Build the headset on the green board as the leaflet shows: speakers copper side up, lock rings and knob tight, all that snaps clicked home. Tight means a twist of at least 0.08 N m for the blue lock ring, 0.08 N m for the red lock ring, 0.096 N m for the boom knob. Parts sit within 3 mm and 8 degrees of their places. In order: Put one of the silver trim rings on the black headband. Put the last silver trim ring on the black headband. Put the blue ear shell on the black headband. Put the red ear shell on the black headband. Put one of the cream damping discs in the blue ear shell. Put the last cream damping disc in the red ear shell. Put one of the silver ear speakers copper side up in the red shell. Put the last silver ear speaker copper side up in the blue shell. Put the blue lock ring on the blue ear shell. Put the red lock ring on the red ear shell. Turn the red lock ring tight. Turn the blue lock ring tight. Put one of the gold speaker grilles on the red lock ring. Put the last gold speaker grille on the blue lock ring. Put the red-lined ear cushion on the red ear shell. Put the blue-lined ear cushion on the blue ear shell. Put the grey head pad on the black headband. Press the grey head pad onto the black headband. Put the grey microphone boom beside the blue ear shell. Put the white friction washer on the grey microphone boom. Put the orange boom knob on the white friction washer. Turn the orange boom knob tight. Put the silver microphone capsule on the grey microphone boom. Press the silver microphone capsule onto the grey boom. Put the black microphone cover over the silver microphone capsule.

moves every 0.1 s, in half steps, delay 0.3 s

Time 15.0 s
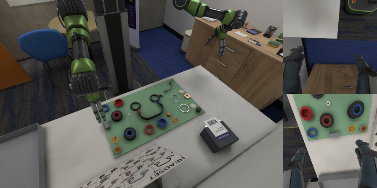C550 R443634344500600500540500408126t500425646i512574647m488574647e426548405 L628634471500600500460500592126t500575645i512426647m488426647e559560492

R497498504 L498498502
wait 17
R498496502498500500500t500501500i500499500m500499500 L498494502t500499500i500501500m500501500
R500490488493500496500t500509500i500491500m500491500 L507484497497500493500t500491500i500509500m500509500
R506480473483500494500t500512500i500488500m500488500 L519470490494500489500t500488500i500512500m500512500
R513458449471500492500t500511500i500489500m500489500 L535446481488500479500t500489500i500511500m500511500
R519434430461502490500t500510499i500490499m500490499 L549422471486498470500t500489500i500511500m500511500
R521406417453504488500t500511500i500489500m500489500 L561398462481496463500t500489500i500511500m500511500
R522384413450508486500t500511500i500489500m500489500 L565384452478494459500t500489500i500511500m500511500
R519370416450514486500t500512500i500488500m500488500 L563374444476490456500t500489500i500511500m500511500
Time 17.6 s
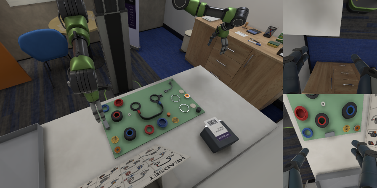C550 R445631339502600492539492408109t500436646i512562647m488562647e425550408 L631630469506600497461505592110t500564646i512437647m488437647e558561493

R517362420452520486500t500511497i500489496m500489496 L558372438474486458500t500489498i500511497m500511497
R513356427454530484500t500511493i500489492m500489492 L549372431470480457500t500489494i500511493m500511493
R509354437455542482500t500512487i500487486m500487486 L541374423466474458500t500488488i500512487m500512487
R502360451458558475500t500512486i500488487m500488487 L528376414459468461500t500488485i500512486m500512486
R496372469463572470500t500510491i500493493m500493493 L516380405454460464500t500489489i500510490m500510490
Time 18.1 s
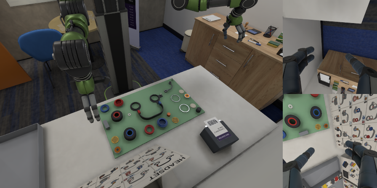C550 R450604318510588454528453416072t500455644i512543645m488543645e424554412 L647603457538591482460533586073t500546645i512456646m488456646e557561491

R489398492475582464500t500504498i500498499m500498499 L497388397447452471500t500496499i500502499m500502499
R487424512484586460500t500501499i500499499m500499499 L477400393439444477500t500499498i500501499m500501499
R485454532495588456500t500501499 L455420395435440489500t500497497i500505498m500505498
R488478547503586454500t500508495i500494497m500494497 L435440399433436498500t500490493i500510495m500510495
R493500564514586452500t500500499i500498499m500498499 L413464406436434511500t500500499i500502499m500502499
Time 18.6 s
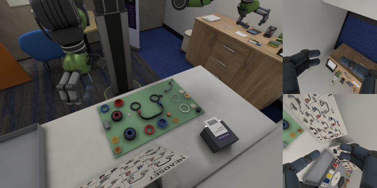C550 R451577309499573432484432428045t500469631i512531632m488531632e424555412 L653579439565571473455565561044t500531631i512470631m488470631e557560486

R499512575522584452500t500501500 L397484415438434524500t500501501i500498501m500498501
R506524589529582451500t500498501 L381504424444434535500
R513530597534578452500 L371518432448436542500
R521536604540576453500 L363528443457440548500
R528536610546574454500 L357534452463444551500
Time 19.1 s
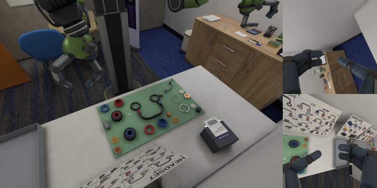C550 R449573321481581445420454460039t500471629i512527630m488527630e422561419 L638567415578560480438578493038t500529629i512473630m488473630e548561479

R533532607548566457500 L355536460473450554500
R535526599547558463500 L354538466478454555500
R528518579539544471500 L353538471484458558500
R520512559529532479500 L352536477488458559500
R512504533 L350532483494462558500
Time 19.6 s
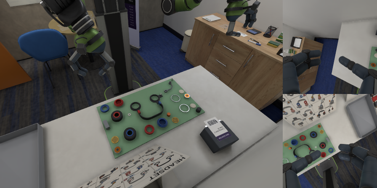C550 R454581344490598482400491503040t500471629i512528630m488528630e419567428 L608574403559580490430545445040t500529629i512472631m488472631e539565477

L351526488498464557500
R501498504502502498500 L361520492501468553500
L374514496504472548500
L402510500504480540500
L430506502504486529500
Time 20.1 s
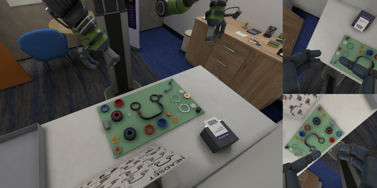C550 R458583354500600499402500520040t500471629i512528630m488528630e418569431 L578581398527596496437515424040t500529629i512472631m488472631e533567477

L461502502
hold
hold
hold
hold
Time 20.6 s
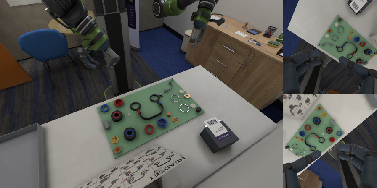C550 R458583354500600500402500520040t500471629i512528630m488528630e418569431 L558583397501600500447501415040t500529629i512472631m488472631e529569478

hold
R497498504
R497498505 L499498504
hold
L499498506
L499498504
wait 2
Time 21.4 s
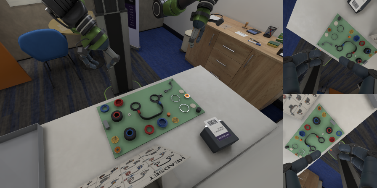C550 R458583355500600500402500520040t500471629i512528630m488528630e418569431 L557583397500600500447500415040t500529629i512472631m488472631e529569478

B502496502
B507485507
B515471514
B521460519
B524455521
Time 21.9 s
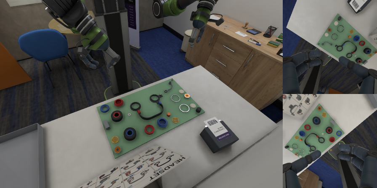C550 R458583354500600500402500520040t500471629i512528630m488528630e418569431 L557583397500600500447500415040t500529629i512472631m488472631e529569478

B523457519
B518465516
B510480510
hold
hold
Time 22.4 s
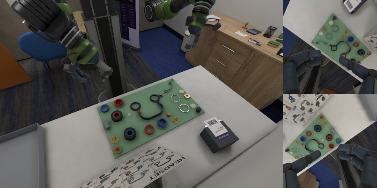C550 R453584334501600500401501514040t500471629i512528630m488528630e410569411 L549583383501600501453501412040t500529629i512472631m488472631e517569465

hold
hold
hold
hold
hold
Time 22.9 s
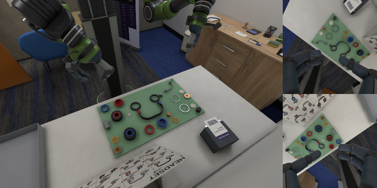C550 R455582336500600499401500512040t500471629i512528630m488528630e408569407 L550583386500600499454499411040t500529629i512472631m488472631e514569463

hold
hold
hold
hold
hold
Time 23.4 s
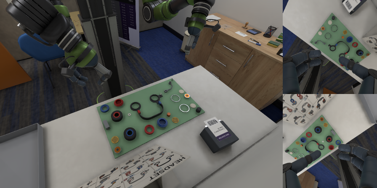C550 R453583333500600500401500512040t500471629i512528630m488528630e408569407 L548583383501600500454501411040t500529629i512472631m488472631e514569463

hold
R496504499 L496504499
R498512502e500514498 L498512502e500514498
R499524506e500526498 L499526506e500526498
R499538506e501540496 L499538506e503540496
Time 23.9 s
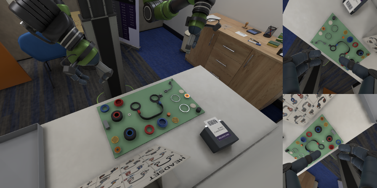C550 R454583334500600500401500512040t500471629i512528630m488528630e408569407 L549583384500600500454500411040t500529629i512472631m488472631e514569463

R499548504e500546498 L499548504e500546498
R500560502e500552500 L500558502e500550500
R500560500e500552500 L500560500e500552500
R500558502e500552500 L498558502e500552500
R498552502e500550498 L498554502e500550498
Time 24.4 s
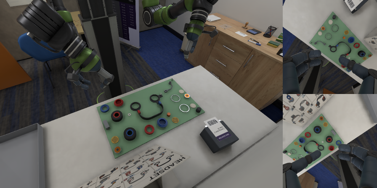C550 R454592334500600500401500512040t500471629i512528630m488528630e408577407 L549592384500600500454500411040t500529629i512472631m488472631e514577463

R497548504e500550498 L499548504e500550498
R497548504e501550496 L500548502e503550496
R500550502e501552496 L500550502e503550496
R500550502e503552496 L500550502e503552496
R500552502e503552496 L500552502e500552498
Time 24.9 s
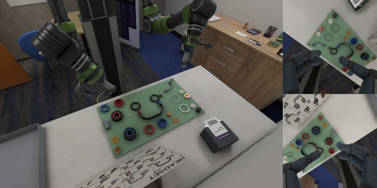C550 R454604334500600500401500512040t500471629i512528630m488528630e408589407 L549604384500600500454500411040t500529629i512472631m488472631e514588464

R500552502e500552498 L500552502e500552498
R500550502e501550496 L498550502e500550498
R500550502e500550498 L497550504e500550498
R500550502e500550498 L498550502e500550498
R498550502e500550498 L500550502e500550498
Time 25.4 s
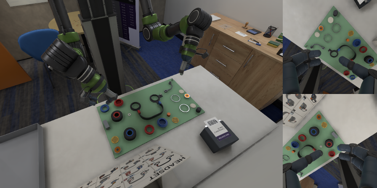C550 R454616334500600500401500512040t500471629i512528630m488528630e408600407 L549616384500600500454500411040t500529629i512472631m488472631e514600463

R498550502e500550498 L500550502e503550496
R498550502e500550498 L500550502e502550498
R500550502e500550498 L500550502e500550498
R500548502e500550498 L500548502e500550498
R500548502e501550496 L500548502e501550496
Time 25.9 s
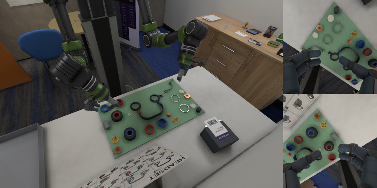C550 R454626334500600500401500512040t500471629i512528630m488528630e408609407 L549626384500600500454500411040t500529629i512472631m488472631e514609463

R500546502e501550496 L500546502e503550496
R500540502e503548495 L498540502e503548495
R500530502e504540493 L498530502e504540493
R500516502
L500506502
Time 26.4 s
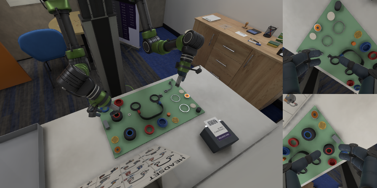C550 R454636334500600500401500512040t500471629i512528630m488528630e408620407 L549637384500600500454500411040t500529629i512472631m488472631e514620463

hold
hold
hold
hold
L504508493t500495500i500505500m500505500
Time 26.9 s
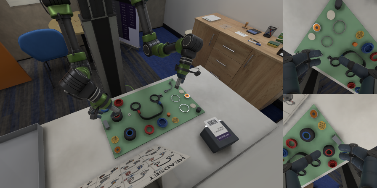C550 R454639334500600500401500512040t500471629i512528630m488528630e408625407 L549640384500600500454500411040t500529629i512472631m488472631e514625463

L508516479500498500500t500488500i500512500m500512500
L516534462500496500500i500512500m500512500
L524548446500494500500t500497500i500502500m500502500
L528566432500494500500t500496498i500504498m500504498
L532576427498494500500t500497500i500504500m500504500
L531580431498494500500t500496499i500504499m500504499
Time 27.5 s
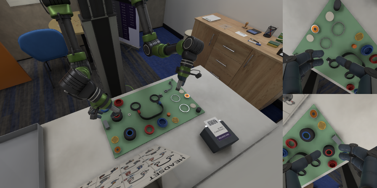C550 R454639334500600500401500512040t500471629i512528630m488528630e408625407 L551642381500600500455500411022t500520629i512481631m488481631e515624461

L529576441t500492495i500507497m500507497
L522558453498496498500t500499501i500501500m500501500
L515542468t500498500i500502500m500502500
L508522483t500502503i500499502m500499502
L501510494498498500500t500501502
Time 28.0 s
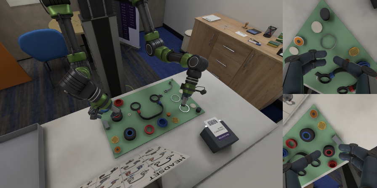C550 R454640334500600500401500512040t500471629i512528630m488528630e408625407 L557658366499600501459501409012t500515627i512486629m488486629e519619454

L500502500i500499501m500499501
hold
L500498502
hold
L498506502
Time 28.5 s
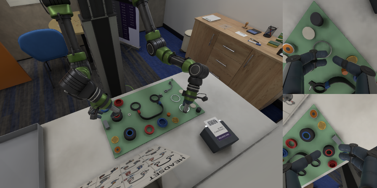C550 R454640334500600500401500512040t500471629i512528630m488528630e408625407 L559664362500600501460500408011t500515629i512486630m488486630e520617451

L498514502
L498522502
L500526502
L500528502
L500530502498500500500
L500530502
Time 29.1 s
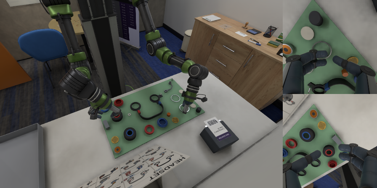C550 R454640334500600500401500512040t500471629i512528630m488528630e408625407 L559667362500600500461500408012t500515630i512486630m488486630e520617451

L500526502
L500520502
L500512502
L500506502
L500506502
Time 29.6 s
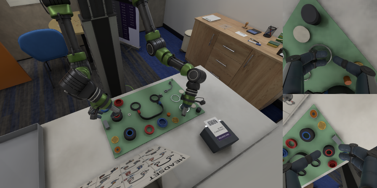C550 R454640334500600500401500512040t500471629i512528630m488528630e408625407 L559673362500600500461500408012t500515630i512486630m488486630e520617452

Lt500501501
hold
Lt500502501
Lt500498501i500504500m500504500
Lt500497501i500505500m500505500
hold
Lt500496501i500505500m500505500
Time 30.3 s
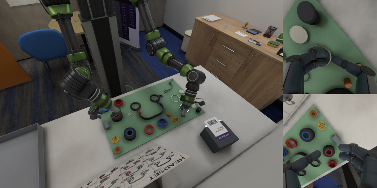C550 R454640334500600500401500512040t500471629i512528630m488528630e408625407 L559674361500600499461499408010t500514628i512487631m488487630e520617451

Lt500496501i500505500m500505500
Lt500501501i500501500m500502500
Lt500499499i500501499m500501499
Lt500497497i500502497m500502497
Lt500497498i500502498m500501498
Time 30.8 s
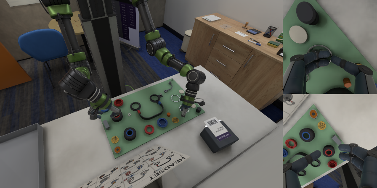C550 R454640334500600500401500512040t500471629i512528630m488528630e408625407 L559674361500600499461499408002t500511630i512492631m488492631e520617451

L501502506t500497499m500502499
L501496506
L499490506
L499482504
L500476502
L500474502t500498499i500502499m500502499
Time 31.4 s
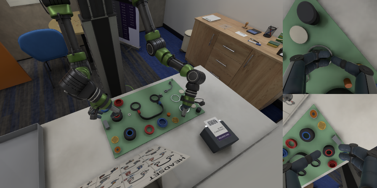C550 R454640334500600500401500512040t500471629i512528630m488528630e408625407 L559674362500600500461500408002t500511628i512492630m488492630e520617452

L500466502t500497499i500503499
L495458503m500503499
L486456507t500496498i500504498m500503498
L470464514498500502500m500504498
L447474528495498503500
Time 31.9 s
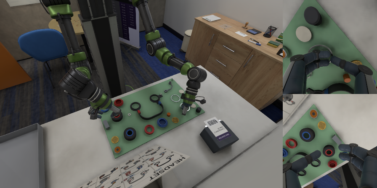C550 R454640334500600500401500512040t500471629i512528630m488528630e408625407 L559670362500600500461500408000t500510628i512492630m488493630e520617452

L424480539493496503500
L404486549493494503500
L390490557491494504500
L381498561491494504500
L381502561491494506500
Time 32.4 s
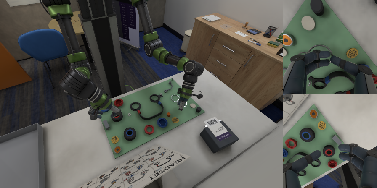C550 R454640334500600500401500512040t500471629i512528630m488528630e408625407 L550662366499600496462496408000t500510628i512493630m488493630e512624460

L390508557491494504500
L402510549493494505500
L424512539495496503500
L445508529495496503500
L470506516
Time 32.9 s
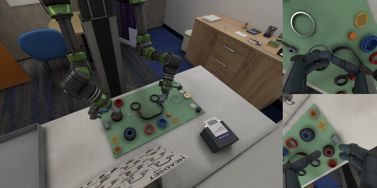C550 R454640334500600500401500512040t500471629i512528630m488528630e408625407 L527662377497599490466490407000t500510628i512493630m488493630e500632475

hold
L497500504
L500498502
hold
L500498502502500500500
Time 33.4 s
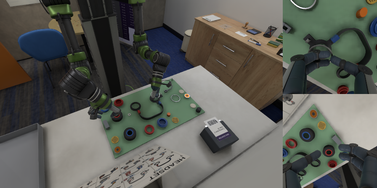C550 R454640334500600500401500512040t500471629i512528630m488528630e408625407 L516664382496599487469486406000t500510628i512493630m488493630e495635484

L500506502507500497500
L498512502513500497500
L498520502511500496500
L498524502
L499526504
L499526504
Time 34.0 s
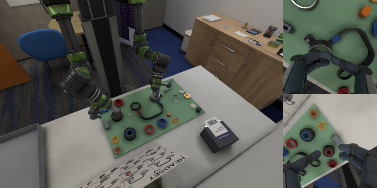C550 R454640334500600500401500512040t500471629i512528630m488528630e408625407 L516666382497600492469492405000t500510628i512493630m488493630e495635482

L499522504
L500514502
L500508502
hold
hold
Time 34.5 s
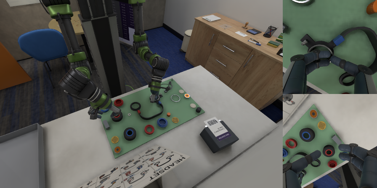C550 R454640334500600500401500512040t500471629i512528630m488528630e408625407 L515670382498600493469492405000t500510628i512493630m488493630e495635483

hold
Li500502499m500502499
Lt500499499i500501500m500501500
Lt500501500i500499500m500499500
Lt500502500i500498500m500498500
Lt500504500i500496500m500496500
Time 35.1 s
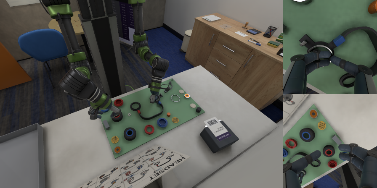C550 R454640334500600500401500512040t500471629i512528630m488528630e408625407 L515671382498600493469492405000t500510629i512493630m488493630e495635483

Li500495500m500495500
hold
Li500498500
Li500498500m500497500
L500496500
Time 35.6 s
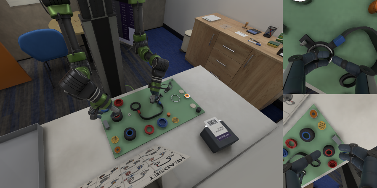C550 R454640334500600500401500512040t500471629i512528630m488528630e408625407 L515671382498600493469492405007t500514629i512489630m488490630e495635483

L500492502t500501501i500498501
L500486502
L500480502
L500480502
L500480502
L500476502
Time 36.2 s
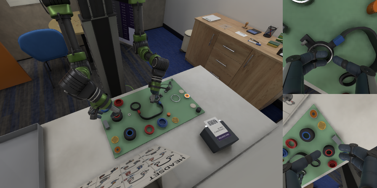C550 R454640334500600500401500512040t500471629i512528630m488528630e408625407 L515670382498600493469492405012t500515629i512486630m488486630e495635483

L502470502
L512470500502502500500
L529474500502502498500
L553480499504504499500
L576486497504506499500
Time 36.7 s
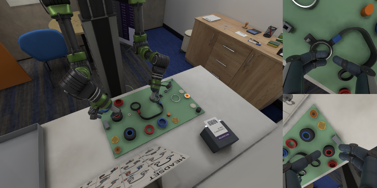C550 R454640334500600500401500512040t500471629i512528630m488528630e408625407 L516665383498600493469492405012t500515630i512486631m488486630e495635482

L598492498505508497500
L609498496507508497500
L609504496507508497500
L599506496507508497500
L576508497
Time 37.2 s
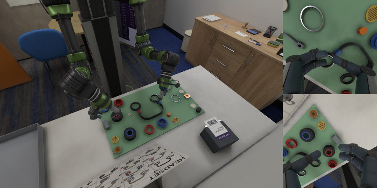C550 R454640334500600500401500512040t500471629i512528630m488528630e408625407 L533662382499600496464496407012t500515630i512486631m488486630e502632474

L553506499502504498500
L528504502
hold
L504498503
hold
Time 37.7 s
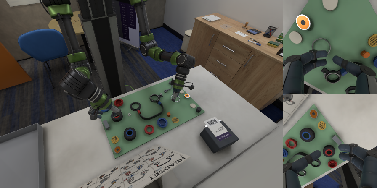C550 R454640334500600500401500512040t500471629i512528630m488528630e408625407 L548663381499600500460499408012t500515630i512486631m488486630e509629469

hold
L500506502500500498500
L498514502
L498524502
L498528502
L500530502
L500530502
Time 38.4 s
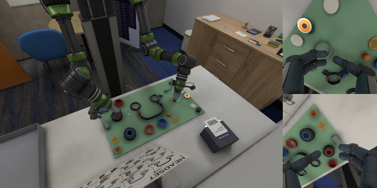C550 R454640334500600500401500512040t500471629i512528630m488528630e408625407 L549665382500600500460500408012t500515630i512486631m488486630e510629469

L500528502
L500526502
L500520500
L500514502
hold
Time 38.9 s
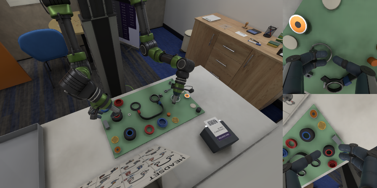C550 R454640334500600500401500512040t500471629i512528630m488528630e408625407 L549671382500600500460500408012t500515630i512486631m488486630e509629469

L500504502
hold
hold
Lt500497501i500504500m500504500
Lt500496501i500505500
Li500505500m500504501
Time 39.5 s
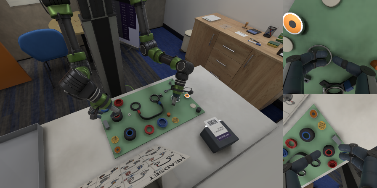C550 R454640334500600500401500512040t500471629i512528630m488528630e408625407 L549674381500600500460500408011t500514629i512486631m488486630e509629470

Lt500495500i500505500m500504500
Lt500495500i500505500m500505500
Li500505500m500505500
Lt500499499i500501499m500501499
Lt500497497i500502497m500502497
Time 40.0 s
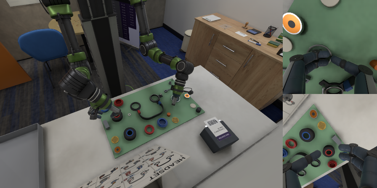C550 R454640334500600500401500512040t500471629i512528630m488528630e408625407 L549674381500600500460500408001t500510629i512492631m488491631e509629469

Lt500495496i500503496m500503496
L499500504t500496498i500503498m500503498
L499494504
L499488504
L499482504t500499500m500502499
L500478502
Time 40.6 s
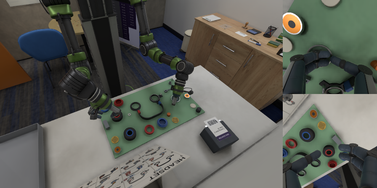C550 R454640334500600500401500512040t500471629i512528630m488528630e408625407 L549674381500600500460500408000t500509628i512492630m488491630e509629470

L500474502t500498499i500503498m500503498
L500466500t500497499i500503498m500504498
L498460500
L486460499500504500500t500496498
L468466497498506500500i500504498
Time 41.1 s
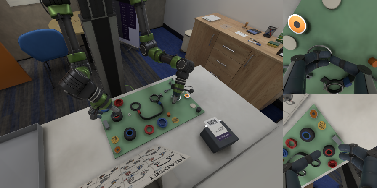C550 R454640334500600500401500512040t500471629i512528630m488528630e408625407 L549671382500600500460500408000t500509628i512493630m488492630e509629469

L442476492498510502500
L421484488496514501500
L399488483495520503500
L383490482495522505500
L375492480495522505500
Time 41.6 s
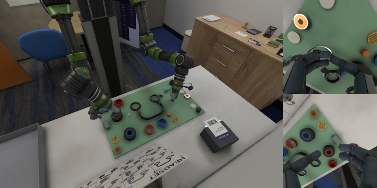C550 R454640334500600500401500512040t500471629i512528630m488528630e408625407 L545663381500600499458499409000t500509629i512493630m488492630e508629469

L373494480493522505500
L373498480493524505500
L373502482495524505500
L373504480494524507500
L375506480494524507500
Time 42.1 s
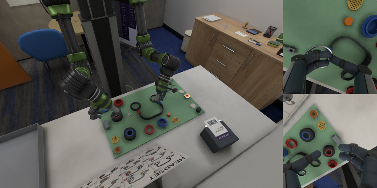C550 R454640334500600500401500512040t500471629i512528630m488528630e408625407 L521661376498600495444495417000t500509629i512494630m488492630e501631470

L385508482494522507500
L397510485495520505500
L421508488495514505500
L442506492497510504500
L470502496
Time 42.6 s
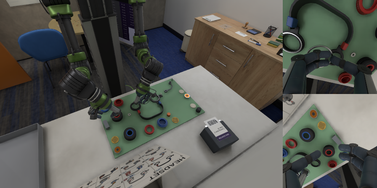C550 R454640334500600500401500512040t500471629i512528630m488528630e408625407 L494663371493599492431490429000t500509629i512494630m488492630e495631470

L485500501
hold
L500498502
hold
L502500502500500502500
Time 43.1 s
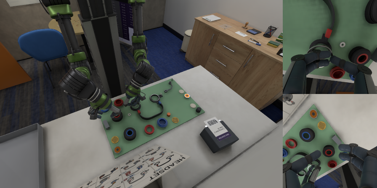C550 R454640334500600500401500512040t500471629i512528630m488528630e408625407 L482664368491599491426487434000t500509629i512494630m488492630e492631469

L502506502505502507500
L504512503510502510500
L504518501510502510500
L502524502
L500526502502500502500
L500524502
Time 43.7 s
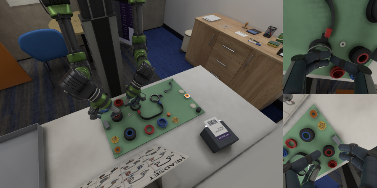C550 R454640334500600500401500512040t500471629i512528630m488528630e408625407 L482665368487599494426486434000t500509629i512494630m488492630e493631468

L500520502
L500514502
hold
hold
hold
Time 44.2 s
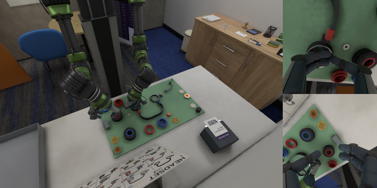C550 R454640334500600500401500512040t500471629i512528630m488528630e408625407 L482671368485599496426486434000t500509629i512494630m488492630e493631467

Lt500498499i500501500m500502500
Lt500500499i500500501m500501500
Lt500502500i500498500m500498500
Lt500503500i500497500m500497500
Lt500504500i500495500m500495499
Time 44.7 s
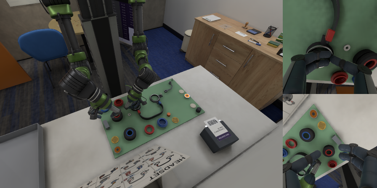C550 R454640334500600500401500512040t500471629i512528630m488528630e408625407 L482671368485599496426486434000t500509629i512494630m488492630e493631467

Lt500504500i500495501m500496500
Li500495501
Li500496501
Li500496501
L502496502
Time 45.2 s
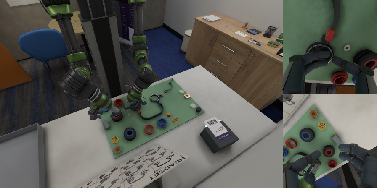C550 R454640334500600500401500512040t500471629i512528630m488528630e408625407 L482671368485599496426486434006t500513629i512491629m488488630e493631467

L500488502m500499500
L500482502
L500478502t500501501
L500480502
L500478502
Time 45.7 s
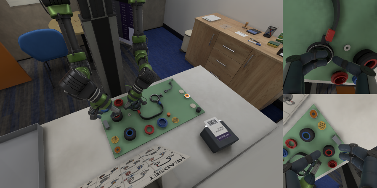C550 R454640334500600500401500512040t500471629i512528630m488528630e408625407 L482671368485599496426486434011t500514629i512486630m488487630e493631467

L502472502
L506468499i500500501
L516470491500498498500
L530476482501496496500
L549482469501494494500
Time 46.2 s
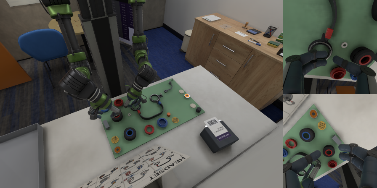C550 R454640334500600500401500512040t500471629i512528630m488528630e408625407 L482666368485599496426486434012t500515630i512486630m488486630e493630466

L568486459501492494500
L582486448502490492500
L589490443502490490500
L594494442502488490500
L594498442502488490500
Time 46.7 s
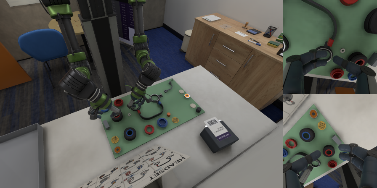C550 R454640334500600500401500512040t500471629i512528630m488528630e408625407 L489662364487599497428488432012t500515630i512486631m488486630e496628461

L594502442502488490500
L589504445502490488500
L582508450502490490500
L568508457500492492500
L551506470499494494500
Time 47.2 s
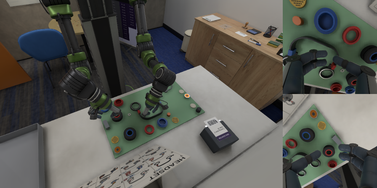C550 R454640334500600500401500512040t500471629i512528630m488528630e408625407 L510661351494600498433495426012t500515630i512486631m488486630e503620448

L532502482
L516500493
hold
hold
hold
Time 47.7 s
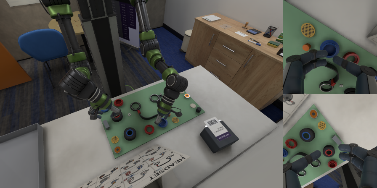C550 R454640334500600500401500512040t500471629i512528630m488528630e408625407 L524663342499600499437499422012t500515630i512486631m488486630e509611439

R501502515t500494503i500506503m500506503 L500506502502498498500t500508500i500492500m500491501
R503508527500498500500 L497514504t500517500i500483500m500483501
R506516550500494500500 L497522504t500519502i500481502m500481503
R510524568500492500500 L499526504
R513532586500492500500 L499526504
R515538597500492500500i500501500m500501500 L500524502t500502501
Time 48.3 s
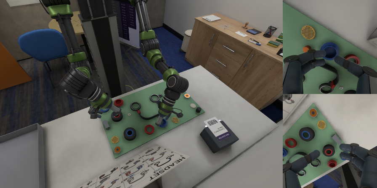C550 R454640335500600500401500512047t500467631i512531633m488531633e408626408 L525664342500600500438500422025t500522630i512480631m488480631e509611438

R514546601500490500500 L500522502
R514550601500490500500 L500516502
R514554599502490500500
R515556595502490500500
R513554586500492500500
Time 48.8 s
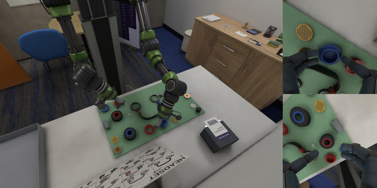C550 R456647353500600499400500506051t500465632i512534633m488534633e404632423 L525670342500600500438501422052t500535632i512466633m488466633e509611438

R510550578500492500500
R508540561
R505528544
R503516525500498500500
hold
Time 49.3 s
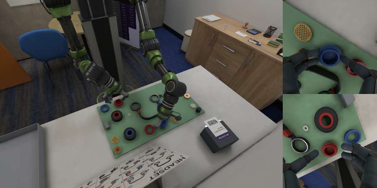C550 R459659372500600500400500499052t500465632i512534633m488534633e397636439 L525671342500600500438500422052t500535632i512466633m488466633e509611438

hold
hold
hold
hold
hold
R500498500
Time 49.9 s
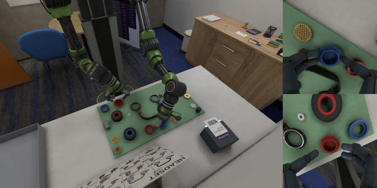C550 R460663378500600500400500497052t500465632i512534633m488534633e395636444 L525671342500600500438500422052t500535632i512466633m488466633e509611438

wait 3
Li500504498m500504497
Li500505498m500505497
hold
Lt500499500i500499500m500499500
Lt500495499i500501500m500501500
Lt500492498i500503500m500503500
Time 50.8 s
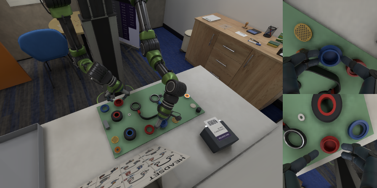C550 R460663378500600500400500497052t500465632i512534633m488534633e395636444 L525671342500600500438500421050t500536632i512468632m488469631e509611438

Lt500495499i500502500m500502500
L500496502i500503499m500503499
L500492502
L500486502
L500482502t500497499
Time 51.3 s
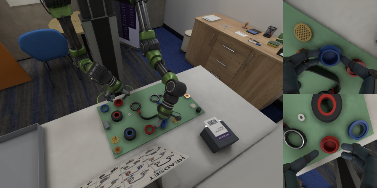C550 R460663378500600500400500497052t500465632i512534633m488534633e395636444 L525671342500600500438500422048t500533632i512468632m488468632e509611438

L500478502t500497498i500503499m500502499
L500476502t500496497i500503498m500503498
L500466502i500504498
L499460504t500495497i500505498m500505499
L497460516500496500500t500492497i500507498m500507499
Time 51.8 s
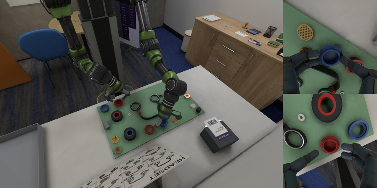C550 R460663378500600500400500497052t500465632i512534633m488534633e395636444 L525667342500600500438500422045t500531631i512469631m488470631e509611438

L495466532500492500500
L492474560500484500500m500507498
L489480582500478500500
L484486605500472500500
L483490619500468502500
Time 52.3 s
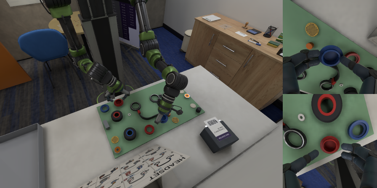C550 R460663378500600500400500497052t500465632i512534633m488534633e395636444 L524660345500600500440500420045t500532630i512469631m488470631e508613440

L482496627500466502500
L483502629500466502500
L483506621500468500500
L486510607500470500500
L489510583500478500500
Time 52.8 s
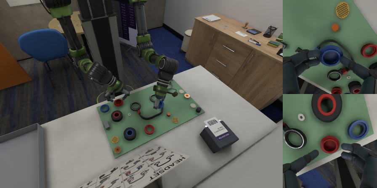C550 R460663378500600500400500497052t500465632i512534633m488534633e395636444 L520658371500600499462499408045t500532630i512470631m488470631e501629466

L492508560500484500500
L495504534
hold
L499500504502498500500
hold
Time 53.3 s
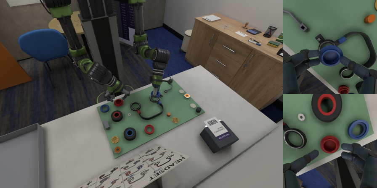C550 R460663378500600500400500497052t500465632i512534633m488534633e395636444 L518660387500600498476498403045t500532630i512470631m488470631e496634481

hold
R499506504500500498500 L499506504497500504500
R499514504 L499514506494502507500
R499522504 L501522506494502507500
R500524502 L499526504
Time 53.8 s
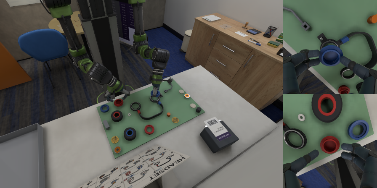C550 R460663378500600500400500497052t500465632i512534633m488534633e395636444 L518660388500600499478499403045t500532630i512470631m488470631e495635482

R500526502500498500500 L500528502
R500526500 L500530502
R500522502 L500528502
R498516502 L500526502
L500518502
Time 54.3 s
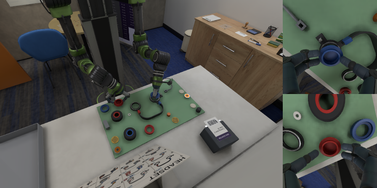C550 R460668378500600500400500497052t500465632i512534633m488534633e394636445 L518665388496600496477495403045t500532630i512470631m488470631e495635485

L500514502
L500510500
L500510500
L500510502
L500512502
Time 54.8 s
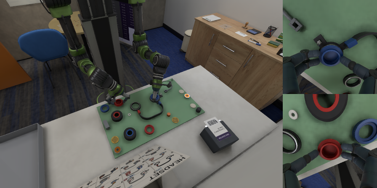C550 R460671378500600500400500496052t500465632i512534633m488534633e393637446 L518670389496600496477495403045t500532630i512470631m488470631e494635486

L500514502
hold
L500506502
L500498502t500493499m500508498
L500494502
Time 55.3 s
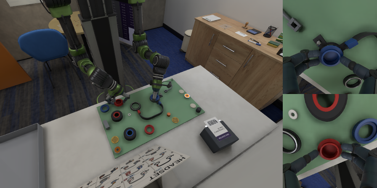C550 R460671378500600500400500496052t500465632i512534633m488534633e393636445 L518671388496600495477495403045t500531629i512470630m488470630e494635487

L500492502
Rt500499500
hold
hold
hold
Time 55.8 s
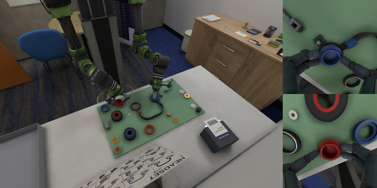C550 R460671378500600500400500496052t500465632i512534633m488534633e393637446 L518670388496600496477495403045t500532630i512470631m488470630e494636487

Rt500505497i500496497m500496497 Lt500494498i500505498m500506498
Ri500495497m500495497 Lt500498499i500502499m500502499
Rt500505498 Lt500501500i500499500m500499500
Rt500499500i500501500m500501500 Lt500502501i500498500m500498501
Rt500502500i500499500m500499500 Lt500504503i500496502m500496503
Rt500505498i500497499m500497499
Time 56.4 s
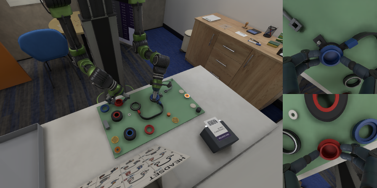C550 R460671378500600500400500496046t500468630i512531631m488531631e393637446 L518670388496600496477495403045t500532630i512470631m488470630e494635486

Rt500509497i500493498m500494498 Lt500501501i500497502
hold
Rm500493498
R500496502 L500496502
R500492502 L500492502
R500486502 L500486502
R500482502 L498480502
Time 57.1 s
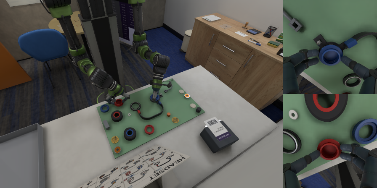C550 R460671378500600500400500496045t500469629i512531631m488531631e393637446 L518670388496600496477495403052t500535632i512466633m488466633e494635486

R500478502 L498476502
R500476502 L500474500
R500468500 L511474498
R502462500 L526474495
R509460498 L548478487500502500500
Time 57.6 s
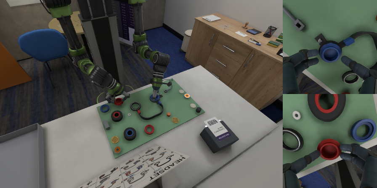C550 R460667378500600500400500496045t500469629i512531631m488531631e394636445 L518666388496600496477495403052t500535632i512466633m488466633e495635485

R521466496502498500500 L567482481
R540476492502496500500 L587486475502504498500
R560484486500494498500 L600488472503504496500
R577492483500492498500 L607490469503504496500
R586496481498492498500 L608494469503504496500
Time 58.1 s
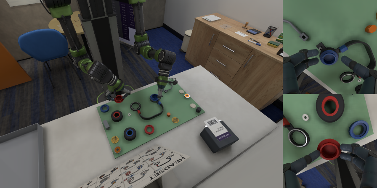C550 R462660378500600500400500496045t500469629i512531631m488531631e396636442 L526662386496600496476495403052t500535632i512466633m488466633e498634481

R586500481500492498500 L608496469503504496500
R577504483500494498500 L608498469501506496500
R560504486500494498500 L608502469501506496500
R542504492498496498500 L607504469
R523500497 L598506471501504496500
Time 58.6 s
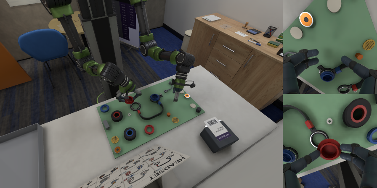C550 R479659374501600501400501490045t500469629i512531631m488531631e405634433 L550661379498600499473498404052t500535632i512466633m488466633e509629468

R508500500 L587506475
L567506481500504498500
L548504487500502498500
L526500493
L511498498
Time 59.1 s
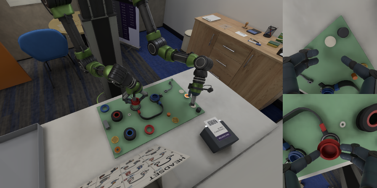C550 R487660372502600501401502488045t500469629i512531631m488531631e411632428 L572662373500600500469500405052t500535632i512466633m488466633e522620458

hold
hold
hold
hold
hold
L496498501
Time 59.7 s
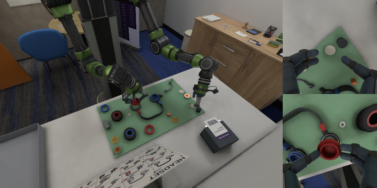C550 R486660372502600500401502488045t500469629i512531631m488531631e411633429 L577663372500600500469500405052t500535632i512466633m488466633e527616455

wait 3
R496506501 L498506500t500496497i500504497m500504497
R494514501502500498500 L498514500t500495497i500505497m500505497
R494522501 L498522502t500495498i500505498
R496526501 L498526502t500496499i500504499m500504499
R498528502 L498530502t500499500i500501500m500501500
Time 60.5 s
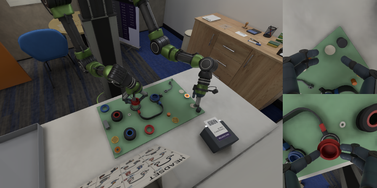C550 R486661372502600500401502488045t500469629i512531631m488531631e411633429 L576664372500600500469500405048t500533631i512468632m488468632e527616455

R500528502 L498532502t500497499i500502499m500502499
R500526502 L498530502t500497500i500503500m500503500
R500524500 L498526502i500502500m500502500
R498518500 L498520502t500495498i500504499m500504499
R498514502 L500514502t500499500i500501500m500501500
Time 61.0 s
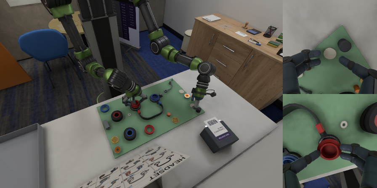C550 R486667372502600502401502488045t500469629i512531631m488531631e409633430 L576671372500600500469500405038t500528629i512473630m488473630e526617455

R498512502 Lt500497499i500502500m500502500
R498512502 Lt500501501i500500501m500500501
R498512502 Lt500502502
R498514502
L498500500
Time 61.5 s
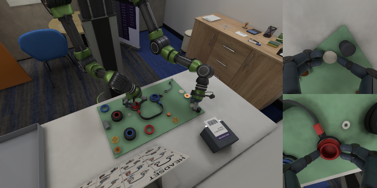C550 R486670372503600501401503488045t500469629i512531631m488531631e409633430 L576674372500600500469500405032t500524628i512475630m488475630e526616455

Lt500502501
R498506502
R498500502 Lt500503501
R498496502
R498494502
Lt500504502
R498494502
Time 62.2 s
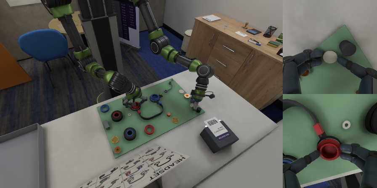C550 R486671372503600501401503488045t500469629i512531631m488531631e409633430 L576674372500600500469500405033t500525629i512475631m488475631e526616455

hold
Lt500504502
Lt500504502
Rt500506498i500495498m500495498 Lt500498501i500504500m500504500
Rt500502499i500498499m500498499 Lt500496501i500505500m500505500
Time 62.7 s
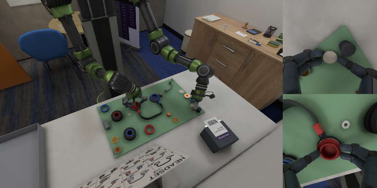C550 R486670372502600502401502488045t500469630i512531631m488530631e409633430 L576674372500600500469500405033t500525629i512475631m488475631e526617455

Rt500499500i500501500m500501500 Lt500495500i500505500m500505500
Rt500498501i500502502m500503501 Lt500495500i500505500m500505500
Rt500497503i500504504m500504503 Lt500497500i500505500m500505500
Ri500503503 Lt500498499i500501499m500501499
Ri500501501 Lt500496498i500502498m500502498
Rt500499500
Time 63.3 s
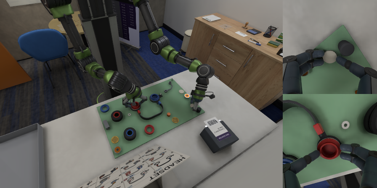C550 R486670372502600502401503488046t500468630i512531631m488531631e409633430 L576673371500600500469500405026t500522630i512479631m488480631e526616455

Lt500495498i500503499m500503499
R498496500 L497498504
R498492500 L497494504
R500486500 L497488504
R500480502 L498482502
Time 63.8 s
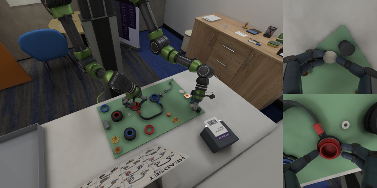C550 R486670372502600502401503488052t500465632i512534633m488535634e409633430 L576673372500600500469500405024t500521629i512480631m488480631e526617455

R498476502 L500476500
R496474499 L500474500
R494472489500502500500 L498466502
R490472471500504500500 L495458503
R480476447500508502500 L487458505
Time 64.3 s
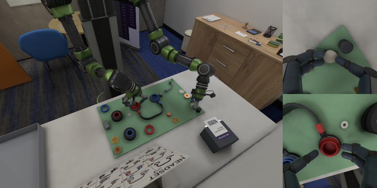C550 R486666372502600501401503488052t500465632i512534633m488535634e409633430 L576670372500600500469500405023t500520629i512480631m488481631e526617455

R473484423500512502500 L474464509
R467488401500516502500 L450476514
R462490388500518500500 L430482520
R457490381498518500500 L409488526
R456492378498518502500 L398488530
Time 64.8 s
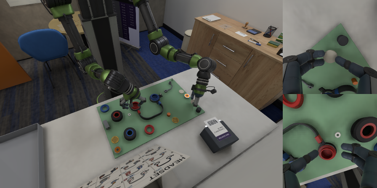C550 R482662360502600502400502495052t500465632i512534633m488535634e412631423 L573663373500600500469500405023t500520629i512480631m488481631e524618457

R456496378498518502500 L391490533
R458500377498518502500 L391494534
R458504377498518502500 L391498534
R460506379498518502500 L391500534
R462508388498518502500 L389504532
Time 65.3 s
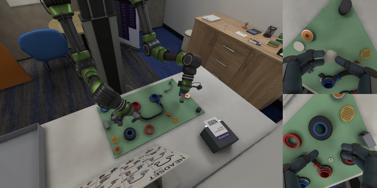C550 R475661336501600501400501507052t500465632i512534633m488535634e414626411 L554661378501600500469500405023t500520629i512480631m488481631e514626464

R465508401498516502500 L391506533
R473506423498512502500 L397510532
R482504447498508500500 L410508528
R490500471498506500500 L430508522
L452506517
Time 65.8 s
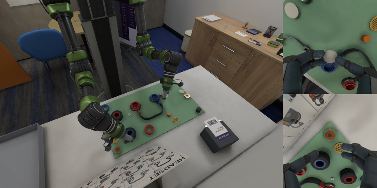C550 R467663311500600501402500520052t500465632i512534633m488535634e415616394 L530661384501600500469500405023t500520629i512480631m488481631e501632475

L471504510
hold
hold
hold
hold
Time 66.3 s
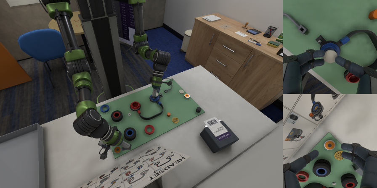C550 R465663305500600500403500523052t500465632i512534633m488535634e415612389 L518663388500600500469500405023t500520629i512480631m488481631e496635482

hold
L502498502
R501498504
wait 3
R500498502 L497506504
L497516504
L497524504
L497526504
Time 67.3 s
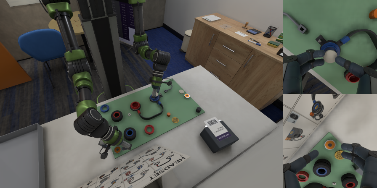C550 R466663305500600500403500523052t500465632i512534633m488535634e416612390 L518663388500600500469500405023t500520629i512480631m488481631e495635482

L498522502
L500518502
hold
hold
hold
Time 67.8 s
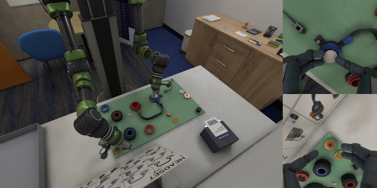C550 R466663305500600500403500523052t500465632i512534633m488535634e416612390 L517667388500600500469500405023t500520629i512480631m488481631e495635484

Lt500498500i500501500m500501500
Lt500499500i500501500m500500501
Lt500502500i500498500m500498500
Lt500503500i500497500m500497500
Lt500505500i500495500m500495500
hold
Lt500505500i500496500m500496500
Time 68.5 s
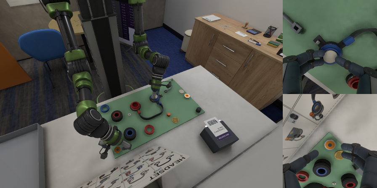C550 R466663305500600500403500523052t500465632i512534633m488535634e416612390 L517669388500600500469500405023t500520629i512480631m488480631e495635484

Lt500505501m500497500
Li500499500m500499500
L498496502
L498488502t500500501
L500482502
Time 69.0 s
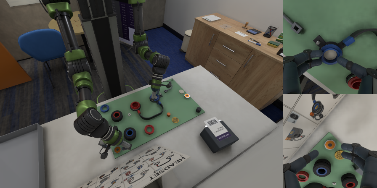C550 R466663305500600500403500523052t500465632i512534633m488535634e416612390 L517669388500600500469500405034t500526628i512475631m488475631e495635484

L500478502
L500478502
L505478503
L517478506
L536478512500498500500
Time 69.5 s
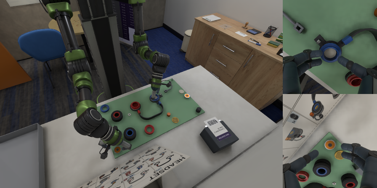C550 R466663305500600500403500523052t500465632i512534633m488535634e416612390 L517666388500600500469500405034t500526629i512475631m488475631e495635483

L556482518500496500500
L577486524
L592490527500496500500
L600492529500494500500
L604496530500494500500
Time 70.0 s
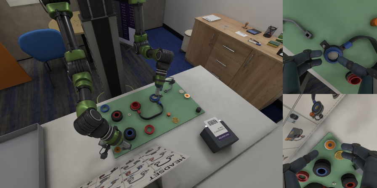C550 R466663305500600500403500523052t500465632i512534633m488535634e416612390 L524662390500600500470500405034t500526629i512475631m488475631e496635482

L604500532500494500500
L606504532500494500500
L602508529
L592510527500496498500
L577510522500496498500
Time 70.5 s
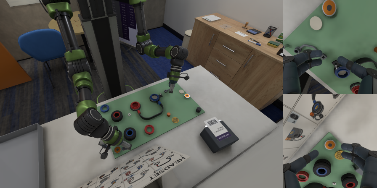C550 R466663305500600500403500523052t500465632i512534633m488535634e415612390 L548661397499600500474500403034t500526629i512475631m488475631e504633480

L556508518
L536504512
hold
hold
hold
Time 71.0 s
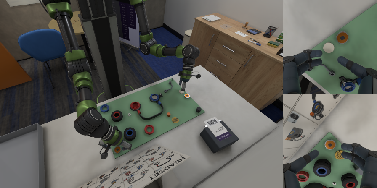C550 R466663305500600500403500523052t500465632i512534633m488535634e415612390 L564663402500600500477500403034t500526629i512475631m488475631e510632479

hold
hold
L498500502500498500500
hold
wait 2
L498504502
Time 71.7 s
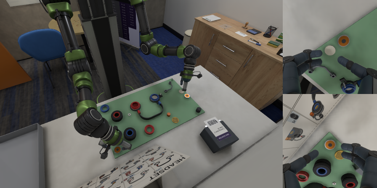C550 R466663305500600500403500523052t500465632i512534633m488535634e415612390 L564664402500600500477500403034t500526629i512475631m488475631e510632479

L498512502
L498522502
L498526502
L498528502
L498528502
L500526500
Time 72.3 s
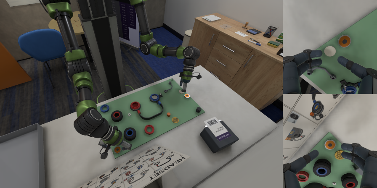C550 R466663305500600500403500523052t500465632i512534633m488535634e415612390 L564667402500600500478500403034t500526629i512475631m488475631e510632479

L500524502
L500518502
L500512502
L500506502
hold
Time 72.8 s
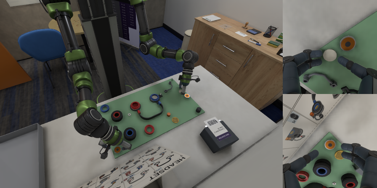C550 R466663305500600500403500523052t500465632i512534633m488535634e415612390 L564672402500600500477500403034t500526629i512475631m488475631e509632480

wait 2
Lt500495500i500505500m500505500
hold
Lt500495500i500505500m500505500
Lt500495500i500505500m500505500
Lt500499500i500501500m500501500
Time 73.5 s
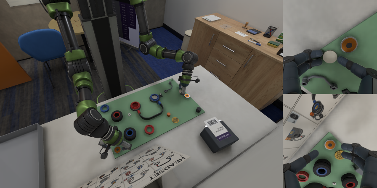C550 R466663305500600500403500523052t500465632i512534633m488535634e415612390 L564674402500600500477500403028t500523629i512478631m488478631e509632480

Lt500498499i500502499m500502499
Lt500497498
hold
Lt500496499i500503499m500503499
L498496500t500497499
L498490500
L498484502
L500478502
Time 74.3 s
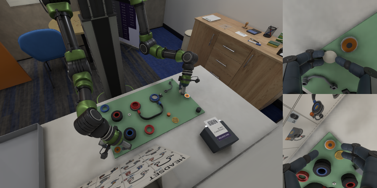C550 R466663305500600500403500523052t500465632i512534633m488535634e416612390 L564673402500600500478500403023t500520629i512479631m488480631e509632480

L500476502
L500470502
L500462502
L492458498500502500500
L479462494500504500500
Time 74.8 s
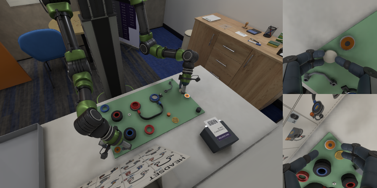C550 R466663305500600500403500523052t500465632i512534633m488535634e416612390 L564670402500600500478500403023t500520629i512480631m488480631e509632480

L456472487500510500500
L431480478500516500500
L408486469500520500500
L390488461500524500500
L380490459500528500500
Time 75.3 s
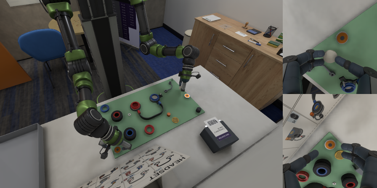C550 R466663305500600500403500523052t500465632i512534633m488535634e415612390 L561663401500600500475500403023t500520629i512480631m488480631e509632479

L374492457500528500500
L372494457500528502500
L372496457500528502500
L374498457500528502500
L374502456500528502500
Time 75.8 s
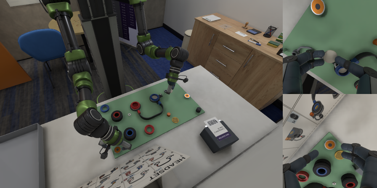C550 R466663305500600500403500523052t500465632i512534633m488535634e416612390 L536661391501600500456501410023t500520629i512480631m488480631e501633477

L374504456500528502500
L372506457500528502500
L378508460498528502500
L387508462498526502500
L408506469498522502500
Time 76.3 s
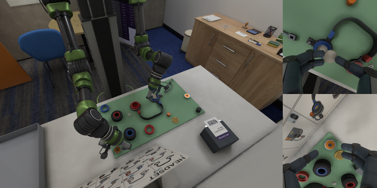C550 R466663305500600500403500523052t500465632i512534633m488535634e416612390 L509661381501600501438501421023t500520629i512480631m488480631e496632473

L431504478500516502500
L456502487
L478500496500504500500
L492500500t500497498
hold
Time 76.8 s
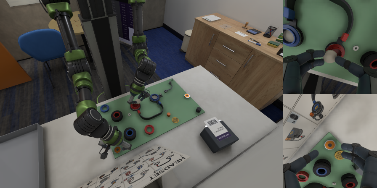C550 R466663305500600500403500523052t500465632i512534633m488535634e416612390 L489663373500600500427500432023t500520629i512480631m488480631e493631468

hold
hold
hold
L502498502
L504498503
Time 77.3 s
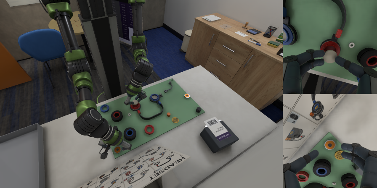C550 R466663305500600500403500523052t500465632i512534633m488535634e415612390 L486663372500600500425501433023t500520628i512480631m488480631e492631467

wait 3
R501506504t500504498i500496497m500496497 L500506502
R501514504t500505498i500495497m500495497 L500516502498500502500
R501522504t500505498 L498524502
R502526502t500499500i500501500m500501500 L500526502
R499530504t500503498i500497499m500497499 L500522502
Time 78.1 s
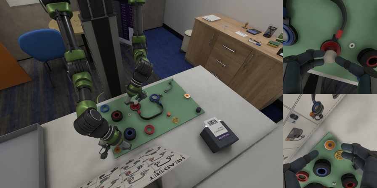C550 R466663305500600500403500523051t500465632i512533633m488534633e416612390 L486663372500600500426500433023t500520628i512480631m488480631e492631467

R499532504t500502500i500498500m500498500 L500518502
R500530502t500503499i500498499m500498499
R500528502t500504499i500498499m500497499
R500520502t500499500i500500501m500499500
R500514502t500499500i500500501
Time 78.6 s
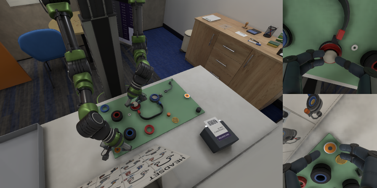C550 R466670306500600500403500523041t500471629i512528630m488529631e415612390 L486668372500600500426499433023t500520628i512480631m488480631e492631469

Rt500498501
R500502502
hold
hold
Rt500504501i500495500m500495500 Lt500498500i500501500m500501500
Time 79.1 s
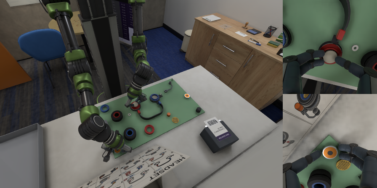C550 R466674306500600500403500523039t500472629i512528631m488528630e416612390 L486669372500600499426499433023t500520628i512480631m488480631e492631469

R500502502500500502500 Lt500501500i500501500m500501500
Rt500504500i500495499m500495500 Lt500502500i500498500m500498500
Rt500505500i500495500m500495500 Lt500503500i500497500m500497500
R497502504t500505500i500495500m500495500 Lt500504500i500495500m500495500
Rt500502500i500495500m500495500 Lt500504500
Rt500501499i500499499m500499499 Lt500504500i500496500
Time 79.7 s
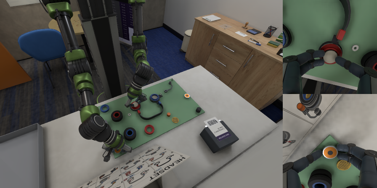C550 R466674305500600500403500523031t500474629i512523631m488523631e416612390 L486669372500600499426499433024t500521628i512479630m488480630e492631469

Rt500504498i500499499m500499499 Lm500498500
Rt500507497i500498498m500498498 Lt500501500
Ri500497498 Lt500499500i500498501
Rm500496499
R497496504i500496499 L500494502i500500501
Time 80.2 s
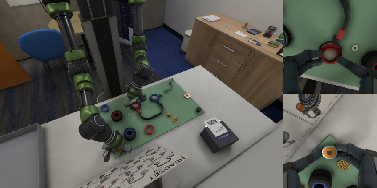C550 R466674305500600500403500523029t500475629i512521631m488521631e416612390 L486669372500600499426499433033t500526628i512475630m488476631e492631469

R497490504m500496499 L500488502t500501501i500501500
R499484504 L500482502
R500478502m500496498 L500480502
R502476502 L502478502
R502470502 L507478504
R502460502 L519478506500496500500
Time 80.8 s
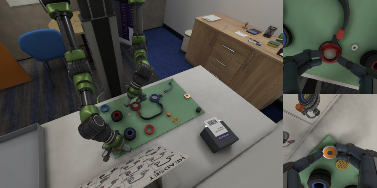C550 R466672306500600500403500523028t500476629i512521631m488521631e416613390 L486667372500600499426499433034t500526629i512475631m488475631e492631468

R502456509500498500500 L541480511500492500500
R506460522500496500500 L564484515500486500500
R513470546500492500500 L588490520500482500500
R522478570500488500500 L605492524500478500500
R530484592500482500500 L615492526500476500500
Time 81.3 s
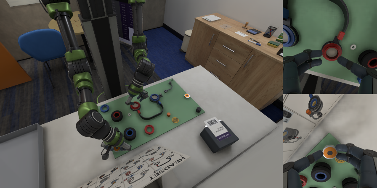C550 R466665306500600500403500522028t500476629i512521631m488521630e416613391 L490663373500600499427499431034t500526629i512475631m488475631e493631469

R536488610502478500500 L619492527500476500500
R539490618502476500500 L619494527500476498500
R540492623502476500500 L619496527500476498500
R539496625500476500500 L619498527500474498500
R539498625502478500500 L619500527500474500500
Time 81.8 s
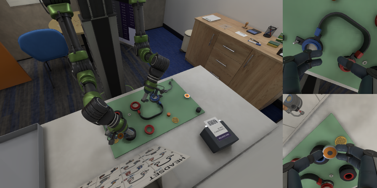C550 R470662321500600499401500513028t500476629i512521631m488521630e415620400 L511661378499600499438499421034t500526629i512475631m488475631e498632471

R539502627502478500500 L619502525500474500500
R539506625502476500500 L619504525500476500500
R536508620502476500500 L619506525500476498500
R534510609502478500500 L619508527500476498500
R528508592502484498500 L615508526500476498500
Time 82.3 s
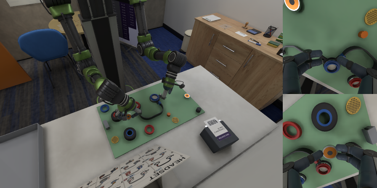C550 R480661350499600500400499494028t500476629i512521631m488521630e414629418 L539661384499600499456499410034t500526629i512475631m488475631e507630472

R520508570500488498500 L605508524500478498500
R513504544500492498500 L586506520500482498500
R505502524 L565504513500486498500
L539502508
L519500506
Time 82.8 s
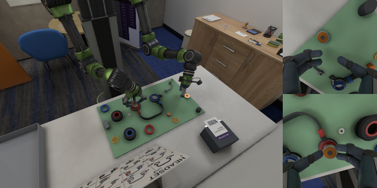C550 R486663369500600500402500481028t500476629i512521631m488521630e412632427 L562663389499600499471499404034t500526629i512475631m488475631e514628471

L504500503500498500500
hold
L498498502
R498498500t500504499i500495498
hold
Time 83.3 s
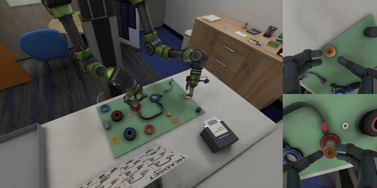C550 R487663372500600500402500479028t500476629i512521631m488521630e411632428 L571664391499600499477499403034t500526629i512475631m488475631e518627470

hold
R496498499 L496498501
hold
hold
R498500500
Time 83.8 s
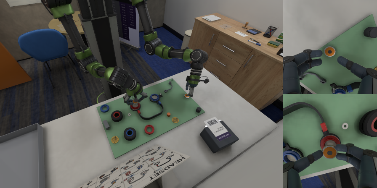C550 R486663372500600500402500479028t500476629i512521630m488521630e411632428 L571664391499600499477499403034t500526629i512475631m488475631e517627470

hold
hold
R498506502 L498504500500500498500t500503500i500497499m500497500
R498514502 L498512502
R498522502 L498520502i500497500
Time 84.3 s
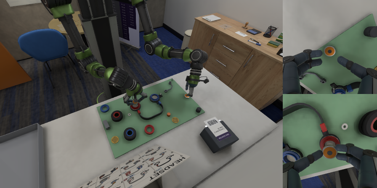C550 R486663372500600500402500479028t500476629i512521630m488521630e411632428 L571664391499600499477499403034t500526629i512475631m488475631e517627470

R500524500 L498524502
R500522500 L498526502
R498518502 L498528502
R498510502 L498526502
L498524500
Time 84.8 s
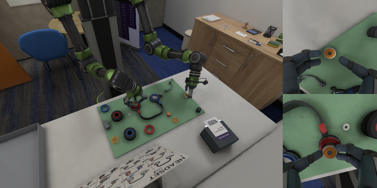C550 R486667372500600500402500479028t500476629i512521630m488521630e411632428 L571668391500600500477500403039t500529629i512472631m488472631e517628471

L498518500
L498512500
hold
L498502502
hold
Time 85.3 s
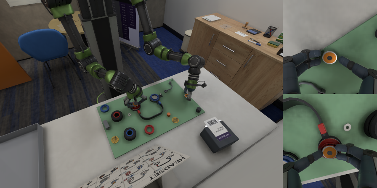C550 R486669372500600500402500479028t500476629i512520630m488521630e410633429 L571673391500600500477500403040t500529629i512472631m488472631e516628471

hold
Lt500501501
hold
hold
R500500502
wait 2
Rt500503499i500498499m500498500 Lt500495500i500505500m500505500
Rt500501500i500499500m500499500
R498500502t500498500i500502500m500502500 Lt500495500i500505500m500505500
Rt500497500i500503500m500503500 L500500502t500495500i500505500m500505500
Rt500496499i500505500m500505500 Lt500495500i500505500m500505500
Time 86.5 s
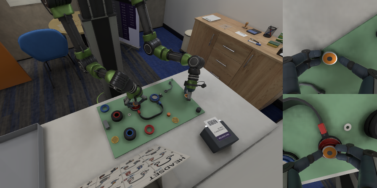C550 R486669372500600500402500479028t500475629i512521630m488521630e410633429 L571674391500600499477499403036t500527630i512474631m488474631e516628471

Lt500499500i500501500m500501500
Rt500499500i500504501m500504501 Lt500498499i500501499m500501499
Ri500503500m500504500 Lt500495497i500503498m500502498
Ri500503501 Lt500494497i500504498m500504498
Ri500503501m500503501
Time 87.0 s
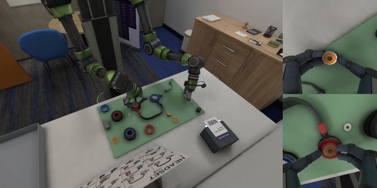C550 R486669372500600500402500479036t500471629i512524630m488524630e410633429 L571673391500600499477499403029t500524630i512478631m488478631e516628471

R498498502m500500501
R498496502m500499500 L498494502
R498490502i500503501m500499500 L498488502
R500482502i500501500m500501500 L498482502
R500478502m500501500 L500478502
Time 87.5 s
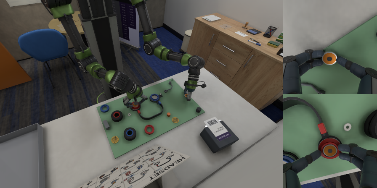C550 R486669372500600500402500479039t500471629i512527630m488527630e410633429 L571674391500600500477500403028t500523629i512478630m488478630e516628471

R500476502 L500476500
R492478500500502500500 L500470500
R478476499500506500500 L498462500
R454476497500514500500 L490458500
R429478498500522500500 L478460499
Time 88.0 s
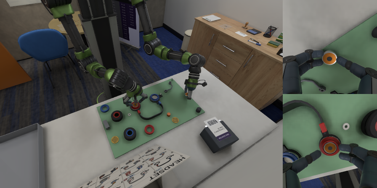C550 R486665372500600500402500479040t500471629i512528631m488528630e411632428 L571670391500600500477500403028t500523629i512478630m488478630e516628471

R403482494500530500500 L457470501502502500500
R385486494500536500500 L433478498
R375490492500540502500 L413484498500504500500
R371496494500542502500 L395488496500506500500
R375502492500540502500 L384490496500506500500
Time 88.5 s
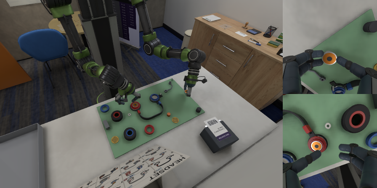C550 R474661371500600500400500493040t500471629i512528631m488528630e405634432 L567663391500600500477500403028t500523629i512478630m488478630e516628471

R383508494500536500500 L380494496500506500500
R403508496500530502500 L380500496500506500500
R427508497500524502500 L380504496
R455506499500514502500 L384508496500506502500
R478502499 L394510498
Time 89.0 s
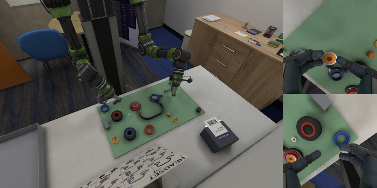C550 R447661369501600500402501522040t500471629i512528631m488528630e394636443 L544661389501600500473500404028t500523629i512478630m488478630e505632475

L413510498500504502500
L435508499500504500500
R500500502 L457504499
hold
L491500502
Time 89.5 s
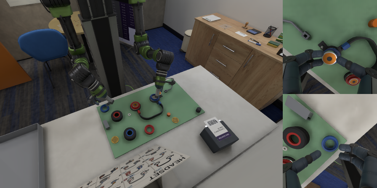C550 R439662368500600500405500530040t500471629i512528631m488528630e392637448 L521663388500600500470500405028t500523629i512478630m488478630e497634481

R500498502500502500500
L500500502
hold
hold
hold
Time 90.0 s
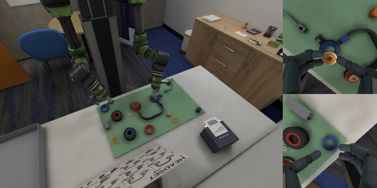C550 R439662368500600500405500531040t500471629i512528631m488528630e392637448 L517663388501600500469500405028t500523629i512478630m488478630e495635482

R500508502t500495500i500504500m500504500 L500506502
R500516502t500491506i500508506m500509506 L500514502500500502500
R500524502 L500522502
R500526500 L500524502
R500530502 L500522502
R500532502m500500501 L500516502
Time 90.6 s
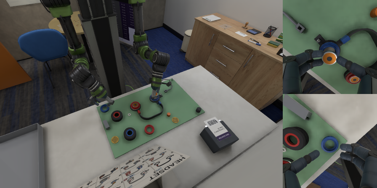C550 R439664368500600500405500531051t500465632i512533634m488533633e391637448 L517665388500600500469500405028t500523629i512478630m488478630e495635482

R500530502
R500526502
R500520502 L500500502
R500514502
R500508502
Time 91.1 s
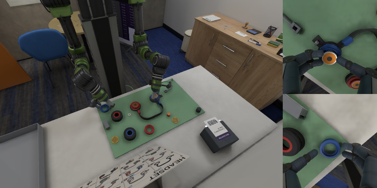C550 R439671368500600500405500531057t500462635i512536636m488537637e391637450 L517669388500600500469500405028t500523629i512478630m488478630e495635483

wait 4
L500500500
hold
hold
Rt500505494i500495494m500494494 Lt500498499i500502499m500502499
Lt500499500i500500501m500501500
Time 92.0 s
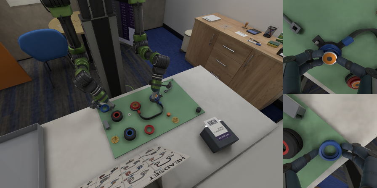C550 R439672368500600500405500531057t500463635i512536636m488537636e390637451 L517669388500600500469500405028t500523629i512478630m488478630e495635483

Rt500505495 Lt500502500i500498500m500498500
Rt500499500i500501500m500501500 L500500502t500503500i500497500m500497500
Rt500503500i500498501m500499501 Lt500504500i500496500m500496500
Rt500507499i500495500m500496500 Li500496500m500496500
Rt500510497i500493498m500493498 Li500496501m500496501
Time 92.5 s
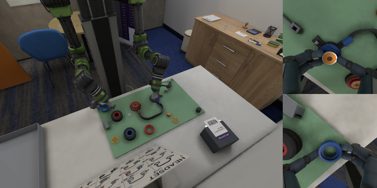C550 R439673368500600500405500531049t500466630i512532631m488532631e390637451 L517669387500600500469500405030t500525629i512477630m488478630e495635483

Ri500493498 Li500496501
R500500500 L500498502m500497501
R500504500t500509496i500492496m500493497 L500496502i500499500
L500490502i500501500
R500498502 L500484502i500501500m500499500
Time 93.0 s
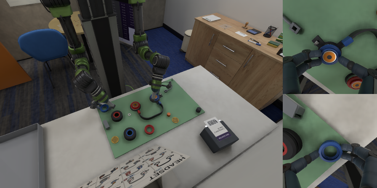C550 R439673368500600500405500531046t500468630i512532632m488531632e390637451 L517669387500600500469500405038t500528629i512472631m488474630e495635483

R500490502 L500478502
R500484502 L500478502t500501500
R500478502 L505476497
R500476502 L515472489500504500500
R500472502 L532466474500508500500
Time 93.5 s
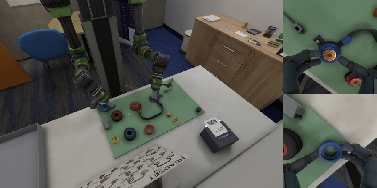C550 R439672368500600500405500531046t500469629i512532630m488531631e390637451 L517666388500600500469500405039t500528629i512472631m488472631e495635482

R500464502 L554464458500514500500
R505458503500498500500 L573466444500518500500
R519462506 L588466430500522500500
R543470511500496500500 L593470427500522500500
R568480518500494500500 L590476429500522500500
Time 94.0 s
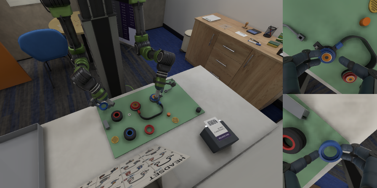C550 R439666368500600500405500531046t500469629i512532630m488531631e391637449 L525659381500600500462500407040t500529629i512472631m488472631e501632473

R591486525500490500500 L575484442500520500500
R608488529500488500500 L556488456498514500500
R620490531500488498500 L536492475498510500500
R624490532500488498500 L517496487
R624494534500488498500
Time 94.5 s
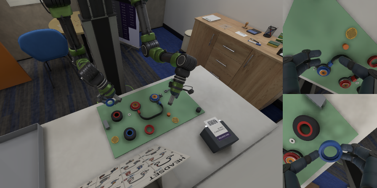C550 R454661372499600500403499526046t500469629i512532630m488531631e394636444 L543655367499600501449500414040t500529629i512472631m488472631e513622455

R626496532500488498500
R626498532500488498500
R626500532500488498500
R624502532500488498500
R624506532498488498500
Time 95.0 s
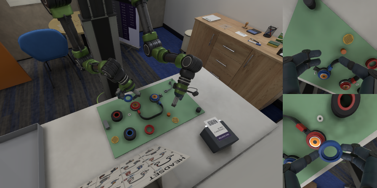C550 R482660379499600500401499517046t500469629i512532630m488531631e405635436 L546655365499600500447500415040t500529629i512472631m488472631e515620454

R618508531498488498500
R610508529500490498500
R591506523500492498500
R568504518500494498500
R541502511
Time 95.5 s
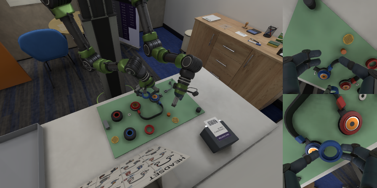C550 R508662386499600500400499508046t500469629i512532630m488531631e420630431 L546655365500600500447500415040t500529629i512472631m488472631e515620454

R519500506
hold
hold
hold
hold
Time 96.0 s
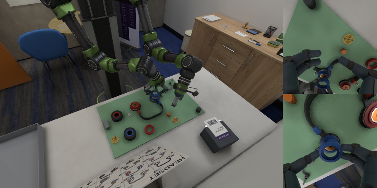C550 R518663388500600500400500505046t500469629i512532630m488531631e426628429 L546655365499600500447500415040t500529629i512472631m488472631e515620454

hold
R498506500500498502500
R498516500502498502500
R498524500
R496528499
R496524499
R498520502
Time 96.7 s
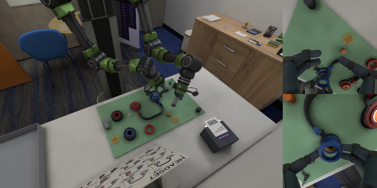C550 R518664388499600501400499505046t500469629i512532630m488531631e427628429 L546655365499600500447500415040t500529629i512472631m488472631e515620454

hold
R498504502
hold
Rt500508498
hold
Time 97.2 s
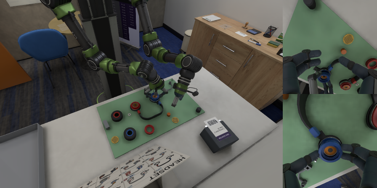C550 R518669388499600501400499505046t500469629i512532630m488531631e426628429 L546655365499600500447500415040t500529629i512472631m488472631e515620454

Rt500506498i500494498m500495498 Lt500504501i500495500m500496500
Rt500502499i500498499m500498499 Lt500509507i500491506m500492506
Rt500499500i500501501m500501500 Lt500508506
Rt500498501i500502503m500502502
Rt500497504i500503505m500504504
Rt500496506i500504507m500505506
Rt500496506i500503504m500504505
hold
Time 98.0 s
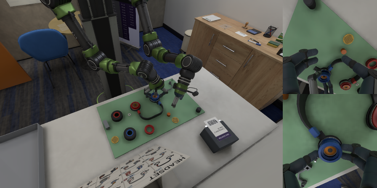C550 R518669388499600501400499505049t500467630i512533631m488532631e426628429 L546655365499600500447500415056t500537635i512464636m488464636e515620454

Rt500499501
R500496502
R500492500
R500486500
R498480502
R498474502
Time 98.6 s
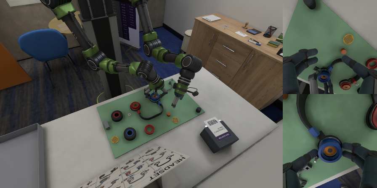C550 R518669388499600501400499505058t500462636i512537637m488537637e426628429 L546655365499600500447500415057t500538635i512463637m488464637e515620454

R496472501
R487470495 L489498494
R472468488 L477498485
R450470475 L457498469
R430474465 L440498455
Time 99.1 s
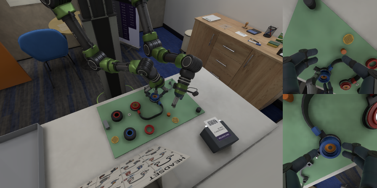C550 R517664388499600501400499504058t500462636i512537637m488537637e426628429 L546655365499600500447500415057t500538635i512463637m488464637e515620454

R411478455 L424500441500500498500
R398480450500502500500 L414504433
R393480447 L409508428
R391482445 L407512428498502500500
R391484445 L408516430
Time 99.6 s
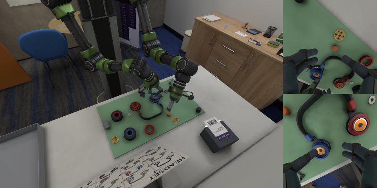C550 R507659382499600501400499505058t500462636i512537637m488537637e421630428 L537655358500600500447500415057t500538635i512463637m488464637e512619450

R391486445 L410520432
R389488444498500502500 L417522436
R389490444 L426522444
R391492445 L441518457
R393496447500500500500 L459514471
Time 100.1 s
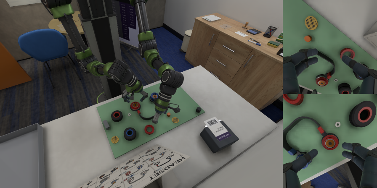C550 R482655368500600501400500505058t500462636i512537637m488537637e409633428 L516659340500600501446501416057t500538635i512463637m488464637e504611438

R400496449 L479506483
R409498455
R430498465
R450498475
R472498488
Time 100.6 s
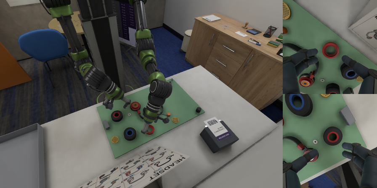C550 R459654355500600500400500505058t500462636i512537637m488537637e403633426 L506662332500600500446500416057t500538635i512463637m488464637e501607432

hold
hold
hold
hold
hold
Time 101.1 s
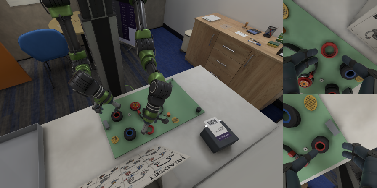C550 R450654351500600500400500505058t500462636i512537637m488537637e402633425 L506662332500600500446500416057t500538635i512463637m488464637e501607432

R502498502 L499496504
R504498503
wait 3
L502506502500502500500
L501514504
L501522504
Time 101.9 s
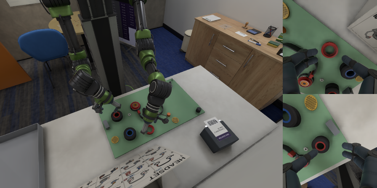C550 R451654351500600500400500505058t500462636i512537637m488537637e402633425 L506662332500600500446500416057t500538635i512463637m488464637e501607433

L499526504
L500530502
L500530502
L499528504
L499526504
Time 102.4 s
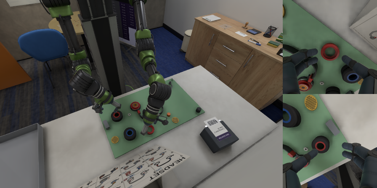C550 R451654351500600500400500505058t500462636i512537637m488537637e402633425 L506666332500600500445500416057t500538635i512463637m488464637e501607433

L502520502
L502514502
hold
hold
hold
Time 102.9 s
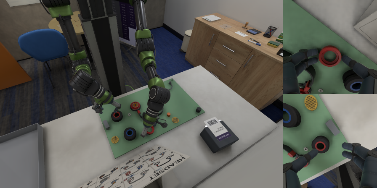C550 R451654351500600500400500505058t500462636i512537637m488537637e402633425 L506672332500600500445500416057t500538635i512463637m488464637e501607432

Lt500496494i500504494m500504494
Lt500495494i500505494m500505494
Lt500495495i500505495
Lt500495498i500505498m500504498
Lt500499500i500499500m500501500
R499498504 Lt500496499i500502500m500503500
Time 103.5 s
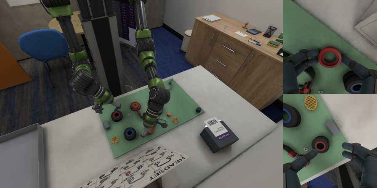C550 R451654351500600500400500505058t500462636i512537637m488537637e402633425 L506673332500600500445500416050t500534631i512467632m488467632e501606432

Lt500493498i500505499m500505499
Lt500490496i500507498m500507498
L500498502
L500502502i500507497m500508497
hold
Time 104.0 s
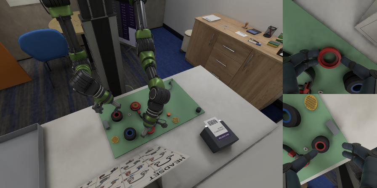C550 R451654351500600500400500505058t500462636i512537637m488537637e402633425 L506673332500600500445500416046t500532629i512469631m488468631e501606432

hold
L500494502
L500486502
L499480504
L499476504
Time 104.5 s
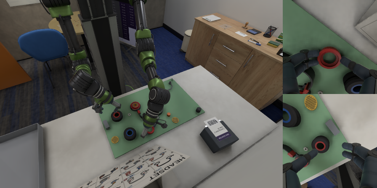C550 R451654351500600500400500505058t500462636i512537637m488537637e402633425 L506673332500600500445500416045t500531629i512469630m488469631e501606432

L499474504
L502466502
L499458504
L495458513500502500500
L488462528500504500500
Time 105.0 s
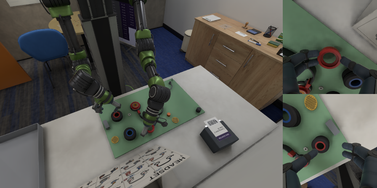C550 R451654351500600500400500505058t500462636i512537637m488537637e402633425 L506669332500600500445500416045t500531629i512469630m488469631e501607432

L477472550500510500500
L467480573502514500500
L457488591502516500500
L452492604502518500500
L449496610500520500500
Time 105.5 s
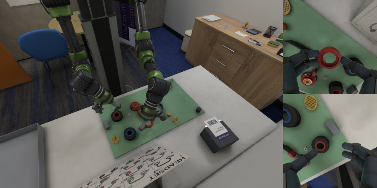C550 R451654351500600500400500505058t500462636i512537637m488537637e402633425 L503662337500600500442500418045t500531629i512469630m488469631e500611436

L448502612500522500500
L450506604502520500500
L456510593502518500500
L465510572502514500500
L477508552502510500500
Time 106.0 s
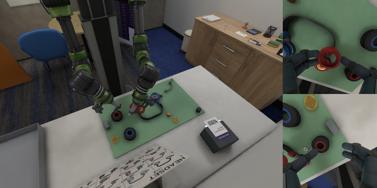C550 R451654351500600500400500505058t500462636i512537637m488537637e402633425 L493661359501600499431500427045t500531629i512469630m488469631e495624454

L486504530
hold
hold
hold
hold
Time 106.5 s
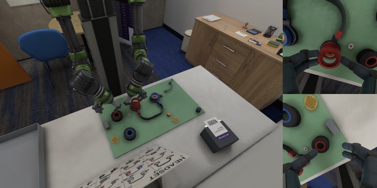C550 R451654351500600500400500505058t500462636i512537637m488537637e402633425 L486662372501600500425501433045t500531629i512469630m488469631e492630466

hold
L500504502
L498512500498500500500
L498520500
L500522500
L500524502
L500522502
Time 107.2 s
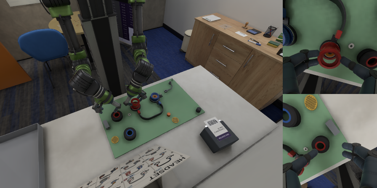C550 R451654351500600500400500505058t500462636i512537637m488537637e402633425 L486664371500600500425500433045t500531629i512469630m488469631e492630467

L500518502
L500512502
L500506502
hold
hold
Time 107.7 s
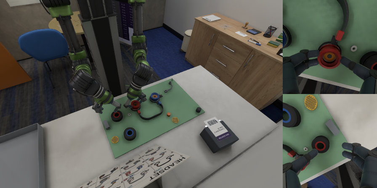C550 R451654351500600500400500505058t500462636i512537637m488537637e402633425 L486669371501600500425500433045t500531629i512469630m488469631e492631468

Rt500509494i500492494m500491494 Lt500496499i500503499m500504499
Rt500512494i500488494m500488494 Lt500499500i500500501m500500501
Rt500511494i500489494m500489494 Lt500501501i500499501m500499501
Rt500508498i500491498m500491498 Lt500503503i500498503m500497503
Rt500511499i500488499m500488499 Lt500504505i500497505m500497505
Rt500502499i500499499m500499499 Lt500504506
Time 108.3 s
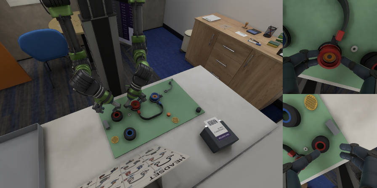C550 R451654351500600500400500505038t500472630i512527631m488527631e402633425 L486669371501600500425500433047t500532629i512468631m488468631e492631468

Rt500505498i500497499m500497499 Li500497504m500498504
Rt500502500i500498500m500498500
Rt500504499i500496500m500496500 Lt500501501
Rt500506498i500495499m500494499
Rt500501500i500499500m500499500
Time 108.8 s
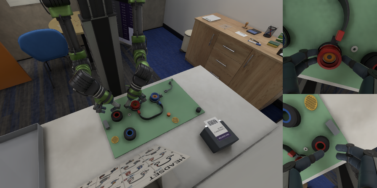C550 R451654351500600500400500505024t500479629i512521630m488521630e402633425 L486669371501600500425500433056t500537636i512464636m488464636e492631468

Rt500502500i500498500m500498500
Rt500500502m500499501
Rt500501500m500498500
Rt500500501m500499500
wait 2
L502494502
L502490502
L500482502
L500478502
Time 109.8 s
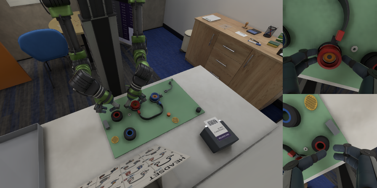C550 R451654351500600500400500505014t500484629i512515630m488515630e402633425 L486669371501600500425500433058t500538636i512463637m488463637e492631468

L500474502
L507472506500494498500
L518468512500484498500
R505498505498498500500 L539470520500468500500
R516498511498492500500 L561478533500450500500
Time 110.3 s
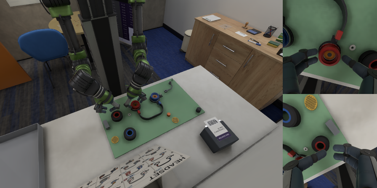C550 R451654351500600500400500505014t500484629i512515630m488515630e402633425 L486666371501600500425500433058t500538636i512463637m488463637e492631467

R534500521500482500500 L583486542502430500500
R557502532500470502500 L600492549502416500500
R575504542500460502500 L606498553502412500500
R589508551500452502500 L602506550502416500500
R596514557500446500500 L585508542500430500500
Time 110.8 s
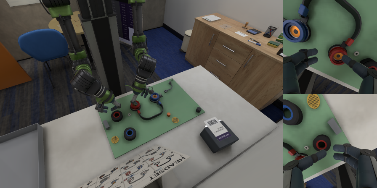C550 R453654352500600500400500501014t500484629i512515630m488515630e402633425 L495661376501600500446501416058t500538636i512463637m488463637e493632472

R598520557500444500500 L563508531500446498500
R593524554500446500500 L538506522500466498500
R586526550500452500500 L520502512500482498500
R571522541500460500500
R553518531500470500500
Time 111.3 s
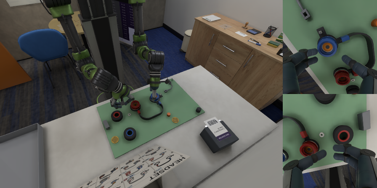C550 R474657364499600499407498463014t500484629i512515630m488515630e411631423 L516662386499600501503501400058t500538636i512463637m488463637e494635482

R533510519500482500500
R516506511
hold
hold
hold
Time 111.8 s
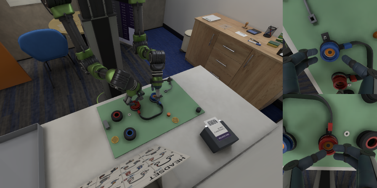C550 R486661371498600498419497441014t500484629i512515630m488515630e416630422 L518662387499600501509502400058t500538636i512463637m488463637e494635482

hold
hold
R498498500
L498500500
hold
R498498502
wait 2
R498502502500498500500 L500500502t500492493i500509493m500508493
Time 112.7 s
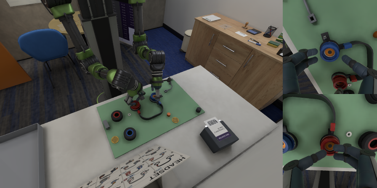C550 R487662372498600498419498441014t500484629i512515630m488515630e416630422 L518662387499600502508502400058t500538636i512463637m488463637e494635482

R498504502 L498502502t500488493i500512493m500512493
R498506502 L498504502i500511495
R498506502 L498506502t500491498i500509498m500509498
R500506502 L500506502t500488500i500512500m500512500
R500508502500500498500 L499506504t500496498i500503499m500503499
R500508502 L499506504t500498500i500502500m500502500
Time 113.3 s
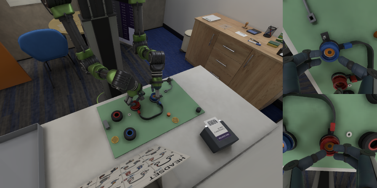C550 R486663372498600498420498440014t500484629i512515630m488515630e416630422 L517663387499600502508502400036t500527630i512474631m488474631e494635482

R498506502 L498506502t500498499i500501499m500501499
R498506502 L498506502500500498500t500492497i500506498m500507498
R498506502500498500500 L498506502t500498500i500503500m500503500
R498512502 L500510502t500498500i500502500m500502500
R498514502500506500500 L500514502500506500500t500494497i500505498m500505498
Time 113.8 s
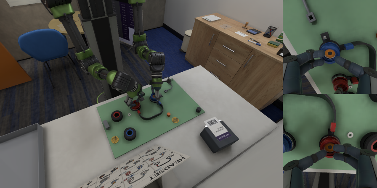C550 R486664372499600499420498440014t500484629i512515630m488515630e415630423 L517664387499600502508502400021t500519629i512481630m488481630e494635483

R498512502500542500500 L500512502502542500500t500500501i500500501m500500501
R500506502500584500500i500500501 L498506502502584500500t500496498i500503499m500503499
R500504502500614500500 L498502502500614500500t500502502i500499502m500499502
R500504502500626500500m500501501 L500502500500626502500t500502502i500499502m500498502
R500504502500628498500i500501502m500501502 L500502500500628502500i500499503m500497503
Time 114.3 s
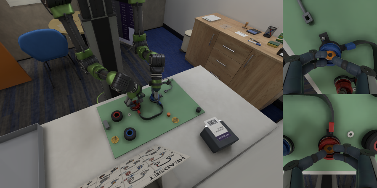C550 R486666371498600499410498457013t500484629i512515629m488514629e413631425 L517666388501600503488503401011t500514627i512486629m488487628e494635483

R502502502500622498500 L500500500500622502500
R502496500498588498500 L500494500500588502500i500498503m500497503
R502490500498540498500i500502502m500501502 L500488500500540502500t500502501m500496503
R500490502498474500500i500502502 L500488500500474502500t500501501
R499490504498420500500i500501501 L500490502500420502500i500499500m500499500
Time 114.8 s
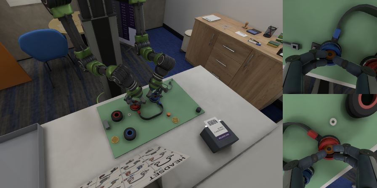C550 R486666372498600502407497537013t500484629i512514630m488515630e409633432 L517666388503600501419503441012t500515629i512486630m488486630e499633476

R499494504498386500500i500500499m500500499 L497496504500386500500i500500499m500501499
R500496502500374498500 L497498504500376500500i500501499
R500498500500372498500 L498498500498374500500t500500499i500501499
R500498500500378498500 L500500498498380500500m500501499
R500506500500414498500 L498506500496414499500
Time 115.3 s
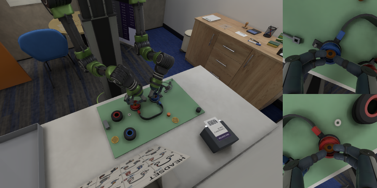C550 R486665372498600499400498492014t500484629i512515631m488515631e411633429 L517665388501600503454503411015t500517630i512484631m488484631e497634479

R500512502500462500500 L498512500498462498500
R500512502502530500500 L497512504498528498500
R500506500502582500500 L497506504500580500500
R500506500502614500500 L498504502500614500500t500500501
R500506500500626500500i500500501m500500501 L500504500500628502500m500499501
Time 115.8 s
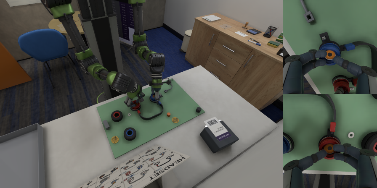C550 R486666372499600498417498445014t500484629i512515630m488515630e414630424 L517666387500600502502502400014t500516629i512485630m488485630e494635483

R500504502498630500500m500500501 L500504500500632502500
R500504502498624498500 L498502500500624502500m500498502
R500496500498588498500i500501502m500500502 L498496500500588502500
R502490500498540498500i500502502 L498488500500540502500i500499501
R500488500498474498500 L500488500500476502500i500499501
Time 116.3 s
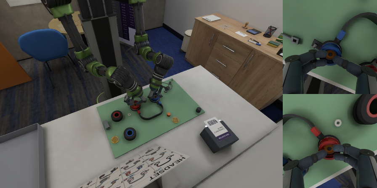C550 R486666372497600501402497521013t500484629i512514629m488515630e410633431 L517666388502600502431503428013t500516629i512485630m488486630e497633478

R499490504498422500500 L500490500500422500500
R497494504498388500500m500500499 L498496502500388500500i500501500m500500499
R500496502498376500500i500500499 L497498504498376500500i500501500
R500498500500372498500 L498498502498372500500
R502500500500378498500 L500500500498380500500
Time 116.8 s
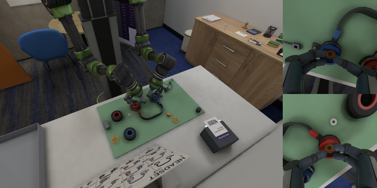C550 R486665372498600500402498520014t500484629i512515631m488515632e409634432 L517665387502600502431503428015t500516630i512485631m488484631e499633475

R500506500502414498500 L498506498498414500500
R500512500502462498500 L498512500498462500500
R498512500502528500500 L497512504498528500500
R500506500500582500500 L497506504500582500500
R500506502500614500500i500500501 L498506502500614500500i500499500
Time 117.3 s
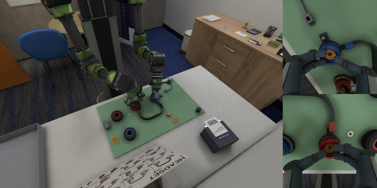C550 R486666372499600499419498441014t500484629i512515630m488515630e415630423 L517666387499600503507503400014t500516630i512485631m488485630e494635483

R500506502500628500500 L498504500500628500500m500500501
R500504502500630500500m500500501 L498504500500630502500
R500502500500624498500i500501502m500501502 L498502500500624502500t500501500i500499501
R502496500498588498500 L498496500499590504500i500499501
R502490500496540497500i500502502 L498488500500542502500m500499502
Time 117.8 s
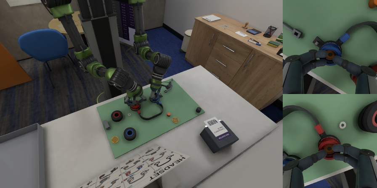C550 R486666372497600500400497502013t500484629i512514629m488515630e411633429 L517666388502600503446503416013t500515629i512486630m488485630e496634480

R500490502498474500500 L498488500500476502500
R499492504498422500500 L500490502500422500500
R498494502498388498500m500499499 L499496504500388500500m500500499
R500496502500376498500i500500499 L498496502498376500500
R500498500500372498500 L498498500498372500500
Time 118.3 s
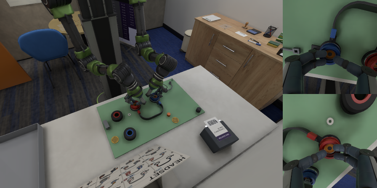C550 R486666372498600501407497536014t500484629i512515631m488516631e409634433 L517665387502600502420503440015t500516629i512485631m488485631e500632473

R500498500500378498500 L498500500498378500500
R500506500500414498500 L500508500498414500500
R500512502500462500500 L498512500498462498500
R500512502500528500500 L498512502498528498500
R500506500500580500500 L497506504500582500500
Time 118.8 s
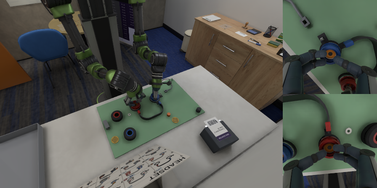C550 R486665372499600499417498445014t500484629i512515630m488515631e415630424 L517665387499600503503503400015t500516629i512485631m488485630e494635483

R500506502502614500500i500500501m500500501 L497504504500614500500
R500506500502628500500 L500504502500628502500i500500501
R500504502500630498500 L498504500500630502500t500500501m500499502
R500504500498624498500 L498502500499624504500
R500496500498588498500m500501502 L498496500499590504500
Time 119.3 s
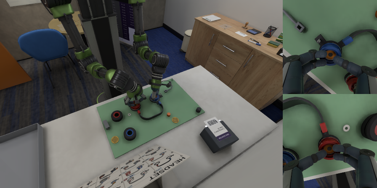C550 R486666372498600500402498482013t500484629i512514630m488514630e412632427 L517666388502600503463503407014t500516629i512485630m488486629e495634481

R502490500498540498500i500502502 L498488500500542502500
R500488502498474500500 L498488500500476502500i500500501
R500492502498422500500 L500490500500422500500
R498494502498388500500i500500499m500500499 L500496502500388500500
R500496502498376498500 L498498502498376500500i500500499m500500499
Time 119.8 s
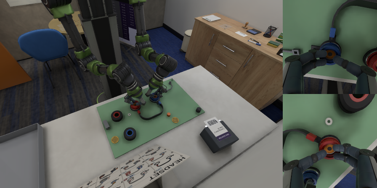C550 R486666371498600502411498545014t500484629i512515631m488515631e409634433 L517666387502600501414503448014t500516630i512485631m488485631e500632473

R500498502500372498500 L498498502498372500500
R502498500500378498500 L498498500498378500500
R500498500500414498500 L498498500498414500500
hold
R498498502502486500500 L500498502498486498500
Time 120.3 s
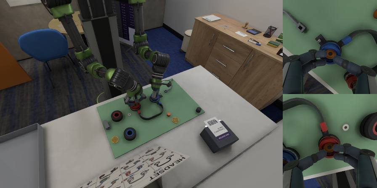C550 R486665372498600499410498456014t500484629i512515630m488515631e413631425 L517665388500600503489503401014t500516630i512485630m488485631e495635482

hold
hold
R500508500 L498508502
R500516500500508502500 L498516502500508500500
R500516500500544502500 L498516502500544500500
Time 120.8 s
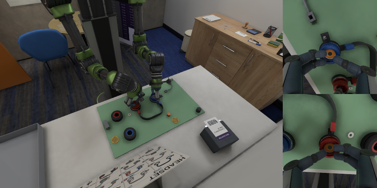C550 R486665372499600499420499439014t500484629i512515630m488515631e415630423 L517665387500600502509502400014t500516630i512485630m488485630e494635483

R500508502500584502500 L500508502500584500500
R500506502500614500500i500500501 L500506502500614500500t500501500i500500501
R500506502498626500500m500500501 L500506502500626500500m500499501
R500504502498628500500 L500506502500630502500
R502504502498622498500i500501502 L498504500500624502500m500498502
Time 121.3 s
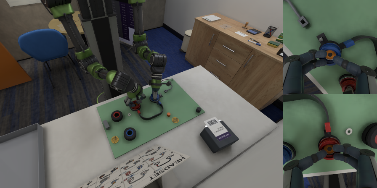C550 R486667371497600500403497474013t500484629i512515629m488515630e412632427 L517666388501600502471503404013t500515629i512485630m488486629e495634482

R502496500498586498500m500500502 L498496500502588502500
R502490500498540498500t500499501 L498490500500540502500i500499502m500498503
R500490502498474500500i500501502 L500490500500474502500t500501501
R499492504498420500500i500500501 L500492502500420500500
R499494504498386500500i500500499m500500499 L497494504500388500500i500500499m500500499
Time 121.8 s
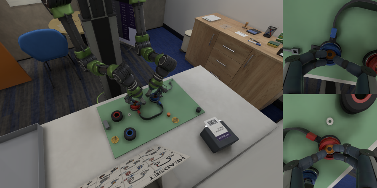C550 R486666371498600502411497546014t500484629i512515631m488515631e409634433 L517666387502600501414503449014t500516629i512485631m488485631e500632473

R500496502500376498500 L497496504500376500500i500501499m500501499
R500496500502372498500 L498498500498374500500
R500498500502378498500 L500500500498378500500
R500506500502414498500 L498506500496414499500
R500512502500462498500 L498512500496462499500
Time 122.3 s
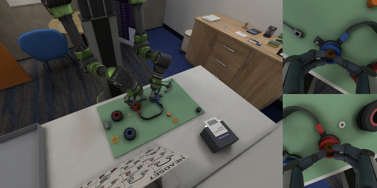C550 R486665372497600499404497474014t500484630i512515631m488515631e412632427 L517665388501600503471503404015t500517630i512485631m488485631e496634481

R500512502500528500500 L498512502498528500500
R498508500500582500500 L497508504500582498500
R498506500500614500500 L498508502502614498500
R498506500500628500500i500500501 L500506502500628500500i500499501
R500506500500630500500 L498506500500630502500m500498501
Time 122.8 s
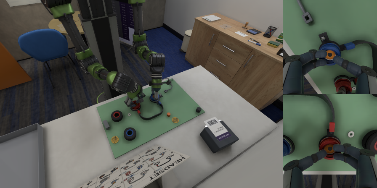C550 R486666372498600499413498450014t500484629i512515630m488515630e415630424 L517666387500600502496502400013t500516630i512485630m488486630e494635484

R500504500498624500500t500499500m500501501 L498504500500624502500m500497501
R502496500498588498500 L498498500500590502500
R502490500498540498500 L498490502502542502500t500501500m500497502
R500488502498474498500i500501502m500501502 L498490502500476502500
R499490504500422500500i500501500m500500501 L500490502500422500500m500499501
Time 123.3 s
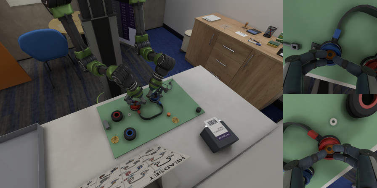C550 R486666371497600501409497542013t500484629i512514630m488515630e409634433 L517666388503600501416503445013t500515629i512485630m488486630e499632474

R497494504498388500500m500499500 L498494502500388500500m500501500
R500496502500376500500i500500499m500499499 L498496502498376500500
R500498500500372498500 L498498500498372500500
R500500500502378498500 L500500500498380500500
R500506500502414498500 L500508500498414500500
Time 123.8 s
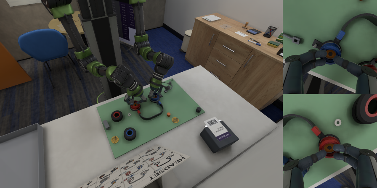C550 R486665372497600500400497502015t500484629i512515631m488515631e410633431 L517665388502600503445503417015t500516629i512485631m488484631e498633478

R500512500500462498500 L498514500498462500500
R500512500500528500500 L498512502498528500500
R498508500500580500500 L497508504500582500500
R500506502500614500500 L498508502500614500500
R500506502500628500500t500500501m500501501 L498506502500628500500i500500501
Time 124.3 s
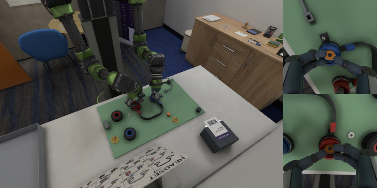C550 R486666372498600499416498445014t500484629i512515630m488515630e415630424 L517666387500600502502502400014t500516629i512485630m488485630e494635483

R500506502500630500500 L498506500500630502500t500500501m500498501
R500504500498624498500i500501501 L498504500500626502500
R500496500498588498500i500501502 L498496500499590504500m500497502
R502490500498540498500 L498490502500542502500
R500488502498474500500m500502502 L498490502500474502500m500497502
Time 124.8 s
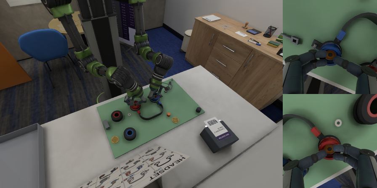C550 R486667372497600501402497521013t500485629i512514630m488514630e410633430 L517667388503600502431503428013t500516629i512485630m488486629e497634478

R499490504498422500500m500501500 L500492502500422500500
R497494504498388500500m500500499 L498494502500388502500m500501500
R500498502500376498500i500500499m500499499 L498496502498376500500m500501499
R500498500500372498500 L498498500498372500500
R502500500502378498500 L500500500498380500500
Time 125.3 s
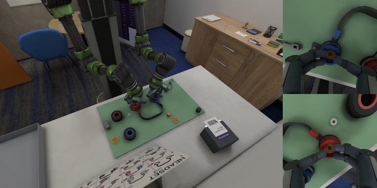C550 R486665372497600500401497512015t500484630i512515631m488516631e410633431 L517665388502600502437503422015t500516630i512485631m488484632e498633477

R500506500502414498500 L498506500496416499500
R500512500502462500500 L498514502498464500500
R498512500500528500500 L497512504500528500500
R498506500500580500500 L497508504500580500500
R500506502500614500500i500500501 L498506502500614500500
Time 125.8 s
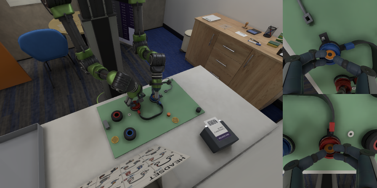C550 R486666372498600499418498442014t500484630i512515631m488515630e415630424 L517666387500600502505502400014t500516630i512485631m488485631e494635483

R500506502500628500500 L498506500500626500500
R500506502498630500500t500499500m500501501 L498506500500630500500t500501500i500499501
R500504500498624500500 L498504500500624502500m500499502
R502496500498588498500 L498496500499590504500
R502490500498540498500m500501502 L498490500499542504500m500498502
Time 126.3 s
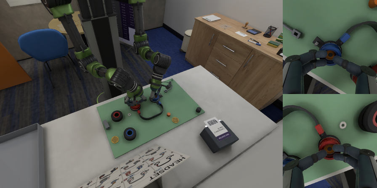C550 R486667372497600501400497502013t500485629i512514630m488514630e411632429 L517667388502600502446503416013t500515629i512486630m488486629e496634480

R500488502498474498500i500502502 L498490500500476502500i500499501m500498502
R499490504500422500500i500501500m500500501 L500492502500422500500
R498494502500388500500m500500499 L497494504500388500500m500500499
R500496502500376500500i500500499 L497496504498376500500m500501499
R500498500500372498500 L498498500498374500500
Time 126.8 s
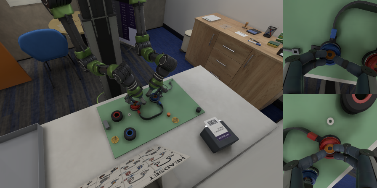C550 R486666371498600501407497536015t500484629i512515631m488515632e409634433 L517666387502600501420502440015t500516630i512485631m488484631e500632474

R500500500500378498500 L500500500498380500500
R500506500500414498500 L498506498498414500500
R500512500500462498500 L498514500498462500500
R500512502502528500500 L498512502498528500500
R498508500500580500500 L497508504500582500500
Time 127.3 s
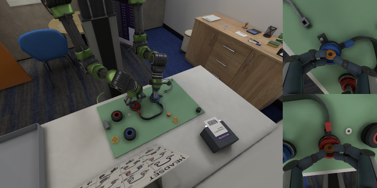C550 R486666372498600498417497445015t500484629i512515630m488515630e415630424 L517666387500600503502503400015t500516630i512485631m488485631e494635483

R500506502500614500500i500500501 L497508504500614500500i500501500
R500506502500628500500t500500501m500500501 L498506502500628500500i500500501
R500506502500630500500 L498506502500630502500m500498501
R500504500498624498500 L498504500500624502500t500500501m500497502
R500496500498588498500 L498496500500590502500
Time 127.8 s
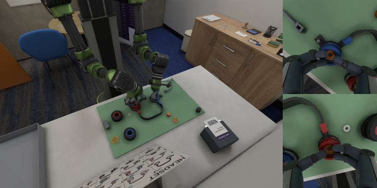C550 R486667372497600500400497492014t500484629i512514630m488515630e411632429 L517667388502600502454503411013t500516629i512486630m488487629e496634480

R502490500498540498500i500501502 L498490502500542502500i500499502
R500490500498474500500 L498490502500476502500m500497502
R500490502498422500500 L500492502500422502500
R497494504498388500500i500500499 L498494502500388500500i500500499m500501500
R499496504500376498500 L498496502500376500500
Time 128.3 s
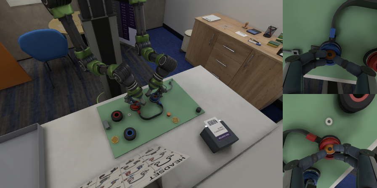C550 R486666371498600502411497545014t500484630i512515631m488515631e409634433 L517666387502600501414502449014t500516630i512485631m488485631e500632474

R500498502500372498500 L498498500498372500500
R502498500502378498500 L500498500498378500500
R500498498502414498500 L498498500496414499500
L498498500
R500498502500486500500
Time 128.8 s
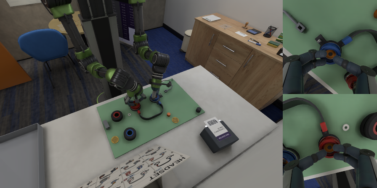C550 R486665372498600498410497457014t500484630i512515631m488515631e414631425 L517665388500600503489503401014t500516630i512485630m488485631e495635482

hold
hold
R498508502 L500508502502500500500
R498516502500508500500 L500514502502506500500
R498516502500544500500 L499514504502542500500
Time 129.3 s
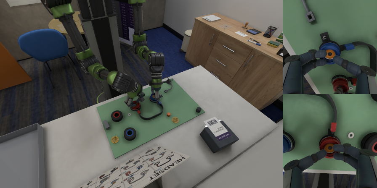C550 R486665372498600499420498440014t500484630i512515630m488515631e416630423 L517665387500600501508501400014t500516630i512485630m488485631e494635484

R498508500500584500500 L497508504500584500500
R498506500500614500500t500499500 L498506502500614500500t500501500
R500506502500626500500 L498506502500626502500i500500501m500498501
R500506502500628500500i500501501 L498506500500630502500m500497502
R500504500498622498500 L498504500500624502500i500500502
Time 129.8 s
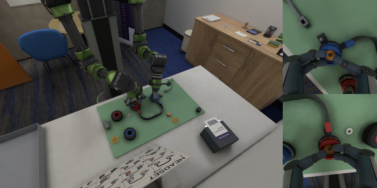C550 R486667372498600499406497466013t500485629i512514630m488514630e414631425 L517667388501600503480503402012t500515630i512485630m488487630e494635483

R502496500498586498500i500501502 L498496500500588502500m500496502
R502490500498540498500i500502502m500501502 L498490500502540502500
R500490502498474500500 L498490502502474502500m500497502
R497492504498420500500i500501501 L500492502500420500500m500499501
R497494504498386500500i500500499m500500499 L499494504500386500500m500501500
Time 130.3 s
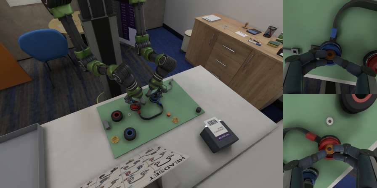C550 R486667372498600502411497545014t500484629i512515630m488515630e409634433 L517666388503600501414503448014t500516629i512485631m488485630e499632474

R500496502500376498500i500499499 L497496504498376500500i500500499
R500496500500372498500 L498498500498374500500
R500498500502378498500 L500500500498380498500m500501499
R500506500502414498500 L500506498498414498500
R502512500502462500500 L498512500498462500500
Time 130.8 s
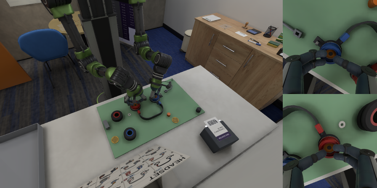C550 R486666372497600499401497483014t500484629i512515631m488515631e411633429 L517665388501600503462503408015t500516630i512485631m488484631e497634479

R500512500500528500500 L498512502498528500500
R500506502500580500500 L497508504500580500500
R498506502500614500500 L497506504500614500500
R500506502500628500500i500501501m500500501 L498506502500628502500m500499501
R500506502498630500500 L498504502500632502500
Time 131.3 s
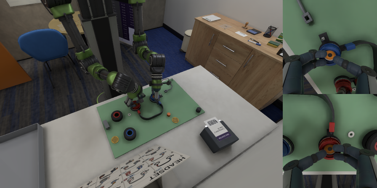C550 R486667372498600499413498450014t500484629i512514630m488515630e415630424 L517667387500600503496503400013t500516629i512485630m488486630e494635483

R500504500498624500500 L498502500500626502500i500499502m500498502
R500496500498588498500i500502502 L498496500500588502500m500497502
R500490500498540498500 L498490500499540504500
R500490502498474500500i500502502m500500502 L498490502500474502500i500499502m500497502
R499492504498422500500m500500501 L500490502500422500500i500499501m500499501
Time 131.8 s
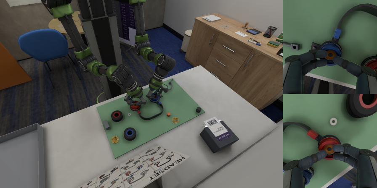C550 R486667372497600502407497537013t500484629i512514630m488515630e409633432 L517667388503600502419503441013t500516629i512486630m488486629e499633476

R500494502500388500500i500500499m500500499 L497494504500388500500i500500499m500501500
R500496502500376498500m500500499 L498496502498376500500m500501499
R500496500500372498500i500499499 L498498500498374500500
R500500500500378498500 L500500498498380500500
R500506500502414498500 L498508500498416500500
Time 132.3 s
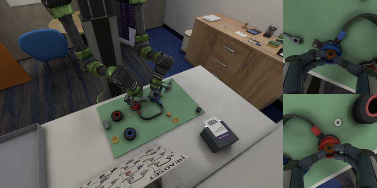C550 R486666372497600500400497493015t500484629i512515631m488515631e411633429 L517665388501600503454503411015t500516630i512485631m488484631e497634479

R500512500502462498500 L498514502498462500500
R500512502502528500500 L497512504498528498500
R498508502500582500500 L497506504500580498500
R500506502500616502500 L498506502500614500500i500500501
R500506502500628500500i500501501 L498506500500628502500
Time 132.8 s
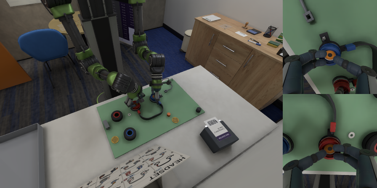C550 R486667372498600499419498442014t500484629i512515630m488515630e415630423 L517667387499600502506502400014t500516629i512485630m488485630e494635483

R500506502498630500500 L498504500500632502500m500498502
R500504500498622498500t500500501 L498504500500626502500
R500496500498588498500i500502502m500501502 L498496500499588504500i500499502
R500490500498540498500 L498490500499540504500
R500490502498474500500 L498490500500474502500m500498503
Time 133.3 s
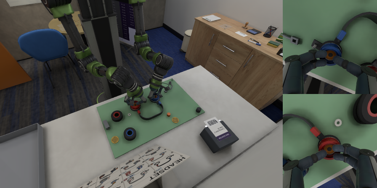C550 R486667372497600501402497521013t500484629i512514630m488514630e410633431 L517667388503600502431503428013t500516629i512485630m488486629e497634478

R499492504498422500500 L500492502500422500500i500500501m500499501
R500494502498388500500i500500499m500500499 L497494504500388500500i500501500
R500496502500376498500 L497496504500376500500i500501499m500501499
R500496500500372498500 L498498500498374500500m500501499
R500500500502378498500 L500500498498380500500
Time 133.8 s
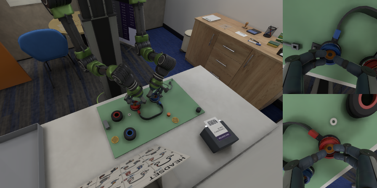C550 R486666372497600500401497512014t500484630i512516631m488516632e410633431 L517666388501600503438503422015t500516630i512485632m488484632e498634478

R500506500502414498500 L498506500498416500500
R500512500502462498500 L498512502498462498500
R500512502500528500500 L497512504498528498500
R500508502500580500500 L497508504500580500500
R500506502500614502500t500499500i500500501m500500501 L498506502500614500500
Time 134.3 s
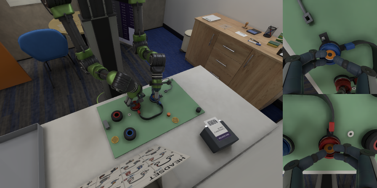C550 R486667372498600499419498441014t500484630i512515630m488515630e415630423 L517667387499600503506503400014t500516630i512485631m488485631e494635483

R500506500500628500500 L500506500500628502500i500499501m500498501
R500506500498630500500m500500501 L498506500500632502500
R500504500498624498500 L498504500500626502500m500497502
R500496500498588498500i500501502 L498496500500588502500i500499502
R502490500498540498500m500500502 L498490500499540504500i500499502
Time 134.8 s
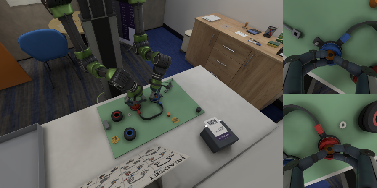C550 R486667372497600501401497511013t500484629i512514630m488515630e410633431 L517667388502600502438503422013t500516629i512486630m488487629e497634478

R500490502498474500500 L498490500500474502500m500497502
R499492504498422500500m500500501 L500490502500422500500
R497494504498388500500i500500499m500500499 L497494504500388500500m500501500
R500496502500376498500 L497496504500376500500i500501499m500501499
R500496500500372498500 L498498500498374500500
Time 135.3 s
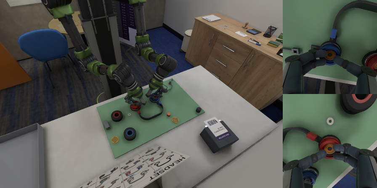C550 R486666372497600501407497536014t500484630i512515631m488515632e409634433 L517666387502600502420503440015t500516630i512484631m488484631e500632474

R502500498502378498500 L500500498498380500500
R500506498502414498500 L498508500496416499500
R500512500502462498500 L498514502498462500500
R498512502500528500500 L497512504500528498500
R498508502500582500500 L497508504500580498500
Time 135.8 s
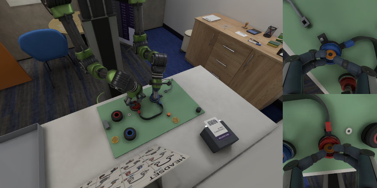C550 R486666372498600499414497449014t500484630i512515630m488515631e414631425 L517666387500600503497503400014t500516630i512485631m488485631e495635482

R500506502500616502500 L498506502500614500500i500499501
R500506502500628500500 L498506502500628502500
R500506502498630500500m500501501 L498504500500632502500m500498502
R500504502498622498500i500501502 L498504500499626504500
R500496500498588498500m500501502 L498496500499590504500
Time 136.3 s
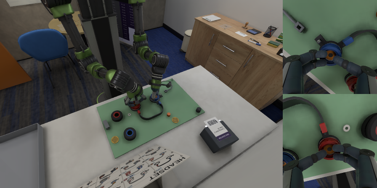C550 R486667372497600500400497493013t500484629i512514629m488514630e411632429 L517667388502600503454503411013t500516629i512486630m488486629e496634480

R500490500498540498500 L498490500499540504500i500499502m500498503
R500490502498474500500i500502502 L498490502500474502500i500499502
R499492504498422500500i500501501 L500490502500422500500m500498502
R500494502500388500500i500500499m500500499 L497494504500388500500i500500499m500500499
R500496502500376498500 L498496502500376500500i500501499
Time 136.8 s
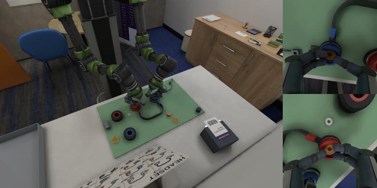C550 R486666371498600502411497545014t500484630i512515631m488515631e409634433 L517666387502600501414502448014t500516630i512485631m488485631e500632473

R500496500500372498500 L498498500498374500500
R500498500500378498500 L500498498498380498500
R500498500502414498500 L498498500498416498500
L498498500498456500500
R500498502502486500500
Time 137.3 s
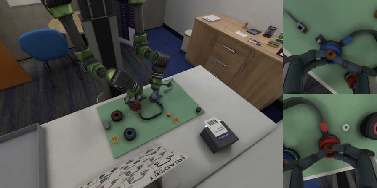C550 R486666372497600499406497465014t500484630i512515630m488515631e412632427 L517666388500600503480503402015t500516630i512485631m488485631e496634481

hold
hold
R500508500 L498508502498500498500
R500514500498508500500 L498516502498506498500
R500514500498542500500 L497516504500542498500
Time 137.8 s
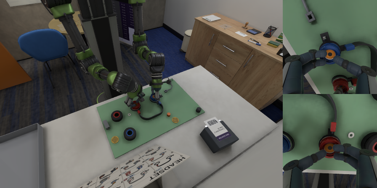C550 R486666372498600499420498440014t500484630i512515630m488515631e416630423 L517665387499600502508502400014t500516630i512485631m488485631e494635483

R498508502498584500500 L497508504500582500500
R498506502500614500500 L500506502502614500500m500500501
R500506502500626498500m500500501 L500506502502626502500i500499501
R500506502498628498500i500501501 L498506500500630502500m500498502
R500504500498622498500i500501502 L498504500500624502500
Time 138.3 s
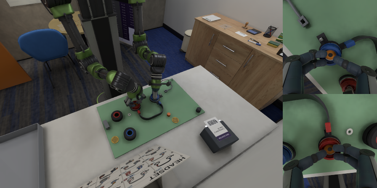C550 R486667371498600499406497465013t500484629i512514630m488515630e414631425 L517667388501600502480502402013t500516629i512486630m488486629e494635483

R502496500498588498500 L498496500500588502500
R502490500498540498500m500500502 L498490500500540502500i500499502
R500490502498474500500i500501502 L500490500500474502500m500498502
R499492504500420500500i500501501 L500492502500420500500
R497494504500386500500i500500499m500500499 L499494504500388500500i500501499m500499500
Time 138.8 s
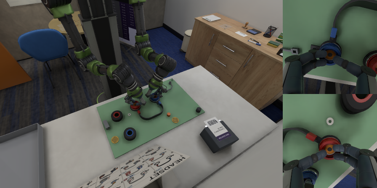C550 R486667371498600501411498545014t500484629i512515630m488515630e409634433 L517667388503600501415503448013t500516629i512485630m488486630e499632474

R500496502500374500500 L497496504498376500500m500501499
R500496500500372498500 L498498500498372500500m500501499
R500498500500380498500 L498500500498378500500
R500506500500414498500 L498506498496414499500
R500514502500462500500 L498514502498464500500
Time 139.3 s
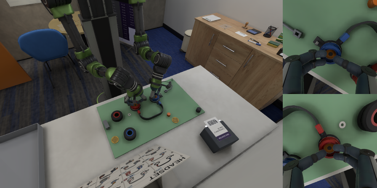C550 R486666372497600499402497483014t500484630i512515631m488515631e411633429 L517666388501600503462503407015t500516630i512485631m488484631e496634480

R500512502500528500500 L498512502498528500500
R498506502500582500500 L497508504500580500500
R498506500502614500500 L498506502500614500500
R500506500500626500500m500500501 L500506502500628500500
R500506500500630498500 L498506502500632500500m500498502
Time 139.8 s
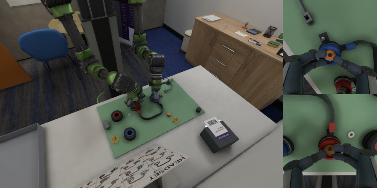C550 R486667372498600498410498457014t500484629i512515630m488515630e413631425 L517667388501600502489502401013t500516629i512486630m488486629e494635483

R500504500498624498500i500501502 L498504500500626500500i500499501m500497502
R500496500498588498500 L498496500502590502500i500499502
R502490500498540498500m500501502 L498490500502540502500m500497503
R500490502498474500500 L498490500500474502500
R499492504498422500500 L500492502500422502500i500499501m500498502
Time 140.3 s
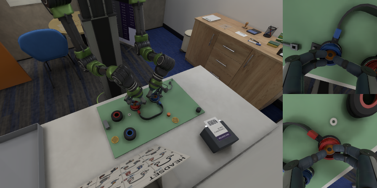C550 R486667372498600501407497537013t500484629i512514630m488515630e409633432 L517667388503600501420503441012t500515629i512485630m488486629e498633476

R497494504498388500500m500500499 L497494504498388502500i500500499m500500499
R500496502500376498500i500500499m500499499 L497496504498376500500m500501499
R500496500500372498500 L498498502498374500500
R502498500500378498500 L500500500498380500500
R500506500500414500500 L500506498498414500500
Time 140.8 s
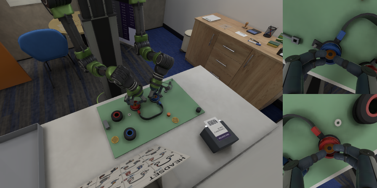C550 R486666372497600499400497493015t500484630i512515631m488515631e411633429 L517666388501600502454503411015t500516630i512485631m488484631e496634480

R500514500502462500500 L498514500498462500500
R498514502502528500500 L498512502498528498500
R500508500500582500500 L497508504500582498500
R500506500500616500500 L497508504500614500500
R500506500500628500500m500501501 L498506502502628500500i500500501
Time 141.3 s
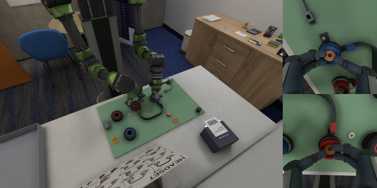C550 R486667372498600498419498442014t500484629i512515630m488515630e415630424 L517667387500600502506502400014t500516629i512485630m488485630e494635484

R500506502500630498500i500501501 L498506500500630502500
R500504500498622498500 L498504500500624502500m500497502
R500496500498588498500i500501502 L498496500499590504500i500500502m500496503
R502490500498540498500 L498490502500542502500
R500490502498474500500m500501502 L498490502500476502500
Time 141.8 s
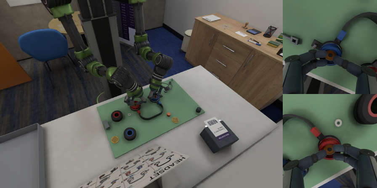C550 R486667371497600501405497530013t500484629i512515630m488515630e409633432 L517667388503600501425503434012t500516629i512485630m488487629e498633476

R499492504498422500500m500500501 L498492502500422500500m500497501
R497494504498388500500i500500499m500500499 L498494502500388500500i500500499m500500499
R500496502500376498500m500499499 L498496502498376500500m500501499
R500496500500372498500 L498498502498372500500m500502499
R502498500500378498500 L500500500496380499500
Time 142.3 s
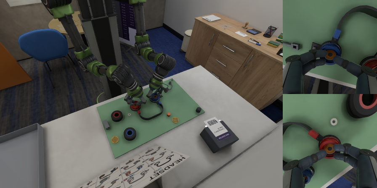C550 R486666372497600500402497521015t500484630i512516632m488516632e409634432 L517666388502600502431503428015t500516630i512485632m488483632e499633476

R500506500500414498500 L500506500496416499500
R500514500502462500500 L498514500498462500500
R498514502502528500500 L498512502500528500500
R500506500500580500500 L497508504500580500500
R500506500500614500500 L498506502500614500500
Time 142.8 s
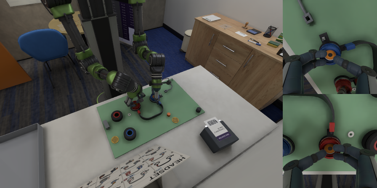C550 R486667372499600498418498442014t500484630i512515630m488515631e415630424 L517667387500600502505502400014t500516630i512485631m488485631e494635483

R500506500500628500500i500500501m500501501 L498506500500628500500
R500506502500630500500 L498506500500632502500m500497502
R500504500498624498500 L498504500502624502500i500499501
R502496500498588498500i500501502 L498496502500588502500i500499502
R502490500498540498500 L496490501500542502500m500497503
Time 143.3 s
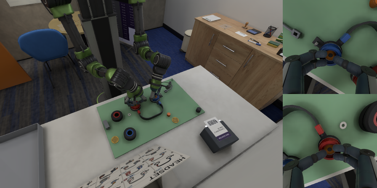C550 R486667371497600501401497512013t500484629i512514630m488515630e410633431 L517667388503600502438503422013t500516629i512485630m488487629e497634478

R500490502498474500500i500502502 L498490502500476502500
R499492504498422500500 L500492500500422502500m500497502
R497494504498388500500i500500499 L500496502500388500500i500501500m500500499
R500496502500376498500 L498496502498376500500i500501499m500501499
R500496500500372498500 L498498502498374500500
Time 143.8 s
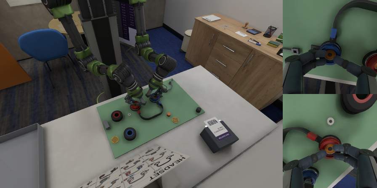C550 R486666371498600501407497536015t500484630i512515632m488516631e409634433 L517666387502600501420503440015t500516630i512484631m488484632e499632474

R500500500500378498500 L498498500496380499500
R500506500500414498500 L498506500496414499500
R500512500502462500500 L498514500498462500500
R500512502502528500500 L498512502500528500500
R500508500500582500500 L497508504500580500500
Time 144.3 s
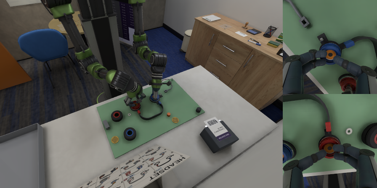C550 R486666372498600498414498449014t500484630i512515630m488516631e413631425 L517666387500600503497503400014t500516630i512485631m488484631e494635483

R500506500500616500500 L497508504500614500500
R500506502500628500500i500501501m500500501 L500506502500628500500
R500506502500630500500 L500506500500632500500
R500504500498624498500 L500504500500626502500i500499501m500497502
R502496500496588497500i500502502 L498496500502590502500i500499502m500496503
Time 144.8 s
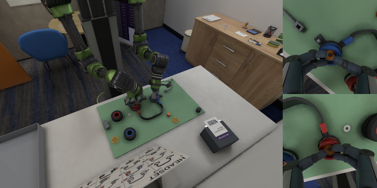C550 R486667371497600500400497492013t500484629i512514630m488515630e411632429 L517667388502600502454503411012t500516629i512485630m488487629e496634481

R502490500496540497500 L498490500502542502500
R500490502498474500500i500502502 L498490500500476502500
R500492502500422500500 L498492502500422502500m500497501
R497494504500388500500i500500499 L497494504498388502500i500500499m500500499
R500496502500376498500 L497496504498376500500m500501499
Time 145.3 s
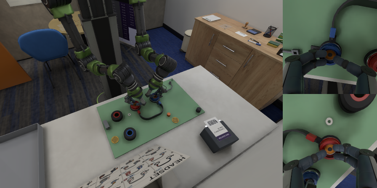C550 R486666371498600501409498542014t500484630i512515631m488515631e409634433 L517666387503600501416503445015t500516630i512484631m488484632e499632474

R500496502500372498500 L498498502498372500500
R500498500500378498500 L500498500498380500500
R500498500500414498500 L500498498496414499500
hold
R500498502500486500500
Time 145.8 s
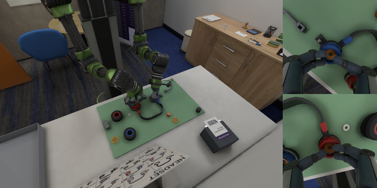C550 R486666372498600499410497457014t500484630i512515630m488515631e414631425 L517666388500600503489503401015t500516630i512485630m488484631e494635483

hold
hold
R500512500502500500500 L498512502502500500500
R500524500502508500500 L498524502502508500500
R498524500502544500500 L498524502502544500500
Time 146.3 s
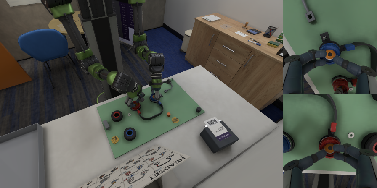C550 R486666372499600498420498440014t500484630i512515630m488515631e415630423 L517666387500600501509501400015t500516630i512485630m488484631e494635484

R498516502500584502500 L498516502502584500500
R498516502502614502500 L500516502502614500500i500500502
R500514502500626500500i500502502 L502514500502626502500m500497503
R500514502500630500500i500503503 L500514500500630502500
R502512502498624500500m500501503 L500510500499624504500i500500503m500495504
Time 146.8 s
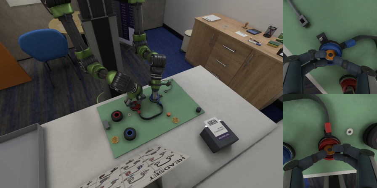C550 R486667371497600500403497474012t500485629i512513628m488515629e413631427 L517667388502600503471503404012t500515629i512485629m488488628e495634482

R502500502498588498500i500504504 L498500498499590504500t500503502i500500504
R502488502498540498500t500497502i500505505m500501504 L498488498501542504500m500493505
R500488502498474498500 L498488500502476502500
R500490502498422500500i500504503 L500490500500420502500i500500502m500495503
R497494504498388500500i500503501m500499499 L499494504500388500500i500500501m500498501
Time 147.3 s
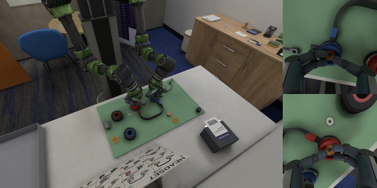C550 R486667371498600502411497546013t500484629i512514631m488515631e409634433 L517667388503600501414503449013t500516629i512485631m488486631e500632473

R499496504500376498500t500501499 L497496504498376500500t500499499i500500499m500501499
R500496502500372498500i500500499m500499498 L498498502498374500500i500500498m500503498
R500500500502378498500i500498498m500500499 L500500500496378499500m500503498
R500510500502414498500i500497498 L500512500496414499500
R500522500502462498500 L498522500498462498500
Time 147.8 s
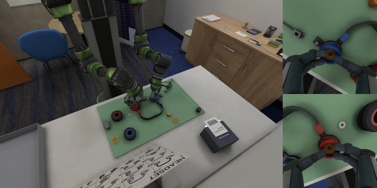C550 R486666372497600500401497484017t500483630i512518633m488515631e411633429 L517666388501600503462503408016t500517630i512485632m488482633e497634479

R500520502500528500500 L498520502500528498500
R498516502500580500500 L497516504502582500500
R500516502502614500500 L498516502502614500500
R500514500502628500500t500499501 L500514500500628502500t500501501
R500514502500632500500i500504503m500501503 L500514500500632502500i500499503m500496503
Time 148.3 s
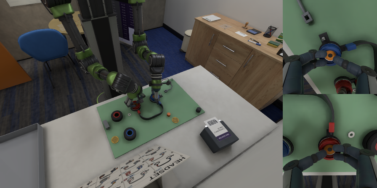C550 R486667371498600499413498450013t500484629i512514629m488515629e415630424 L517667388501600502496503400012t500515629i512485629m488487629e494635483

R500510502498624500500 L500510500499626504500m500495504
R502500502498588498500t500498502i500506504 L500498498499590504500t500503502i500499504m500494505
R502488502498548498500 L498488498i500499504m500493505
R502488500t500497501i500506504m500501503 L498488500t500503502i500499504m500493505
Rt500498501m500501502 L498490500500508502500m500494503
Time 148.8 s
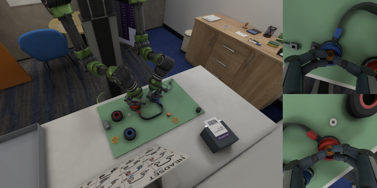C550 R486667371497600502409497542011t500485629i512512629m488515629e409634433 L517667388503600501417504445011t500514629i512485629m488488629e499632474

Rt500500499i500501500m500499500 L497494504500504502500t500500499
Ri500498499m500499499 Lt500499499i500500499m500498500
Ri500497498 Li500501498m500503498
R500498502500494500500 L500498500500494500500
R500498502500458500500m500500499 L500498500500458500500m500504498
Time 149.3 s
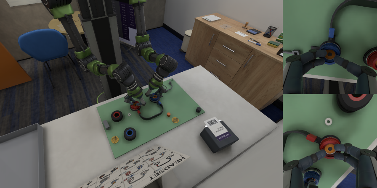C550 R486666371498600502413498549016t500483630i512517632m488515632e409634433 L517666388502600501413502452017t500517630i512484633m488481633e500632473

R499496504498416500500 L500498500500416500500
R497496504498386498500 L500498502500386500500
R498496502498374498500 L500498502498376500500
R500498500500372498500 L500498500498374500500
R502500500500378500500 L500500500498380500500
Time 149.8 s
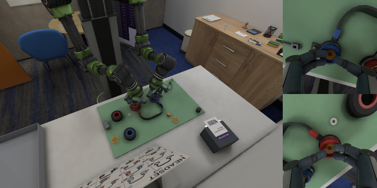C550 R486666372497600500401497512014t500484629i512515631m488515630e410633431 L517666388501600503438503422014t500516630i512485631m488485631e498633477

R500512500502414500500 L498512500498414500500
R500522502502462500500 L498522500498462498500
R498520502502528500500 L498520502498528498500
R498514502500582500500 L497516504500582498500
R500512502500616500500t500500501i500501501 L498514502500614500500
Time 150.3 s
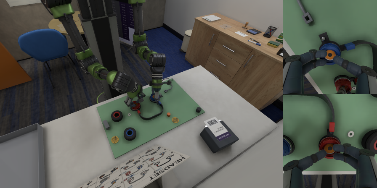C550 R486667372498600498419498441014t500484629i512515630m488515630e415630424 L517667387499600502507502400013t500516629i512486630m488485630e494635484

R500512502500628498500i500502502m500501502 L500512500500628502500i500499502m500497502
R502512502500630498500i500503503 L500512498500632502500m500496503
R500508502500624498500t500498501i500504503m500501503 L500510500500626502500t500502501m500495503
R502498502498588498500i500505504 L500498500499590504500i500499503m500495504
R502486502498540498500i500506504m500501504 L498488500501542504500t500503502m500494505
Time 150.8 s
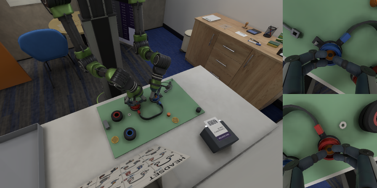C550 R486667371497600500401497512011t500485629i512512628m488515629e410633431 L517667388502600502438503422011t500514629i512485629m488488628e497634478

R502486502498474498500t500498501 L500486500501476504500i500499503m500494504
R500488502498422500500t500500501i500504502m500501502 L500488500500422502500t500501501m500495503
R497492504498388500500t500501500i500500499m500500499 L497492504500388500500t500500499i500501500m500499500
R497496504498376500500i500498498m500499498 L497496504498376500500t500499499i500501499m500502498
R500498502500372498500 L498498502498374500500m500503498
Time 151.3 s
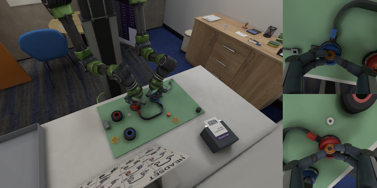C550 R486666372498600501407497536016t500483630i512517632m488516632e409634433 L518666387502600502420502440016t500517630i512484632m488483632e500632474

R502500500500380498500i500498499 L500500500498380500500
R500510498502414498500 L498512500498416500500
R500522500502462500500 L498522500498462500500
R498522500502528500500 L498522502498528498500
R500514502500582500500t500499500 L497516504500580498500
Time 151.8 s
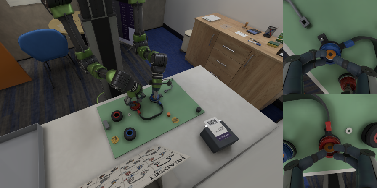C550 R486666372498600498414498450014t500484630i512516631m488515631e413631426 L517666387499600503497503400015t500516629i512485631m488484631e495635482

R500514502500616500500 L498514502500614500500
R500512502500628500500i500502502m500501502 L500512500500628502500
R500512502500630498500 L500512498500632502500t500501501m500496503
R502508502498624498500t500498501i500504503m500502503 L500510500500626502500i500499503
R502498502498588498500i500505504m500501504 L500498500499590504500t500503502m500495504
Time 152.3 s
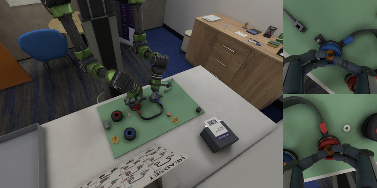C550 R486667372497600499401497483011t500485629i512513629m488514629e412632427 L517667388502600502463503407011t500515629i512485629m488488628e495634482

R502486502498548498500m500502504 L498488500501550504500m500494505
R502486502t500498501i500505504 L498486500i500499503m500494504
Rt500500501
Rt500501500i500500499m500499499 Lt500500499i500500499m500499500
Ri500498498 Lt500499499m500502498
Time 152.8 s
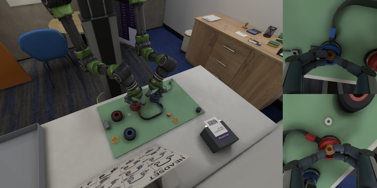C550 R486666371498600501412498548016t500483630i512516632m488516632e409634433 L517666387502600501413502451016t500517630i512484632m488484632e500632473

R498496502m500499498
Rt500496500i500502499m500503499 L500498502t500504500i500496500m500498499
R500492500t500488499i500511499m500512499 L500494500t500512500i500488500m500489499
R498488498t500487500i500513500m500513500 L500486498t500513500i500487500m500487500
R492482488500498500500 L506480489498496500500
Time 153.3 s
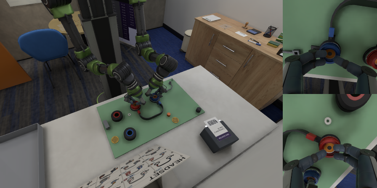C550 R486665372498600501413498549015t500483630i512516631m488516631e409634434 L517666387501600501412502452016t500517629i512484631m488484631e500632473

R485480474500496500500t500495500 L515478477498490500500m500495500
R474480450498492500500 L530480453500480500500
R462484429498488500500m500501500 L545482430500470502500
R450488408500486500500 L558488410500462502500
R445490393500484498500 L566492397498458500500
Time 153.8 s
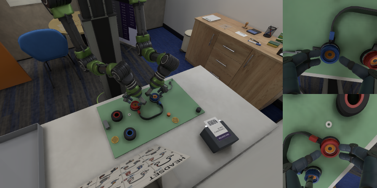C550 R485662369498600501412498547041t500471630i512528631m488528631e409634432 L519663385501600501414502449041t500530629i512471631m488471631e501631471

R440494385500484498500 L572496390498456500500
R438496385498482498500 L572502390496456499500
R438502385498482500500 L566506397496458499500
R438506387498482500500 L560510410496462499500
R442508394498484500500 L545510430496470499500
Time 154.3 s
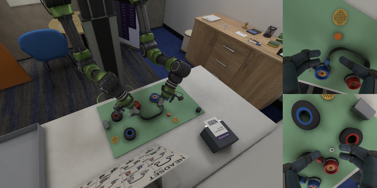C550 R475661347499600501407499537042t500470630i512529631m488529631e411631422 L533661364500600502432501427042t500530629i512471631m488471631e509623456

R448510405498486498500 L533508452496478499500
R460508428498488498500 L517504475
R471506451498492500500
R485502474
L500498502
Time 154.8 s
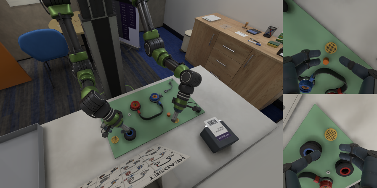C550 R462663322500600500403500525042t500470630i512529631m488529631e411624405 L544663347499600500452500412042t500530629i512471631m488471631e516611442

hold
hold
hold
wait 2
R502498502
hold
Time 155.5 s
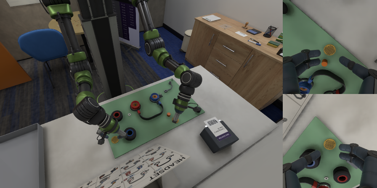C550 R460663319500600500403500523042t500470630i512529631m488529631e411622402 L544663347500600499452499412042t500530629i512471631m488471631e516611442

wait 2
R500506502
R499512504502498500500
R499522504
R500526502
R500530502
R500530502
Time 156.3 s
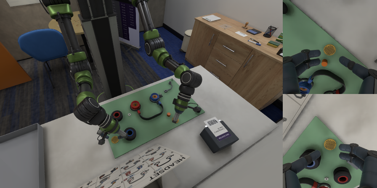C550 R461665319500600500403500522042t500470630i512529631m488529631e411622402 L544663347500600499452499412042t500530629i512471631m488471631e516611442

R500528502
R500524502
R499520504
R500514502
hold
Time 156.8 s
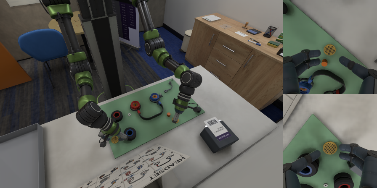C550 R461671319500600501402500522042t500470630i512529631m488529631e410622402 L544663347500600499452499412042t500530629i512471631m488471631e516611442

hold
hold
Rt500505500i500495500m500495500
hold
Ri500495500m500495500
Rt500505500i500495500m500495500
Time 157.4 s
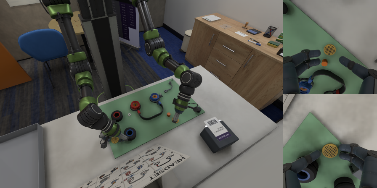C550 R461674319500600500402500522041t500470629i512529631m488529631e410623403 L544663347500600499452499412042t500530629i512471631m488471631e516611442

Rt500505500i500495500m500495500
Ri500495500m500495500
Rt500500499i500499499m500499499
Rt500502498i500498498m500498498
R500500502t500503498i500498498m500498498
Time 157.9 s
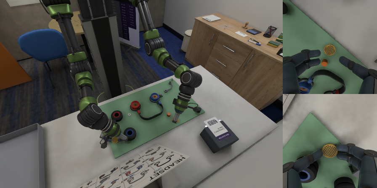C550 R461674319500600500402500522029t500476629i512522631m488522631e410623403 L544663347500600499452499412042t500530629i512471631m488471631e516611442

R500496502i500497499m500497499
R500490502t500503500
R500482502
R500476502
R500476502
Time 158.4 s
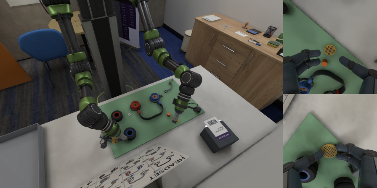C550 R461674319500600500402500522027t500477628i512521630m488521630e410623403 L544663347500600499452499412042t500530629i512471631m488471631e516611442

R500470502
R500462502
R502458509
R508462520500498500500
R520470541500492500500
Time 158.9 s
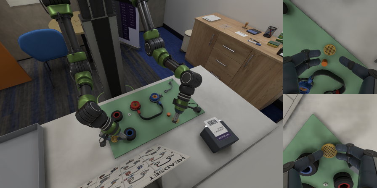C550 R460669319500600500402500522027t500477629i512521630m488521630e410623402 L544663347500600499452499412042t500530629i512471631m488471631e516611442

R532478564500488500500
R541484586500484500500
R548486604500480500500
R554490613500478500500t500504498
R555494618502478500500
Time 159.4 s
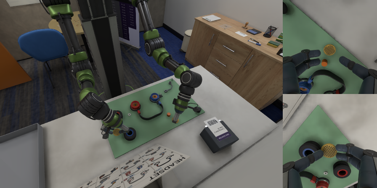C550 R465662328500600500401500516027t500477629i512521630m488521630e411625407 L544663347500600499452499412042t500530629i512471631m488471631e516611442

R557498618502478500500
R557502618502478498500
R554506613500478498500
R549510606500480498500
R541510588500484500500
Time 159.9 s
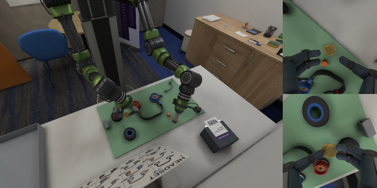C550 R476661351500600500400500502027t500477629i512521631m488521631e411629418 L544663347500600499452499412042t500530629i512471631m488471631e516611442

R531508566502488500500
R518504541502492500500
R508502520
R502500509
hold
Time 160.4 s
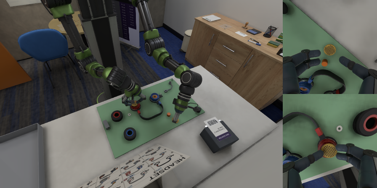C550 R485663370500600500401500489027t500477629i512521631m488521631e410632428 L544663347500600499452499412042t500530629i512471631m488471631e516611442

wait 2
R500504502 L500506502502498498500
R500508500 L500514502
R500514500 L498522502
R498516500498500498500 L498526502
R498516502 L498528502
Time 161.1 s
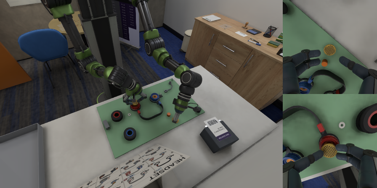C550 R486663372500600500401500488027t500477629i512521631m488521631e410633429 L545664347500600500453500412042t500530629i512471631m488471631e516611441

R498512502 L499530504
L499528504
R500502502 L499526504
L500520502
L498514502
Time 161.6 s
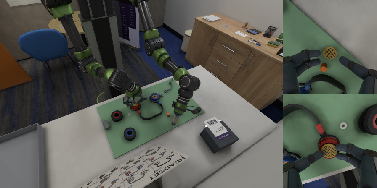C550 R486666372501600500401501488027t500477629i512521631m488521631e410633430 L544669347500600500453501412042t500530629i512471631m488471631e516611441

L498506502
hold
hold
Rt500502499i500499500m500499500 Lt500495501i500505500m500505500
Rt500499500i500499500m500499500
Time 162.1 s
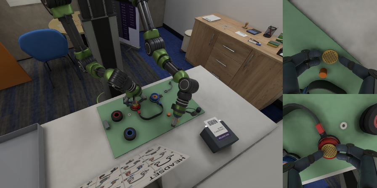C550 R486667372501600500401501488027t500477629i512521631m488521631e409633430 L544674347500600500453500412041t500530629i512471631m488471631e516611441

Rt500498500i500502500m500502500 Lt500495500i500505500m500505500
Rt500497500i500503500m500503500 Lt500495500i500505500m500505500
Rt500496500i500505500m500505500 Lt500495500i500505500m500505500
Rt500493500i500507500m500507500 Lt500495500i500505500m500505500
Rt500493501 Lt500499500i500501500m500501500
Rt500493501 Lt500498498i500502498m500502498
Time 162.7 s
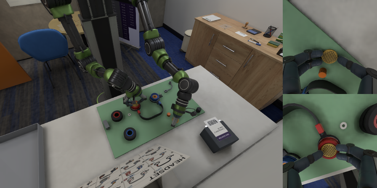C550 R486667372501600500401501488029t500476629i512522631m488522631e409633430 L544673347500600500453500412032t500525630i512476631m488476631e516611441

Rt500498501 Lt500497498i500503498m500503498
Rt500501500
R500496500 L500498502t500496499
R500494500 L500496502
R500488500 L500492502
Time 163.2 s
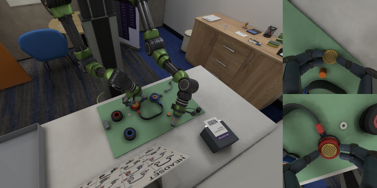C550 R486667372501600500401501488044t500468629i512529631m488529631e409633430 L544674347500600500453500412028t500523629i512479631m488478631e516611441

R498484502 L500484502
R492478498500502500500 L500478502
R483474492500504500500 L500474502
R467472481500510500500 L498470502
R449472469500514500500 L498462502
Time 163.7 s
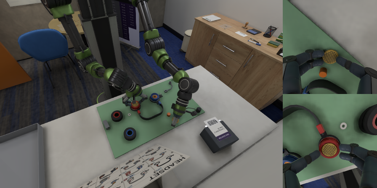C550 R486665371501600500401501488042t500469629i512529631m488529631e410633429 L545672347500600500453500412027t500522629i512479631m488479631e516611441

R430474455500520502500 L494458507
R417474446500524502500 L489460516
R412476443500526500500 L479470532500498500500
R415482446500524500500 L467478550500496500500
R428488452500520500500 L457484569
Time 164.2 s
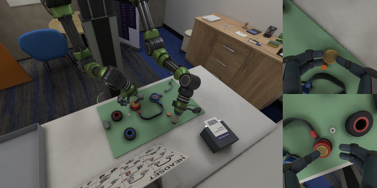C550 R478660366501600500400501495042t500469629i512529631m488529631e408633428 L544666347500600500453500412027t500522629i512479631m488479631e516611442

R444494464500514502500 L448486583502496500500
R464496478500510502500 L444490591502494500500
R482498490 L442494594502494500500
L442500594500494500500
L440504594502494500500
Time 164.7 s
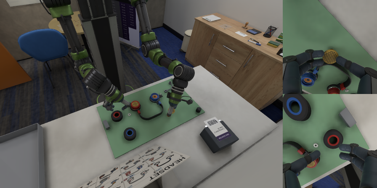C550 R461656354501600500401501513042t500469629i512529631m488529631e404633426 L536661360501600500455500411027t500522629i512479631m488479631e508623455

L444508591502494500500
L448510583
L457510569500496502500
L467508552
L479504532
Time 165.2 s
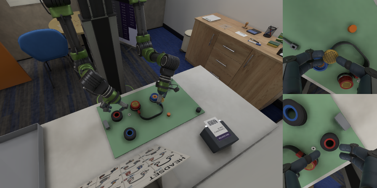C550 R460656353500600500401500514042t500469629i512529631m488529631e404633426 L524661377501600500459501409027t500522629i512479631m488479631e501631470

hold
L496500507502500500500
hold
hold
hold
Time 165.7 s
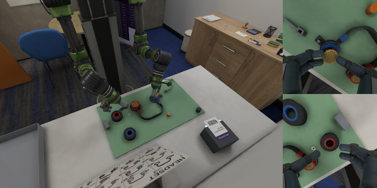C550 R460656353500600500401500514042t500469629i512529631m488529631e404633426 L517663388500600500461500408027t500522629i512479631m488479631e496634481

R500508502t500492508i500509508m500509508 L500504500
R502518502t500485516i500516516m500516516 L500510500
R502528502 L500514500498500500500
R500532502 L500516502
R500536502t500497503 L500516502
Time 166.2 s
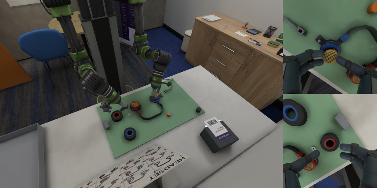C550 R460657353500600500401500514051t500466633i512533635m488534635e404633426 L517663388500600501461501408027t500522629i512479631m488479631e496634481

R500538502 L500512502
R500536502
R500532502
R500524502
R500516502
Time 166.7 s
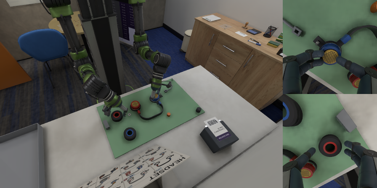C550 R460665353500600500401500514075t500454646i512545647m488545647e402634428 L517666388500600500461500408027t500522629i512479631m488479631e496635482

Lt500496498
hold
R500500502
hold
hold
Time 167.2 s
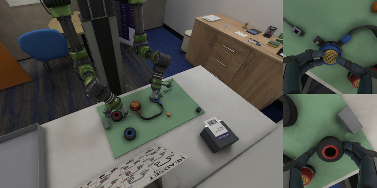C550 R460669353500600500401500514075t500453646i512545647m488545647e402634429 L517667388500600500461500408027t500522629i512479631m488479631e496635482

Rt500505496i500495495m500495495 Lt500498499i500501500m500501500
Lt500500501i500501500m500501500
Rt500506493i500495493m500495493 Lt500502500i500498500m500498500
Rt500504493i500496493m500496493 Lt500503500i500497500m500497500
Rt500504493i500496493m500496493 L500500502t500505500i500495500m500495500
Rt500500499m500498498 Lt500507500i500494500m500494500
Rt500508500i500496501m500495501 Lt500508501i500495500m500495500
Rt500517499i500490502m500490501 Lt500508501
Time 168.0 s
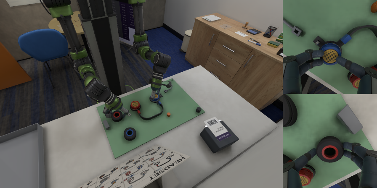C550 R460669353500600500401500514061t500460639i512538639m488538639e402634429 L517666388500600500461500408029t500523629i512477631m488477631e496635482

Rt500524494i500485500m500484498 Lt500505501
Rt500521494i500484498m500483497 Lt500500501
R498496502t500520493i500483495m500482495 L500498502t500498500m500498500
R498494502 L500494502i500498500
R500490502 L500490502i500499500
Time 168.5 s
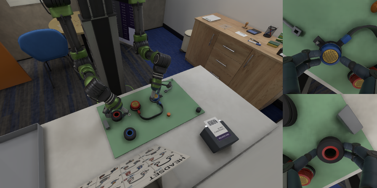C550 R460669353500600500401500514057t500464638i512537639m488538639e402634429 L517667388500600500461500408044t500533630i512472631m488472631e496635482

R500484502 L500482502m500500501
R500478502 L505478497m500501500
R500474502 L515472489500502500500
R500466502 L532468474500504500500
R500454500 L552466458500508500500
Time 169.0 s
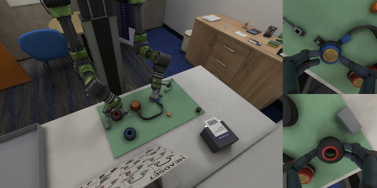C550 R460668353500600500401500514056t500463637i512537638m488537638e402634429 L517665388500600500461500408043t500531630i512471631m488470631e496635482

R505450505500498500500 L571466443500512500500
R514454511500494500500 L586466430500514500500
R532464525502488502500 L593470427500516500500
R553474538502480502500 L590476429500514500500
R571484550500474502500 L576484440498512500500
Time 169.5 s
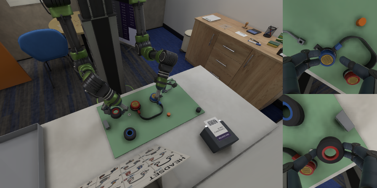C550 R460660353500600500401500514056t500463637i512537638m488537638e403633427 L525659381500600500457500410043t500531630i512471631m488471631e501632472

R586492559500468502500 L556488456498508500500
R589500563500466502500 L534492472498506498500
R585504561502468502500 L517496487
R571506550500474500500 L505498497
R553506538500480500500
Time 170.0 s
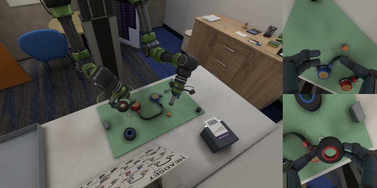C550 R474655363498600500400498496056t500463637i512536638m488537638e409632426 L544655367500600500448500414043t500531630i512471631m488471631e514621455

R534504525500488500500
hold
hold
hold
hold
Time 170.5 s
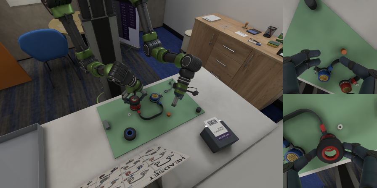C550 R487656372497600499402497480056t500463637i512536638m488537638e414631426 L546654366501600500447500415043t500531630i512471631m488471631e514621454

hold
hold
hold
R496500499
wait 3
R500498502
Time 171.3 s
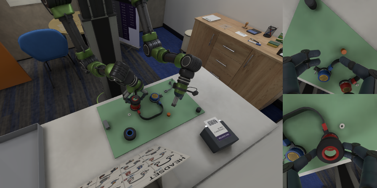C550 R487657372497600499402497480056t500463637i512536638m488537638e414631426 L546654366501600500447500415043t500531630i512471631m488471631e514621454

R500500502500498498500
R500506502503498496500
R498516502505498495500
R498524502
R498530502
R500532502500500498500
R500532502
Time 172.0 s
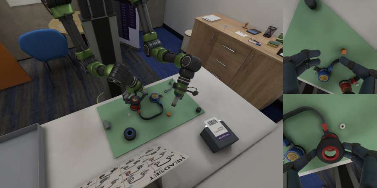C550 R487658372499600501402499479056t500463637i512536638m488537638e413631426 L546654366501600500447500415043t500531630i512471631m488471631e514621454

R498526502
R498518502
R498514502
R500512502
R500510502
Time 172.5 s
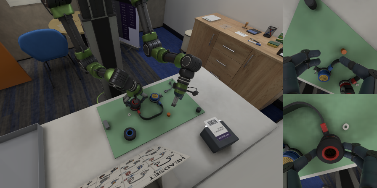C550 R487664372500600502402500479056t500463637i512537638m488537638e412632427 L546654366501600500447500415043t500531630i512471631m488471631e514621454

R500510502
R500512502
hold
R500504502t500519495
R498496502
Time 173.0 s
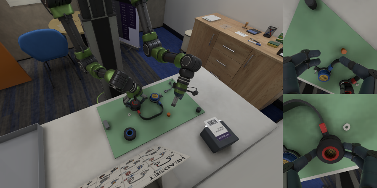C550 R486666372500600502402501479056t500464637i512537637m488537638e411632428 L546654366501600500447500415043t500531630i512471631m488471631e514621454

R498492502
R500490502
R500490502
hold
hold
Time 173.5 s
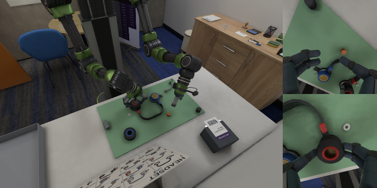C550 R487666372500600502402500479056t500463637i512537637m488537638e411632427 L546655365501600500447500415043t500531630i512471631m488471631e514621454

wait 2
Rt500515496i500488497m500487497
Rt500505499i500496499m500495499
Rt500499501i500501501m500501501
Rt500498503i500502503m500502503
Rt500497505i500503505m500503505
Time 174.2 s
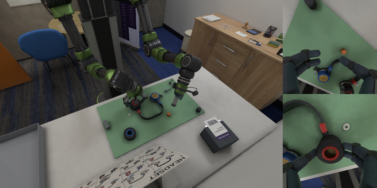C550 R487665372500600502402500479057t500463637i512537637m488537638e412632427 L546654366501600500447500415043t500531630i512471631m488471631e514621454

Rt500498506i500499505m500499505
Rt500496506i500504507m500503506
Ri500504505
Rt500497502m500503503
hold
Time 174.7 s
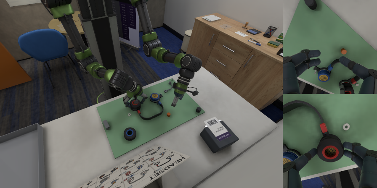C550 R487665372500600502402500479064t500459642i512540642m488541642e412632427 L546654366501600500447500415043t500531630i512471631m488471631e514621454

Rm500501500
R498496502
R498492502
R498486502
R500480502
R500478502
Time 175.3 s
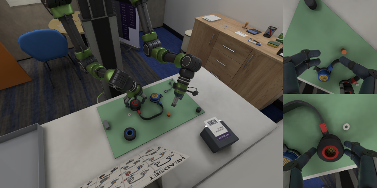C550 R487665372500600502402500479072t500455646i512544647m488544647e412632427 L546654366501600500447500415043t500531630i512471631m488471631e514621454

R498478500
R497476487500502500500
R494474472500504500500
R491474447500510500500
R488476422500514500500
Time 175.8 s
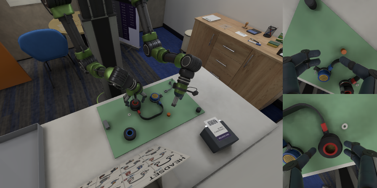C550 R487661372500600502402501479072t500455646i512544647m488544646e412632427 L546654366501600500447500415043t500531630i512471631m488471631e514621454

R484480399498516500500
R481482384498518500500
R479488377498520500500
R479492377498522502500
R479498385498520502500
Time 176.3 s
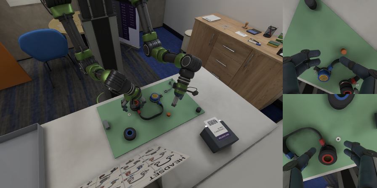C550 R485656357500600502401501487072t500455646i512544647m488544646e415629419 L546654366501600500447500415043t500531630i512471631m488471631e514621454

R482502398496518499500
R486504419496514499500
R489502443
R494500470498504500500
hold
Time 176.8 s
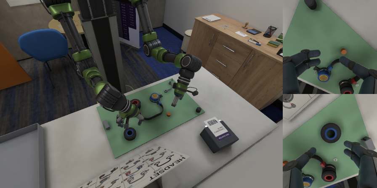C550 R481656330500600501400500503072t500455646i512544647m488544646e419620402 L546654365501600500447500415043t500531630i512471631m488471631e514621454

hold
hold
hold
hold
R498508502500502502500t500498500i500501500m500501500
R496516501
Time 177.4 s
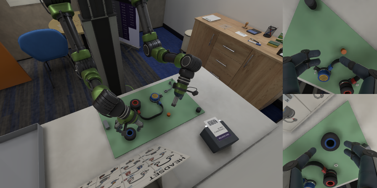C550 R480656326500600500400500504072t500455646i512544647m488544646e420618400 L546654366501600500447500415043t500531630i512471631m488471631e514621454

R498526502
R498532502
R500536502
R500538502
R500536502
R498532502
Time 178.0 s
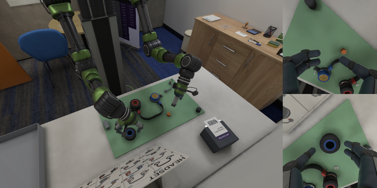C550 R480661325499600500400499505074t500454646i512545647m488545646e419619400 L546654366501600500447500415043t500531630i512471631m488471631e514621454

R498524502
R498516502
R500508502
hold
hold
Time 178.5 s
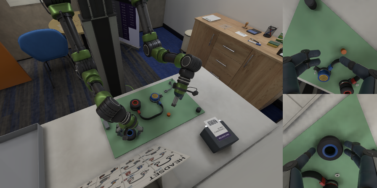C550 R480668325499600500400499505074t500454646i512545647m488545646e419619401 L546654365501600500447500415043t500531630i512471631m488471631e514621454

hold
Rt500503497i500496496m500495495
Rt500504495i500495494m500494493
Rt500505494i500495493
Rt500505493i500496493m500496493
Rt500505493i500496493m500496493
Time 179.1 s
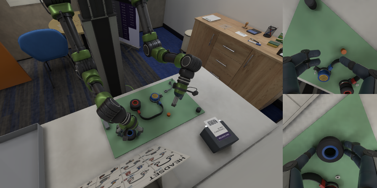C550 R480669326500600500400500505070t500455645i512542645m488542644e419619401 L546654366501600500447500415043t500531630i512471631m488471631e514621454

Rt500504495i500495493m500495493
Rt500505501i500497501m500498501
Rt500513500i500493502m500493502
Rt500521497i500487501m500487501
Rt500522495i500484498m500484498
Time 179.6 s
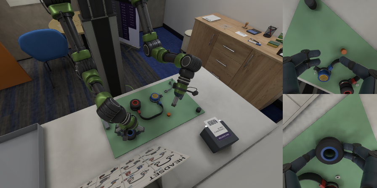C550 R480669326500600500400500505059t500460636i512536635m488536634e419619401 L546654366501600500447500415043t500531630i512471631m488471631e514621454

Rt500521493i500482495m500483496
R498496502
R498492502
R498484502
R500480502
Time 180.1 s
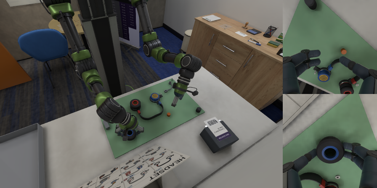C550 R480669326500600500400500505056t500463638i512537638m488537638e419619401 L546654366501600500447500415043t500531630i512471631m488471631e514621454

R500474502
R500470502
R500460502
R501452504
R506450511
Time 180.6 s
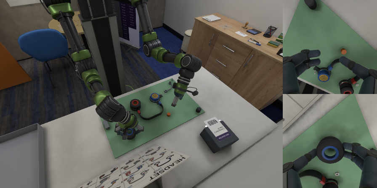C550 R480666325500600500400500505056t500463637i512537638m488536637e419619401 L546654366501600500447500415043t500531630i512471631m488471631e514621454

R513458525
R528472545
R540482563500498500500
R551488580
R557490591500496502500
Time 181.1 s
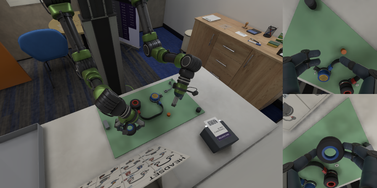C550 R481657328500600500400500505056t500463637i512537638m488536637e420619401 L546654365501600500447500415043t500531630i512471631m488471631e514621454

R559490598
R561492600502496502500
R563494599502496500500
R563498599500496500500
R563500599500496500500
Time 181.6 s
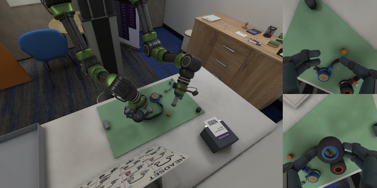C550 R494654348499600500400499503056t500463637i512537638m488536637e423623412 L546654366501600500447500415043t500531630i512471631m488471631e514621454

R561502600500496500500
R561506600502496500500
R559506598500496500500
R557508591500496500500
R550508582500496500500
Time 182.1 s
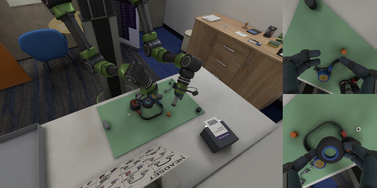C550 R507655369498600500400498500056t500463637i512537638m488536637e426626421 L546654366501600500447500415043t500531630i512471631m488471631e514621454

R538506563
R525504546502498500500
R513502525
hold
hold
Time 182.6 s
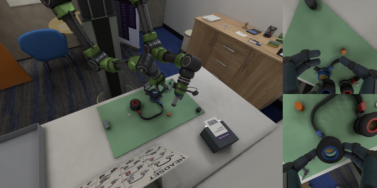C550 R518656386497600500400497498056t500463637i512537638m488536637e430626427 L546654366501600500447500415043t500531630i512471631m488471631e514621454

R498498502
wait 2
R496506501501500496500
R493516503504500493500
R493526503
R493530503
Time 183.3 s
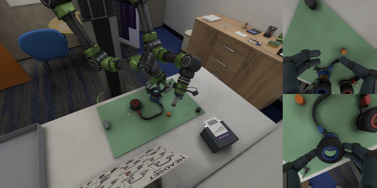C550 R518657387498600501400498497056t500463637i512537638m488536637e430626427 L546654366501600500447500415043t500531630i512471631m488471631e514621454

R498530502
R498530502
R498526502
R498520502
R498514502
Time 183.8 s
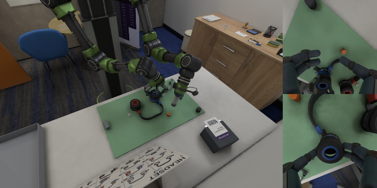C550 R518663387500600502400500497056t500463637i512537638m488536637e427627428 L546654366501600500447500415043t500531630i512471631m488471631e514621454

R498512500t500519494m500483495
R498510500
R498510500
R498510500
hold
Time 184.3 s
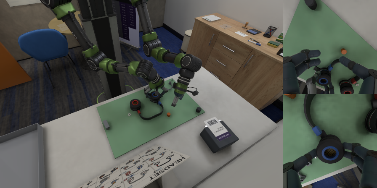C550 R518666387500600502400500497056t500463637i512537638m488536637e426628428 L546654366501600500447500415043t500531630i512471631m488471631e514621454

R498502500
R498496500
R498492500
R498490500
R498490502
hold
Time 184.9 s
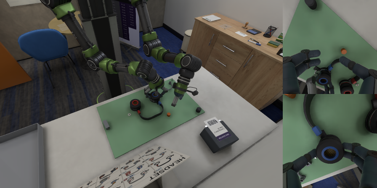C550 R518666387500600502400501497056t500463637i512536637m488536637e426628428 L546654366501600500447500415043t500531630i512471631m488471631e514621454

hold
R500496502
hold
Rt500515497i500487497m500488497 Lt500504502i500496502m500495502
Rt500505499i500496499m500496499 Lt500508508i500494507m500493507
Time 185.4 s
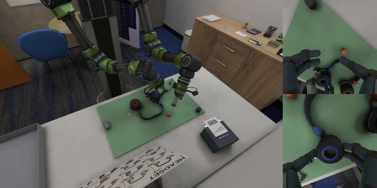C550 R518665387501600502400501497056t500463637i512536637m488536637e426628428 L546654366501600500447500415043t500531630i512471631m488471631e514621454

Rt500499501i500501501m500501501 Li500494506
Rt500498503i500502503m500502503 Li500494506m500494506
Rt500497505i500501504m500501504 Lt500502502
Rt500498506i500503507m500503507
Rt500496506m500505507
Ri500504505
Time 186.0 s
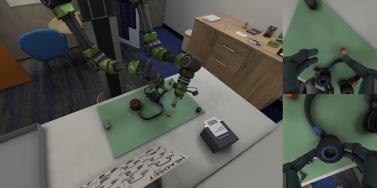C550 R518665387501600502400501498061t500460638i512539639m488538638e426628428 L546654366501600500447500415058t500538637i512464637m488464638e514621454

Ri500502502
hold
hold
R498496502
R498492502
R498486502
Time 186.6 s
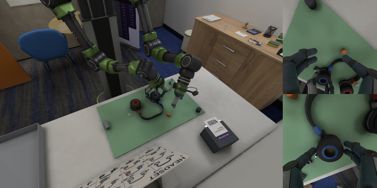C550 R518665387500600502400500497071t500455646i512544646m488544646e427628428 L546654366501600500447500415061t500539638i512461639m488461639e514621454

R498480502
R498478502
R498478502
R498474502
R498468502500498500500
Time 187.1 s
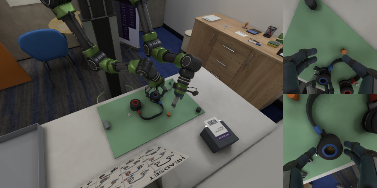C550 R518662387500600502400500497071t500455646i512544646m488544646e427627428 L546654366501600500447500415061t500539638i512461639m488461639e514621454

R489466506500488500500
R480470510500476500500
R459478518500456500500
R440482524500440500500
R418482530498422500500
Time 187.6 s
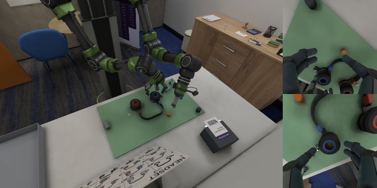C550 R517657388500600502400500494071t500455646i512544646m488544646e428627427 L546654366501600500447500415061t500539638i512461639m488461639e514621454

R406480528496412499500
R414478513489406494500
R428478493479408485500 L496498501500502500500
R456478466466416477500 L485498503500510500500
R479476443453424470500 L470500506500522500500
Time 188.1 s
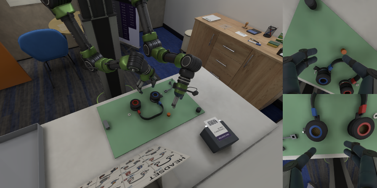C550 R501652393501600499420500440071t500455646i512544646m488544647e420630428 L546654366501600500447500415061t500539638i512461639m488461639e514621454

R494472423441432467500 L447500511500542500500
R496468413433436470500 L425500515500558500500
R489462406427440477500 L410500520498576500500
R477460403424442484500 L404500521496586497500
R463456400419446495500 L410500510489590494500
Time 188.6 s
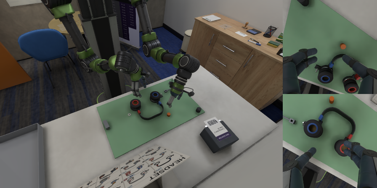C550 R496647380530591472464484408071t500455646i512544646m488544647e414632429 L538654367501600500431500428061t500539638i512461639m488461639e512621454

R449456400419448506500 L424500494480590488500
R434458403421454518500 L440500475471586482500
R421460408425458527500 L451500459464582476500
R409464416431464537500 L457498450461580471500
R400466422438468544500 L462498445459578469500
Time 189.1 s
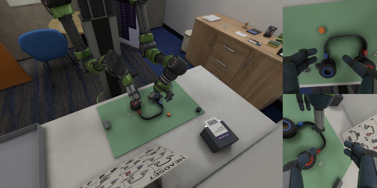C550 R490638359551567446495439421071t500455646i512544646m488544647e410633430 L522655368504599490402502478061t500539638i512461639m488461639e507623454

R392470431444470552500 L464496448460578465500
R386474438451472557500 L464496450463578462500
R382478449460472563500 L460494455468578457500
R378482458468474567500 L461494461473578454500
R374488470477472571500 L460496467479580453500
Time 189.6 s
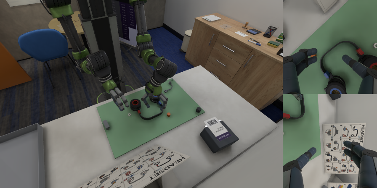C550 R468630339551551431539415465071t500455646i512544646m488544647e404634430 L513654354511589455412530538061t500539638i512461639m488461639e501623454

R371492479486470575500 L459498471486580450500
R369498493496466577500 L460498477490580449500
R371502504506462577500 L459500483495578448500
R372508518519458577500 L459502489501578447500
R375510531529454576500 L460504496507578448500
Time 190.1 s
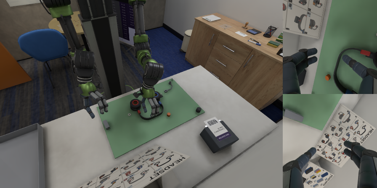C550 R443628332540561431578438491071t500455646i512544646m488544647e402634430 L505654346509577437457560568061t500539638i512461639m488461639e497623452

R381512543538450571500 L461504502513578449500
R389510551544444564500 L462504506516578450500
R399508555549438557500 L461504512522578453500
R407504554551434547500 L461506519526578454500
R417500546549426539500 L462508525533578458500
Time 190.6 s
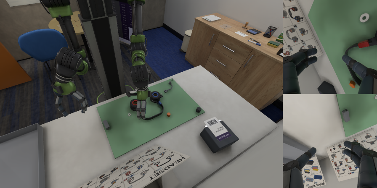C550 R416631337519587454598487517071t500455646i512544646m488544647e399634429 L497655344500578437525561576061t500539638i512461639m488461639e491622450

R428496534545422530500 L463506531537578461500
R442492513532420521500 L464504535542578466500
R457488491518424512500 L463502541545578471500
R471486482507438506500 L463502541546578473500
R481488484502454502500 L460500537546578477500
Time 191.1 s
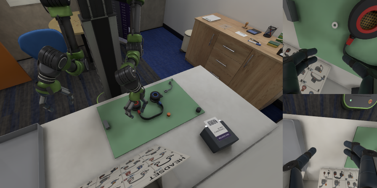C550 R397632347503600493577502564071t500455646i512544646m488544647e396634426 L488657349495591459580528553061t500539638i512461639m488461639e485620447

R489492492500474500500 L453500519541582482500
L443500498531586486500
L430500473520590490500
L416500454509592494500
R502498502 L406500444502594498500
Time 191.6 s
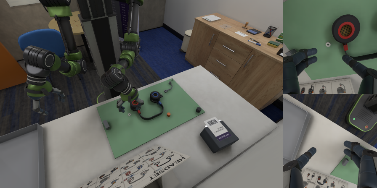C550 R391630344500600500547500588071t500455646i512544646m488544647e394633423 L479657356498600493600502502061t500539638i512461639m488461639e479617444

L398500440500594502500
L399500446498586502500
L405500456498576502500
L425500470498560502500
L445498478497542504500
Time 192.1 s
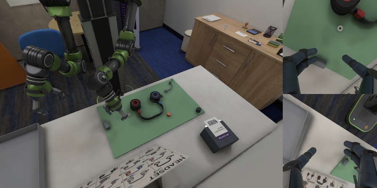C550 R391630344500600499547500588071t500455646i512544646m488544647e394633423 L458658344501600502574501433061t500539638i512461639m488461639e470610437

L469498490497524504500
hold
hold
hold
hold
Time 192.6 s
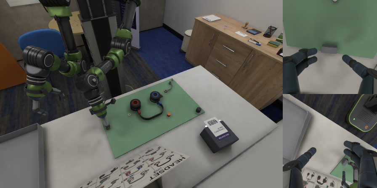C550 R391630344500600499547500588071t500455646i512544646m488544647e394633423 L446658338500600501550500414061t500539638i512461639m488461639e466607435

hold
hold
R503498505 L503498505
hold
hold
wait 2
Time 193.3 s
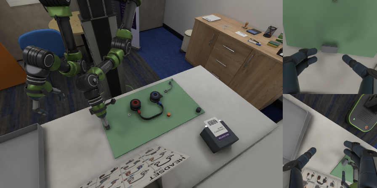C550 R391630344501600499547500588071t500455646i512544646m488544647e394633423 L447658339500600500550500414061t500539638i512461639m488461639e466607436

L502506502
L502516502
L502526502
L502532502
L502534502
L502536502
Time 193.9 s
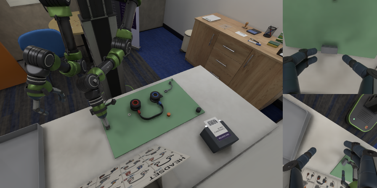C550 R391630344501600499547500588071t500455646i512544646m488544647e394633423 L447660339500600500550500414061t500539638i512461639m488461639e467607436

L502534502
L502530502
L501522504
L500516502498500500500
hold
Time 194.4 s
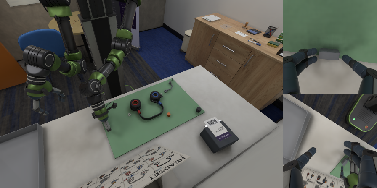C550 R391630344500600499547500588071t500455646i512544646m488544647e394633423 L447668339500600500550501414061t500539638i512461639m488461639e467607436

hold
L502498502
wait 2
Lt500495493i500505493m500505493
hold
Lt500495493i500505493m500505493
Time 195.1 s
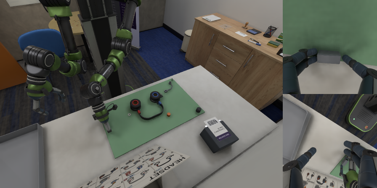C550 R391630344501600499547500588071t500455646i512544646m488544647e394633423 L447671339500600500550500414061t500539638i512461639m488461639e466607436

Lt500495497i500505497m500505497
Lt500499500i500505498m500505498
Lt500498500i500501500m500501500
Lt500494498i500503499m500503499
Lt500489496i500505499m500505499
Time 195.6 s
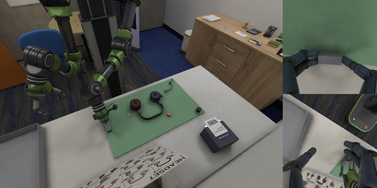C550 R391630344501600499547500588071t500455646i512544646m488544647e394633423 L447671339500600500550500414049t500534630i512468632m488468632e466607436

L499496504i500506499m500506499
L499494504i500507498m500507498
L501488504
L502482502
L502476502
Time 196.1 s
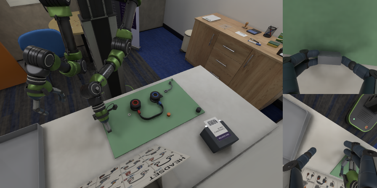C550 R391630344501600499547500588071t500455646i512544646m488544647e394633423 L447670339500600500550500414047t500532630i512468632m488468632e466607436

L502474502
L502464502
L502454502
L507448506500494500500
L519454508500484500500
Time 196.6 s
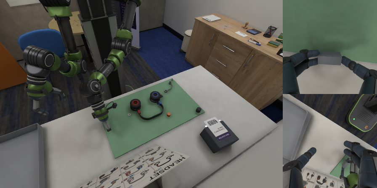C550 R391630344501600499547500588071t500455646i512544646m488544647e394633423 L447667339500600500550500414047t500532630i512468631m488468631e467608436

L539468516500468500500
L560484525500450500500
L579494535500432500500
L591498543502418500500
L596498551502410500500
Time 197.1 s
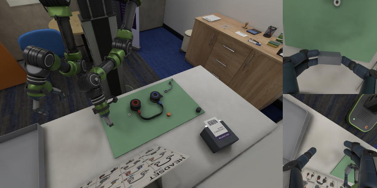C550 R391630344501600499547500588071t500455646i512544646m488544647e394633423 L452658341500600499564500423047t500532630i512468631m488468631e468609437

L593498556500406500500
L583498552496406501500
L571498541491406502500
L559500520482410508500
L546498493470414514500
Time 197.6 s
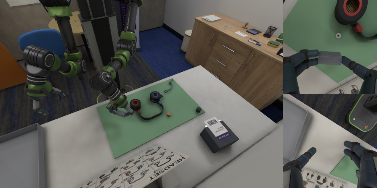C550 R391630344501600499547500588071t500455646i512544646m488544647e394633423 L469658350499600499596501471047t500532630i512468631m488468631e473612439

L538500473461418519500
L530500461459420522500
L529500459458422526500
L527498461459422530500
L527498467462420535500
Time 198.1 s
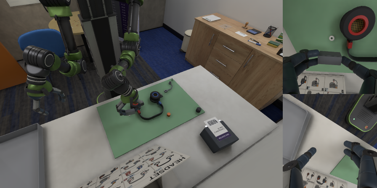C550 R391630344501600499547500588071t500455646i512544646m488544647e394633423 L481658350496597478593511534047t500532630i512468631m488468631e479615441

L526498473468420538500
L526498481475420542500
L526496485480420545500
L526496491486418546500
L527496497490418547500
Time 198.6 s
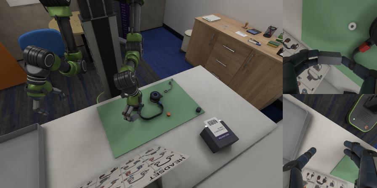C550 R391630344501600499547500588071t500455646i512544646m488544647e394633423 L487658341497585447548547574047t500532630i512468631m488468631e485617442

L525498505496418548500
L525498509502420549500
L525498515508420549500
L526498522515420546500
L526500530522420543500
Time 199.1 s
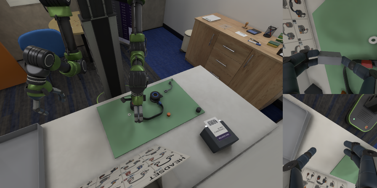C550 R391630344501600499547500588071t500455646i512544646m488544647e394633423 L492657340503581441486559580047t500532630i512468631m488468631e490618443

L527500536528420541500
L528500541533420538500
L529498547538420534500
L528498551541420531500
L528496553543422527500
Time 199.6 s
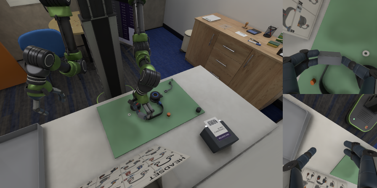C550 R391630344501600499547500588071t500455646i512544646m488544647e394633423 L498658346507591459422531555047t500532630i512468631m488468631e497618444

L533498548542420523500
L540498535539418518500
L548498514530416514500
L553498493519420508500
L551498482507432504500
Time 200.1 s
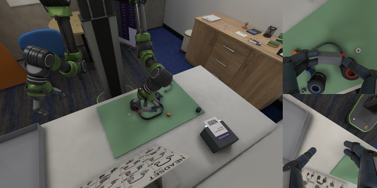C550 R391630344501600499547500588071t500455646i512544646m488544647e394633423 L503658356503599488401504510047t500532630i512468631m488468631e501617444

L543498480502448500500
L531498486500466500500
hold
L506498499498494500500
hold
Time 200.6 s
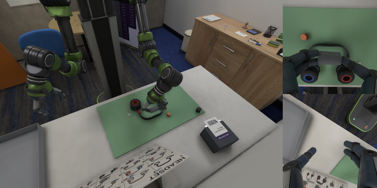C550 R391630344500600499547500588071t500455646i512544646m488544647e394633423 L513658354500600500409500460047t500532630i512468631m488468631e505616443

hold
L502506500498502500500
L502514498
L502522498
L502526500
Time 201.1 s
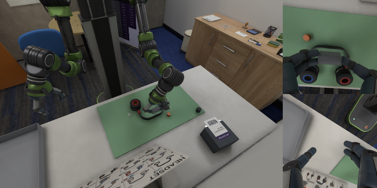C550 R391630344500600499547500588071t500455646i512544646m488544647e394633423 L515658354500600500411500455047t500532630i512468631m488468631e506616444

L502528502
L499526504
L500522502
L500516502
L500510502
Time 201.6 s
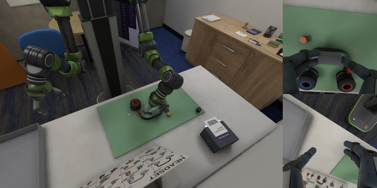C550 R391630344500600499547500588071t500455646i512544646m488544647e394633423 L515663353500600500410500456047t500532630i512468631m488468631e506616444

L499506504
hold
L499502506
hold
L499500506
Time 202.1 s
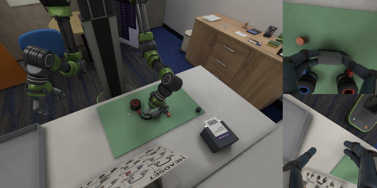C550 R391630344500600499547500588071t500455646i512544646m488544647e394633423 L515666353500600499410500456047t500532630i512468631m488468631e506616444

L498500508
hold
L499500504
L502502500
L502504498
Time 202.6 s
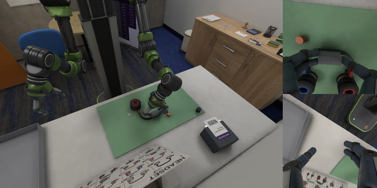C550 R391630344500600499547500588071t500455646i512544646m488544647e394633423 L515666354500600499410500456047t500532630i512468631m488468631e506617445

hold
L502502500
hold
hold
hold
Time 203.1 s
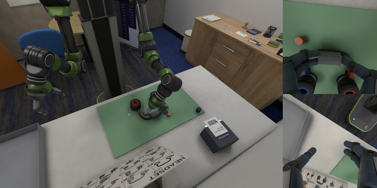C550 R391630344500600499547500588071t500455646i512544646m488544647e394633423 L515667353500600500410500456047t500532630i512468631m488468631e506617444

Lt500494498i500505498m500506498
Lt500498500i500502500m500502500
Lt500501500i500499501m500499501
Lt500502501i500498503m500498503
Lt500503504i500498505m500498505
Lt500504505i500496506m500496506
Lt500504505i500498503m500498503
hold
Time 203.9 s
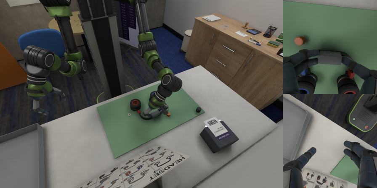C550 R391630344500600499547500588071t500455646i512544646m488544647e394633423 L515667353500600499410500456052t500535631i512466634m488466634e506617444

L500500502t500504503
L498494502t500504503
L499486504
L503478505503500496500t500503502
L513474507t500500499
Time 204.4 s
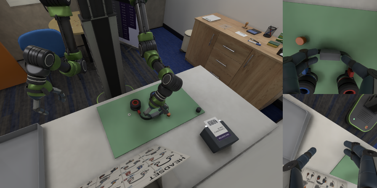C550 R391630344500600499547500588071t500455646i512544646m488544647e394633423 L515667353500600499410499456056t500537636i512464637m488464637e506616444

L528478512504500491500t500499499
L543488517505500487500t500498498
L545496518507500487500i500499500m500499500
L538500516506500489500
L522506511504500493500
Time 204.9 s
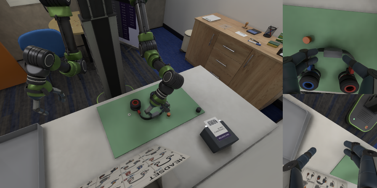C550 R391630344500600499547500588071t500455646i512544646m488544647e394633423 L519663355504600501410505456058t500539637i512464637m488464637e507616444

L511512506
L504516503
L502516502
L502514502
L502514502t500501501
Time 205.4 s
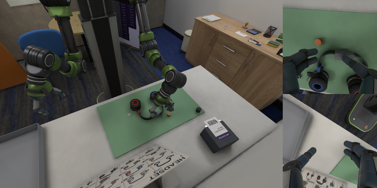C550 R391630344500600499547500588071t500455646i512544646m488544647e394633423 L524664357509599504411510456058t500538636i512463637m488463637e508616444

hold
hold
R515500505500496500500t500503495i500496494m500496494 L502510502t500502502
R530502514500492500500t500511484i500488484m500488484 L502506502
R555504528500484500500t500511484i500489485m500489485 L501498504t500503503
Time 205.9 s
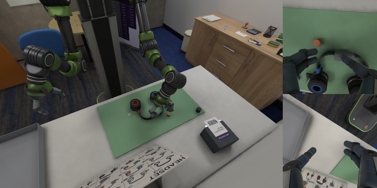C550 R391630344501600499547500588071t500455646i512544646m488544647e394633423 L524665357509600503411509456056t500537635i512463637m488463637e508616444

R578506539502478500500t500511489i500490490m500490490 L503492505
R598510549502472500500t500511496i500490497m500490497 L501482504t500503502
R611510556502468500500t500511499i500490499m500490499 L501474504
R618514559502466498500t500506499i500494499m500494499 L507464514500494500500t500500499
R620512560500466498500 L517458526500486500500t500499499
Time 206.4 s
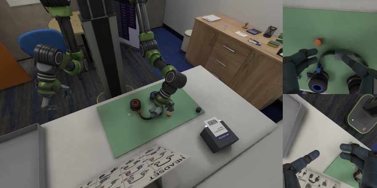C550 R401631349500600500538500592044t500468630i512530631m488530631e395634427 L524664357509600504411510456058t500538637i512463637m488463637e508616444

R620514560502466498500t500504498i500497499m500497499 L533460548500474502500
R620514560502466498500t500502500i500498500m500498500 L546462565500464502500t500499499
R620516560502466498500t500503499i500498500m500498500 L560462584498454502500
R622516560502466498500t500500501 L570460596498448502500
R622516560502466498500t500502499i500498499m500498499 L575458603497444504500
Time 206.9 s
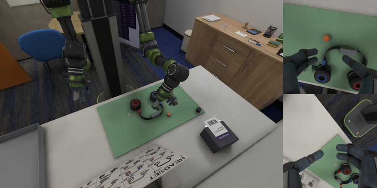C550 R426634361499600501514499599027t500478629i512521630m488521630e398635435 L528657362508600505415510448058t500539637i512463637m488463637e508618447

R622516560502466498500t500499501i500500501m500500501 L575458603497442504500
R620516560500466498500t500500501 L575460603498442502500
R621518558502464498500m500500501 L575460603500442502500
R619518557502464498500 L575462603500442502500
R621520558502466498500 L574462605498440502500
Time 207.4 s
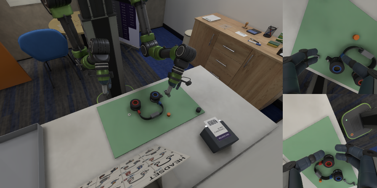C550 R452638374499600502488498599024t500479629i512520630m488520630e402635438 L543648383504600504442506419058t500538636i512463637m488463637e511626461

R621520558502466498500 L574466605498440502500
R620520560502466498500 L576466606498440500500
R619518557503466496500 L576468606498442500500
R619520557502466498500 L576468606498442500500
R619522557502466498500 L574470607498440500500
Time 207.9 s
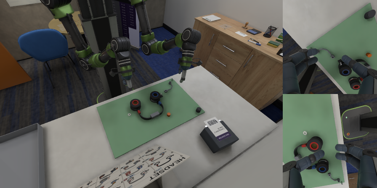C550 R478642387498600502463497593024t500479630i512520631m488520631e409634438 L559640405500600503483503401058t500538636i512463637m488463637e512630474

R619522557500466498500 L572472605498440500500
R619522557500466498500 L568474598498444498500
R619522557502466498500 L561476588498452498500
R617522557502466498500 L547482569498462498500
R617522557502466498500 L533486548498472498500
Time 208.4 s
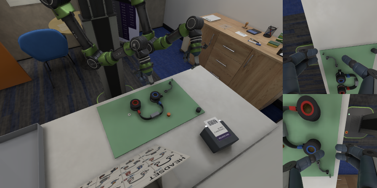C550 R504647400497600503441496580024t500479630i512520631m488520631e422631437 L575634428499600501527501404058t500538636i512463637m488463637e514631482

R617522557500466498500 L517492526
R617522557500466498500
R608522551500468498500 L499496504
R597520547502472498500
R574514536502478498500
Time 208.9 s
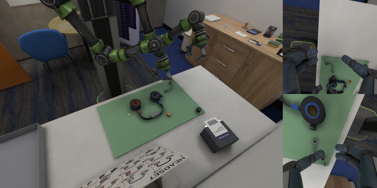C550 R532653414495600503421494561024t500479630i512520631m488520631e440623439 L584631440500600499549499413058t500538636i512463637m488463637e516631486

R552508525500484498500
R528504514
hold
hold
R498498500
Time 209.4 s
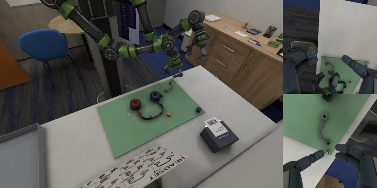C550 R547656422494600502412494548024t500479630i512520631m488520631e450616440 L584631441500600499549499413058t500538636i512463637m488463637e517631486

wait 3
R496498499 L496498499
L494498499
hold
R496498499
hold
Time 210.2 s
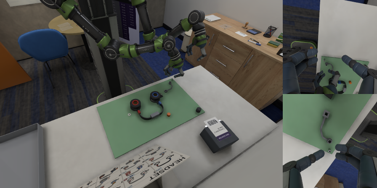C550 R548656422495600502412494547024t500479630i512520631m488520631e451615440 L584631440500600499549499413058t500538636i512463637m488463637e517631486

hold
R498506500
R496514497500500498500
R496522497
R496528499
R498530502
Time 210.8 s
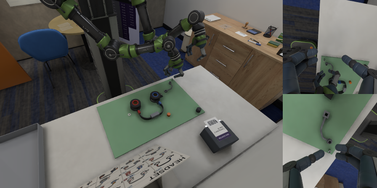C550 R548657422495600502412494547024t500479630i512520631m488520631e451615440 L583631440500600499549499413058t500538636i512463637m488463637e516631486

R498534502
R498536502
R498536502
R498534502
R498532502
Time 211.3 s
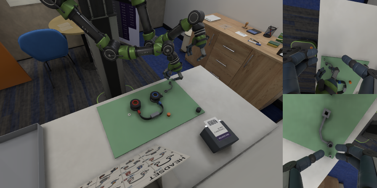C550 R548664422495600503412495547024t500479630i512520631m488520631e450616440 L583631440500600499549499413058t500538636i512463637m488463637e516631486

R498528502
R498524500
R496518499
R496510499
R496504501
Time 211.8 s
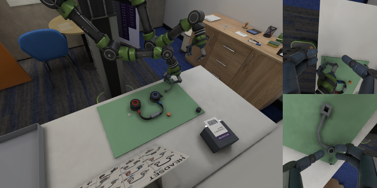C550 R548671422495600503412495547024t500479630i512520631m488520631e449616440 L583631440500600499549499413058t500538636i512463637m488463637e516631486

hold
R498500502
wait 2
Rt500505500i500494500m500495500
hold
Rt500505500m500495500
Rt500505500i500494500m500495500
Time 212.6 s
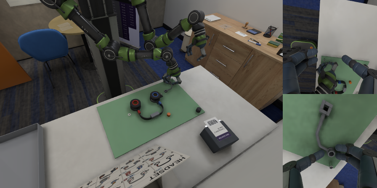C550 R548673422496600503412495547024t500479630i512520631m488520631e449617440 L583631440500600499549499413058t500538636i512463637m488463637e516631486

Rt500505500i500494500m500495500
Rt500501499i500499499m500499499
Rt500503498i500498498m500498498
Rt500505496i500496497m500496497
Rt500507496i500494497m500494497
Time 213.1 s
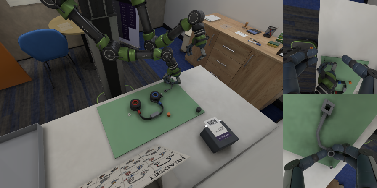C550 R548673422496600503412495547012t500485630i512514632m488514632e449617440 L583631440500600499549499413058t500538636i512463637m488463637e516631486

hold
R498496502
R498494502
R498488502i500494496
R498482500
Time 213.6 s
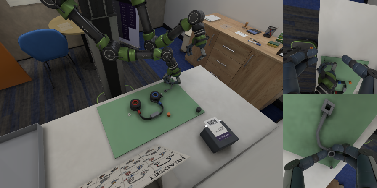C550 R548673422496600503412495547011t500486628i512514631m488514631e449617440 L583631440500600499549499413058t500538636i512463637m488463637e516631486

R498478500
R498476500
R498470502
R498460502
R498452502
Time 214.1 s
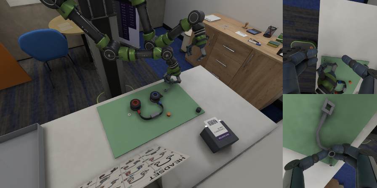C550 R548671422496600503412495547011t500487628i512514631m488514631e449617440 L583631440500600499549499413058t500538636i512463637m488463637e516631486

R498448500
R495452497500506500500
R490462490500516500500t500504499i500493496m500493496
R478474479500532502500
R468486467500552502500
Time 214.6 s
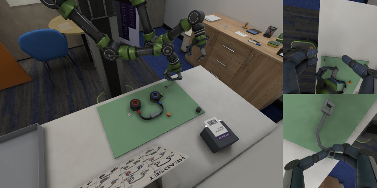C550 R548662421496600503412495547011t500487628i512514631m488514631e450616440 L583631440500600499549499413058t500538636i512463637m488463637e516631486

R454494458500570500500
R443498451500584500500
R434500452500592500500
R430498455500598502500
R428498463500600502500
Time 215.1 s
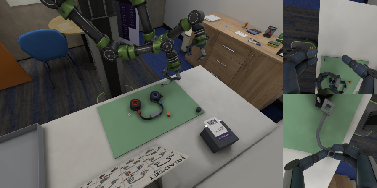C550 R542658415497600504433495574011t500486629i512514631m488514631e448617439 L584631440500600499549499413058t500538636i512463637m488463637e516631486

R426498470500600500500
R433498476501598496500
R447498479500596490500
R472500480502594480500
R501500478501590467500
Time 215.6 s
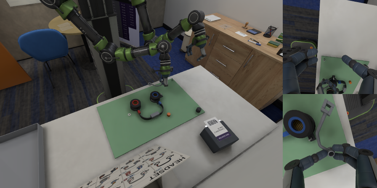C550 R528658406501600506499494600011t500486629i512514631m488514631e444620437 L584631440500600499549499413058t500538636i512463637m488463637e516631486

R523498478503584456500
R537494479504582450500
R541492482509580447500
R540490484515580448500
R533490487521580449500
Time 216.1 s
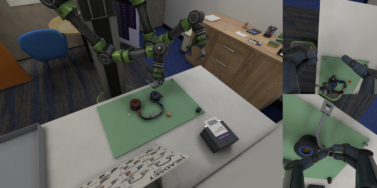C550 R526658402522598501555487582011t500486629i512514631m488514631e442621436 L583631440500600499549499413058t500538636i512463637m488463637e516631486

R528488492529582451500
R521488496534582456500
R514490501539582461500
R505492505544580466500
R496494507549580471500
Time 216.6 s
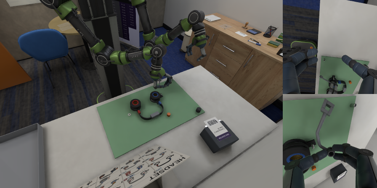C550 R536656398556582487581449529011t500486629i512514631m488514631e438623434 L583631440500600499549499413058t500538636i512463637m488463637e516631486

R490496510552580478500
R481498510554582487500
R474500515555582493500
R466504515555580501500
R458506516554580507500
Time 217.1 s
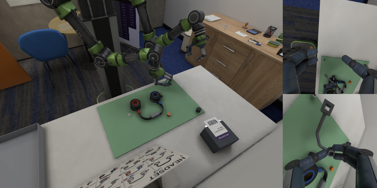C550 R537654399563575478568434468011t500486629i512514631m488514631e435624433 L583631440500600499549499413058t500538636i512463637m488463637e516631486

R450506516552580513500
R443508517549582520500i500493495
R437508518547582528500
R431508518544582534500
R427506517539582537500
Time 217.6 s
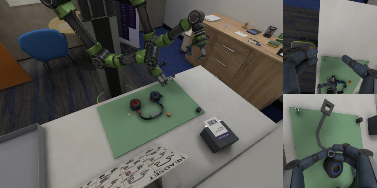C550 R528656402544587476525462411011t500486629i512514631m488514631e432626431 L583631440500600499549499413058t500538636i512463637m488463637e516631486

R430504512533580538500
R442502506526576534500
R460500498519564524500
R477498493511550515500
R489498492505534505500
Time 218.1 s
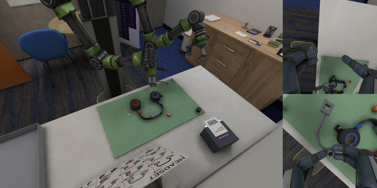C550 R515658406511598486477489403011t500486629i512513631m488514631e430627431 L583631440500600499549499413058t500538636i512463637m488463637e516631486

R495498495
hold
hold
hold
R498508500493496496500
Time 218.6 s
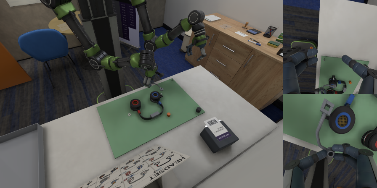C550 R509658404496600494446493416011t500486629i512513631m488514631e428627430 L583631440500600499549499413058t500538636i512463637m488463637e516631486

R498516500489492494500
R498524502489494494500
R498528502
R498530502
R498534502
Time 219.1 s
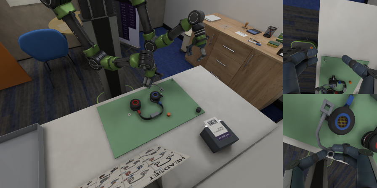C550 R509660404498599490448491415011t500486629i512513631m488514631e427628431 L584631440500600499549499413058t500538636i512463637m488463637e516631486

R498532502
R498528500
R498520500
R498514500
R498512502
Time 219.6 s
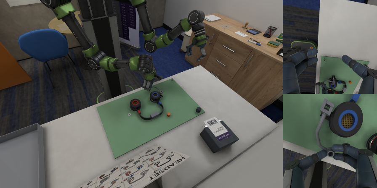C550 R510667404499599488448490415011t500486629i512513631m488514631e425629432 L583631440500600499549499413058t500538636i512463637m488463637e516631486

R498514502
R498514502
R498510502
R496506501
R496504501
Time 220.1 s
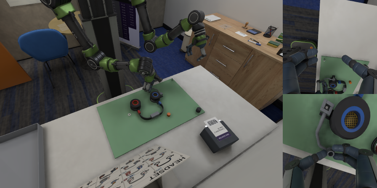C550 R510671404499599488448490415011t500486629i512513631m488514631e424629433 L583631440500600499549499413058t500538636i512463637m488463637e516631486

R498502502
R500500502
R502500500
hold
R498500498
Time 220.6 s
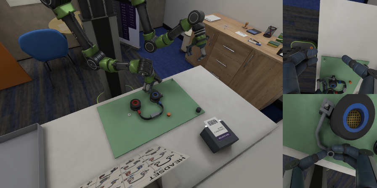C550 R510672404499599488448490415011t500486629i512513631m488514631e424630433 L583631440500600499549499413058t500538636i512463637m488463637e516631486

R495500497
R494500499
R493502503
R497502504
R499502504
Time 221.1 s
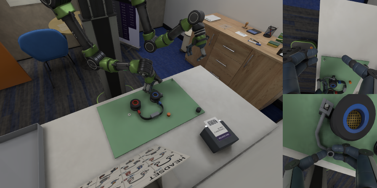C550 R510672404499599488448490415011t500485629i512513631m488514631e424630433 L583631440500600499549499413058t500538636i512463637m488463637e516631486

R500502502
R500502500
R498502500
R496502499500500502500
R496500501502500502500
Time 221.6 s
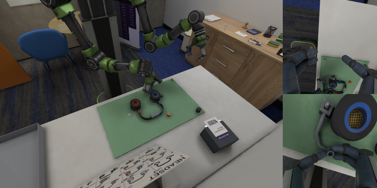C550 R510673404499599488448490415011t500485629i512513631m488514631e424630433 L583631440500600499549499413058t500538636i512463637m488463637e516631486

R498500502503500505500
hold
hold
hold
Rt500503499i500495497m500495497
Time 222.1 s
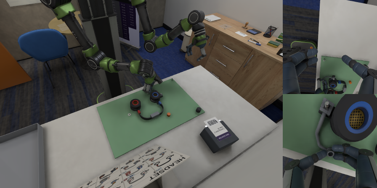C550 R510673404497599489448490415011t500486629i512513631m488514631e424629432 L583631440500600499549499413058t500538636i512463637m488463637e516631486

Rt500501500i500498499m500498499
Rt500499500i500501500m500501500
Rt500498500i500502500m500502500
Rt500496500i500504500m500503500
Rt500495500i500504500m500504500
hold
Rt500496501
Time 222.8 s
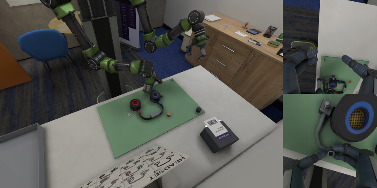C550 R510673404497599490448490415013t500485629i512515631m488515631e425629432 L583631440500600499549499413058t500538636i512463637m488463637e516631486

R498498500t500497501
R498496500t500497501
R498492500t500497501
R498486502
R498480502t500501500
R498474502
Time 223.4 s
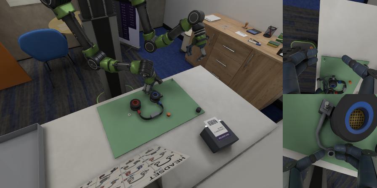C550 R510673404497599490448490415022t500480629i512519631m488519631e425629432 L583631440500600499549499413058t500538636i512463637m488463637e516631486

R498470502
R498458502
R496446499
R490446490500508500500
R481454476502518500500
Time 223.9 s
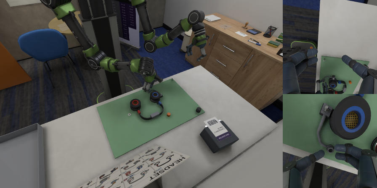C550 R510669404497599490448490415022t500480630i512519631m488519631e425629432 L583631440500600499549499413058t500538636i512463637m488463637e516631486

R467470454502536498500
R452480435504550499500
R438486416505564497500
R430490404505574497500
R425492397503580495500
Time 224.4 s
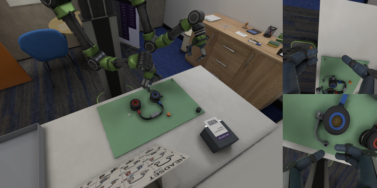C550 R507659401496600491440491420022t500480629i512519631m488519631e426628430 L584631440500600499549499413058t500538636i512463637m488463637e516631486

R425498397503582495500
R424502396501580494500
R425506399501578494500
R430510404499574494500
R438510414499566496500
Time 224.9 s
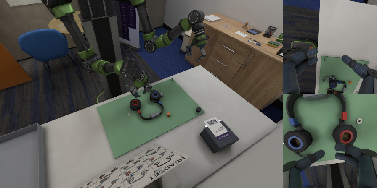C550 R492658378496600498405496468022t500480629i512519631m488519631e415631427 L583631440500600499549499413058t500538636i512463637m488463637e516631486

R450510435499552496500
R465508454498538498500
R479504475
hold
R496498499500502500500
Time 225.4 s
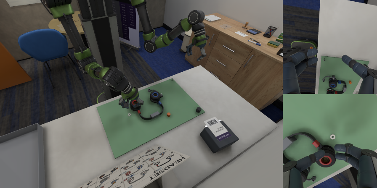C550 R480659360499600500401499514022t500480629i512519631m488519631e411632425 L583631440500600499549499413058t500538636i512463637m488463637e516631486

hold
hold
R500506502t500499500i500501500m500501500
R501514504
R499524504
R500528502
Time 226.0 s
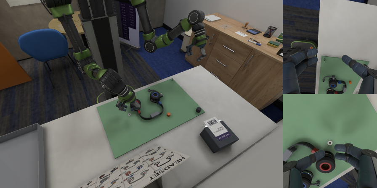C550 R478660357500600500403500523022t500480629i512519631m488519631e410632425 L583631440500600499549499413058t500538636i512463637m488463637e516631486

R498532502
R498534502
R498534502
R498532502
R498528500
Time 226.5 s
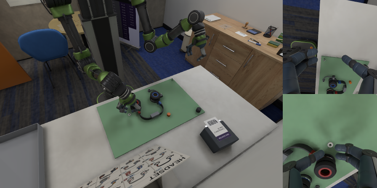C550 R478666357500600500403500523024t500479630i512519631m488520631e409632426 L583631440500600499549499413058t500538636i512463637m488463637e516631486

R498526500
R498520500
R498514502
hold
hold
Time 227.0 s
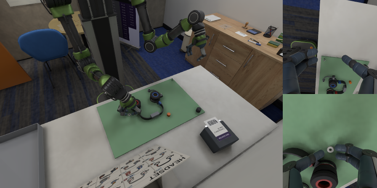C550 R478673357500600500403500523024t500479630i512519631m488520631e408633428 L583631440500600499549499413058t500538636i512463637m488463637e516631486

hold
Rt500505500i500494499m500494499
hold
hold
Rt500505500i500495500m500495500
Rt500505500i500495500m500495500
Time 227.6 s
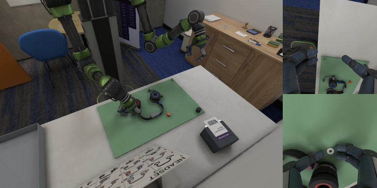C550 R478674357500600500403500523022t500479629i512519631m488519631e408633428 L583631440500600499549499413058t500538636i512463637m488463637e516631486

Rm500495500
Rt500504500i500495500m500495500
Rt500500501i500499500m500499500
Rt500502499i500499499m500498499
Rt500503498i500498498m500498498
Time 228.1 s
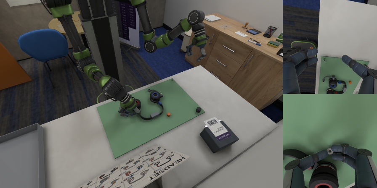C550 R478674357500600500403500523006t500487629i512510631m488511631e408633428 L583631440500600499549499413058t500538636i512463637m488463637e516631486

R500500500
R500496500i500497498m500496498
R500490500t500503499m500497498
R498482502
R498476502
R498472502
R498462500
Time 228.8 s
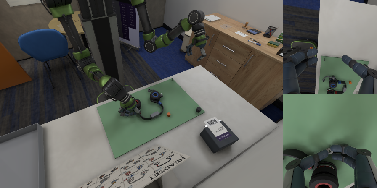C550 R478673357500600500403500523005t500488629i512510630m488510631e408633428 L583631440500600499549499413058t500538636i512463637m488463637e516631486

R498450502
R501446506500494500500
R507452516500484500500
R516466530500468500500i500498500m500497499
R525482548500448500500
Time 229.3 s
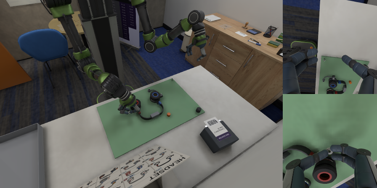C550 R478665357500600500403500523005t500488629i512509630m488510630e409632426 L583631440500600499549499413058t500538636i512463637m488463637e516631486

R531492566500430500500
R532498580502416500500
R529498586502408500500
R523500585500404498500
R521500574497404495500
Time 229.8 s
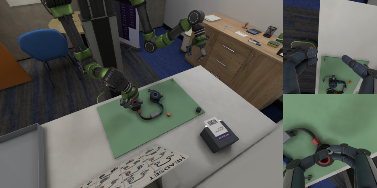C550 R482660364500600499400500496005t500488629i512509631m488510631e411632426 L583631440500600499549499413058t500538636i512463637m488463637e516631486

R526500561489406492500
R537498540480408486500
R549498518470412479500
R559496500462416476500
R566494487456420475500
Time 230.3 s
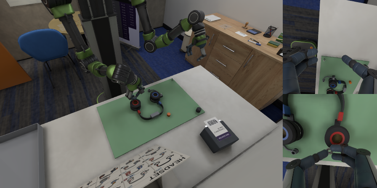C550 R488660381502600497426499433005t500488629i512509631m488510631e414632427 L583631440500600499549499413058t500538636i512463637m488463637e516631486

R567492483452422476500
R565492483448422477500
R561492484446422483500
R556490485445422489500
R551490488444422496500
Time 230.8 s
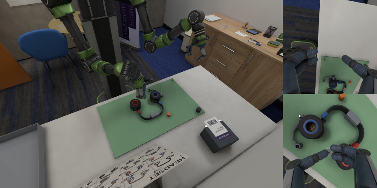C550 R501659381527594478479483404005t500488629i512509631m488510631e418631428 L583631440500600499549499413058t500538636i512463637m488463637e516631486

R545494491442420502500
R539496492443420511500
R532496494445422517500
R526498495448422524500
R520500500451422529500
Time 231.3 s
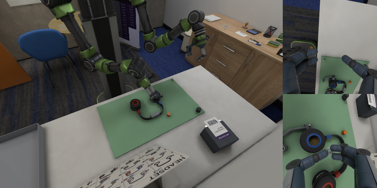C550 R514658378552579466530446421005t500488629i512509631m488510631e422629428 L583631440500600499549499413058t500538636i512463637m488463637e516631486

R514502503454422535500
R509502506457424538500
R502504509462424543500
R495504513468422546500t500504497m500498499
R490504518475422552500
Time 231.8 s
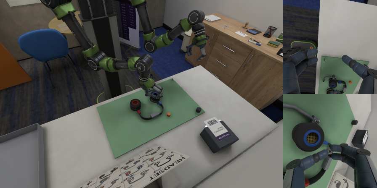C550 R520658377559575470572435478005t500488629i512509631m488510631e427628429 L583631440500600499549499413058t500538636i512463637m488463637e516631486

R483504521480422555500
R478506526486424556500
R474504529494424558500
R473502533498422557500
R477498534503422556500
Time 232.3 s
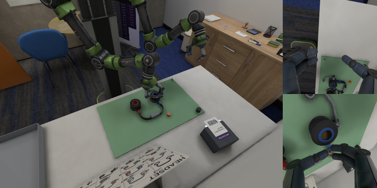C550 R520659380544588482585465538005t500488628i512510631m488511631e433625430 L583631440500600499549499413058t500538636i512463637m488463637e516631486

R493498533504418550500
R518498530504414540500
R544498525503412525500
R563498523501416513500
R563498519499430504500t500503499m500497499
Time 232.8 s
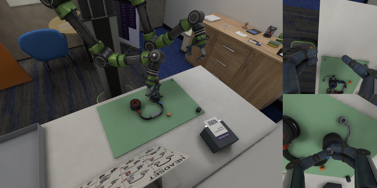C550 R515660387508600497551498586005t500488628i512510631m488511631e440622432 L583631440500600499549499413058t500538636i512463637m488463637e516631486

R554498517500446500500
R534498511500466498500m500496498
R517498506500482498500
Rt500502499i500498499m500497499
hold
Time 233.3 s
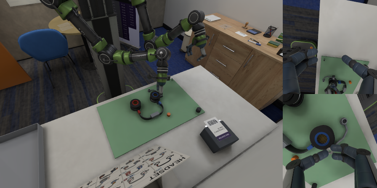C550 R527660392499600500499500600005t500488628i512510631m488511631e445619433 L584631440500600499549499413058t500538636i512463637m488463637e516631486

hold
R495506503
R493516503
R493526503
R496530501
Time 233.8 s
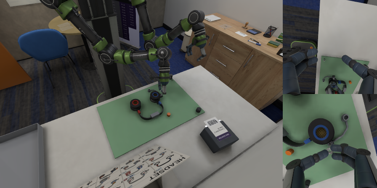C550 R528660392500600500494500600005t500488629i512510631m488511632e445619433 L583631440500600499549499413058t500538636i512463637m488463637e516631486

R498532500
R498530500
R498524500
R496518501
hold
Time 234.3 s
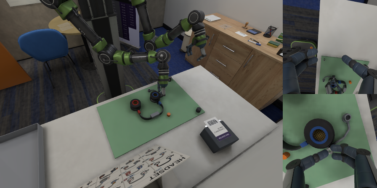C550 R528666393500600500494500600005t500488629i512510631m488511632e444619434 L583631440500600499549499413058t500538636i512463637m488463637e516631486

hold
R498500502
hold
hold
Rt500502499i500499499 Lt500496494i500504494m500504494
Rt500501500m500499500 Lt500488493i500512493m500512493
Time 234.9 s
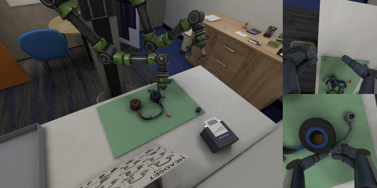C550 R528669393500600500494500600005t500488629i512510631m488511632e443620434 L583631440500600499549499413058t500538636i512463637m488463637e516631486

Rt500499500i500501500m500501500 Li500512494m500512494
Rt500498500i500503500m500503500 Lt500489498i500511498m500511498
Rt500496500i500504500m500504500 Lt500498499i500501499m500501499
Rt500495500i500505500m500505500 Lt500496498i500503499m500503499
Rt500494500i500506500m500505499 Lt500499500i500501500m500501500
Rt500494500i500504500m500503499 Lt500495499i500504499m500504499
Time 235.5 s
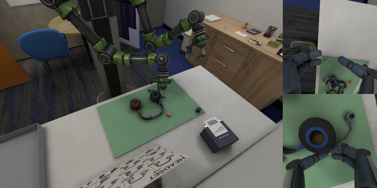C550 R528669393500600500494500600007t500487629i512511631m488512632e443620434 L583631440500600499549499413032t500525629i512476631m488476631e516631486

Rt500495501 Lt500493498i500505499m500505499
Rt500496501 Lt500499500i500501500m500501500
Lt500498500i500503500m500503500
R498496500 Lt500503502i500499501m500499501
R498492500t500500501 L496498499
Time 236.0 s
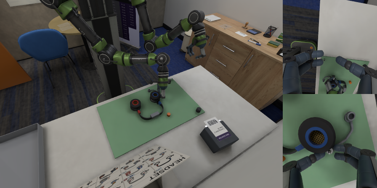C550 R528669393500600500494500600020t500480629i512517631m488517631e443620434 L583631440500600499549499413025t500521628i512479630m488479630e516631486

R498486502 L490500490500502500500
R496480501 L483504476500506500500
R496478501t500502500 L469510453500514500500
R496476501 L457514434500520500500
R498472502t500502499 L447520413500524500500
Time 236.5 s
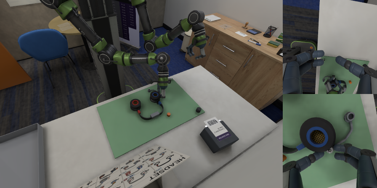C550 R528668393500600500494500600022t500478630i512517631m488517631e444620434 L582631439500600499548499412026t500522629i512479630m488479630e516632486

R496464499 L439522401500528500500
R487462493t500502500 L436526395500530500500
R474466486500502500500 L434526394500532500500
R452470476500504500500t500501500 L434528394498530500500
R432474465500506500500 L434528394498530500500
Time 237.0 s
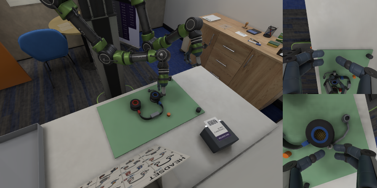C550 R527661392500600500494500600019t500481630i512517631m488517631e444619433 L572636420500600500532500405026t500522629i512479630m488479630e513631481

R411476455500508500500 L434530394498530502500
R400478449500508500500 L434532394498530502500
R393482445500510500500 L436534395498530500500
R393488443500510500500 L436534395498530500500
R398494448500508502500 L438536397500530500500
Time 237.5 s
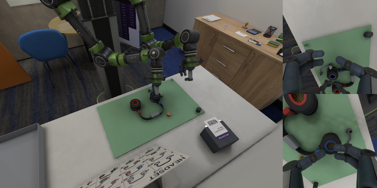C550 R513656384501600500499500600018t500482630i512517631m488517631e435624432 L559643397500600500509500400026t500522629i512479630m488479630e511630473

R410498453500508502500 L438536397500530500500
R428500465 L438538397498530500500
R448500475500504500500 L437540399498530500500
R470498486 L442538406498528502500
L448534416498524500500
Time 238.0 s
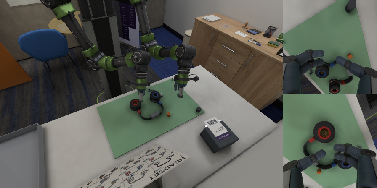C550 R493654373500600500505500600018t500482630i512517631m488517631e423629430 L546651374500600501486501401026t500522629i512479630m488479630e510626462

L460526435498518500500
L473518454498514500500
L484508476
hold
hold
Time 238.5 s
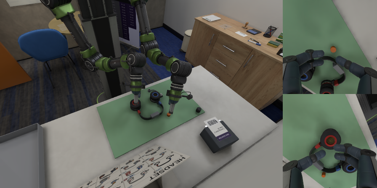C550 R489654371501600500506500600018t500482630i512517631m488517631e421630430 L537658357500600501471501404026t500522629i512479630m488479630e509621452

hold
hold
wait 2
L500500502
hold
hold
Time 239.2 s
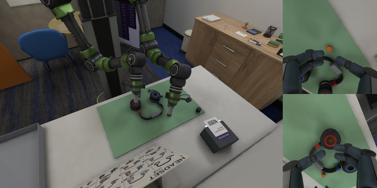C550 R489654371501600500506500600018t500482630i512517631m488517631e421630430 L536659355500600500468500405026t500522629i512479630m488479630e509620450

L500506502
L499514504
L497522504
L498528502
L498532502
L500534502
L500534502
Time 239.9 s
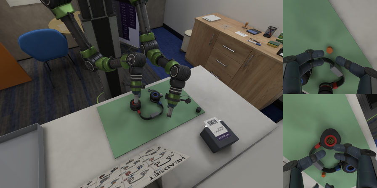C550 R489654371501600500506500600018t500482630i512517631m488517631e421630430 L536662355500600500468500405026t500522629i512479630m488479630e509620451

L500532502
L498530502
L498526502
L498520502
L500514502
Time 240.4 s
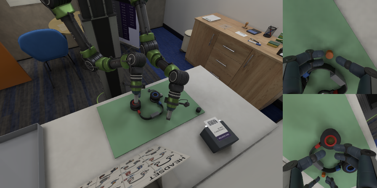C550 R489654371501600500506500600018t500482630i512517631m488517631e421630430 L536670355500600500468500405026t500522629i512479630m488479630e509621452

hold
hold
hold
hold
L498498500t500495500i500505500m500505500
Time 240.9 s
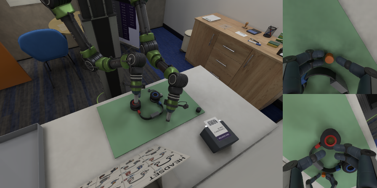C550 R489654371501600500506500600018t500482630i512517631m488517631e421630430 L536673355500600500468500405026t500522629i512479630m488479630e509621452

hold
Lt500495500i500505500m500505500
Lt500495500i500505500m500505500
Lt500495500i500505500m500505500
Lt500495500i500505500m500505500
Lt500499500i500501500m500501500
Lt500497498i500501499m500502498
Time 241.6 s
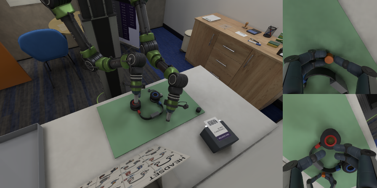C550 R489654371501600500506500600018t500482630i512517631m488517631e421630430 L536673355500600500468500405015t500516629i512484630m488484631e509621452

Lt500495496i500503497m500504497
Lt500493495i500505497m500506497
L498496502t500495497i500504498m500505498
L498494502t500497499i500503499
L498488502
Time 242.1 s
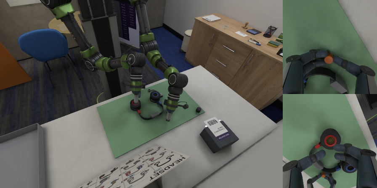C550 R489654371501600500506500600018t500482630i512517631m488517631e421630430 L536673355500600500468500405011t500514629i512486631m488485631e509621452

L500482502
L500476502
L500474502
L500464502
L498452502
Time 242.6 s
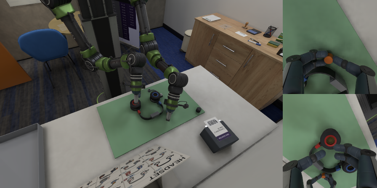C550 R489654371501600500506500600018t500482630i512517631m488517631e421630430 L536671355500600500468500405011t500514629i512486631m488486631e509621452

L496444507
L494450517500496500500
L493462535502490500500
L489476555504484499500
L486484577504478499500
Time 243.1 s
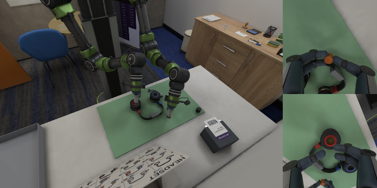C550 R489654371501600500506500600018t500482630i512517631m488517631e421630430 L536662356500600500468500405011t500514629i512487631m488486631e509621452

L481490590504474499500
L479494600506470499500t500496498i500504498m500505497
L479500602506470499500t500495497m500506496
L479504600506470499500i500505497
L483506592506472499500
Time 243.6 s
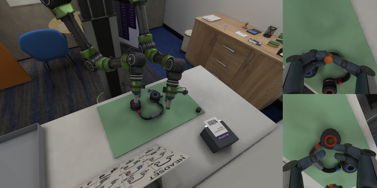C550 R489654371501600500506500600018t500482630i512517631m488517631e421630430 L533658367500600502480502402011t500514629i512487631m488486631e505626461

L486508577506478499500
L488506557504484499500t500495498
L493504535504490501500t500496499i500504498m500505497
L494502517502494500500t500498499i500503498
Lt500497499
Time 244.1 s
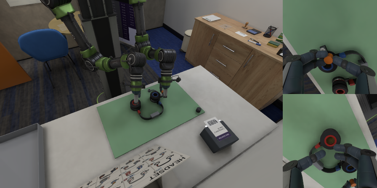C550 R489654371501600500506500600018t500482630i512517631m488517631e421630430 L529659388500600506501506400010t500514628i512487630m488486631e498633477

L497500504
Li500503499
hold
L498502502
R498500502 L498510500502500498500
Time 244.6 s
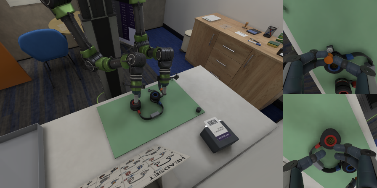C550 R489654371501600500506500600018t500482630i512517631m488517631e421630430 L528660392499600507506507400011t500514629i512487630m488486630e497634480

L498518500
L500526500
L500528502
L499530504
L498524502
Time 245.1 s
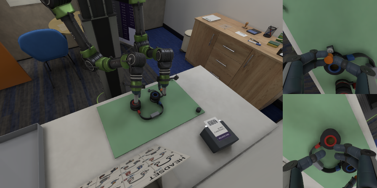C550 R489655371501600500506500600018t500482630i512517631m488517631e421630430 L528662392500600508506508401011t500514629i512487630m488486630e497634481

L498518502
L498512500
hold
hold
L500500502
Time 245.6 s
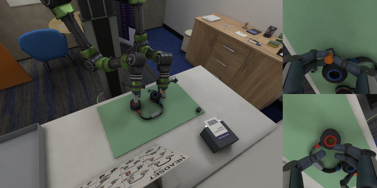C550 R489655371501600500506500600018t500482630i512517631m488517631e421630430 L528667392500600508506508401011t500514629i512487630m488486630e496635482

Lt500496498i500504498
Lt500495498m500506497
Rt500492500i500508500m500508500 Lt500497499i500502499m500503499
Rt500483502i500517502m500517502 Lt500500501i500500501m500500501
Rt500476513i500524513m500524513 Lt500502500i500498500m500498500
Rt500475515i500527515m500527515 Lt500503500i500497500m500497500
Rt500476512i500527512m500526512 Lt500504499i500496499m500496499
Rt500476506i500527505m500527505 Lt500505500i500495500m500495500
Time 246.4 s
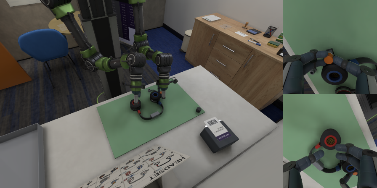C550 R489655371501600500506500600031t500475630i512523631m488523631e421630430 L528668392500600508506508401011t500515629i512487630m488486630e496635482

Rt500480501i500518501m500518501 Lm500497500
Rt500487500i500511500m500511500
Li500498500
Li500499500
R496498501500506500500t500499500m500501500
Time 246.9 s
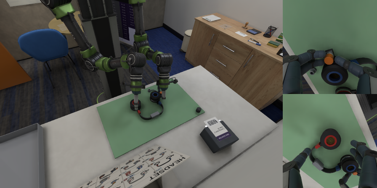C550 R489655371501600500506500600113t500435646i512565647m488565647e421630430 L528668392500600508506508401023t500520629i512481630m488480630e496635483

R490498500500516500500 L498494502
R478498499500532500500 L498488502
R465498499500550500500 L498482500
R464498499497566495500 L498480500
R473498494495578487500 L498480500
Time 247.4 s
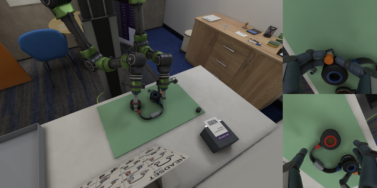C550 R489654371501600500509500600120t500431645i512568647m488568647e421630430 L528668392500600508506508401024t500521629i512480630m488480630e496635483

R491498486491584476500 L500478502
R515496475485582462500 L500472502
R536494467483578452500 L501470504500506500500
R548490465485574446500 L504472509500516500500
R552488466490572441500 L510476519500532500500
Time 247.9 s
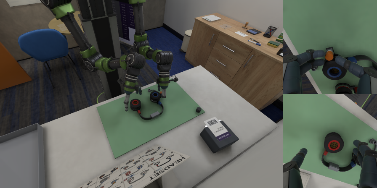C550 R484654369507600496554499584120t500431645i512568647m488568647e421630430 L528664392500600508506508401024t500521629i512480630m488480630e496634481

R553486470494570440500 L518478530500550500500
R554486476501570437500 L524482540500568500500
R552486484507570438500 L531484549500582502500
R549488492515570438500 L531486549500586502500
R543488499522570441500 L531488547500582502500
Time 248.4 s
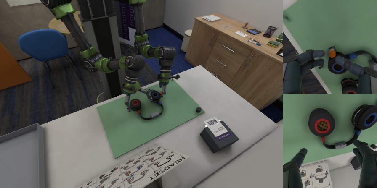C550 R495652361540587473588472539120t500431645i512568647m488568647e421629428 L530658396502600508485508401024t500521629i512480630m488480630e498634481

R540490504532570443500 L524492540500570502500
R534492511540568447500 L518496530500554502500
R529496518545568452500 L510498519502534500500
R523498525550568457500 L506498509
R516500530554568464500
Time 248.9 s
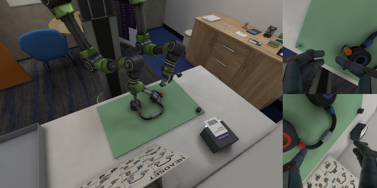C550 R505650360556572459576436492120t500431645i512568647m488568647e421629427 L536656405505600505436507423024t500521629i512480630m488480630e501634481

R510502533557568469500 L500498502500502500500
R503504535560568478500
R494506538562568484500
R487508542563570493500
R479510543561570500500
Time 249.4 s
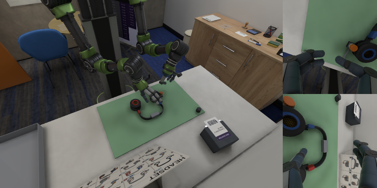C550 R511650366554572457531434431120t500431645i512568647m488568647e421629426 L538656407505600505425507434024t500521629i512480630m488480630e503634481

R470512545560570508500
R462512543560570517500
R456510544557572522500
R453506541554572527500
R454504533547576530500
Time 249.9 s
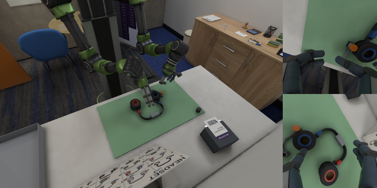C550 R508652374538587467490469406120t500431645i512568647m488568647e421629425 L538656407505600505425507434024t500521629i512480630m488480630e503634481

R463502523541580529500 L498498502
R476502505532580523500
R491500486520578514500
R501500474509568506500
R505498475502552502500
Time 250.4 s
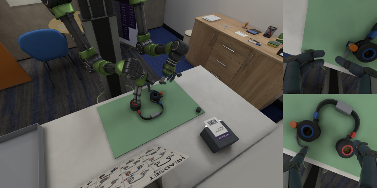C550 R498654382507599491442496419120t500431645i512568647m488568647e421628424 L538656407505600505425507434024t500521629i512480630m488480630e503634481

R504498480500534500500
hold
hold
hold
hold
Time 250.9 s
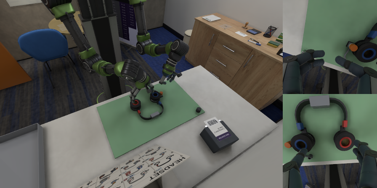C550 R498654378498600499411498455120t500431645i512568647m488568647e421628423 L538656407505600505425507434024t500521629i512480630m488480630e503634481

R500506502 L498506502500498500500t500509500i500491500m500491500
R500512502498498498500 L498516500t500517507i500483507m500483507
R498520502 L498524500t500520515i500478515m500478515
R498524502 L498526500i500484514m500484514
R498526502500500500500 L500522502
R498526502 L496518501t500504503i500497503m500497503
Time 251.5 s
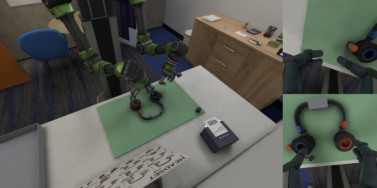C550 R498655377498600499410498456120t500431645i512568647m488568647e421628423 L538657407505600505425507434038t500528631i512473632m488473632e502634481

R498520502 L480514496
R498514502 L466512489t500502501
R498514502 L469510483
Rm500499500 L486506479
L503502484
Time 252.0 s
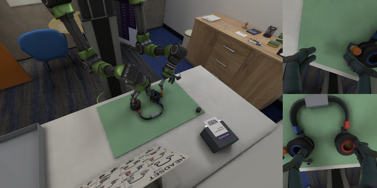C550 R498660377499600499411499455121t500431645i512568647m488569647e420629424 L536662406505600505425507434071t500544645i512456646m488456646e501634483

L511500494
Ri500499500 L516500501
Rm500498500 L520498500
L521498496
L522498492
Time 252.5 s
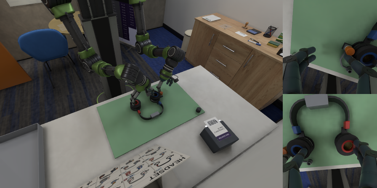C550 R498660377499600498411499455121t500431645i512568647m488569646e420629424 L534663404505600505425507434073t500546645i512456646m488456646e501634481

Rm500498501 L519498488
L517498485
L512498482
Rt500501501 L508498481t500505500
L503500478
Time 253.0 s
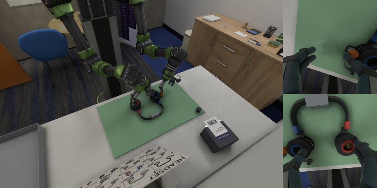C550 R498660377499600498410499456121t500431645i512569646m488569646e420629424 L538663403505600505425507434069t500542645i512456646m488456646e503633479

Ri500498501m500497502 L499500477t500508500
Rm500496502 L492500478t500509501
L488500481t500510501
L483500484t500511500
Ri500497501 L479500485t500512500
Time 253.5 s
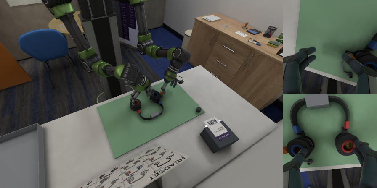C550 R498660377500600499410499456121t500431646i512569646m488569646e420629424 L540663399505600505425507434067t500540645i512456646m488456646e505632476

Rm500495501 L483498484t500512499
L493496484
Rt500501500m500495501 L515492495t500503500
Rt500501500 L530490512t500497500
L531492539t500494500
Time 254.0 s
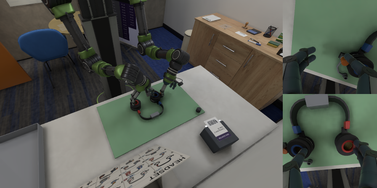C550 R498660377499600499410499456121t500431646i512568647m488569647e420629424 L538663395505600505426507433078t500551645i512456646m488456646e505632474

L516494559t500494500
L489498563t500496500
Ri500498500 L465502552
Rt500502500 L450506526
L448508504
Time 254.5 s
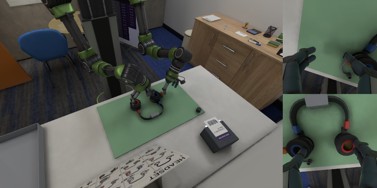C550 R498660377499600498410499456121t500430645i512568647m488568646e420629424 L542662400505600505425507434074t500547645i512456646m488456646e506632476

Rt500502501 L464508486
L486506481
Ri500498501m500495502 L503502486
L511500494
L516500501
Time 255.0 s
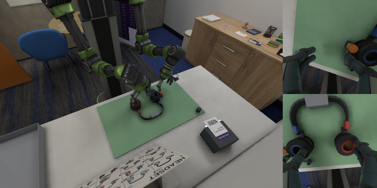C550 R498660377499600499410498456121t500430645i512568646m488568646e420629424 L534663405505600505425507434073t500546645i512456646m488456646e500634483

L518500502
Rt500502501 L521500498t500499500
L522500492
Rt500503501m500495502 L521498488t500499500
L516500483
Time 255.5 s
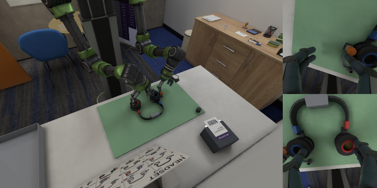C550 R498660377499600498410499456121t500430645i512568647m488568647e420629424 L536663404505600505425507434073t500546645i512456646m488456646e502634481

Rm500494502 L512500482t500503500
L508500479
Rt500502501 L503500478t500506500
L498500479t500507500
L492500480
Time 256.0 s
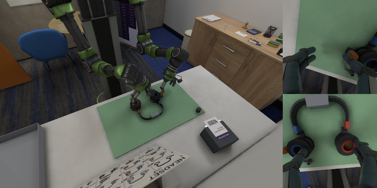C550 R498660377499600499410499456120t500431645i512568647m488569647e420629424 L540663402505600505425507434068t500541645i512456646m488456646e504633478

Rm500493501 L488500481t500509500
L481500482t500510500
L479500483t500512500
Ri500498501m500493502 L483498484t500513500
L490496481t500511500
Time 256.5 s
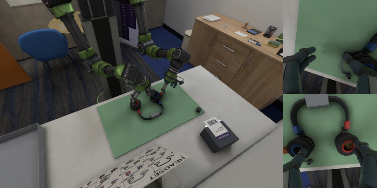C550 R498660377499600499410499456120t500431646i512568646m488569646e420629424 L540663398505600505426507433067t500540645i512456646m488456646e505632476

Rt500502501 L497496485
Ri500499501 Lt500497500
Lt500495500
Lt500494500
hold
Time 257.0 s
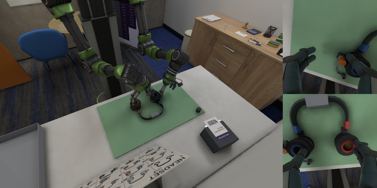C550 R498660377499600498411499455120t500431646i512567647m488567647e420629424 L538663394505600505426507434079t500552645i512456646m488456646e505631473

hold
Lt500499500
Ri500499500m500495502
Ri500499500 L500500500
Ri500500499
hold
Rm500495501
hold
Rt500502500m500496501
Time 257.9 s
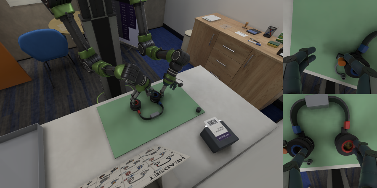C550 R498660377499600499410499455119t500431646i512567646m488567647e420629424 L538663394505600505425507434073t500546645i512456646m488456646e505631473

L507498504
L524494511500502500500
L533492527
L525492548
Rt500502501 L504496560
L476500558
L457504542
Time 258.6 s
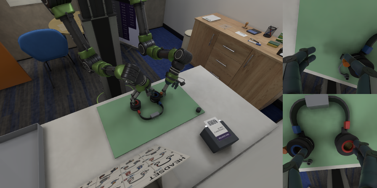C550 R498660377499600499410498455120t500431645i512568646m488568646e420629424 L542662397505600505425507434073t500546645i512456646m488456646e507631473

L445508517
L454508495
Rt500502501 L475506481
L496504481
Rm500496502 L508502489
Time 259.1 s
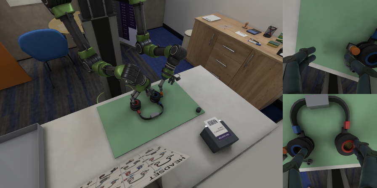C550 R498660377499600499411499455120t500431645i512568646m488568646e420629424 L536662406505600505425507434073t500546645i512456646m488456646e501634482

L513500499
L518500500
Rt500502501m500497501 L521500498t500499500
L524500495
L520498490498498498500t500499500
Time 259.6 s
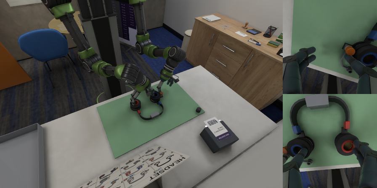C550 R498660377499600498411498455119t500431645i512568646m488567647e420629424 L535663403505600505424507435073t500546645i512456646m488456646e501634481

L519498486
L514498482
L510498480
L504500478t500504500
Rt500501501 L501500478t500506500
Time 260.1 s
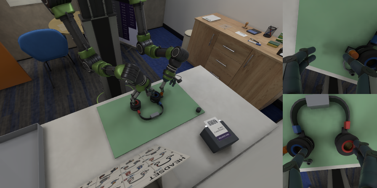C550 R498660377499600499410499456120t500431646i512568646m488568647e420629424 L539663402505600505424507435069t500542645i512456646m488456646e503633479

L496500479t500507501
L490500480t500508501
L485500483t500509501
L480500486t500510500
L480500486t500511500
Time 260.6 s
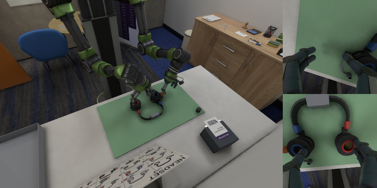C550 R498660377499600499410499456120t500431646i512568646m488568647e420629424 L541663398506600504425507434067t500540646i512456646m488456646e505632476

Rt500501500 L487498483t500510499
L502494488
L524490503t500500499
L534490525t500495500
L524494550t500494500
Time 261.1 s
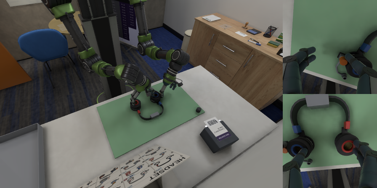C550 R498660377499600499410499456120t500431646i512568646m488568647e420629424 L538663394506600504425507434077t500550646i512456646m488456646e505632474

L503498562
Rm500497501 L475500560
L457502540
L446508515
L455508493
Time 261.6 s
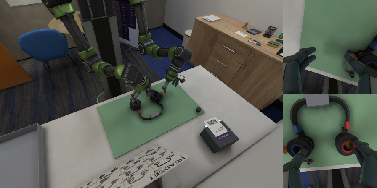C550 R498660377499600499410499456120t500431646i512568646m488568647e420629424 L542662402506600504425507434073t500546645i512456646m488456646e505632477

L475508481
L495504483
Rm500498501 L508502491
L513500499
L516498501
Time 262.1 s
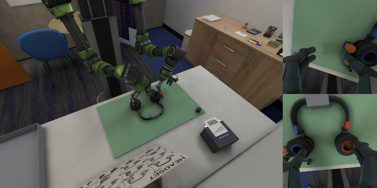C550 R498660377499600499410499456120t500431645i512568646m488568647e420629424 L534663404506600504425507434073t500546645i512456646m488456646e500634482

L518498500
L521498496
L520498490t500499500
L519498486
L514498482
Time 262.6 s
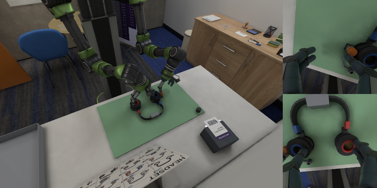C550 R498660377499600499410499456120t500431645i512568646m488568647e420629424 L537663403505600505424507435073t500546645i512456646m488456646e502634481

L510500482
L504500478t500503501
L501500478t500505501
L494500478t500506501
L490500481t500508500
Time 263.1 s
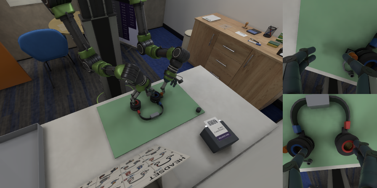C550 R498660377499600499410499456120t500431646i512568646m488568647e420629424 L540663401505600504424507435068t500541645i512456646m488456646e504633478

L485500483t500509500
Rm500497500 L480500486t500510500
L481500484t500512499
L485498483t500512499
Rm500497501 L492496482
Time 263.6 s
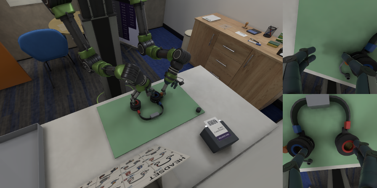C550 R498660377499600499410499456120t500431646i512568646m488569647e420629424 L540663397506600504425507434067t500540646i512456646m488456646e505632475

Rt500501500 Lt500503500
Rt500501500i500501500 Lt500496500
Ri500502501 Lt500494500
Rm500498502
Rt500501501
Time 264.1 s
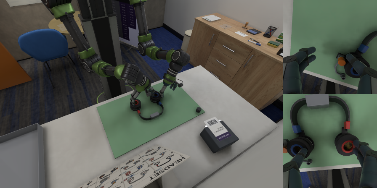C550 R498660377499600499410499456120t500431645i512567646m488568646e420629424 L538663393506600505425507434078t500551645i512456646m488456646e505631473

L509498504
L526494512500502500500
L533492527
L527494548
Ri500500499m500498500 L504498560500502500500
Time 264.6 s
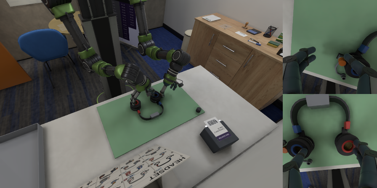C550 R498660377499600498410498456120t500431645i512568647m488568647e420629424 L539663394506600504425507435073t500546645i512456646m488456646e506631473

L478500559
L457504542
L445508517
L454508495
L475506481
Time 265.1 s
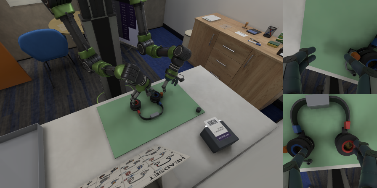C550 R498660377499600499410499456120t500431646i512568646m488568647e420629424 L541662404506600504424507436073t500546645i512456646m488456646e505633478

L496504481
L508502489
L513500499
L518498500
L521500498500498500500
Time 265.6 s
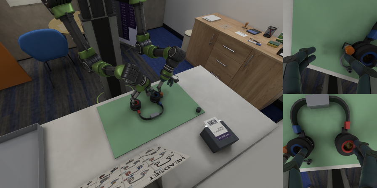C550 R498660377499600499410499456120t500431646i512568646m488568646e420629424 L535663403505600505424507436072t500545645i512456646m488456646e502634480

L522500494t500499501
L520500490
Rm500499501 L520500484
L514498482
L508498481t500504500
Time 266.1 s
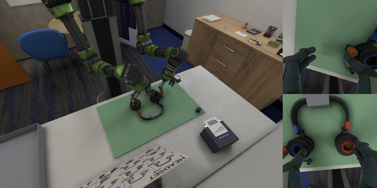C550 R498660377499600498410499456120t500431646i512568646m488568646e420629424 L538663403505600505423507436071t500543645i512456646m488456646e503633479

L504500480
L500500480t500506500
Rm500498501 L494500478
Ri500499500 L490500480t500507499
L485500483t500508499
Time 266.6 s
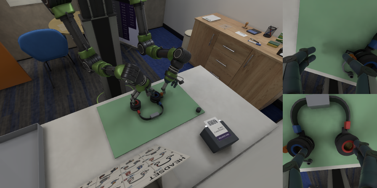C550 R498660377499600499410499456120t500431646i512569646m488568647e420629424 L541663399505600505424507436069t500541646i512456646m488456646e505632476

L482500488
L482498486t500508500
L490496481t500507500
L503494486
L524490501t500500501
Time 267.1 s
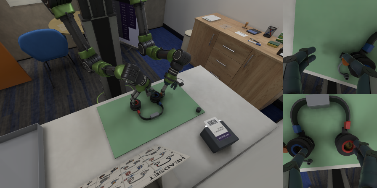C550 R498660377499600499410499456120t500431646i512568646m488568647e420629424 L540663395505600505424507435072t500544645i512456646m488456646e506631474

Rt500501500 L531490527t500496500
L526494550t500495500
L503498562
L477500561
L457502542
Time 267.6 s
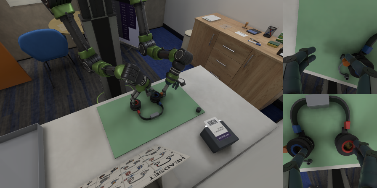C550 R498660377499600499410499456120t500431645i512568646m488568647e420629424 L543662397505600504424507436074t500547645i512456646m488456646e507631474

L445506517
L454508495
L475508481
L496504481
L508502489
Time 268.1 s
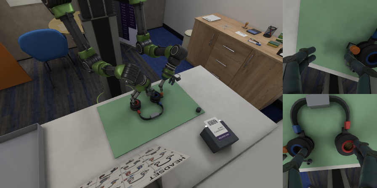C550 R498660377499600498410498456120t500431645i512568646m488568647e420629424 L536662405505600504424507436073t500546645i512456646m488456646e502634481

L513500499
Rm500498500 L516498501
L521498498
Rt500501501m500499500 L522500494t500498500
L520500490
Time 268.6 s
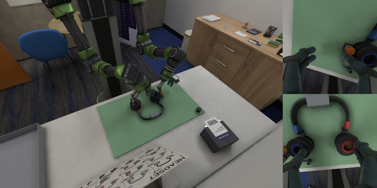C550 R498660377499600498410498456120t500431645i512568646m488568647e420629424 L536663403505600505423507436074t500547645i512456646m488456646e502633480

L517500485
L514500482
Ri500500501 L510500482
L504500480t500504500
L500500480t500505500
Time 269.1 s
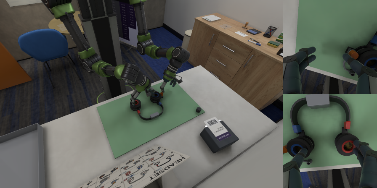C550 R498660377499600499410499456120t500431646i512568646m488568646e420629424 L540663402505600505423507436069t500542645i512456646m488456646e504633478

Rm500498501 L494498478t500506500
L490498480t500507501
L485500483t500508501
Rm500498501 L480500488
L482500486t500509500
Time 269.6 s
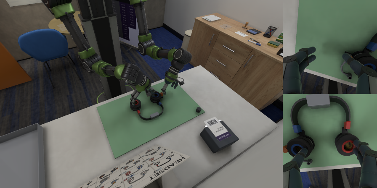C550 R498660377500600498410499456120t500431646i512568647m488568646e420629424 L541663397505600505424507435068t500541645i512456646m488456646e506632475

L487498483t500511499
L492498482
Rm500498501 Lt500504499
Lt500497500
Lt500494500
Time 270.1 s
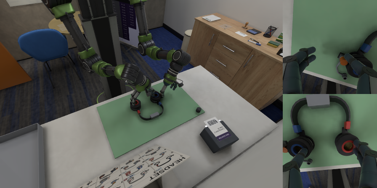C550 R498660377499600498410499456120t500431646i512568647m488568647e420629424 L539663393505600505424507435077t500550645i512456646m488456646e506631473

Ri500500499
hold
Rt500501500 L507496504
L524492511500502500500
L533490527
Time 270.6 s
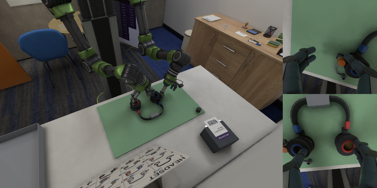C550 R498660377499600498410499456120t500431646i512568646m488568647e420629424 L539663393505600505424507436073t500546645i512456646m488456646e506631472

L527494548
L504498560
L477500561
L457502542
L445506517
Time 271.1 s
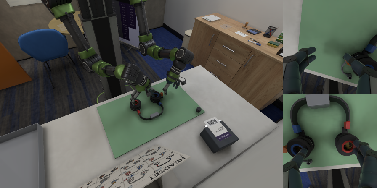C550 R498660377499600499410499456120t500431645i512568646m488568647e420629424 L543662400505600504423507436073t500545645i512456646m488456646e506632476

L454508495
L475506481
L496504481
Rt500501501 L508502489
L513500499
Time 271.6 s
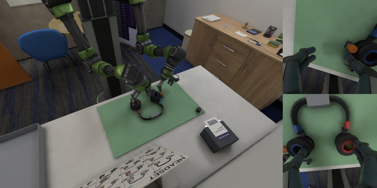C550 R498660377499600498410499456120t500431645i512568646m488568647e420629424 L535663404505600504423507436073t500545645i512456646m488456646e501634481

L516500501
L521500498
Rm500499500 L524500493
L523500488t500499501
L517498485
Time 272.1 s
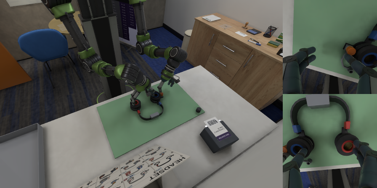C550 R498660377499600498410499456120t500431646i512568646m488568647e420629424 L536663403505600505423507437074t500547645i512456646m488456646e502633480

L511500484t500502501
L508500481t500504500
L504500480
L500500480t500506500
L494498480
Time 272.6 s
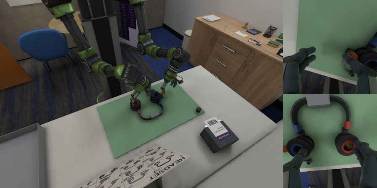C550 R498660377499600499410499456120t500431646i512568646m488568646e420629424 L541663400505600505423507436068t500541646i512456646m488456646e505632477

Rm500498501 L490500481t500507500
L485500483t500508500
L480500486
L482498486t500510499
Rt500501500i500500501 L487498483
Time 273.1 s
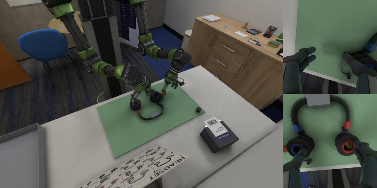C550 R498660377500600499410499456120t500431646i512568646m488568646e420629424 L541663396505600504423507436068t500541646i512456646m488456646e506631474

L493496482t500508499
L499496487t500501500
Rm500498501 Lt500496500
Lt500495500
Lt500495500
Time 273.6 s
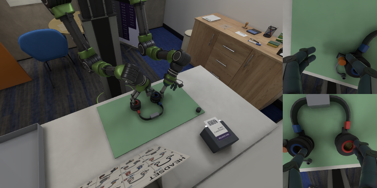C550 R498660377499600499410499456120t500431645i512568647m488568646e420629424 L539663393505600505423507436078t500551645i512456646m488456646e506631472

hold
L500496500t500492492i500509489m500509489
Rt500502501 L500490500t500487484i500512484m500512484
L498484500500496500500t500488486i500511486m500511486
L494480501500486500500t500489491i500510493m500510493
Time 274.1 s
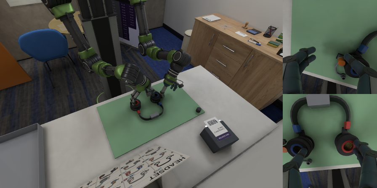C550 R498660377499600498410499456120t500431645i512568647m488568647e420629424 L539663392505600505423507436068t500544644i512458645m488458645e506630472

Ri500499500 L490482500498472500500t500490497i500511498m500511498
Rm500498502 L486488499498456502500t500490499i500506499m500506499
L480496498498440502500t500495500i500506500m500505500
L478498497498428502500t500499500i500501500m500501500
Rm500498501 L474500497496420501500t500497498i500504499m500504499
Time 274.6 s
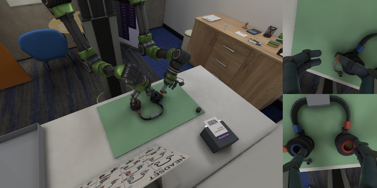C550 R498660377499600499410499456120t500431645i512568647m488568647e420629424 L538659392504600505433506426032t500525630i512476631m488476631e505631473

L474502499494416501500t500498500i500503500m500503500
Rm500498500 L474504499494420501500t500497499i500502499m500502499
L476504497494426499500t500494497i500504498m500504498
Rm500498500 L480502498496438499500t500500501i500501500m500501500
Ri500501500 L484502499498452500500t500501501i500500501m500500501
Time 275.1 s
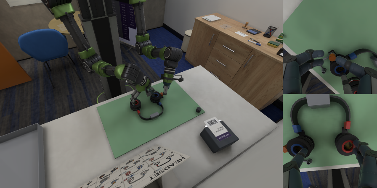C550 R498660377499600498410498456120t500431646i512568647m488568647e420629424 L533659392501600504479504402025t500522629i512479630m488479630e501633478

L490504498498470500500
L494510499
L498516500
L498520502
L500522502
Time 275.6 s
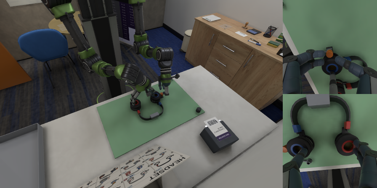C550 R498660377499600499410499456120t500431646i512568647m488568647e420629424 L530661391500600501518501402023t500521629i512480631m488480631e496635482

L500524502
L500524502
L498524500
L498518500
L498514500
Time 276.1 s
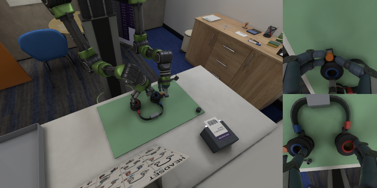C550 R498660377499600499410499456120t500431646i512568647m488568647e420629424 L530665391500600501518501402024t500521629i512480631m488480631e496635484

L500508500
hold
Rm500497500
hold
hold
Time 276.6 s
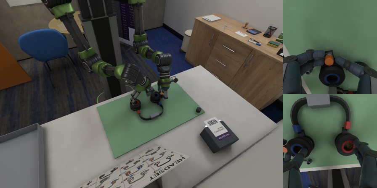C550 R498660377499600499410499456120t500431646i512568647m488568647e420629424 L530668391500600501518501402024t500521629i512480631m488480631e495635485

Lt500495500i500505500m500505500
Rm500498501
Li500505500m500505500
Ri500501499 Lt500495500i500505500m500505500
Lt500498500i500505500m500500499
Rm500498501 Lt500501500i500505500m500499499
Li500505500
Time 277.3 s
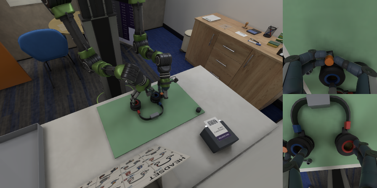C550 R498660377499600498410499456120t500431646i512568647m488568646e420629424 L530669391500600501518501402015t500516629i512485631m488484631e495635485

Ri500500501 Li500505500
Li500505500
Rm500499502 Lt500497499i500502499m500502500
Ri500499500 Lt500491495i500505496m500507497
Lt500486491i500508494m500511495
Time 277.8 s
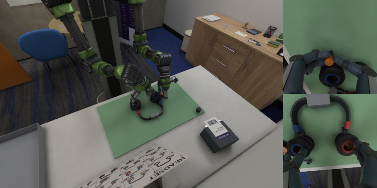C550 R498660377499600499410499456120t500431645i512569646m488568646e420629424 L530669391500600501518501402013t500517629i512491631m488483630e495635485

Lt500486490i500509494m500512494
Rm500499500 L498498500500504500500t500486492m500513494
Rt500501500 L498498500500512500500t500488493i500502500m500512494
L498498500498520500500t500487492m500514493
Rm500499500 L498498500498526500500
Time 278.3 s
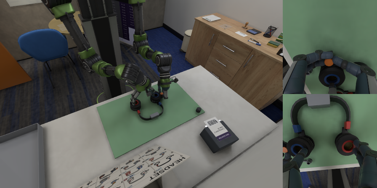C550 R498660377499600499410498456120t500431646i512568647m488568648e420629424 L530669391500600502518502402005t500513628i512500626m488484630e495635485

L498498500498530500500
L498498500498534500500t500488493i500502499
Rt500501501 L496498499498536500500
L498498500498534500500
L498498500500532500500
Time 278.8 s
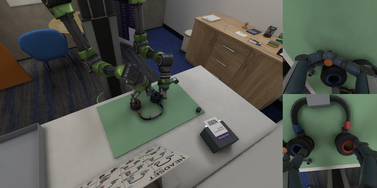C550 R498660377499600499410498456120t500431645i512568646m488568647e420629424 L530669391500600502504502400003t500512628i512501626m488483631e496635484

L498498500500526500500
L498498502500520498500
L498498502498514500500
Rm500500501
Rm500500501
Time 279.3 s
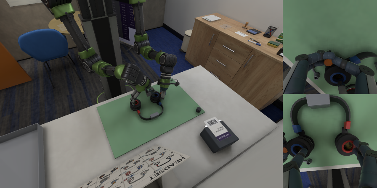C550 R498660377499600499410499456120t500431645i512568646m488568647e420629424 L530669390500600502480502402002t500512628i512502626m488483631e498634482

Rm500500501
Rm500500499
Rm500500499
Lt500495497i500501499m500508496
Lt500501500i500501500m500501500
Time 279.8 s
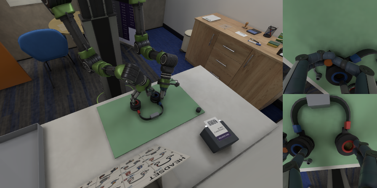C550 R498660377499600499410498456120t500431646i512568646m488568647e420629424 L530669390500600501474501403002t500512628i512502626m488483631e498634482

Lt500502500i500498500m500499500
Lt500503500i500497500m500497500
Rm500500501 Lt500503500i500495501m500496500
Lt500505500i500489502m500494500
Lt500506501i500484504m500497500
Lt500507501i500486503m500501499
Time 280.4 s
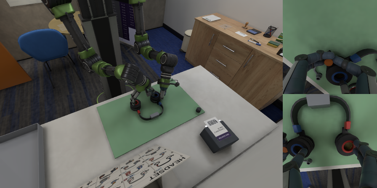C550 R498660377500600499410499456120t500431646i512568646m488568646e420629424 L530669390500600501474501403008t500515628i512500626m488480631e498634482

Li500490503m500504500
Lt500505501
L498500500500498498500t500503501i500497501
L498500502500494498500
L499500504500486500500t500501501
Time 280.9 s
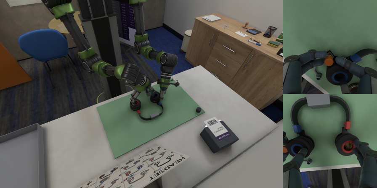C550 R498660377499600499410499456120t500431646i512568646m488568647e420629424 L530669390500600501474501403023t500522629i512484630m488480631e498634482

Rm500501500 L499498504500480500500t500500501
L500498502500472500500t500499500
L498500502500468500500t500496500
L498500502500466500500t500496499
L498500502500464500500
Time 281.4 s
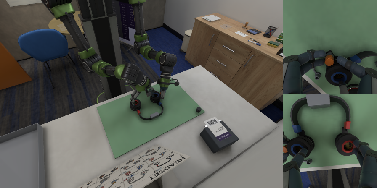C550 R498660377499600499410499456120t500431646i512568646m488568647e420629424 L530668391500600501485501401026t500524630i512482630m488481631e497635483

L498498502500464500500
L498500502500468500500t500499500
L498500502500474498500
Rt500501500 L498500502500480498500
L500498500500486500500
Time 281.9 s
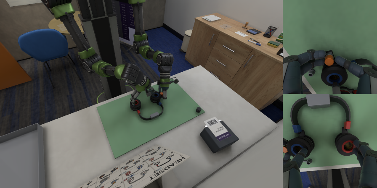C550 R498660377499600499410499456120t500431646i512568646m488568647e420629424 L530669391500600501509501400022t500520629i512482630m488481631e496635484

hold
L500500500500498500500
hold
L498500502
hold
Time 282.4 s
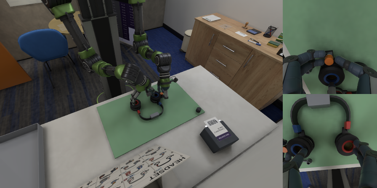C550 R498660377499600499410498456120t500431645i512568646m488568647e420629424 L530668391500600501521501402021t500520629i512482630m488481631e495635485

Rt500501501 Lt500495500i500505500m500506499
hold
Lt500495500i500505500
Lt500500499i500505500m500499500
Lt500501500i500505500m500499500
Li500505500
Li500505500
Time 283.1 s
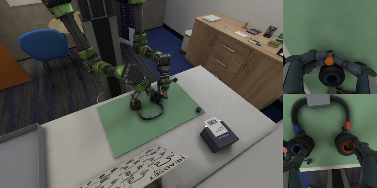C550 R498660377499600499410499456120t500431646i512568646m488568647e420629424 L529669391500600501520501402014t500516630i512486630m488485631e495635485

Rm500502500 Li500505500
Lt500499500i500500499m500501500
Lt500493497i500503498m500505498
Lt500490494i500505496m500508496
Lt500493496i500504498m500506497
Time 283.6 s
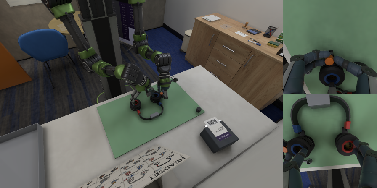C550 R498660377499600499410499456120t500431646i512568646m488568647e420629424 L530669391500600501520501402012t500517630i512493631m488483631e495635485

L498498500500502500500t500493496i500504498m500507497
L498498500500504500500t500491495m500508496
L498498498500510500500t500491494i500504498m500509496
L498498498500516500500t500490494i500504498m500510495
Rm500501499 L498498500498522500500
L498498500498528500500
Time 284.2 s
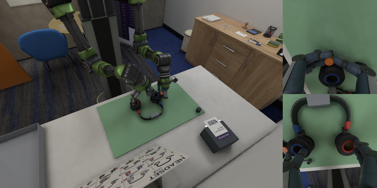C550 R498660377499600499410499456120t500431646i512568646m488568647e420629424 L530669391500600502519502402007t500514629i512496629m488484630e495635485

L498498500498530498500t500489493i500504498m500512494
L498498500500532498500t500488493i500505498m500513494
Rt500501500m500501500 L498498500500530500500t500487492i500506497m500514493
L498498500500528500500
L498498500498524500500i500504498m500515492
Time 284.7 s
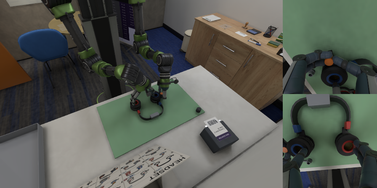C550 R498660377500600499410499456120t500431646i512568646m488568646e420629424 L530669391500600502503502400006t500514628i512497628m488484630e496635484

L498498500498518500500i500502499
L498498500498512500500
Rm500501501
Ri500500501
hold
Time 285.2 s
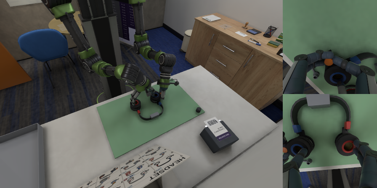C550 R498660377499600499410499456120t500431645i512568646m488568646e420629424 L529669391500600502484502401004t500513628i512499628m488484631e497635483

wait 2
Rt500500501
Ri500499500
L496496501i500501500m500516491
Rm500501499
hold
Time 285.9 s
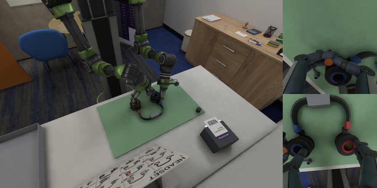C550 R498660377499600498410498456120t500431645i512568647m488568647e420629424 L529669391500600502482502402004t500513628i512499628m488484631e497635483

Ri500500499
hold
Rt500501500
Lt500490494i500501500m500513493
Lt500497498i500501500m500505498
Lt500501500i500499500m500499500
Ri500499501m500500501 Lt500502500i500498500m500498500
Lt500503500i500496500m500496500
Lt500504500i500495500m500496500
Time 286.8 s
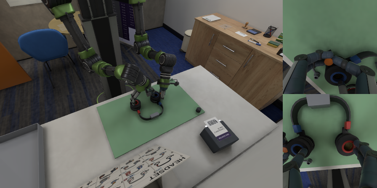C550 R498660377499600499410499456120t500431646i512568646m488568646e420629424 L529669391500600502482502402005t500513628i512499629m488484631e497635483

Lt500506500i500484500m500495499
Lt500507500i500482501m500499499
Lt500506501i500482502m500502500
Lt500505501i500492501m500503500
Li500500501
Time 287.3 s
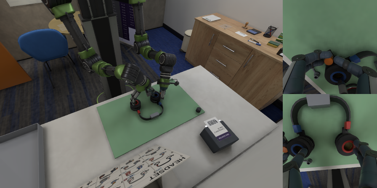C550 R498660377499600499410499456120t500431645i512568647m488568647e420629424 L529668391500600501482501402015t500518629i512493628m488479631e497635483

Rm500499500
Lt500501501
Li500502500
Lt500500501
Rt500501500
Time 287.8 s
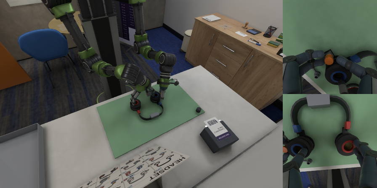C550 R498660377499600499410499455120t500431645i512568647m488568647e420629424 L529668391500600501482501402026t500524629i512480630m488481631e497635483

Lt500499501
hold
Lt500499500
L500500502500496500500t500499500
L502500502500492500500
L502500502500482500500
Rt500501501 L500500502500474498500t500499499
L498500502500468498500t500498499
L498498502500464500500t500497499
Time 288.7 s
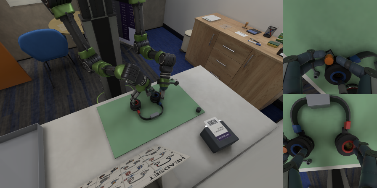C550 R498660377499600498410498455120t500431645i512568647m488568646e420629424 L529668391500600501485501401024t500523630i512482630m488481631e497635483

L500498502500464500500t500498500
Ri500501500 L500498500500466500500
L498500500500474500500
L498500500500480500500
hold
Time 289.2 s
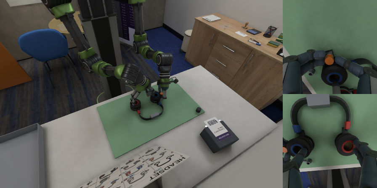C550 R498660377499600498410499455120t500431645i512568647m488568646e420629424 L529668391500600502509502400021t500520629i512482630m488481631e496635485

hold
Rt500502501
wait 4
L500500502
Rm500499501
hold
hold
Lt500495500i500505500m500505500
Ri500499500
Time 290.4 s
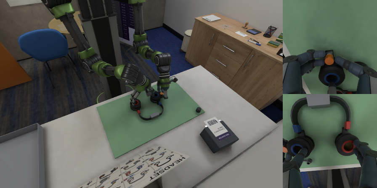C550 R498660377499600499410499455120t500431646i512568647m488568647e420629424 L529669391500600502520502402021t500520630i512482630m488481631e495635485

Lt500495500m500505500
Lt500500499i500505500m500505500
Lt500501500m500500499
Rt500502500 Li500505500m500500499
Li500505500
Li500505500
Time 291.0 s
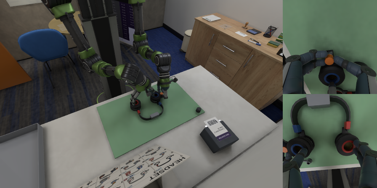C550 R498660377499600499410499455120t500431646i512568647m488568647e420629424 L529669391500600502520502402013t500516630i512487630m488485631e495635485

Li500505500
Rm500498500 Lt500496498i500501499m500502499
Lt500491495i500504497m500506497
Lt500490494i500505496m500508497
L498500500500502500500t500490494i500506496m500508496
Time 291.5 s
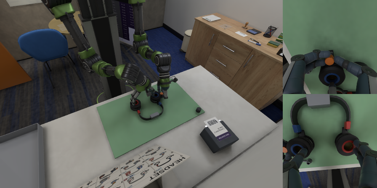C550 R498660377499600499410499455120t500431645i512568646m488568646e420629424 L529669391500600502520502402009t500516629i512493630m488485630e495635485

L498498500500504498500m500509496
Rt500502502 L498498498498510498500t500490495i500506497
Rm500498501 L498498498498516500500
L498498498498522500500m500510496
L498498500500528500500t500490494i500506496m500511495
Ri500501500 L498498498500530500500t500489493i500508495m500512494
L498498498500532500500t500487492m500513494
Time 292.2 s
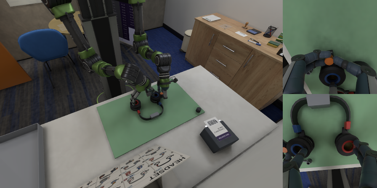C550 R498660377499600498410499455120t500431646i512568646m488568646e420629424 L529669391500600502516502401008t500514628i512494630m488485630e495635485

L498498498498530500500i500509494m500513493
Rt500502500m500498501 L498498500498530500500t500487492m500514493
L498498500498524498500i500507496m500515492
L498498500500518498500
Ri500499500 L496498499500512500500i500504498
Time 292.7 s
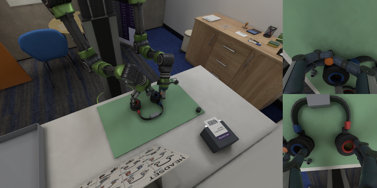C550 R498660377500600499410499455120t500431646i512568646m488568646e420629424 L529669391500600502493502400006t500514628i512496628m488484631e496635484

hold
Rm500497501 L496498501498504500500
Li500502500m500516491
hold
hold
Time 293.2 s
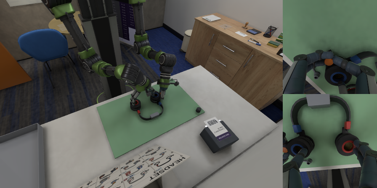C550 R498660377499600499410499455120t500431645i512568646m488568646e420629424 L529669391500600502482502402005t500513628i512499627m488484631e497635483

Lt500493496i500501499m500509495
Lt500500499i500500499m500501500
Rm500497502 Lt500502500i500498499m500499500
L496498501t500503500i500497500m500497500
Ri500499501 Lt500503500i500496500m500496500
Lt500505500i500489501m500495500
Ri500500501 Lt500506501i500485502m500497500
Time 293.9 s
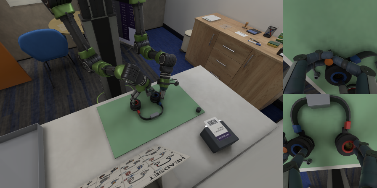C550 R498660377499600499410499455120t500431645i512568646m488568647e420629424 L529669391500600501482501402008t500515629i512498627m488483631e497635483

Ri500500499 Lt500506501i500482503m500501500
Ri500500499m500497501 Lt500505501
Li500496502
Rm500496500 Lt500503501i500501501
L498500500
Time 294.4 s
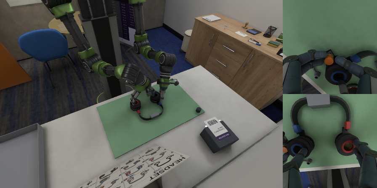C550 R498660377499600498411498455120t500431645i512568647m488568647e420629424 L529668391500600501482501402023t500521629i512482630m488480631e497635483

L500500500i500502500
hold
Rt500502501 L502500502t500500501i500501500
Ri500500501 Lt500499500
hold
Ri500501501 Lt500498500
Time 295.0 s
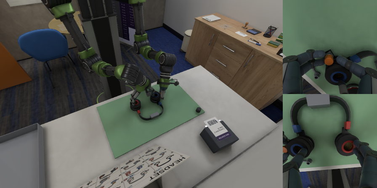C550 R498660377499600499410499455120t500431645i512568646m488568646e420629424 L529668391500600501482501402026t500524630i512481631m488481631e497635483

Lt500498500
hold
Rt500502501 Lt500499499
Rm500498502 L498500500
L498500500500498500500
Rt500502501 L498498500500492500500
R495512503i500500499m500498501 L500494502500490500500
R493508503 L500492502t500499500
R493500503 L500488500t500498500
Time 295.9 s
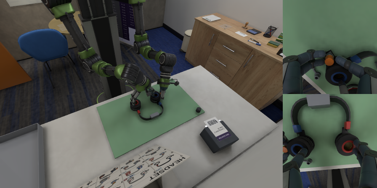C550 R498660377499600498410499455120t500431646i512568647m488567647e420629424 L530669391500600501482501402023t500521629i512481631m488481631e497635483

R495488503 L498484500
R492480500500502500500m500499500 L498480500
R483474494500504500500m500501499 L498480502
R469474483500512500500t500500499m500502499 L498476502
R453480472500518498500t500499499 L497472504
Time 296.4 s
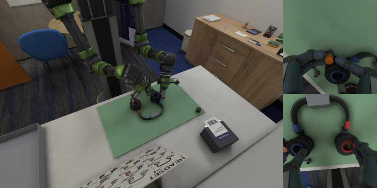C550 R498659377499600499411499455119t500431646i512568646m488566648e420629424 L530667391500600501486501401021t500520629i512481631m488481631e497635483

R440486463500524498500 L502470509
R435492460500526498500 L510472519
R440496465500526498500t500499500 L523476535502498498500
R452498474500520500500 L535482556
R469498483500514500500 L549488578504496499500
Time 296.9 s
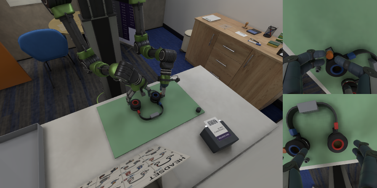C550 R491655373500600499407499464119t500432646i512568646m488567647e417630423 L530662391500600501486501401021t500519629i512481631m488481631e497634482

R483500492 L560492594
L567496602504496501500
L568502606506496499500
L565506601506496499500
L560510594
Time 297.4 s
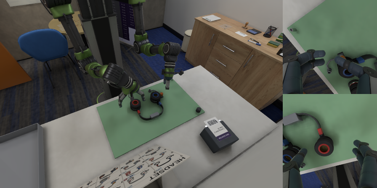C550 R482654367500600500403500477120t500431645i512568646m488567647e412631424 L538658404501600503488503401021t500519629i512481631m488481631e497635487

L551510578504498499500
L536510561504498499500
L523506537
hold
L503500507
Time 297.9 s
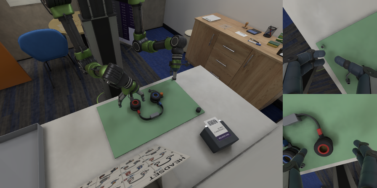C550 R482654367500600500403500477120t500431645i512568646m488567647e412631424 L552660426501600506490506401021t500519629i512481631m488481631e495636495

hold
hold
L498508502t500499500i500501500m500502499
L498516502t500497499i500503499m500503499
L497526504500498500500t500499500i500501500m500501499
L500530502t500497499i500502499m500503499
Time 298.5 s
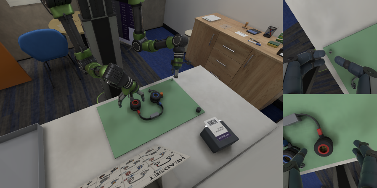C550 R482654367500600500403500477120t500431646i512568646m488567647e412631424 L554660430501600507491507401021t500519629i512481631m488481631e495636495

L500534502t500500501i500500501m500500501
L500534502500500500500m500500501
L498532502
L498528502t500501500
L498524502
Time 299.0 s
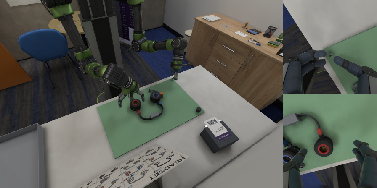C550 R482654367500600500403500477120t500431645i512568646m488567647e412631424 L554666430501600507492507401016t500517629i512483630m488484630e493636497

L498516502
Li500500499
hold
L500500500
hold
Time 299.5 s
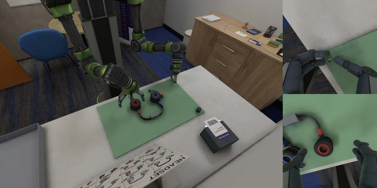C550 R482654367500600500403500477120t500431645i512568646m488567647e412631424 L554672430501600507492507401018t500518629i512483631m488483631e492637498

hold
Lt500496500i500504500m500505499
L498498502t500495500
Li500505500m500505499
Lt500495500i500505500m500504500
Lt500499500i500501500m500501500
Lt500497498i500502499m500502499
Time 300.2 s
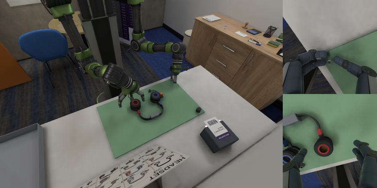C550 R482654367500600500403500477120t500431645i512568646m488567647e412631424 L554672430501600507492507401013t500516629i512485630m488486630e492637498

Lt500499500i500501500m500501500
Lt500497498i500502499m500502499
hold
L498496502
L498492502t500498500i500501500m500502499
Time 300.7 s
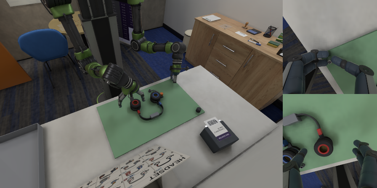C550 R482654367500600500403500477120t500431646i512568646m488567647e412631424 L554672430501600507492507401005t500512629i512489630m488489630e492637498

L500486502
L500480500
L500474500i500501500m500503499
L498470502
L498458502
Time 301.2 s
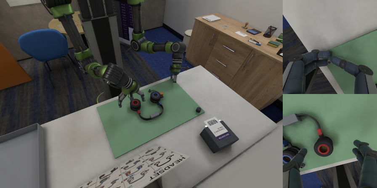C550 R482654367500600500403500477120t500431645i512568646m488567647e412631424 L554671430501600507492507401003t500510629i512491629m488489630e492636498

L496448501
L489448494500504500500
L476456487502508500500
L456470475502516500500
L438478465502520502500
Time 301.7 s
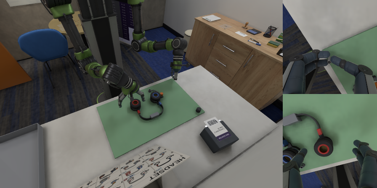C550 R482654367500600500403500477120t500431645i512568646m488567647e412631424 L554663430501600507491507401002t500510629i512492629m488490630e494636496

L421484455502526502500
L411488447500530502500
L404492443500534502500
L402496443502534502500
L402502443502534502500
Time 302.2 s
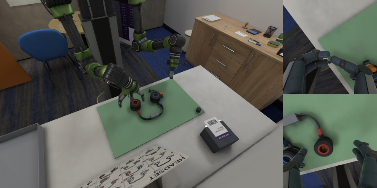C550 R482654367500600500403500477120t500431646i512568646m488567647e412631424 L543657422501600508478508403002t500510629i512492629m488490630e494636494

L404506443502532502500
L409510446501530504500
L420510453501528504500
L438508465500522502500
L454506476500516502500
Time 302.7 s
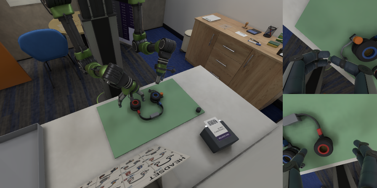C550 R482654367500600500403500477120t500431646i512568646m488567647e412631424 L522657409503600509454509411002t500510629i512492629m488490630e494636490

L474504488
R500498502
hold
hold
L500506500498500500500
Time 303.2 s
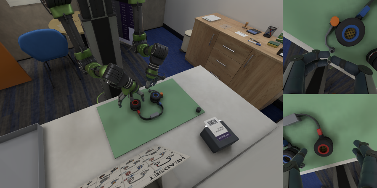C550 R482654367500600500403500477120t500431646i512568646m488567647e412631424 L512659403502600509443509418002t500510629i512492629m488490630e494636487

L498516500496502501500
L498526502
L498530502
L500532502
L500530502
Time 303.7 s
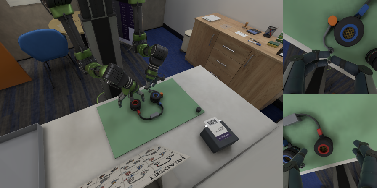C550 R482654367500600500403500477120t500431645i512568646m488567647e412631424 L511661402502600508442508419002t500510629i512492629m488490630e493636488

L500524502
L500516502
L500510500
L500508500
hold
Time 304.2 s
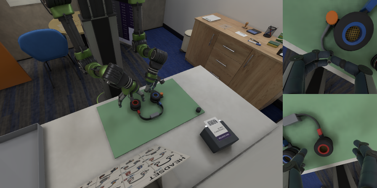C550 R482654367500600500403500477120t500431646i512568646m488567647e412631424 L511667402502600508442507419002t500510629i512492629m488490630e493636490

L500502502
L499500504
L497500505
L495500503
L496500499
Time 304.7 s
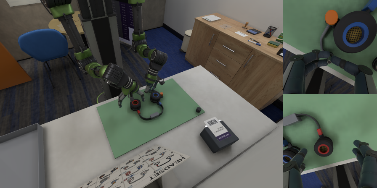C550 R482654367500600500403500477120t500431646i512568646m488567647e412631424 L512669402502600507442507419002t500510629i512492629m488490630e492636490

L498500498
L502500498
hold
L501500504
L499502504
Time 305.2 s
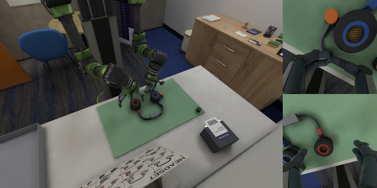C550 R482654367500600500403500477120t500431645i512568646m488567647e412631424 L511669402502600507442507419002t500510629i512492629m488490630e492636491

hold
L498502502
L498504502
hold
hold
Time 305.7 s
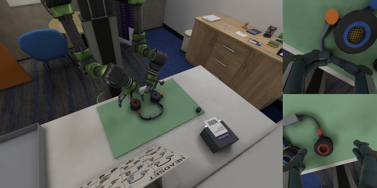C550 R482654367500600500403500477120t500431646i512568646m488567647e412631424 L512670402502600507442507419002t500510629i512492629m488490630e492636491

hold
Lt500500501m500502499
Lt500500501m500501500
Lt500502500i500498500m500498500
Lt500503500i500497500m500497500
Lt500505500i500495500m500496500
Lt500505501m500496500
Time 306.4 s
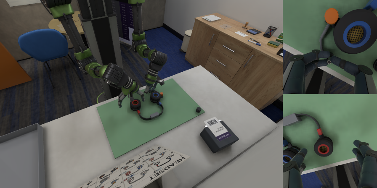C550 R482654367500600500403500477120t500431646i512568646m488567647e412631424 L511670402502600507442507419002t500510628i512492629m488489631e492636491

Lt500505501i500496500m500498500
Li500497501m500499500
L500492502
L500484502t500501501i500498501
L500476502
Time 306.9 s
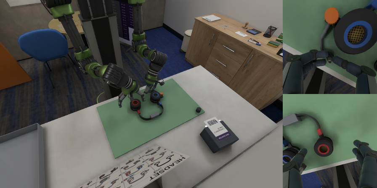C550 R482654367500600500403500477120t500431646i512568646m488567647e412631424 L511670402502600507442507419012t500515629i512487629m488485631e492636491

L499474504500500498500
L502478511498500498500
L503486517
L504494521496500497500
L504498519
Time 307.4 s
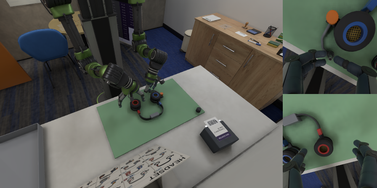C550 R482654367500600500403500477120t500431646i512568646m488567647e412631424 L511667403502600507442507419016t500517630i512484630m488485631e492636491

L503502515496500497500
L502508509
L499512504
L500512502
L500512502
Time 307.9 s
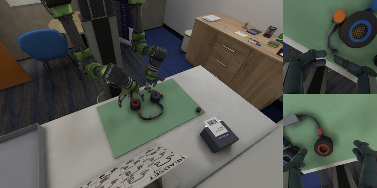C550 R482654367500600500403500477120t500431646i512568646m488567647e412631424 L512665406504600505442507419016t500517630i512484630m488485631e491636494

L500510502
L500510502
Lt500502501
Lt500502502
Lt500503503
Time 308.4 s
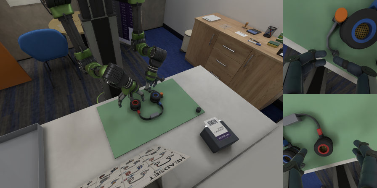C550 R482654367500600500403500477120t500431646i512568646m488567647e412631424 L512667406504600504442506419014t500516628i512484630m488485631e491636495

hold
Lt500504503
L501504504t500514503i500491500m500491500
L501502504t500517503m500490500
L500496502t500518503
L498490502t500515503m500496500
L498486500t500507502
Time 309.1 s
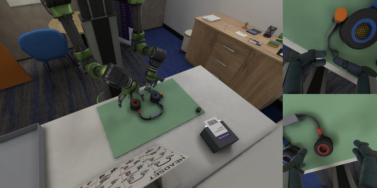C550 R482654367500600500403500477120t500431646i512568646m488567647e412631424 L512668406504600504442506419016t500516628i512483630m488483631e491636495

L498480502t500496500
L498476502t500493499
L500470502t500493499
L507468497500498500500
L517470489500496500500
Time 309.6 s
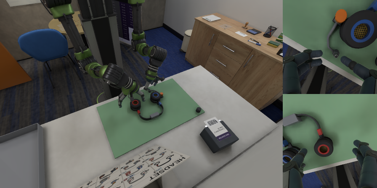C550 R482654367500600500403500477120t500431646i512568646m488567647e412631424 L512665406504600505442506419039t500531631i512475630m488475631e491636494

L535476477500492500500
L557482463500488500500
L578488449500482500500
L595490438500478500500
L604490432500476500500
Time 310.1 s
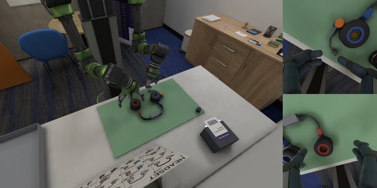C550 R482654367500600500403500477120t500431645i512568646m488567647e412631424 L515660404504600505444506417034t500526630i512475630m488475631e493636490

L609492429498476500500
L609494429498476500500
L609496429498476500500
L609498429498476500500
L609500429498476498500
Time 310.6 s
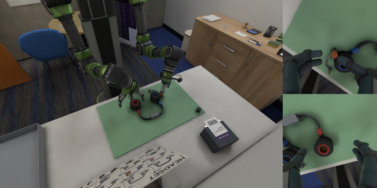C550 R482654367500600500403500477120t500431646i512568646m488567647e412631424 L538658390502600506459506409034t500526630i512475630m488475631e505631472

L607504428498476498500
L607506428498476498500
L602508431496476499500
L597508438496478497500
L580506449496482497500
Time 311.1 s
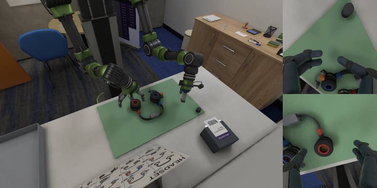C550 R482654367500600500403500477120t500431646i512568646m488567647e412631424 L562658375501600506476506403034t500526630i512475630m488475631e519620456

L559504461498488498500
L535502477498492498500
L515500489
hold
L498498500
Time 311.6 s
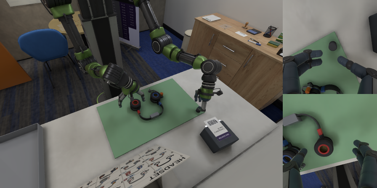C550 R482654367500600500403500477120t500431646i512568646m488567647e412631424 L580660363500600506490505401034t500526630i512475630m488475631e530608446

hold
hold
L498506502
L498514502500498500500
L498522502
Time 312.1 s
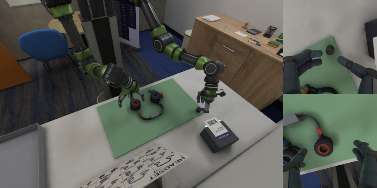C550 R482654367500600500403500477120t500431646i512568646m488567647e412631424 L582660362501600505491505401034t500526630i512475630m488475631e530607446

L498526502
L498530502
L497532504
L498530502
L498526502
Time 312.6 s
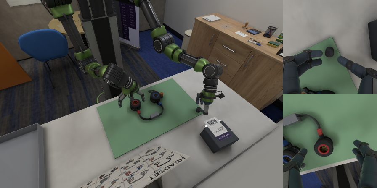C550 R482654367500600500403500477120t500431646i512568646m488567647e412631424 L581664362501600505492505400034t500526630i512475630m488475631e530608446

L500518502
L500512502
L500506502
L498502502
hold
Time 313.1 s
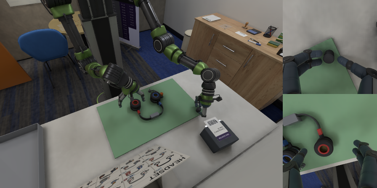C550 R482654367500600500403500477120t500431646i512568646m488567647e412631424 L582671362501600505492505400034t500526630i512475630m488475631e530607446

hold
hold
hold
L497496504
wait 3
Lt500495500i500504500m500504500
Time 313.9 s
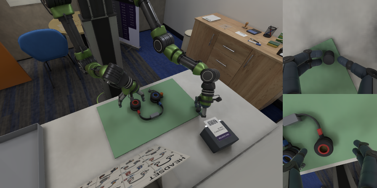C550 R482654367500600500403500477120t500431646i512568646m488567647e412631424 L581671362501600505492505400034t500526630i512475630m488475631e530607446

Li500505500m500505500
Lt500495500m500505500
Lt500495500i500505500m500505500
Lt500495500i500505500m500505500
Lt500495500i500505500m500505500
Lt500499500i500505500m500501500
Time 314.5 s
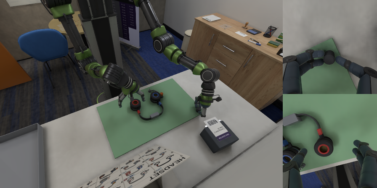C550 R482654367500600500403500477120t500431646i512568646m488567647e412631424 L581671362501600505492505400024t500521630i512480630m488480631e530608446

Lt500496498i500502499m500502499
Lt500492495i500505497m500505497
Lt500489493i500507496m500508496
Li500507496
L498494502t500490495i500508496m500509496
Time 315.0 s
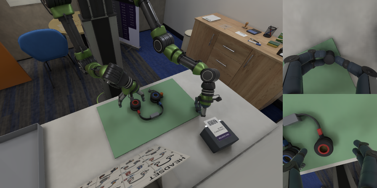C550 R482654367500600500403500477120t500431645i512568646m488567647e412631424 L581671362501600505492505400018t500518630i512483631m488482631e530608446

L498490502t500491496i500509496
L498484502
L498480502
L498474502
L498470502
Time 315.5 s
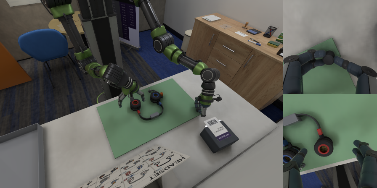C550 R482654367500600500403500477120t500431646i512568646m488567647e412631424 L581670362501600505492505400016t500516628i512483631m488483631e530608446

L498458502
L495448503
L486446509500504500500
L472456517502506500500
L448470532502512500500
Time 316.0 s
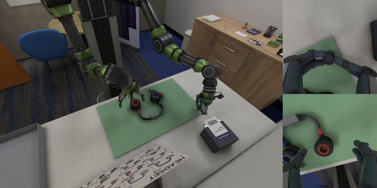C550 R482654367500600500403500477120t500431646i512568646m488567647e412631424 L581663362501600505492505400016t500516628i512483631m488483631e530608446

L428480542502514500500
L407488556502520500500
L393488564502522500500
L386490568504524501500
L386492568504524501500
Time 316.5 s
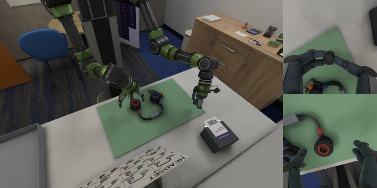C550 R482654367500600500403500477120t500431646i512568646m488567647e412631424 L572657367501600505485506401016t500516628i512483631m488483631e525614450

L384496568504524501500t500492497i500509495
L384498568504524501500
L383502570504526501500
L383504570504526501500
L385506570504526501500
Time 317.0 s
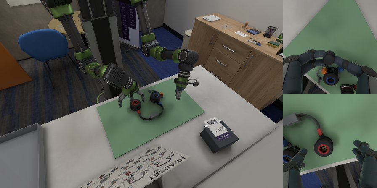C550 R482654367500600500403500477120t500431646i512568646m488567647e412631424 L545655382503600507466507406016t500516629i512483631m488483631e509628466

L386508568504524501500
L393508564502522498500
L405508556502520498500
L426506544502516500500
L448506532502512500500
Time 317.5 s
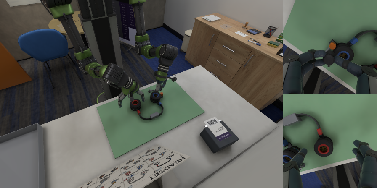C550 R482654367500600500403500477120t500431646i512568646m488567647e412631424 L523656395505600508451509413016t500516629i512483631m488483631e499633477

L470504518
hold
hold
hold
hold
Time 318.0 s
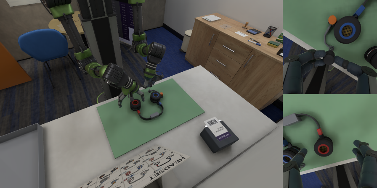C550 R482654367500600500403500477120t500431646i512568646m488567647e412631424 L510657403507599508442510419016t500516629i512483631m488483631e493636488

L500498502
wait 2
L500500502
hold
Lt500492497i500510494m500509495
L500498502
hold
L500502502
L500510502502500500500
L500520502
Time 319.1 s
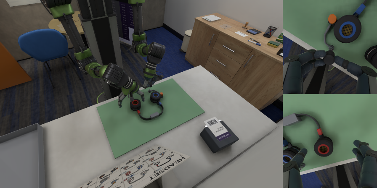C550 R482654367500600500403500477120t500431646i512568646m488567647e412631424 L510658403506599508443510419017t500517629i512483630m488483630e493636488

L500528502
L498532502
L498534502
L498532502
L500530502
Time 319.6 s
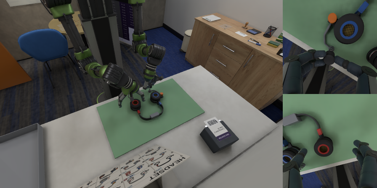C550 R482654367500600500403500477120t500431646i512568646m488567647e412631424 L510661403506599509443511419017t500517629i512483630m488483630e493636489

L500524502
L500520502
L500514502
L500510502
L498508502
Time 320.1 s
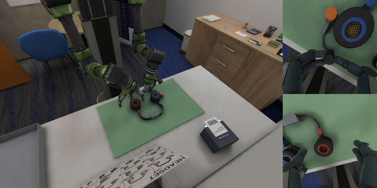C550 R482654367500600500403500477120t500431645i512568646m488567647e412631424 L510668403506599509442511419017t500517629i512483630m488483630e492636491

L498506502
L500506502
L500506500
L500504500
L500498500
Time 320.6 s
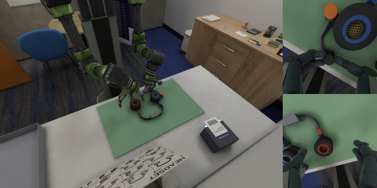C550 R482654367500600500403500477120t500431646i512568646m488567647e412631424 L510670403506599509442511419017t500517629i512483630m488483630e492636491

L500496502
L501496504
L501494506
L501492504
L499490504
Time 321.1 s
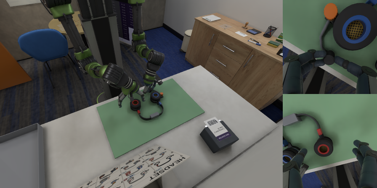C550 R482654367500600500403500477120t500431646i512568646m488567647e412631424 L510670403506599509442511419017t500517629i512483630m488483630e492636491

hold
hold
hold
Lt500494497i500507496m500507497
Lt500498499i500503499m500502499
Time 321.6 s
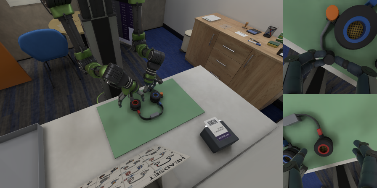C550 R482654367500600500403500477120t500431646i512568646m488567647e412631424 L510668403506599509442511419017t500517629i512483630m488483630e492636491

Lt500501500i500499500m500499500
Lt500502500i500498500m500498500
Lt500503500i500496500m500496500
Lt500504500i500496500m500496500
Lt500505500i500495500m500495500
Li500497500m500497500
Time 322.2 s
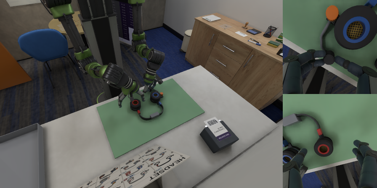C550 R482654367500600500403500477120t500431646i512568646m488567647e412631424 L510668403506599509442511419020t500519630i512482631m488482630e492636491

Lm500499500
hold
R498498502
R490494498500502500500 L500496502
R481486494500504500500 L500492502
R466476487500508500500 L500486500
R453468480500512500500 L498482500
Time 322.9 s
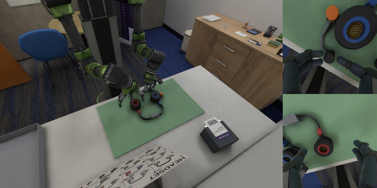C550 R482654367500600500403500477120t500431646i512568646m488567647e412631424 L510668403506599509442511419030t500524630i512477631m488477631e492636491

R438462473500516500500 L498480502
R429460469500518500500 L498480502
R427464468500518500500 L500474502
R432470472500516502500 L502468500
R448478477500512502500 L510464500500498500500
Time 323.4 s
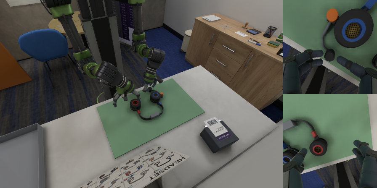C550 R475650363500600500401500484120t500431646i512568646m488567647e410631423 L510666403506599509443511419030t500524630i512477631m488477631e492636491

R462484484502510502500 L521464498498496502500
R479490492 L542462494498494502500
L559458492495492503500
L578454488495490503500
L589450486493488505500
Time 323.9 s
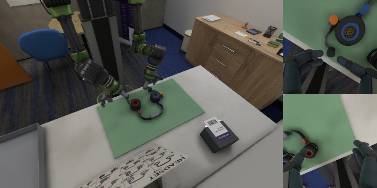C550 R461644357500600500400500495120t500431646i512568646m488567647e407631421 L512659403506599509443511418030t500524630i512477631m488477631e493636488

L597452483493488505500
L599456484493486505500
L595464487493488503500
L584468487493488503500
L565478491494492501500
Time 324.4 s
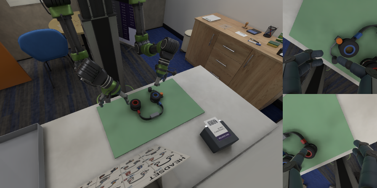C550 R460643357500600500400500496120t500431646i512568646m488567647e407631421 L528650400502600505449505414030t500524630i512477631m488477631e500634480

L546484493496494501500
L525490497
L510494500
hold
hold
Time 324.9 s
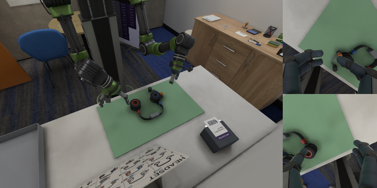C550 R461643357500600500400500496120t500431646i512568646m488567647e407631421 L545644398499600500456500410030t500524630i512477631m488477631e508631474

hold
hold
hold
R500500502 L498500500
hold
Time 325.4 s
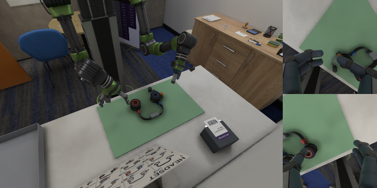C550 R461643357500600500400500496120t500431646i512568646m488567647e407631421 L546643397499600500456500410030t500524630i512477631m488477631e509630473

hold
hold
hold
hold
hold
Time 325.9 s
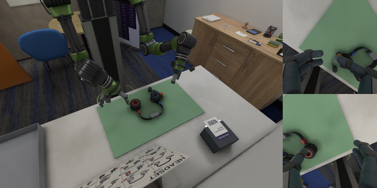C550 R461643357500600500400500496120t500431646i512568646m488567647e407631421 L546643397499600500456500410030t500524630i512477631m488477631e509630473

done
